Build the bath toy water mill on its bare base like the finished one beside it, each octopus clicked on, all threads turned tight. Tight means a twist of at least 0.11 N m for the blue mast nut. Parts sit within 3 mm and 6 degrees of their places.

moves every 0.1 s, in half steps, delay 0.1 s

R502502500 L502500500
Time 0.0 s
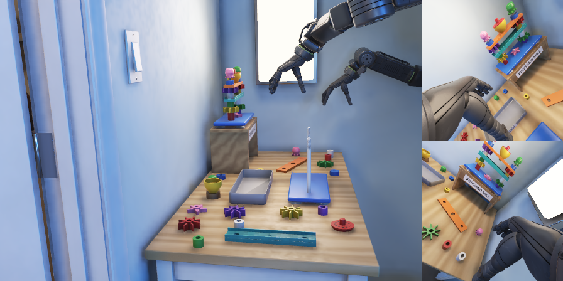C512 R622556658500600500407500537081t513490603i518589604m503590605r489590602l476588586e716535648 L560535586500600500593500463081t513510603i518411604m503410605r489410602l476412586e595479503

B501503500
B502511498
B504523496
L498504492 B507534495
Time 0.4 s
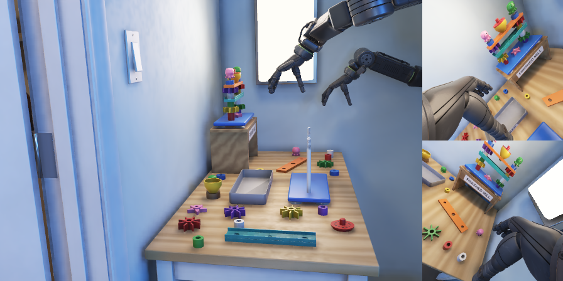C512 R621556655500600499407500537081t513490603i518589604m503590605r489590602l476588586e714535644 L559534584500600499593500463081t513510603i518411604m503410605r489410602l476412586e592479499

B509543494
B510550493
B511556492
B512560491
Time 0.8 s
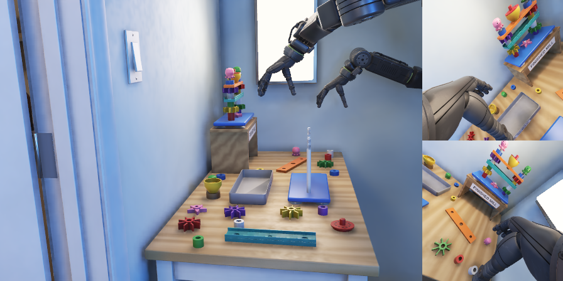C512 R610556638500600500408500539081t513490603i518589604m503590605r489590602l476588586e704535626 L546535567501600500592499461081t513510603i518411604m503410605r489410602l476412586e578479483

B512561491
B512560492
B511556492
B510551492
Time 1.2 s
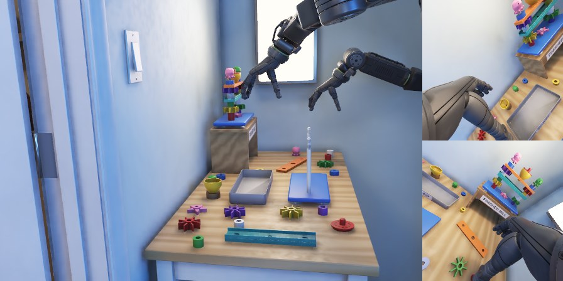C512 R597556617500600500409500541081t513490603i518589604m503590605r489590602l476588586e691535604 L532535549501600500591500458081t513510603i518411604m503410605r489410602l476412586e562479464

B509544493
B507536495
B505525497
B502514498
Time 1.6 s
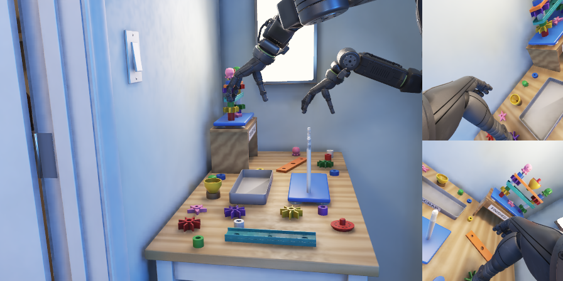C512 R589556605500600500410500543081t513490603i518589604m503590605r489590602l476588586e683535590 L522535537501600500590499457081t513510603i518411604m503410605r489410602l476412586e551479453

hold
hold
hold
hold
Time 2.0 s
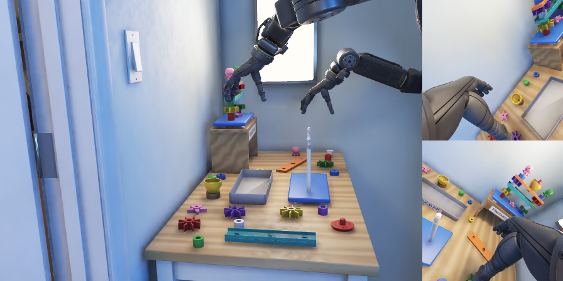C512 R590556605500600500410500543081t513490603i518589604m503590605r489590602l476588586e683535589 L523534538500600500590500457081t513510603i518411604m503410605r489410602l476412586e551479452

hold
hold
hold
hold
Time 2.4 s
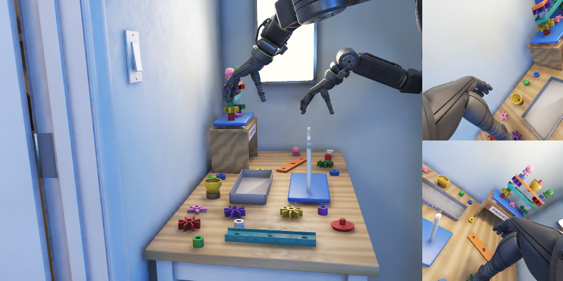C512 R589556605500600500410500543081t513490603i518589604m503590605r489590602l476588586e682535589 L522535537501600500590499457081t513510603i518411604m503410605r489410602l476412586e551479452

hold
R498492488500494500500
R489478474500488500500e484494525
R484454450500478502500e479454612
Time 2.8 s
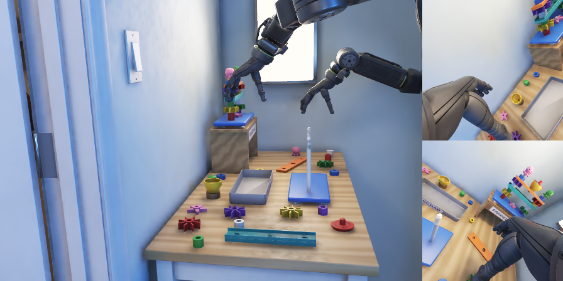C512 R588554603500600500408500540081t513490603i518589604m503590605r489590602l476588586e681534590 L522535537500600500590500457081t513510603i518411604m503410605r489410602l476412586e551479452

R486436436500472502500e465408682
R493424432500466500500e443372702
R495420440497466496500e424368665
R490426457497470496500e425390610
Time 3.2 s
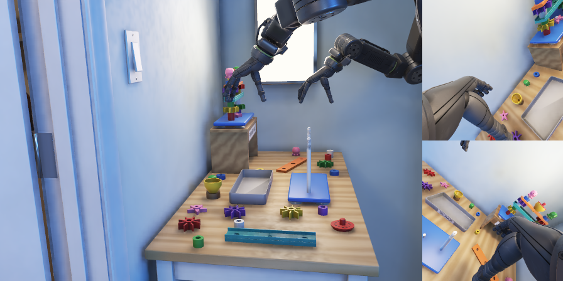C512 R585541592499600501402499522081t513490603i518589604m503590605r489590602l476588586e673517621 L522535538500600500590500457081t513510603i518411604m503410605r489410602l476412586e551479452

R479434475498474498500e435420567
R464452501498476498500e448432549
R452468524498476500500e459434540
R445488541498476500500e468440533
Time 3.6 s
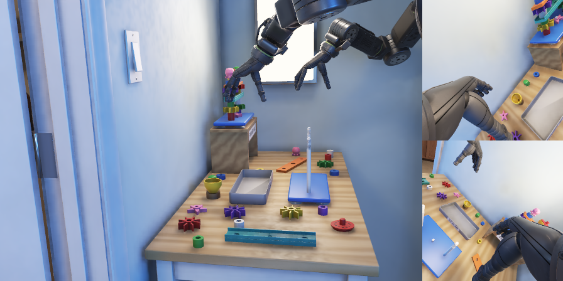C512 R579532590500600501400500506081t513490603i518589604m503590605r489590602l476588586e664503631 L522535537500600500590500457081t513510603i518411604m503410605r489410602l476412586e551479452

R444500547498476500500e475458521
R452506538498480500500
R466506523498486502500
R481506508500492502500
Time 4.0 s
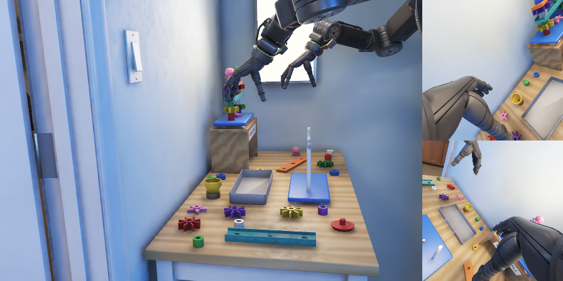C512 R570532598501600500400500494081t513490603i518589604m503590605r489590602l476588586e660498634 L522535538500600500590500457081t513510603i518411604m503410605r489410602l476412586e551479452

hold
hold
hold
hold
hold
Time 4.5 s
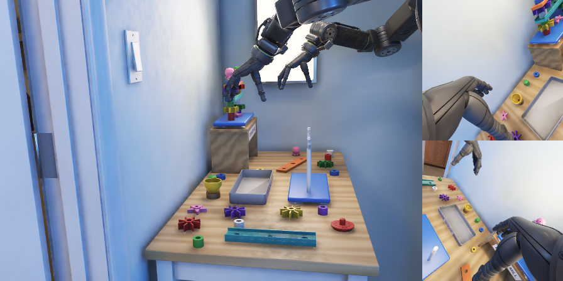C512 R569532598500600500400500492081t513490603i518589604m503590605r489590602l476588586e659498634 L522535537500600500590500457081t513510603i518411604m503410605r489410602l476412586e551479452

hold
R504502497
hold
hold
R504502499
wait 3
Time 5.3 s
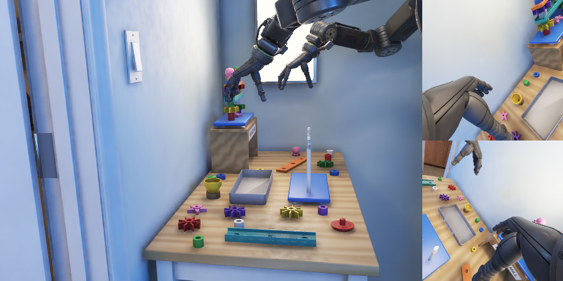C512 R569532598500600500400500492081t513490603i518589604m503590605r489590602l476588586e660499634 L522535537500600500590500457081t513510603i518411604m503410605r489410602l476412586e551479452

R502506498e496504501 L502506500e498504502
R502516498e496512501 L502516500e498514502
R502528500e496526501 L502528498e498526502
R502540500e496538501 L502540498e500538500
R502550500e496548501 L502552498e500546500
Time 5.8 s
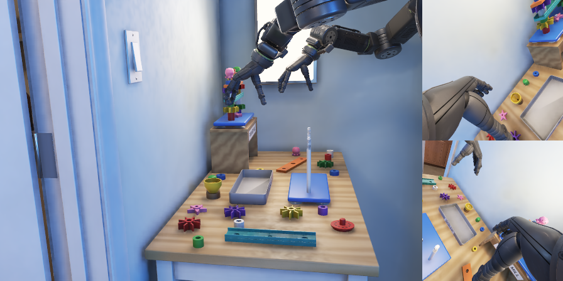C512 R569537598500600500400500492081t513490603i518589604m503590605r489590602l476588586e660503634 L522539537500600500590500457081t513510603i518411604m503410605r489410602l476412586e551483452

R502560498e498554498 L502560500e500554502
R502564500e498554498 L502564500e501554504
R502560500e498552498 L502558500e500552502
R502554500e498550500 L502554498e500550502
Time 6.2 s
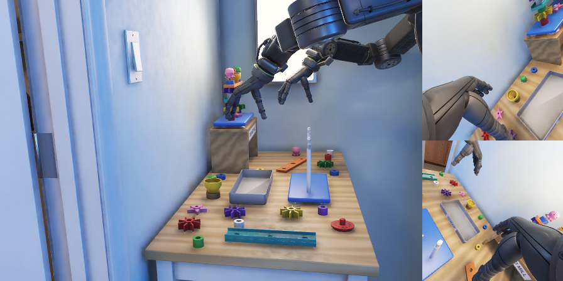C512 R569547598500600500400500492081t513490603i518589604m503590605r489590602l476588586e660512633 L522550538501600500590499457081t513510603i518411604m503410605r489410602l476412586e551493452

R502552498e496550501 L502550498e500548500
R502552498e496550501 L502552498e498550502
R502552498e496552501 L502552500e498550502
R502552500e496552501 L502554500e498552502
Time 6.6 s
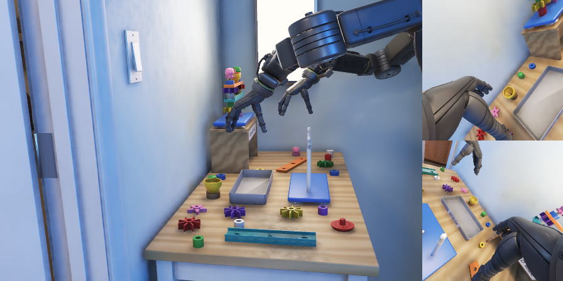C512 R569557598500600500400500492081t513490603i518589604m503590605r489590602l476588586e660522634 L522559537500600500590499457081t513510603i518411604m503410605r489410602l476412586e551502452

R502554500e498552500 L502554500e498552502
R502554500e498552500 L502554500e500550502
R502554500e498550498 L502552498e500550502
R502550500e496548501 L502550498e500546500
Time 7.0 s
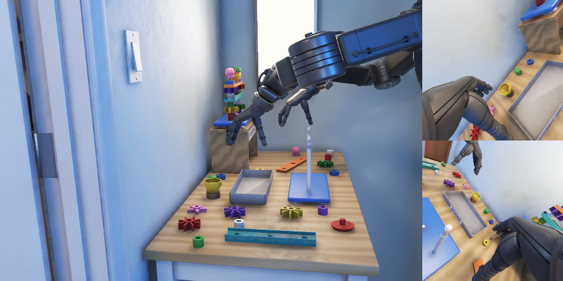C512 R569566598500600500400500492081t513490603i518589604m503590605r489590602l476588586e660531633 L522569538500600500590499457081t513510603i518411604m503410605r489410602l476412586e551512452

R502550498e496548501 L502550498e498548500
R502552498e496550501 L502552500e498550502
R502552500e496550501 L502552500e498550502
R502554500e498552500 L502554500e498550502
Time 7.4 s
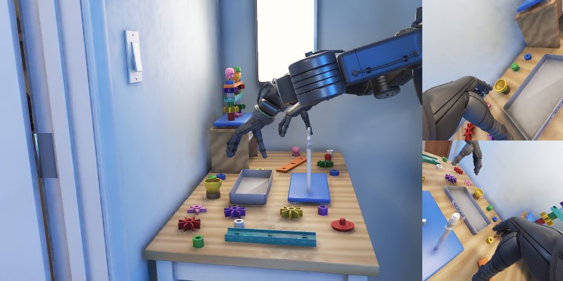C512 R569575598500600500400500492081t513490603i518589604m503590605r489590602l476588586e660540634 L522578537500600500590499457081t513510603i518411604m503410605r489410602l476412586e551521452

R502552500e498552500 L502552500e498550502
R502550498e496550501 L502550500e500548500
R502542498e494546501 L502542498e498544500
R502532500e494536501 L502532498e498534500
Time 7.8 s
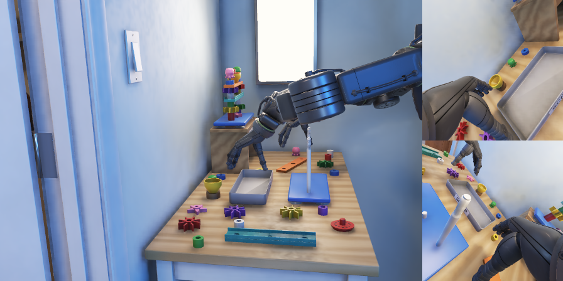C512 R570584598500600500400500492081t513490603i518589604m503590605r489590602l476588586e660549634 L522586537500600500590500457081t513510603i518411604m503410605r489410602l476412586e551530452

R502518500e496522501 L502518498e498520500
L502508500
hold
hold
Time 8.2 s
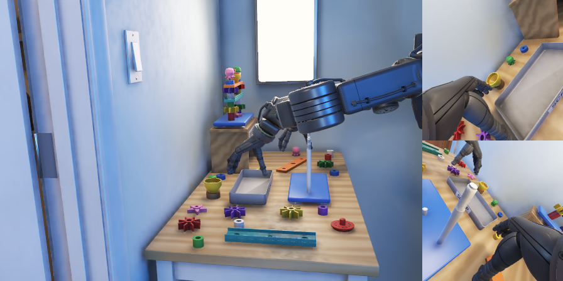C512 R570586598500600500400500492081t513490603i518589604m503590605r489590602l476588586e660552634 L522588537500600500590500457081t513510603i518411604m503410605r489410602l476412586e551533452

hold
Ri499500500m500493500r500498500
Ri497500500m500474495r500479500l501492504
Ri496500500m501455478r501454487l503466504
Ri496500500m502457461r502450465l506448486
Rm501475464r502468455l505457464
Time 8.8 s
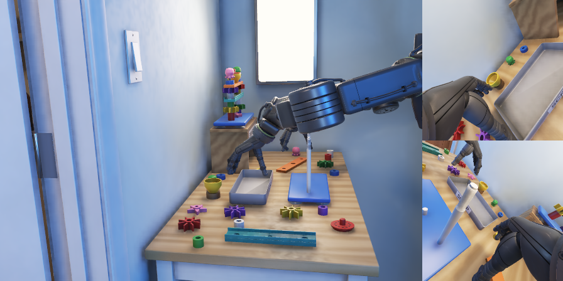C512 R570586598500600500400500492068t513490603i515589604m505552592r490554596l478565592e660552634 L522588537500600500590500457081t513510603i518411604m503410605r489410602l476412586e551533452

Rm500492483r501490469l503479463
Rm500498494r501499486l500497480
Rm500500497r500500496l500500494
R502498498t500503501i500497501l500501496 L498500498
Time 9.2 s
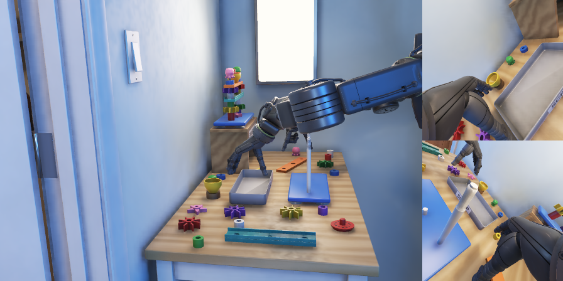C512 R570586598500600500400500492060t513489603i513588604m505536565r492534557l482532554e660552634 L522589537500600500590500457081t513510603i518411604m503410605r489410602l476412586e551533452

R502482498t500508501i500491501 L486496492
R500460492t500511501i500488501 L469488486
R502430477t500512501i500490500e472468512 L447476478
R501408461t500511500e454444517 L430468473
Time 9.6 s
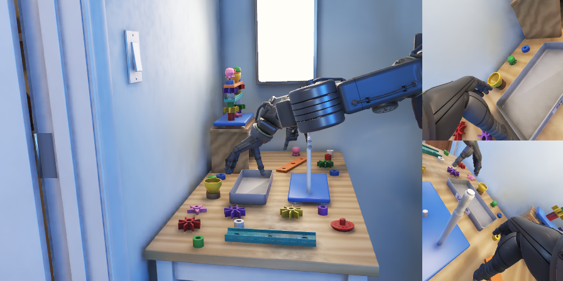C512 R570582597500600500400500492045t513499605i513576607m505537563r492534556l482533550e658550635 L519587536501600500590499457081t513510603i518411604m503410605r489410602l476412586e551531451

R501396443t500511500i500494499e440424518 L425466470
R503396428t500506500i500496500e429414512 L432470472
R502400414t500511499i500488499m500500499r500500499l501500499e419410503 L449476477
R502408404t500499500i500498500l501500500e411404493 L466484484
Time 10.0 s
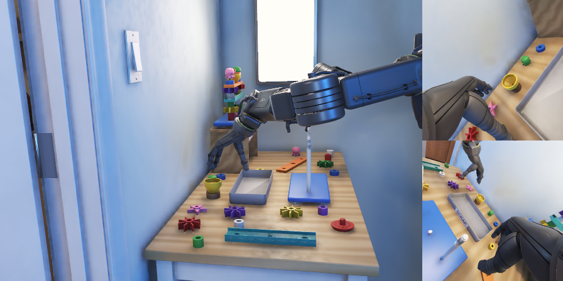C512 R569563586500600500400500492031t513510605i513569606m505537563r492534556l482533550e646536637 L506581532501600500590499457081t513510603i518411604m503410605r489410602l476412586e550528449

R502418396t500499500i500498500e409392483 L482492491
R503428389t500499500e406380467
R504442381t500502500m500500501e408382454
R505456375498500500500e408390436
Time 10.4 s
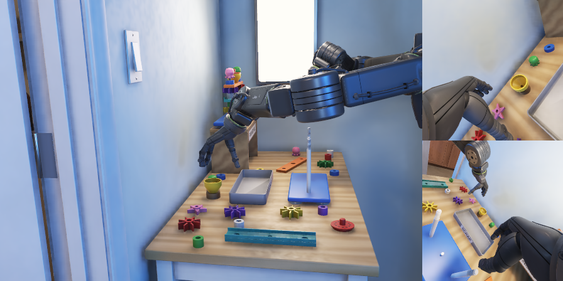C512 R569549568500600500400500492027t513511605i513566606m505537562r492534555l482533550e629516632 L502580530501600500590499457081t513510603i518411604m503410605r489410602l476412586e550527449

R504474371494498499500e417400426
R504494371487498498500e431408426
R503518375481498497500e441426426
R502544384477496498500e448454429
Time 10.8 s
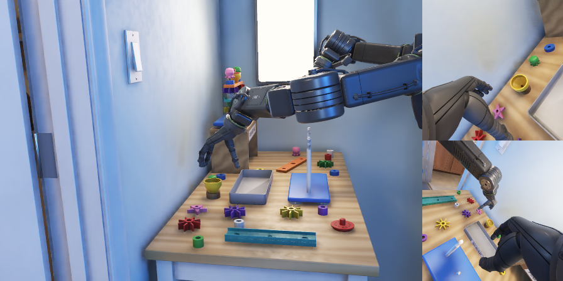C512 R569545545501600496400500492026t513513605i513566606m505537563r492534555l482533550e615500619 L502580530500600500590500457081t513510603i518411604m503410605r489410602l476412586e550527449

R502570396473496499500e450504440
R503590410473496497500e453550454
R502606426473496497500e459588469
R503612442473496497500e472616483
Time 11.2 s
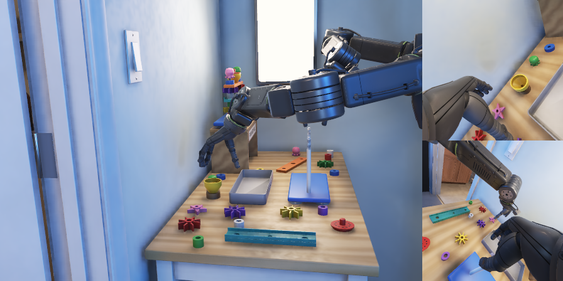C512 R568557526502598482401501490026t513513605i513566606m505537563r492534555l482533550e606505609 L502580530500600500590500457081t513510603i518411604m503410605r489410602l476412586e550527449

R504610458475496499500
R505604473480496500500
R503594483482496499500
R502588489484498499500
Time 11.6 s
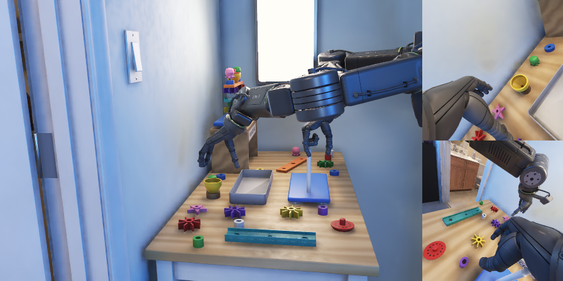C512 R568575518504595469401500487026t513513605i513566606m505537563r492534555l482533550e605524608 L502580530500600500590500457081t513510603i518411604m503410605r489410602l476412586e550527449

R501582494484498499500e516566507
R504574497485498499500e516554507
R502560500490498500500e516546507
R502544502492500500500e513534506
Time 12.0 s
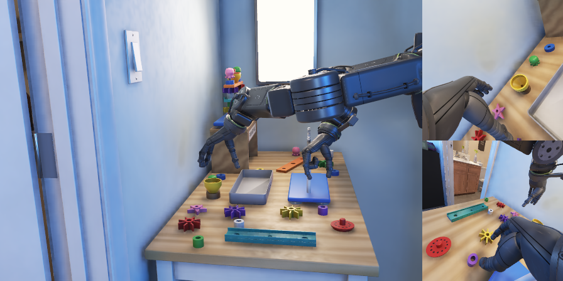C512 R568589516506592461401500486026t513513605i513566606m505537563r492534555l482533550e607535609 L502580530500600500590500457081t513510603i518411604m503410605r489410602l476412586e550527449

R502526502e509518504
hold
hold
hold
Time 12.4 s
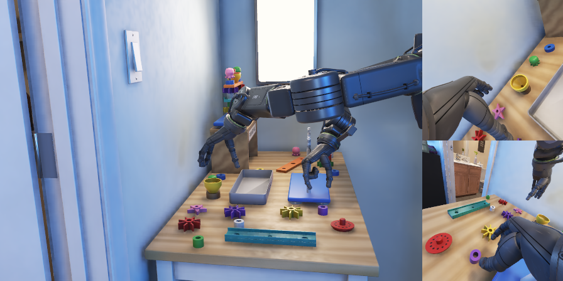C512 R568594516506591458401500486026t513513605i513566606m505537563r492534555l482533550e609538609 L502580530500600500590500457081t513510603i518411604m503410605r489410602l476412586e550527449

hold
hold
L504500501
R504500501
L504502501
R502500502 L504502501
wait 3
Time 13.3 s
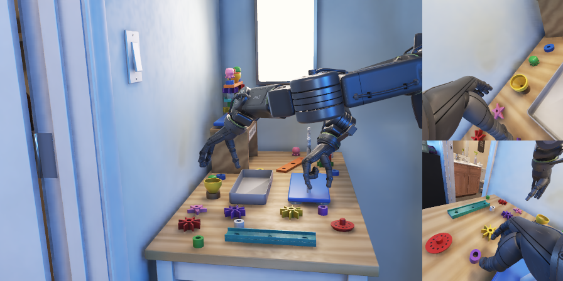C512 R568593516506591458401500486026t513513605i513566606m505537563r492534555l482533550e609538609 L503580530500600500590500457081t513510603i518411604m503410605r489410602l476412586e550527449

R505510493
R505520483
R507538474500498500500
R507550472
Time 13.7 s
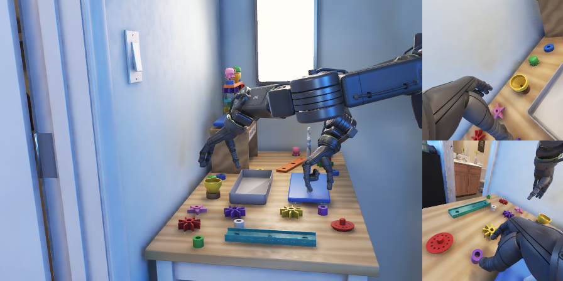C512 R569596514506591458401500485026t513513605i513566606m505537563r492534555l482533550e608541607 L503580530500600500590500457081t513510603i518411604m503410605r489410602l476412586e550527449

R506554478
R506552487t500503500i500497500 L502500502
R505544495t500508500i500491500
R504534499t500507500i500492500e501512494
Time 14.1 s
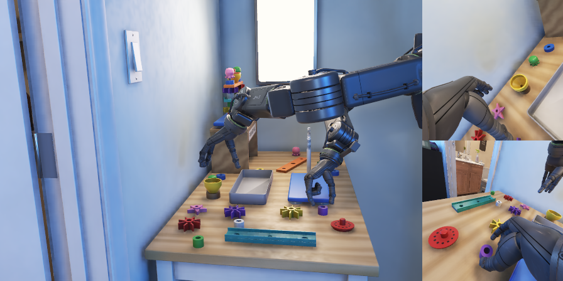C512 R569605511507591458401500485021t513516605i513563606m505537563r492534555l482533550e609548604 L502580530500600500590500457081t513510603i518411604m503410605r489410602l476412586e550527449

Rt500506499i500494499m500500499l500500499e497500496
Rt500501500i500497500m501500500l500499500
Rt500504500i500496500
R502502502r500500501l500500501
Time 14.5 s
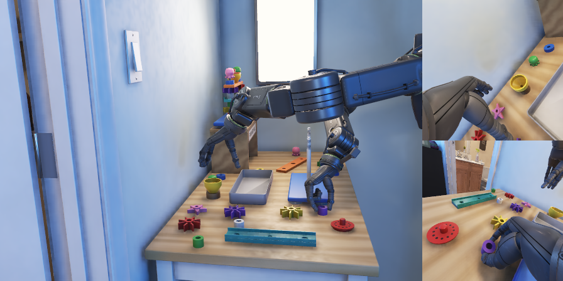C512 R569608511506591458401500485013t513521605i513557606m506537562r492534555l482532550e609548603 L502580530500600500590500457081t513510603i518411604m503410605r489410602l476412586e550527449

Rt500501500i500498500m499500500
Rt500506498i501493498m499500499r500500499l500501499
Rt500511497i501488496m500500497r500500497l500500498
Rt501515496i502485495l501500498
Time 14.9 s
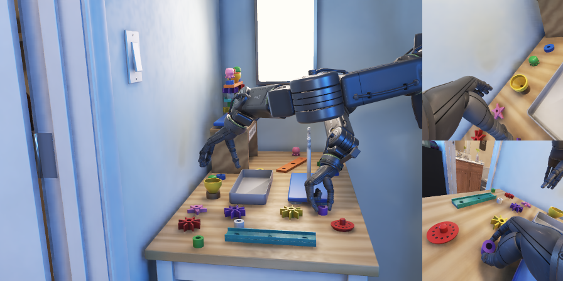C512 R569608511506591458401500485011t513522604i513555605m505537561r492534554l482533549e609548603 L502580530500600500590500457081t513510603i518411604m503410605r489410602l476412586e550527449

Rm500500497r500500498l501500498 Li499500500m500506500r500501500
Rt501515496m500500497r500500498l501500498 Li498500500m500528495r500517501l501507503
Rr500500498 Li496500500m501547477r501544490l503531505
Rm500500497r500500498l500500498 Li496500500m502543464r502553464l506551488
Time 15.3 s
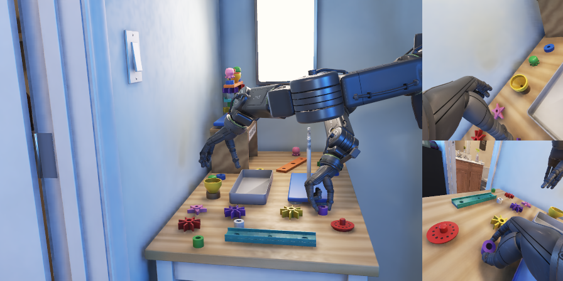C512 R569608511506591458401500485010t513523604i513554605m505537558r492534552l483533547e609548603 L503580530500600500590500457072t513510603i516411604m502440599r490431602l478423590e550527449

Lm503523467r502536457l505545464
Rm500500498r500500498l500500498 Lr501512466l505522461
Rm500500498r500500498 Lm500502493
Lm500501495
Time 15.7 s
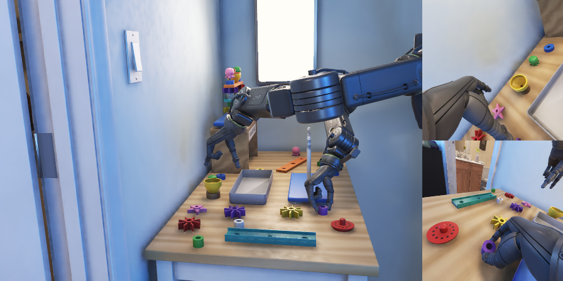C512 R569608511506591458401500485010t513523604i513554605m506537555r492534550l482533545e609548603 L502580530500600500590500457060t513511603i513412604m505463566r491466558l482467553e550527449

R502498500t502515496m500500498r500501498l500501499 L500502500t500498501i500503501r500500498l500500497
R502486500 L489510494502502500500t500492501i500508501l500500499
R502470500 L473522485504504499500t500489501i500512501
R502444502500498500500 L448540473507508497500t500488501i500510500
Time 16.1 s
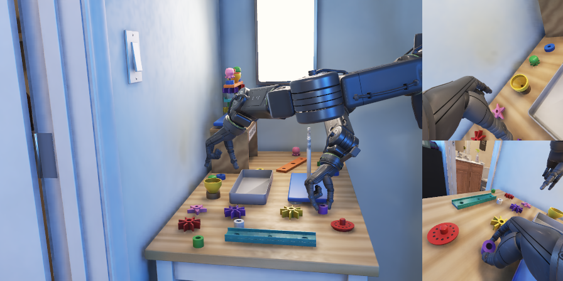C512 R569605511506591458401500485010t513523604i513554605m506537553r492535548l482534544e609547603 L500581529501600501590500456050t513505604i513421607m505464562r491466556l482467550e551528449

R501422504m500501499r500501499l500501499 L428554463509510496500
R502398508500496500500e481420520 L421558460511510496500i500507499
R503386514500496500500e484406525 L428552463509508496500t500497498i500503499
R502378522500494500500e492396530 L446540474508506498500t500493499i500504500
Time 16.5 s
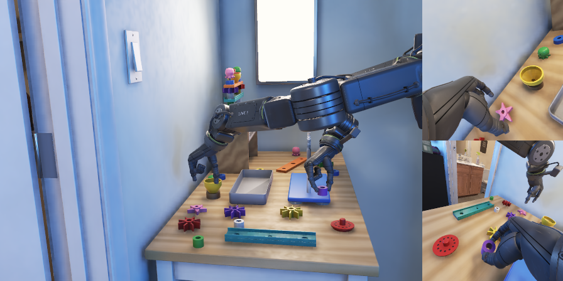C512 R569589512507591458401500483011t513523604i513554605m506538552r492535547l482535543e606535607 L487591523505600507587499450036t513496605i513430605m505464562r491466556l482467550e551532451

R504376530e503396536 L464526480506504499500t499500500i500503500
R506376540500494500500e516398544 L482514491t500495500i500509500m500500499r500500499l500500499
R505380550e530398549 Lt500497500i500502500m500499500e498502509
R506388564500494500500e545406556 L500502498500500502500m499500500
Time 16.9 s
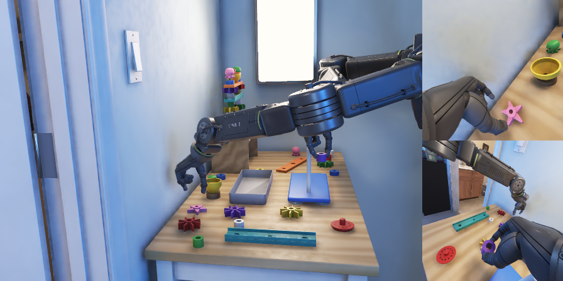C512 R570567518508591459402500480011t513523604i513554605m506538552r492535547l482535543e608518614 L482594521506599509586500449028t513490605i513436605m505463562r491466555l482467550e551534453

R507398578e563410565 Lt500498500m500500501l501500500
R508414594500494498500 Lr500500501
R508430606
R506454619500494500500
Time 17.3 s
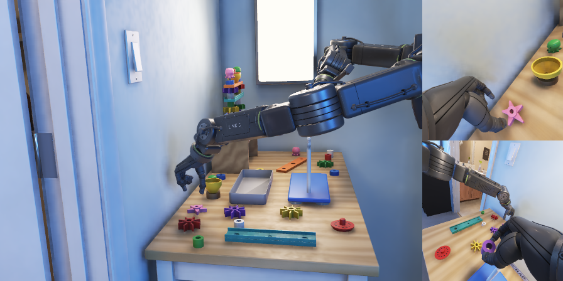C512 R571550534510591459403500477011t513523604i513554605m506538552r492535547l482535543e621505626 L482594521505599509586500449028t513489605i513434605m505463563r491466556l482467550e551534452

R508478627
R509502631500494500500
R509518631
R508532627500496500500e593528541
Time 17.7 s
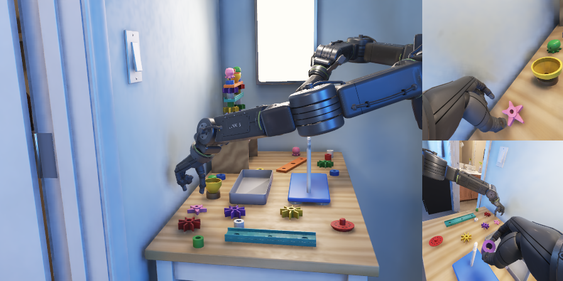C512 R572548557511591459403500474011t513523604i513554605m506538552r492535547l482535543e640507637 L482594521505599509586500449028t513489605i513434605m505463563r491466556l482467550e551534452

R507538621500496500500
R507536609500496500500
R505528593500496500500
R505518568
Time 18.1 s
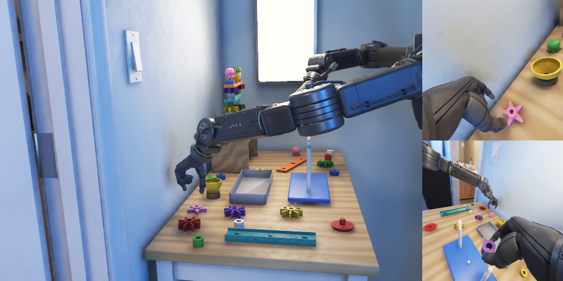C512 R574554577511590459404499472011t513523604i513554605m506538552r492535547l482535543e654512642 L482594521505599509586500449028t513489605i513434605m505463563r491466556l482467550e551534452

R505510546502498500500
R505504524
R502502510
hold
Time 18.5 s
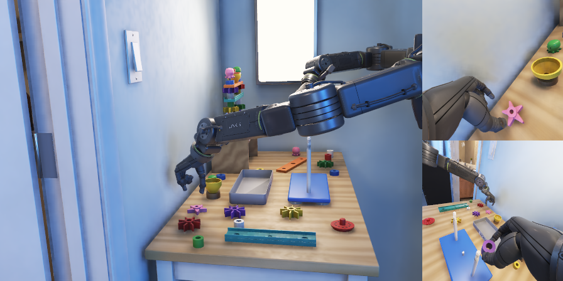C512 R574555583512591459404500471011t513523604i513554605m506538552r492535547l482535543e658514642 L482594521505599509586500449028t513489605i513434605m505463563r491466556l482467550e551534452

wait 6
R502502498
hold
R502502498
hold
hold
R504508489 L505512503
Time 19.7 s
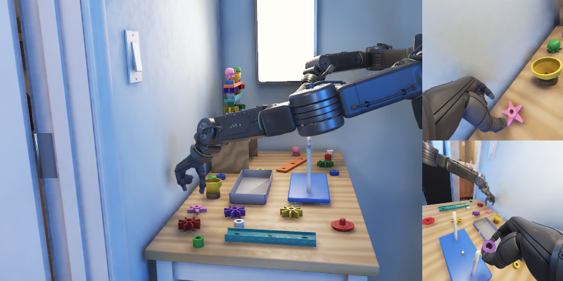C512 R574555583512591460404500471011t513523604i513554605m506538552r492535547l482535543e657514642 L482594521505599509586500449028t513489605i513434605m505463563r491466556l482467550e551534452

R509514482 L507526505
R510520476 L507544507500502500500
R510522476 L505554507
R507524482 L505554505
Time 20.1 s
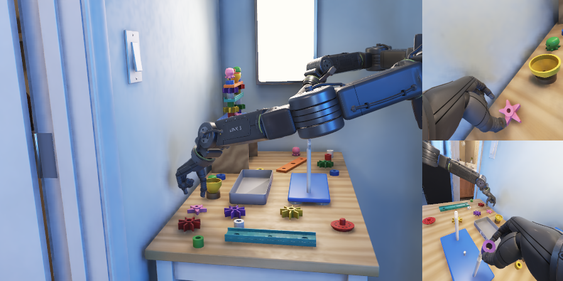C512 R575558580512591460404500471011t513523604i513554605m506538552r492535547l482535543e656514642 L482599522506599509586500448028t513489605i513434605m505463563r491466556l482467550e551537455

R504526491 L502548502
R504532497 L502538500
R502538500e494506499 L502528500t500497500i500503500
R502546500e494508499 L502518500t500492500i500508500
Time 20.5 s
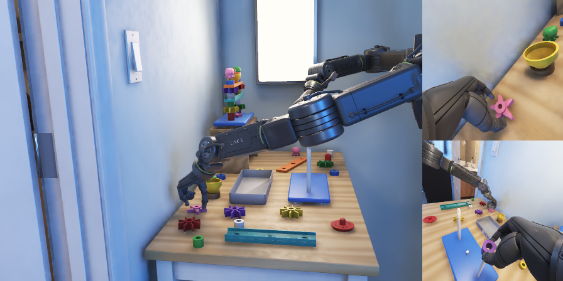C512 R575562578512591460404500471011t513523604i513554605m506538552r492535547l482535543e656516642 L483607522506599509585500448028t513489605i513434605m505463563r491466556l482467550e552541457

R502554500 L502510500t500488500i500512500
R502562500 Lt500488500i500512500
R502570500 Lt500498499i500503499
R502584500 Lt500494498i501506498m500500498r500500499l500500499
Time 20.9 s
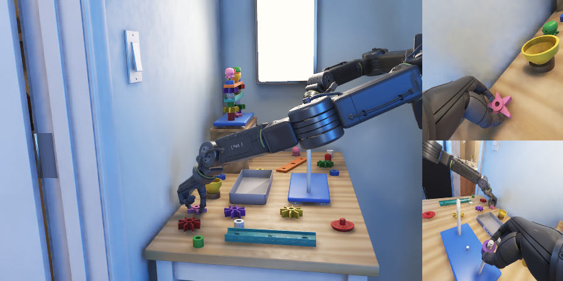C512 R575572578512591459404500471011t513523604i513554605m506538552r492535547l482535543e655520642 L483609522505599509585500448013t513479605i513443606m505463563r491466556l482467550e552541458

R504596499 Lt501488496i502512496m500500497r500500497l500500498
R504602499e480534492 L502502500t501485496i502514496
R502598500 Lt501487497m500500497l501500498
R502586500 Lt501487497m500500497r500500498l501500498
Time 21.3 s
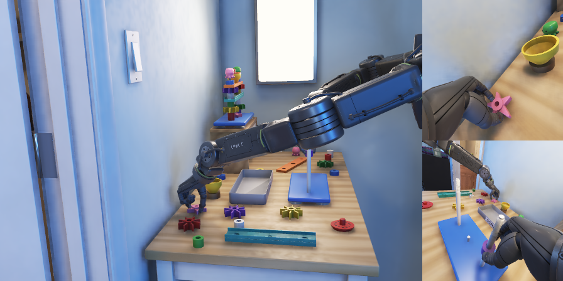C512 R575589578512591459404500471011t513523604i513554605m506538552r492535547l482535543e651526641 L483609522505599509585500448012t513478604i513444605m505463560r492467553l482467548e552541458

R502570500 Lr500500498
R502550500 Lt501486496m500500497r500500498l500500498
R504534499t501512497i501490497
R502520498t500504499i500497499 Lm500500497r500500498l500500498
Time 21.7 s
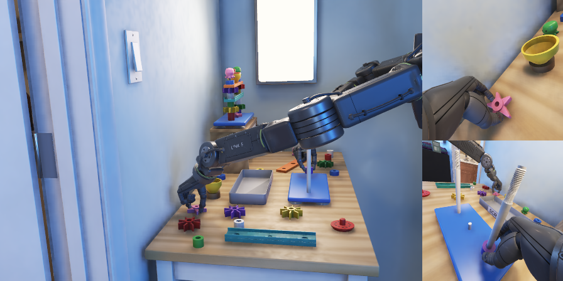C512 R575601578512591459404500471011t513523604i513554605m506538552r492535547l482535543e650531639 L483609522505599509585500448012t513478604i513445605m506463556r492467551l482467546e552541458

Rt500499500i500501500
R502504500t500498500i500501500
R502502500t500498500i500501500 Lm500499498r500499498l500499499
Rt500498500i500502500
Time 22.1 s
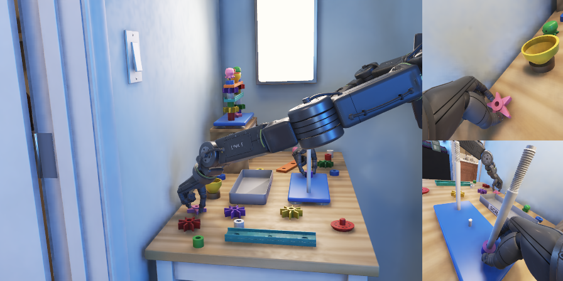C512 R575602578512591459404500471014t513520604i512557605m506538552r492535547l482535543e649532639 L483609522505599509585500448012t513478604i513444605m506463553r492466549l482466544e552541458

Rt500495500i500505500m500500502r500500501l500500501
Rt500493500i500508500m500499505r500498503l501498502
Rr500499505l500498504
Ri500504500m500500505l500499503
Rm500500505r500500502l500500502
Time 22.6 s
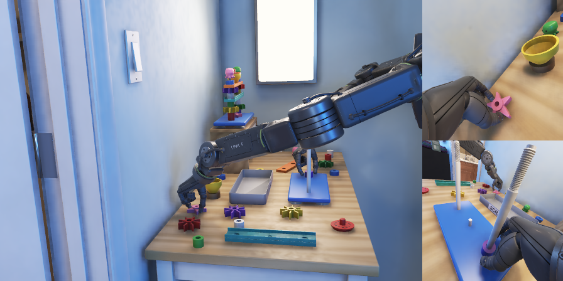C512 R575602578512591460404500471024t513514604i512564605m506537557r492534551l482533546e649532639 L483609522505599509585500448012t513478604i513444605m506462553r492466548l482466544e552541458

Ri500501500r500500502l500500501 L502500498
Rm500499503l500500501
Rl500500501
Rr500500503l501500503
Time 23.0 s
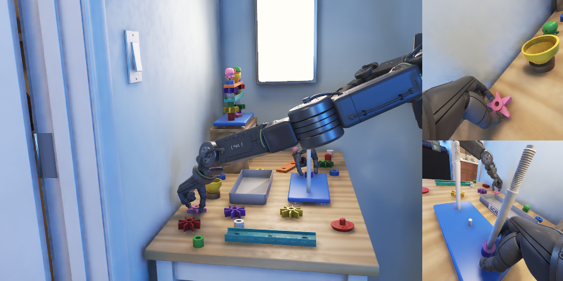C512 R575602578512591460404500471025t513513604i512565605m506536562r492534553l482533548e649532639 L483609522505599509585500448012t513478604i513444605m506462553r492466548l482466544e552541458

hold
hold
R500488502 L504490499
R500474508 L504476499t502487497r500499499l500499499
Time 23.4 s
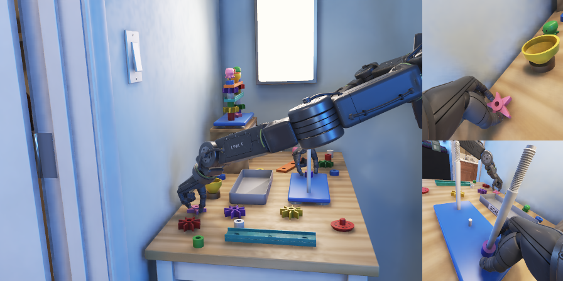C512 R575602578512591460404500471025t513513604i512565605m506536562r492534556l483533550e649532639 L483609522505599509585500448012t513478604i513444605m506462553r492466548l482466544e552541457

R500454520500510500500 L511454502e493468483
R501442538500520500500 L522438506
R500434563500532500500 L541426514
R502434585500538500500 L559420521r499499500
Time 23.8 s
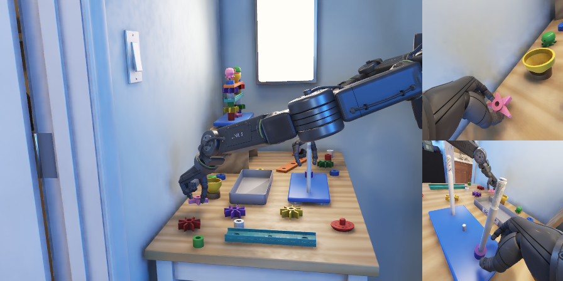C512 R575592585508591459402500481025t513513604i512565605m506536562r492534556l483533550e656527641 L486599523505599509585500448012t513478604i513445605m506462553r492465547l482465543e551535452

R503438599500542500500 L568420526
R501446602500540500500 L570426525
R502460593500536500500e548472505 L561436521
R501472581500530500500e539480503 L550448517
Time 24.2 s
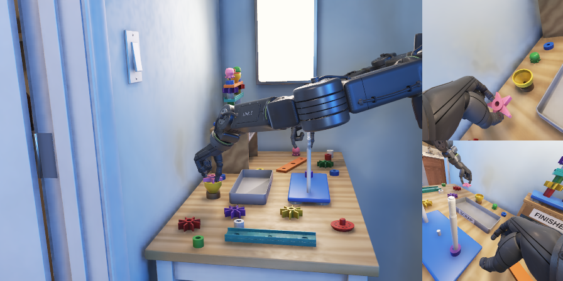C512 R575582603497591458400500506025t513513604i512565605m506536562r492534556l483533550e668522643 L498585527505599509585501448012t513478604i513445605m506462553r491464547l482465543e552530446

R501484561500522500500 L537460511
R502494542500516500500 L526474507
R500498522 L513486506
hold
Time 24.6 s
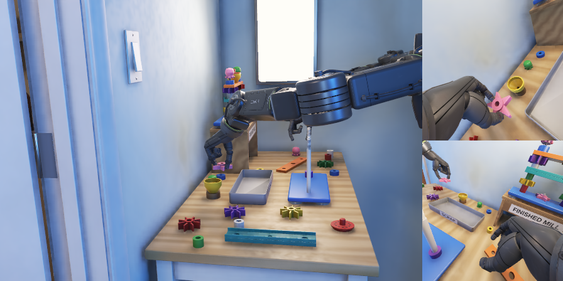C512 R575580612493590458402500517025t513513604i512565605m506536562r492534556l483533550e672520643 L503580529505599509585500448012t513478604i513445605m506462553r491464547l482465543e552528444

L502500500
R502502498
hold
B499500500
B491504500
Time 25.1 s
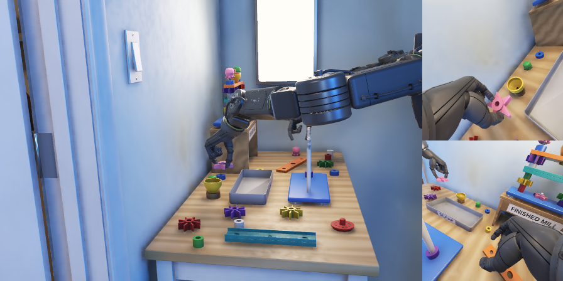C512 R575580612493591458402500517025t513513604i512565605m506536562r492534556l483533550e672520643 L503580529506599509585500448012t513478604i513445605m506462553r491464547l482465543e552528444

B478510500
L507498495500500500500 B465516500
L508494488 B458519501
B460518501
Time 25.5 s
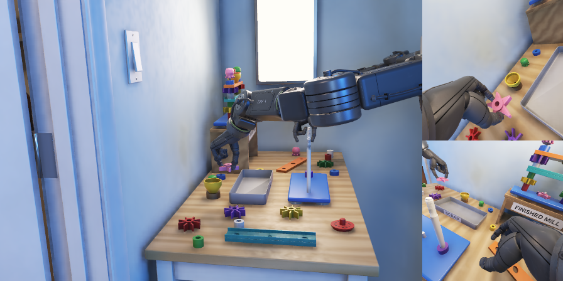C512 R583580603493590458402500517025t513513604i512565605m506536562r492534556l483533550e682520632 L510580521506599509585500448012t513478604i513445605m506462553r491464547l482465543e562527433

B471513501
B487506500
hold
hold
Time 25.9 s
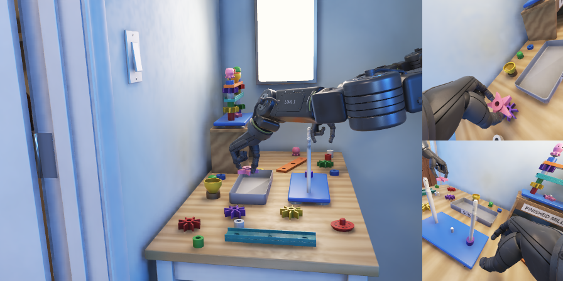C512 R590579593492591459401500517025t513513604i512565605m506536562r492534556l483533550e686521625 L518579510506599509586500448012t513478604i513445605m506462553r491464547l482465543e567528427

hold
hold
hold
L504500497
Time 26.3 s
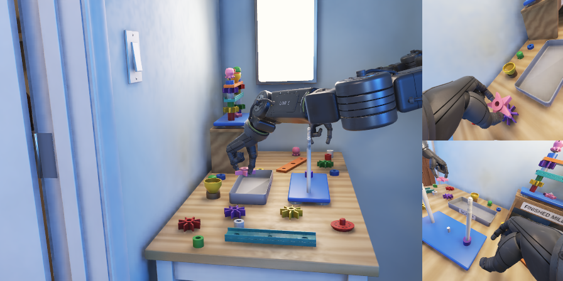C512 R590580594493591458402500517025t513513604i512565605m506536562r492534556l483533550e686520626 L517579512506599509585500448012t513478604i513445605m506462553r491464547l482465543e567528427

hold
hold
hold
hold
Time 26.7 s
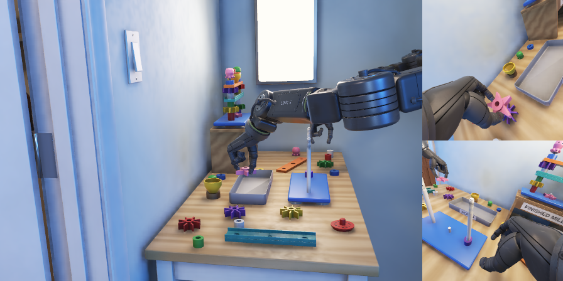C512 R589580594493590458401500517025t513513604i512565605m506536562r492534556l483533550e686521626 L517580512506599509585499448012t513478604i513445605m506462553r491464547l482465543e567528427

R509504515500502500500 L514500511
R515510534500504500500 L524500530
R527518566500506500500 L538494560
R538524591500510500500 L545484585
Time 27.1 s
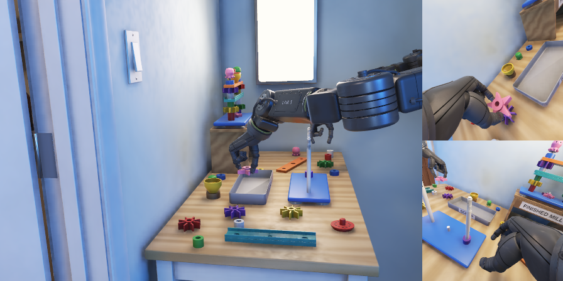C512 R591581598492590458402500519025t513513604i512565605m506536562r492534556l483533550e689521626 L520579515506599509585499448012t513478604i513445605m506462553r491464547l482465543e566528430

R545530607500512500500 L551476606
R548534615500512500500 L554472614e477488592
R549534619502512500500 L559472615
R549534619502512502500 L566474610
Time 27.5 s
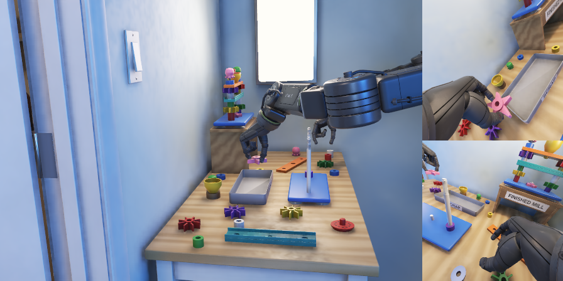C512 R599586617489590458403500525025t513513604i512565605m506536562r492534556l483533550e697522624 L529575533506599509586499448012t513478604i513445605m506462553r491464547l482465543e563527445

R551530617502512500500 L578484601500494500500
R548526615502512500500 L591496591502486500500e498490596
R544518604502512500500 L604512574502478500500e501474589
R537514587502510500500 L611528556502474502500e504462587
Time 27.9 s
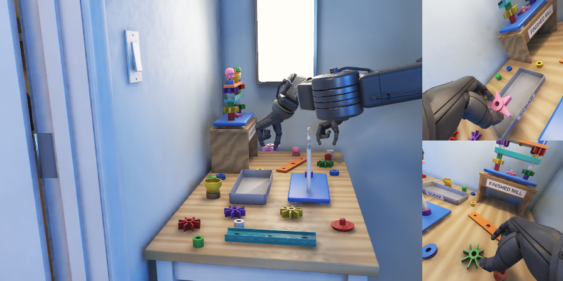C512 R608591638486590460405500532025t513513604i512565605m506536562r492534556l483533550e699523624 L544573551505599509588499453012t513478604i513445605m506462553r491464547l482465543e562526461

R528508564 L611546536500472502500e508456582
R518504541502504502500e494500501 L605558519500474500500e511460579
R510502520 L588566504500476500500e516470572
L570562495500480500500e515478558
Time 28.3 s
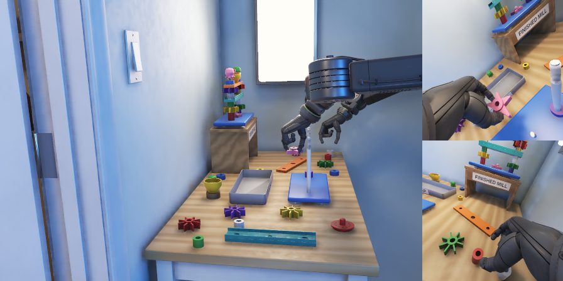C512 R613592650485591461407500536025t513513604i512565605m506536562r492534556l483533550e699523624 L563581558503599510595500468012t513478604i513445605m506462553r491464547l482465543e564519475

L545554491500484500500e513484544
L525540493500488498500e510490531
L511524496
hold
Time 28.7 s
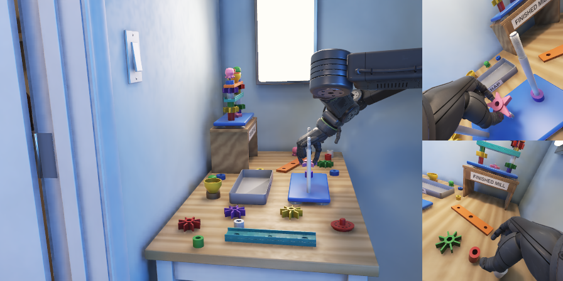C512 R613592650484591461407499536025t513513604i512565605m506536562r492534556l483533550e699523624 L571590557502599510597500477012t513478604i513445605m506462553r491464547l482465543e566518482

R502500498 L502504498500500500500
hold
hold
hold
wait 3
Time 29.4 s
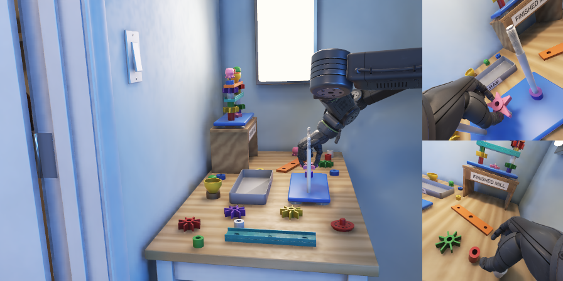C512 R613592650484591461407499536025t513513604i512565605m506536562r492534556l483533550e699523624 L571591557502599510597500477012t513478604i513445605m506462553r491464547l482465543e566518482

L499502496
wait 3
R496508489 L500514498e504490509
R492518477 L500526498500502500500e505488515
R488536468500500498500 L500534498e507494517
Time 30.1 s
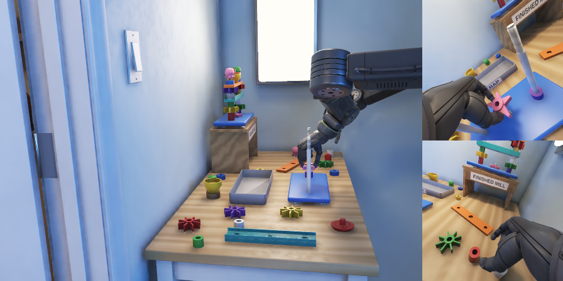C512 R612593649484591461407499536025t513513604i512565605m506536562r492534556l483533550e699523624 L571592557502599510597500477012t513478604i513445605m506462553r491464547l482465543e567517483

R487548466 L499536496500502500500
R491552473 L501532496
R495550485t500503500i500497500 L501528496
R499542494500502500500t500508500i500492500 L502528498
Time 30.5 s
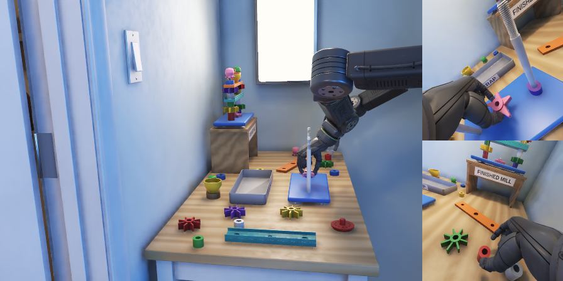C512 R610601644485591461407500536025t513513604i512565605m506536562r492534556l483533550e695526624 L570598556503599510597500476012t513478604i513445605m506462553r491464547l482465543e567519484

R502534498t500507500 L502528498
R502520498t500506499i501495499r500500499l500500499 L500526498
R502510498t500501500i500498500l500499500 L500524498t501490497i501510497
Rt500503500i500496500 L500516498t500496499i500503499
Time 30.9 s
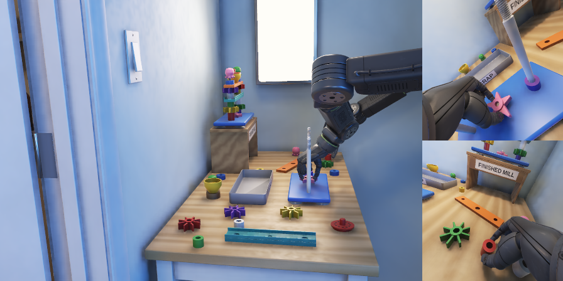C512 R610606644485591461407501537013t513521604i513558605m506536562r492534555l482533550e694528624 L571602557503599510597500476012t514478604i513445605m506462553r491464547l482465543e568523485

Ri500497501 L502510498t500501500i500499500
Rt500504500i500496500 Lt500501500i500498500
Rt500503499l500501500 Lt500502500i500498500
Rt500509498i501491497m500500498r500500498l500501498 Lt500502500i500498500
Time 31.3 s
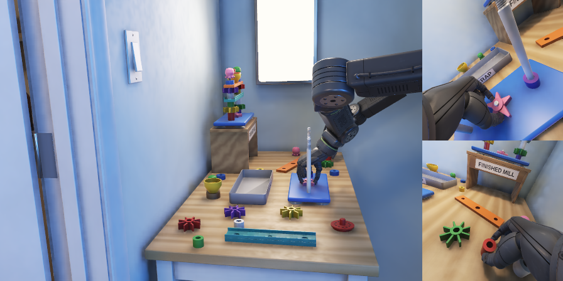C512 R610607644485591461407500537012t513522605i513556606m506536562r492534555l482532550e694528624 L571604557503599510597500476015t513480604i513443605m506462553r491464547l482465543e568524485

Rt501514496i502486495m500500497 Lt500506500i500495500m500500502r500500501l500500501
Rr500500497l501500498 Lt500507500i500492500m500501505r500501504
Rt501516496i502486496m500500497l501500498 Lm500502506r500501503l501502504
Ri502487496r499500498 Lm500501506r500501505l500501503
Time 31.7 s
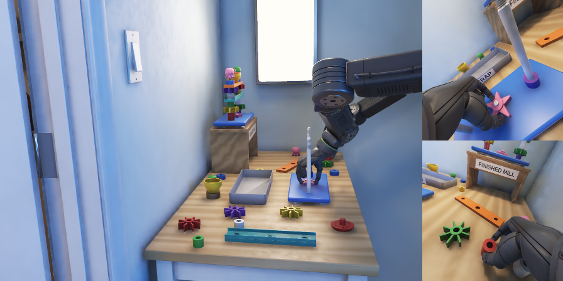C512 R610607644485591461407501537010t513523604i513554605m506536559r492534552l483533548e694528624 L571604557503599510597500476024t513486604i513436605m506463556r491465549l481465544e568524485

R502498498m500500497r499500498l500500498 L500498498m500500505l501501504
R502488498 L500488498r500501504l500501503
R501476496t501514496i502486496m500500497r500500498l500500498 L500472498t500501500i500498500l501501503
R503466483500496500500 L501454496e495462497
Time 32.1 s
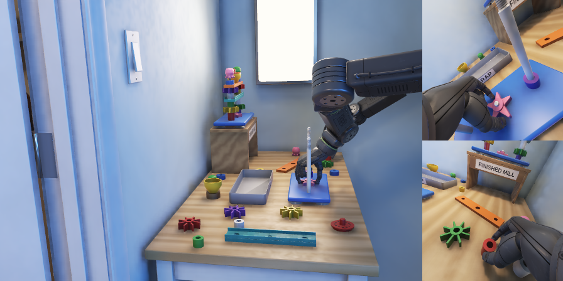C512 R610605644485591461407501537009t513523604i513555605m506536556r491534550l482533546e695527624 L570603557503599510597500476027t513488604i513434605m506464562r491466554l482467548e568522484

R504458467500494500500m500500498r500501498l500500498 L501442496e492452491
R504450438500490500500 L500436498
R504444416500486500500 L498432498
R501440398500484500500m500501499r500501499l500501499 L495426497
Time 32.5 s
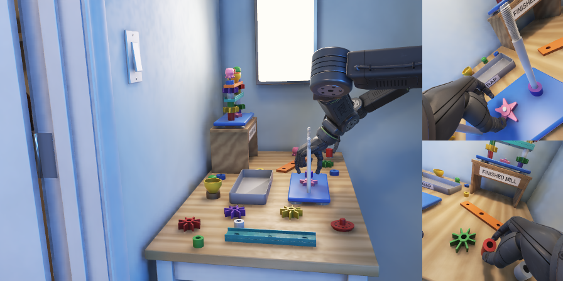C512 R611598637487591460406501533010t513523604i513555605m506536554r492535548l482533544e701523624 L570592557503599510597500476028t513488604i513432605m506464562r491467555l482467550e567515483

R497438389500484500500 L491418496500502500500e502426487
R490438386498484500500 L485408497e505410485
R486440385498482500500 L478402494502506500500e505414473
R482442385498482500500 L472404491504518499500e498432449
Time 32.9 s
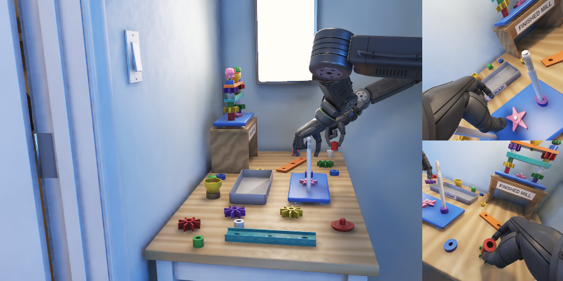C512 R609587618490591459403501524010t513523604i513555605m506537553r492535548l482534543e705520623 L568577556503599510597500475028t513488604i513432605m506464562r491467555l482467550e567501479

R476442386500482500500 L463410489508532498500
R470442386500484500500 L452424481507538497500e487476413
R466444386498484500500 L442440474507540497500
R461444389498484500500 L436468463507538497500
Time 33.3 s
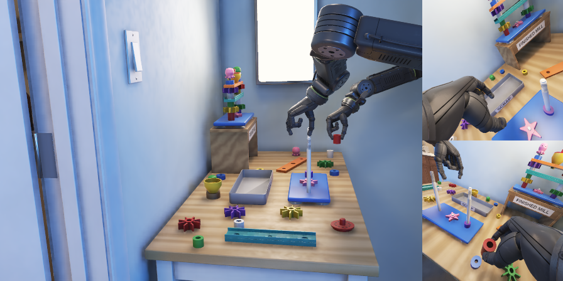C512 R605576598495591459401501514010t513523604i513555605m506537553r492535548l482534543e701520624 L561561555506599513591500458028t513488604i513432605m506464562r491467555l482467550e565496465

R457446392498482500500e427492512 L434494456509538496500
R451446393500482500500e412486511 L440524444509540494500
R449448394500484500500e403482506 L445546437509542494500
R443450395500488500500e394482502 L457560433507544495500
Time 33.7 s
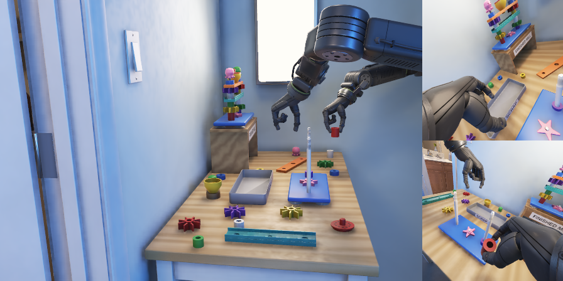C512 R596566579499591458400501503010t513523604i513555605m506537553r492535548l482534543e687518626 L550561547513598515578500437028t513488604i513432605m506464562r491467555l482467550e563501450

R440452397498490502500e389484495 L466568431507544495500
R434454401e383480484 L477570431507542493500e502526459
R431456403 L485572430507540493500e506554444
R425462408 L490572425505534495500
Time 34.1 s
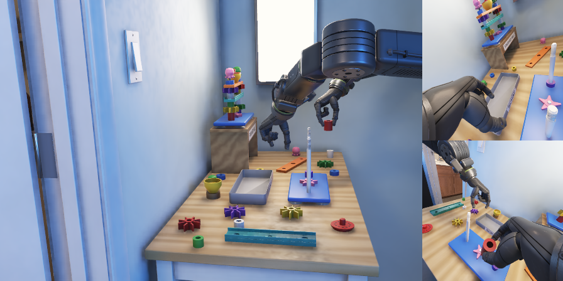C512 R585557562502591458400501497010t513523604i513555605m506537553r492535548l482534543e666514624 L544573535522596515558499419028t513488604i513432605m506464562r491467555l482467550e563507439

R424468413 L494574416504526497500
R431480426 L501574408
R442492442 L504572404
R460506463 L505558407500502500500
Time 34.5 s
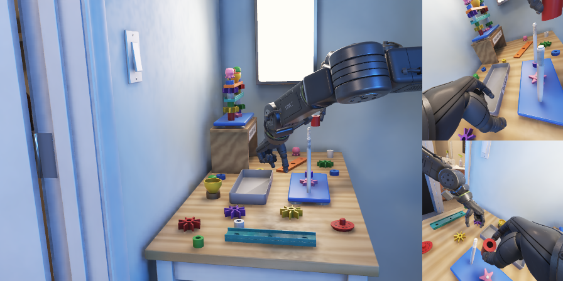C512 R571552547502591458400501497010t513523604i513555605m506537553r492535548l482534543e648512617 L542586520526596514546500411028t513488604i513432605m506464562r491467555l482467550e566519426

R476514480 L501542418
R490514492 L497524440
L494512458
L496504478
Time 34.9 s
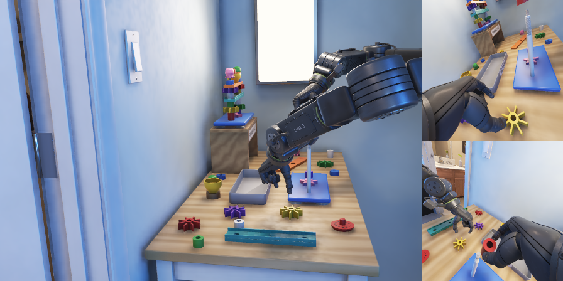C512 R566554543501591458400500497010t513523604i513555605m506537553r492535548l482534543e644514615 L542593506526596514546500411028t513488604i513432605m506464562r491467555l482467550e571522418

hold
hold
hold
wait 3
L505500503e497494505
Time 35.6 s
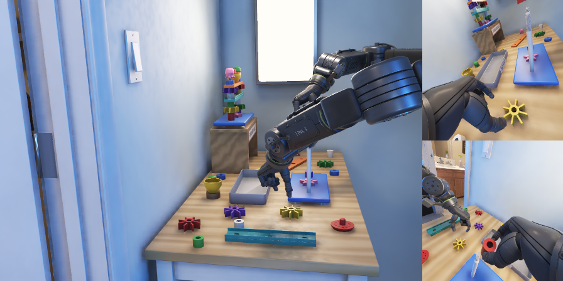C512 R566554543501591458400500498010t513523604i513555605m506537553r492535548l482534543e644514615 L541593505526596514546500411028t513488604i513432605m506464562r491467555l482467550e571523417

R504502501 Le495492507
hold
hold
L502502500
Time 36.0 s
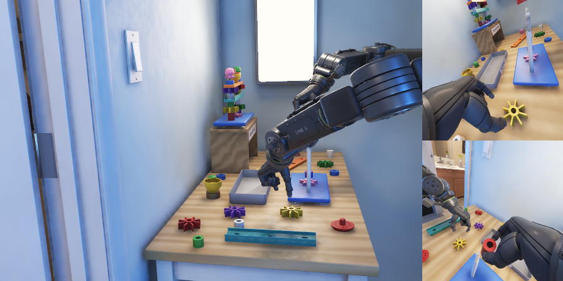C512 R566554544501591458400500498010t513523604i513555605m506537553r492535548l482534543e644514615 L541593505526596514546500411028t513488604i513432605m506464562r491467555l482467550e571522417

R502500500
R502502500 L502504502
R503508493 L509510504
R505516485 L516522509
R506520478 L521540512
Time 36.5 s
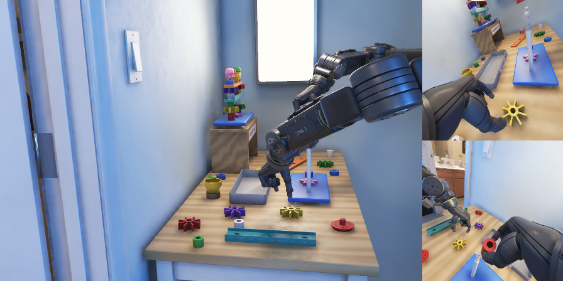C512 R566555542501591458400500498010t513523604i513555605m506537553r492535548l482534543e644514615 L542594506526596513546500411028t513488604i513432605m506464562r491467555l482467550e570522418

R506522478 L521552514
R503524485 L516556509500502500500
R503526493 L511552506
R502532498e495506495 L507542503
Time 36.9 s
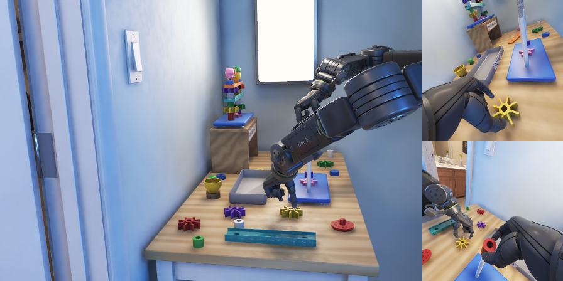C512 R567559540501591458400500498010t513523604i513555605m506537553r492535548l482534543e642516614 L545604507526596513545500411028t513488604i513432605m506464562r491467555l482467550e569526421

R504540499 L504530501t500497500i500503500
R502546500 L502518500t500491500i500509500
R504554501 L502510500t500488500i500512500
R502562502 Lt500489500i500511500
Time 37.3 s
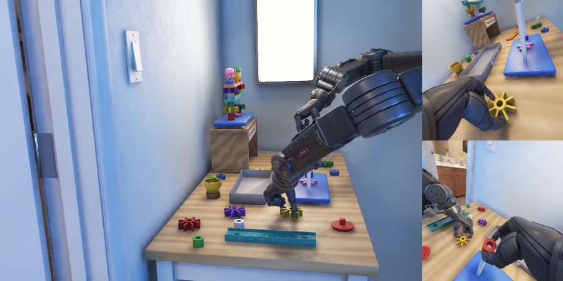C512 R567567539501591458400500498010t513523604i513555605m506537553r492535548l482534543e642520614 L545608507526596513545500411017t513481604i513440605m506464562r491467555l482467550e569529422

R502570502 Lt500499500i500501500
R502584500 Lt500496499i501505499m500500499r500500499
R502596500 Lt500491497i501510497m500500497r500500497l500500498
R504600499e495550487 Lt500494498i500506498l501500498
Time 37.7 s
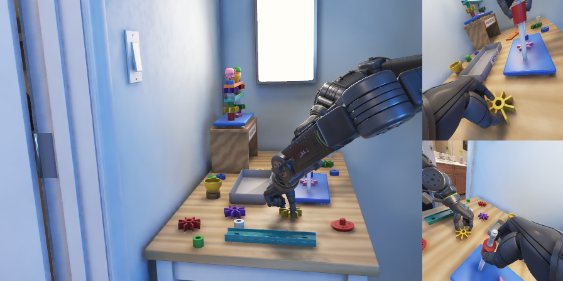C512 R567581540501591457400500497010t513523604i513555605m506537553r492535548l482534543e641528612 L545608507526596513545500411011t513477604i513444605m506463561r491467554l482467549e569529422

R504598499 Lt500495499i500505499m500500497l501500498
R504586501 Lt500495499m500500497r500500498l501500498
R504570501 L502502500r500500498
R502550502 Lm500500497r500500498l500500498
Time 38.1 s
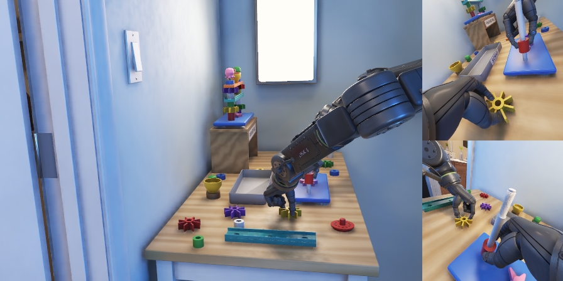C512 R567596540501590457400500497010t513523604i513555605m506537553r492535548l482534543e641537610 L545608507526596513545500411011t513477604i513444605m506463557r491467551l483467546e569529422

R502534500t501511497i502489497r500501499l500501500
R502520500t500504499i500496499r500500499
R502510500t500499500i500501500r500499500l500499500
Rt500499500i500501500r500500501l500499500 Li501505499m500499500r500499499l500499499
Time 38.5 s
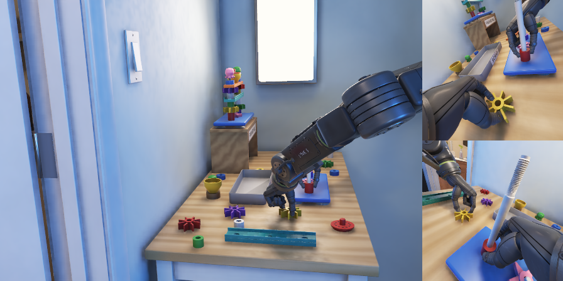C512 R567601540501590457400500498012t512522604i512556605m506537553r492535547l481535543e642540609 L545608507526596513545500411011t513477604i513444605m506463555r492467550l482467545e569529422

R502502500t500498500i500502500
Rt500498500i500502500
Rt500494500i500505500m500500501r500499501l501500501
Rt500492500i500508500m500499505r500499504l501500503
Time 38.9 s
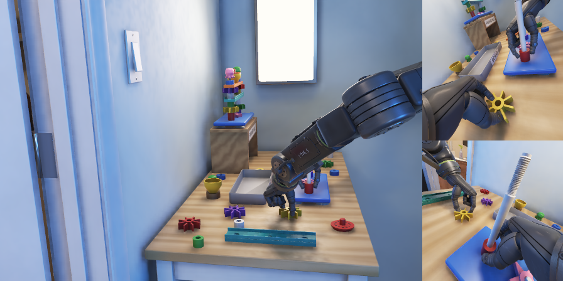C512 R567601539501591457400500498016t512519604i512559605m506537553r492535548l481534543e642540609 L545608507526596513545500411011t513477604i513444605m506462555r492466549l482466544e569529422

Rm500499506 Lt501495499r500499499l500499500
Rm500499506l500499505
Rm499500505r500500502l500499503
R502496502l500499503 L502494502
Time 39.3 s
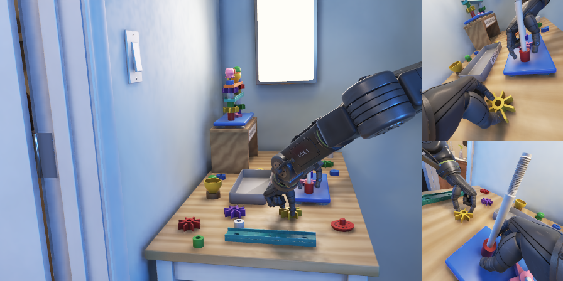C512 R567601539501591457400500498025t512513604i512566605m506536560r492535552l482533548e642540609 L545608507526596513545500411011t513477604i513444605m506462555r492465549l482466544e569529422

R503484506r500500502 L502482502
R502464510502502500500t500498500i500502500 L503460506500498500500e497470496
R503442516502508500500r500500502 L509432515e495452497
R508422521502514500500 L515408526500496500500
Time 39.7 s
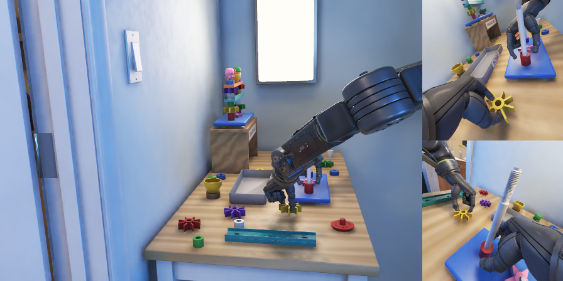C512 R567595541501591458400500499027t512512604i512567605m505536562r492535554l482532549e642537611 L546601508526596514546500411011t513477604i513444605m506462555r492465549l482465544e569525421

R515408528502522500500r500499501e519448527 L519392537500496500500t501494499i501506499
R527402536504526499500 L523384546500494500500t501492498i501508498m500500499
R541400545504528499500 L527382554500494500500t501491498i501509498r500499499l500500499
R558410556504530499500 L529382558500494500500t501489497i501510497m500500498
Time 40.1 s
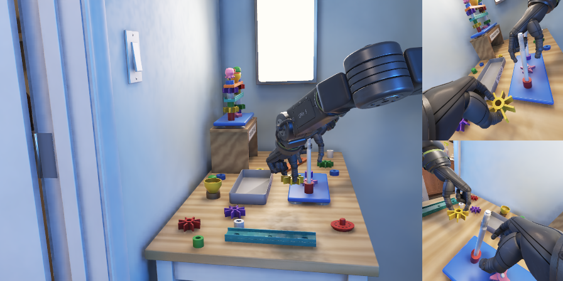C512 R571578547495592460401500514028t512511604i512567605m505536562r492534555l482532549e648528616 L549581516526596515549500413011t513477604i513445605m506462554r492465548l482465544e568514422

R574428569504532499500 L530386561500494500500t501488497i501512497
R586454579504532499500 L532396563t501487496i502513496e489442541
R590484589504532497500 L530412561500496500500r500500499l500499499e490448543
R587508595504532497500 L527434554t501486496i502514496e490460545
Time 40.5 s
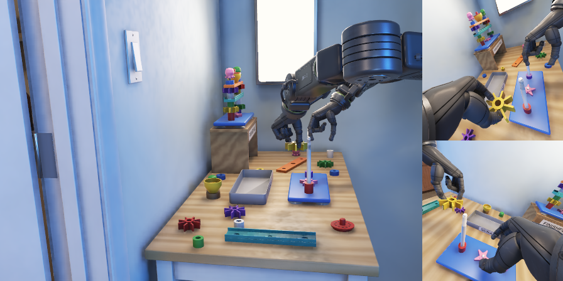C512 R584568560487592464406500533028t512511604i512567605m505536562r492534555l482532549e665523623 L554562527525596515551500414009t514476604i513445605m506462553r492464548l481465543e567504428

R581528603506532497500 L522460543500498500500e492474534
R569542605506532497500 L516480530500498500500
R559554609506532497500 L509494517
R548558611504532497500
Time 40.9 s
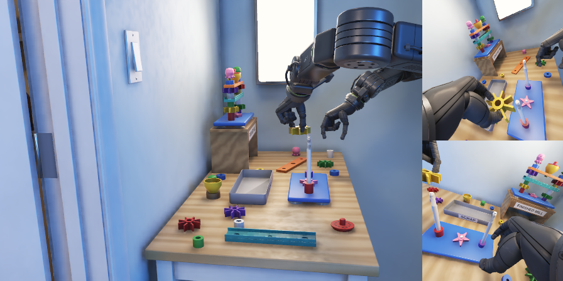C512 R597574579482593469414500551028t512511604i512567605m505536562r492534555l482532549e686523625 L557557533525596515552500415009t513476604i513446605m506462553r492464547l481465543e566501433

R538558613504532497500 L502500500
R530558614504532497500
R524556617506534497500
R519554619505534495500
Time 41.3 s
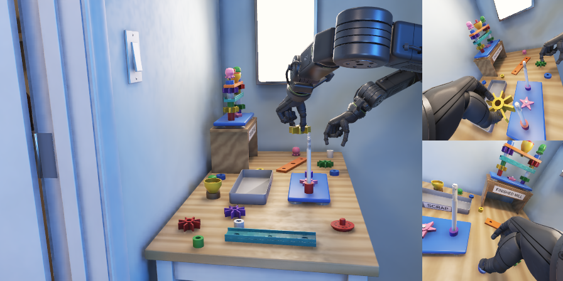C512 R603585600478594475426500567028t512511604i512567605m505536562r492534555l482532549e698523624 L557556533525596515553500415009t513476604i513446605m506462553r492464547l481465543e566501433

R517548619505532495500
R516538615504530497500
R518526603504528497500
R518516584504524497500 L502502498
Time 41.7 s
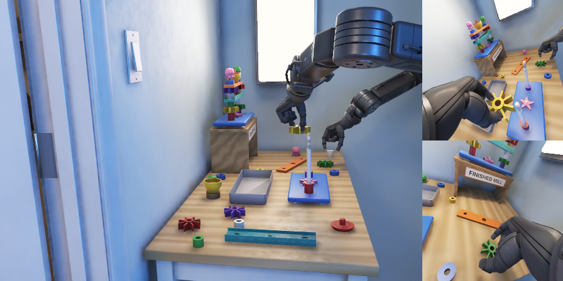C512 R606592621476595481440501580028t512511604i512567605m505536562r492534555l482532549e701523624 L557556533525596515552500415009t513476604i513446605m506462553r492464547l481465543e566501433

R516508560504516497500
R511504539502510500500
hold
hold
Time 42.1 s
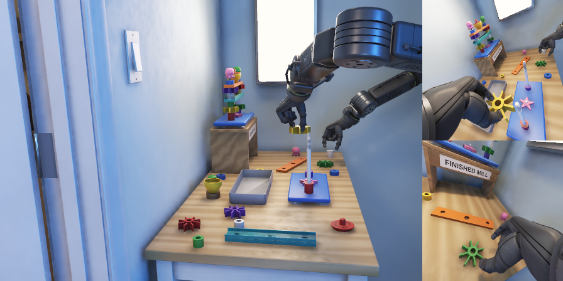C512 R609593630475596484447501585028t512511604i512567605m505536562r492534555l482532549e702523623 L557556533525596515552500415009t513476604i513446605m506462553r492464547l481465543e566501433

R502500500
R502500498
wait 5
R499500496 L501502496
hold
hold
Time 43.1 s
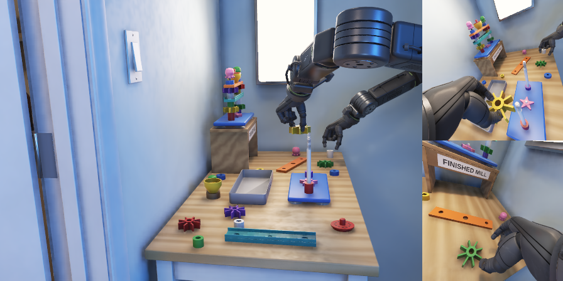C512 R609593630475596484447501585028t512511604i512567605m505536562r492534555l482532549e702523623 L557557533525596515552500415009t513476604i513446605m506462553r492464547l481465543e566501433

hold
R495512493 L509504502
R488524488e474506505 L518508507500502500500
R483542485e467508506 L527510515
R481552485502500500500 L532512520500504500500
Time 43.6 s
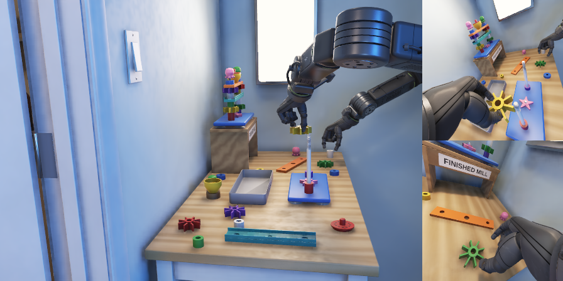C512 R607595629475596484447501585028t512511604i512567605m505536562r492534555l482532549e699524624 L559557534525596515552500415009t513476604i513446605m506462553r492464547l481465543e565501434

R488556488 L532512518
R494552491 L529512513
R499540496 L520516506
R502530498t500503500i500497500 L511520502t500487497i502514495
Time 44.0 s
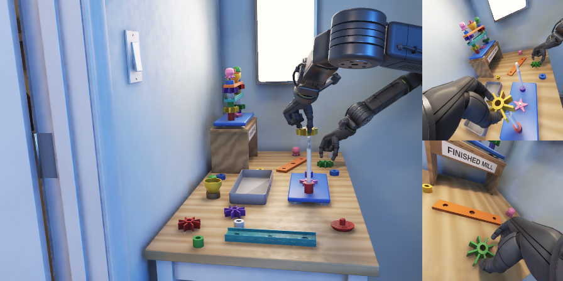C512 R605605627476596484447500585028t512511604i512567605m505536562r492534555l482532549e693527624 L564559537525596514551500414009t513476604i513446605m506462553r492464547l481465543e564501437

R500518498t500509500i500491500 L504532499
R500510498t500512500i500488500 L500540498
R500504498t500511500i500487500 L500550498
Ri500494500 L502556498e494524511
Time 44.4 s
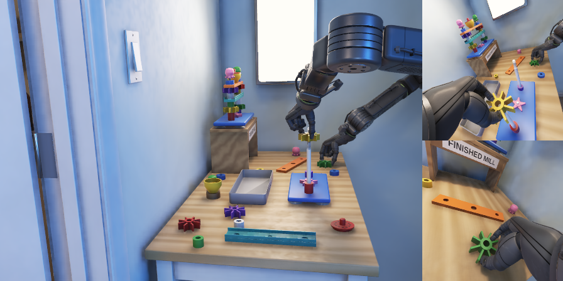C512 R605608627476596485447500585014t512520605i512558606m505536562r492534555l482532549e692528624 L565565538525596514551500414009t513476604i513446605m506462553r492464547l481465543e564505438

Rt500500499 L502568498e494528511
Rt501505498i502493497m500500499r500500499 L502578498e494536511
Rt501510497i502488496m500500497r500500497l501501498 L502590498e493548516
Rt502514497i502487496 L501594496
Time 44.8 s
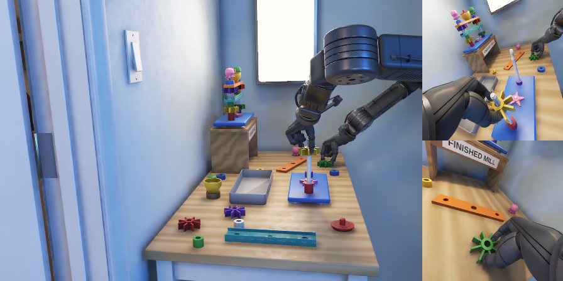C512 R605608627476596485447500585011t512521604i513554605m505536561r492534555l482532549e693529624 L565577538525596514551500414009t513476604i513446605m506462553r492464547l481465543e562512440

Rt501514497m500500497 L501586496
Rm500500497r500500498l500500498 L501574496
Rt501514496i502487496r500500498 L502552498
Ri502486496m500500497r500500498l500500498 L500536498t501490497i502510497
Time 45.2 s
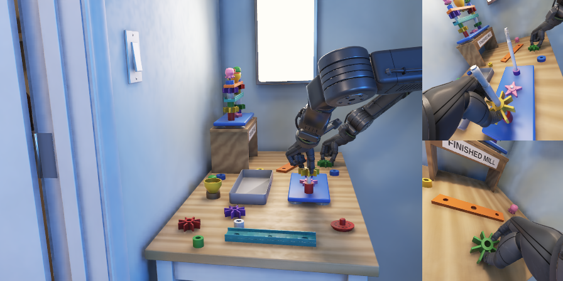C512 R605608627476596485447500585009t513523604i513554605m505536557r492534552l482533547e692528624 L565591538525596514551500414009t513476604i513446605m506462553r492464547l481465543e562521442

R502500498t502514496r500500498l500500498 L500520498t500497499i500503499
Rm500500498r500500498 Lt500501500i500499500
Ri502486495m500500498r500501498l500501498 L502504498t500501500i500499500
Lt500502500i500498500
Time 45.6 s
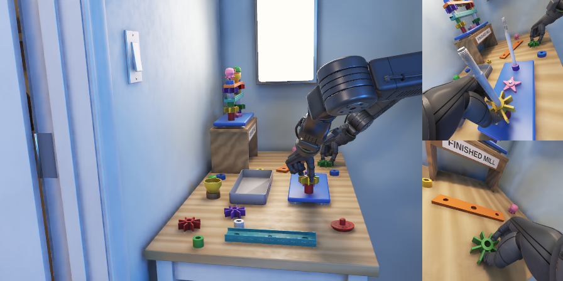C512 R605608627476596485447500585009t513524604i513554605m505536555r492534549l482533545e692528624 L565595538525596514551500414011t513477604i513445605m506462553r492464547l481465543e562522443

Lt500503500i500498500
Rm500501499r499501499l500501499 Lt500507500i500494500m500500501r500501501l500501501
Lt500513500i500486500m500501505r500502503l501502502
Lt499513500i500485500m500500505r500501505l501503503
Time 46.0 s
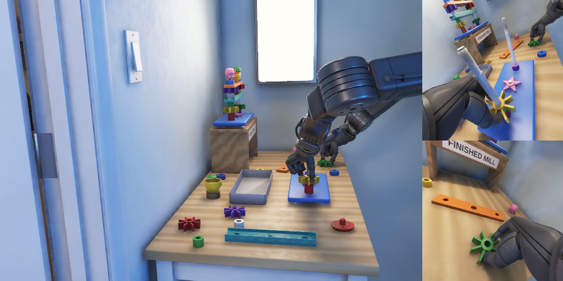C512 R605608627476596485447500585009t513523604i514553605m505537553r492535548l482535543e692528624 L565595538525596514551500414018t513482604i513441605m506463553r492465547l481465543e562523443

Lt499507500i500493500m500500505r500501504l501501504
Lt500501500i500500501m500500505
R502496498r500501499 L502496498t500498500i500503500r500500502l500500503
R502486498 L502484498i500502500r500500502
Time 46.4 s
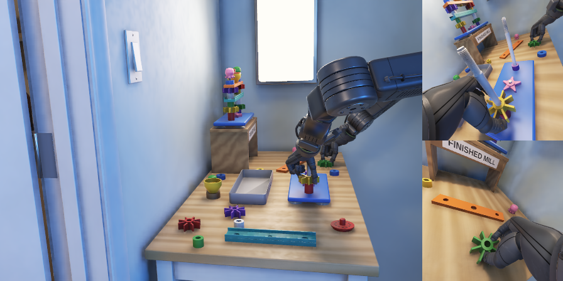C512 R605608627476596485447500585009t513523604i514553605m505537553r491535547l482535543e692528624 L565595538525596514551500414031t513491604i513431605m506463560r492466552l482467547e562522443

R499470496500496500500 L497472494
R494452489500488502500 L490468488502496500500m499500501r500500502l500500502
R485434474500480502500 L476470472502490498500t500499500i500501500
R474420460500472500500 L454480450502482498500t500494500i500506500m499500500l500500501
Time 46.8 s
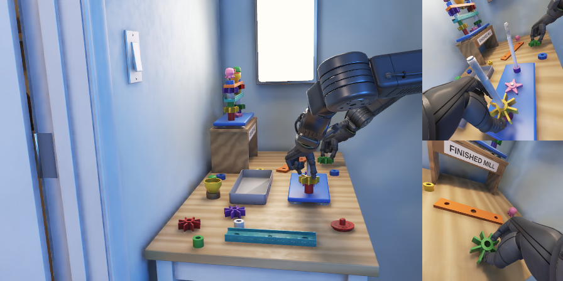C512 R604602626476596484443500582009t513523604i514553605m505537553r491536547l482535543e695525624 L564590537525596515552500415029t513489604i513433605m505463562r492466554l482467549e563519440

R468410447500464500500 L431488428502476498500t500499500i500501500
R460406440500460500500 L416498412504472497500t500494499i500506499m500500499e519482431
R459406436500460500500 L409502405504470497500t500501500i500499500m500500501
R457408435500462500500 L408508402503468495500
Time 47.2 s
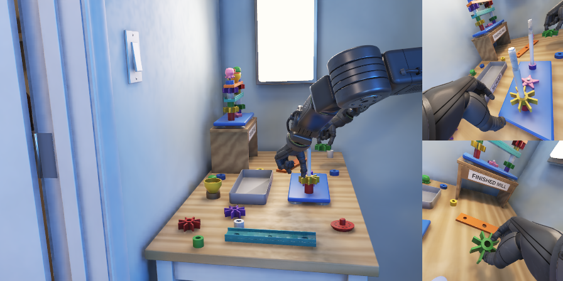C512 R598586617480596479427500569009t513523604i514553605m505537553r491536547l482535543e695521625 L551588524524595520564500423022t513485604i513437605m505463562r492466555l482467550e566517428

R457410433500462500500e464476505 L406508402503466495500
R454414429500460500500e454474505 L406510404504466497500
R454418427498460500500e448474504 L406512404504466497500
R453424425498462500500 L406514404504468497500
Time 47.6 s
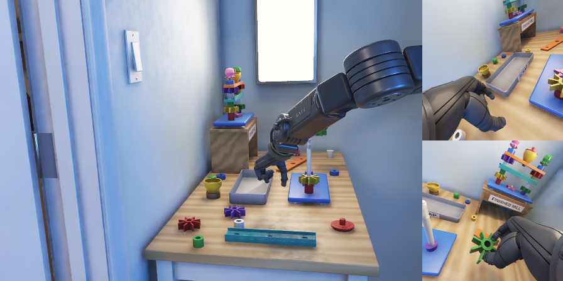C512 R590569605486596475413500549009t513523604i514553605m505537553r491536547l482535543e688517626 L533589508522594527578500438025t513487604i513435605m505463563r492466555l482467550e570516419

R454434427498464500500 L406512402504468499500
R457450433500468500500 L406512402504468499500
R465466444500476500500t503514496i501487496 L406512404504466499500
R474482458500482500500 L406512404504466499500e503512495
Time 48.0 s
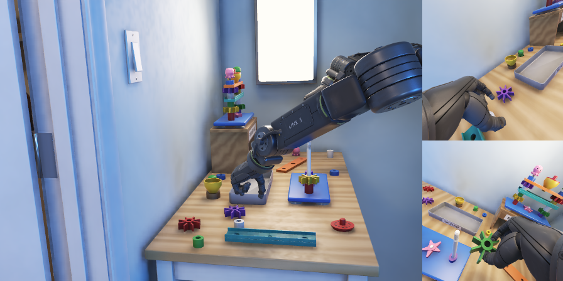C512 R581558593492596473404500529009t513523604i514553605m505537553r491536547l482535543e677515626 L515591491517592534589500455025t513487604i513435605m505463563r492466555l482467550e572519414

R485492472 L409510405504466499500
R493498487498494502500 L409510405502468500500
L414510411502470500500
L422508421502472502500
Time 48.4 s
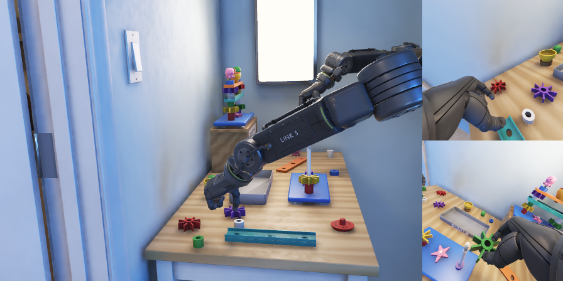C512 R578556588493596472403500523009t514524604i513553605m505537553r491536547l482535543e674514625 L498593475511591539596499474025t513487604i513435605m505463563r492466555l482467550e572523414

R502502500 L437506437504476501500
L455504454502482502500
L472504471
L487502486500494500500
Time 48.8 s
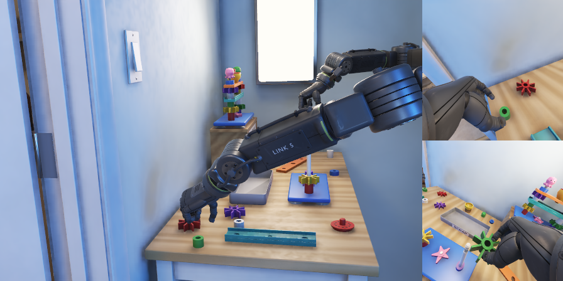C512 R578556588493596472403500523009t514524604i513553605m505537553r491536547l482535543e674515625 L487594464506591542599500487025t513487604i513435605m505463563r492466555l482467550e572527417

Rt500514496 L495502495
hold
hold
hold
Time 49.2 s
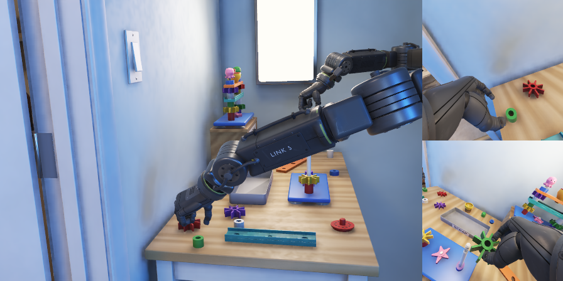C512 R578556588493596472403500523009t514524604i513553605m505537553r491536547l482535543e674515625 L485594463505591542599500489025t513487604i513435605m505463563r492466555l482467550e571527418

hold
hold
R502502502 L502500502
L503498504
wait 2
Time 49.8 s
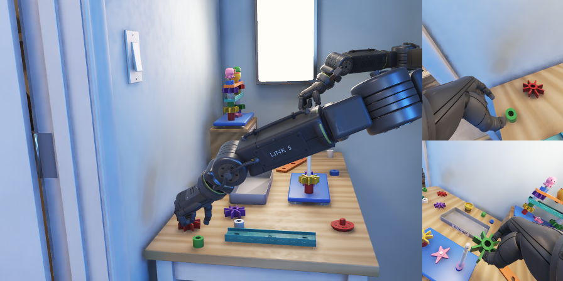C512 R578556589493596472403500523009t513524604i513554605m505537553r491536547l482535543e674515625 L485594463505591542599500489025t513487604i513435605m505463563r492466555l482467550e571527418

hold
R502504491 L504508509
R501508482500498500500 L506518519
R498512468500496500500 L506536529
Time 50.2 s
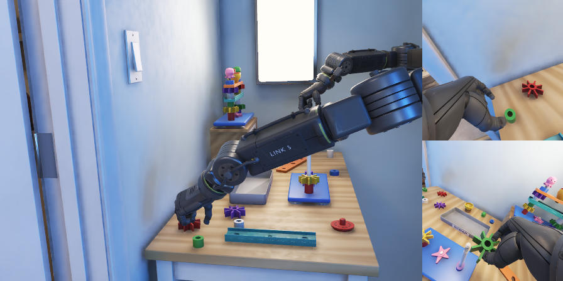C512 R578557587493596472403500522009t513524604i513554605m505537553r491536547l482535543e673515625 L486595464505591542599500489025t513487604i513435605m505463563r492466555l482467550e571527418

R495512462500494500500 L506548533
R495512462 L505554526
R496512468500496500500 L505550515t500497500i500502500
R501516482 L503542506t500491500i500508500
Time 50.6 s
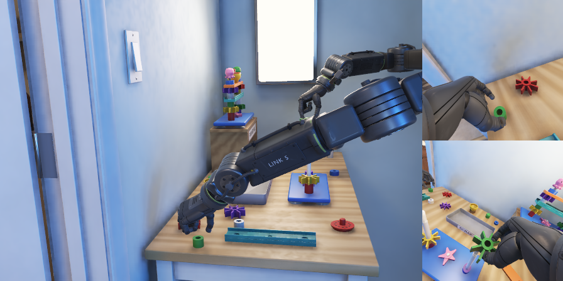C512 R576559581494596471402500520009t513524604i513554605m505537553r491536547l482535543e669516625 L486604469505591542599500489025t513486604i513435605m505463563r492466555l482467550e570532423

R502522491e492496500 L504532501t500493500
R504532497e493500497 L502520500t500495499i500505499m501500499
R502542500t499514496i502486496e494510499 Lt500499500i500501500m501500500e496498509
R502552500 L502504500t500497500i500504500
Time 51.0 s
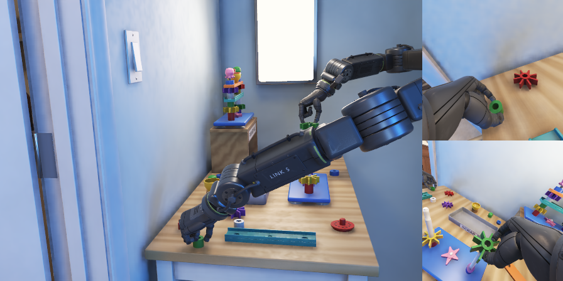C512 R576564580494596471402500519009t513524604i513554605m505537553r491536547l482535543e669516624 L486608469505591542599500489014t513479604i513442605m505463562r492466555l482467550e570535425

R502560500 Li500503500
R502574502 Lt500496500i500504500
R502588502 Lt500496499i500503499m500500499
R504600501 Lt501491497i501509497m500500497r500500498l501500498
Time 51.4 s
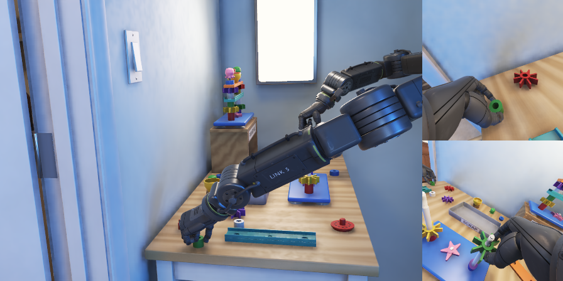C512 R576576580494596471402500519009t512524604i513554606m505537553r491536547l482535543e668522624 L486608469505591542599500489012t513478605i513444605m506463562r492466555l482467550e569535425

R504602501 Lt501486496i502514496
R504592501 Li502513496m500500497r500500497
R504576501t502513496i503485495e488528492 Lt501486496i502513496m500500497l501500498
R504556499 Lr500500498
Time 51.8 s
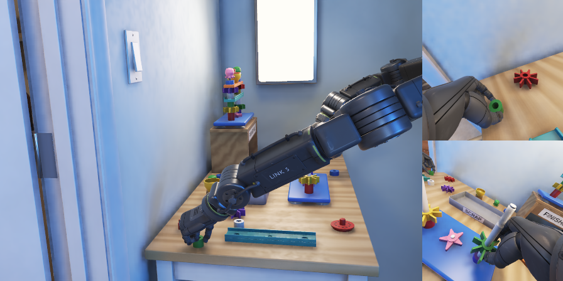C512 R576592580494596471402500519009t512524604i513554606m505537553r491536547l482535543e666530622 L486608469505591542599500489010t513477604i513445605m506463559r492466552l483467548e569535425

R502538502t501510497i502488496 Lm500500497r500500498l500500498
R504522501t500503499i499496499
R502512500t500499500i499500500 Lm500500497r500500498l500500498
Rt499499500i499501500
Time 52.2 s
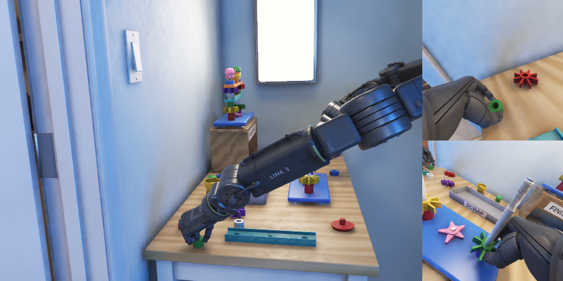C512 R576597580494596471402500519010t513524604i512555606m505537553r491536547l482535543e665532622 L486608469505591542599500489010t513476604i513445605m506463555r492466550l482467546e569535425

Rt499498500i500502500 Lm500500498r500500498l500499498
Rt499498500i500503500
Rt500494500i500507500m500500501r500499501l500500501
Rt500486500i500513499m500498503 Lm500499499r499499499l500499499
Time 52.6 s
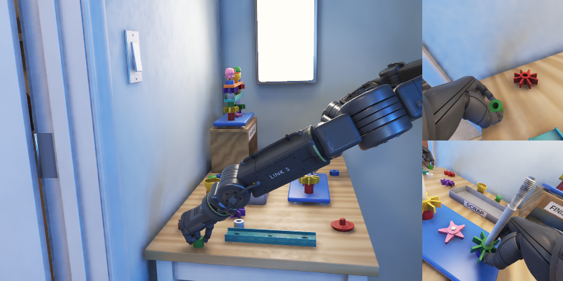C512 R576598580494596471402500519014t512521604i512558606m505537553r491536547l482535543e665532622 L486608469505591542599500489010t513476604i513445605m506463554r492466548l482466544e569535425

Rt501485500i501513499m500498506r500499505l501498504
Rt500491500i500506500m500499506r500499504l501497504
Rt500499500m500500505l501499504
Rt500503500i500498500m500501504r500499503l500500503 Lr500499499l500499500
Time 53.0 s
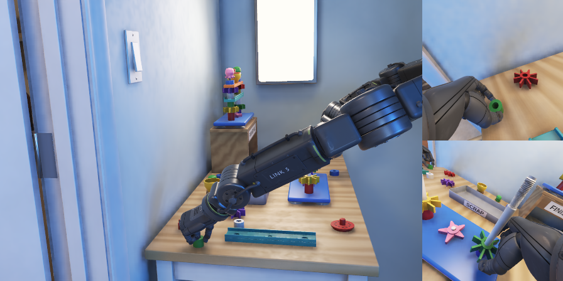C512 R576598580494596471402500519031t512508604i513569605m505536560r491534552l482533547e665532622 L486608469505591542599500489010t513476604i513445605m506462553r491465548l482465543e569535425

R502496502 L502496500
R502484502r500499502 L502484500
R505472503r500500502l500500501 L505468503500502502500
R508468511500504500500 L515450513500506502500
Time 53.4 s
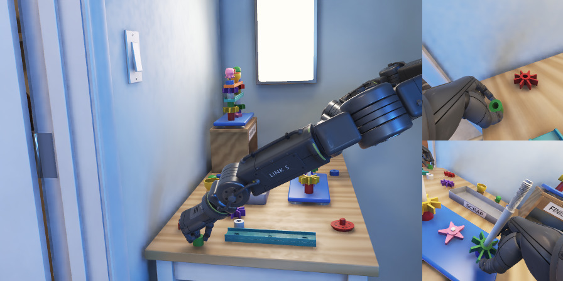C512 R576595580494596471402500519028t512511604i513568605m505536562r492533554l482533549e666530622 L486605469505591542599500488010t513476604i513445605m506462553r491465547l482465543e569533424

R517468527500510500500t500501500i500499500 L530436527500512500500
R533476555498520500500t500506500i500494500 L549422544500516500500
R546484581496528501500t500501500i500499500 L566414557500520500500
R558494601494534503500 L578412567500522500500
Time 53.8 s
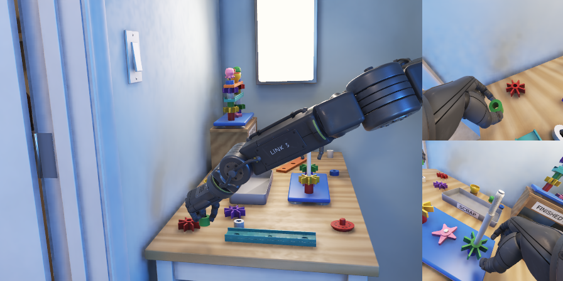C512 R581590588491595471404500529023t512514604i513564605m505536562r492533555l482533550e674528624 L493593476508591542598501480010t513476604i513445605m506462553r491465547l482465543e571522417

R564500612494536503500t500499500i500501500 L583416572500522500500
R567502617494538503500e589476505 L586424577500522500500e510444480
R567506617496540501500 L588430579500522500500e510448488
R567508617496540503500 L591438580500524498500
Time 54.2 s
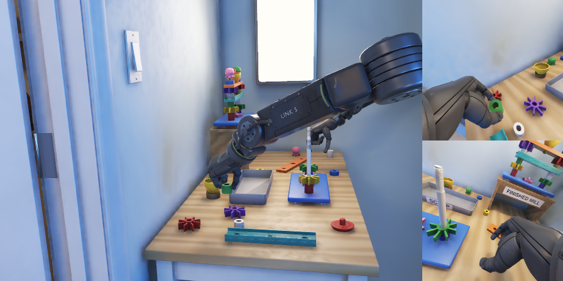C512 R593590609483594471414500551025t512513604i513565605m505536562r492533555l482533550e690524625 L508578489513591540595501467010t513476604i513445605m506462553r491465547l482465543e573512413

R567508616496538503500 L595444582500524498500
R567508616496538503500 L598450585500524498500
R567508616496538503500 L598454587500522500500
R565508616497540505500 L598460587500522500500e490474520
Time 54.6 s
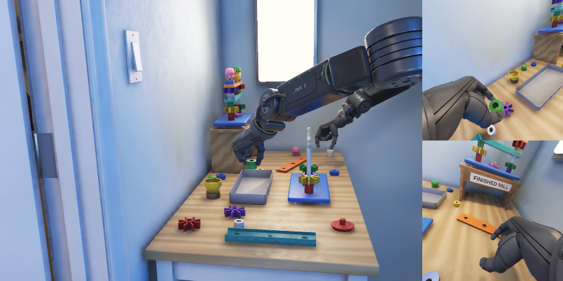C512 R604591630474593473428500570025t512513604i513565605m505536562r492533555l482533550e702522623 L526569503518591537589501455010t513476604i513445605m506462553r491465547l482465543e573507413

R565508616497540505500 L598464589500522500500e484474532
R565508614497538505500 L600468589502524498500e481476538
R563506608498536502500 L600472589502524498500e478478547
R557504597498534502500 L600472587502522498500e478478553
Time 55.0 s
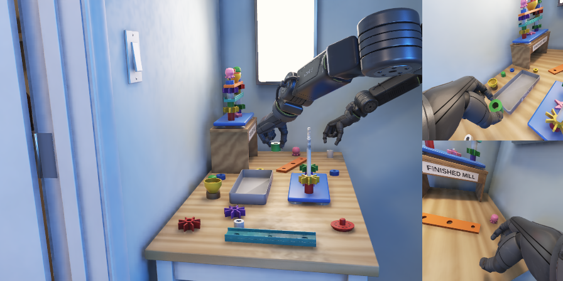C512 R616592650466591478447500585025t512513604i513565605m505536562r492533555l482533550e708519622 L543562519524591535582500443010t513476604i513445605m506462553r491465547l482465543e570503420

R546502579500528502500 L595472582500522500500e478476557
R533502557500520502500 L585472573500518500500e480478557
R523502536500514502500 L570476560500516500500e485478550
R512500518 L551480541502512500500
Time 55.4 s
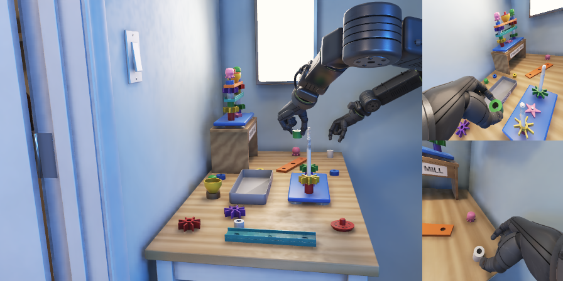C512 R623593662462591483459500591025t512513604i513565605m505536562r492533555l482533550e710519621 L559557532527591531575500434010t513476604i513445605m506462553r491465547l482465543e567499430

L531486525502508500500
L516492511
hold
hold
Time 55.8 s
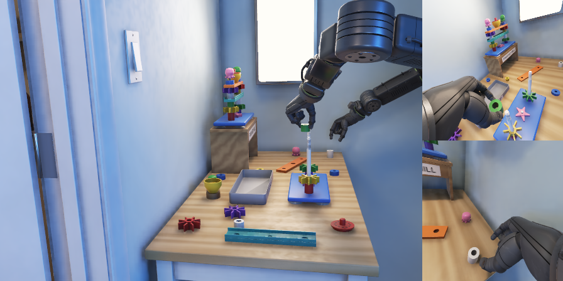C512 R623593663461591483460500592025t512513604i513565605m505536562r492533555l482533550e710519621 L563555536529591531572500431010t513476604i513445605m506462553r491465547l482465543e566498432

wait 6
R501500496 L501502496
R499500494 L501502494
hold
hold
hold
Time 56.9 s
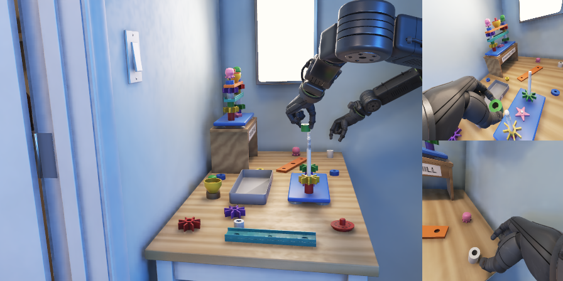C512 R623593663461591483460500592025t512513604i513565605m505536562r492533555l482533550e710519621 L563555535529591531573500431010t513476604i513445605m506462553r491465547l482465543e566498432

R491508494 L507510505
R481518487 L514516511
R472536483 L517522515
R470548483 L517522515
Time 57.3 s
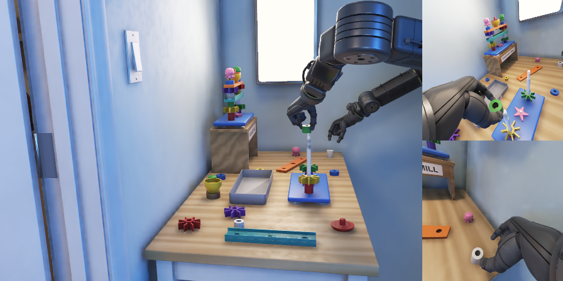C512 R620595662461591483460500592025t512513604i513565605m505536562r492533555l482533550e707520622 L565557537529591531573500431010t513476604i513445605m506462553r491465547l482465543e565499434

R479552486 L512524510
R488548490t500503500i500498500 L507524503
R497540494t500508500i500492500 L504534499
R501534496t500507500 L504542497
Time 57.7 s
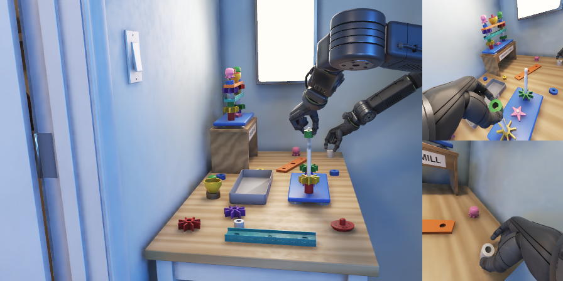C512 R617604660461591483460500592021t512516604i513563605m505536562r492533555l482533550e702524623 L566562539529591531572500431010t513476604i513445605m506462553r491465547l482465543e564503436

Ri500495499 L502552498e494524509
R502510498t500500501i500499500 L502560498
Rt500503500i500496500 L501574496
Rt500504500i499497501 L501588496
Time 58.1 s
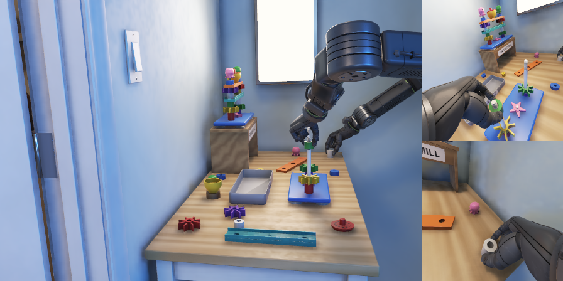C512 R617607660461591483460500592015t512520605i513558605m505536562r492533555l482533550e701525623 L567572539529591530572500431010t513476604i513445605m506462553r491465547l482465543e563509438

Rt500505499i500496500 L501588496
Rt500505499 L500580498
Rt501509497i502491497m500500498r500501498l501500499 L502562498
Rt501514496i502486495m500500497r500500497l501500498 L502544498t501490497i501510497r500499500e500522508
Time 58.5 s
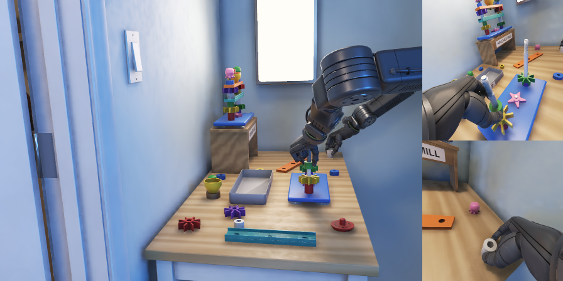C512 R617607660461591483460500592011t512523604i513556605m505536562r492534555l482533549e701525623 L566587539529591530572500431010t513476604i513445605m506462553r491465547l482465543e563520439

L502524498t500497499i500503499r500499500
Rt502514496i502487496m500500497r500500498l501500498 L500512498t500501500i500499500r500501500
Ri502487496r500500498l500500498 Lt500501500i500499500r500501500
Rm500500497r500500498 Lt500502500i500498500
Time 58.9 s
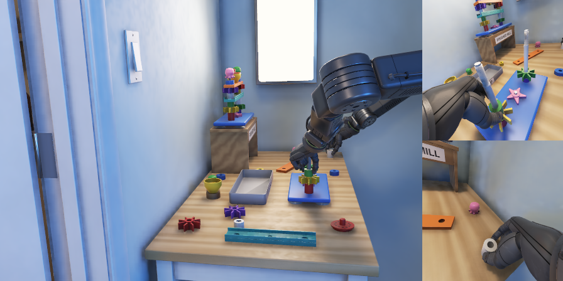C512 R617607660461591483460500592010t512523604i514555605m505536558r492534552l483533547e701525623 L566590539529591531572500431013t513478604i513443605m506462553r492465547l482465543e563521440

Lt500502500i500498500
Rm500500497r500500498l500501498 Lt500506500i500494500m500500501r500500501l500501501
Lt500507500i500493500m500501505r500502502
Lt500506500m500502506r500501505l500501502
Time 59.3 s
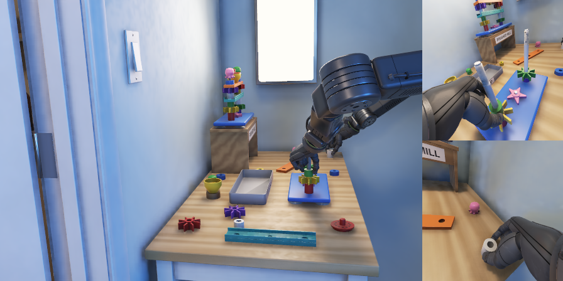C512 R617607660461591483460500592010t513523604i513555605m505536555r492533550l482534545e701525623 L566590539529591531572500431020t513483604i513438605m506463554r492466548l481465544e563521440

Rm500501498r500501498l500501498 Lm500501506l501501505
L502498498m499500505r500500503l501501504
R502488498500498500500 L499488494i500499500r500500502
R499470496 L494472491r500500502l500500501
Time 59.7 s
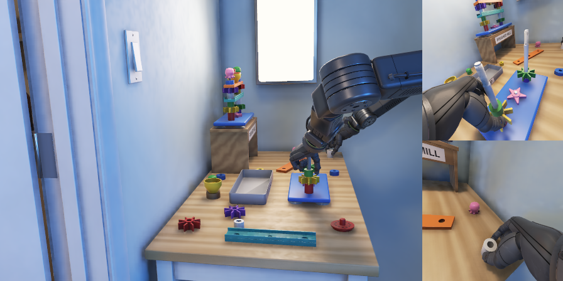C512 R617606660461591483460500592010t513523604i513555605m505537553r492534548l482535543e701525623 L566589538529591531572500431024t513486604i513435605m505464561r492466553l482467548e563521440

R495442485500492500500r500501499 L481450487l500500501
R488424470500486500500 L466434482r500500502l500500501
R475414444500480500500 L444430472
R465416423500476500500 L423434462l500500501e512414479
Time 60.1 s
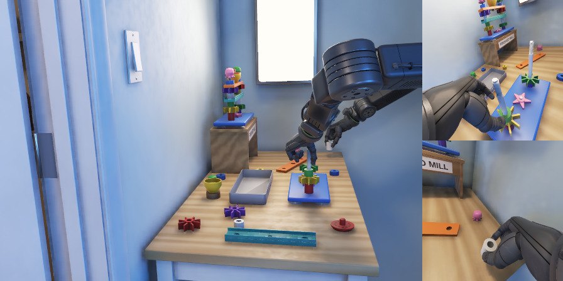C512 R615594656463591481454500589010t513523604i513555605m505537553r492535547l482535543e706521622 L561579536529591531572500431025t513486604i513435605m505464562r492466555l482467549e563512436

R456424407500476500500 L409450448e515432473
R452432397500476502500 L402466435e517470460
R449440392500476502500 L410490422e519512441
R448446390500474500500 L422508413500502500500l501501500
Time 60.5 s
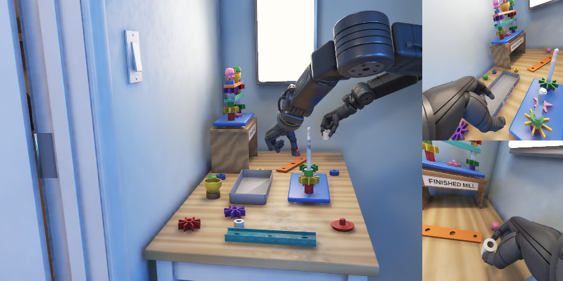C512 R606581639466591476441499581010t513523604i513555605m505537553r492535547l482535543e707519622 L544572526529591531573500431025t513486604i513434605m505464562r492466555l482467550e566505429

R448448388498474500500 L443522415498508500500
R448452388498474500500 L459528424496514503500
R446454388498476500500e452496513 L473530434493524507500
R446454388500476500500 L481528441492534510500
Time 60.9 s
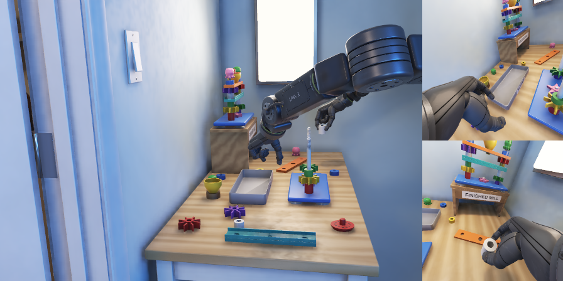C512 R596572619470591470430500571010t513523604i513555605m505537553r492535547l482535543e700519624 L534576512530592527567500426025t513486604i513434605m505464562r492466555l482468550e569512420

R446452388500476500500 L488530445492540512500
R448452388500474500500 L491530445492544512500
R448452390498474500500 L493530444494544513500
R451452395498476500500 L495530444494544513500
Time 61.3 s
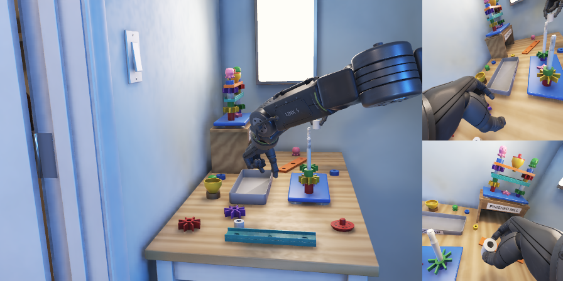C512 R586563599475591466420500559010t513523604i513555605m505537553r492535547l482535543e688519626 L532581502528595515547500411025t513486604i513434605m505464562r492466555l482468550e571518417

R458454406498478500500e422486499 L497532443494544513500
R465460421500482502500 L497532443494542513500
R475470442500486502500 L499532443495542515500
R482478461 L499530443497542515500e502508498
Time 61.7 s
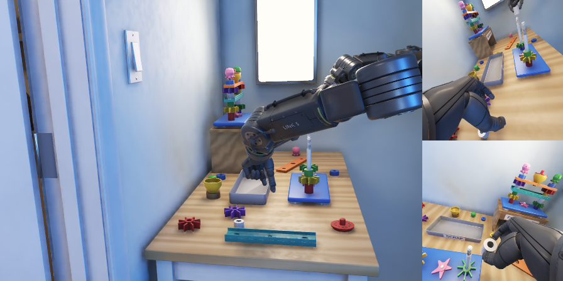C512 R579556584479591464413500549010t513523604i513555605m505537553r492535547l482535543e676517625 L530586491523597506522501402025t513486604i513434605m505464562r492466555l482468550e572522415

R492488479498496500500 L499530443497542515500
L497526443499542515500
L495524442499542515500
L493520444501542514500
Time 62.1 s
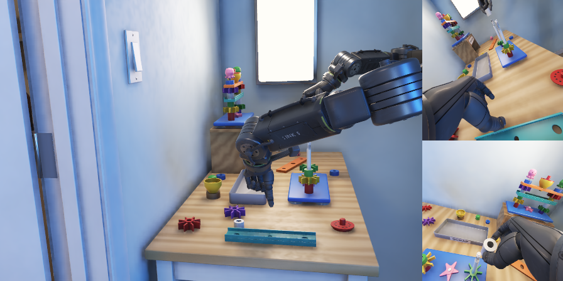C512 R578554582480591463412500548010t513523604i513555605m505537553r492535547l482535543e674516625 L529591481515599500496501400025t513486604i513434605m505464562r492466555l482468550e573524414

L491516451500536512500
L491510463500526508500
L494504479499514504500
L498502492500506502500
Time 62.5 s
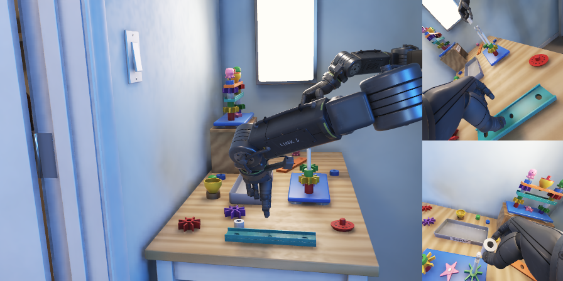C512 R578554582480591463412500548010t513523604i513555605m505537553r492535547l482535543e674516625 L527593474509600498478500402025t513486604i513434605m505464562r492466555l482468550e573525414

hold
hold
L502500500
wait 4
R504502501 L502500502
hold
hold
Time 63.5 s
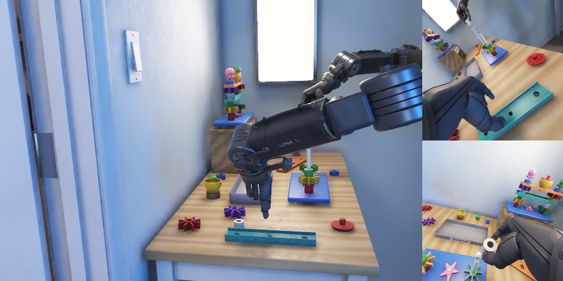C512 R578554582480591463412500548010t513523604i513555605m505537553r492535547l482535543e674516625 L527593473509600499477501403025t513486604i513434605m505464562r492466555l482468550e573525414

hold
hold
Lt500503501i500496501m500500504
Lt500510502i502489502m500497519
Lt500518500i504482500m499479536
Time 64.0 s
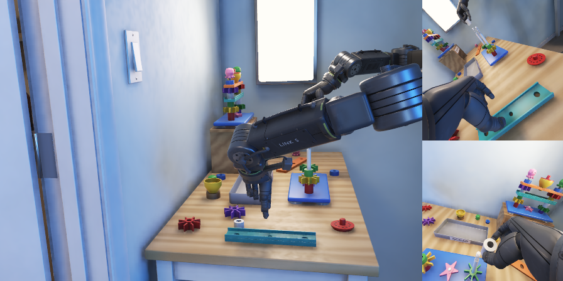C512 R578554582480591463412500548010t513523604i513555605m505537553r492535547l482535543e674516625 L527593474509600499477501403031t513490605i513429606m505464568r492466555l482468550e573525414

Lt500520498i505483498m500459536
Li505488498m499451523
Lm502468507
Lm501483501
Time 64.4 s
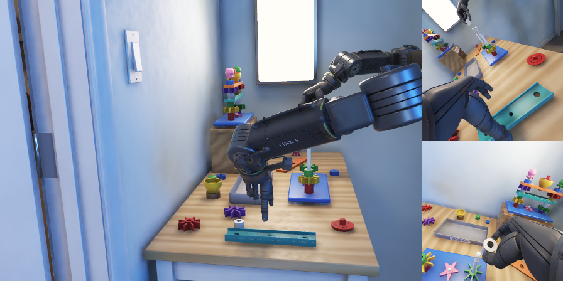C512 R578554582480591463412500548010t513523604i513555605m505537553r492535547l482535543e674516625 L527593474509600499477501403081t513509603i519411604m504416606r492466555l482468550e573525414

hold
Lt500501500
hold
R502502500t502515496i502485495r499501500 L502502502t500492502i500502501m500503500
R499508494t502516496 L502506502t500488502i500508501m500508500
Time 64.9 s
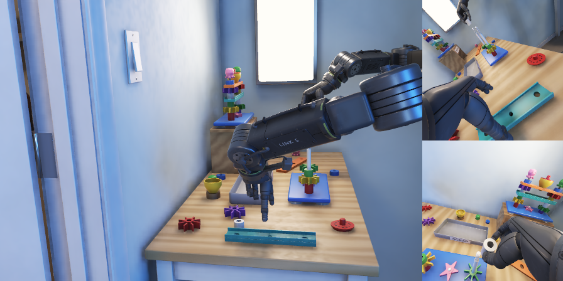C512 R578554582480591463412500548010t513523604i513555605m505537553r492535547l482535543e674516625 L527593474509600499477501403081t513511603i520411604m505411606r492466555l482468550e573525414

R495516487t502517495i502484495 L504512501t500489501i500512501m500511500
R492522481 L506518501t500496500i500511500m500511500
R492524479 L506524501t500498500i500503500m500504500
R497524484 L506532501498500500500t500497500i500502500m500504500
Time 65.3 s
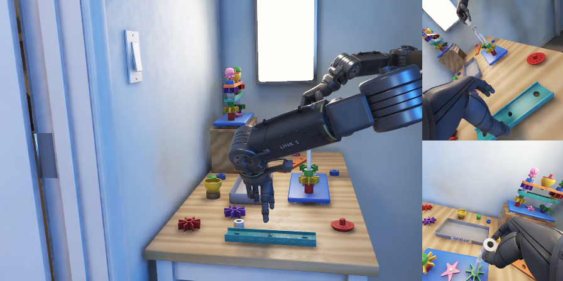C512 R577557580480591463412500548010t513524604i513555605m505537553r491536547l482535543e671518625 L528595474509600499477501403063t513499605i519424606m505423606r492466555l482468550e573526414

R500526492 L506538501
R502532500 L506538499
R502538502 L506536499t500497500i500501500m500502499
R502546500 L504530499t500500499m501500500
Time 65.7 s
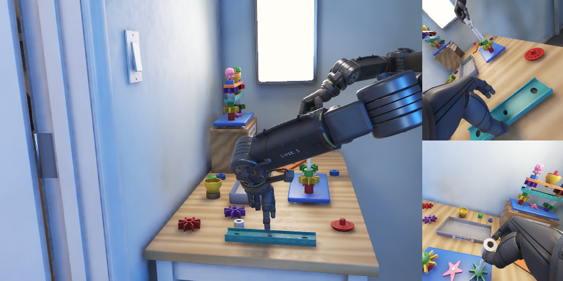C512 R576562579480591463412500548010t513524604i513555605m505537553r491536547l482535543e670520625 L528602474509600498477500403059t513496605i519425606m505425606r492466555l482468550e573529416

R502552500 L502526502t500497500i500502500m500503500
R502562500 L502524500t500501500i501500500m500499500
R504570499 L502522500t500498500i501501500m500502500e496502509
R504580499 L502518500t500492500i500506500m500507500
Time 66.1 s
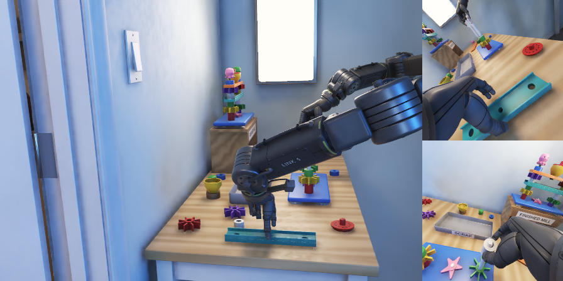C512 R576571579480590463412500548010t513524604i513555605m505537553r491536547l482535543e670525624 L528606474509600498477500403056t513495605i520426606m505426605r492466555l482468550e572531417

R502586500 L500514500t500489500i500511500m500512500
R502580500e491526494 Lt500489500i500511500m500512500
R504566501e491520494 Lt500495500i500505500m500505500
R504546499t500516495i503484494 Lt500500499m500501500
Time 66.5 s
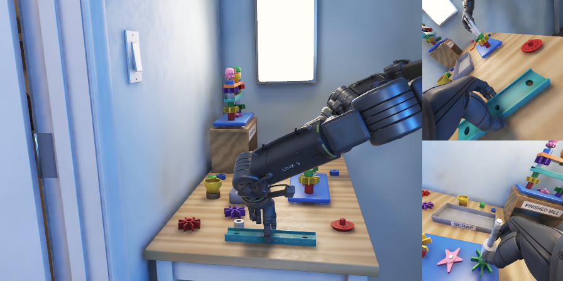C512 R576585578480590462412500548010t513524604i513555605m505537553r491536547l482535543e669530623 L528608474509600498477500403039t513487605i520436606m505436606r492466555l482468550e572532418

R502532500t500513496i502488496 Lt500493499i499504499m500504499r500500499
R502520500t500504499i500496499 Lt501485497i499507498m500507497r500500497l500500498
R502510502502500500500t501499500i499500500 Lt501481496i499508498m500509497
Rt501499500i500501500 Ll501500498
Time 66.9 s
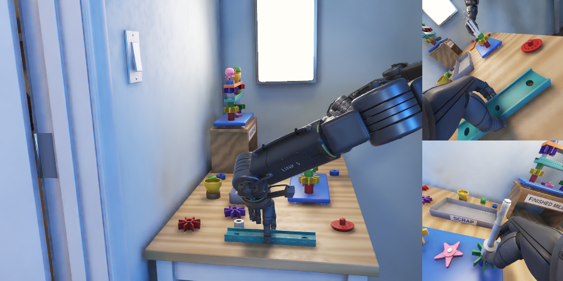C512 R576591578480590463412500548011t513523604i513556605m505537553r491536547l482535543e668533622 L528608474509600498477500403038t513487604i520437605m505437605r492466554l482467549e572532418

Rt500498500i500502500 Lt501481497i499509499m500509498r500500498l501500498
R502502500t500498500i500502500 Lr500500498
Rt500494500i500506500m500500501r500499501l500500501 Lr500500498l500500498
R502502500t500492500i500507500m500499505
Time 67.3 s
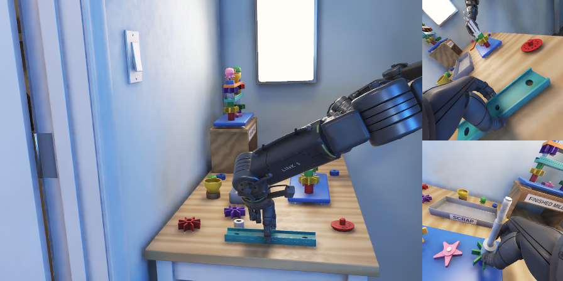C512 R576591579480591463412500548015t513521604i513558605m505537553r491536547l482535543e668533622 L528608474509600498477500403037t513486605i520436605m506437605r492467551l483467546e572532418

Ri500506500m500500505r500499505l501498504 Lt501482496m499510497r500500498l500500498
Rt499496500m500500505r500499504l501497504
R502500500m500500505l501499504 L502500500
R502490502i500501500r500499503l500500503 L502490500
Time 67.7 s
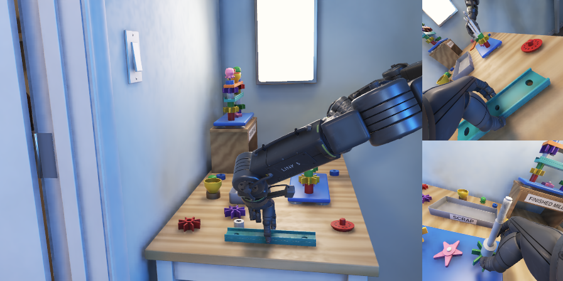C512 R576591579480591463412500548025t513513604i513565605m505537559r491534551l482533547e668533622 L528608474509600498477500403037t513486604i519436605m505437605r492467549l482467544e572532418

R505476505m500500503 L502476502r500499499l500499499
R509462513 L499460515500492502500
R514456522r500500502l500500501 L495448529500482500500
R522458541 L491434551500470500500
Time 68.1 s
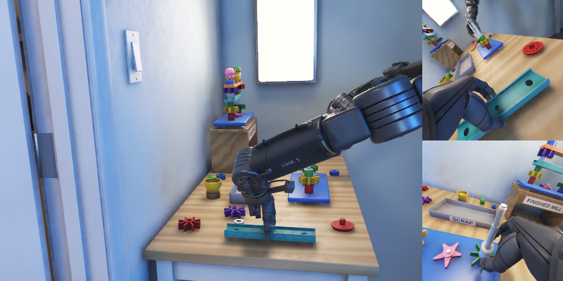C512 R577586580480591463412500548026t512513604i513565605m505537562r491533554l482533549e671529623 L528604475508600498480500402037t513486604i519436605m505437605r492466548l482466544e572529416

R530466563 L491420571500462500500r499499499l500499499
R538478584 L493412583500458500500e489450506
R544488593l501500500 L499410590500456500500
R541494588 L503410591502456500500
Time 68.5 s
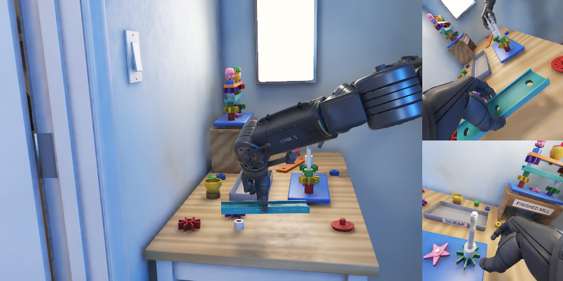C512 R582580591480591463412500548026t512513604i513565605m505537562r491533555l482533550e682524625 L526590488509600499503499400037t513486604i519436605m505437605r491465547l482466543e571521417

R535498575 L509412592502456500500t500482496i500509498r500499499l500499500
R527500554 L515412589502454500500
R519500537 L521414590500454500500
L527414588500454500500e486428541
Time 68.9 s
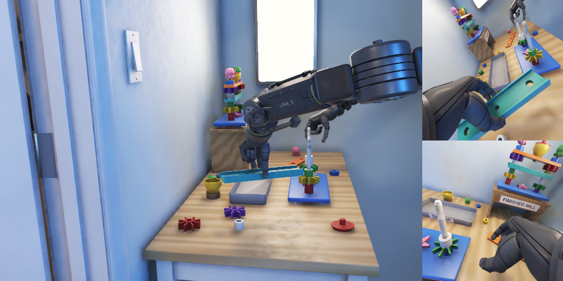C512 R588580604480591463412500548026t512513604i513565605m505537562r491533555l482533550e690522625 L528574504508600502530499405037t512486604i520437605m505437605r491464547l482465543e569512421

R505502507 L533416589502456500500e485426552
R502502502 L539418588502454500500
L546422589502454500500
L554426590502454500500
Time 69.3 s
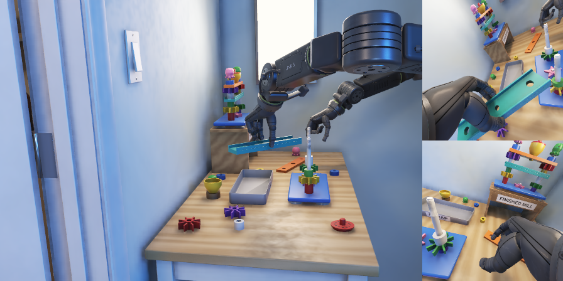C512 R589580606480591463412500548026t512513604i513565605m505537562r491533555l482533550e691522625 L534559520508600504555499416037t512486604i520437605m505437605r491464547l481465543e567499430

L560430588502454500500
L568438589502454500500e499438592
L574448588500456500500e505438603
L582466588500456500500e511444612
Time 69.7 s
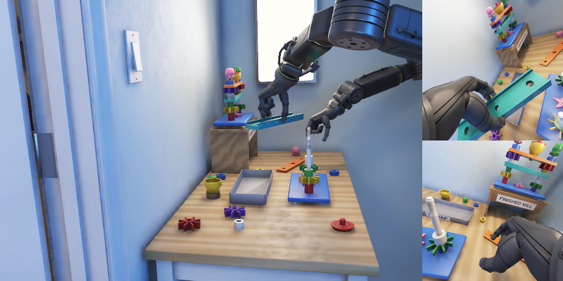C512 R589580606480591463412500548026t512513604i513565605m505537562r491533555l482533550e691522625 L545546536506600506576499435037t512486604i520437605m505437605r491464547l481465543e567488446

L586482585500456500500t502481497r500499500e515456619
L582508578502458500500e517474621
L572532570502460500500
L555554555502464500500
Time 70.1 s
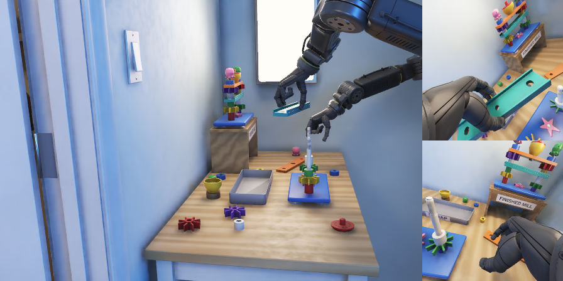C512 R589580606480591463412500548026t512513604i513565605m505537562r491533555l482533550e690522625 L560544551504600507590499457037t512486605i520437605m505437605r491464547l481465543e570482467

L540562541502468500500
L525556526500476500500
L515542515500484500500
L507522507
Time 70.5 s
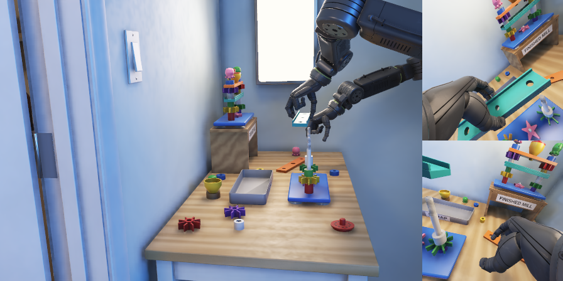C512 R589580606480591463412500548026t512513604i513565605m505537562r491533555l482533550e690522625 L567554559503600508597499474037t512486605i520437605m505437605r491464547l481464543e571486480

L504510501
hold
hold
hold
hold
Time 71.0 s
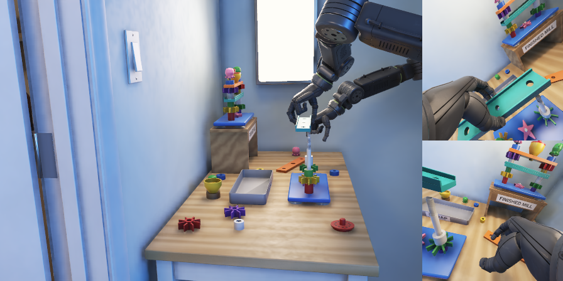C512 R589580606480591463412500548026t512513604i513565605m505537562r491533555l482533550e690522625 L567556560503600508597499476037t512486605i520437605m505437605r491464547l481464543e572487481

hold
hold
hold
R499500494 L501500494500498500500t503481496
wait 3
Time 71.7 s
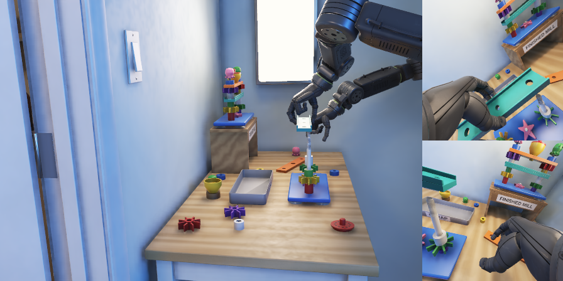C512 R589580606480591463412500548026t512513604i513565605m505537562r491533555l482533550e690522625 L567556559503600508597499477037t514486605i520437605m505437605r491464547l481464543e572487481

hold
L507508495
L515516493
L519522490t500481496m500509498
L519522490502502498500e501502504
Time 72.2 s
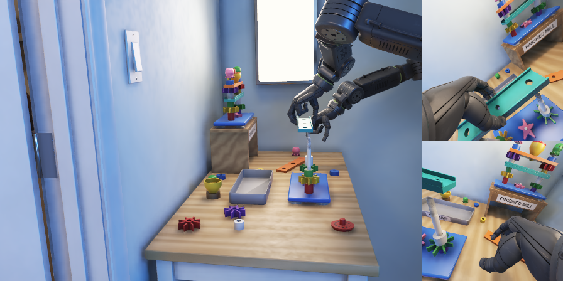C512 R589580606480591463412500548026t512513604i513565605m505537562r491533555l482533550e690522625 L569557559502600508597499477037t514486605i520437605m505437605r491464547l481464543e571488481

L513522493
L507524495
L504530497500500500500
L502538498
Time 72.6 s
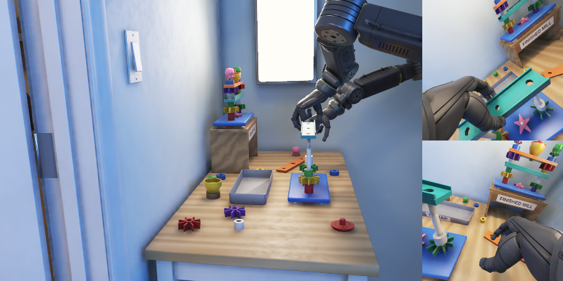C512 R589580606480591463412500548026t512513604i513565605m505537562r491533555l482533550e690522625 L570561558503600508597499477037t513486605i520437605m505437605r491464547l481464543e571489482

L502546498
L502554498
L502562498e497532517
L501568496e497536517
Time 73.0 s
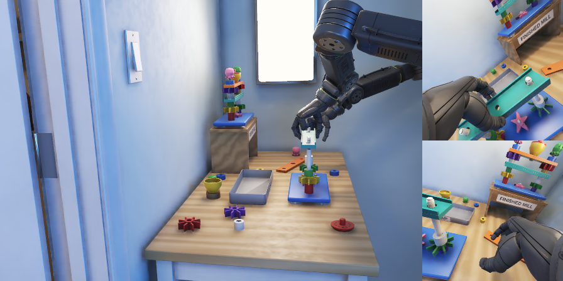C512 R589580606480591463412500548026t512513604i513565605m505537562r491533555l482533550e690522625 L571570558503600508597499477037t513486605i520437605m505437605r491464547l481464543e570495484

L501568496e499534518
L502562498
L502548498
L502534498t501486497i499507499m500507498
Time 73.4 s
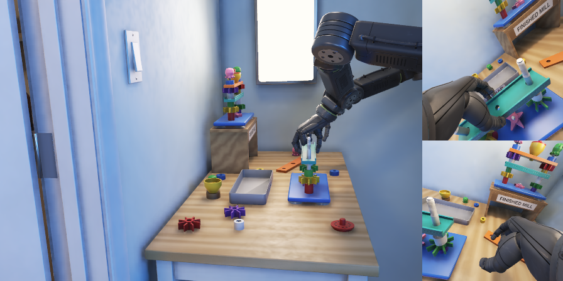C512 R589580606480591463412500548026t512513604i513565605m505537562r491533555l482533550e690522625 L571582558503600508597499477037t513486605i520437605m505437605r491464547l481464543e570501487

L502520498t500495500i500502500m500503500
Lt500501500i500499500m500499500
Lt500501500i500499500m500499500
L500502498t500501500i500498500m500498500
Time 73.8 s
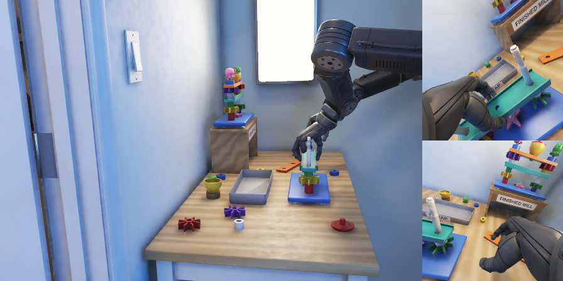C512 R589580606480591463412500548026t512513604i513565605m505537562r491533555l482533550e690522625 L571585558503600508597499477041t513488605i520435605m505435606r491464547l481464543e570503487

Lt500502500i500497500m500497500
Lt500505500i500494500m500494500r500501501l500501501
Lt500508500i500491500m500491500r500500503l501502504
Lt500506500i500493500r500501504l500501503
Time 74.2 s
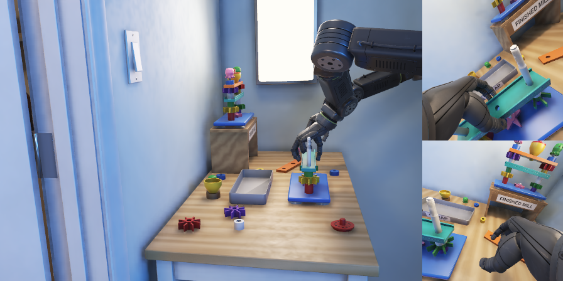C512 R589580606480591463412500548026t512513604i513565605m505537562r491533555l482533550e690522625 L571585558503600508597499477051t513493605i520429605m505429606r492464548l482466544e570503487

Lr500503504l501501504
L502498498r500502503l500501503
R487502498500506500500 L502486498r500501504l501501503
R472504501500512500500 L499472496
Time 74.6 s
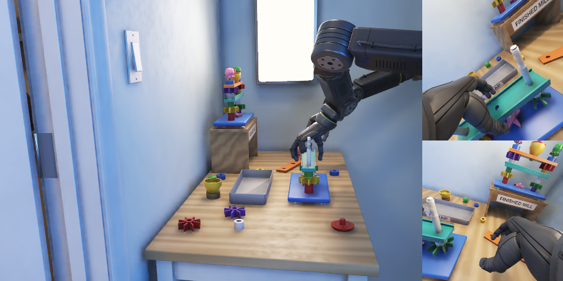C512 R588580606480591463413500549026t512513604i513565605m505537562r491533555l482533550e690522625 L571584558503600508597499477058t513496605i520426605m505425606r492466553l482467548e570503487

R448508504500522500500e445506500 L491456496
R428514506500530500500 L476446492r500500501l500500501
R416522506500536502500 L450446483
R412528507502540502500 L424454474e488472447
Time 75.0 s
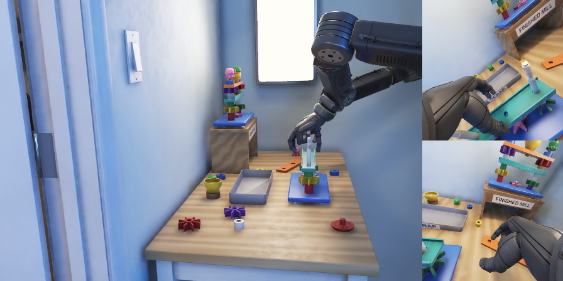C512 R577582607474591466422501562026t512513604i513565605m505537562r491533555l482533550e678525625 L567575557503600508597499477059t513497605i520426605m505425606r492466555l482467550e569497483

R410532507502542502500 L402468458e486478439
R410534507502542502500 L393484443
R412536507500542500500e400530464 L395498428
R414536506500540500500e402528458 L399508420
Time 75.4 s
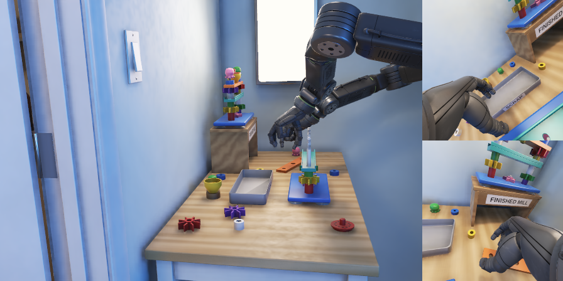C512 R560588610467591474439501580026t512513604i513566605m505537562r491533555l482533550e661531621 L548571549504600508597498476059t513497605i520426605m505425606r492466555l482467550e566495471

R422532507502536502500e408524454 L409516409
R432528505502532502500 L418522402
R450520503502524502500 L429526393506496501500e490536394
R465512500502518500500 L436530388514494499500
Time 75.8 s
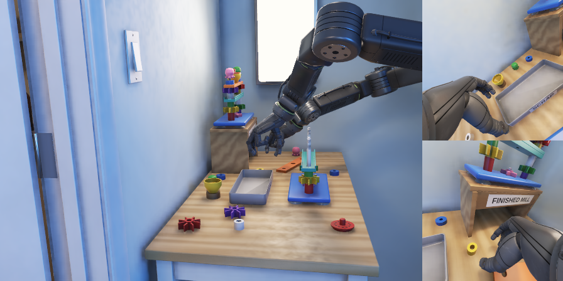C512 R547593612462591481456500590026t512513604i513566605m505537562r491533555l482533550e647535614 L532575533504599509597499477059t513497605i520426605m505425606r492466555l482467550e563498455

R484506499 L445534382520492498500
L450536379522492496500
L458540378522492496500e526554379
L461542379522492498500e534550388
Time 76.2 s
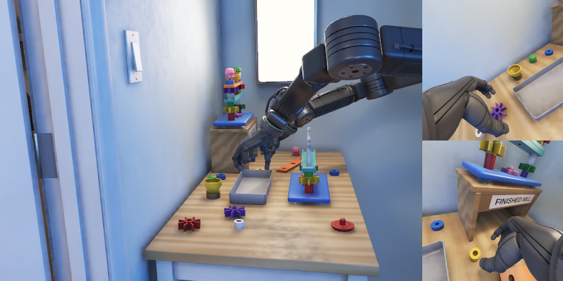C512 R545593612462591483460500592026t512513604i513566605m505537562r491533555l482533550e644536612 L522581512506597522598499481059t513497605i520426605m505425606r492466555l482467550e565507432

L461546381522492498500e538542401
L462548387522492498500e536534422
L465548403520492498500e531526439
L469544420518494499500e523522461
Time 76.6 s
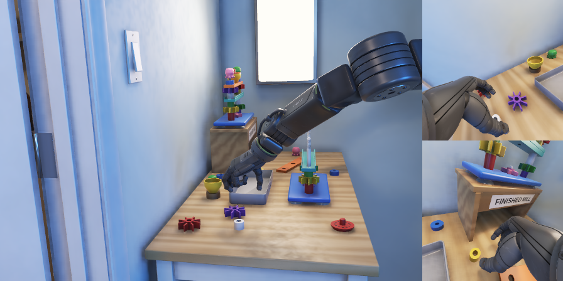C512 R545594612462591483460500592026t512513604i513566605m505537562r491533555l482533550e644536612 L515589493506593535599499486059t513497605i520426605m505425606r492466555l482467550e571514416

L475534444512494500500e511516482
L483524463508496500500
L492514481
hold
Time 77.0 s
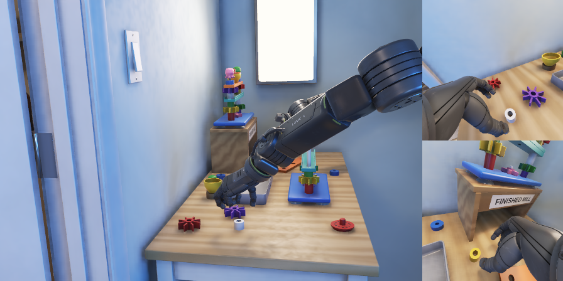C512 R545594612462591483460500592026t512513604i513566605m505537562r491533555l482533550e644536612 L511594485506591541599499488059t513497605i520426605m505425606r492466555l482467550e573517413

hold
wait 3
R502502502 L502500502
R503502504 L503500504
L503500506
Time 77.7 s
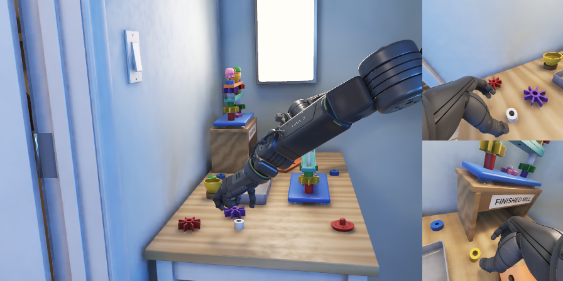C512 R545594612462591483460500592026t512513604i513566605m505537562r491533555l482533550e644536612 L510594485505591541599499488059t513497605i520426605m505425606r492466555l482467550e573517413

hold
hold
hold
R493508497
R484518493
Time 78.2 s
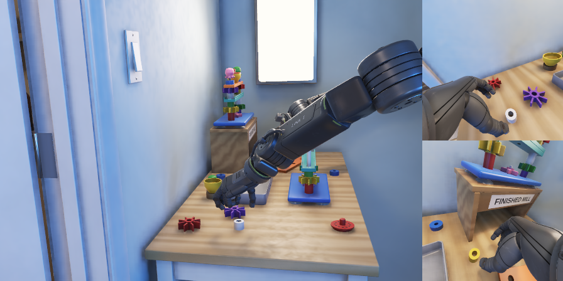C512 R545594612462591483460500592026t512513604i513566605m505537562r491533555l482533550e644536612 L510593485505591541599499488059t513497605i520426605m505425606r492466555l482467550e573517413

R473534489498500502500
R471548485
R480554490
R489550494t500503500i500497500
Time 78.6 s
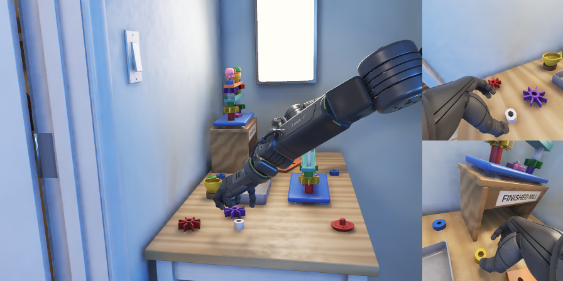C512 R540600610461590483460500592026t512513604i513566605m505537562r491533555l482533550e639541606 L510594485505591541599499488059t513497605i520426605m505425606r492466555l482467550e573517413

R498542498t500509500i500492500e484512481
R502532498t500507500
R502520500t501505499m500500499r500500499
Rt500501500i500499500m500499500r500501500
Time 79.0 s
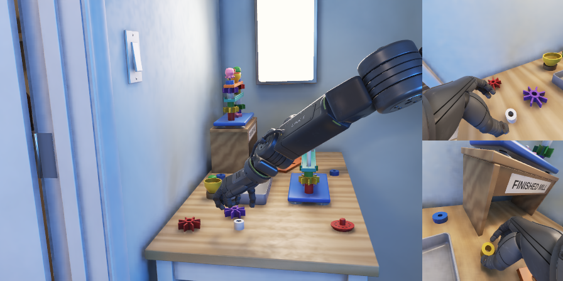C512 R539607610461590483460500592016t513519604i513559605m505537562r491533555l482533550e637543604 L510593485505591541599499488059t513497605i520426605m505425606r492466555l482467550e573517413

Rt500503500i500496500m500500501
Ri500496500m500500501r500500501
Rt500504500i500496500
Rt500501500i500498500
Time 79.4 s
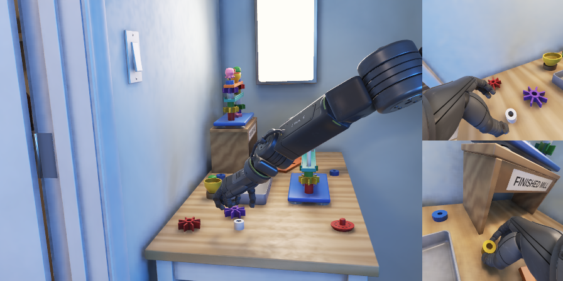C512 R539608610461590483460500592012t513521604i513556605m505536563r492534556l482533550e637543604 L510594485505591541599499488059t513497605i520426605m505425606r492466555l482467550e573517413

Rt500507498i501493498m500500498r500500499l500500499
R502498500t501512497i502487496m500500497r500500497l500500498
R502488500t501514496i502486495
R504474499t501515496i502486496m500500497r500500497l501500498
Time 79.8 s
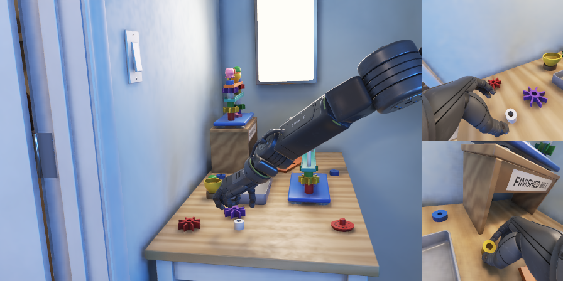C512 R539607610461590483460500592010t513523604i513554605m505537560r492534553l482533548e637543604 L510594485505591541599499488059t513497605i520426605m505425606r492466555l482467550e573517413

R511456496500492500500l501500498
R520440488500484500500m500500497r500500498
R537422479500476500500r500500498l500500498
R549410470500472500500
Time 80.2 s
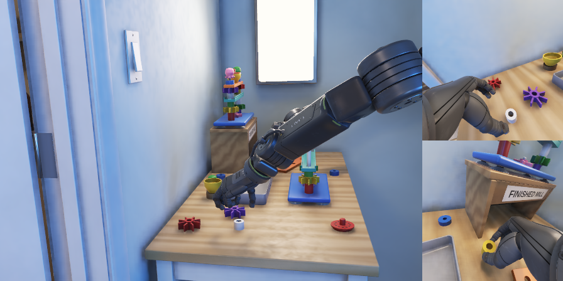C512 R542597608462590480453500588010t513523604i513555605m506537557r492533551l483533546e642538610 L510594485505591542599499488059t513497605i520426605m505425606r492466555l482467550e573517413

R558404462500468500500m500500497r500500498l500500498e559442554
R562404460500466500500
R565406457498466498500
R567408457498466498500m500501498r500501498l500501499
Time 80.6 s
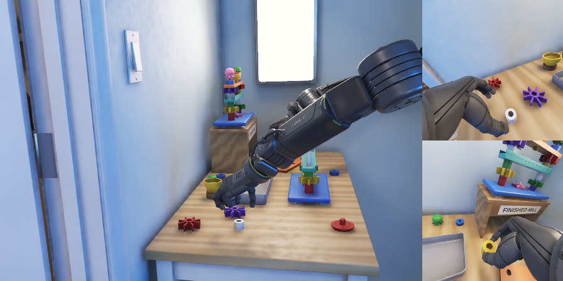C512 R552580601467590474437499578010t513523604i513555605m506537554r492533549l482533544e653529618 L510593485505591542599499488059t513497605i520426605m505425606r492466555l482467550e573517413

R571410454498466498500
R572414452500466500500
R574420449500466500500e557456522
R574428449500466500500e552458517
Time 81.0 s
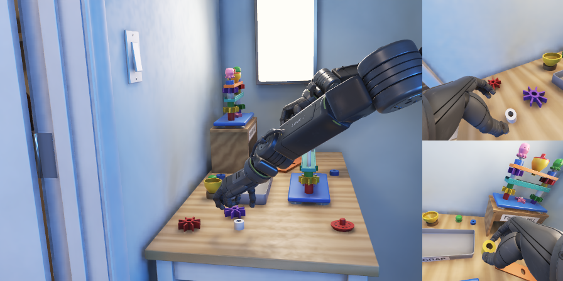C512 R565564592472591468423499563010t513523604i513555605m506538553r492534548l482534543e664521623 L511593485505591541599499488059t513497605i520426605m505425606r492466555l482467550e573517414

R569444454498470498500
R562460460498476498500
R547476469498482498500
R534488477500488498500
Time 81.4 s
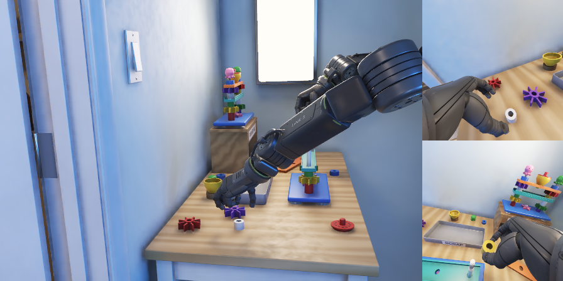C512 R576556584478590463414499551010t513523604i513555605m506538553r492534548l482534543e673517625 L511593485505591541599499488059t513497605i520426605m505425606r492466555l482467550e573517414

R520498486
hold
R504502497498498500500
hold
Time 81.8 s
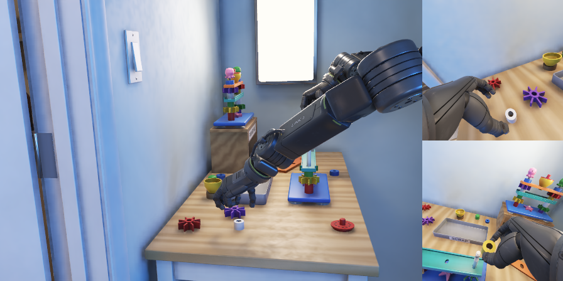C512 R578555582480591463412500548010t513523604i513555605m506538553r492534548l482534543e674517625 L510593485505591541599499488059t513497605i520426605m505425606r492466555l482467550e573517414

hold
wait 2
Li500499500m500501499
Lt500503500i498495500m499510497
Lt500508500i496490500m499529483
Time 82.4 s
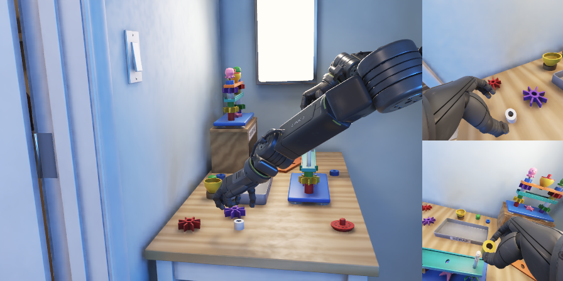C512 R578555582480590462412500548010t513523604i513555605m506538553r492534548l482534543e674517625 L510593485505591541599499488059t513497605i520424605m505428604r492466555l482467550e573517414

Lt500512499i494488499m500534468
Lt500511498i494491498m500525465
hold
hold
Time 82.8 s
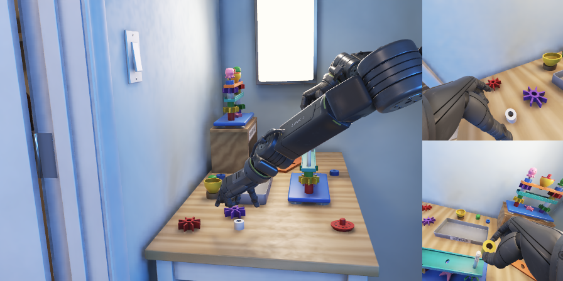C512 R578555582480590462412500548010t513523604i513555605m506538553r492534548l482534543e674517625 L510593485505591541599499488059t513510603i513413604m505463568r492466555l482467550e573517414

Lt500501500m501501495
Lm501500496
hold
hold
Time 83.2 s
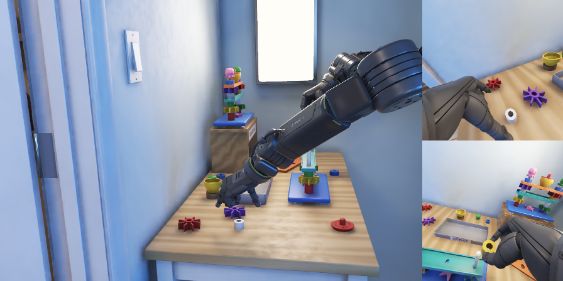C512 R578555582480590462412500548010t513523604i513555605m506538553r492534548l482534543e674517625 L510593485505591541599499488060t513511603i512414605m506464562r492466555l482467550e573517414

R498508492 L503504504t500495502i500506501
R495516485 L503506506t500489501i500512500
R492522479 L503508507t500488501i500511500
R492524481 L504510509t500489500
R495524487 L505514513t500490499i500507499
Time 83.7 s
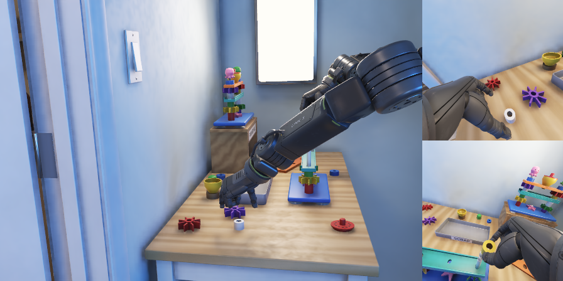C512 R576558580480590462412500548010t513523604i513555605m506538553r492534548l482534543e671518625 L511594486505591541599500488042t513499605i512426606m506464562r492466555l482467550e572518414

R500524492 L505516515t500489500i500504500
R502530498 L505520517502500502500t500496500i500505500
R502536500 L505522517t500496500i500504500
R502544500 L505524515t500501500i500501500
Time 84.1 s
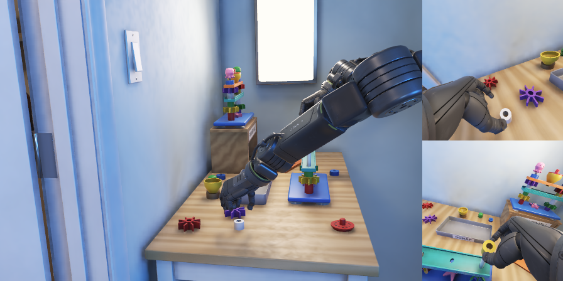C512 R576562578480590462412500548010t513523604i513555605m506538553r492534548l482534543e670521624 L511597489505591542599500488030t513490605i512432605m506464562r492466555l482467550e571520416

R502550500 L504526511t500495500i500506500m500500499l500500499
R504556499 L503526507500498500500t500499500i500501500m499500500l501500500
R504560499e495518497 L503526506t500496500i500504500
R504560499e495518497 L503522504t500499500i500498500m500500501l500500501
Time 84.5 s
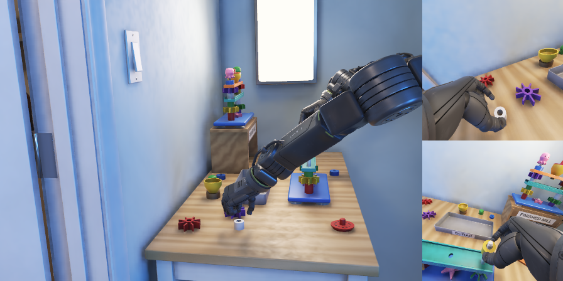C512 R576571578480590462412500548010t513523604i513555605m506538553r492534548l482534543e670525624 L512602491505590542599500489025t513487605i512436605m505464562r492466555l482467550e570524418

R502554500e491514496 L502520502t499500500
R502542500e493516495 L502518502t500501500i500498500
R502530500t501511497i502489497r500501500l500501499e495512497 L502516502
R502520500t500504499i500496499l500501500 L502514500
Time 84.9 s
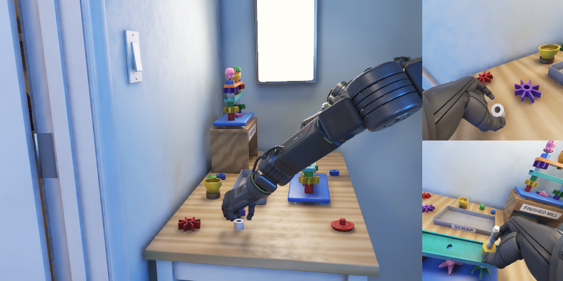C512 R576580578480590462412500548010t513523604i513555605m506538553r492534548l482534543e669528623 L512605492505591542599500489025t512487605i512434605m505464563r492466555l482467550e570526419

Rt500499500i500501500r500499500l500500501 L502512500t500497500i500503500
Rt500499500i500501500r500499500l500499501 L502512500t500491500i500508500
Rt500498500i500502500l500499500 L502512500t500493500
R502504500t499497500i500502500 Lt500494499m500500499l500500499
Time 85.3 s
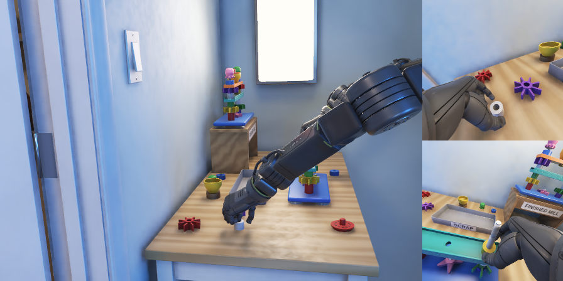C512 R576581578480590462412500548012t513522604i513556605m506538553r492534548l482534544e669528623 L512607492505590542599500489018t513482605i513439605m505464563r492466555l482467550e570527420

Rt499493500i500506500m500500501r500500501l500500501 Lt500499500m500500499
Rt499489500i500511500m500499505r500499502 Lt500496500i500505500m499500500
Rt499488500i500512500m500498506r500500504l501499504
Rt500495500i500513500m500499506 Lt500499500i500502500m500500501
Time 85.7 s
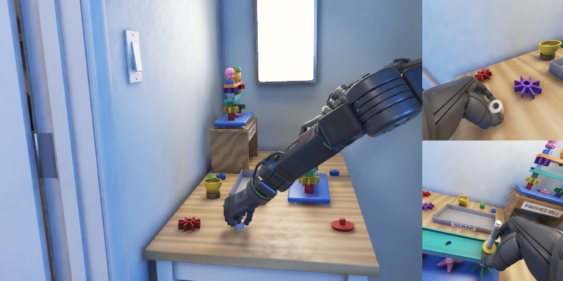C512 R576582578480590462412500548021t513514604i513559605m506537556r492533549l481534545e669528623 L512608491505590542599500489013t513479605i513443606m505464562r492466555l482467550e570528420

Rt500500501i500512500m500500505 Lt500494498i501506498m500500499
Rt500502500i500501500r500500502l500500502 Lt501488496i502512496m501500497r500500498l501500498
Rt500502500i500496500 Lt501485495i502515495
Rr500500502 Lt501486496i502513496m500500497r500500497
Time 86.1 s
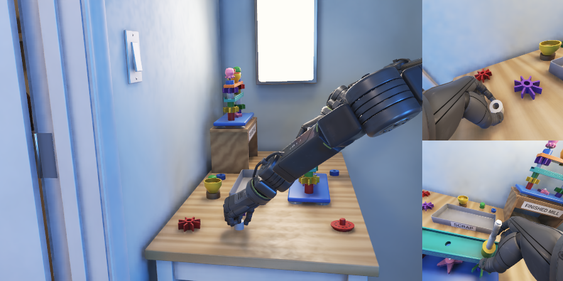C512 R576582578480590462412500548028t513512604i513570605m506536562r492533553l482533548e669528623 L511608492505591542599500489011t513478604i513445605m505464560r492466554l482467549e570528420

Ri500497500r500500502l500500501 L504500499t501486496i502514496m500500497l501500498
R504500499m500500501l500500501 Lr500500498
L502500498m500500497r500500498l500500498
hold
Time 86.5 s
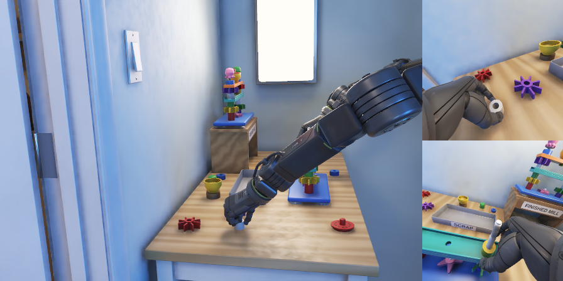C512 R576582578480590462412500548026t513513604i513566605m506536562r492533555l482533549e669528623 L512608491505590542599500489011t513477604i513445605m506464557r492467552l483467546e570528420

Lm500500497r500500498l500500498
hold
hold
R502490502 L502488500m500499499r500499498l500499499
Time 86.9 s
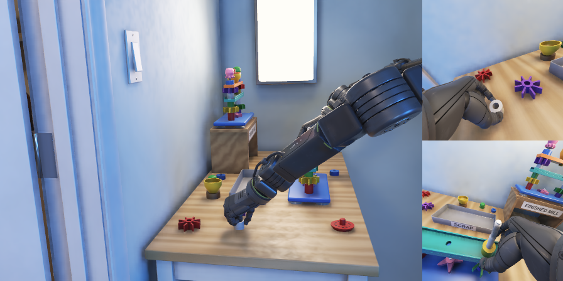C512 R576582578480590462412500548026t513513604i513566605m506536563r492533555l482533550e669528623 L512608491505590542599500489011t513477604i513445605m506464554r492467549l482467544e570527420

R505476505 L504470501500502500500
R505468515 L512442508500506500500
R506468529 L521420514500510500500e504442481
R503480557 L536406530500514500500e503434483
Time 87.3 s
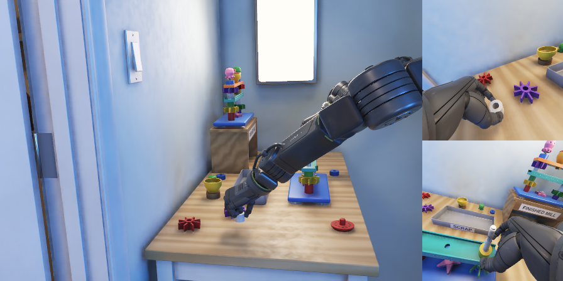C512 R577577581480590462412500548026t513513604i513566605m506536563r492533555l482533550e671526624 L513599492506591542599500486011t513477604i513445605m506463553r492466548l482466544e571522417

R500494584 L549402542500514500500
R495510603 L563406553500516500500
R493518611e521484504 L570410560500516500500
R493520603 L577418563500518500500r500499499l500499499
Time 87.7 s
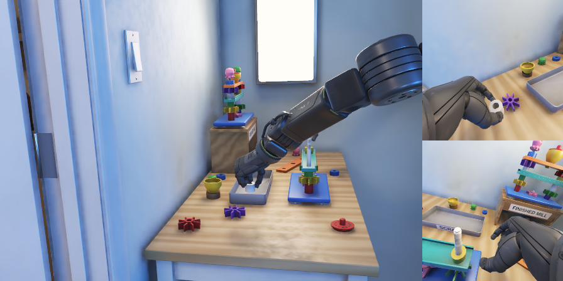C512 R576577597480590462412501547026t513513604i513566605m506536563r492533555l482533550e677524625 L523581501509591541597500477011t513477604i513445605m506463553r492466548l482466544e572513414

R496516588 L580424566500518500500
R498512565 L583430570500518498500
R498506545 L585434571500516498500e488464525
R501504524 L587438573500516500500r499499500e485460538
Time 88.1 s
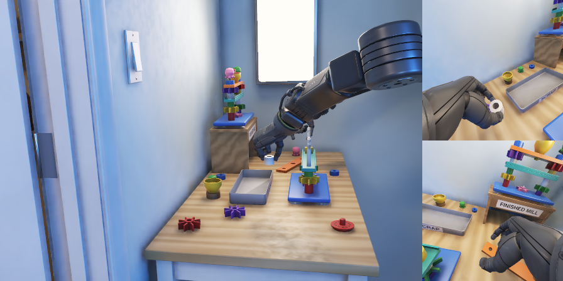C512 R575579611480590462412500548026t513513604i513566605m506536563r492533555l482533550e678522625 L537568512514591540595500467011t513477604i513445605m506463553r492465547l482465543e571507417

L587442573502516500500
L589448573502516500500
L587456573500516498500
L580468566500514500500e481470559
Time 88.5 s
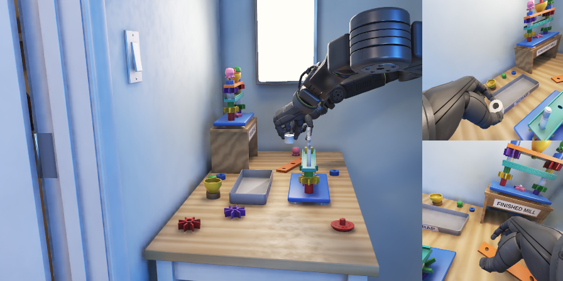C512 R576579612480590462412500548026t513513604i513566605m506536563r492533555l482533550e678523625 L553558525517591539591500459011t513477604i513445605m506463553r491464547l482465543e568502425

R502500498 L568478556500512500500
L553488541502510500500
L536494528
L521500512
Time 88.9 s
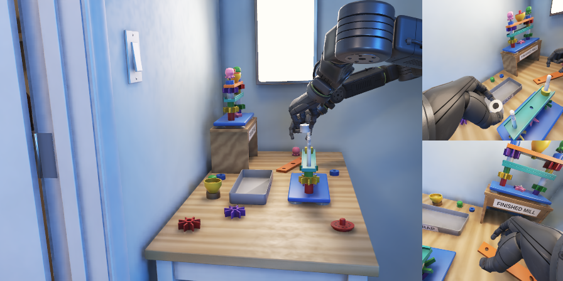C512 R576579612480590462412500548026t513513604i513566605m506536563r492533555l482533550e678522625 L564555534520591538588500453011t513477604i513445605m506463553r491464547l482465543e566499433

L509502504500502500500
hold
hold
hold
hold
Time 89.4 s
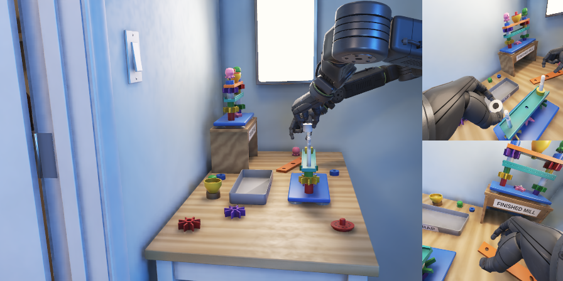C512 R576579612480590462412500548026t513513604i513566605m506536563r492533555l482533550e678522625 L565555535520591537588500452011t513477604i513445605m506463553r491464547l482465543e566499434

hold
hold
hold
R499502496 L499502496
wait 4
L505510507
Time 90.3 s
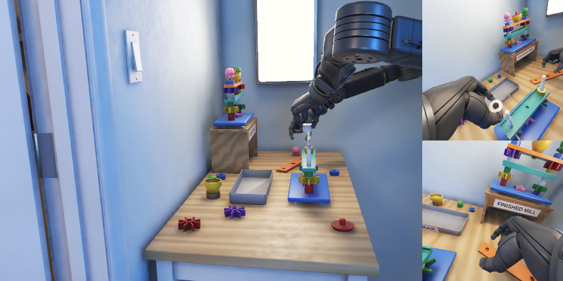C512 R575580612480590462412500548026t513513604i513566605m506536563r492533555l482533550e678522625 L564555534520591537588500452011t513477604i513445605m506463553r491464547l482465543e566499434

L509516515
L512522520
L512522518
L510524512
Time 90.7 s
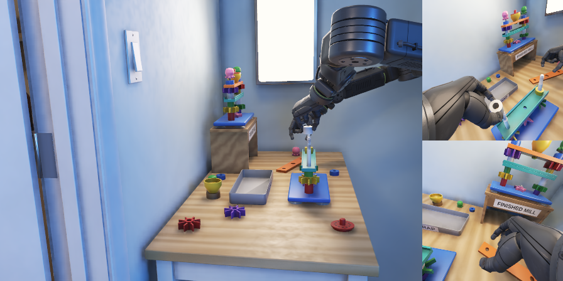C512 R575580612480590462412500548026t513513604i513566605m506536563r492533555l482533550e678522625 L566558538520591537588500452011t513477604i513445605m506463553r491464547l482465543e564501438

L505524505
L502530500
L502538498e497512505
L502544498
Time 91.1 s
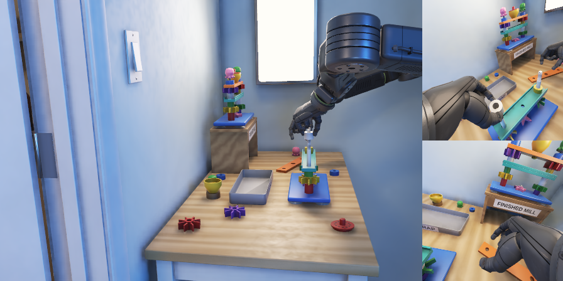C512 R575580612480590462412500548026t513513604i513566605m506536563r492533555l482533550e678522625 L566563538520591537588500452011t513477604i513445605m506463553r491464547l482465543e563504439

L502550498
L502556498
L502560498
L502558498
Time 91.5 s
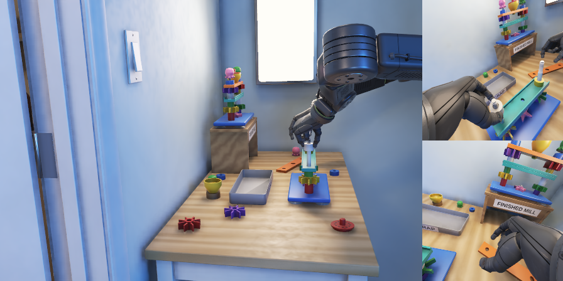C512 R575580612480590462412500548026t513513604i513566605m506536563r492533555l482533550e678523625 L566573538520591537588500452011t513477604i513445605m506463553r491464547l482465543e563510441

L502554498
L502544498e497522507
L502532498t500490498i501510497
L502518498t500496499i500504499
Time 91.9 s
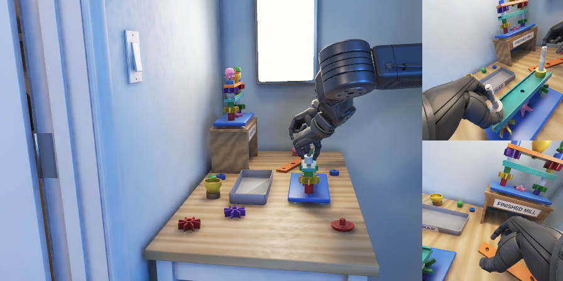C512 R575579612480590462412500548026t513513604i513566605m506536563r492533555l482533550e678522625 L566581538520591537588500452011t513477604i513445605m506463553r491464547l482465543e562515442

L502510498t500501500i500499500
Lt500501500i500499500
Lt500502500i500498500
Lt500502500i501497500
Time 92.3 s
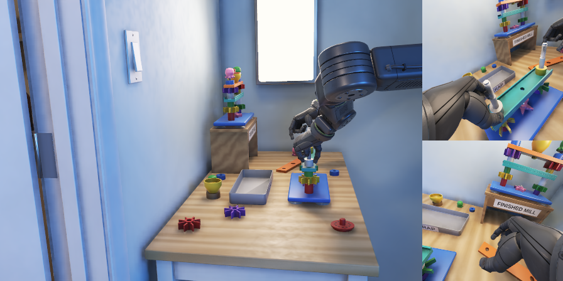C512 R575580612480590462412500548026t513513604i513566605m506536563r492533555l482533550e678522625 L566582538520591537588500452014t513479604i513443605m506463553r491464547l482465543e562516442

Lt499506500i500493500m500500501r500501501l500500501
Lt499509500i500490500m500501505r500501504l501502502
Lt499510500i500490500m500500505r500501503l500501503
Lt499506500i500496500m500500505r500501506l501502504
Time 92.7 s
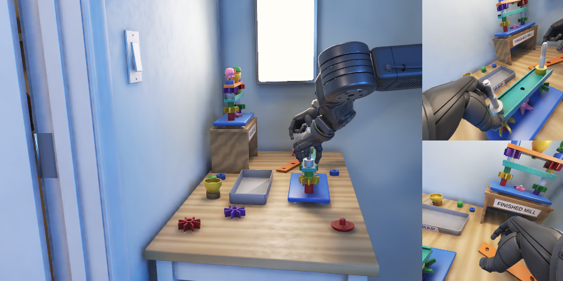C512 R575580612480590462412500548026t513513604i513566605m506536563r492533555l482533550e678522625 L566582538520591537588500452026t513487604i513434605m506463557r491465550l482467545e562516442

L500500498t500501500i500501500m500500505l500501505
L499488496t500498500
L497476493r500500502
L487472484500496500500
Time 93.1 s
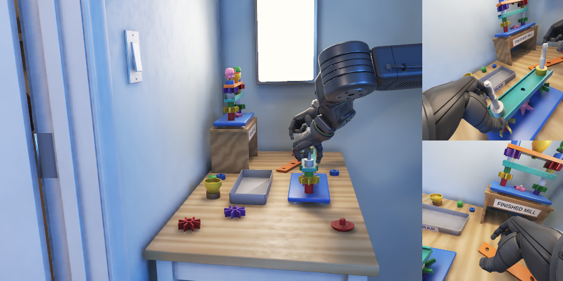C512 R575580612480590462412500548026t513513604i513566605m506536563r492533555l482533550e678522625 L566580538520591537588500452026t512487604i513434605m506463562r491466555l482468549e562515441

L471476475500490500500t500502500i500498500
L445488460498482500500e508482470
L422500446496474503500e510484466
L402510435494468503500
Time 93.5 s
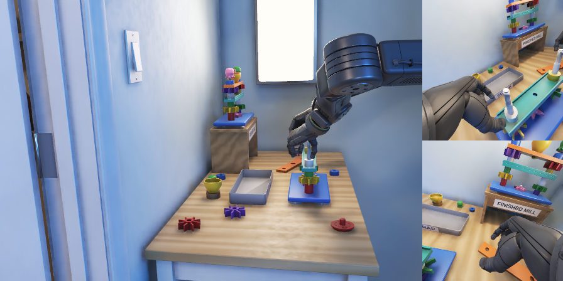C512 R575580612480590462412500548026t513513604i513566605m506536563r492533555l482533550e678522625 L557577532516591538592500461028t512489604i513433605m506463562r491466555l482468550e563512436

L395518430494466501500
L391524429494466501500
L391526429494466501500e508502476
L391528429494466503500e505502485
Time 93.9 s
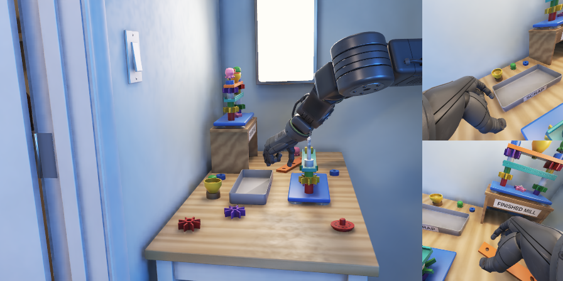C512 R575579612480590462412500548026t513513604i513566605m506536563r492533555l482533550e678522625 L537581520508592537598499481029t512489604i513433605m506463562r491466555l482468550e565512429

L391528429494464503500e501506496
L391528431494464501500e499508504
L389528432494464501500e496508511
L389528432494466501500e493510518
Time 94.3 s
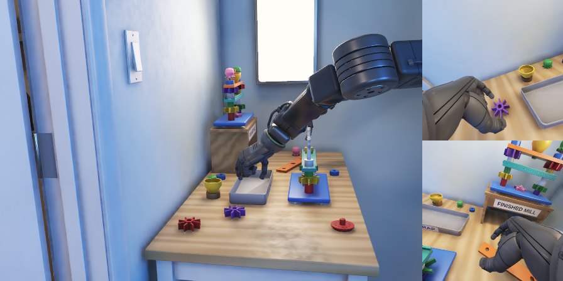C512 R575580612480590462412500548026t513513604i513566605m506536563r492533555l482533550e678523625 L517586508500594535600499502029t512489604i513433605m506463562r491466555l482468550e565514429

L389526432494466501500e491512526
L392526433494466501500e490516532
L393526433494466501500e487520541
L405522441494468501500e488518545
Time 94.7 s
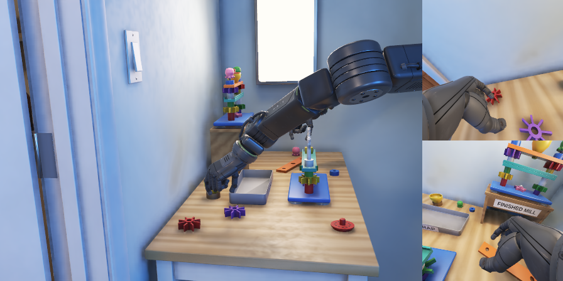C512 R575580612480590462412500548026t513513604i513566605m506536563r492533555l482533550e678523625 L496590497493595531597499523029t512489604i513433605m506463562r491466555l482468550e564517434

L419518450496472501500
L440512465496480501500
L461508475498486500500
L479504488
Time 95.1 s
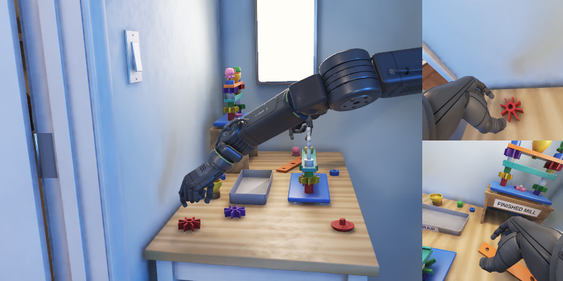C512 R575580612480590462412500548026t513513604i513566605m506536563r492533555l482533550e678522625 L484593489489595528593500536029t512489604i513433605m506463562r491466555l482468550e563520440

hold
hold
hold
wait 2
L500510508
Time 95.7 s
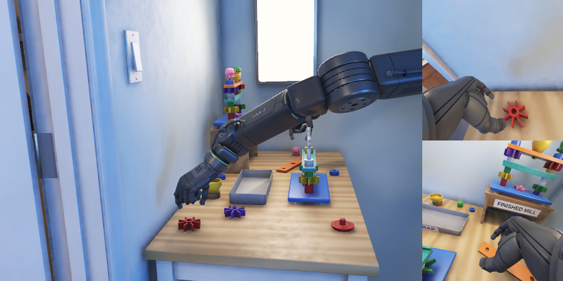C512 R575580612480590462412500548026t513513604i513566605m506536563r492533555l482533550e678522625 L482593489489595528593500537029t512489604i513433605m506463562r491466555l482468550e562520441

L497522515
L494540522
L494552522498500500500
L495556517
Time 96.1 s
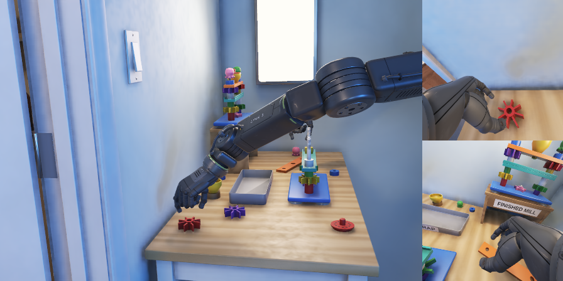C512 R575580612480590462412500548026t513513604i513566605m506536563r492533555l482533550e678522625 L481599492489596527593500537029t512489604i513433605m506463562r491466555l482468550e562525446

L500550508
L502540502
L502530500t500497500i500503500
L502518500t500491500i500508500
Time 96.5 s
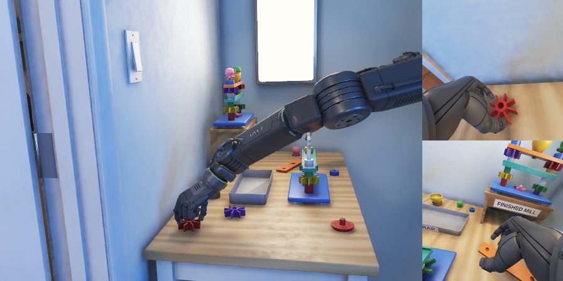C512 R575579612480590462412500548026t513513604i513566605m506536563r492533555l482533550e678522625 L481606493489596527593500537028t512489604i513433605m506463562r491466555l482468550e563531451

L502512498t500488500i500512500
Lt500489500i500511500
Lt500495500i500505500
Lt501497499i501504499
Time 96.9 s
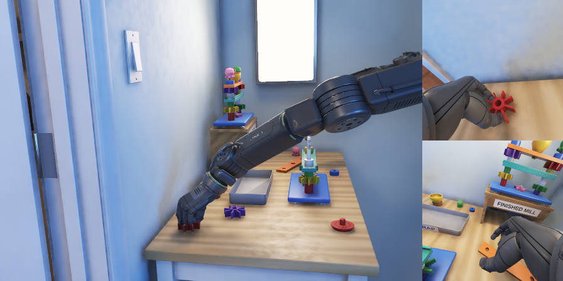C512 R575580612480590462412500548026t513513604i513566605m506536563r492533555l482533550e678522625 L481608493489596527593500537013t512479604i513443606m506463562r491466555l482468550e563532452

Lt501493498i501509497m500500497r500500497l501499498
Lt501490497i501511496
Li501510497
Lt501488497i502510497m500500497r500500498l501500498
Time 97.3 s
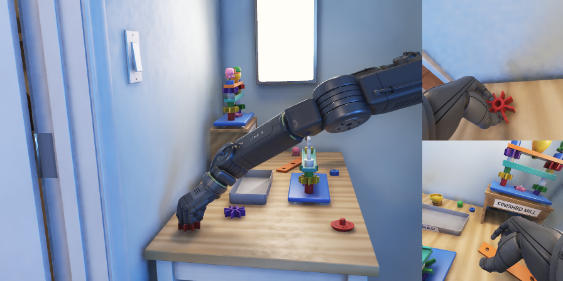C512 R575580612480590462412500548026t513513604i513566605m506536563r492533555l482533550e678522625 L481608493489596527593500537010t513477604i513446604m506463559r491466553l482467548e563532452

Lr500500498
Li502511497m500500497r500500498l500500498
Lm500500497r500500498l500500498
hold
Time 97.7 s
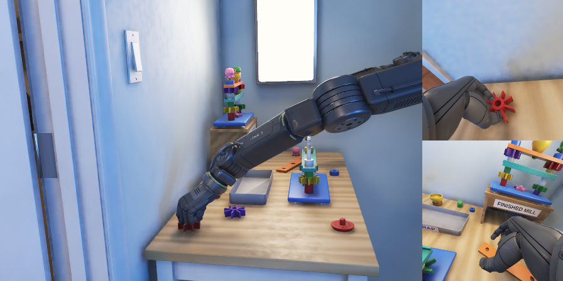C512 R575580612480590462412500548026t513513604i513566605m506536563r492533555l482533550e678522625 L481608493489596527593500537010t513477604i514446604m506463556r492466550l482467545e563532452

Lt501488497i501511497m500500498r500499498l500499498
hold
L504500499
Li502512497m500499499r500499498l500499499
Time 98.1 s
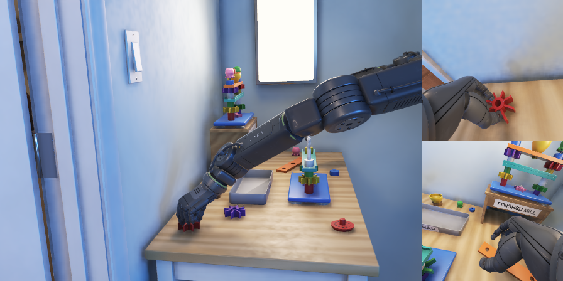C512 R575580612480590462412500548026t513513604i513566605m506536563r492533555l482533550e678522625 L481608493489596527593500537009t513476604i513446605m506463554r492465549l482466544e563532452

hold
hold
hold
L502488500
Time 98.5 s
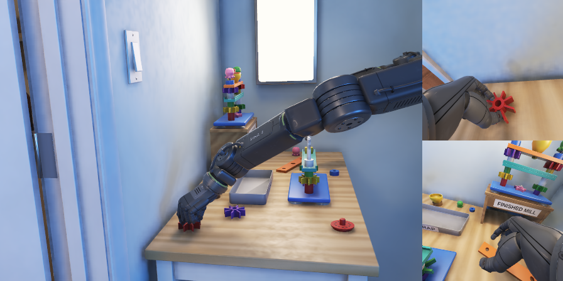C512 R575580612480590462412500548026t513513604i513566605m506536563r492533555l482533550e678522625 L481608493489596527593500537010t513476604i514446605m506462553r492465547l482465543e563532452

L504474501e495472495
L512458508500506500500e494462481
L524450518500514500500e495452472
L539438533500526500500e497448462
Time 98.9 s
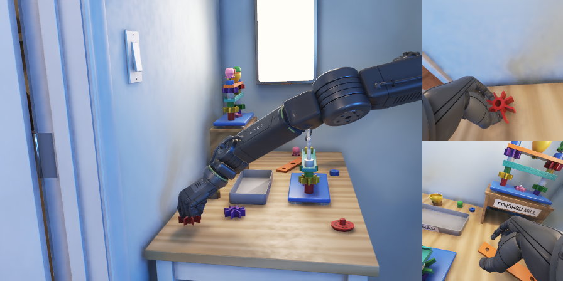C512 R575580612480590462412500548026t513513604i513566605m506536563r492533555l482533550e678523625 L482601495490596527594501534010t513476604i514446605m506462553r492465547l482465543e562526448

L554428549500534500500t501487497i500513496r500499500
L567424561500538498500t502486496
L574426567500540498500i501514495
L577430573502540498500
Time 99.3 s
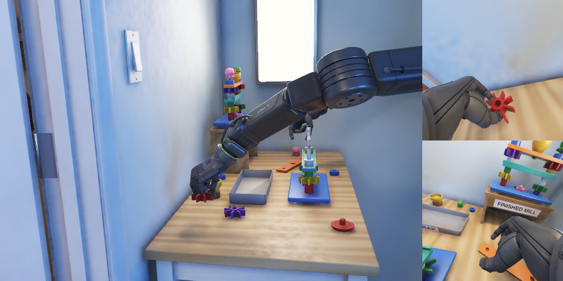C512 R575579612480590462412500548026t513513604i513566605m506536563r492533555l482533550e678522625 L493588504496596528599501513009t513476604i513446605m506462553r492464547l482465543e562516441

L580434576502540500500e504456487
L582440578502540500500e502454500
L584446580500542500500
L587450581500542498500
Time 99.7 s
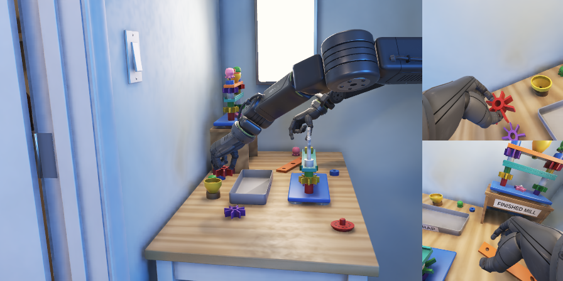C512 R575580612480590462412500548026t513513604i513566605m506536563r492533555l482533550e678522625 L508577518502596529599501489009t513476604i513447605m506462553r492464547l482465543e563509440

L587454583500540498500
L589460583502540498500
L589464585502540498500e498474533
L589468585502542500500t500486496i502514496e498474541
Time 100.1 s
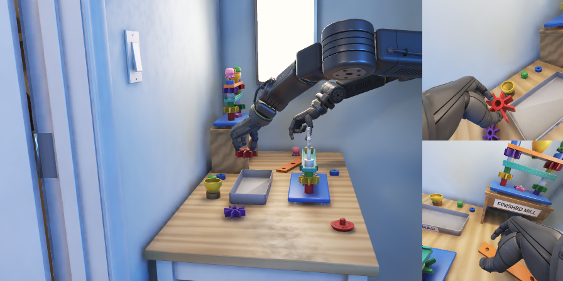C512 R575580612480590462412500548026t513513604i513566605m506536563r492533555l482533550e678522625 L524569533510596527594500465009t513476604i513447605m506462553r492464547l482465543e563505443

L589470585500542500500e499472547
L589474585500540500500
L589476585500540500500
L591478584500540500500
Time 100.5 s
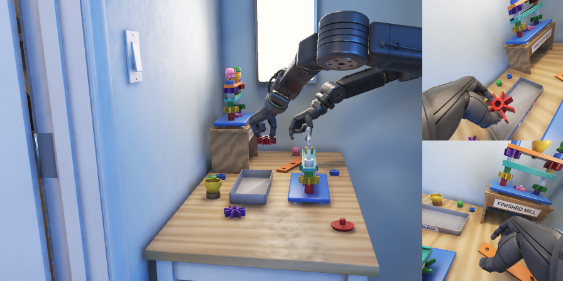C512 R575580612480590462412500548026t513513604i513566605m506536563r492533555l482533550e678523625 L540564548516596523582500443009t512476604i513446605m506462553r492464547l482465543e563501452

L591478584502540498500e503488567
L589478585502538498500e505488570
L587476581502538500500e508486566
L577476571500534500500
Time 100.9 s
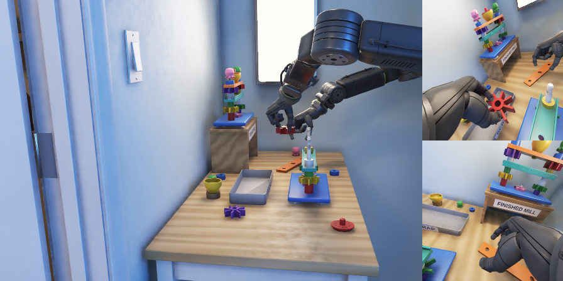C512 R575580612480590462412500548026t513513604i513566605m506536563r492533555l482533550e678522625 L556560563522596519566500425009t512476604i513446605m506462553r492464547l482465543e564499464

L564478557500528500500
L546482540502520500500
L532488527502514500500
L517492513
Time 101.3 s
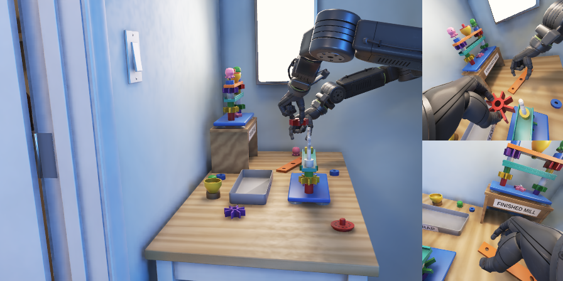C512 R575580612480590462412500548026t513513604i513566605m506536563r492533555l482533550e678522625 L566556572524596516554500416009t512476604i513446605m506462553r492464547l482465543e565498471

hold
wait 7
L501502496
hold
L501502496
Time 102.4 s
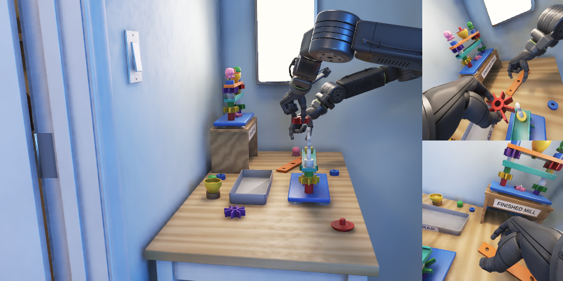C512 R575580612480590462412500548026t513513604i513566605m506536563r492533555l482533550e678522625 L566556572524596515553500415009t512476604i513446605m506462553r492464547l482465543e565498472

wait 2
L509504502
L518508507
L529512513500502500500
L536512518
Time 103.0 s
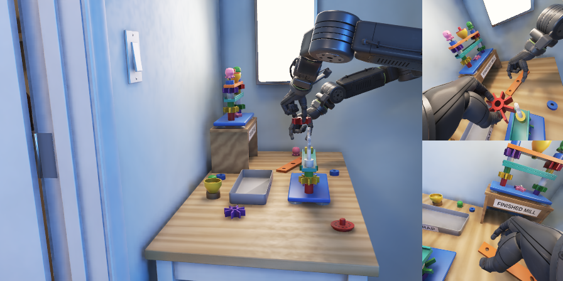C512 R575580612480590462412500548026t513513604i513566605m506536563r492533555l482533550e678522625 L568557573524596515553500415009t512476604i513446605m506462553r492464547l482465543e565499473

L534512518
L529512515
L518516507e505498515
L508522500
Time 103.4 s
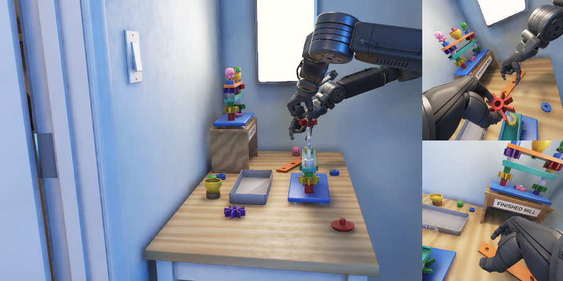C512 R575580612480590462412500548026t513513604i513566605m506536563r492533555l482533550e678522625 L574559577525596515552500415009t512476604i513446605m506462553r492464547l482465543e567499477

L502530498
L499538496
L502546498
L502550498
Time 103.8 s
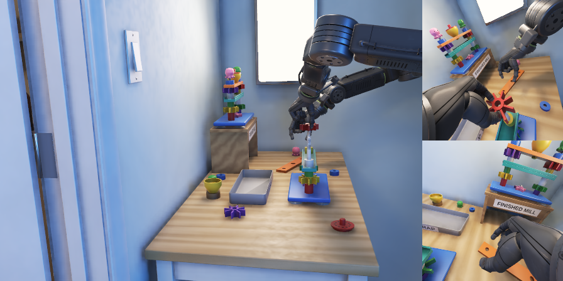C512 R575580612480590462412500548026t513513604i513566605m506536563r492533555l482533550e678522625 L574564577525596515552500415009t512476604i513446605m506462553r492464547l482465543e566502478

L502552498
L501552496
L501544496
L502532498t500489497i502511496e502512508
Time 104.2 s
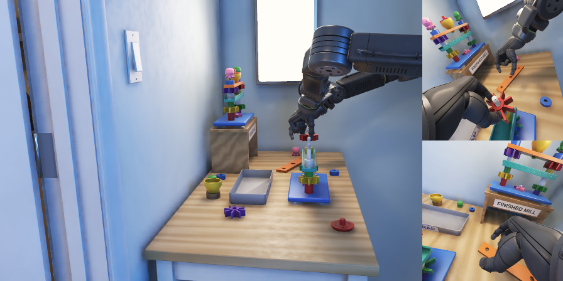C512 R575580612480590462412500548026t513513604i513566605m506536563r492533555l482533550e678522625 L574574577525596515552500415009t512476604i513446605m506462553r492464547l482465543e566508479

L502520498t500496499i501504499
L502510498t500501500i500499500
Li500499500
Lt501502500i500498500
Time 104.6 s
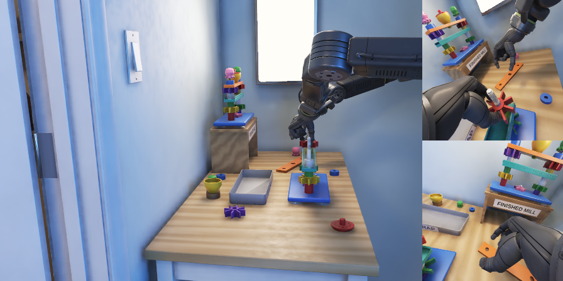C512 R575580612480590462412500548026t513513604i513566605m506536563r492533555l482533550e678523625 L574577577525596515552500415011t512477604i513445605m506462553r492464547l482465543e566509480

Lt500503500i500498500
Lt500506500i500493500m500500501r500501501l500500501
Lt500513500i500486500m500501505r500500503
Lt501514500i500486500m500500505r500501503l500502504
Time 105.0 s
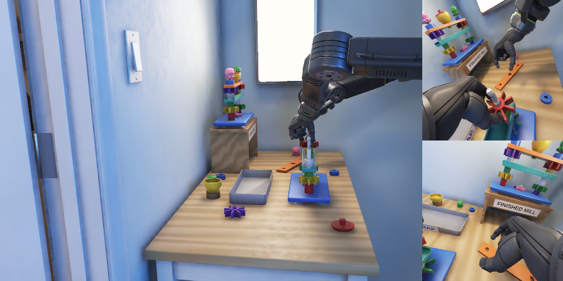C512 R575580612480590462412500548026t513513604i513566605m506536563r492533555l482533550e678523625 L574577577525596515552500415018t512481604i513440605m506462554r492464548l482465543e566509480

Lt501508500i500493500m500500505r500502504l500501503
Lt500502500i500499500m500500505r500502504l501501504
L502498498t500498500i500502500l501501503
L504486497i500501500r500500504l501501503
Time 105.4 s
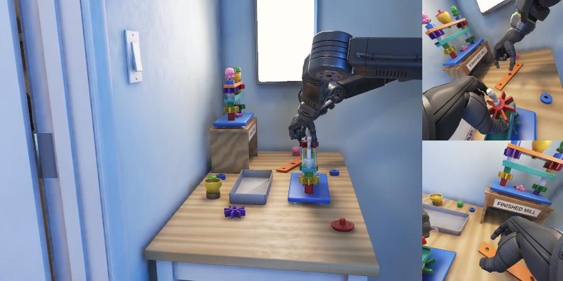C512 R575580612480590462412500548026t513513604i513566605m506536563r492533555l482533550e678523625 L574577577525596515552500415032t512491604i513431605m506463561r492466553l482467547e566508480

L501472494t500494500i500503500r500500502
L494464489t501490500i501508500m500500499r500499500l500499500
L479462475t500500501i500501500m499500501r500500501l500500501
L459466455500502500500t500503500i500498500r500500501
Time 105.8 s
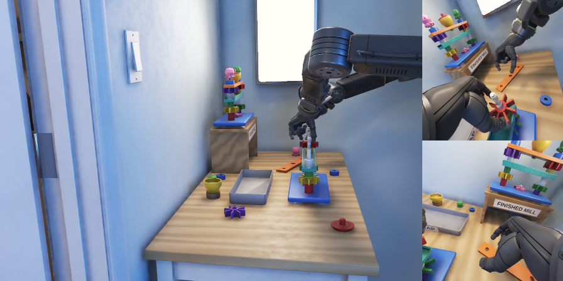C512 R575580612480590462412500548026t513513604i513566605m506536563r492533555l482533550e678523625 L573572576525596515552500415022t513484604i513436605m506463561r492466555l482467549e566505477

L439474434500504500500m500500501e487480431
L421484419500504500500e485494423
L414498413500504500500e487506419
L411512409500504500500e489520421
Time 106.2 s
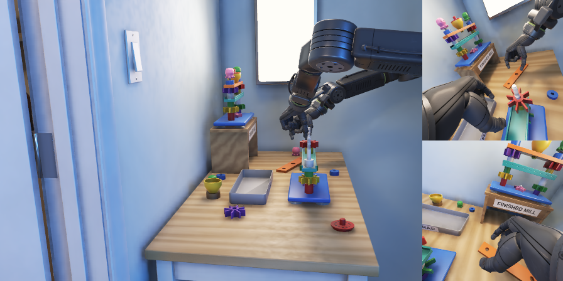C512 R575580612480590462412500548026t513513604i513566605m506536563r492533555l482533550e678522625 L562567565525596515551500414028t512489604i513433605m505463562r492466556l482467550e563504464

L411524409500504500500
L412532411500504500500
L414538413500504500500
L416544412500504500500
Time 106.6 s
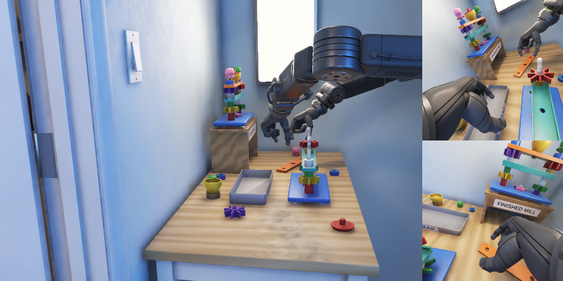C512 R575580612480590462412500548026t513513604i513566605m506536563r492533555l482533550e678523625 L545571550526596515549500413029t512489604i513432605m505463562r492466556l482467550e561511451

L416548414500504500500
L419552416500504500500e504550469
L419554418498504502500
L419554418498504502500
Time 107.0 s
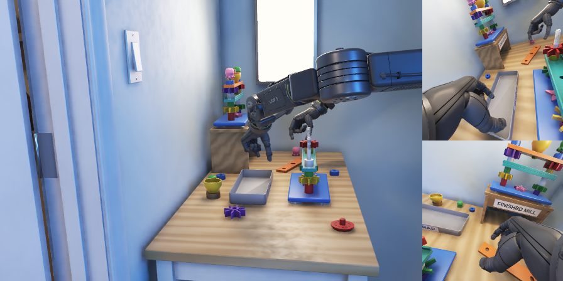C512 R575580612480590462412500548026t513513604i513566605m506536563r492533555l482533550e678522625 L530580535527595514547500412029t512489604i513432605m505463562r492466556l482467550e562521444

L419554418500504502500
L419550418500504500500
L424544421500504502500
L434534429500504502500
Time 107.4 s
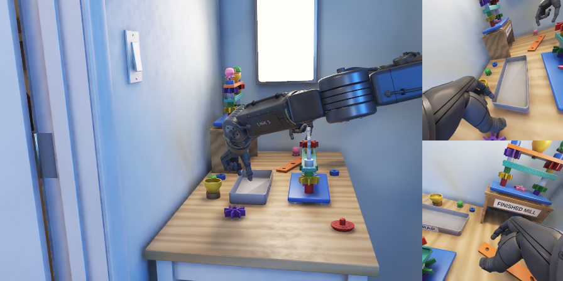C512 R575580612480590462412500548026t513513604i513566605m506536563r492533555l482533550e678522625 L514589521527595513544500410029t512489604i513432605m505463562r492466556l482467550e563530444

L444524443
L460514459
L475506474
L489504486
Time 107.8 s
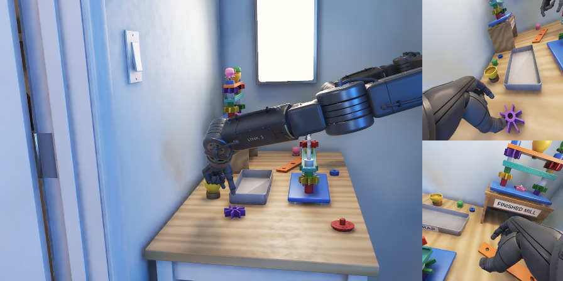C512 R575580612480590462412500548026t513513604i513566605m506536563r492533555l482533550e678522625 L504593511526596513543501410029t512489604i513432605m505463562r492466556l482467550e564534449

hold
hold
hold
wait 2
L502500500500502500500
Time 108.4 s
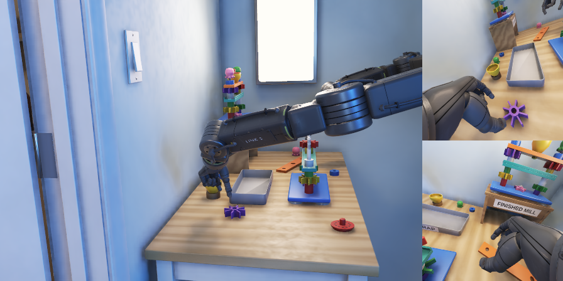C512 R575580612480590462412500548026t513513604i513566605m506536563r492533555l482533550e678522625 L503593510526596513543500410029t512489604i513432605m505463562r492466556l482467550e564534450

L504498499
L504498501
hold
hold
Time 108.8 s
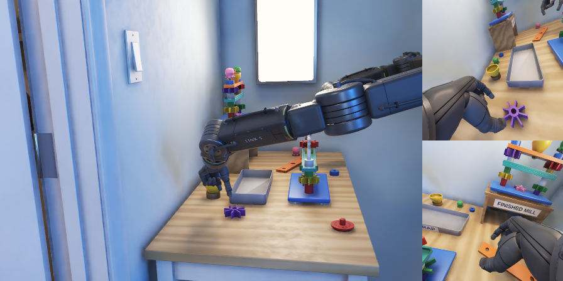C512 R575580612480590462412500548026t513513604i513566605m506536563r492533555l482533550e678522625 L503593511526596513542500409029t512489604i513432605m505463562r492466556l482467550e564534450

L511512502
L517522505500498500500
L522540508e504510497
L522552508
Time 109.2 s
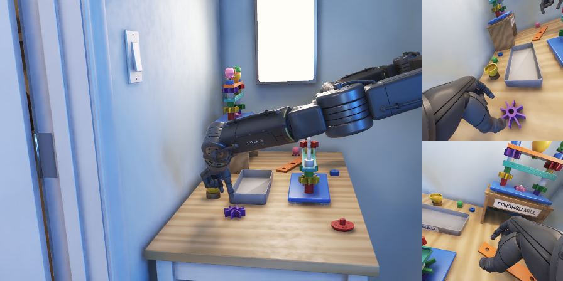C512 R575579612480590462412500548026t513513604i513566605m506536563r492533555l482533550e678522625 L505596511526596513543500410029t512489604i513432605m505463562r492466556l482467550e564535449

L520558506
L513552504
L506540501
L502530500t500497500i500503500
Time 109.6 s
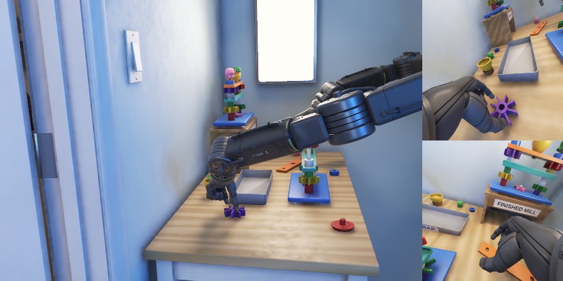C512 R575580612480590462412500548026t513513604i513566605m506536563r492533555l482533550e678522625 L508605513526596513543500410029t512489604i513432605m505463562r492466556l482467550e565539451

L502520498t500491500i500508500
L502512500t500488500i500512500
Lt500489500i500512500
Lt501500500i500502500
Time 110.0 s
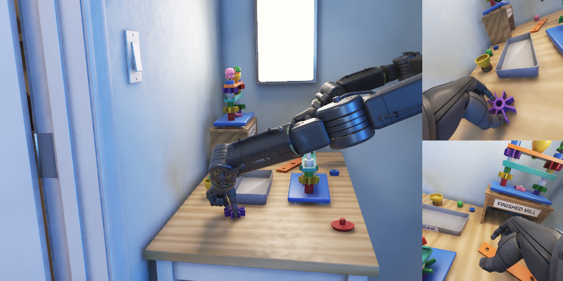C512 R575580612480590462412500548026t513513604i513566605m506536563r492533555l482533550e678522625 L508608513526596513543500410013t513479604i513443606m505463562r492466556l482467550e566541453

Lt501496499i501506498m500500499r500500499l500500499
Lt501491497i502510496m500500497r500500497l500500498
Lt500493498i501506498l501500498
Lt500494499m500500497l501500498
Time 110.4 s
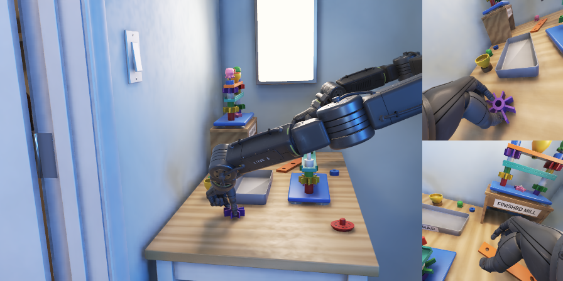C512 R575580612480590462412500548026t513513604i513566605m506536563r492533555l482533550e678522625 L508608513526596513543500410011t513478604i514446604m506463560r492466553l482467549e566541453

Lm500500497r500500498l501500498
Lr500500498l500500498
Lt500494499m500500497r500500498l500500498
Li500505499r500500498l500500498
Li500506499m500500498r500500498
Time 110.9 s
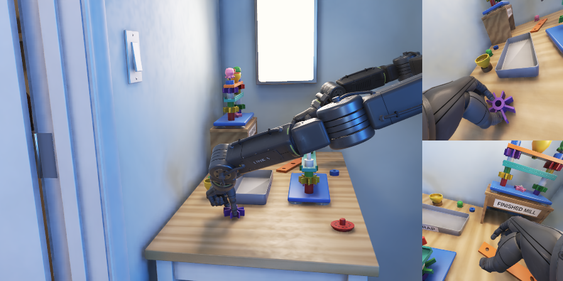C512 R575580612480590462412500548026t513513604i513566605m506536563r492533555l482533550e678522625 L508608513526596513543500410011t513477604i513445604m506463556r492466551l483467546e566541453

Lt500493499m500500498l500499499
Rt500498501i500503501m499500503 Li501507499r499499498l500499499
Rt500491501i502511501m499504518 Lt501493498
Rt500483500i504515501m499523536 Lt501492498i501508498l500499499
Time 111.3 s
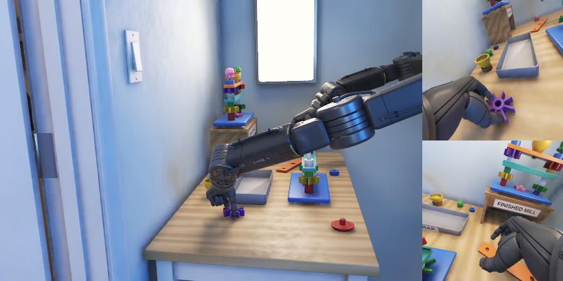C512 R575580612480590462412500548028t512512605i513568606m505536565r492533555l482533550e678522625 L508608513526596513543500410011t512477604i513445605m506463554r492466549l482466545e566541453

Rt500480498i505519498m500544537
Rt500485498i505513498m500547523
Rm502531506
Rm501515500 Li501508498m500499499r500499499
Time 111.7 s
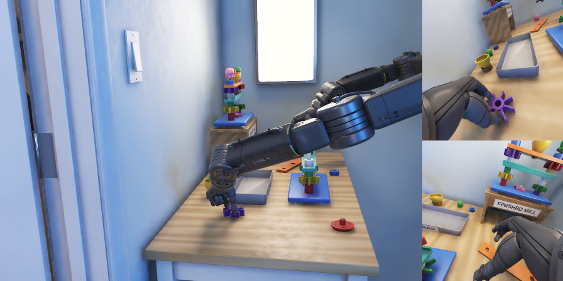C512 R575580612480590462412500548081t512491604i519589604m504581606r492533555l482533550e678522625 L508608513526596513543500410010t513477604i513445605m506463554r491466548l482466544e566541453

hold
R502502500502500500500t500502501i500497501m500496500 L502498498
R500508510506502497500t500508501i500492501m500489500 L502488498
R500516520511504494500t500511501i500489501m500488500 L504474499
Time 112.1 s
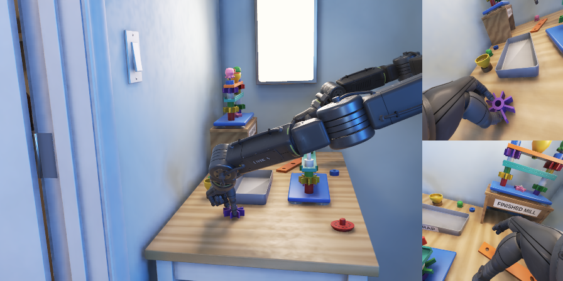C512 R575580612480591463412500548081t512490604i520588605m505586605r492533555l482533550e678522625 L507607512526596513543500410011t513477604i513445605m506462553r491465548l482466544e566541453

R497526539519508490500t500511501i500488500m500494500 L513454504500498500500t500491498i501509498r500499499l500499499
R496536554526510487500i500496500m500495500 L529438511
R494544564530512484500t500504499i500496500 L546420518500496500500t501490497i502510497e493436430
R494546566531512482500t500495499i500499500 L564410524500496500500t501488497i502512497
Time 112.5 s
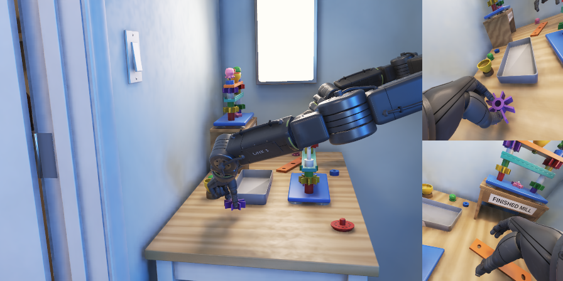C512 R575585620485595474414500552060t513503606i519576606m505576605r492533555l482533550e674523625 L510599514526596513544500410011t512477604i513445605m506462553r492464547l482465543e564534443

R496542562529510482500t500502501i500494500m500495500r500501499l500500499 L577406528500494498500t501487496i502513496
R496536554526510485500t500502500i500499500m500499500r500500501l501500500 L584406533500494498500t502486496i502514496
R498528541520508488500t500501499 L584408535500494498500
R499520529515506491500l500500501 L586410534502496498500t502485496i502515495e503430473
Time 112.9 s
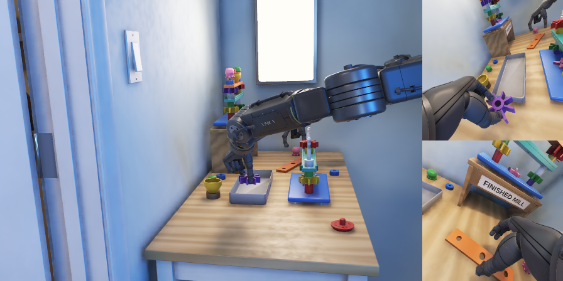C512 R574592632494599491418500557056t512504606i519572606m505572605r492534555l482533549e668525624 L523582519525596513547500412010t513476604i513446605m506462553r492464547l482465543e564521433

R501512514t500501499 L588414536502496498500
Rt500502500i500498500m500498500 L591416538500494498500
Rt500509501i500495500m500496500r500500498l500500499 L593422539500494500500
Rt500501500i500501500m500501500r499500500l501500500 L593430539
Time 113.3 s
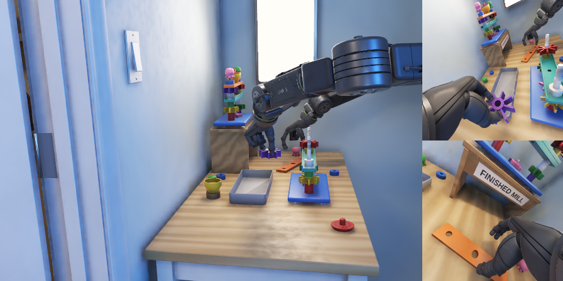C512 R574594634497600495419500559055t513504605i519572606m505572605r492533556l482533550e666526623 L539567525525596514551500414009t513476604i513446605m506462553r492464547l482465543e565509430

Rm500502500 L586446536500496500500
Rr500500501l500500501 L575462532500496498500
L559480523e499472516
L542490516
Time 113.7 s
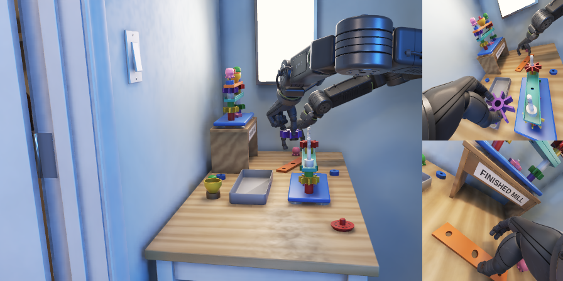C512 R574594634497600495419500559056t512505605i519574606m505573605r492533556l482533550e666526623 L553557532524596515553500415009t513476604i513446605m506462553r492464547l482465543e565503432

L524498508
hold
hold
hold
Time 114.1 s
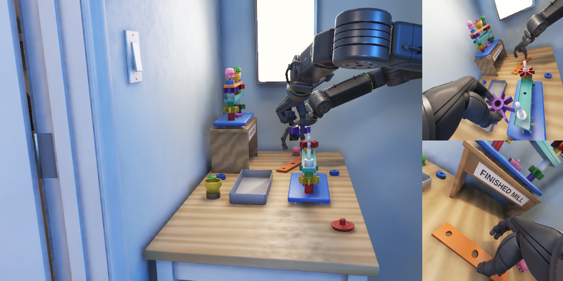C512 R574594634497600495419500559056t512505604i519574606m505573605r492533556l482533550e666526623 L557556533525596515553500415009t513476604i513446605m506462553r492464547l482465543e565501433

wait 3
R500520498 L511504504t501483494i503517494
R499540496 L518508509
R499562494 L530510517500502500500t501482494i503518494
R499572496t500503500i500498500m500497500e475526488 L534510520
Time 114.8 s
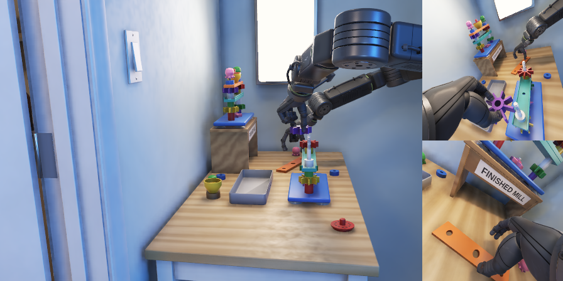C512 R574598634497600495419500559056t512505604i519574606m505573605r492533556l482533550e665528622 L559557534525596515553500415009t512475604i513446605m506462553r492464547l482465543e565501434

R499564496502498502500t500509500i500493500m500492500 L534510520
R502548498t500512500i500489500m500488500 L529512515500502500500
R504528497t500512500i500489500m500488500 L520516508
R502514498t500505500m500495500 L511522502
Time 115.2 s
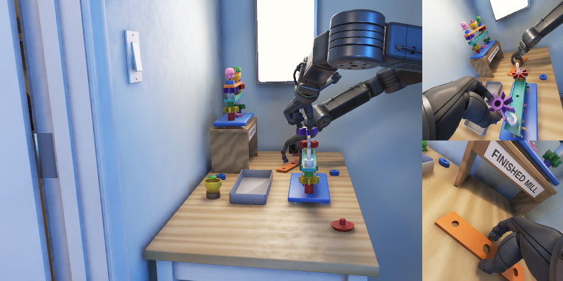C512 R574609634497600496419500558038t512514605i519565606m505564605r492533556l482533550e662532621 L564559538525596515552499414009t512475604i513446605m506462553r492464547l482465543e564502437

Rt500499500i500499500m500499500 L504530499
Rt501507499i500497500m500497499r500500499l500500499 L500538500
Rt501515497i500495499m500494498r500500497l500500498 L500546500e496516509
Rt501520496i499492498m500492498l501500498 L502552500e496518509
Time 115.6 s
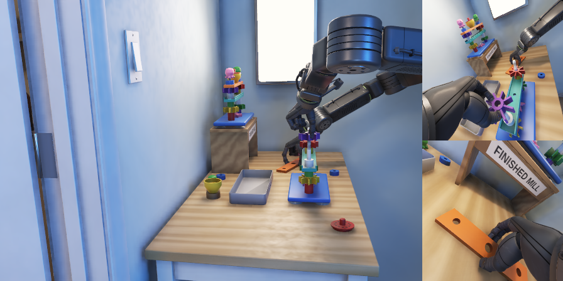C512 R573609634496600496419499558037t513514605i520563606m505563605r492533555l482533550e662532621 L565564538525596514551499414009t512475604i513446605m506462553r492464547l482465543e563505438

Rt501518496m500492498l501500498 L502552498
Rt501519496i499490498m500490498r500500498l501500498 L502552498
Rr500500498 L500544498
Rr500500498l500500498 L502534500t501487496i502514495
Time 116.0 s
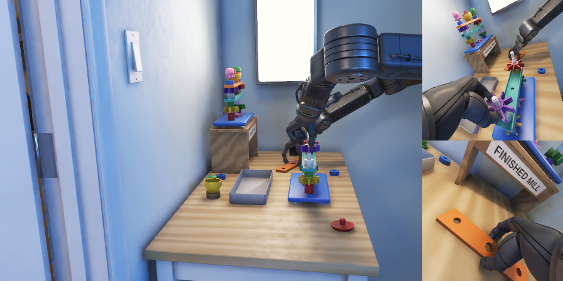C512 R573609634496600496419499558035t513515604i519563605m505562605r492533552l483533547e662533621 L565573538525596514551499414009t512475604i513446605m506462553r492464547l482465543e563509440

L502520500t501496499i501505499
Rr500500498l500500498 L502510498t500501500i500499500
Lt500501500i500499500
L502504498t500501500i500498500
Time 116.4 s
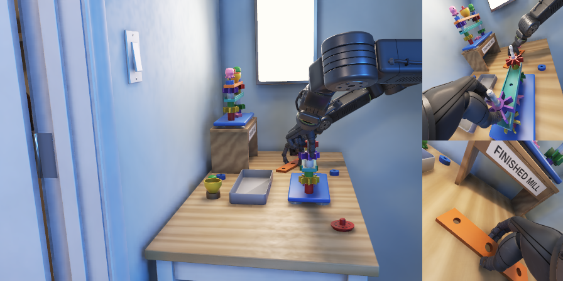C512 R573609634496600496419499558035t513515604i520562605m505562605r492533550l482533545e662533621 L565577538525596514552499414011t512477604i513445606m506462553r492464547l482465543e563511440

Rr500501498l500501498 Lt500502500i500498500
Lt500506500i500494500m500500501r500501501l500501501
Lt500513500i500487500m500501504l500500502
Lt500515500i500486499m500502506r500502505l500501503
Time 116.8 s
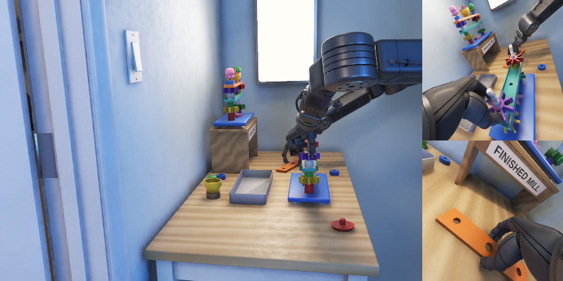C512 R573609634496600496419499558035t513515604i520562605m505562605r492534548l482534543e662533621 L565577538525596514552499414017t512480604i513441605m506462554r492465547l482465543e563511440

Rr499501499l500501499 Lt501513500i500488499m500501506r500501504l501502505
Lt501504500i500497500m500500505
R502500498 L502498500t501498500i500502500r500500502l500500502
R502490498 L502486500t500494500m500500502r500500504l500500502
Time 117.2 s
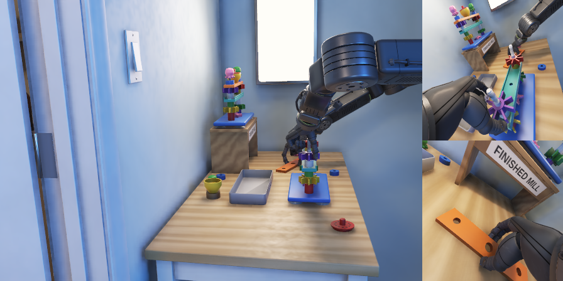C512 R573609634496600496419499558035t513515604i520562605m505562605r491535547l482535542e662533621 L565577538525596514552499414035t512493604i512428605m506464561r492466552l482467548e563511440

R499476496r500501500 L500474498t501488500i501509500m499500500r500500502l500500501
R491460485500498500500 L495460493t501483498i501515499m500500497r500500499l501500499
R478448470500494500500 L486454482t501484498i501516498
R462436448500490500500 L463454464t499507500i499495500m500500502r500500502l500500501e512466467
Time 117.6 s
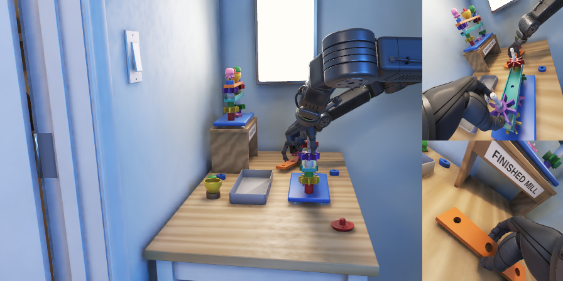C512 R572605633496600496418499557035t512515604i520562605m506562606r491536547l482535542e662530621 L564572537525596514552499414014t513479603i513441605m505463560r492466553l482467548e563508438

R450428428500488500500 L439458445i499489501m500500503r500500502
R447422414500486500500e462466491 L417466430m500500502
R451420405500484500500e459464489 L412474425m500500501r500500501
R458420400500484500500e459464487 L417484430
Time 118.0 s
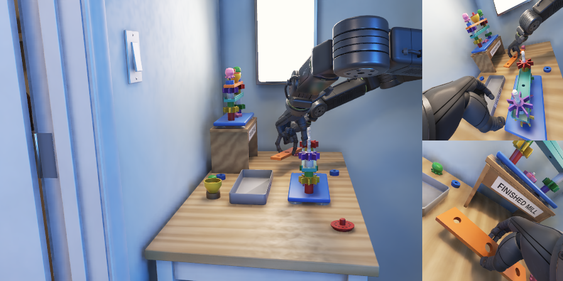C512 R563592621497600496414499551035t512515604i520562605m506562606r491536547l482535542e656525620 L553564528525596515552499414027t512488604i512433605m505464562r492466555l482467550e566505428

R466420397498484500500e461464487 L431490440
R476420397498484500500 L449496455
R484422393500484500500 L468498470
R493422391500486500500 L482498483
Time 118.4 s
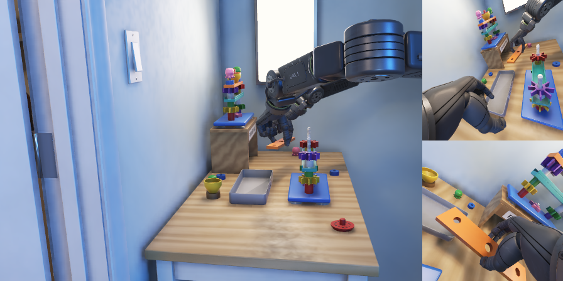C512 R557577602497600495409499542035t512515604i520562605m506562606r491536547l482535542e650519618 L540562518526596515552500414028t512489604i512433605m505464562r492466555l482467550e568508423

R503426389500486500500
R515430389498484500500
R524432390500484498500e475462484
R534438392500484498500e474462483
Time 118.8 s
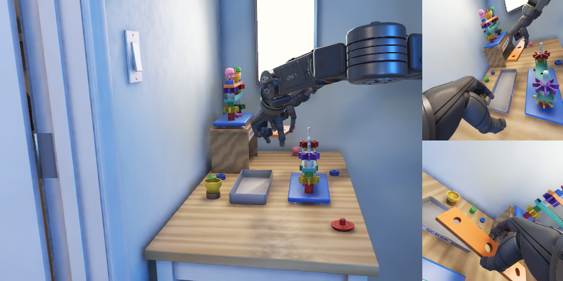C512 R557564583497600495406499534035t512515604i520562605m506562606r491536547l482535542e645514616 L539562517525596515552499414028t512489604i512433605m505464562r492466555l482467550e568508423

R541448394500486498500e479466486
R546466408498488500500e483474487
R543482427498490500500e488476490
R533502451498492500500e490478490
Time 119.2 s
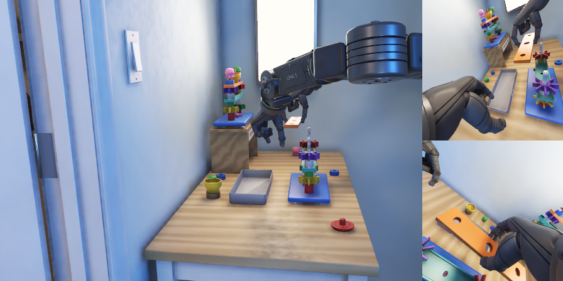C512 R564555564498600495403499526035t512515604i520562605m506562606r491536547l482535542e642508614 L539562517525596515552499414028t512489604i512433605m505464562r492466555l482467550e568508423

R521514472e495482495
R512514488500496498500
hold
hold
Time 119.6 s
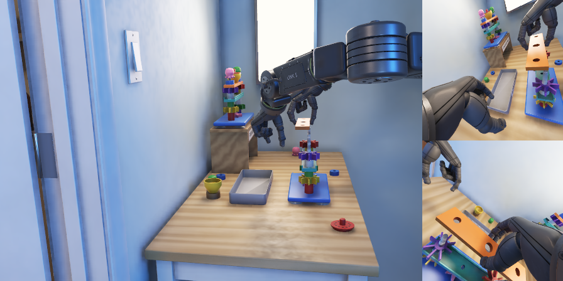C512 R567557559498600495403500523035t512515604i520562605m506562606r491536547l482535542e642506613 L539562517525596515552499414028t512489604i512433605m505464562r492466555l482467550e568507423

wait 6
R502502502 L502502502
hold
hold
hold
R510508500502500500500
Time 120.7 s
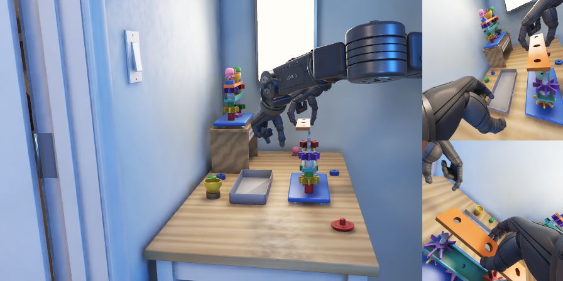C512 R567557560499600495403500522035t512515604i520562605m506562606r491536547l482535542e642506613 L539562517525596515552499414028t512489604i512433605m505464562r492466555l482467550e568507423

R518516499504500499500
R524522495506500499500
R524522495506500499500
R518524497
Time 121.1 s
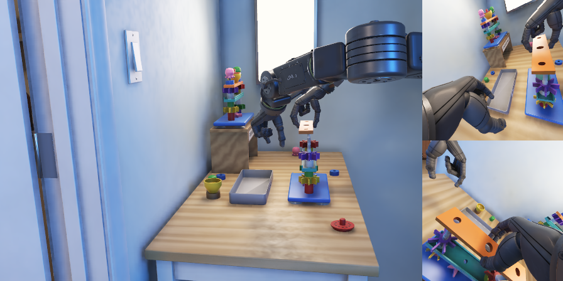C512 R570560559500600498403500522035t512515604i520562605m506562606r491536547l482535542e642507613 L539562517525596515552499414028t512489604i512433605m505464562r492466555l482467550e568507423

R510524498
R504530499
R502536500
R502544500
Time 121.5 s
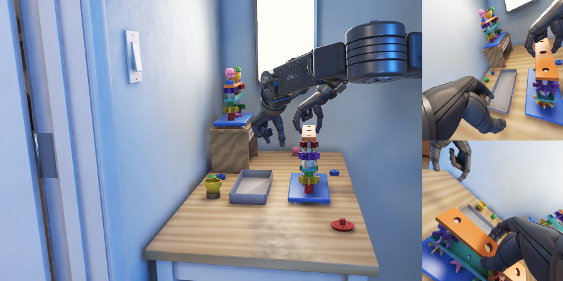C512 R571565559500600498403500522035t512515604i520562605m506562606r491536547l482535542e641510613 L539562517525596515552499414028t512489604i512433605m505464562r492466555l482467550e568507423

R504546499
R504540499
R502530500t502515497i500493499m499492498
R502518500t500505500i500498500m500497500e498500498
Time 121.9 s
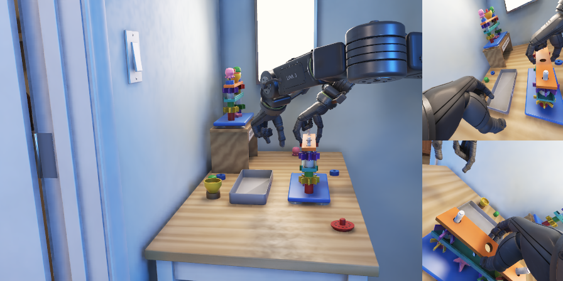C512 R571572559500600499403500522035t513515604i520562605m505562606r491536547l482535542e641514613 L539562517525596515552499414028t512489604i512433605m505464562r492466555l482467550e568507423

R502510500t500499500i500501500m500501500
Rt500499500m500501500
Rt500499500i500502500m500502500
R502502502t500498500i500503500m500502500
Rt500495500i500506500m500506500r500499501l500500501
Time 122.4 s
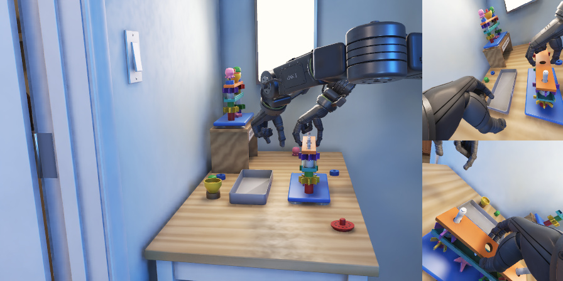C512 R571573559500600498403500522039t513512605i520564605m505564606r491536547l482535542e641514613 L539562517525596515552499414028t512489604i512433605m505464562r492466555l482467550e568508423

Rt500492500i500509500m500509500r500498503l501498502
Rt500494500i500507500r500499505l500499503
Rl500499505
R502500500r500500502l500499504
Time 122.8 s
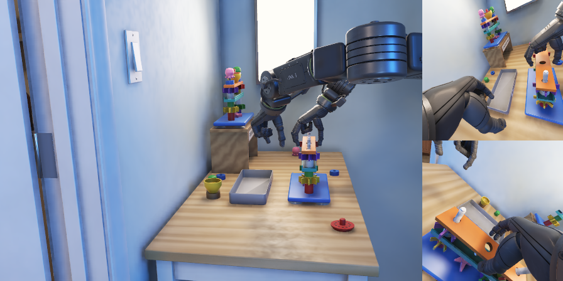C512 R571573559500600498403500522055t512505605i520573606m505573606r492534551l482534545e641514613 L539562517525596515552499414028t512489604i512433605m505464562r492466555l482467550e568508423

R502490500r500500502l501499503
R504478499500498500500l501499502
R514468499500494502500r500500502
R530462498500490502500t500502500i500498500m500497499r500500502l500500501
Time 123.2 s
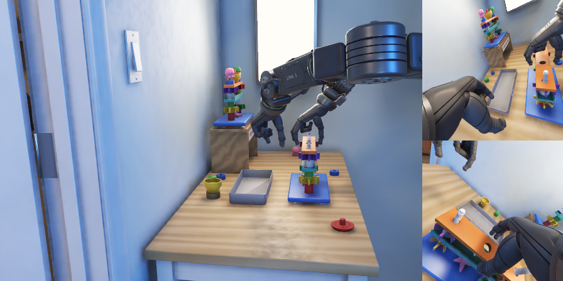C512 R571570559500600498402500522056t512505605i520574605m505573606r492534553l482532549e642512614 L538562517525596515552499414028t512489604i512433605m505464562r492466555l482467550e568508423

R557458501500484500500i500499500m500499499
R580458505500478500500t500508500i500496500m500496499l500501500
R593470519500474500500t500503500m500498500r500500501
R594486533500474500500t500505500m500496500e602490542
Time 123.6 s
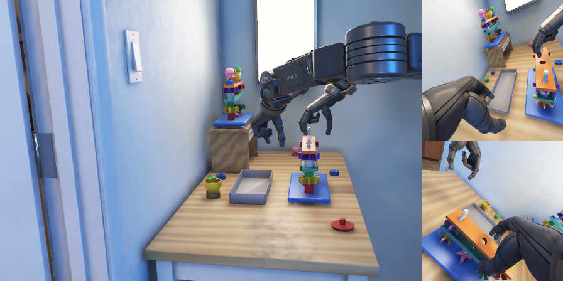C512 R581563559499600499401499511049t513509605i520571605m505571605r492534555l482533550e652509619 L538562517525596515552499414028t512489604i512433605m505464562r492466555l482467550e568508423

R583510551502476498500t500499500m500500501l500500501e611500540
R572530566502474498500e621512534
R554550579500472498500m500501500e621524526
R539564588500472500500
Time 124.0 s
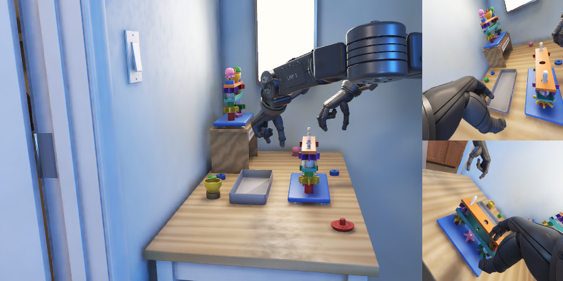C512 R596565568500600499400500495047t513510605i520569605m505570606r492534556l482533550e674511625 L539562517525596515552499414028t512489604i512433605m505464562r492466555l482467550e568508423

R525574591500472500500
R517580590502472500500
R511582588502470500500
R509582582502472500500
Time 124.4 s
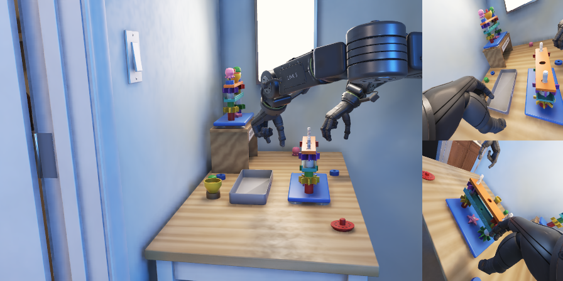C512 R600578584500600499403500478048t512509605i520569605m505570605r492534556l482533550e687516626 L539562517525596515552499414028t512489604i512433605m505464562r492466555l482467550e568508423

R511576569500476502500
R511564557502480502500
R512548541502484502500
R511532524
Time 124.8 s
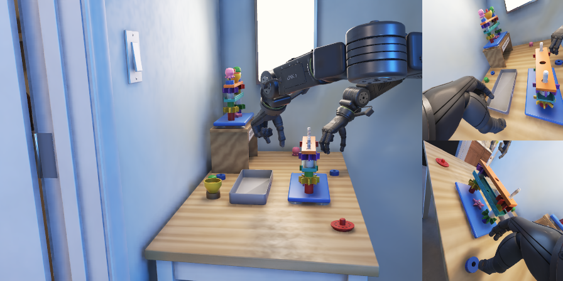C512 R602590597500600499407499464048t512509605i520569605m505570605r492534556l482533550e689518626 L539562517525596515552499414028t512489604i512433605m505464562r492466555l482467550e568508423

R508518511500494500500
hold
hold
hold
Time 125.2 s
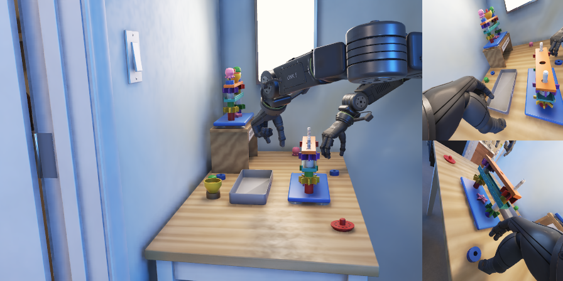C512 R603594599500600499408499460048t512509605i520569605m505570605r492534556l482533550e689519626 L539562517525596515552499414028t512489604i512433605m505464562r492466555l482467550e568508423

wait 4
R501500496
hold
hold
hold
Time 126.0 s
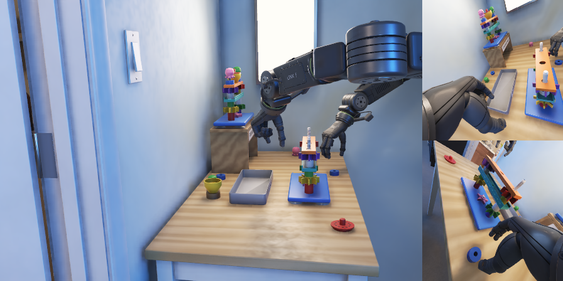C512 R603593599500600499408499460048t512509605i520569605m505570605r492534556l482533550e689519626 L539562517525596515552499414028t512489604i512433605m505464562r492466555l482467550e568508423

R502514498
R502528498502500500500
R502546498e478508500
R500558498e469510500
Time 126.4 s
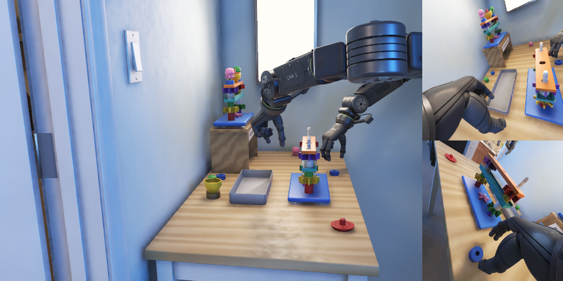C512 R603597598500600500408500460048t512509605i520569605m505570605r492534556l482533550e687520626 L539562517525596515552499414028t512489604i512433605m505464562r492466555l482467550e568508423

R502558498
R502552500t500502500i500498500m500497500
R502540500t500508500i500492500m500492500
R502532500t500511500i500488500m500488500
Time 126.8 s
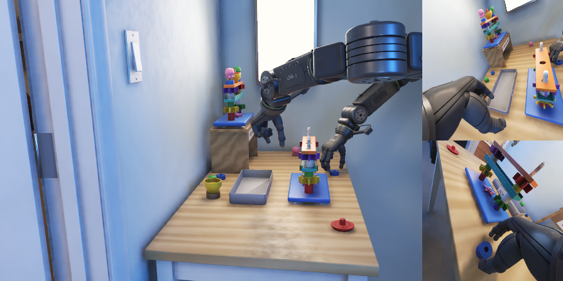C512 R603607598500600500408500460043t513511605i520567606m505567605r492534556l482533550e683522626 L539562517525596515552499414028t512489604i512433605m505464562r492466555l482467550e568508423

R502520498t500511500i500488500m500488500
Rt500510500i500494500m500495500
Rt500500499i500497500m500499500
Rt501505498i499497499m500498499r500500499l500500499
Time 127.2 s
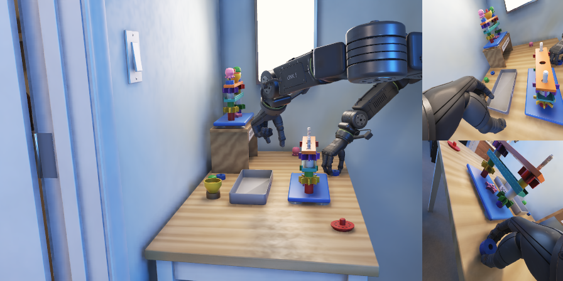C512 R603609598500600500408500460026t512519605i520558606m505558606r492534556l482533550e682523625 L539562517525596515552499414028t512489604i512433605m505464562r492466555l482467550e568508423

Rt501511497i499494498m500494498r500500497l500500498
Rt502516496i499493498m500493497l501500498
Ri499493498l501500498
R500498498i499492498m499493498r500500498l501501498
R500486498r500500498
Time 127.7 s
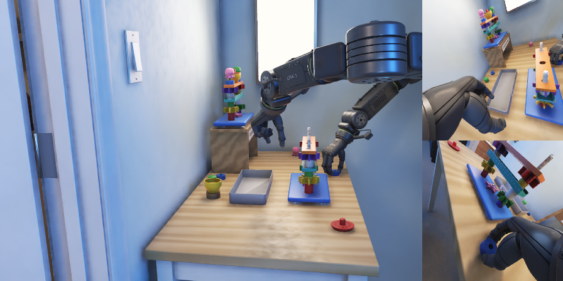C512 R603609598500600500408500460024t512520604i520557605m505557605r492534552l482533548e682523625 L539562517525596515552499414028t512489604i512433605m505464562r492466555l482467550e568508423

R500468498502496500500r500500498l500500498
R497438496502488500500
R493410493500476500500m500495498r500500498l500500498
R483388487500468500500
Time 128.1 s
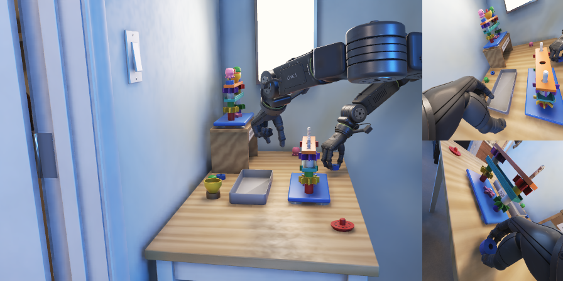C512 R602599598500600501411500454024t512520604i520557605m505556605r492534550l482533546e685520626 L539562517525596515552499414028t512489604i512433605m505464562r492466555l482467550e568508423

R476378482500464500500
R467374478500464500500r500501498l500501498e480462500 Le499498504
R458376473498462500500e461462499
R449382467498462500500e444460496
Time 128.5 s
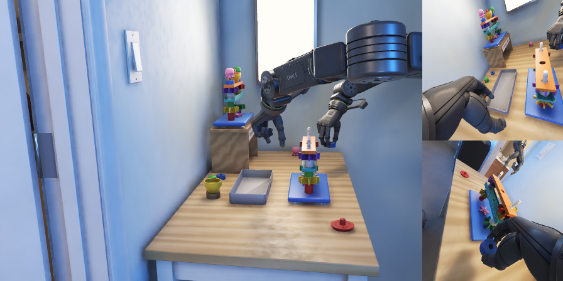C512 R597577595500600501423500436024t512520604i520557605m505556605r492535548l482535543e683514626 L539562517525596515552499414028t512489604i512433605m505464562r492466555l482467550e568507423

R440390461498462500500
R428408455500464500500r500501499
R419430450500466500500
R419460448500470500500
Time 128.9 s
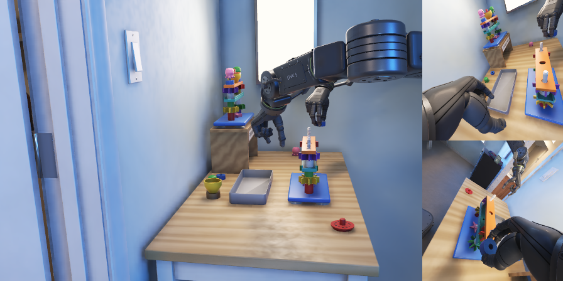C512 R584560588500600501440500420024t512520604i520557605m505556605r492535547l482535543e668508624 L539562517525596515552499414028t512489604i512433605m505464562r492466555l482467550e568507423

R426484451500474500500
R442498462500482502500e423498472
R460502473500488502500e447496478
R481502485
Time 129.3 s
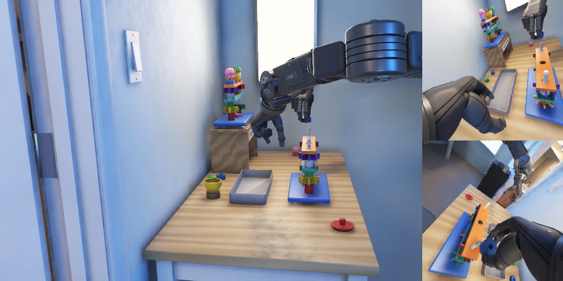C512 R572558581500600500451500413024t512520604i520557605m505556605r492536547l482535543e653508619 L538562517525596515552499414028t512489604i512433605m505464562r492466555l482467550e568507423

hold
hold
R502502500
hold
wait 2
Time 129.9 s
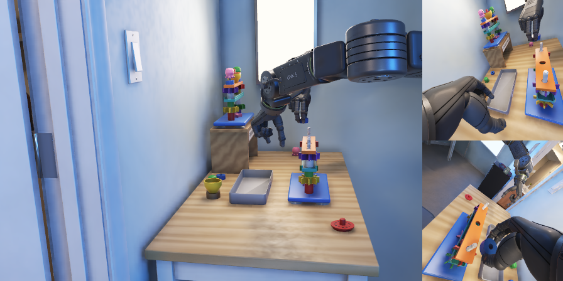C512 R571558580500600501452500412024t512520604i520557605m505556605r492536547l482535543e652508619 L539562517525596515552499414028t512489604i512433605m505464562r492466555l482467550e568507423

R502502500500498500500
hold
hold
hold
hold
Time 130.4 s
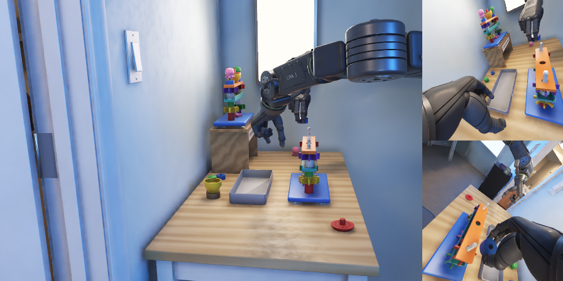C512 R571558580500600500453500412024t512520604i520557605m505556605r492536547l482535543e652508619 L539562517525596515552499414028t512489604i512433605m505464562r492466555l482467550e568507423

R504500499
R504500501
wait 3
R509506496t501516496i498490497m501494498
R519510490t501517495
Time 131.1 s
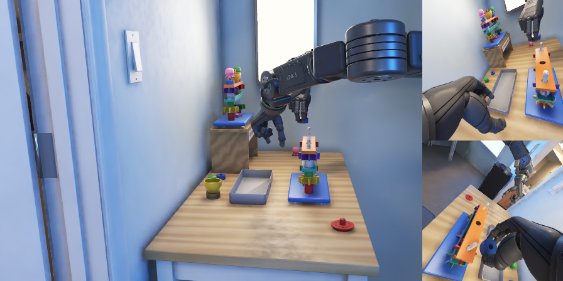C512 R571558580500600500453500412024t512520604i520557605m505556605r492536547l482535543e652508619 L539562517525596515552499414028t512489604i512433605m505464562r492466555l482467550e568507423

R526514487m500493497
R526516487
R519520492
R509522496
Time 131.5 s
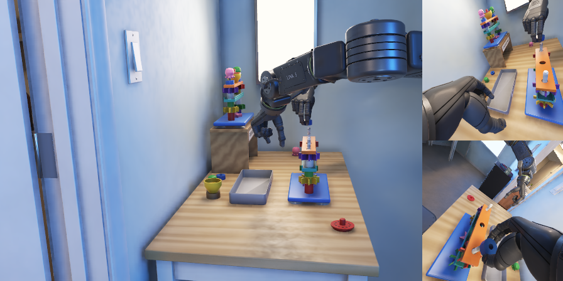C512 R575560578499600501453500412023t512520604i519557605m505556605r492536547l482535543e655509620 L539562517525596515552499414028t512489604i512433605m505464562r492466555l482467550e568507423

R504528497
R502532500
R502538500
R502538500500506498500t503518496m500495499
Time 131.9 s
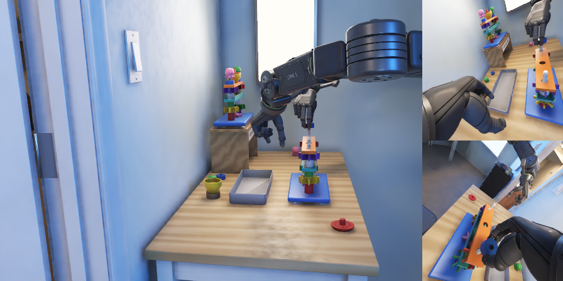C512 R576564578499600500453500412022t511520604i519556605m505555604r492536547l482535543e655511620 L539562517525596515552500414028t512489604i512433605m505464562r492466555l482467550e568507423

R502524498500530500500t503515496i500495499m500496499e511492504
R501510496500558500500t502511497i500495499m500497500r499501500e522468506
R502502498502578502500t501505499i500496500
R502502500500584500500t501507498m500498500
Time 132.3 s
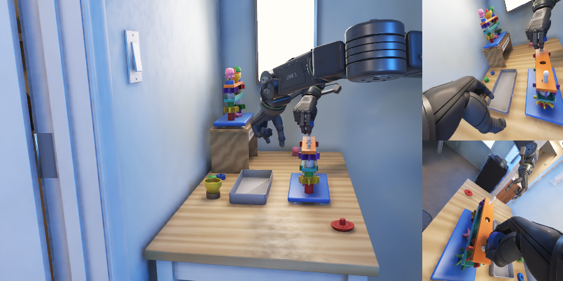C512 R576568578500600501434501425004t513532602i519549603m505548602r492536547l482535543e658507621 L539562517525596515552499414028t512489604i512433605m505464562r492466555l482467550e568507423

R502502500500586500500t502506498
R502502498498580500500t502504499m500500501
R499500496498556502500t502500501i500497500m500501502
Rt502498501i500498500m500502502
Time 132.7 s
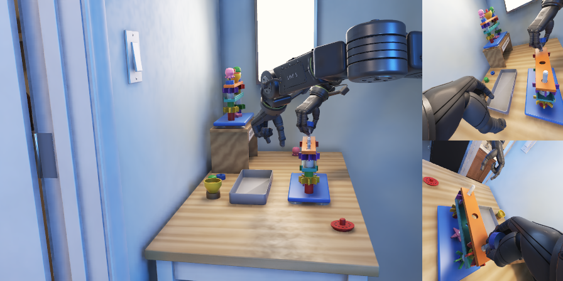C512 R576568578501600501406501466003t512532602i519549604m505547603r491536547l482535543e659501621 L539562517525596515552499414028t512489604i512433605m505464562r492466555l482467550e568507423

R500502498500510502500t503498501i500500501m500502501r500499501l500500501
R502502500t502499501i500501500m500502501r500499502l500499502
Ri500499500r500499503l501499503
Rt499500500i500499500r500499503
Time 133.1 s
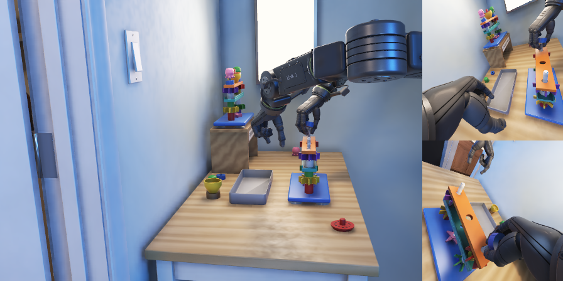C512 R576568578500600500404500473008t514528604i519549605m505549605r491535549l482534544e659501621 L539562517525596515552499414028t512489604i512433605m505464562r492466555l482467550e568507423

R502500500r500499503l501500502
R502492500t499500500l500500502
R502484500r500500502
R502476498t501500500r500500502l500499502
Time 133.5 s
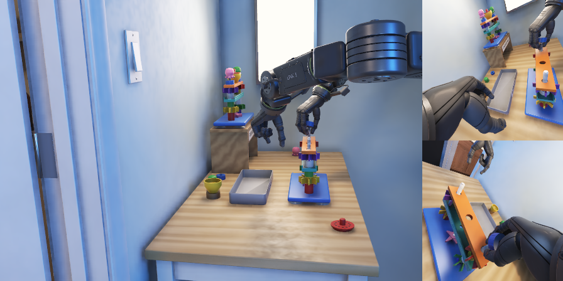C512 R576567578500600501404500473009t513528604i519549605m505550605r491534552l482534547e660500621 L539562517525596515552499414028t512489604i512433605m505464562r492466555l482467550e568507423

R502474498
R502472500
R502472500
R502474500
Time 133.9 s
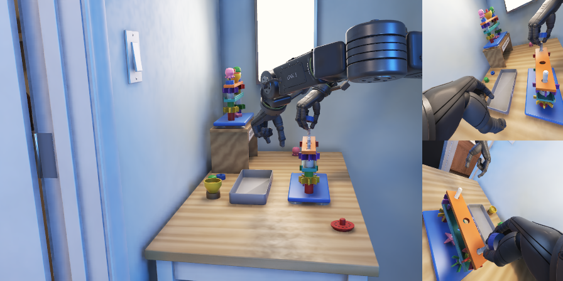C512 R575562578500600501404500473009t513528604i519548605m505550605r491534554l482533549e661498621 L539562517525596515552499414028t512489604i512433605m505464562r492466555l482467550e568507423

R504480499e501482496
R502488500r500500501e499486496
R502494498
hold
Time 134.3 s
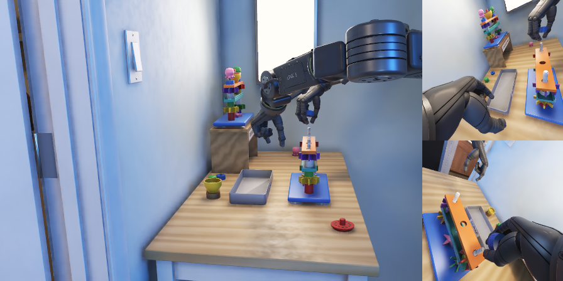C512 R576559578500600501404500473009t513528604i519548605m505550605r491534554l482533549e661496620 L539562517525596515552499414028t512489604i512433605m505464562r492466555l482467550e568507423

hold
hold
R505500513
R508500531500498500500
R510504551500496500500
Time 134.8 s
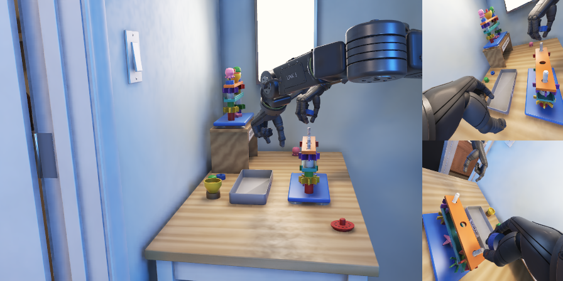C512 R576558579500600501404500473009t513528604i519548605m505550605r491534554l482533549e663497621 L539562517525596515552499414028t512489604i512433605m505464562r492466555l482467550e568507423

R512514565
R511538569500494498500
R511562569500494498500
R510584563500492500500e508540509
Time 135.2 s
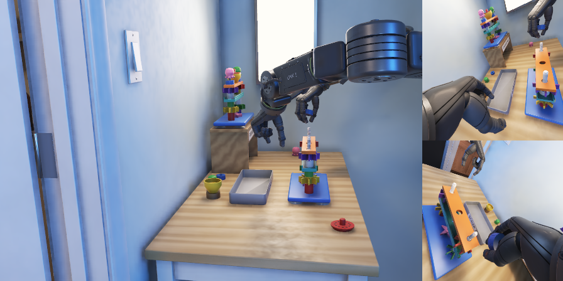C512 R578562591500600500405500470009t513528604i519548605m505550605r491534554l482533549e668502623 L539562517525596515552499414028t512489604i512433605m505464562r492466555l482467550e568507423

R511598557e501540506
R510608551502492500500e493544503
R509610547502492500500t499500500e490550502
R508608543500492500500e488552500
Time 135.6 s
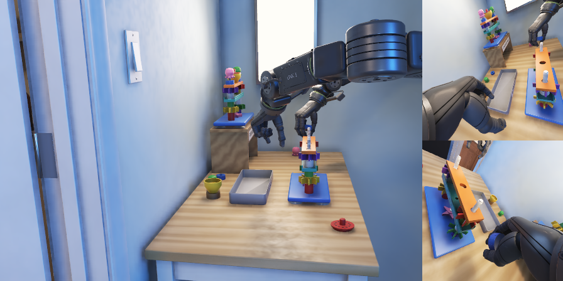C512 R579580601501600500406501466009t513528604i519548605m505550605r491534554l482533549e668510624 L539562517525596515552499414028t512489604i512433605m505464562r492466555l482467550e568507423

R508604541500494502500
R507592537500494502500
R508576531
R507554525502496500500
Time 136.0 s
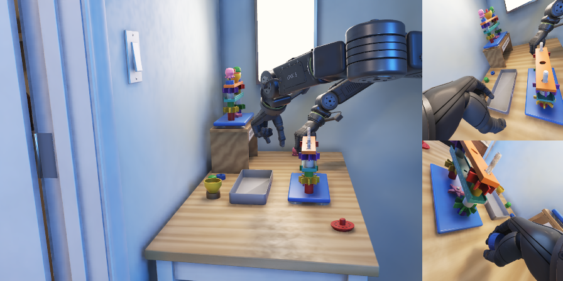C512 R580597608500600500408500462009t513528604i519548605m505550605r491534554l482533549e666520624 L539562517525596515552499414028t512489604i512433605m505464562r492466555l482467550e568507423

R505536517
R504530509
R503530504
R500530500
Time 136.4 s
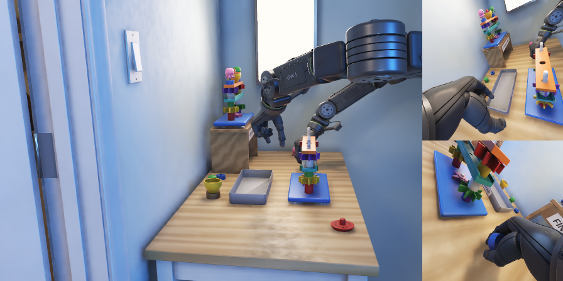C512 R581605611501600500408501460009t513528604i519548605m505550605r491534554l482533549e665524623 L539562517525596515552499414028t512489604i512433605m505464562r492466555l482467550e568507423

R500528500
R502520500
Ri500501500
Rt500498500i501503500m500502500l500500501
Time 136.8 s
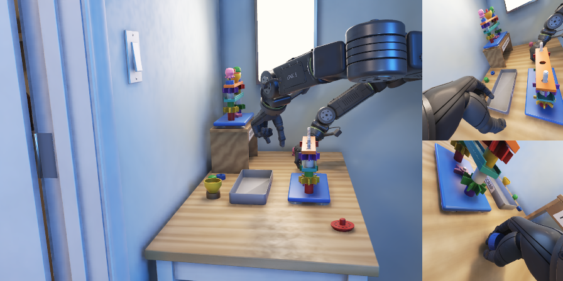C512 R581609611501600500408501460009t513528604i519548605m505550605r491534554l482533549e664527623 L539562517525596515552499414028t512489604i512433605m505464562r492466555l482467550e568507423

Rt500495500i501506500m500505500
Rt500494500i500508500m500507500r500500501
hold
Rm500504500
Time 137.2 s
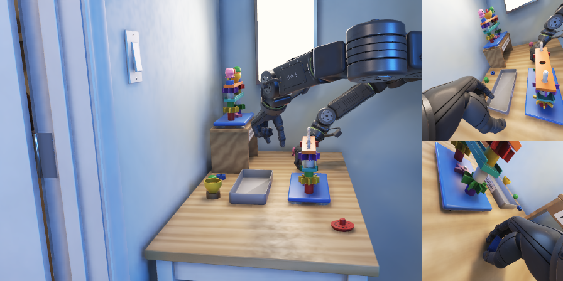C512 R581609611501600500408501460020t513523604i520555605m505555605r491534555l482533550e664527623 L539562517525596515552499414028t512489604i512433605m505464562r492466555l482467550e568507423

Rt500498500i500503500m500503500
Rt500496500i500504500m500504500
hold
hold
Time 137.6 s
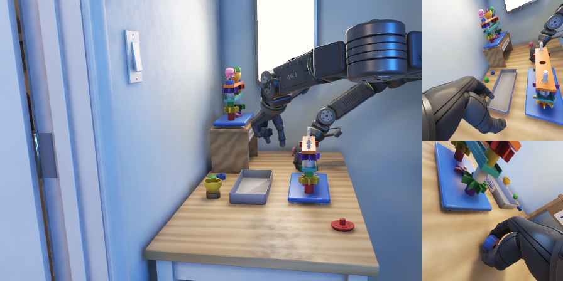C512 R581609612501600500408501460027t512520604i520560605m505560605r491534555l482533550e664527623 L539562517525596515552499414028t512489604i512433605m505464562r492466555l482467550e568507423

Rt500497501i500503500m500503500
Rt500497501i500503500
hold
hold
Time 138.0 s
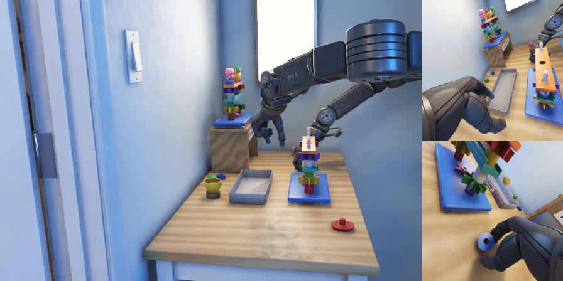C512 R581609612501600500408501460034t512516605i520563605m505563605r491534555l482533550e664527623 L539562517525596515552499414028t512489604i512433605m505464562r492466555l482467550e568507423

Rt500498500i500502500m500502500
Rt500494500i500506500m500506500
hold
hold
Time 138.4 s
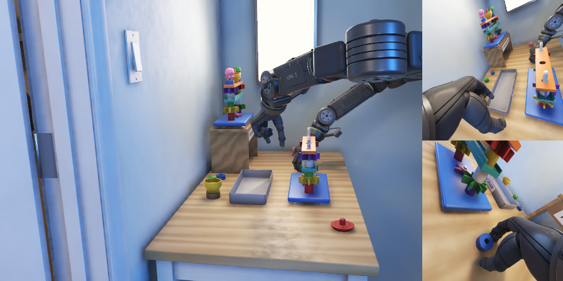C512 R581609612501600500408501460044t512511605i520568605m505568605r491534555l482533550e664527623 L539562517525596515552499414028t512489604i512433605m505464562r492466555l482467550e568507423

hold
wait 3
R502500491
R503502483498498502500
R503502481
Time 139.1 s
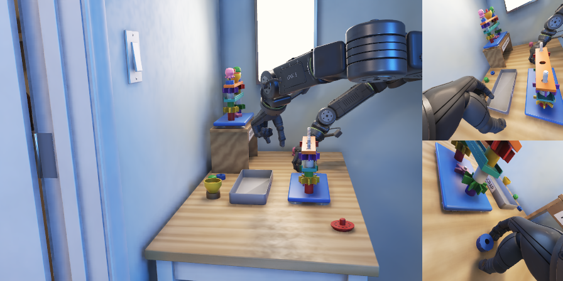C512 R581609610500600500408500460047t512510605i520569605m505569605r491534555l482533550e664526623 L539562517525596515552499414028t512489604i512433605m505464562r492466555l482467550e568507423

R503502483
hold
hold
hold
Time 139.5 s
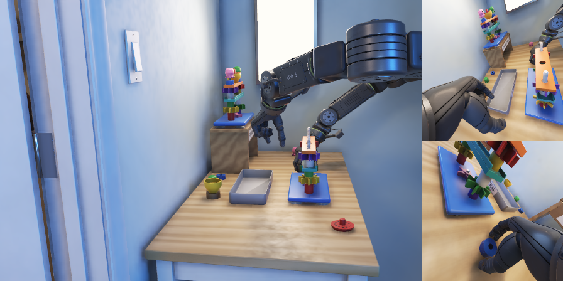C512 R581609608500600500409500460047t512510605i520569605m505569605r491534555l482533550e665526623 L539562517525596515552499414028t512489604i512433605m505464562r492466555l482467550e568507423

Rt501504500i500497500m500497500
Rt501510500i500492500m500492500
Rt500513500i500488500m500488500
Rt500512500i500488500m500488500
Rt500503499i500499500m500499500
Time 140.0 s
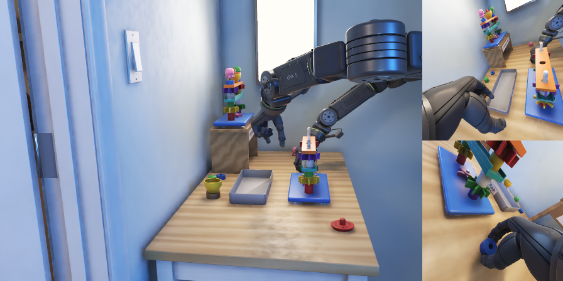C512 R581609608500600500409500460026t512520605i520559605m505559605r491534555l482533550e665526623 L539562517525596515552499414028t512489604i512433605m505464562r492466555l482467550e568507423

Rt501508498i500498499m500498499r500500499l501500499
Rt501514496i499496499m500496498r500500497l501500498
Rt501514496i499493498m500494497
Rt501513496i499491498m500492497l501500498
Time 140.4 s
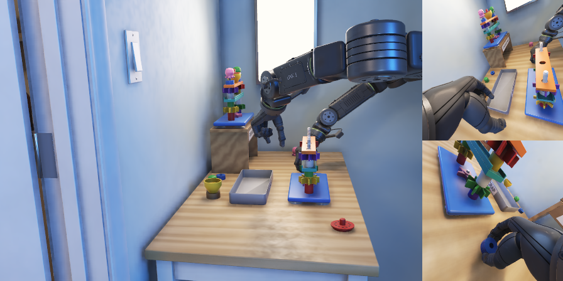C512 R581609608500600500409500460024t513522604i520560605m505559605r491534553l482533548e665526623 L539562517525596515552499414028t512489604i512433605m505464562r492466555l482467550e568507423

Rt501513497r500500498l501500498
Rr500500498
Rm500493498r500500498l500500498
hold
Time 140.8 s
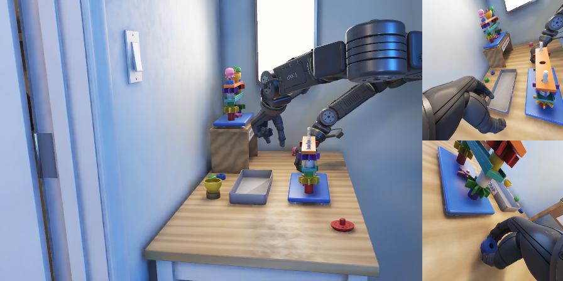C512 R581609608500600500409500460024t513521604i520558605m505558605r492534551l483533546e665526623 L539562517525596515552499414028t512489604i512433605m505464562r492466555l482467550e568507423

Rt501514496r500500498l500500498
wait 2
R500488498r500501498l500501499e496484501
R500472498500498500500
R498444492500490500500
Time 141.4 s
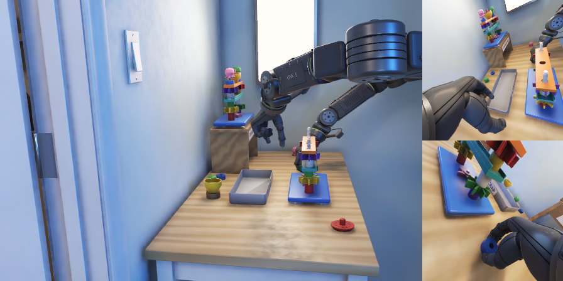C512 R581608608500600500409499460024t513522604i520558605m505558605r492535548l482533544e664524623 L539562517525596515552499414028t512489604i512433605m505464562r492466555l482467550e568507423

R499422486500478500500
R496402478500470500500
R492390471500464500500e503462504
R489384465500462500500e490460500
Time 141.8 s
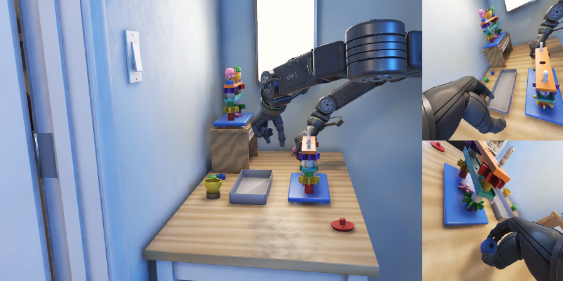C512 R580594606500600500415500448024t513522604i520558605m505558605r492535548l482534543e667519624 L539562517525596515552499414028t512489604i512433605m505464562r492466555l482467550e568507423

R488384459500460498500e483456495
R485386452500460498500
R484392446498462500500
R480402437498462500500
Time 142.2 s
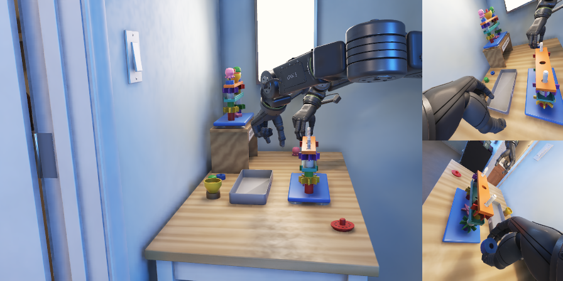C512 R578573599500600500430500429024t513522604i520558605m505558605r492535548l482534543e664512623 L539562517525596515552499414028t512489604i512433605m505464562r492466555l482467550e568507423

R479416431500464500500
R478440427500468500500
R481464430500474498500e447482478
R483484444500482500500e460486481
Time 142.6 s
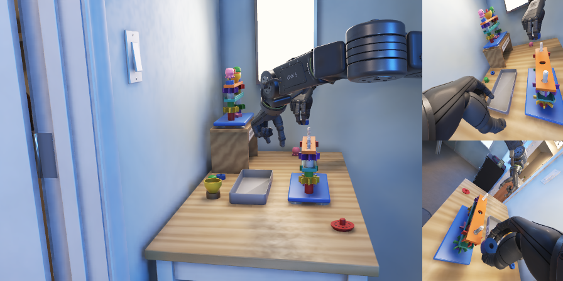C512 R573559587500600500446500416024t513522604i520558605m505558605r492535548l482534543e655508620 L539562517525596515552499414028t512489604i512433605m505464562r492466555l482467550e568507423

R488494459498488500500
R496500478498492500500
hold
hold
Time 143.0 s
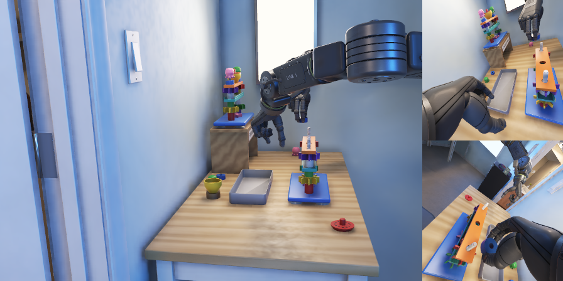C512 R571557580500600500453500412024t513522604i520558605m505558605r492535548l482534543e652507619 L539562517525596515552499414028t512489604i512433605m505464562r492466555l482467550e568507423

hold
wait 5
R507506497
R513510495
R521512492
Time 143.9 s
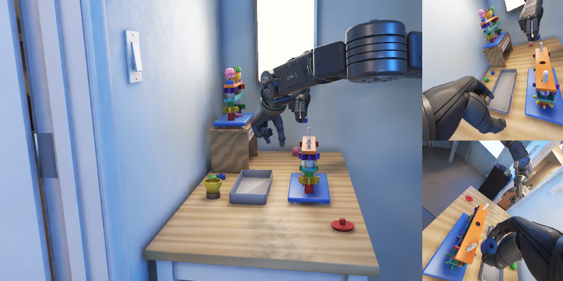C512 R572558580500600499453499412024t513522604i520558605m505558605r492535548l482534543e652508619 L539562517525596515552499414028t512489604i512433605m505464562r492466555l482467550e568507423

R525512491
R523514492
R519514494
hold
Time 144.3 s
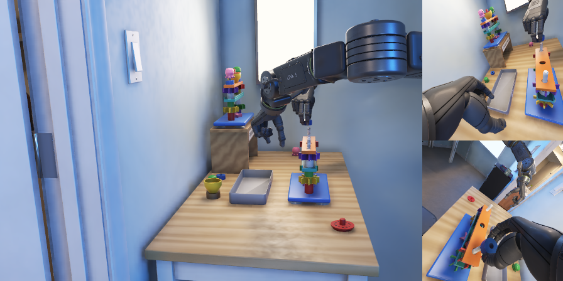C512 R575560579500600499453499412024t513522604i520558605m505558605r492535548l482534543e655509620 L539562517525596515552499414028t512489604i512433605m505464562r492466555l482467550e568507423

hold
R504502497
hold
hold
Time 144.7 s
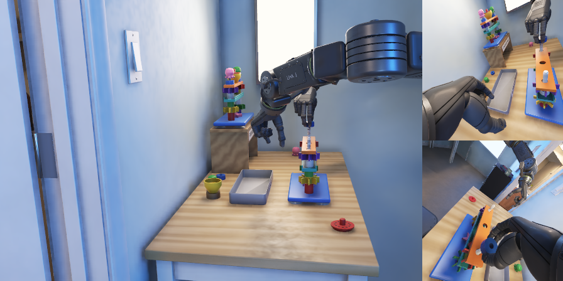C512 R576561578500600499453499412024t513522604i520558605m505558605r492535548l482534543e655509620 L539562517525596515552499414028t512489604i512433605m505464562r492466555l482467550e568507423

hold
R502502500t502516495m500493498r500501499l500501500
R502504498t502517495i499491498m500492498
R502506498
R502506498
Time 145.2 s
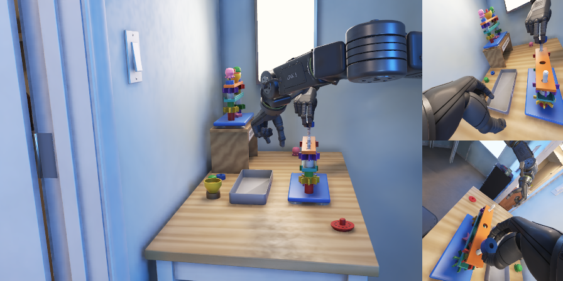C512 R576561578500600499453499412024t513522604i520558605m505558605r492536547l482535543e655509620 L539562517525596515552499414028t512489604i512433605m505464562r492466555l482467550e568507423

R502508500
R502510500
R502512500
R502514500
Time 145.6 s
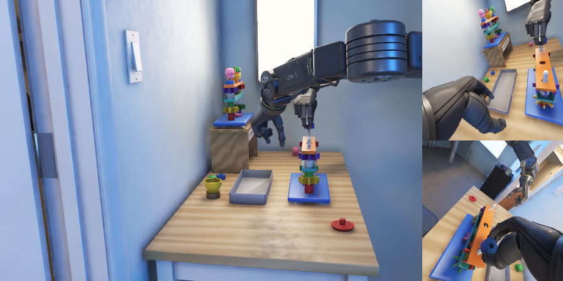C512 R576563578500600499453499412024t513522604i521558605m505558605r492536547l482535543e655510620 L539562517525596515552499414028t512489604i512433605m505464562r492466555l482467550e568507423

R504518499
R504522499
R502524500
R502524500500506500500e500500500
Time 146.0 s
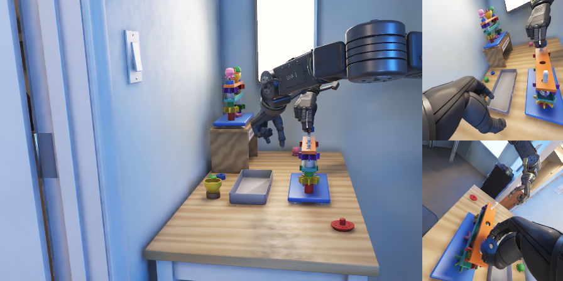C512 R576566578500600499453499412024t513522604i521558605m505558605r492536547l482535543e655511620 L539562517525596515552499414028t512489604i512433605m505464562r492466555l482467550e568507423

R502516498500530500500e511488504
R504508497502558500500e524472508
R504504497502578500500e525456505
R504504497500586500500
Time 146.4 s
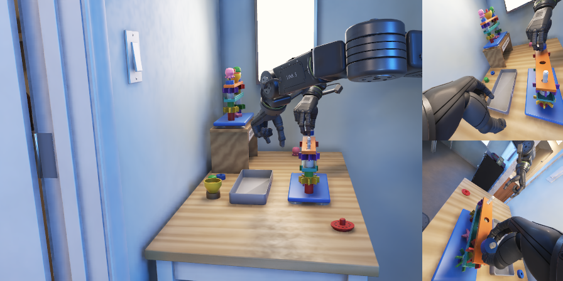C512 R576568578500600500430501429023t512522604i521558605m505558605r492536547l482535543e658507621 L539562517525596515552499414028t512489604i512433605m505464562r492466555l482467550e568507423

R504502497500586500500
R504502497500580502500
R501502496500556502500
hold
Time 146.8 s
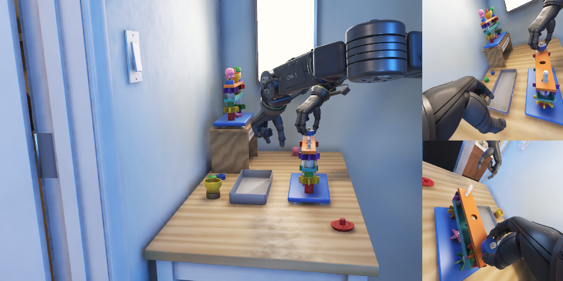C512 R576568578500600500405500468024t512522604i521558605m505558605r492536547l482535543e660500621 L539562517525596515552499414028t512489604i512433605m505464562r492466555l482467550e568507423

R502502498
R502502498500502500500
hold
hold
R502504500t503513497i499494499m500494498
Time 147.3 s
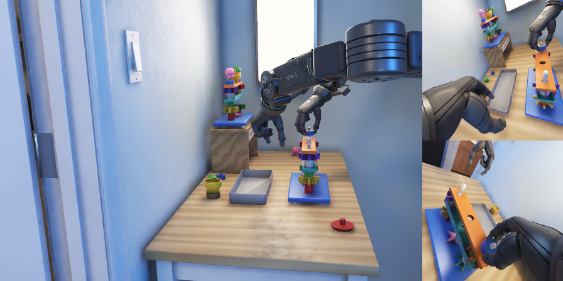C512 R576568578500600500404500472024t512521604i520558605m505559605r492536547l482535543e659500621 L539562517525596515552499414028t512489604i512433605m505464562r492466555l482467550e568507423

Rt501504499i499498499m500498499
R500500498t500499500i500501500m500501500
R495496497t500499500i500501500m500501500
R484494483500496500500t500499500i500502500m500502500
R476496468500490500500t500499500i500503500m500503500
R470498461500486500500t501497499i500506500m500506500r500499501l500500501
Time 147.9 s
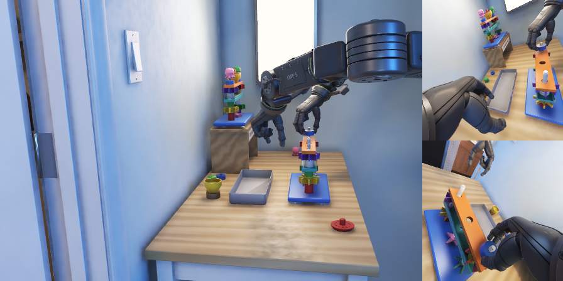C512 R574567576500600500405500470036t510511605i520560605m505561605r492536547l482535543e657499619 L539562517525596515552499414028t512489604i512433605m505464562r492466555l482467550e568507423

R467498466500484500500t503499499i500507500m500507500r500498503l500499503
R466500480500482502500t502504499r500499505l500499502e464498482
R464500495500482502500t500508500r500499504l501499504e471498485
R472502512500484502500t496510500
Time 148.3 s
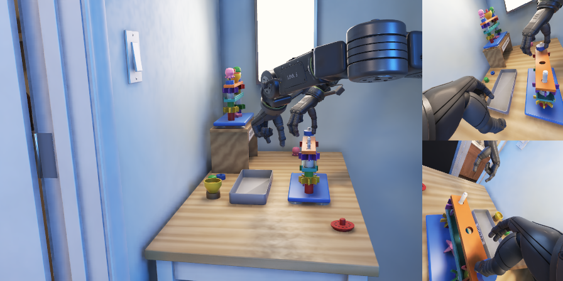C512 R568567571500600500408500461049t520505604i520567605m505568605r492534551l482533546e650499617 L539562517525596515552500414028t512489604i512433605m505464562r492466555l482467550e568507423

R480502524500484502500t492509500r500500502l500499503
R494504534500482502500t490505500r500500502l500499502
R509504535500482500500t490500500l500500502
R526504528500482500500t492496500r500500502
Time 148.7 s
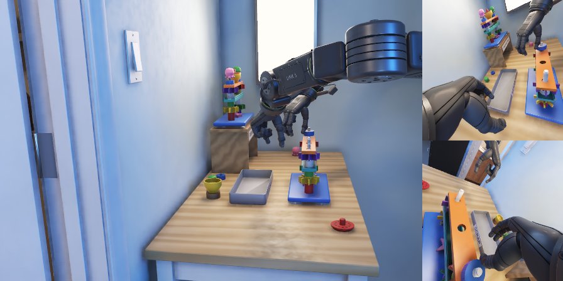C512 R566567576500600500412500452035t513519604i520567605m505568605r492534554l482532549e651502617 L538562517525596515552499414028t512489604i512433605m505464562r492466555l482467550e568507423

R536502516500484500500t495493500
R539502501500484500500t498491500
R538502487500484500500t502491501
R530502474500484500500t504492501
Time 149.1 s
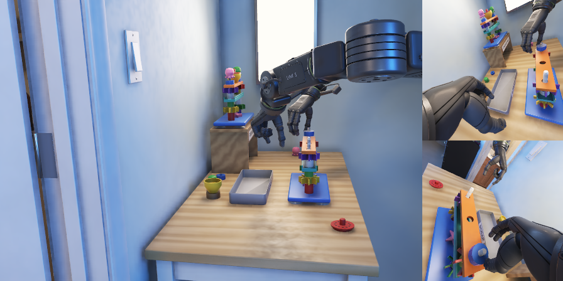C512 R572567577500600500418500443043t505512603i520567605m505568605r492534555l482533550e656504620 L539562517525596515552499414028t512489604i512433605m505464562r492466555l482467550e568507423

R520502466500484500500t507495501
R505502460500484500500t509499501e478498490
R491502463500484500500t508503501e471500487
R478502472500484500500t507507501e464506484
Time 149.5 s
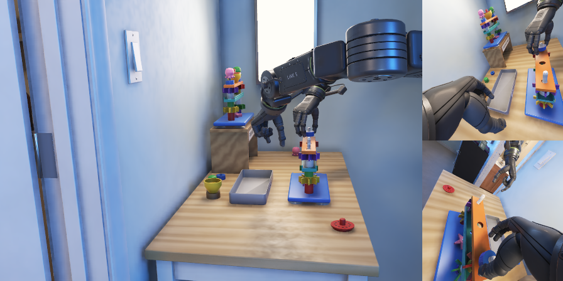C512 R573568571500600500424500435053t513502604i520567605m505568605r492534555l482533550e654504619 L539562517525596515552499414028t512489604i512433605m505464562r492466555l482467550e568507423

R470504483500484500500t503510500e464512484
R467504500500484500500t499512500e471516487
R470502514498484502500t495511500e480516492
R481504526498484502500t493507500
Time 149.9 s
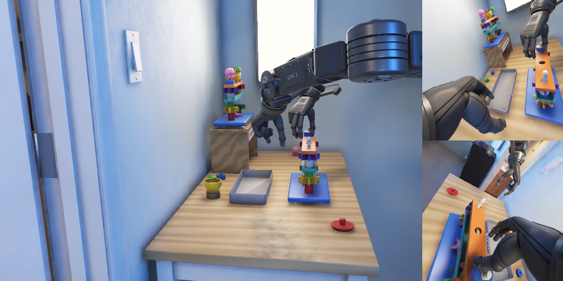C512 R568568570501600500430500428040t523515604i520567605m505568605r492534555l482533550e649507617 L539562517525596515552500414028t512489604i512433605m505464562r492466555l482467550e568507423

R496504533500484502500t491501500
R515506534500484500500t489496500
R528504529500482500500t490492501
R538504517500482500500t493487501
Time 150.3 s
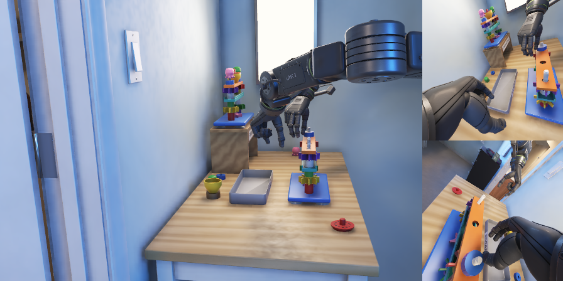C512 R569568575500600500438500421032t509523603i520567605m505568605r492534555l482533550e650509618 L538562517525596515552499414028t512489604i512433605m505464562r492466555l482467550e568507423

R542504504500484500500t499485501
R538504487500484500500t503487501
R530502474500484500500t507492501
R516502464500484500500t508497501
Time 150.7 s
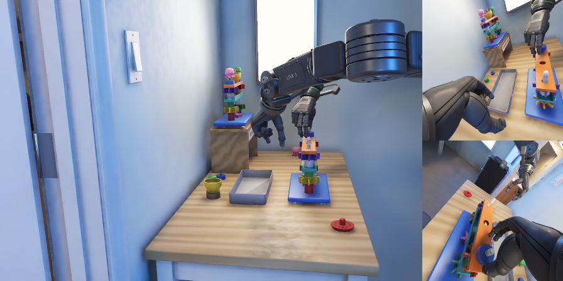C512 R575568574500600500447500415050t506505604i520567605m505568605r492534555l482533550e654511620 L539562517525596515552499414028t512489604i512433605m505464562r492466555l482467550e568507423

R503502463500484500500t508502501
R490504467500484500500t507506501
R479504475500484500500t504510500
R469504488500484500500t500513500
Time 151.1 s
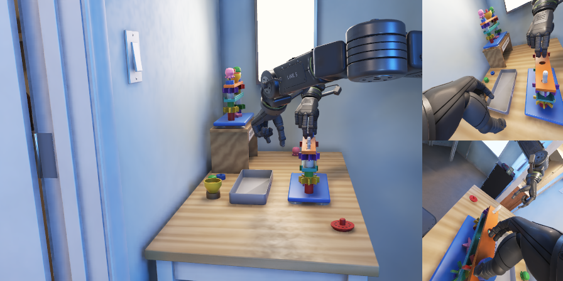C512 R574569568500600500455500411054t520500604i520567605m505568605r492534555l482533550e649512618 L539562517525596515552499414028t512489604i512433605m505464562r492466555l482467550e568507423

R468502502498484500500t495514500
R471502518498484502500t492512500
R481504530500484502500t488506500e482502489
R497504537500484500500t489498501
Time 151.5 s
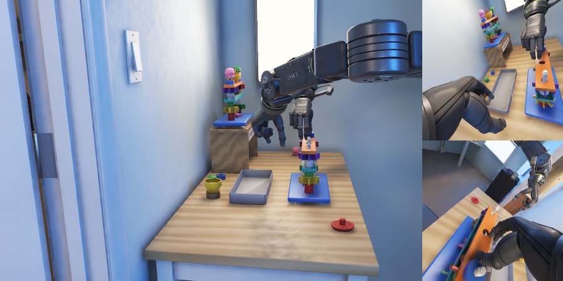C512 R569569569500600500464500407033t520521603i520567605m505568605r492534555l482533550e645513615 L538562517525596515552499414028t512489604i512433605m505464562r492466555l482467550e568507423

R515506538500484500500t487493501
R534508538500484500500t490489501
R544510538500484500500t495487501
R534506528t500488501
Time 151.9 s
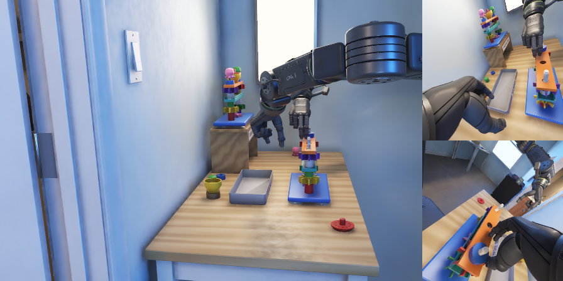C512 R573570576501600500473500404040t504515603i520567605m505568605r492534555l482533550e648514617 L538562517525596515552499414028t512489604i512433605m505464562r492466555l482467550e568507423

Rt504492501
R505502503500498500500t506498500
Rt506502500
hold
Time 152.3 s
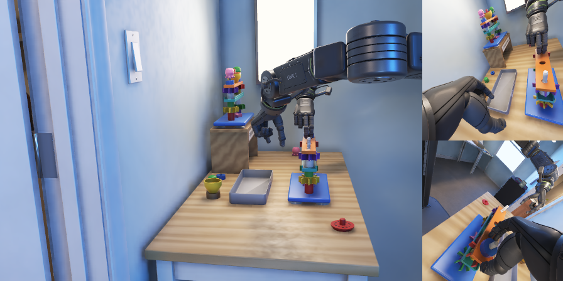C512 R575570578500600500476500403045t511509604i520567605m505568605r492534555l482533550e649515618 L539562517525596515552499414028t512489604i512433605m505464562r492466555l482467550e568507423

hold
hold
Rt500506500i500495500m500495500
Rt500511500i500489500m500489500
Rt500512500i500488500m500488500
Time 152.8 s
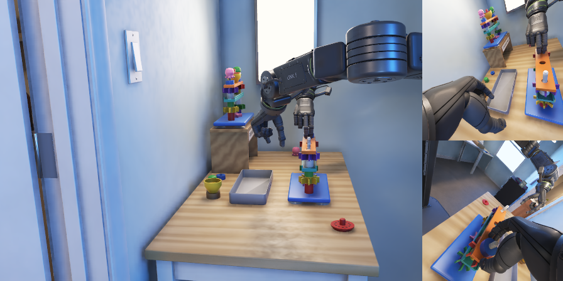C512 R575570578500600500476500403034t512515604i520562605m505563605r492534555l482533550e649515618 L539562517525596515552499414028t512489604i512433605m505464562r492466555l482467550e568507423

Rt500502500i499498500m500498500
Rt501506499i499499499m500499499l500500499
Rt502515496i499494498m500496498r500500498l500500498
Rt502523493i499490497m499491496l501500498
Rt502521493r500500497l501500498
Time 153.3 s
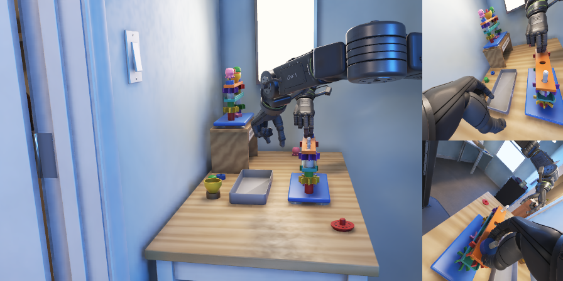C512 R575570578500600500476500403024t512521604i520558605m505558604r492534554l482533549e649515618 L539562517525596515552499414028t512489604i512433605m505464562r492466555l482467550e568507423

R504500497500516500500t503522493i498488497m500491497l501500498
R502500498500546500500r500500498
R502500498500572500500r500500498l500500498e542470518
R502500498500586502500r500500498l500500498
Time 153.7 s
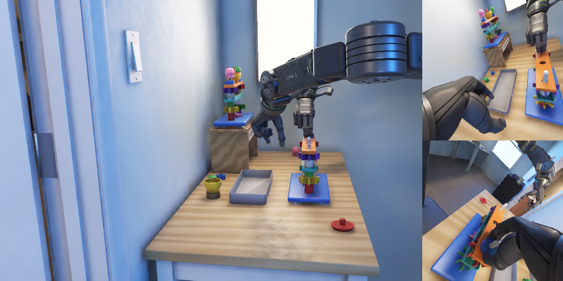C512 R575570578501600500460500408023t512521604i520557605m505556604r492534552l483533547e653513620 L539562517525596515552499414028t512489604i512433605m505464562r492466555l482467550e568507423

R502500498500590502500
R502502498500590502500r500500498l500500498
R502500498498574500500
R502500498498544500500
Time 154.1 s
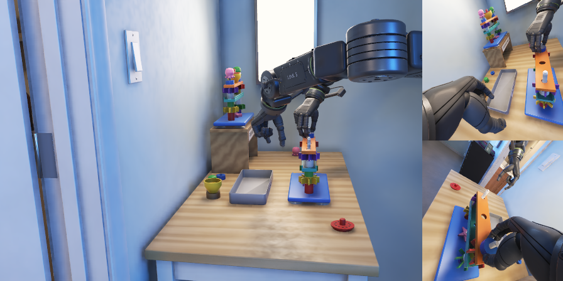C512 R576570578500600501419500442023t509521604i520557605m506557604r492534549l482533544e659505621 L539562517525596515552499414028t512489604i512433605m505464562r492466555l482467550e568507423

Rt508522493m499491497r499501499l500501499
hold
hold
Rt510523493r500501499l500501500
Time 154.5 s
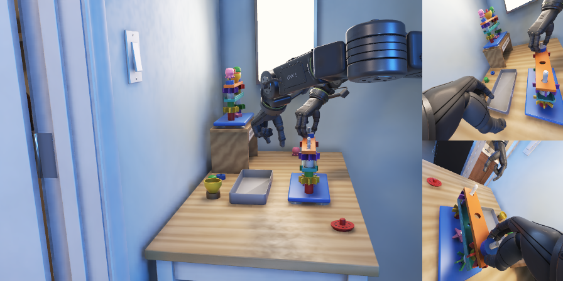C512 R576570578500600500412500453023t508521604i520556605m505557604r491534548l482534543e659504621 L539562517525596515552499414028t512489604i512433605m505464562r492466555l482467550e568507423

hold
hold
R500500498500526500500t511523492r500501499
R502500498500552500500
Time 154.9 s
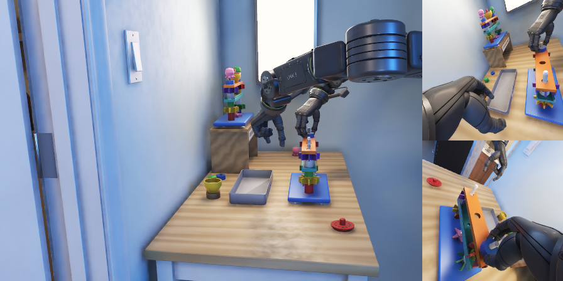C512 R576570578500600500412500453023t509521604i520556605m505557604r492535547l482535543e659503621 L539562517525596515552499414028t512489604i512433605m505464562r492466555l482467550e568507423

R502500498500568500500
R500500498500570502500
R500500500500550502500t513523492m499490496
R498500502500528502500
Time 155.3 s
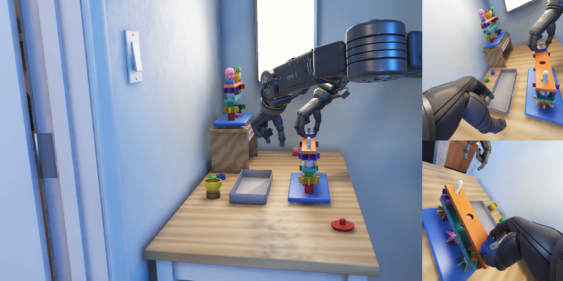C512 R576570577500600500401500489023t511521604i520555605m505558605r492536547l482535543e658503621 L539562517525596515552499414028t512489604i512433605m505464562r492466555l482467550e568507423

Re495492497
hold
hold
hold
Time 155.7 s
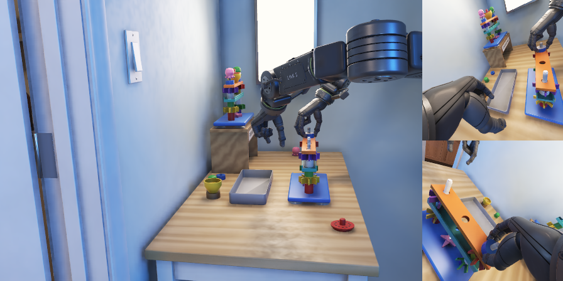C512 R576570577499600500400499496023t511521604i520555604m505558605r492536547l482535543e657502620 L539562517525596515552499414028t512489604i512433605m505464562r492466555l482467550e568507423

Rt507518495i498494498m500491497
R499498504t503506499i499498499m500497499
Rt500499500i500501500m500501500
Rt500499500i500501500
Rt500499500i500502500m500502500
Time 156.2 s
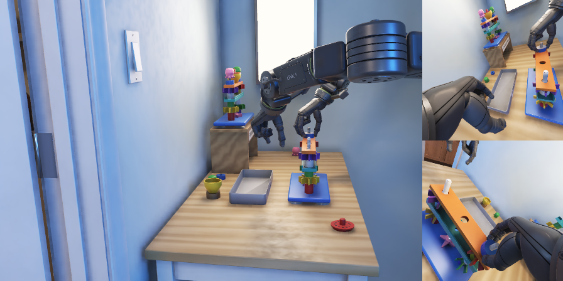C512 R575570577499600500400499496027t511518604i521557605m505559605r492536547l482535543e657502620 L538562517525596515552499414028t512489604i512433605m505464562r492466555l482467550e568507423

R502498502t500499500i500502500m500503500
R504488499t500495499i500505500m500506500r500499501l500500501
R502476502t501490499i500510500m500509500r500498503l500499503
R500460508t501493500m500507500r500499505
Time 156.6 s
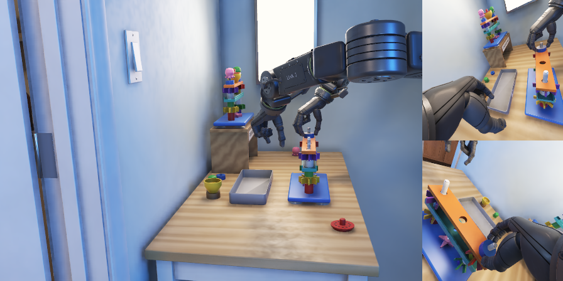C512 R575568578499600500400499497038t511513604i521562605m505565605r492535548l482535544e658501620 L539562517525596515552499414028t512489604i512433605m505464562r492466555l482467550e568507423

R496452519l501498503
R486446543r500500502l501499503
R478450565t501501500r500500502l501499502
R472462577
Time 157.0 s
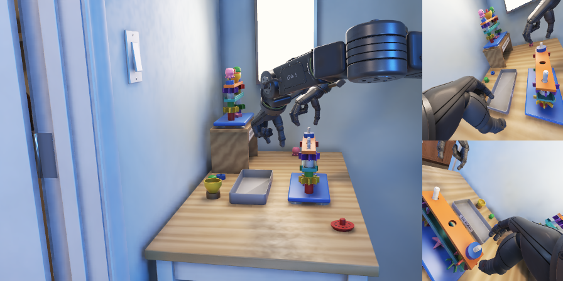C512 R573559584500600500400500497046t512509604i521568605m505569605r492534552l482533548e661498621 L539562517525596515552499414028t512489604i512433605m505464562r492466555l482467550e568507423

R473482574r500500502l500500502
R479508561r500500502e498502500
R486528543
R492534524i499501500r500500501
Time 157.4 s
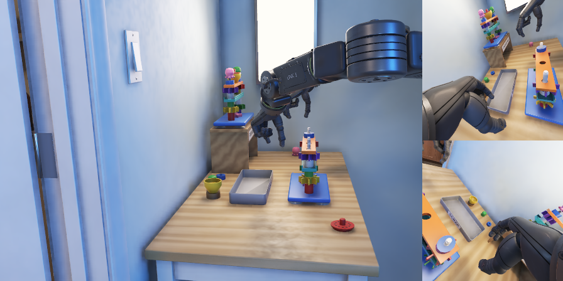C512 R569558596500600499400500497046t513510604i521568605m505569605r492534555l482533550e662498621 L539562517525596515552499414028t512489604i512433605m505464562r492466555l482467550e568507423

R498532511
R501522504
hold
hold
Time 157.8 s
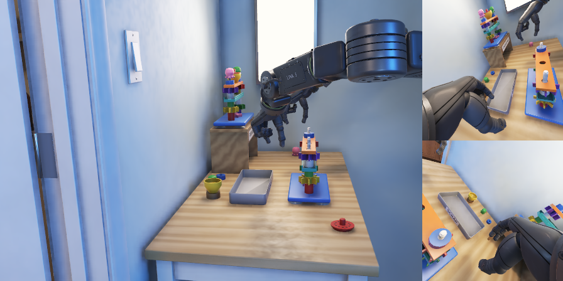C512 R568562598500600500400500497046t513510604i520569605m505569605r492534555l482533550e661500621 L539562517525596515552499414028t512489604i512433605m505464562r492466555l482467550e568507423

hold
B501499501
B508496511
B520490528
B531483545
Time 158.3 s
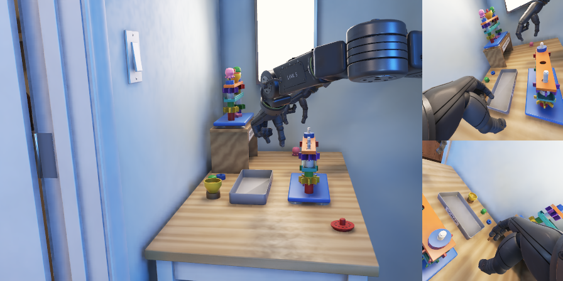C512 R565562597499600500400499494046t513510604i520569605m505569605r492534555l482533550e654500624 L537562516525596515554500416028t512489604i512433605m505464562r492466555l482467550e568507423

R495508505500500498500 B538480554
L497504505500500500500 B538481554
B531484544
B518490527
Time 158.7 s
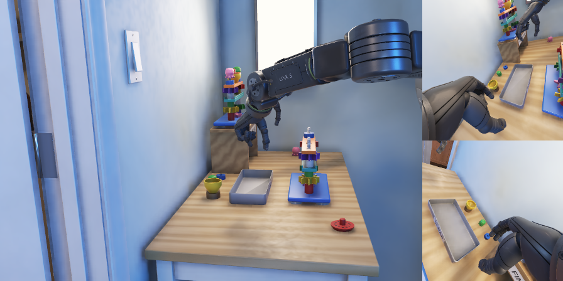C512 R538563593500600499402500479046t513510604i520569605m505569605r492534555l482533550e623500633 L523563509523596519566499425028t512489604i512433605m505464562r492466555l482467550e570507420

hold
R511494494
hold
hold
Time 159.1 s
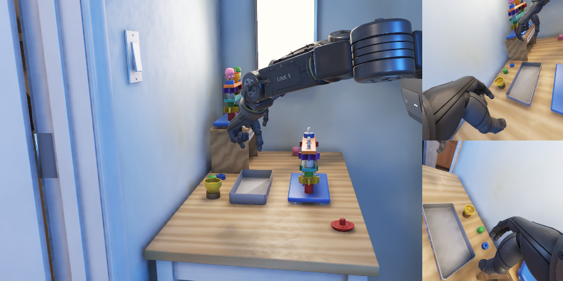C512 R535562591500600500403500476046t513510604i520569605m505569605r492534555l482533550e621500633 L522562506521596520568500427028t512489604i512433605m505464562r492466555l482467550e570507419

hold
hold
hold
hold
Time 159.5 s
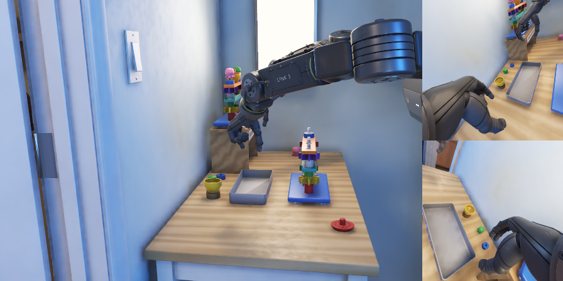C512 R534562591500600500403500476046t513510604i520569605m505569605r492534555l482533550e620500633 L521562506522596520568500427028t512489604i512433605m505464562r492466555l482467550e570507420

hold
hold
hold
R490514502500506500500t500499500i500501500m500501500
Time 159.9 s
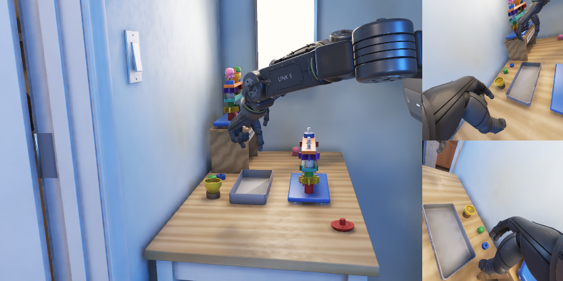C512 R534562591500600500403500476046t513510604i520569605m505569605r492534555l482533550e620500633 L521562506521596520568500427028t512489604i512433605m505464562r492466555l482467550e570507420

R477528506500514500500
R458552512500526500500
R442570515500536500500
R434586519500542502500
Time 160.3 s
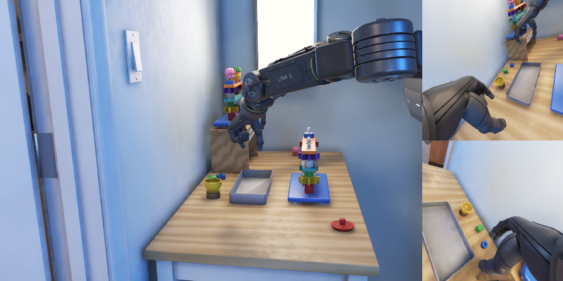C512 R529568593500600500401500486048t513509604i520569605m506570605r492534555l482533550e614503630 L522562506521596520568500427028t512489604i512433605m505464562r492466555l482467550e570507420

R430590519500544502500
R426590520502546502500e427546439
R426586520502546502500
R426574518502542502500
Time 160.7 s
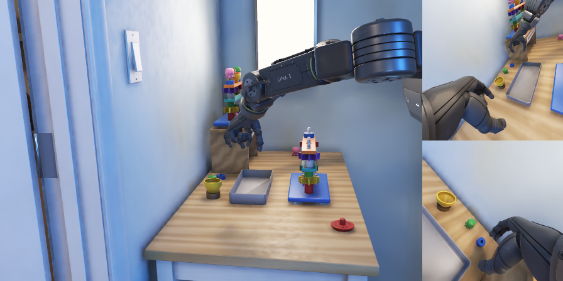C512 R516584596501600499401501513048t513509604i520569605m505570605r492534555l482533550e601512620 L521562506521596520568500427028t512489604i512433605m505464562r492466555l482467550e570507420

R432558517500536502500
R444536515500528502500
R459520512500520502500
R479508508
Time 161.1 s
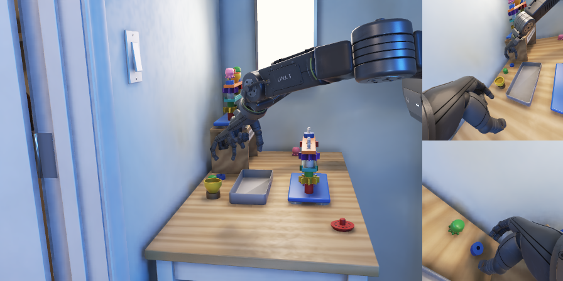C512 R504593600501600499406501534048t513509604i520569605m506570605r492534555l482533550e593520610 L521562506521596520568500427028t512489604i512433605m505464562r492466555l482467550e570507420

R493502503
hold
hold
hold
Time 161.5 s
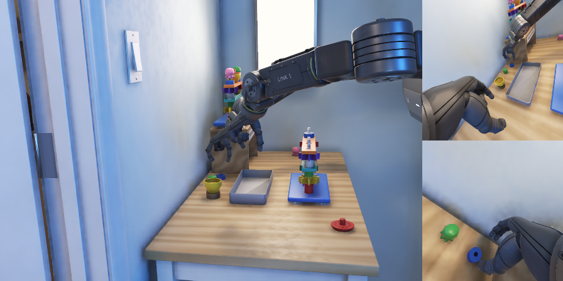C512 R502594600500600500407500536048t513509604i520569605m506570605r492534555l482533550e592521608 L521562506521596520568500427028t512489604i512433605m505464562r492466555l482467550e570507420

R502512500
R502526502
R504544501502500502500
R504556501
R504558499
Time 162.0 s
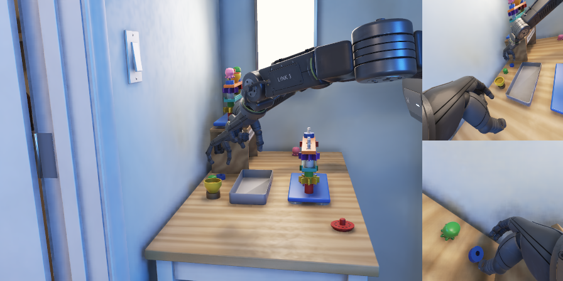C512 R502599600500600500407500536048t513509604i520569605m506570605r492534555l482533550e592525607 L521562506521596520568500427028t512489604i512433605m505464562r492466555l482467550e570507420

R502552500t500504500i500497500m500497500
R502540500t500509500i500491500m500492500
R504530499t500513500i500488500m500488500e493516483
R504520501t500511500i500489500m500488500
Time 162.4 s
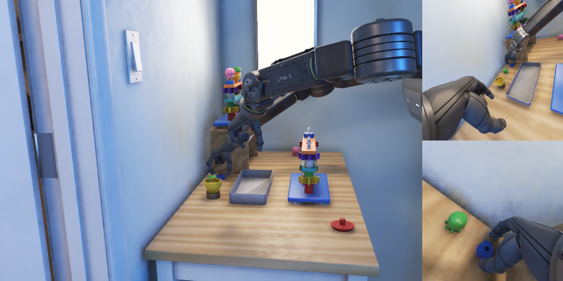C512 R502607600500600501407500536037t513515604i520564605m505565605r492534555l482533550e591530603 L521562506522596520568500427028t512489604i512433605m505464562r492466555l482467550e570507420

Rt500501500i500501500m499500500
Rt501504499i500499500m500500499r500500499l500500499
Rt501511497i499497499m500497498r500500497l500500498
Rt501514497i499493499m500493498l501500498
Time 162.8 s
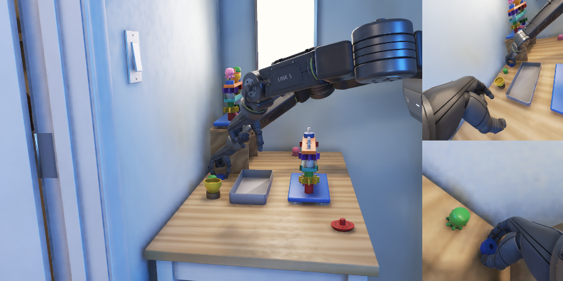C512 R502609601500600501407500536027t513520604i520560605m505560605r492534555l482533549e591531603 L521562506521596520568500427028t512489604i512433605m505464562r492466555l482467550e570507420

Ri499493499l501501498
Rm500493499r500500498l501501498
R504498499i500493498m500493498r500500498
R502486500t501512497r500500498l500500498
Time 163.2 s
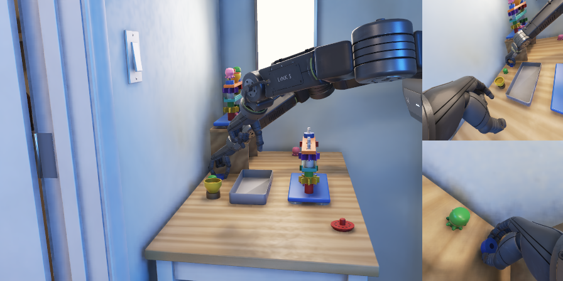C512 R502609600500600501407500536024t513522604i520558605m505559605r492534551l483534546e591531603 L521562506522596520568500427028t512489604i512433605m505464562r492466555l482467550e570507420

R502472498500496500500r500500498l500500498
R502452489500484500500
R504438477500470500500t501513497i499494499r500500498l500500498
R505432464500460500500
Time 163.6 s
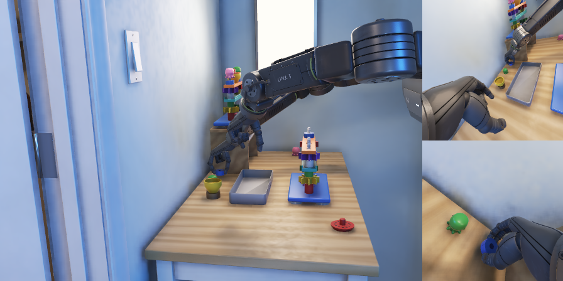C512 R502602599500600501404500528024t513522604i520558605m505559605r492534549l482534544e592526606 L521562506522596520568500427028t512489604i512433605m505464562r492466555l482467550e570507420

R507434452500456500500
R511442443498456500500r500501499l500501499e507460517
R515446438498456500500
R521450437498456500500
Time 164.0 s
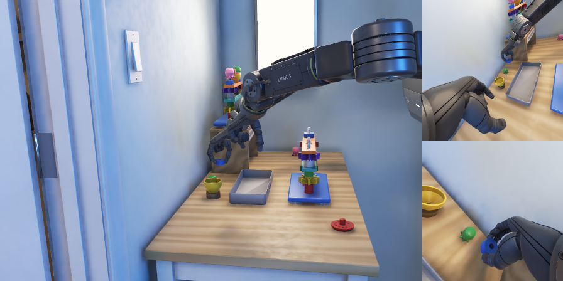C512 R503591589499600501400499502024t513522604i520558605m505559605r492535548l482534543e593519610 L521562506522596520568500427028t512489604i512433605m505464562r492466555l482467550e570507420

R524452436500456500500
R531454437500456500500r499501499l500501500
R535454436500454498500
R539458440498454498500
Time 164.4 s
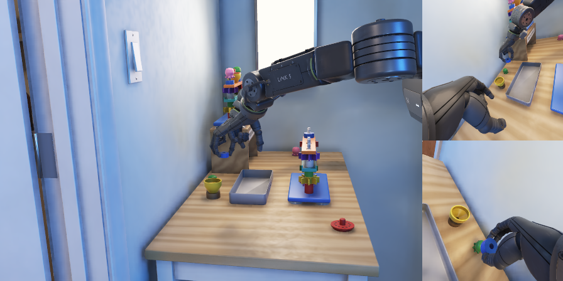C512 R507582578499600501403499474024t513522604i520558605m505559605r491536547l482535543e595515613 L521562506522596520568500427028t512489604i512433605m505464562r492466555l482467550e570507420

R542460441498456498500
R546460442498456500500e510480512
R553462445500456500500e510480512
R557464446500456500500
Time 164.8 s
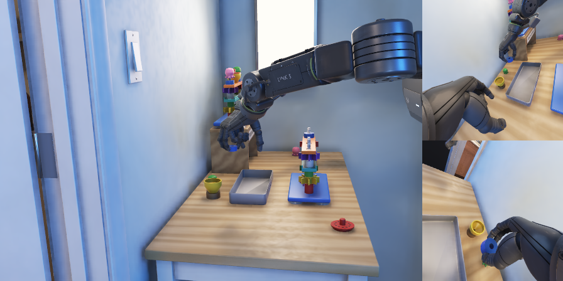C512 R515574567499600500414499449024t513522604i520558605m505559605r491536547l482535543e597511616 L521562506522596520568500427028t512489604i512433605m505464562r492466555l482467550e570507420

R560466450500456498500
R562466453500456498500
R567468457500456498500
R570470460500456498500
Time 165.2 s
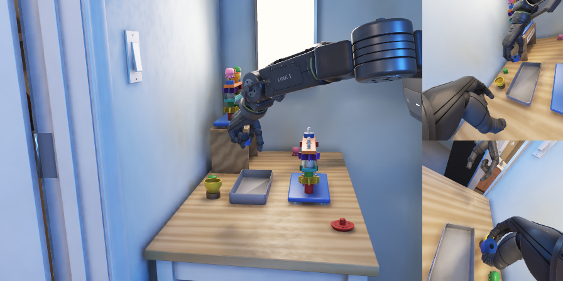C512 R525568558499600501431499428024t513522604i520558605m505559605r491536547l482535543e600510619 L521562506522596520568500427028t512489604i512433605m505464562r492466555l482467550e570507420

R570472462498456498500
R573476466498456498500
R573478468500456498500e510498510
R576478469500456498500e507492507
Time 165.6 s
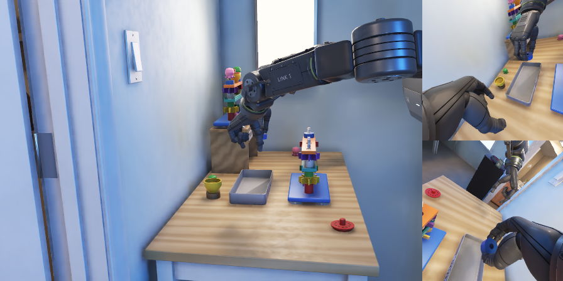C512 R538563552499600500453499412024t513522604i520558605m505559605r491536547l482535543e603510622 L521562506522596520568500427028t512489604i512433605m505464562r492466555l482467550e570507420

R576478469500454498500
R577482467500454498500
R577484467500456498500
R575488465500458498500
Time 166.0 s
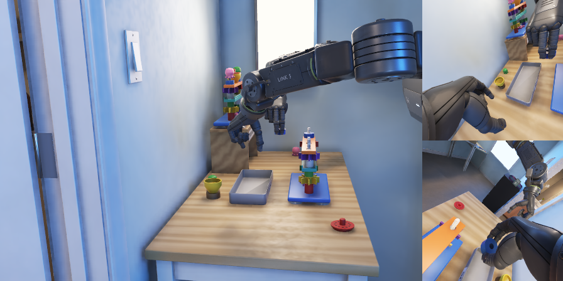C512 R551559545499600500479499402024t513522604i520558605m505559605r491536547l482535543e604510623 L521562506522596520568500427028t512489604i512433605m505464562r492466555l482467550e570507420

R569492465500460498500
R553496469500468498500
R538500476500476498500
R522502486e492492491
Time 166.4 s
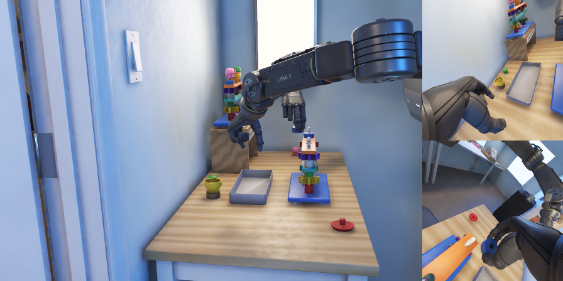C512 R561558540499600499500499400024t513522604i520558605m505559605r491536547l482535543e603511622 L521562506522596520568500427028t512489604i512433605m505464562r492466555l482467550e570507420

Re495494495
hold
hold
hold
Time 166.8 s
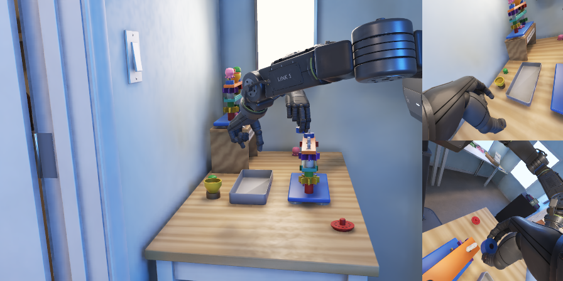C512 R562558539500600499503499400024t513522604i520558605m505559605r491536547l482535543e603510621 L521562506522596520568500427028t512489604i512433605m505464562r492466555l482467550e570507420

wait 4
R508504500 Le500510500
R515508501
R523510502
R527510503
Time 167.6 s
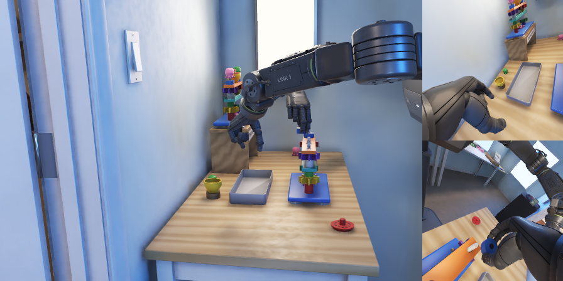C512 R563559539500600499503499400024t513522604i520558605m505559605r491536547l482535543e604511622 L521562506522596520568500427028t512489604i512433605m505464562r492466555l482467550e570508420

R525512503
R521514502
R513510502
hold
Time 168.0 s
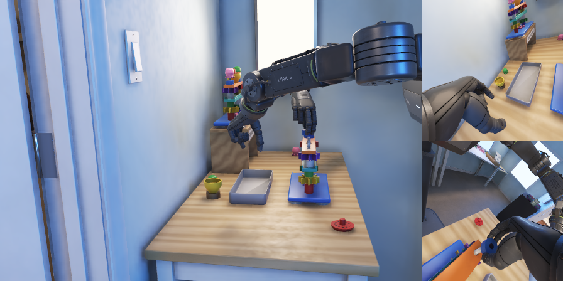C512 R567560539500600499503499400024t513522604i520558605m505559605r491536547l482535543e605512624 L522562506521596520568500427028t512489604i512433605m505464562r492466555l482467550e570508420

hold
hold
R504502499t502515495i499493498m500493498
R504504499t502516495i499492498
R504506499t502517495i498491498m499491498
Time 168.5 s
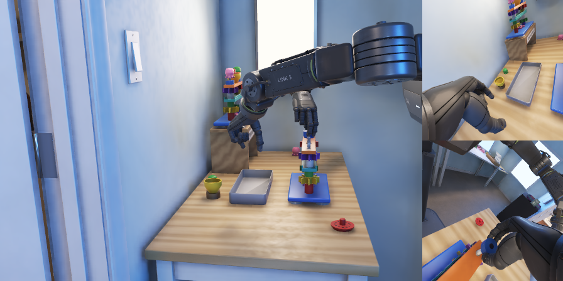C512 R567561539500600499502499400024t513522604i520558605m506559605r491536547l482535543e605512624 L521562506522596520568500427028t512489604i512433605m505464562r492466555l482467550e570508420

R502508502
R502508502
R502510502
R502512500
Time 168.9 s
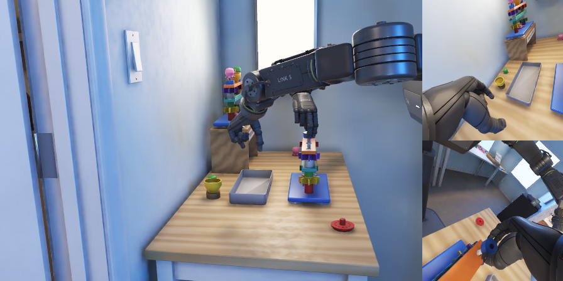C512 R567562539500600499503499400023t514522604i519558605m504558605r491536547l482535543e605513624 L521562506522596520568500427028t512489604i512433605m505464562r492466555l482467550e570508420

R502514500
R502518500
R502522502
R502524502
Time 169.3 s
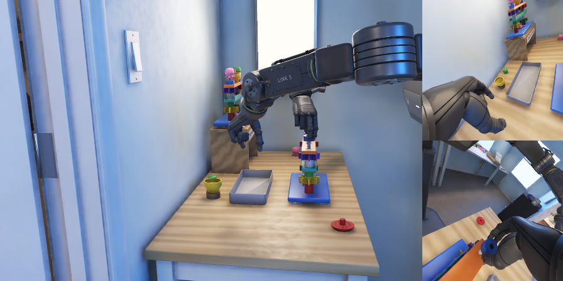C512 R567565539500600499503499400023t514522604i519558605m504558605r491536547l482535543e605514624 L521562506522596520568500427028t512489604i512433605m505464562r492466555l482467550e570508420

R502524502500504500500
R504516499500528502500t500517495
R504510499500558502500e517470513
R504504499500578502500
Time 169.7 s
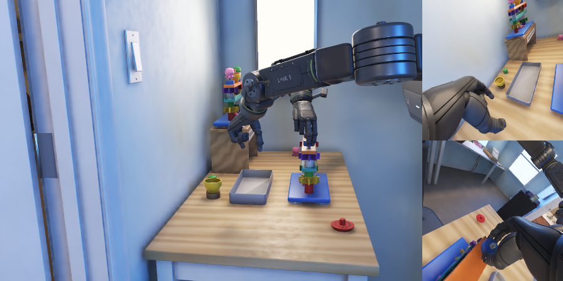C512 R567568539499600500487500401023t513522604i519558605m504558605r491536547l482535543e606513625 L521562506522596520568500427028t512489604i512433605m505464562r492466555l482467550e570508420

R504504499500584500500
R504504499500586498500
R502504500498582500500
R502502500498558500500
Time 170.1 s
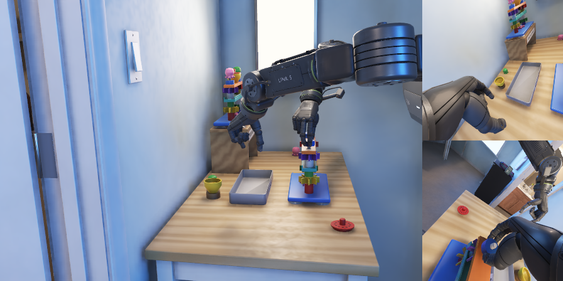C512 R567568539500600500440500420023t512522604i519558605m504558605r491536547l482535543e608509626 L521562506522596520568500427028t512489604i512433605m505464562r492466555l482467550e570509420

R502502500
hold
hold
hold
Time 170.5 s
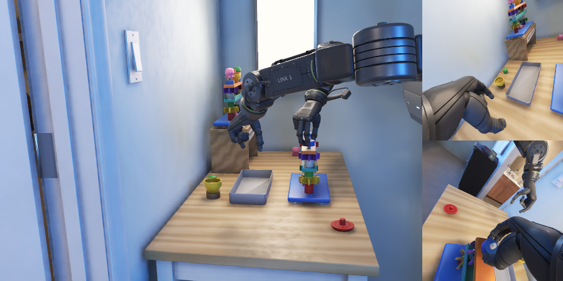C512 R567568539499600500430499428024t512521604i520557605m504558605r491536547l482535543e608510626 L521562506521596520568500427028t512489604i512433605m505464562r492466555l482467550e570509420

R502504500t502513497i500494499m500493498
Rt501504499i500498499m500498499
R500502500t500499500i500501500m500501500
R497498496t500499500i499502500
R496496478500496500500t500499500i500502500m500502500
R494496460500490502500t500499500i500503500m500503500
R493498452500486502500t500497499i500506500m500506500r500499501l500499501
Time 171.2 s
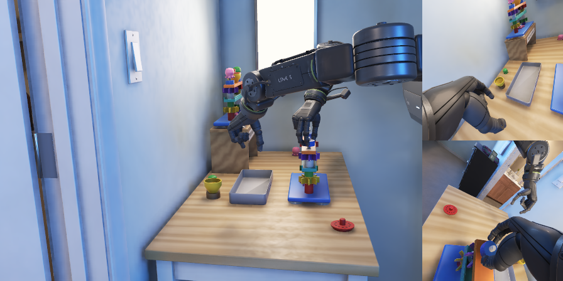C512 R566567536500600500432500427036t511512605i519560605m504561605r491536547l482535543e605509623 L522562506521596520568500427028t512489604i512433605m505464562r492466555l482467550e570508420

R489500455500484500500t502498499i500507500m500507500l500500502
R479502465500482500500r500499505l500499503
R472504479500482500500t499506500m501503500r500499504l501498505
R469504496500484500500t496508500
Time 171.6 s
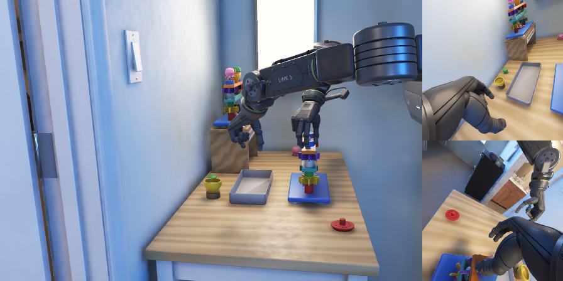C512 R564567529500600500440500420049t520505604i520567605m505568605r491534551l481534546e600509618 L522562506521596520568500427028t512489604i512433605m505464562r492466555l482467550e570508420

R470504512500484502500t492509500r500499503l500500502
R477504527500484502500t490507500l500500501e510490510
R489504537498482502500t488500500l500500501
R507504537498482500500t490495500r500500502
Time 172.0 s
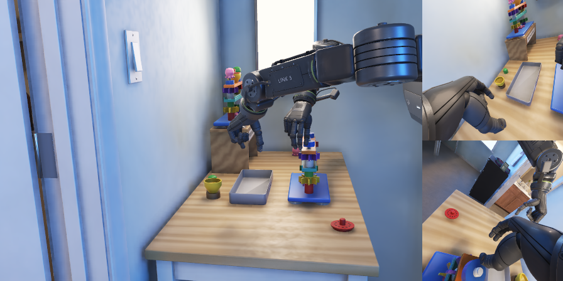C512 R559567532500600500448500415035t514520603i520567605m505568605r491533554l482533549e601508619 L521562506522596520568500427028t512489604i512433605m505464562r492466555l482467550e570509420

R524504532498482500500t492492501l501500501
R536504520500484500500t496490501
R540502507500484500500t500491501
R539502492500484500500t504492501
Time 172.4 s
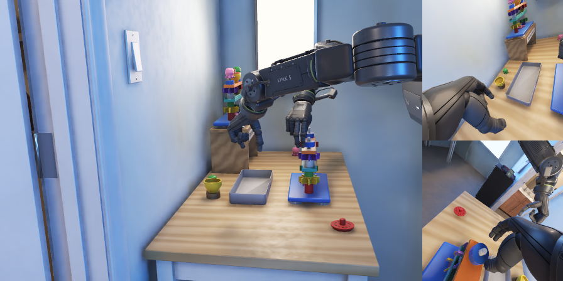C512 R564568536499600500457499410043t504512604i520567605m505568605r491533555l482533550e605509623 L521562506522596520568500427028t512489604i512433605m505464562r492466555l482467550e570508420

R533502479500484500500t507496501
R523504469500484500500t509499501
R509504464500484500500t509503500
R496504466500484500500t507507500
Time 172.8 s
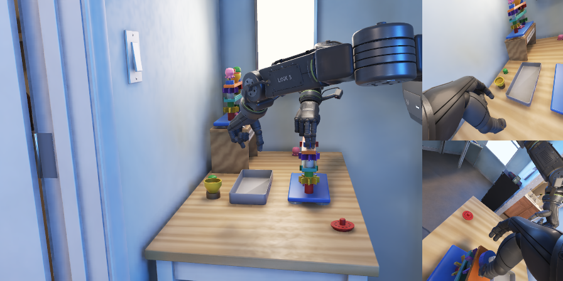C512 R568568532499600500466499406054t512501604i520567605m505568605r491533555l482533550e603509621 L522562506521596520568500427028t512489604i512433605m505464562r492466555l482467550e570508420

R482502471500484500500t504511500
R473504485500484500500t499512500e479500475
R467504498500484500500t495512500
R470504514500484502500t493509500
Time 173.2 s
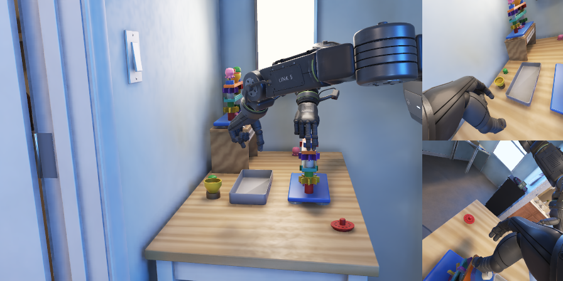C512 R565568528500600500476500403041t525514604i520567605m505568605r491533555l482533550e599510617 L522562506521596520568500427028t512489604i512433605m505464562r492466555l482467550e570508420

R477504527498484500500t489502500
R493504536498484500500t488496500
R509506539500484500500t488492501
R526504532500484502500t492488501
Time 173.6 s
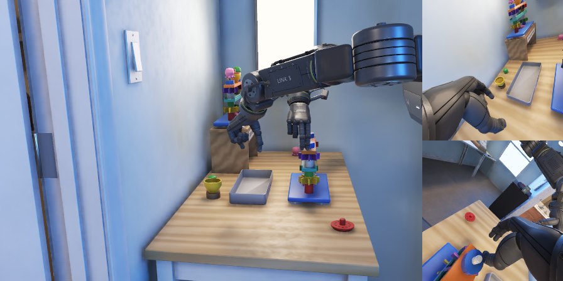C512 R562568533500600499485499401033t509522603i520567605m505568605r491533555l482533550e601513620 L521562506522596520568500427028t512489604i512433605m505464562r492466555l482467550e570508420

R535504522500484502500t498486501
R540504507500484500500t502488501
R539504492500484498500t506492501
R533504479500484500500t508497501
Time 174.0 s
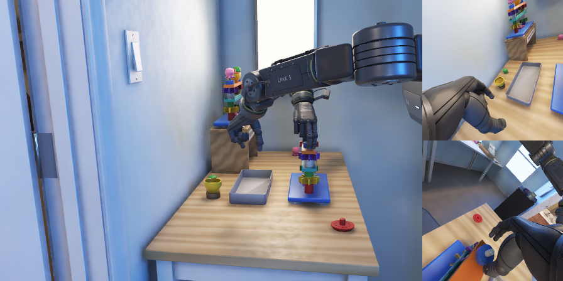C512 R568569535500600499495499400050t504505604i520567605m505568605r491533555l482533550e603514622 L521562506522596520568500427028t512489604i512433605m505464562r492466555l482467550e570508420

R521502470500484500500t509502501
R506502466500484500500t508506501
R492502467500484500500t505510501e471500467
R479504475500484500500t500512501 Le498496502
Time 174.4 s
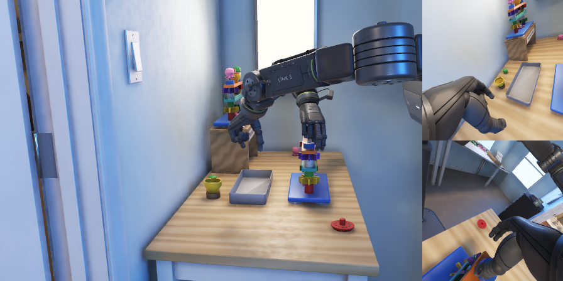C512 R570569530500600500505500400054t519501604i520567605m505568605r491533555l482533550e600515618 L522562506521596520568500427028t512489604i512433605m505464562r492466555l482467550e570509420

R471504485500484500500t495514500
R467502500498484500500t490512500
R468504516498482502500t486507500
R479506530498482502500t486498500
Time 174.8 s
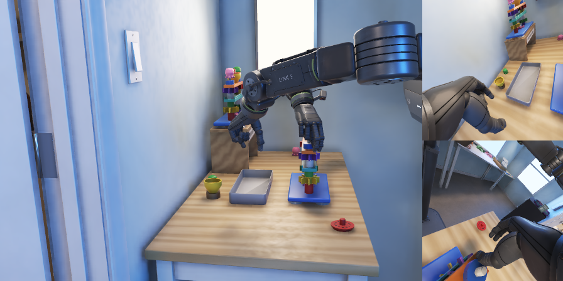C512 R566569529500600499515499401032t518523604i520567605m505568605r491533555l482533550e597516615 L522562505521596520568500427028t512489604i512433605m505464562r492466555l482467550e570508420

R493506540500484500500t489492500
R509508549500484500500t493488501
R518508554500486500500t498487501
R516506540500490500500t502488501
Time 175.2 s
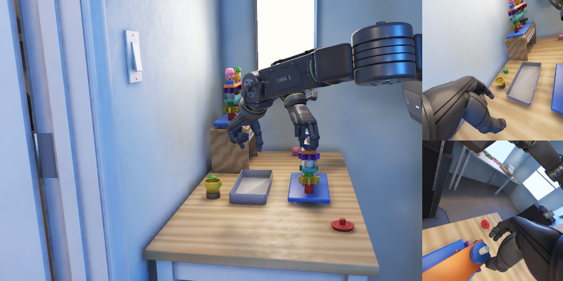C512 R566570536500600499525499403041t505514604i520567605m505568605r491533555l482533550e600518619 L521562506522596520568500427028t512489604i512433605m505464562r492466555l482467550e570508420

Rt505494500
R503502506500498500500t505500500
Rt504502500
hold
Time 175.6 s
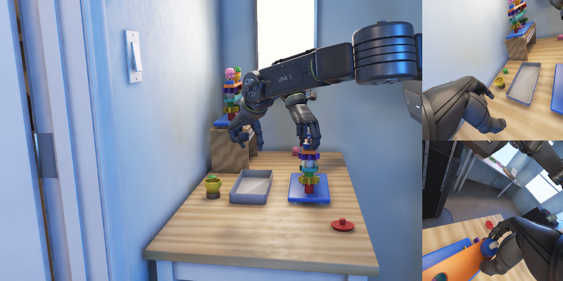C512 R567570539500600499527499404045t511510604i520567605m505568605r491533555l482533550e601519620 L521562506522596520568500427028t512489604i512433605m505464562r492466555l482467550e570508420

hold
Rt501503500i500498500m500497500
Rt501509500i500492500m500492500
R502502500t501512500i500488500m500488500
Rt500511500i500489500m500489500
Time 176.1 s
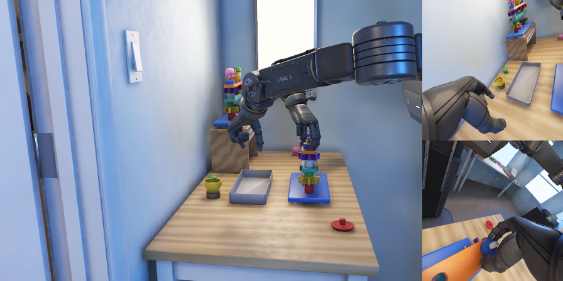C512 R567570539500600499527499404030t513517604i520560605m505561605r491533555l482533550e601519620 L521562506522596520568500427028t512489604i512433605m505464562r492466555l482467550e570508420

Rt500502500i500499500m500499500
Rt501508498i499498499m500498498r500501499l500500499
Rt501517495i499494498m499495497r500500497l500500498
Rt502519495i499492498m499493497
R502500500500506500500t501520494i499489497m500490497r500500498l501500498
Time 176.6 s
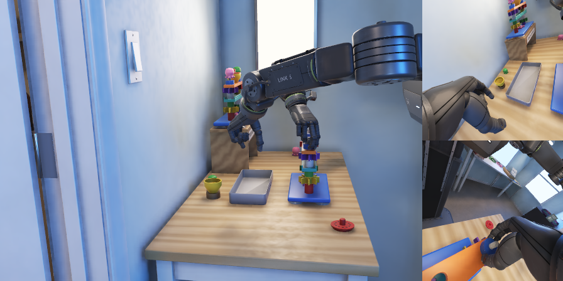C512 R567570539500600499527499404025t513521604i520559605m505558605r492534553l482533548e601519620 L521562506522596520568500427028t512489604i512433605m505464562r492466555l482467550e570508420

R502502500500532500500i499488497r500500498l501500498
R502502500500562500500t502521494m500489497r500500498e526474528
R502502500500584502500t502521493r500500498l500500498
R500502500500592502500t504523493i498489497m499489496r500500498l500500498
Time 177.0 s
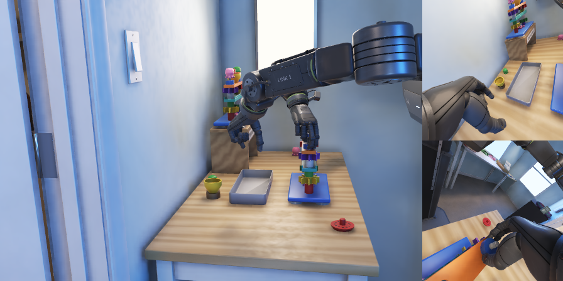C512 R567570539500600500504500400024t511521604i521557605m506558605r492533551l482533546e605515624 L522562506521596520568500427028t512489604i512433605m505464562r492466555l482467550e570508420

R500502500500594500500m499488496r500500498
R500502500498592500500t507522493r500501498l500501498
R504502499498592500500
R504500499500594500500t510521493i498489497m499491497
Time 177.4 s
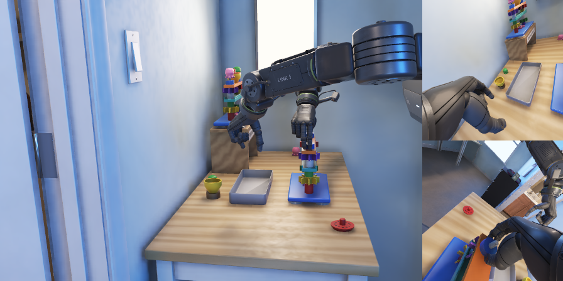C512 R566570539500600500450500414021t507523604i521557605m505555605r492534549l482534544e607511626 L521562506522596520568500427028t512489604i512433605m505464562r492466555l482467550e570508420

R504500499500596500500t512521493m499491496r500501499l500501499
R502500498500590502500e468516471
R502500498498564502500t516521493i497489497m500490496
Rt519521493i496488496r500501499
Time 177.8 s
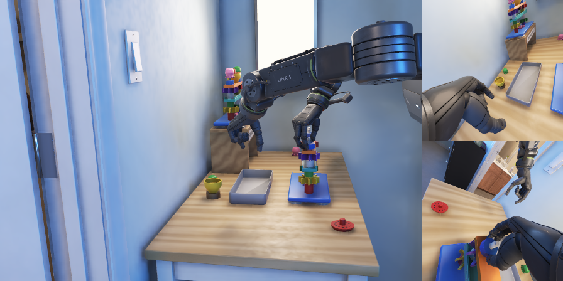C512 R566570539500600500412500453018t503524603i521556605m504554604r492535547l482535543e604514623 L521562506522596520568500427028t512489604i512433605m505464562r492466555l482467550e570507420

R507500495500512500500m500495498
hold
Rt519520493
R507500493
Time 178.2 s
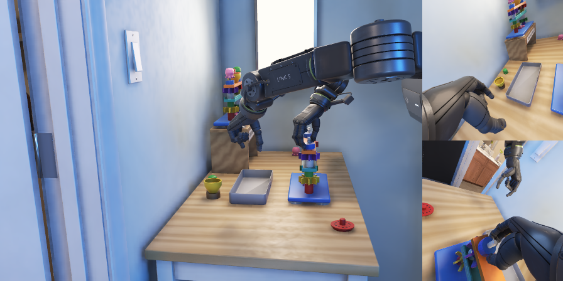C512 R566570540499600499408499461016t505525603i519556605m505552603r492536547l482535543e603514622 L521562506522596520568500427028t512489604i512433605m505464562r492466555l482467550e570507420

hold
Rt518519493m500497499
Lt500502501i501496501m500500504
Lt500509501i503489501m499497517
Lt501512501i504486500m499480535
Lt501514500i505483498m500454537
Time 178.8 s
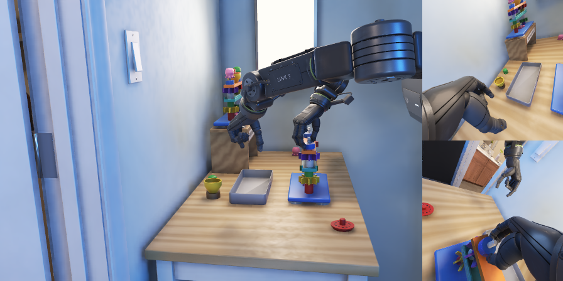C512 R566570540499600500408499461016t505525603i519556605m505552603r492536547l482535543e603514622 L521562506522596520568500427038t512494605i514425606m505463574r492466555l482467550e570507420

Lt501513498i505488498m501456524
Lt500509498m501467507
Lm501484500
hold
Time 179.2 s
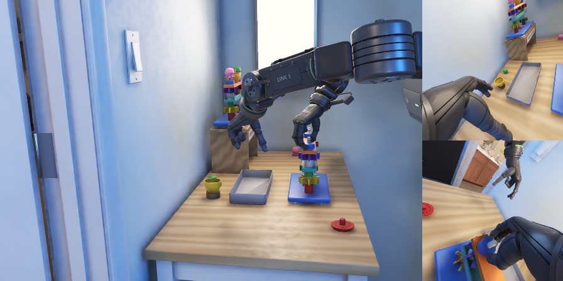C512 R566570540499600500408499461016t505525603i519556605m505552603r492536547l482535543e603514622 L521562506522596520568500427081t513509604i520411604m505415606r492466555l482467550e570507420

hold
hold
Rt518517494m500498500
hold
hold
Rt517516494
Rt517516495i499489496m500498499
Rt517515495
Rt517516495
Rt518517494i498488496
Rt518519493i498487496m500497499
Rt518520493
hold
Ri498486496
hold
hold
Rt518518494i499487496
hold
Rt517516494i499488496m500498499
Rt517516495
Ri499489496
Ri499488496
Rt518517494
Rt518519493i499487496m500497499
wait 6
Rt511511498i499492498m500498500 L496506509498498502500t500493501i500507501m500505500
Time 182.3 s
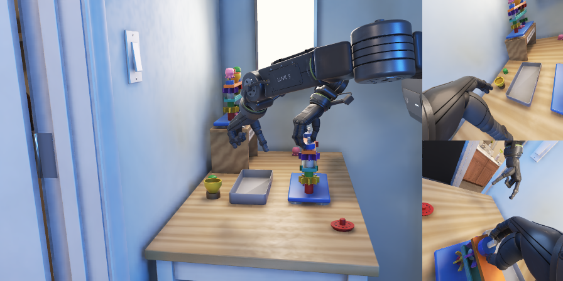C512 R566570540499600500408499461016t505525603i519556605m505552604r492536547l482535543e603514622 L521562506522596520568500427081t513510603i520411604m506410605r492466555l482467550e570507420

R508498490t502502500i500499500m500499500 L487514527495496505500
Rt500499500i500501500m500501500 L473526552490492510500t500494501m500505500
Rt501499500i500501500m500502500 L461534573487488515500t500499500i500501500m499500500
R505500495t503499500i500502500 L454540590483484518500t500494501i500503501m500502500
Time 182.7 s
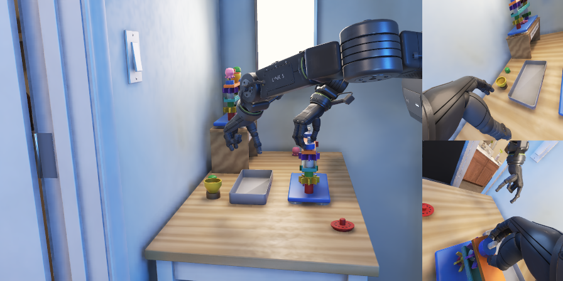C512 R566570539499600500408499461021t502523603i519558605m504555605r492536547l482535543e603514622 L517566514516597515571499430074t513504604i520418605m505415605r492466555l482467550e565506429

R504500497t503498500i500503500m500502499 L448546600481482518500t500499500i500501500m500502500
R504490497t506492501i500507500m500507500r500500501l500499502 L447548606481482520500t500497500i500502500m500502500e454500641
R504476499t510487501i500511500m501514500r500499503l500499503 L445548606481484520500t500502500i500499500m500502500e465510645
R503458506t511487501i500508500m501513500r500498506l500498505 L445546604485488515500t500502500e475526647
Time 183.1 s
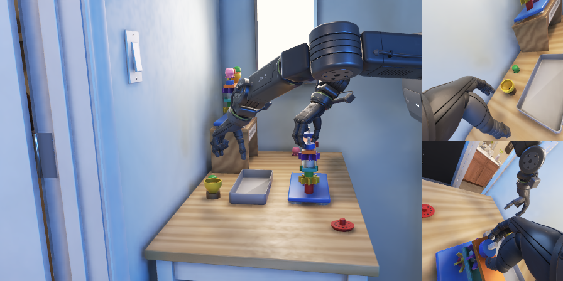C512 R567568539499600500408499461036t508515604i519565605m504562605r492535548l482534544e603513622 L507575532505600505578499437070t513501605i520420606m505417605r492466555l482467550e557506452

R501442516t506494501i500503500m501507501l500500503 L446544600490490510500i500499500e488540639
R497428537t501499500l500500503 L452540589
R495420558t499502500r500500503l501499503 L461534573
R495422578m500499500 L472526554
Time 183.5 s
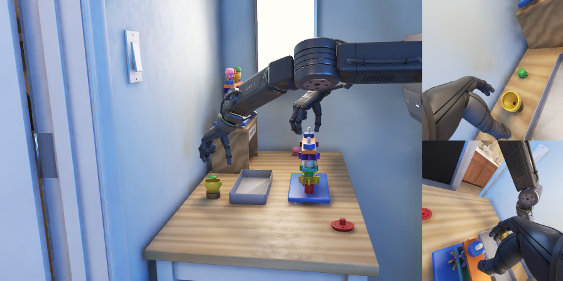C512 R566556545499600500408499461047t513509604i519568605m505569605r492534553l482533549e609506627 L498582548501600500580499441072t513503605i520419606m505418605r492466555l482467550e556514474

R493432591l500500501 L480518536
R491454603 L489510518
R490474610e595500549
R489496612r500500501l501500500 L500502500500500502500
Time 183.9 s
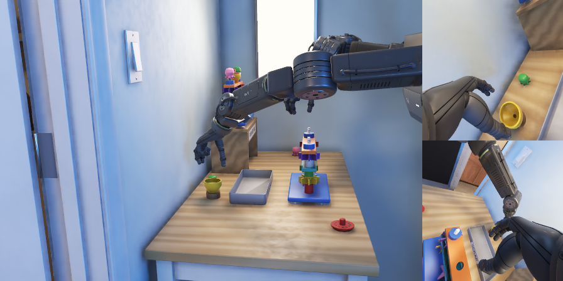C512 R565546563499600500408499461046t512510604i519568605m505569605r492534555l482533550e626504637 L495584553501600500581499441072t513503605i520419606m505418605r492466555l482467550e557519481

R490508610 L502500498
R492514597
R493510581
R495504558
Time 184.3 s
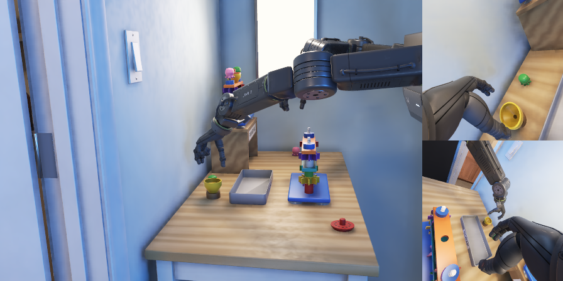C512 R563548581500600499408499461046t512510604i519568605m505569605r492534556l483533550e640508642 L495584553500600500580500441072t513503605i520419606m505418605r492466555l482467550e557519481

R497498537
R499498518
hold
hold
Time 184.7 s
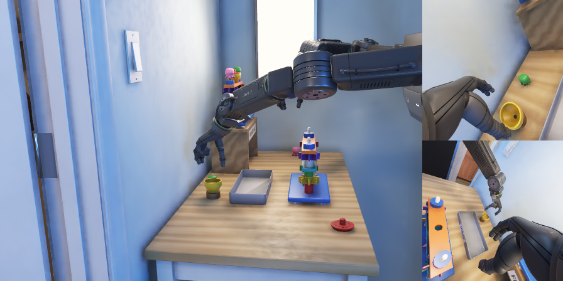C512 R563547586499600500408499461046t512510604i519568605m505569605r492534556l483533550e643508642 L495584553500600500580500441072t513503605i520419606m505418605r492466555l482467550e557519481

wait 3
R501502496 L503500495
R501502494
hold
hold
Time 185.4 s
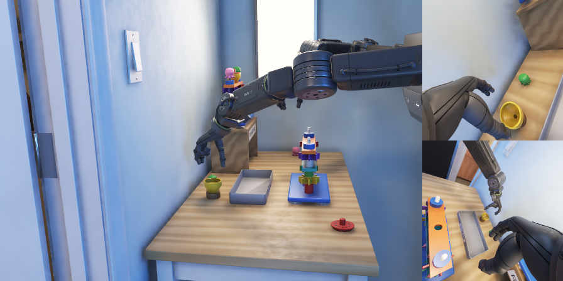C512 R563547586499600500408499461046t512510604i519568605m505569605r492534556l483533550e643508642 L495584553500600500580500441072t513503605i520419606m505418605r492466555l482467550e557519481

hold
R502500498 L503512495
L503526495
L503546495
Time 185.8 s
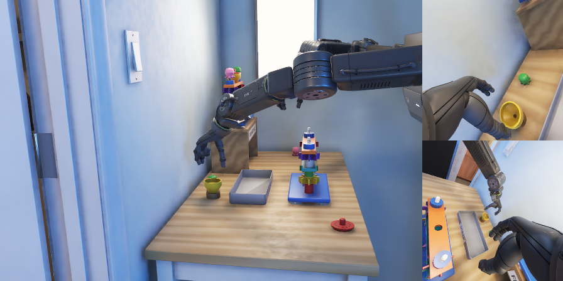C512 R563547586500600500408499461046t512510604i519568605m505569605r492534556l483533550e643508642 L495586553500600500580500441072t513503605i520419606m505418605r492466555l482467550e557520481

L504558497
L504558497
L504550497t500498500i500502500m500503500
L504540497t500492500i500508500m500508500
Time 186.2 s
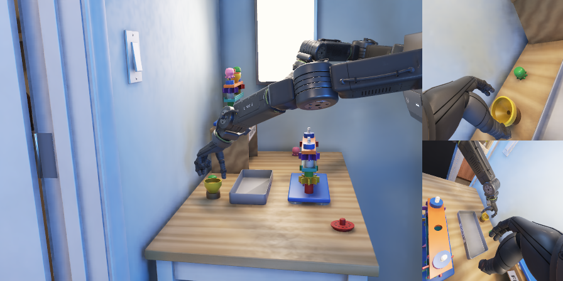C512 R562547586500600500408500461046t512510604i519568605m505569605r492534556l483533550e643508642 L495595553500600500580500441071t513503605i520419606m505419605r492466555l482467550e558526483

L504530497t500489500i500511500m500512500
L502518498t500490500i500511500m500512500
L502508498t500491500i500505500m500505500
Lt500501500i500499500m500500499
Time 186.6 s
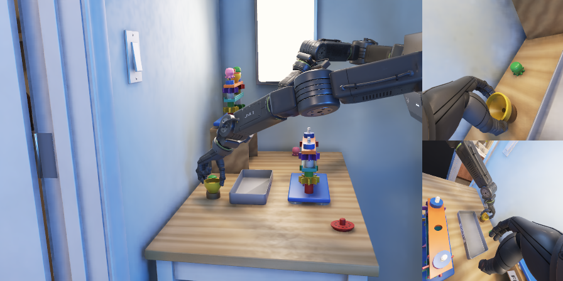C512 R562547586499600500408499461046t512510604i519568605m505569605r492534556l483533550e643508642 L495599553500600500580500441052t513494605i520429606m505430605r492466555l482467550e559529485

Lt500495500i500501500m500502500r500500499
Lt501491500i500504500m500505500r500500497l500500498
Lt501488499i500506499m500506499l501500498
Li499505500
L504500497t500488499i499506500m500507499r500500498l501500498
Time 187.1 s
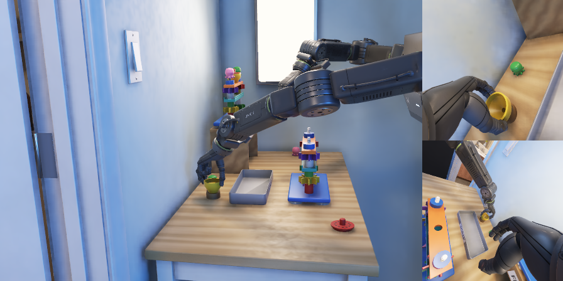C512 R562547586500600500408500461046t512510604i519568605m505569605r492534556l483533550e643508642 L495599553500600500580500441050t513493605i520429605m505430605r492466553l482467548e559529485

L504488497r500500498
L502472498r500500498l500500498
L504456497500502500500e490466492
L508446498500504500500r500500498l500500498e491454485
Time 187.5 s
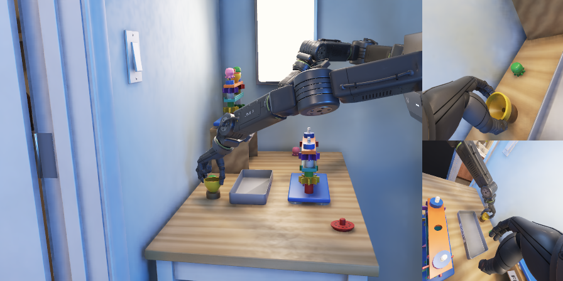C512 R562547586500600500408500461046t512510604i519568605m505569605r492534556l483533550e643508642 L495597553500600500580500441050t513492605i520429606m505430605r492466551l482467546e558526483

L528444499500510500500
L551442500500516500500
L582442503500522500500r500499498l500499499
L603442505500528500500
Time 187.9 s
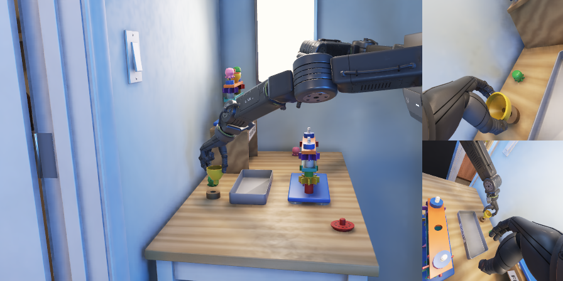C512 R562547586500600500408499461046t512510604i519568605m505569605r492534556l483533550e643508642 L501586553500600500576500435050t513492605i520430606m505430605r492466549l482467544e556516476

L617442506500530500500e498438445
L622444507500532498500e502442455
L623446507500532498500r499499499l500499499e505444462
L623450507500532498500e507450470
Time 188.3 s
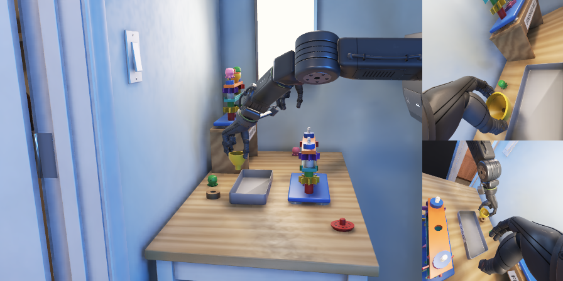C512 R563547586500600500408499461046t512510604i519568605m505569605r492534556l483533550e643508642 L521576554499600500563500423050t513492605i520430606m505430605r492466548l482466544e556505467

L623450505500532498500e508454476
L623450505500532498500e508456480
L621450505500532498500e510458486
L617452506500530498500e511460492
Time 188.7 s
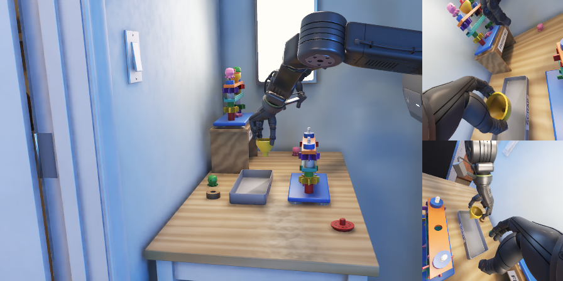C512 R562547586500600500408500461046t512510604i519568605m505569605r492534556l483533550e643508642 L542567555499600500547500412050t513492605i520430606m505430605r491465547l482465543e557497463

L605456506500528498500e509464496
L591464505500524498500e510466500
L566472504502518498500e506478501
L545482502502512498500
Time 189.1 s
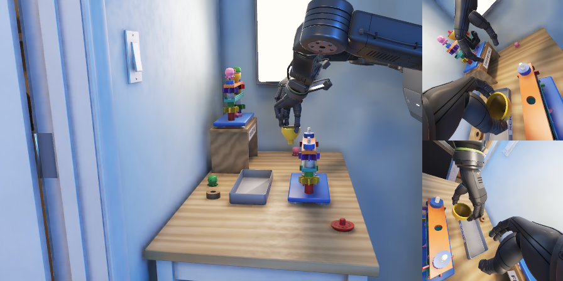C512 R563547586500600500408500461046t512510604i519568605m505569605r492534556l483533550e643508642 L560559556499600500532500405050t513492605i520430606m505430605r491465547l482465543e559491463

L524490499
L512496498
hold
hold
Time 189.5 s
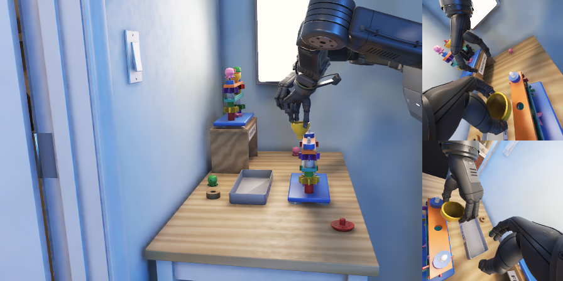C512 R562547586500600500408500461046t512510604i519568605m505569605r492534556l483533550e643508642 L564557556500600500529500404050t513492605i520430606m505430605r491465547l482465543e559491463

hold
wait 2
Re496510499 L508504500
L517508503
L527510505
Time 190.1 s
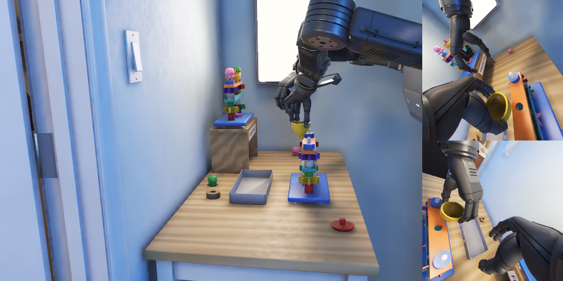C512 R563547586500600500408500461046t512510604i519568605m505569605r492534556l483533550e643510642 L565558556500600500529500404050t513492605i520430606m505430605r491465547l482465543e559492463

L532510508
L532510506
L527512505
L517514503
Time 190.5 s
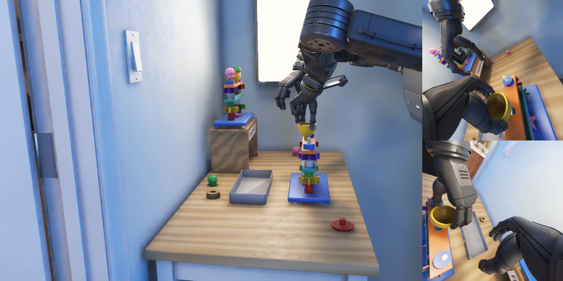C512 R563547586500600500408499461046t512510604i519568605m505569605r492534556l483533550e643510642 L570559558500600500529500404050t513492605i520430606m505430605r491465547l482465543e559492466

L508516500
L504516497
L502514498
L502510498
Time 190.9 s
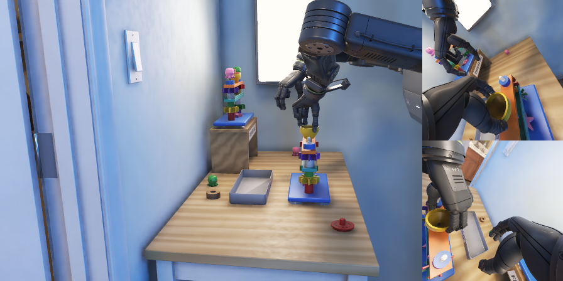C512 R562547586500600500408500461046t512510604i519568605m505569605r492534556l483533550e642510642 L571562558500600500529500404050t513492605i520430606m505430605r491465547l482465543e558494467

L502506498
hold
hold
L502506498
L502512498
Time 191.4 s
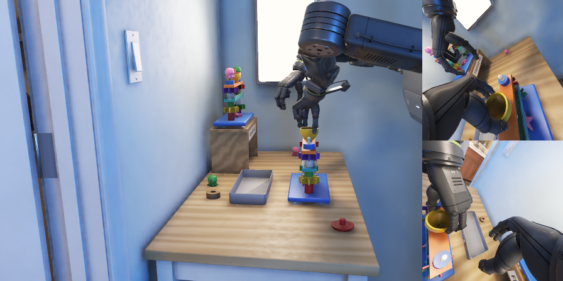C512 R562547586500600500408499461046t512510604i519568605m505569605r492534556l483533550e643510642 L571562558500600500529500404050t513492605i520430606m505430605r491465547l482465543e558495467

L502514498
L502514498t500491499i500505499m500505499r500499500
L502510498t500497500i500502500m500502500
Lt500501500i500499500m500499500r500501500
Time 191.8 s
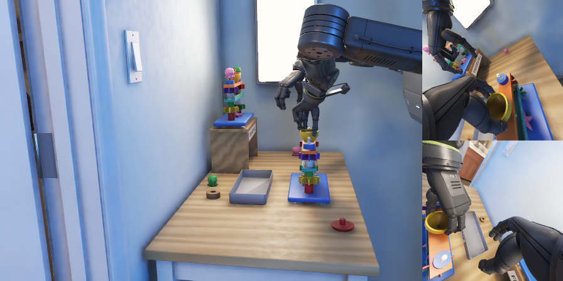C512 R562547586500600500408499461046t512510604i519568605m505569605r492534556l483533550e643510642 L571565558500600500529500404051t513493604i520430605m505430605r491464547l482465543e558496467

Lt500501500i500498500m500498500r500501500
Lt500501500i500498500m500498500
L502502498t500502500i500497500m500497500
Lt500505500i500494500m500494500r500500501l500501501
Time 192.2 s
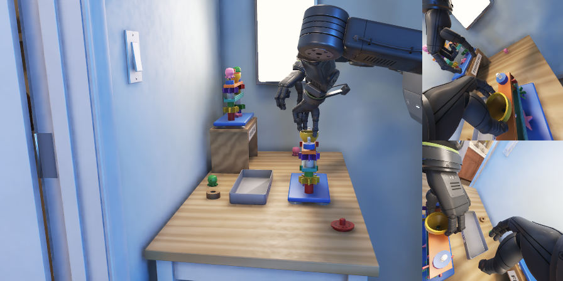C512 R562547586500600500408499461046t512510604i519568605m505569605r492534556l483533550e643510642 L571565558500600500529500404055t513495604i520427605m505428605r491465547l482465543e558496467

Lt500508500i500492500m500491500r500501503l500500502
Lr500499504l500501503
Lr500501505l501502503
Ll501502504
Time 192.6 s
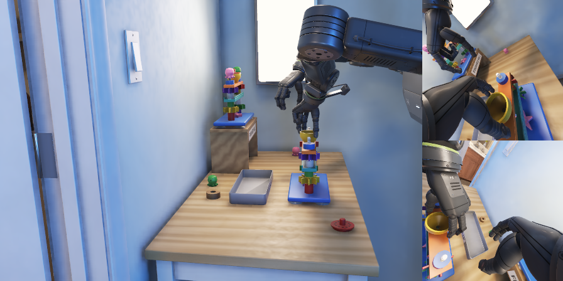C512 R562547586500600500408499461046t512510604i519568605m505569605r492534556l483533550e643510642 L571565558500600500529500404071t513503604i520419605m505419605r492465551l482466546e558496467

R493506497500504500500t500499500i500501500m500501500 L502494498i500499500r500500502
R479516496500510500500 L502484498r500500502l500500503
R456528492500520500500 L503472493500502500500
R429542489500530500500 L501466485500506500500r500500502e511466482
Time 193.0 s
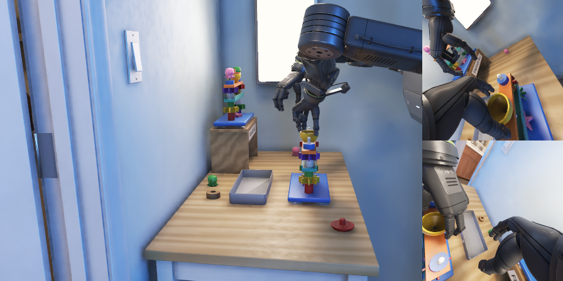C512 R559550586500600500406500466047t512509604i519569605m505570605r492534556l483533550e639510641 L571562558500600500529500404072t513503604i520418605m505419605r492466554l482467550e558495467

R408552489502538502500e413496470 L503464465500514500500t500494500i500505500m500505500
R396556487502542502500e403504462 L504466436500522498500t500489500i500511500m500511500
R391556486502544502500e397508450 L507474407502530498500t500488500i500511500m500512500
R391556486500546502500e397512442 L509486388501534496500t500489500i500511500m500512500
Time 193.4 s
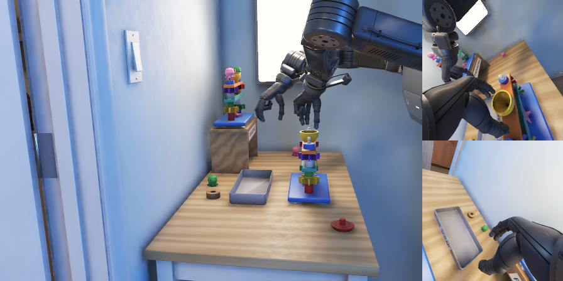C512 R541559585501600500401501490048t512509604i519569605m505570605r492534556l483533550e622511635 L571556549501600500517500401053t513494605i520428606m505428605r492466555l482467550e560490455

R390556486500548502500e400518436 L509502378501536496500t500489500i500511500m500511500
R390556488501548504500 L509516378499538494500t500498500i500501500m500502500
R390556488501546504500 L509530378499538494500t500493499i499503499m500503499r500500499l500500499
R390560488503546504500 L510542382497538494500t500499500i500504500m500503500r500500501l501500500
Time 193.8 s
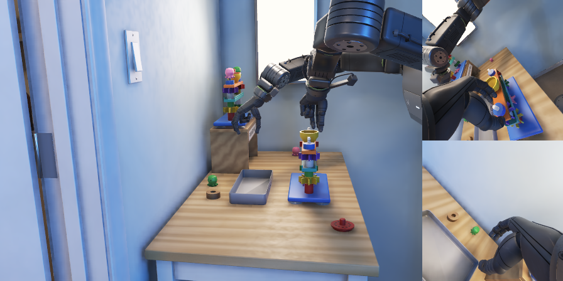C512 R521569583501600500402501519048t512509604i519569605m505570605r492534556l483533550e605515624 L572557527503600501495501400038t513486605i520434605m505436605r492466555l482467550e565496432

R392562488502546502500 L510550384497538494500t500496500i500505500
R396566489500546502500e421538387 L509558388497538494500t500497500i500502500m500502500r500500501
R409570491500544502500e430542381 L510566392497540494500t500499500i500501500
R426570494501540504500e443544383 L509574398497540496500
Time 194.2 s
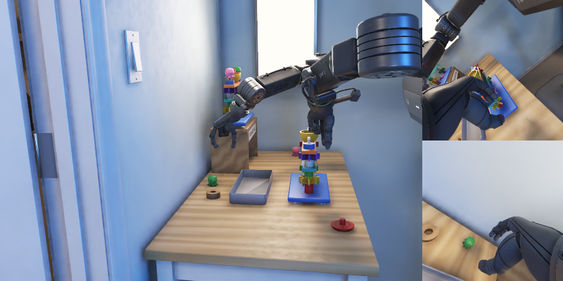C512 R502580582501600500411501545048t512509604i519569605m505570605r492534556l483533550e590522605 L573567507506600499472500404030t513482604i520439605m505439605r492466556l483467550e573508415

R450564495503532504500 L509582407497538496500
R473548497503522504500 L508586415497536496500
R490534500500514502500 L509586429497534496500
L506578446497530496500e502520498
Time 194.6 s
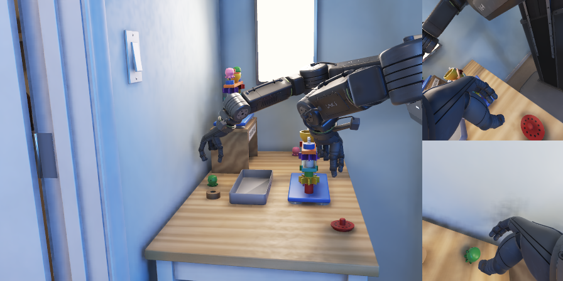C512 R495590581500600501419500558048t512509604i519569605m505570605r492534556l483533550e585528591 L573581492508600497451501413031t513482604i520439605m505439605r492466556l483467550e580516408

L503564465497524496500e495516505
L502548479498516498500e490510510
L504532491498510500500e491506508
L504516497e495502505
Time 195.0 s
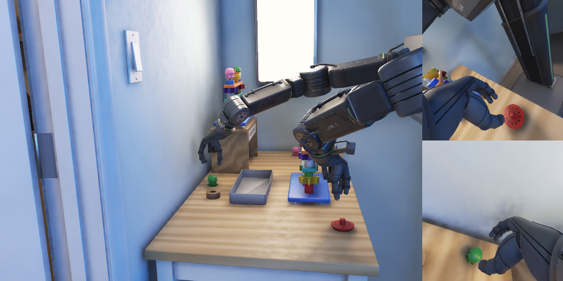C512 R495591581500600500420500559048t512509604i519569605m505570605r492534556l483533550e585529591 L574591486509599495441501419031t513482604i520439605m505439605r492466556l483467550e579519409

hold
hold
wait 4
R503502504 L501500504
R503502506
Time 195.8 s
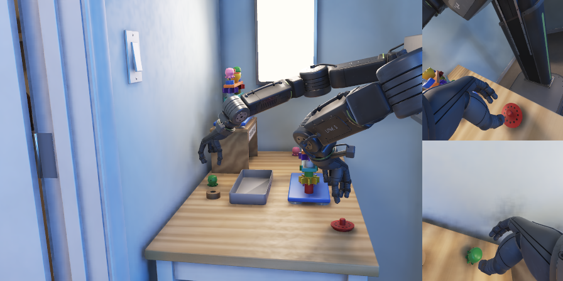C512 R495590581500600500420500559048t512509604i519569605m505570605r492534556l483533550e585529591 L574591486508599494441500420031t513482604i520439605m505439605r492466556l483467550e579519409

L501502504
hold
hold
hold
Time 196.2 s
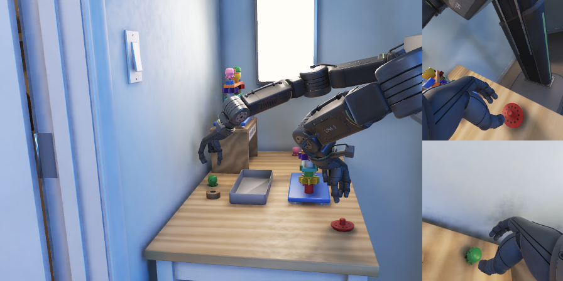C512 R495591582500600500420500559048t512509604i519569605m505570605r492534556l483533550e585529591 L574591487508600494441500420031t513482604i520439605m505439605r492466556l483467550e578519409

R504512501
R504528501 L502500502
R504546501
R504554501500500502500
R504554501
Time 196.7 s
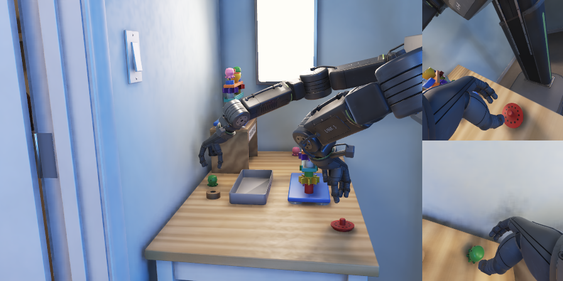C512 R495596582500600500420500559048t512509604i519569605m505570605r492534556l483533550e585533589 L574591487508599494441500420031t513482604i520439605m505439605r492466556l483467550e578519409

R504546501t500503500i500497500m500497500
R504538501t500509500i500492500m500492500
R502530502t500513500i500488500m500488500
R502520502t500511500i500488500m500488500
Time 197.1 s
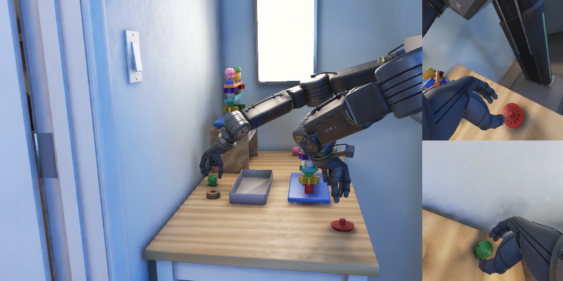C512 R495604582500600500420499559038t512514604i520564605m505565605r492534556l483533550e585537585 L574591487508600494441500420031t513482604i520439605m505439605r492466556l483467550e578519409

R502510502t501500500i500499500m500499500
Rt501504499i500499499m500500499r500500499
Rt501509498i500497499m500498498r500500497l500500498
Rt501511498i500495499m500495498
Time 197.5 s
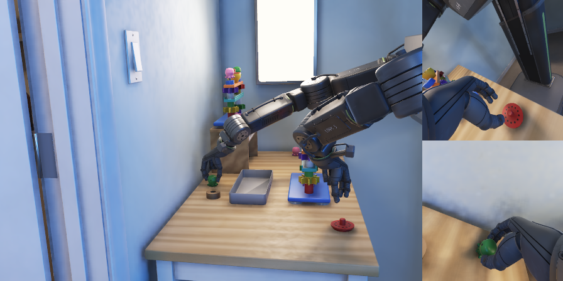C512 R495606582499600501420499559028t513519604i520560605m505560605r492534555l483533550e585538584 L574591487508600494441500420031t513482604i520439605m505439605r492466556l483467550e578519409

Rt501511498i499494499m500494499l500500498
Ri499494499r500500498l500500498
R502500502r500500498
R502488502500498500500i499494499r500500498l500500498
R504472501500494500500r500500498
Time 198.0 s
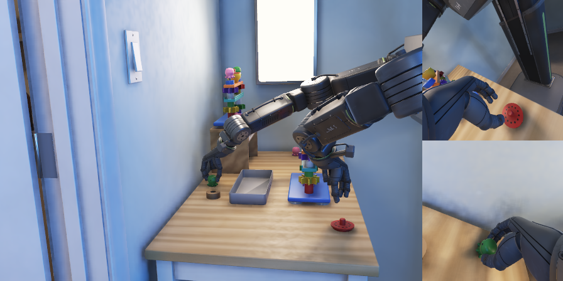C512 R495605582499600501420499559026t513519604i520559605m505558605r492533551l482533546e585538585 L574591487508599494441500420031t513482604i520439605m505439605r492466556l483467550e578519409

R508452500500482500500
R516438501500468500500t500511498r500500498l500501498e515452577
R529434501500458500500e521448590
R537436501498454500500e525450589
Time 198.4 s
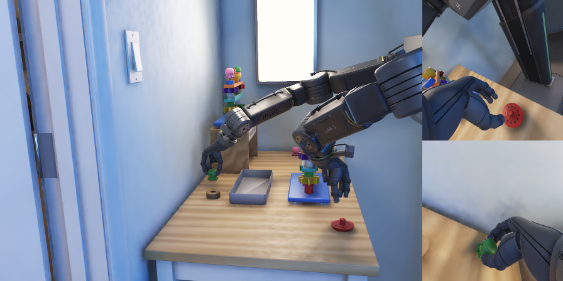C512 R496597582499600501413499548026t513519604i520559605m505558605r492533549l482534544e587531597 L574591487508599494441500420031t513482604i520439605m505439605r492466556l483467550e578519409

R543442502498452498500r499501499l500501499
R549446501498452498500
R553448500500452498500
R555450500500454500500
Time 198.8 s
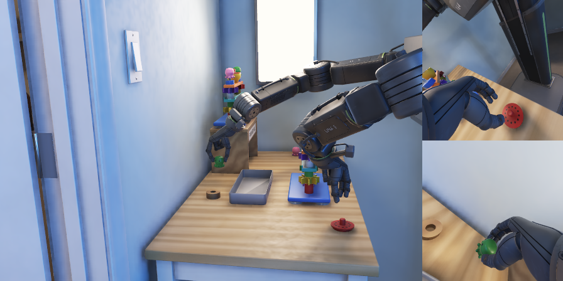C512 R504587582499600500402499521026t512520604i520559605m506558605r491534548l482535543e594524611 L574591487508599494441500420031t513482604i520439605m505439605r492466556l483467550e578519409

R557454499500454500500r500501499
R559456499498454500500
R561458499498452498500
R561458499500452498500e545472546
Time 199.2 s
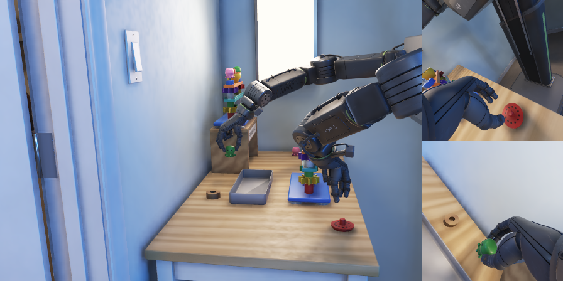C512 R514578581499600500400499493026t512520604i520559605m506558605r492535547l482535543e603520622 L574591487508599494441500420031t513482604i520439605m505439605r492466556l483467550e578519409

R563460498500452498500e542474541
R563462500500454498500e542478539
R565464500500454500500e542486537
R565466500498452500500e543488533 Le498496500
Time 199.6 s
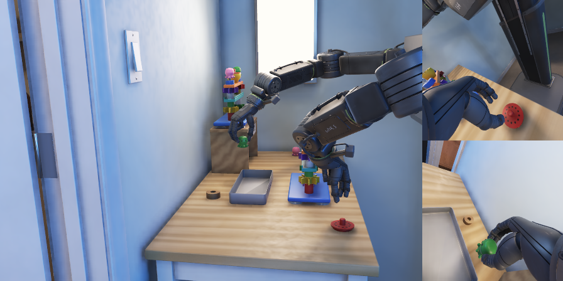C512 R524571581499600500406499465026t512520604i520559605m506558605r492535547l482535543e611516629 L574591487508599494441500420031t513482604i520439605m505439605r492466556l483467550e578519410

R565466498498452498500
R565466498500452498500
R567468497500452498500
R569470497500454500500
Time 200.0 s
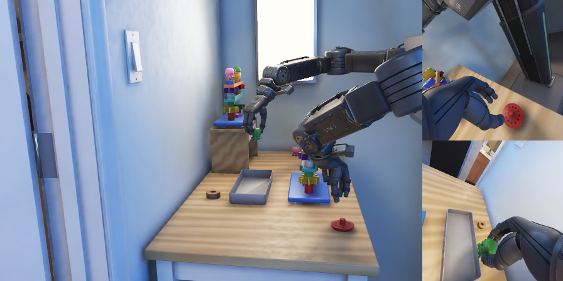C512 R536565580499600500420499440026t512520604i520559605m506558605r492535547l482535543e619515634 L574591487508600494441500420031t513482604i520439605m505439605r492466556l483467550e578518410

R569472497500454500500
R569474499500454498500
R569476499500452498500
R569476499498452498500
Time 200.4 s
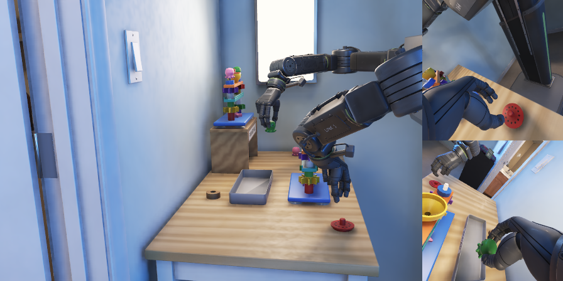C512 R548559580499600500440500420026t512520604i520559605m506558605r492535547l482535543e625515637 L574591487508599494441500420031t513482604i520439605m505439605r492466556l483467550e578518410

R569478497498452498500
R571480499500452498500e524494510
R571484499500452498500e524490510
R569488499500454498500e520496508 L502502500
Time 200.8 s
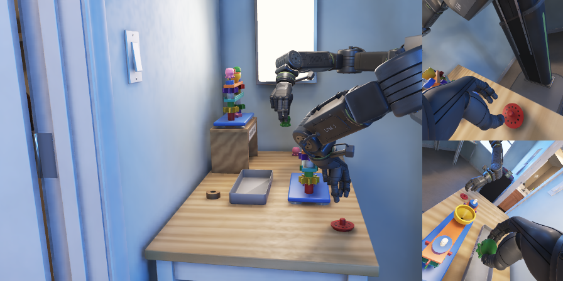C512 R560555579499600500466499406026t512520604i520559605m506558605r492535547l482535543e631515639 L574591487508599494441500420031t513482604i520439605m505439605r492466556l483467550e578518410

R558494497500462498500e518500507 Le500500500
R546498497500472500500
R528500499500484500500
hold
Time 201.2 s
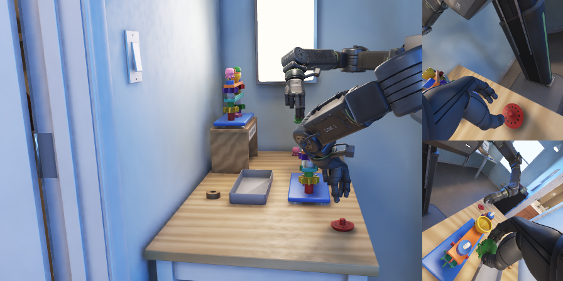C512 R570554579499600499487499401026t512520604i520559605m506558605r492535547l482535543e634515640 L574591487508599494441500420031t513482604i520439605m505439605r492466556l483467550e578519410

hold
R502502500500498498500
hold
hold
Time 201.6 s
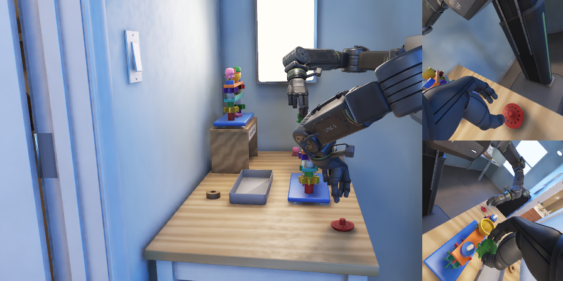C512 R570554579500600499489499401026t512520604i520559605m505558605r492535547l482535543e634515640 L574591487508599494441500420031t513482604i520439605m505439605r492466556l483467550e578519410

hold
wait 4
R502500498t502511497r500501499
hold
R502502498
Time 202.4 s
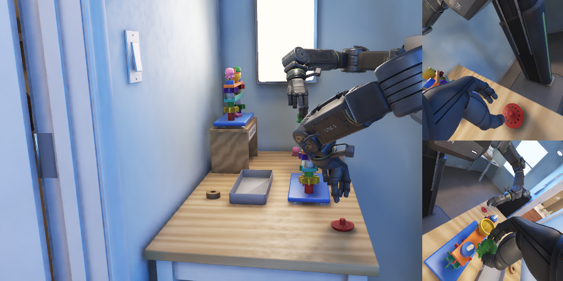C512 R570554578500600499489499401026t513520604i520559605m506558605r492536547l482535543e633515640 L574591487508599494441500420031t513482604i520439605m505439605r492466556l483467550e578519410

hold
hold
hold
R508504498
R514508499
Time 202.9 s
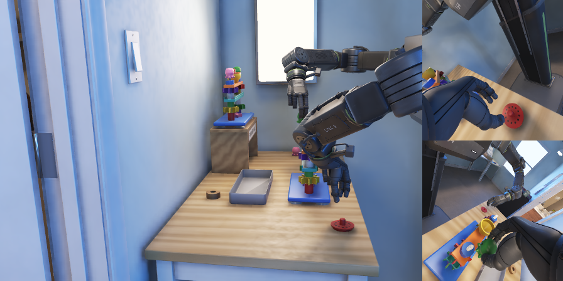C512 R571554578500600499489499401026t513520604i520559605m505558605r492536547l482535543e633515640 L574591487508599494441500420031t513482604i520439605m505439605r492466556l483467550e578519410

R520512498
R524512499500502500500
R524512497
R520512498t500511498
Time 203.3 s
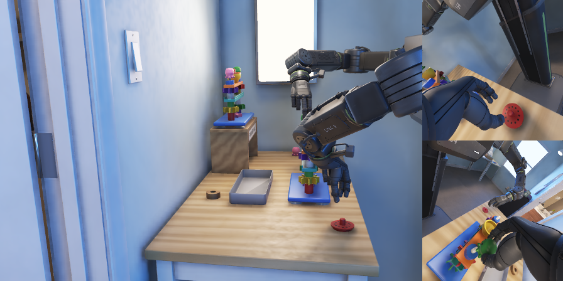C512 R574556578500600499489499401026t513520604i520559605m506558605r492536547l482535543e637516641 L574591487508599494441500420031t513482604i520439605m505439605r492466556l483467550e578519410

R514510499
hold
R504502499
hold
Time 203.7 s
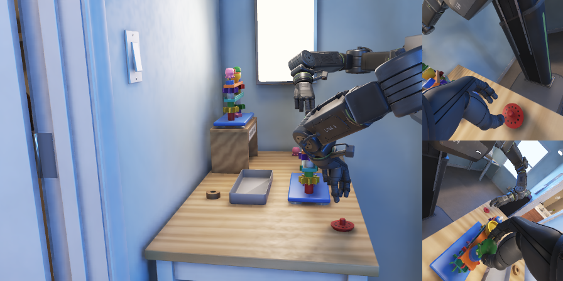C512 R576557578500600499488499401026t513520604i520559605m505558605r492536547l482535543e638516641 L574591487508599494441500420031t513482604i520439605m505439605r492466556l483467550e578519410

hold
R502502500t501515496i499492498m499493497 L506514497
R502504500t501517496i499491498 L507526497
R502506500t501518495i499490498m500491497 L509546496498500500500
R502508500 L509556496
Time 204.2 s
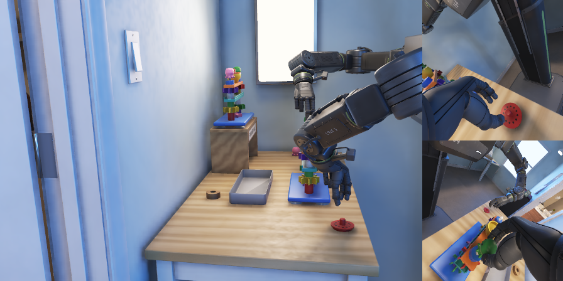C512 R576557578500600499488499401025t512520604i520558605m505558605r492536547l482535543e638516641 L574595486508599494441500420031t513482604i520439605m505439605r492466556l483467550e578520410

R502510500 L507558497
R504510499 L504550497500500500500t500498500i500503500m500502500
R504512499 L502540500t500495500i500505500m500505500
R502514500 L502532500i500505500
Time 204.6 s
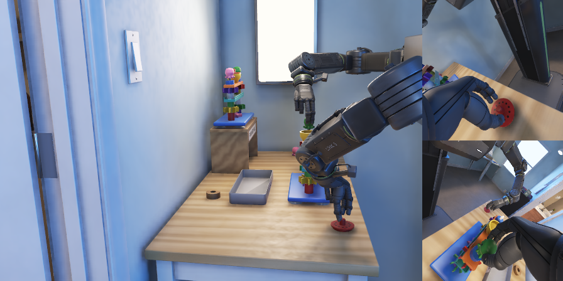C512 R576559578500600499488499401025t512520604i520558606m506558605r492536547l482535543e638517641 L575604486509599493440500420027t513481604i520442605m505441605r492466556l483467550e576524412

R502514500 L502520500t500495500i500506500m500505500
R502514500 L502510500t500496500i500505500m500505500
R502514500 Lt500496500i500506500m500505500
R502516500 Lt500496500i500506500m500505500
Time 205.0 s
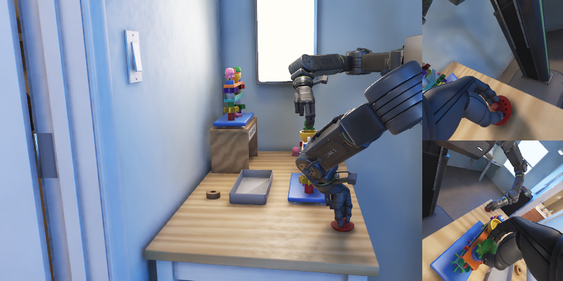C512 R576560578500600499488499401025t512520604i520558606m506558605r492536547l482535543e638517641 L575607486508599493440500420015t513475604i520449606m505448605r492466556l483467550e576525413

R502518500 Lt500496500m500505500
R502520500 Lt500496500m500504500
R502520502 Lt500497499i500502499m500501499
Lt501491497i499505498m500503498r500500498l500500499
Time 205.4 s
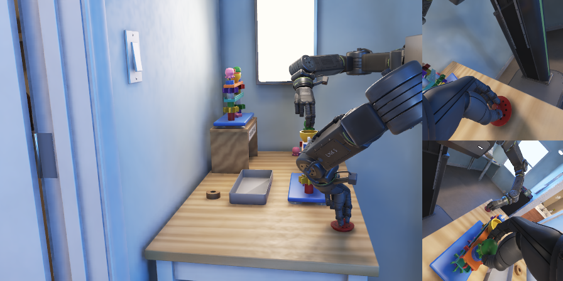C512 R576562578500600499489499401025t512520604i520557605m506558605r492536547l482535543e638518641 L575607486508599493441500420009t513473605i520452606m505451605r492466556l483467550e576525413

R502506500 Lt501484494i498508497m500506497l500500498
R504492499 Lt501483494i498509497m499508497r500500497
R504486499 Lt501486495i498508497m499507497l501500498
R502484500t502513497 Lt501489497i499506498m500506498r500500498l501500498
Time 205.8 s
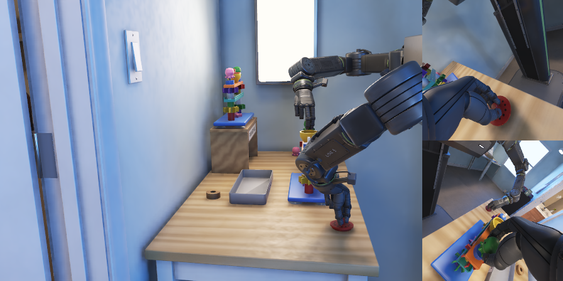C512 R576563578500600499488499401023t512522604i520557606m505557605r492536547l482535543e638518641 L575607486508599493441500420006t513471604i520454605m505451605r492466553l482467548e576525413

Rt502515496i499491497m499491497 Lm500506497r500500498
R504486497 Lr500500498l500500498
R504486497500500502500 Lr500500498l500500498
hold
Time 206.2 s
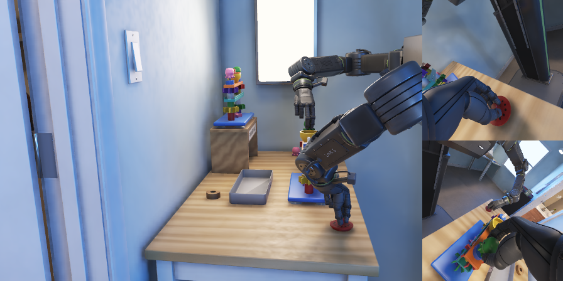C512 R576562578500600499489499401023t512521604i520557605m505557606r492536547l482535543e638518641 L575607486508599493441500420006t513471604i520454605m505451605r492466551l483467546e576525413

Lt501489496r500500498l500500498
hold
hold
L504502497r500499499l500499499
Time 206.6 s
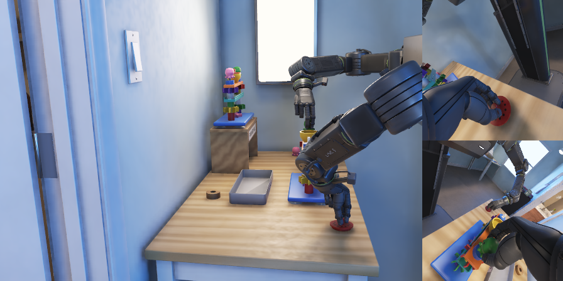C512 R576562578500600499489499401024t512521604i520558605m504557606r492536547l482535543e638518641 L575607486508599493441500420006t513471604i520454605m505451605r492466549l482467544e576525413

L503504495
hold
hold
Lr499499499l500499500
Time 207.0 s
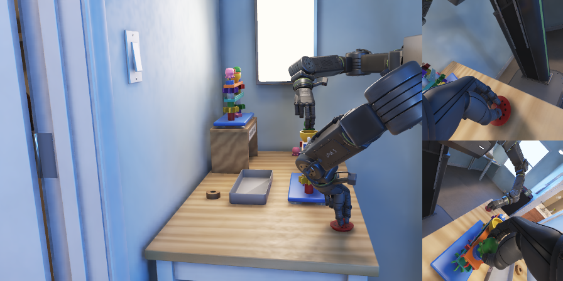C512 R576562578500600499489499401024t512521604i520558605m504557606r492536547l482535543e638518641 L575607486508599493441500420006t513471604i520454605m505451605r491465548l482465543e576525412

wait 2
Rt502513496i499493498m501494497
Rt501510498i499494499m501496498
R504486499t501507498i499495499
R504482497t501506499i499496499m500497499r500500501
R504482497t501506499
R502484500t501505499i499496499m500496498r500500502l500499501
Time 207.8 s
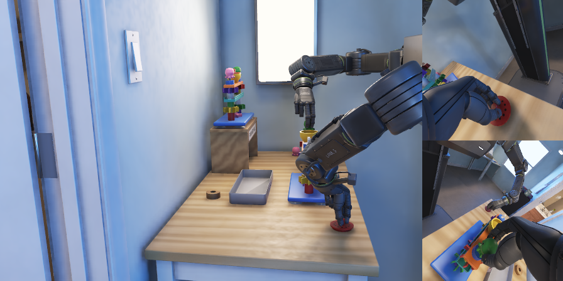C512 R576560578500600499489499401026t512520605i520558606m505558606r492536547l482535543e638517641 L575607486508599493441500420006t513471604i520454605m505451605r491465548l482465543e576525412

Ri500499500m500498499r500499502l500499502
Rt500505499i500498500m500497499r500499502
Rm500498500r500499502l501500502
Rt500503500
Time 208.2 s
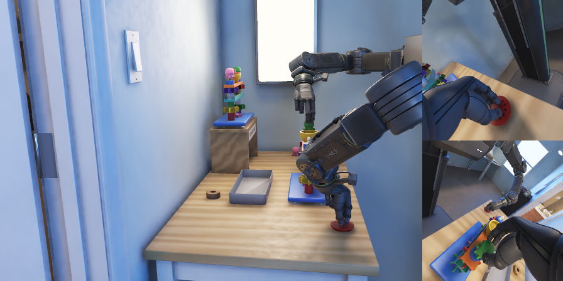C512 R576558578500600499489499401022t513522604i520557606m505556605r492535550l482534545e638517641 L575607486508599493441500420006t513471604i520454605m505451605r491465548l482465543e576525412

Rr500500501
Rr500500501l500499501
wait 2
R502500500t500501500i500499500m500499500 L502488500
R502498500t500499500i500499500m500499500l500501500 L500472502500496500500t501491497i499504498m500505498r500499499
R502486500i500501500m500501500 L500444508500486500500
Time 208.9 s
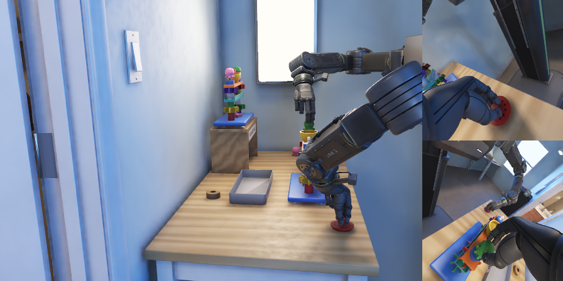C512 R576558578500600499489499401023t513521605i520557606m505556605r492535551l482533547e638517641 L575606486508599493441500420006t513471604i520454605m505451605r491465547l482465543e577525412

R502474502t500498500i500502500m500502500 L499422518500474500500t501492498i499504499e517462481
R503464507500508500500t500498500i500503500m500503500 L496406533500464500500m500504498
R504462520500516500500t500493500i500508500m500508500r500500502l500500501 L493400548500460500500t501491497m500505498
R506468542500528500500t500489500i500511500m500511500r500499502l501499502 L489402561500458500500t501490497i499505498
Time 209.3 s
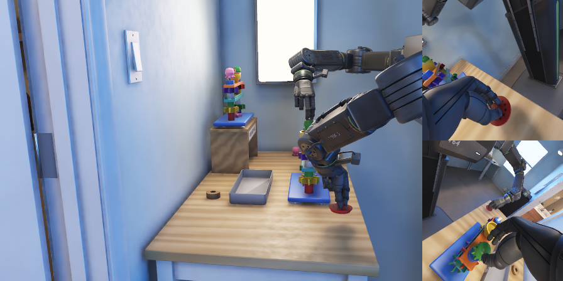C512 R576553579500600499486499401027t513519605i520559606m505559605r492535551l482534547e640515642 L574592490509599495455499411007t513472604i520454605m505451605r491464547l482465543e579518409

R508478562500538500500r500499503l501499502 L487408570500456500500t501488496m500506497
R508490576500544500500r500500502l500499502 L488412576502456500500t501489496e475452529
R507498580500546500500m500502500r500500502 L487416582502456500500i498505498
R507506580500544500500l500500501 L488420584502456500500
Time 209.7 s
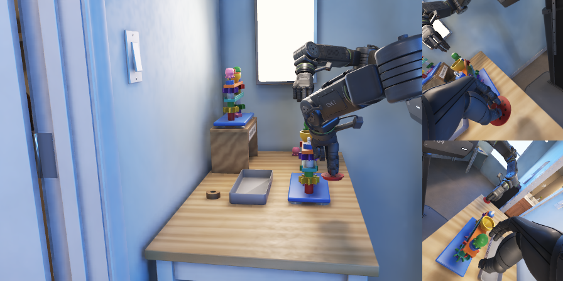C512 R577550590500600499464499407047t513509605i520569606m505569606r492534554l482533549e651515644 L572575503510599497480499402006t513471604i520454605m505451605r491464547l482465543e575510413

R507512580500544500500 L486424588502456500500
R509518578500544500500 L485430590502456500500
R509522578502546500500 L483436595502456500500
R508526576502546500500 L482442599502456500500e463434595
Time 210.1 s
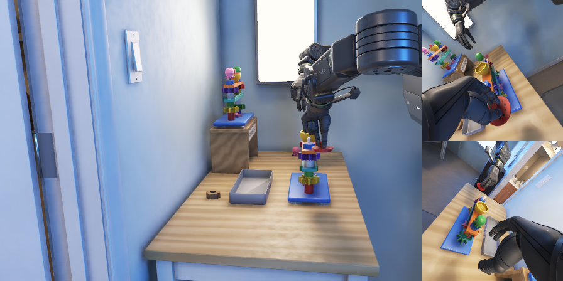C512 R578552604500600499439499420048t513509605i520569606m505569605r492534555l482533550e663516644 L569561519510599500507499400006t513471604i520454605m505451605r491464547l482465543e568500425

R508530574502546502500 L483452603502456500500e467436602
R508532574502544502500 L482466607502456500500e468446612
R508536572500544500500 L482482607502456500500e473462615
R508536572500544500500 L482502597502460500500
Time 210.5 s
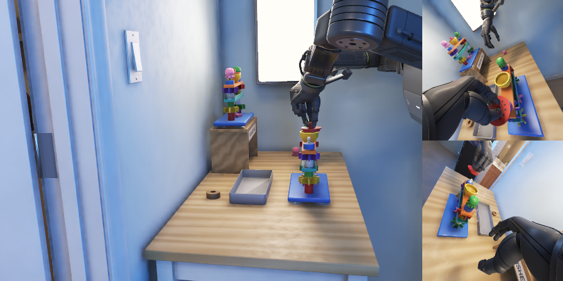C512 R580557618500600499420499441048t513509605i520569606m505569605r492534555l482533550e671516642 L566553538510599503533499405006t513471604i520454605m505451605r491464547l482465543e563490445

R507538570502546500500 L485516580502466502500
R507538568502546500500 L490524555502476502500
R506540566502546500500 L494522534500484502500
R506540564502544502500 L497516515500490500500
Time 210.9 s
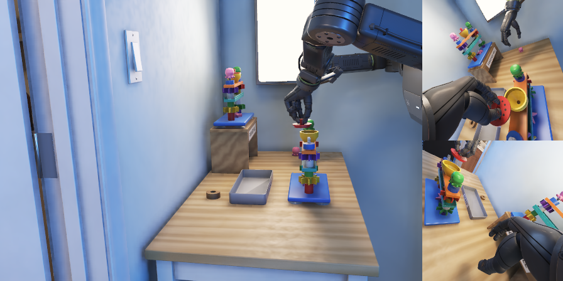C512 R581564631500600499406500466048t513509605i520569606m505569605r492534555l482533550e676516641 L564555552510599505550500413006t513471604i520454605m505451605r491464547l482465543e560490458

R506542566502544502500 Lt500493499i499503499m500504499
R506544566500544502500
R506544566500546500500 Lt500493498
R508546566502546500500 Lm500504498
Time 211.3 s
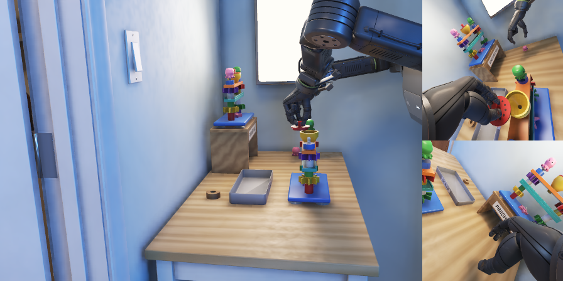C512 R582571643499600499400499493048t513509605i520569606m505569605r492534555l482533550e678516641 L564556553509599505553499415007t513472605i519454605m505451605r491464547l482465543e560491460

R508546564502546500500
R506546564502544500500 L502502498
R506544564502544500500
R506544566502546500500
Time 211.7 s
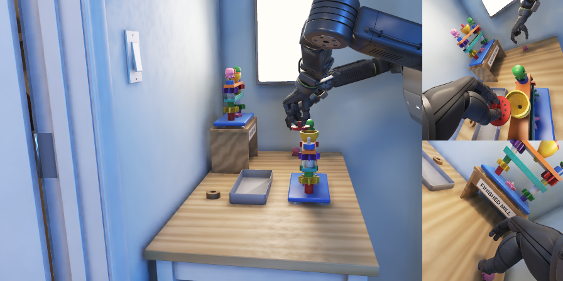C512 R583579655500600500402500521048t513509605i520569606m505569605r492534555l482533550e677516641 L564556553509599505553499415007t512472604i519454605m505451605r491464547l482465543e560491460

R506544566502546502500
R505540566502544502500
R506536562502542500500
R503528550500534500500
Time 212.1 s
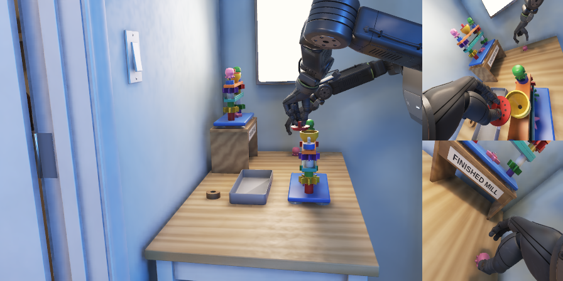C512 R584587668499600500412500547048t513509605i520569606m505569605r492534555l482533550e673518642 L564556553509599505553499415007t512472604i519454605m505451605r491464547l482465543e560491460

R503520538502526500500
R502510520
R503504507502506500500
hold
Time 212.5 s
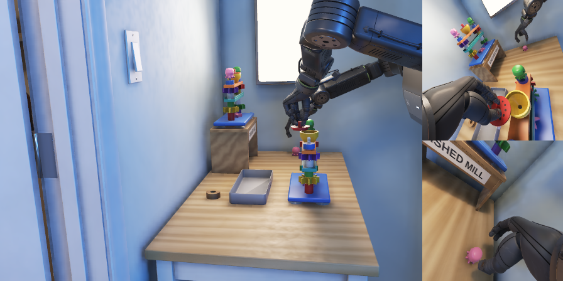C512 R585590674500600500419500559048t513509605i520569606m505569605r492534555l482533550e671518642 L564556553509599505553499415007t512472604i519454605m505451605r491464547l482465543e560491460

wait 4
R499500496
L499502496
hold
hold
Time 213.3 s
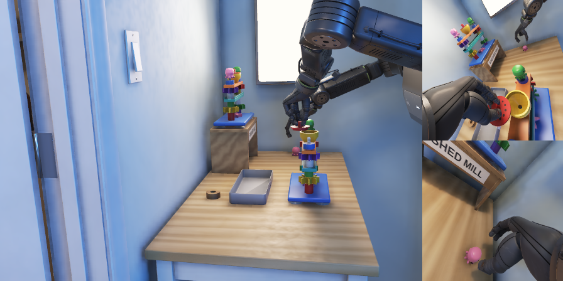C512 R585590674500600501420500559048t513509605i520569606m505569605r492534555l482533550e671518642 L563556553509599505553499415007t512472604i519454605m505451605r491464547l482465543e560491459

hold
R502514498 L511502502
R502528498 L520504508
R502546500 L532506516
R500556500498500500500 L537508521
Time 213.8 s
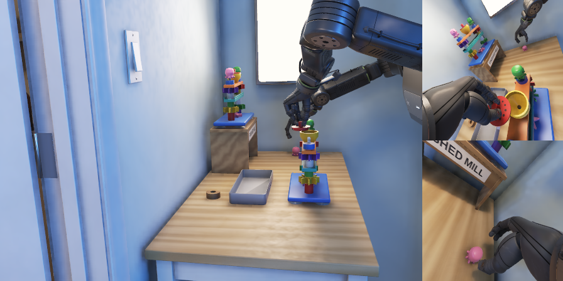C512 R585593674500600500420500559048t513509605i520569606m505569605r492534555l482533550e670519643 L565556554509599505553499415007t512472604i519454605m505451605r491464547l482465543e560491462

R502554498 L536508520
R502548498t500503500i500498500m500497500 L529508515502500502500
R502538498t500508500i500492500m500491500 L520512508
R501530496t500512500i500488500m500488500 L509518502
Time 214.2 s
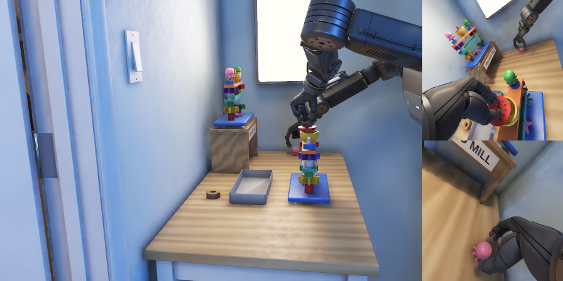C512 R585603674500600499420500559045t513510605i520568606m505568606r492534555l482533550e666522643 L571558558509599505553500415007t512472604i519454605m505451605r491464547l482465543e559492466

R502520498t500511500i500487500m500488500 L502518500500500500500
R502510498t500510500i500493500m500494500 L502514498t501494498i500502499m500503498
Rt500501499i500498499m500499499 L502508500t500498500i500501500m500501500
Rt501506498i499497498m500497498r500500499 L502506500t500501500i500499500m500499500
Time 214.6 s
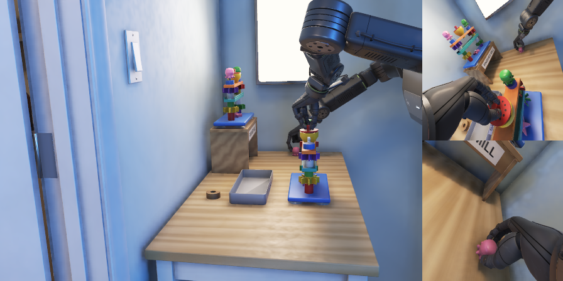C512 R584605674500600499420500560027t513518605i521558606m505558606r492534555l482533550e665522643 L571560558509599506553500415007t513472604i520453605m505451605r491464547l482465543e559493467

Rt501511497i499495498m500495498r500500497l500500498 Lt500501500m500499500
Rt501513497i499494498m500494498l501500498 Lt500502500i499498500m500498500
Ri499494499 Lt500502500i500497500m500497500
Rr500500498l501500498 Lt500505500i500493500m500494500r500501501l500500501
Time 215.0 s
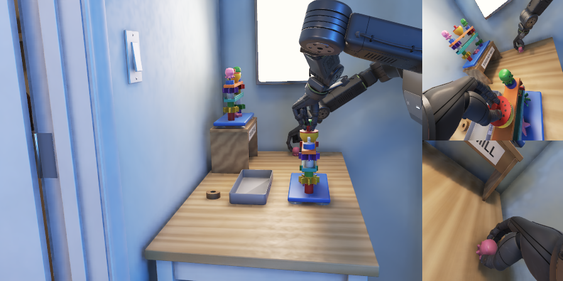C512 R585606674500600499420500560026t513518604i520557605m505558605r492534553l482533548e665522643 L571561558509599505553500415011t512474604i519452606m505449605r491464547l482465543e559494467

Rr500500498 L502502498t500509500i500488500m500491500l500501503
Lt500506500i500490500r500502505
Rr500500498l500500498 Lr500501504l501502504
Ll501501503
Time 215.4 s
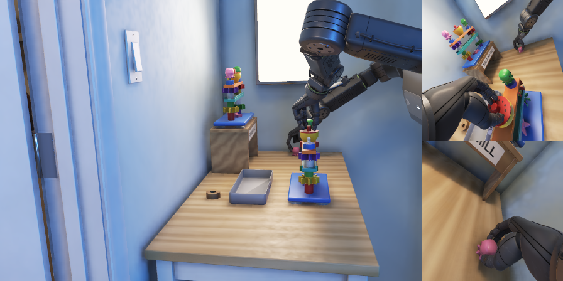C512 R585606674500600499420500560026t513519604i520558605m505558605r492534551l483533546e665522643 L571561558509599506553500415029t512481605i519440606m505441605r491466550l481466546e559494467

Lr500500502l500500502
R502500498r500501498l500501498 L502498498l500500501
R502488498 L502486498r500500502l500500501
R501472494 L501472496
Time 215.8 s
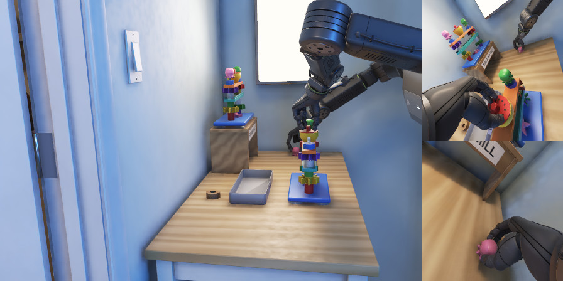C512 R585605674500600499420500560026t513519604i520558605m505558605r492534549l482534544e665522643 L571560558509599505553500415030t512482605i520439606m505440605r491466553l482467548e559493467

R499452482 L496462489r500500502l501500501e511466484
R497436464r499501499l500501499 L488458472
R495422442 L471460444
R492408424 L456466419r500500501l500500501
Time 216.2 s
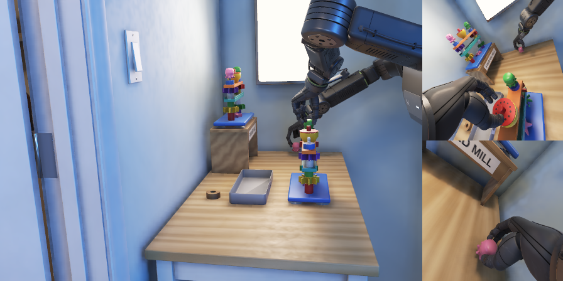C512 R584597671500600500420500560026t513519604i520557605m505558605r492535548l482535543e670519643 L570554556509599505553500415030t512482605i520439606m505440605r491466555l482467549e560488461

R489404412 L442474399
R488404405 L436480388e530502382
R489408402500498500500 L435486386
R491410402500494500500 L438490390
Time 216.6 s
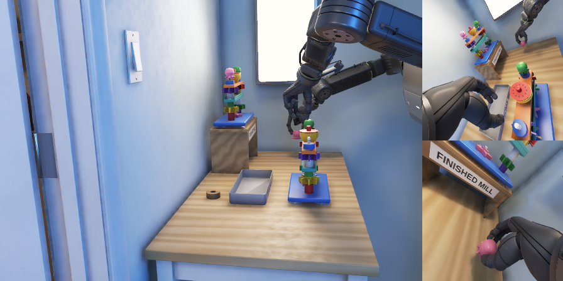C512 R581580655500600500420500560026t513519604i520557605m505558605r491535547l482535543e674516642 L559549538509599506553500415030t512482605i520439606m505440605r492466556l482467550e565489439

R489412398500484500500 L444492401
R488414394498476498500 L453496415
R488418392498470498500 L466500437
R487422390498470498500 L478502457e517506470
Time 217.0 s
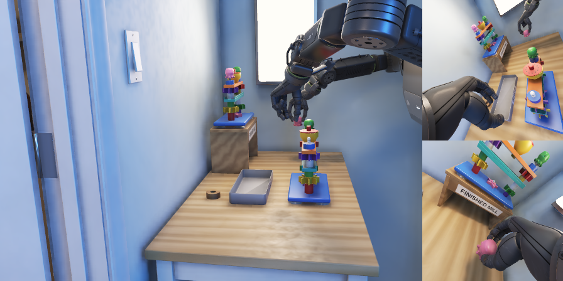C512 R579564638499600500414499552026t513519604i520557605m505558605r491535547l482535543e673516642 L549547522509599506553501415030t512482605i520439606m505440605r492466556l482467550e570494425

R487426388500470500500 L490502478
R486428385500470500500
R486432383498468500500
R485436381498468498500
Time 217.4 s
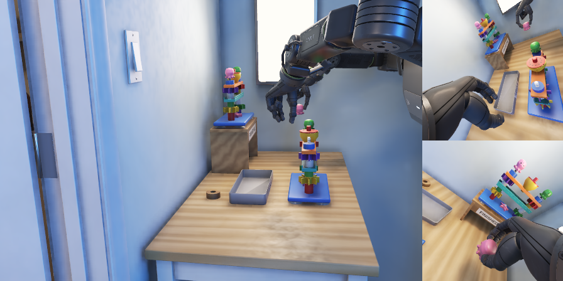C512 R576550618499600501406499535026t513519604i520557605m505558605r491535547l482535543e665516643 L546547518509599506553500415030t512482605i520439606m505440605r492466556l482467550e571494423

R485442377498468498500e409486501 Le500496502
R484450373500468500500e401472494
R485456370500470500500e398454487
R485466368500470500500e396444479
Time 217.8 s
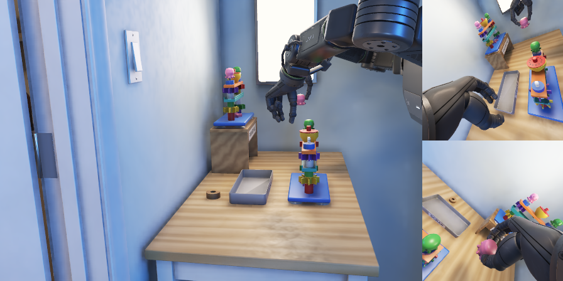C512 R573540596500600500401500516026t513519604i520557605m505558605r491535547l482535543e648512643 L546547518509599506553500415030t512482605i520439606m505440605r492466556l482467550e571494423

R487476366498470500500e399438470
R485490367498470500500e400428458
R485508367498470500500e405424451
R485524370498470500500e407428438
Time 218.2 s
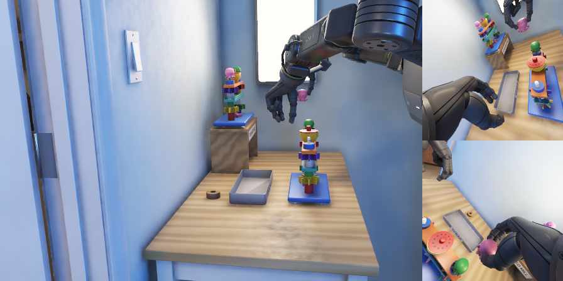C512 R569536573500600500400500498026t513519604i520557605m505558605r491535547l482535543e630500637 L546547518509599506553500415030t512482605i520439606m505440605r492466556l482467550e571494423

R487546378498470500500e409452438
R489562390498470500500e411486442
R491572410498474500500e421510450
R493570430498478500500
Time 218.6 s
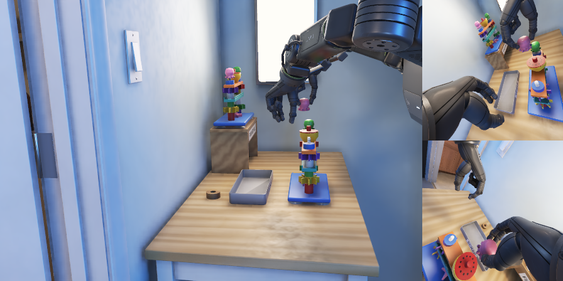C512 R566544552500600501402500480026t513519604i520557605m505558605r491535547l482535543e614494627 L546547518509599506553500415030t512482605i520439606m505440605r492466556l482467550e571493423

R495558454498484500500
R499542472498488500500
R501524485
hold
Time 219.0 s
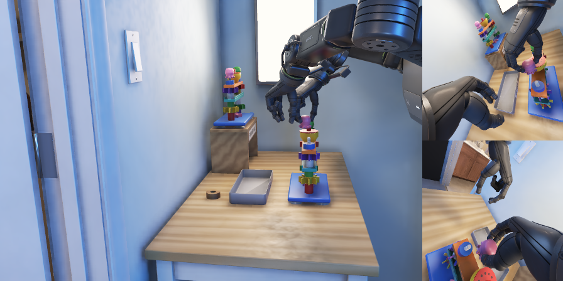C512 R565553544500600500404500471026t513519604i520557605m505558605r491535547l482535543e608498623 L546547518509599506553500415030t512482605i520439606m505440605r492466556l482467550e571493423

hold
hold
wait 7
R502502502 L502500502
R503502504 L503500504
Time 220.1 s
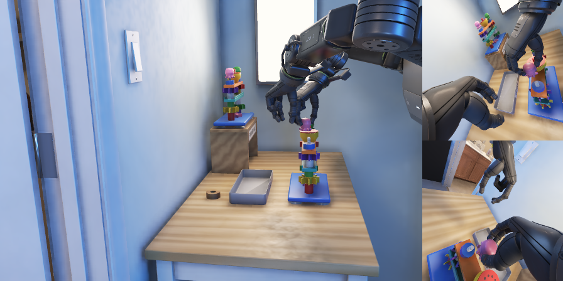C512 R565554544500600500405500470026t513519604i520557605m505558605r491535547l482535543e608499623 L546547518509599506553500415030t512482605i520439606m505440605r492466556l482467550e571493423

hold
R502502502 L502502502
hold
hold
hold
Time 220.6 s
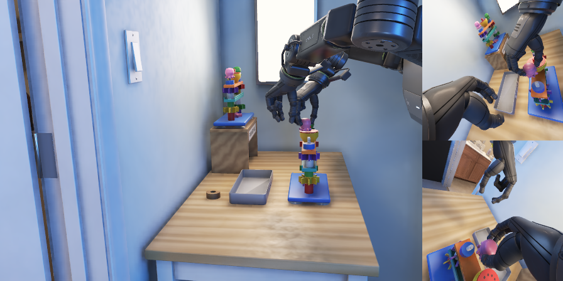C512 R565554544500600500405500470026t513519604i520557605m505558605r491535547l482535543e608499624 L546547518509599506553500415030t512482605i520439606m505440605r492466556l482467550e571493423

R503506495498500500500
R506510489498500498500
R509512482496500499500
R510512478495500497500
R510512478495500497500
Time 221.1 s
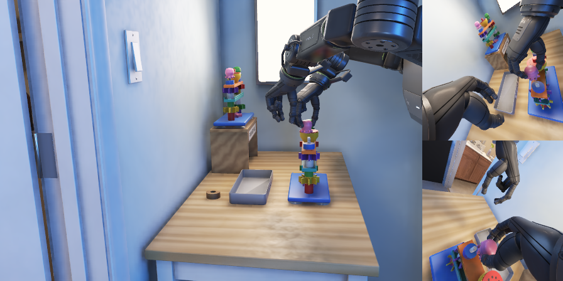C512 R566556541501600498405500470026t513519604i520557605m505558605r491535547l482535543e606500622 L546547518509599506553500415030t512482605i520439606m505440605r492466556l482467550e571493423

R509512482496500499500
hold
hold
hold
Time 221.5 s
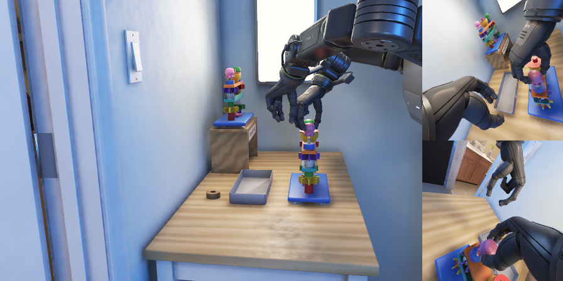C512 R567557539502600496405500470026t513519604i520557605m505558605r491535547l482535543e605501621 L546547518509599506553500415030t512482605i520439606m505440605r492466556l482467550e571493423

R502502500
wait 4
R502504502
R502506502
R502508502
R502510500
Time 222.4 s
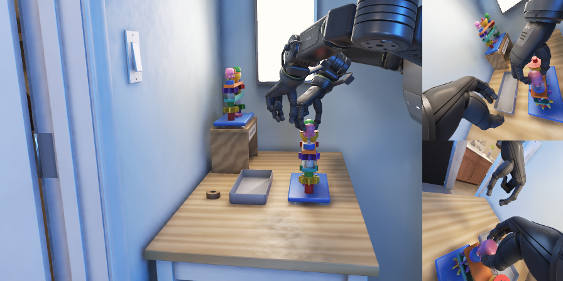C512 R567558539502600496405500470026t513519604i520557605m505558605r491535547l482535543e604502621 L546547518509599506553500415030t512482605i520439606m505440605r492466556l482467550e571493423

R502510500
R502512500
R502512500
R502512500
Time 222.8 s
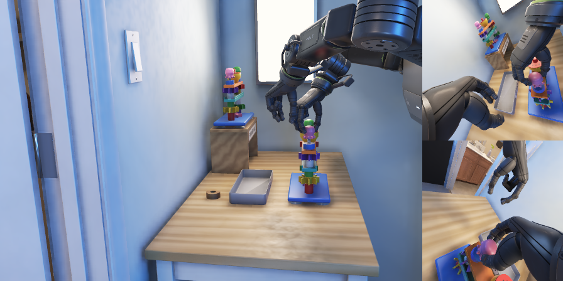C512 R567559539502600496405500470026t513519604i520557605m505558605r491535547l482535543e604503621 L546547518509599506553500415030t512482605i520439606m505440605r492466556l482467550e571493423

hold
hold
hold
Rt501509498i499495499m500496499r500501500
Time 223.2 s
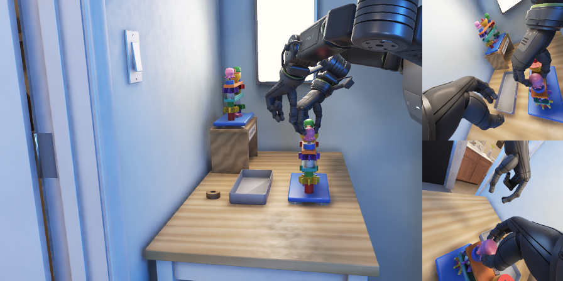C512 R567560539502600496405500470026t513519604i520557605m505558605r491535547l482535543e604503621 L546547518509599506553500415030t512482605i520439606m505440605r492466556l482467550e571493423

Rt500503500i500498500m500499500
Rt500499500i500501500m500501500r500499500
Rt500499500i500501500m500501500r500499500
Rt500498500i500502500m500502500
Rt500498500i500503500m500503500
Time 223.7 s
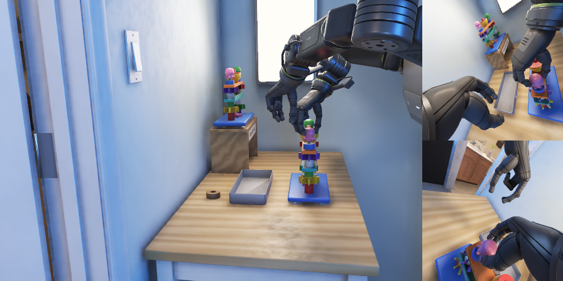C512 R567560539502600496405500470030t513517604i520559606m505559605r492535547l482535542e604503621 L546547518509599506553500415030t512482605i520439606m505440605r492466556l482467550e571493423

Rt500495500i500507500m500506500r500500501l500500501
Rt500494500i500509500m500508500r500499503l500499503
Rl500498505
Rr500499505l500499503
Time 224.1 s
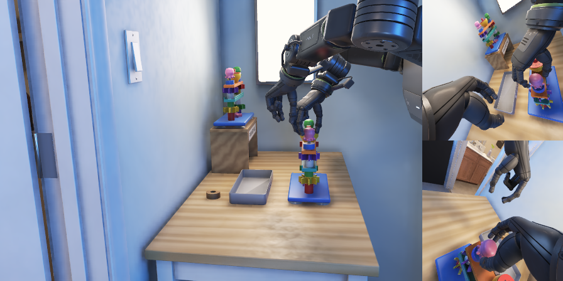C512 R567560539502600496405500470042t512512604i520567606m506566605r492534549l482534544e604503621 L546547518509599506553500415030t512482605i520439606m505440605r492466556l482467550e571493423

Rr500500504
Rr500500503l500500501
Rr500500503
R504502499504500501500r500500502l500500501
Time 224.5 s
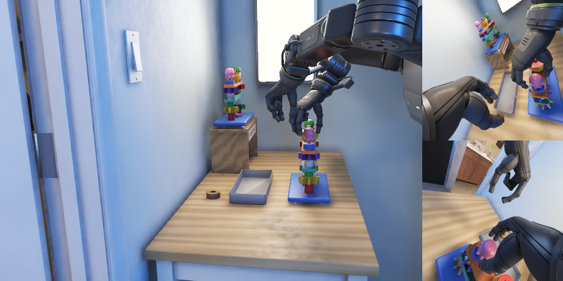C512 R567560539502600496405500470046t512510604i520569606m506568605r492534554l481533547e604503621 L546547518509599506553500415030t512482605i520439606m505440605r492466556l482467550e571493423

R504502499509494504500l501500501
R504502499507460505500l501500501e514488510
R504502499504422501500l500500501
R502500502500396500500l500500501
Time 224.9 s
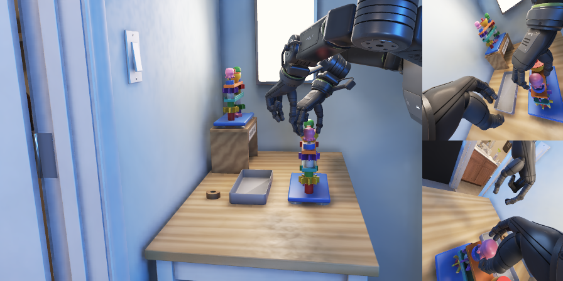C512 R567560539501600501413501451046t512510604i520569606m506568605r492534555l482533548e606502622 L546547518509599506553500415030t512482605i520439606m505440605r492466556l482467550e571493423

R502500502498388500500l500500501
R500498502496386501500
R498500500496386501500
R500500498496384501500
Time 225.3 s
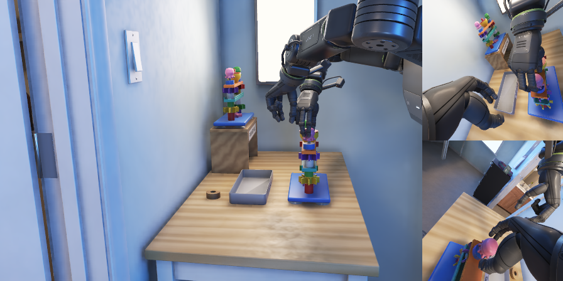C512 R567560539501600501465501406046t512510604i520569606m506568605r492534555l482533549e608504625 L546547518509599506553500415030t512482605i520439606m505440605r492466556l482467550e571493423

R502500498498384500500
R502500498498384500500e448540453
R504500497498390500500
R504500497498424500500
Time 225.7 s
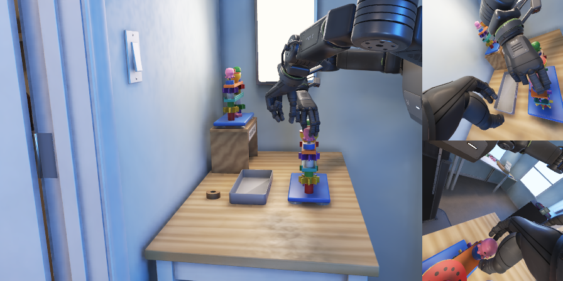C512 R567560539500600500534500406046t512510604i520569606m506568605r492534555l482533549e600512619 L546547518509599506553500415030t512482605i520439606m505440605r492466556l482467550e571493423

R504500499498462500500
R502502502500488500500
R502502502t500503500i500497500m500497500l500499501
Rt500509500i500492500m500491500
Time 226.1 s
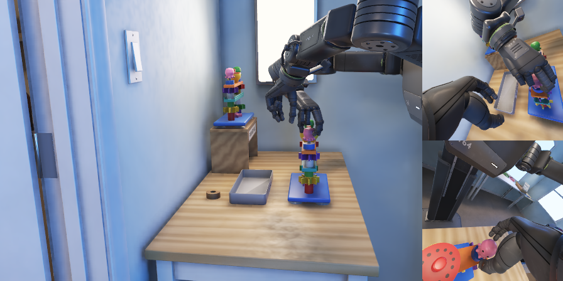C512 R567560539500600500549500413045t512510604i520568606m506568605r492534555l482533550e598514616 L546547518509599506553500415030t512482605i520439606m505440605r492466556l482467550e571493423

Rt500512500i500488500m500488500
Rt500511500i500488500m500489500
Rt500503500i500493500m500495500
Ri499498499m500498499
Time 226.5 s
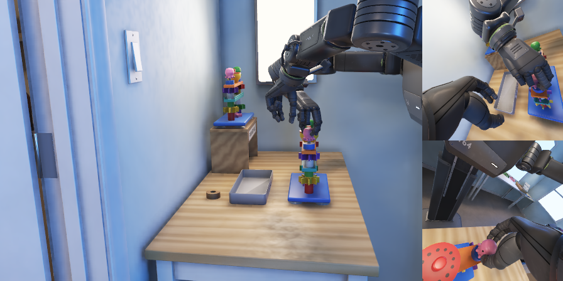C512 R567560539501600500549500413027t512518605i521558606m506558606r492534555l482532550e598514616 L546547518509599506553500415030t512482605i520439606m505440605r492466556l482467550e571493423

Rt501507498i499497498m500497498r500500499l501501499
Rt501512497i499496498m499495498r500500497l501500498
Rl501500498
Ri499494499m500494498l501500498
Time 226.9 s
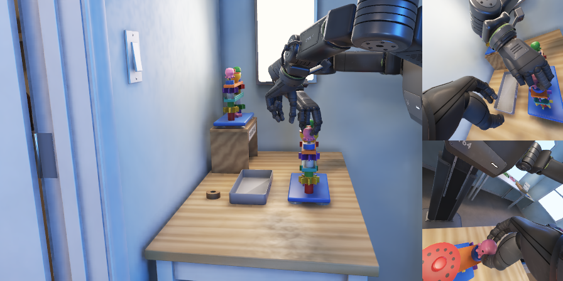C512 R567560539500600500549500413026t513519604i520558605m505558605r492534553l482533548e598514616 L546547518509599506553500415030t512482605i520439606m505440605r492466556l482467550e571494423

R502502500500506500500r500500498l501500498
R502502500500540500500r500500498
R502502502500578500500r500500498l500500498e538478542
R502502502500604502500
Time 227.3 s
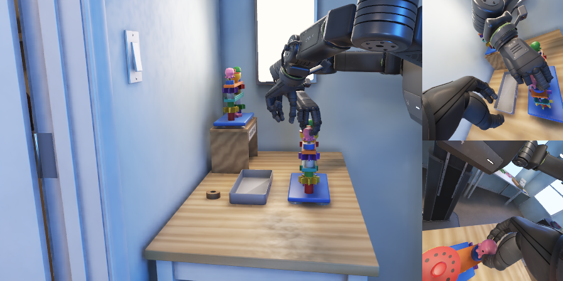C512 R567560539501600501530500405026t513519604i520558605m506558605r492533551l483533546e601512619 L546547518509599506553500415030t512482605i520439606m505440605r492466556l482467550e571493423

R502502502500614502500r500500498l500500498
R502502502498616500500e542436527
R502502502498616500500
R504502501498614500500r500501498l500501499
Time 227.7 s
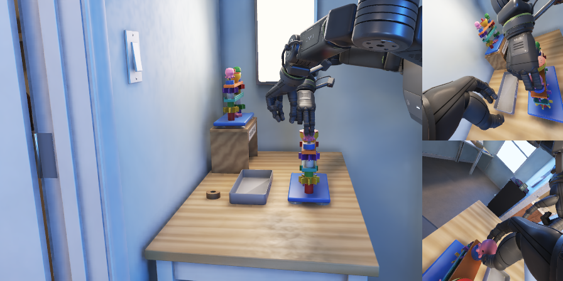C512 R567560539501600501460501408026t513519604i520558605m506558605r492533549l482533545e608502625 L546547518509599506553500415030t512482605i520439606m505440605r492466556l482467550e571494423

R504502499498614502500
R502502500498616502500
R502500500498618502500
R502500500500618502500e445462427
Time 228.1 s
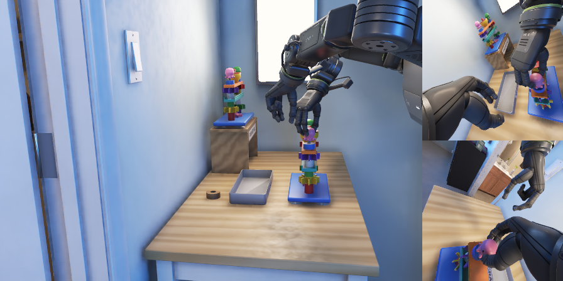C512 R567560539501600500410501456026t512519604i520558605m506558605r492534548l482534544e605499621 L546547518509599506553500415030t512482605i520439606m505440605r492466556l482467550e571494423

R502500500500610502500e449420402
R502500500503576504500e466422417
R502500500503540504500
hold
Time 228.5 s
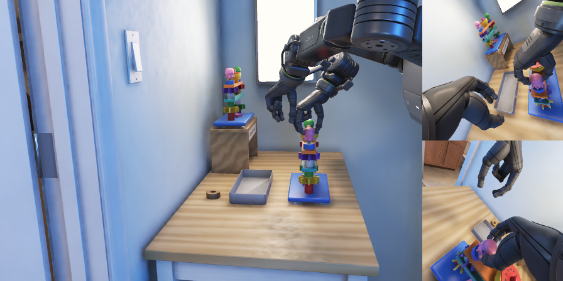C512 R567560539500600499400500505026t512519604i520558605m506558605r492534548l482534544e598489608 L546547518509599506553500415030t512482605i520439606m505440605r492466556l482467550e571493423

hold
hold
hold
hold
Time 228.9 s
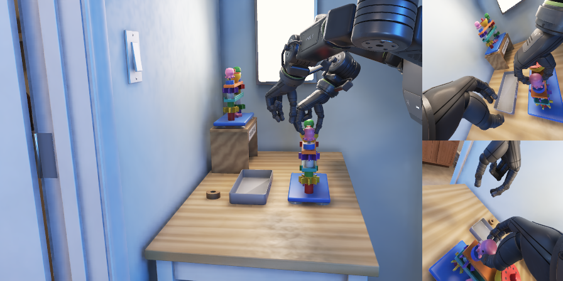C512 R567560539500600500400500507026t512519604i520558605m506558605r492534548l482534544e598488607 L546547518509599506553500415030t512482605i520439606m505440605r492466556l482467550e571493423

R502508500t502515496i499492498m499492497r499501500l500501499e502492498
R502512502t502518496i499491498m499491497e503486493
R502516502t502518495r500501499e500488492
R502518502i499491498r500501499e500488490
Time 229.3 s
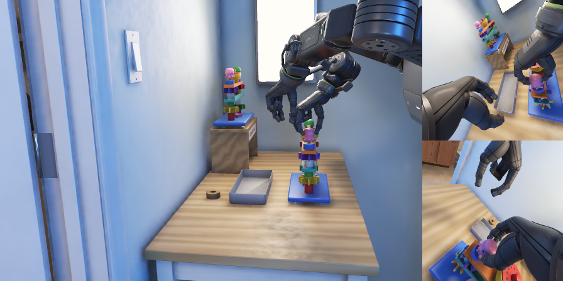C512 R567561539499600500400499507025t512520604i520558605m505558605r491535548l482535543e598487606 L546547518509599506553500415030t512482605i520439606m505440605r492466556l482467550e571494423

R502520502m500491497e499486486
R502522502e498488488
Re498494492
hold
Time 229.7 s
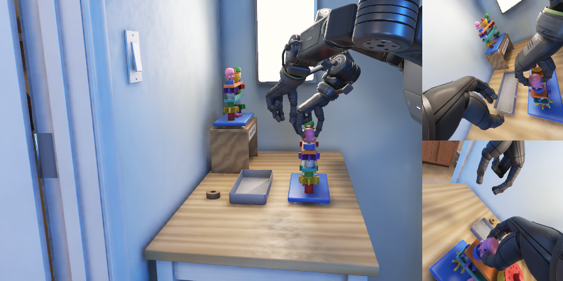C512 R567563539500600500400500507022t513521604i520555605m505556604r492536547l482535543e597485604 L546547518509599506553500415030t512482605i520439606m505440605r492466556l482467550e571494423

R502498502e506486497
R502492502e509478496
R502488500e510476498
R502484500e511480502
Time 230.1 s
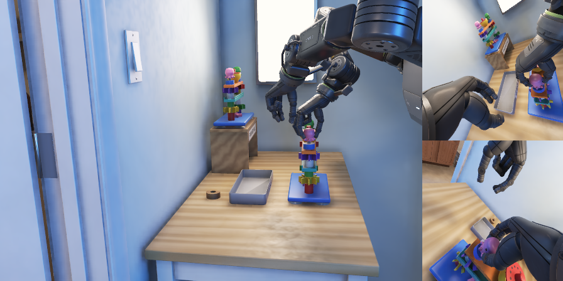C512 R567563539500600500400500507022t513521604i520556605m505556605r492536547l482535543e598483603 L546547518509599506553500415030t512482605i520439606m505440605r492466556l482467550e571494423

Re509484504
hold
Ri498491497m500492497
hold
hold
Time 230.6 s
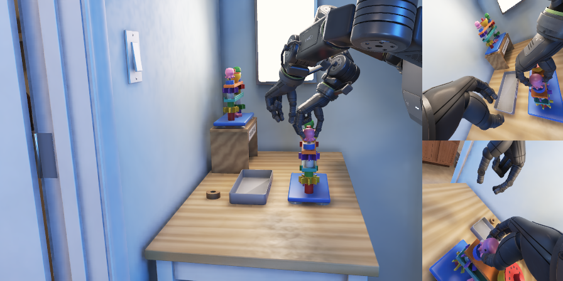C512 R567562539500600500400500507023t513520604i520556605m505556605r492536547l482535543e598482603 L546547518509599506553500415030t512482605i520439606m505440605r492466556l482467550e571493423

R502488502t501513497i499493498m500494498
Rt501510498i499495499m500495498
R504484501t500508499i499496499m500496499
R504484499t500508499i499496499m500497499
R504484499t500507499i500496499r500500501l500500501
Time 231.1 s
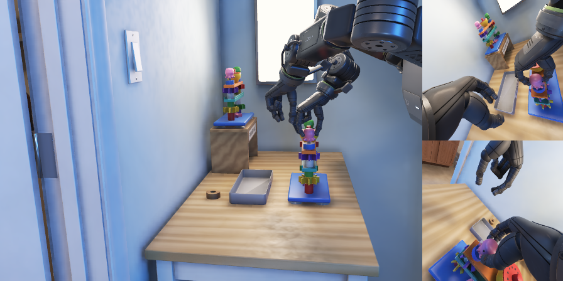C512 R567560539499600500400499507027t513518605i520557606m505558606r492536547l482535543e599481603 L546547518509599506553500415030t512482605i520439606m505440605r492466556l482467550e571493423

R504488501t500506499i500496499m500496498r500500502
Rl500499502
R502500502t500503499m500498499r500499502
Rt500502499i499498499r500499502l501499502
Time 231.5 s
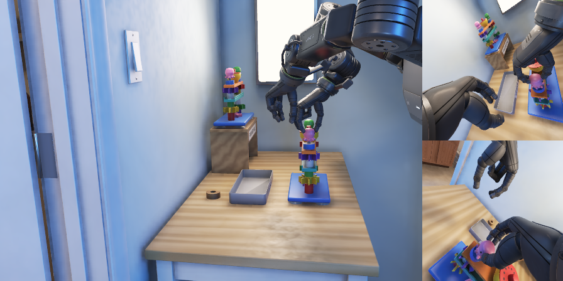C512 R567559539500600500400500507023t513520604i520556605m505556605r492535549l482534545e600480604 L546547518509599506553500415030t512482605i520439606m505440605r492466556l482467550e571493423

hold
Rr500500501
Ri500499500r500500501l500500501
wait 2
R502500502t500501500i500499500m500499500 L502484502t500505500i500495500m500494500
R502496502t500499500i499500500m500499500 L502464502t500511500i500489500m500489500
R504486499i500501500m500501500 L502440502t500516500i500485500m500485500
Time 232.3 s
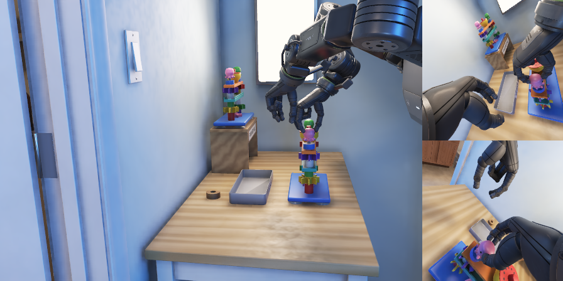C512 R567559539500600500400500507024t513520604i520556605m505556605r492535551l482533546e600480604 L546546518509599506553500415035t512484605i520437606m505437605r492466556l482467550e572493423

R504476501500498500500t500498500i500502500m500502500 L504430501t500518500i500483500m500483500
R501462506500494500500t500497500i500504500m500505500 L504438499t501518499i500485500m500482500
R499450515500488500500r500500502l500500501 L504454499t501514498i500490499m500486500
R493440536500478500500t500493500i500508500m500508500e564480559 L502476502i500493499
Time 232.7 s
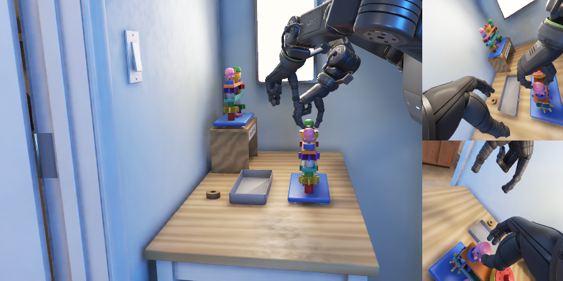C512 R567553539500600500400500504029t513518604i520559605m505559605r492535551l482533547e604477607 L546534518509599506553500415078t513506604i520416606m506415606r492466556l482467550e573490423

R489434557500468500500t500488500i500512500m500512500l500500501e583490582 Lt500503499
R484434576498462500500t500484500i500516500m500516500r500500502l500500501e595506594
R482438587498462500500t500482500i500518500m500517500l500500501
R479446592500462500500t500483499i500514500m500518500l500500501
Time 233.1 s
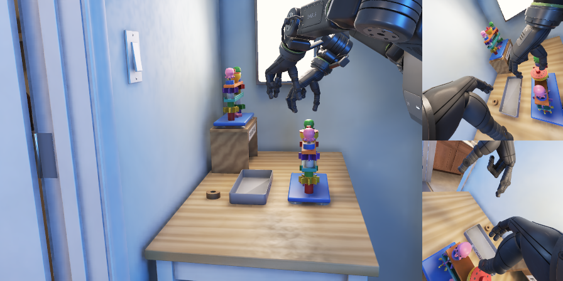C512 R564542550500600500401500485057t513504604i520574606m505574606r492534554l482533548e620477622 L546532518509599506553500415081t513511603i520413605m506410606r492466556l482467550e573489423

R478454590500462500500i500509500l501500501
R481464581500466500500t500494499i500506499r500499501
R485474570500470502500
R488486553502478502500l500500501
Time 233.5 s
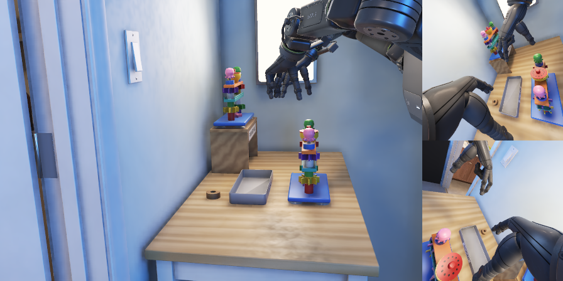C512 R561533565500600499407500464081t512490603i520587605m505589606r492534555l482533549e632485633 L546532518509599506553500415081t513511603i520413605m506410606r492466556l482467550e573489423

R493494536502484502500
R497500519
hold
hold
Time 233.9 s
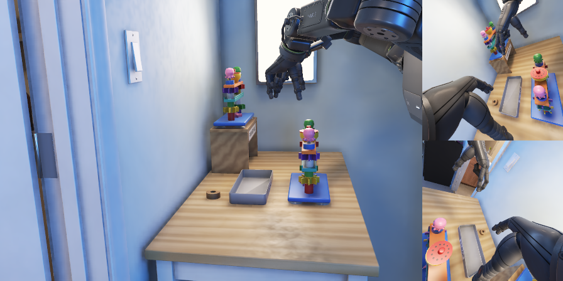C512 R559532572500600499410499456081t512489603i520588605m505589606r492534556l482533550e634488635 L546532518509599506553500415081t513511603i520413605m506410606r492466556l482467550e573489423

hold
hold
hold
hold
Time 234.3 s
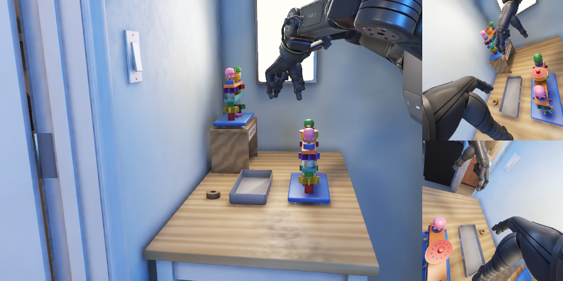C512 R559532572500600500410500456081t512489603i520588605m505589606r492534556l482533550e634488635 L546532518509599506553500415081t513511603i520412605m506410606r492466556l482467550e573489423

hold
hold
hold
hold
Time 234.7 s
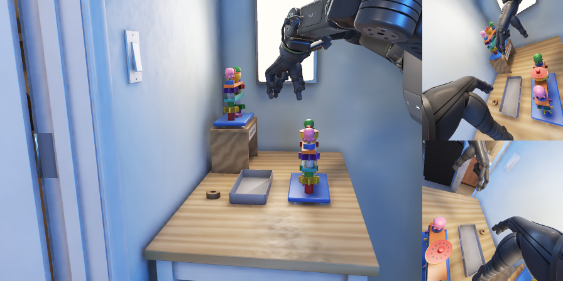C512 R559532572500600500410500456081t512489603i520588605m505589606r492534556l482533550e634488635 L546532518509599506553500415081t513511603i520412605m506410606r492466556l482467550e573489423

hold
hold
hold
hold
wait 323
done
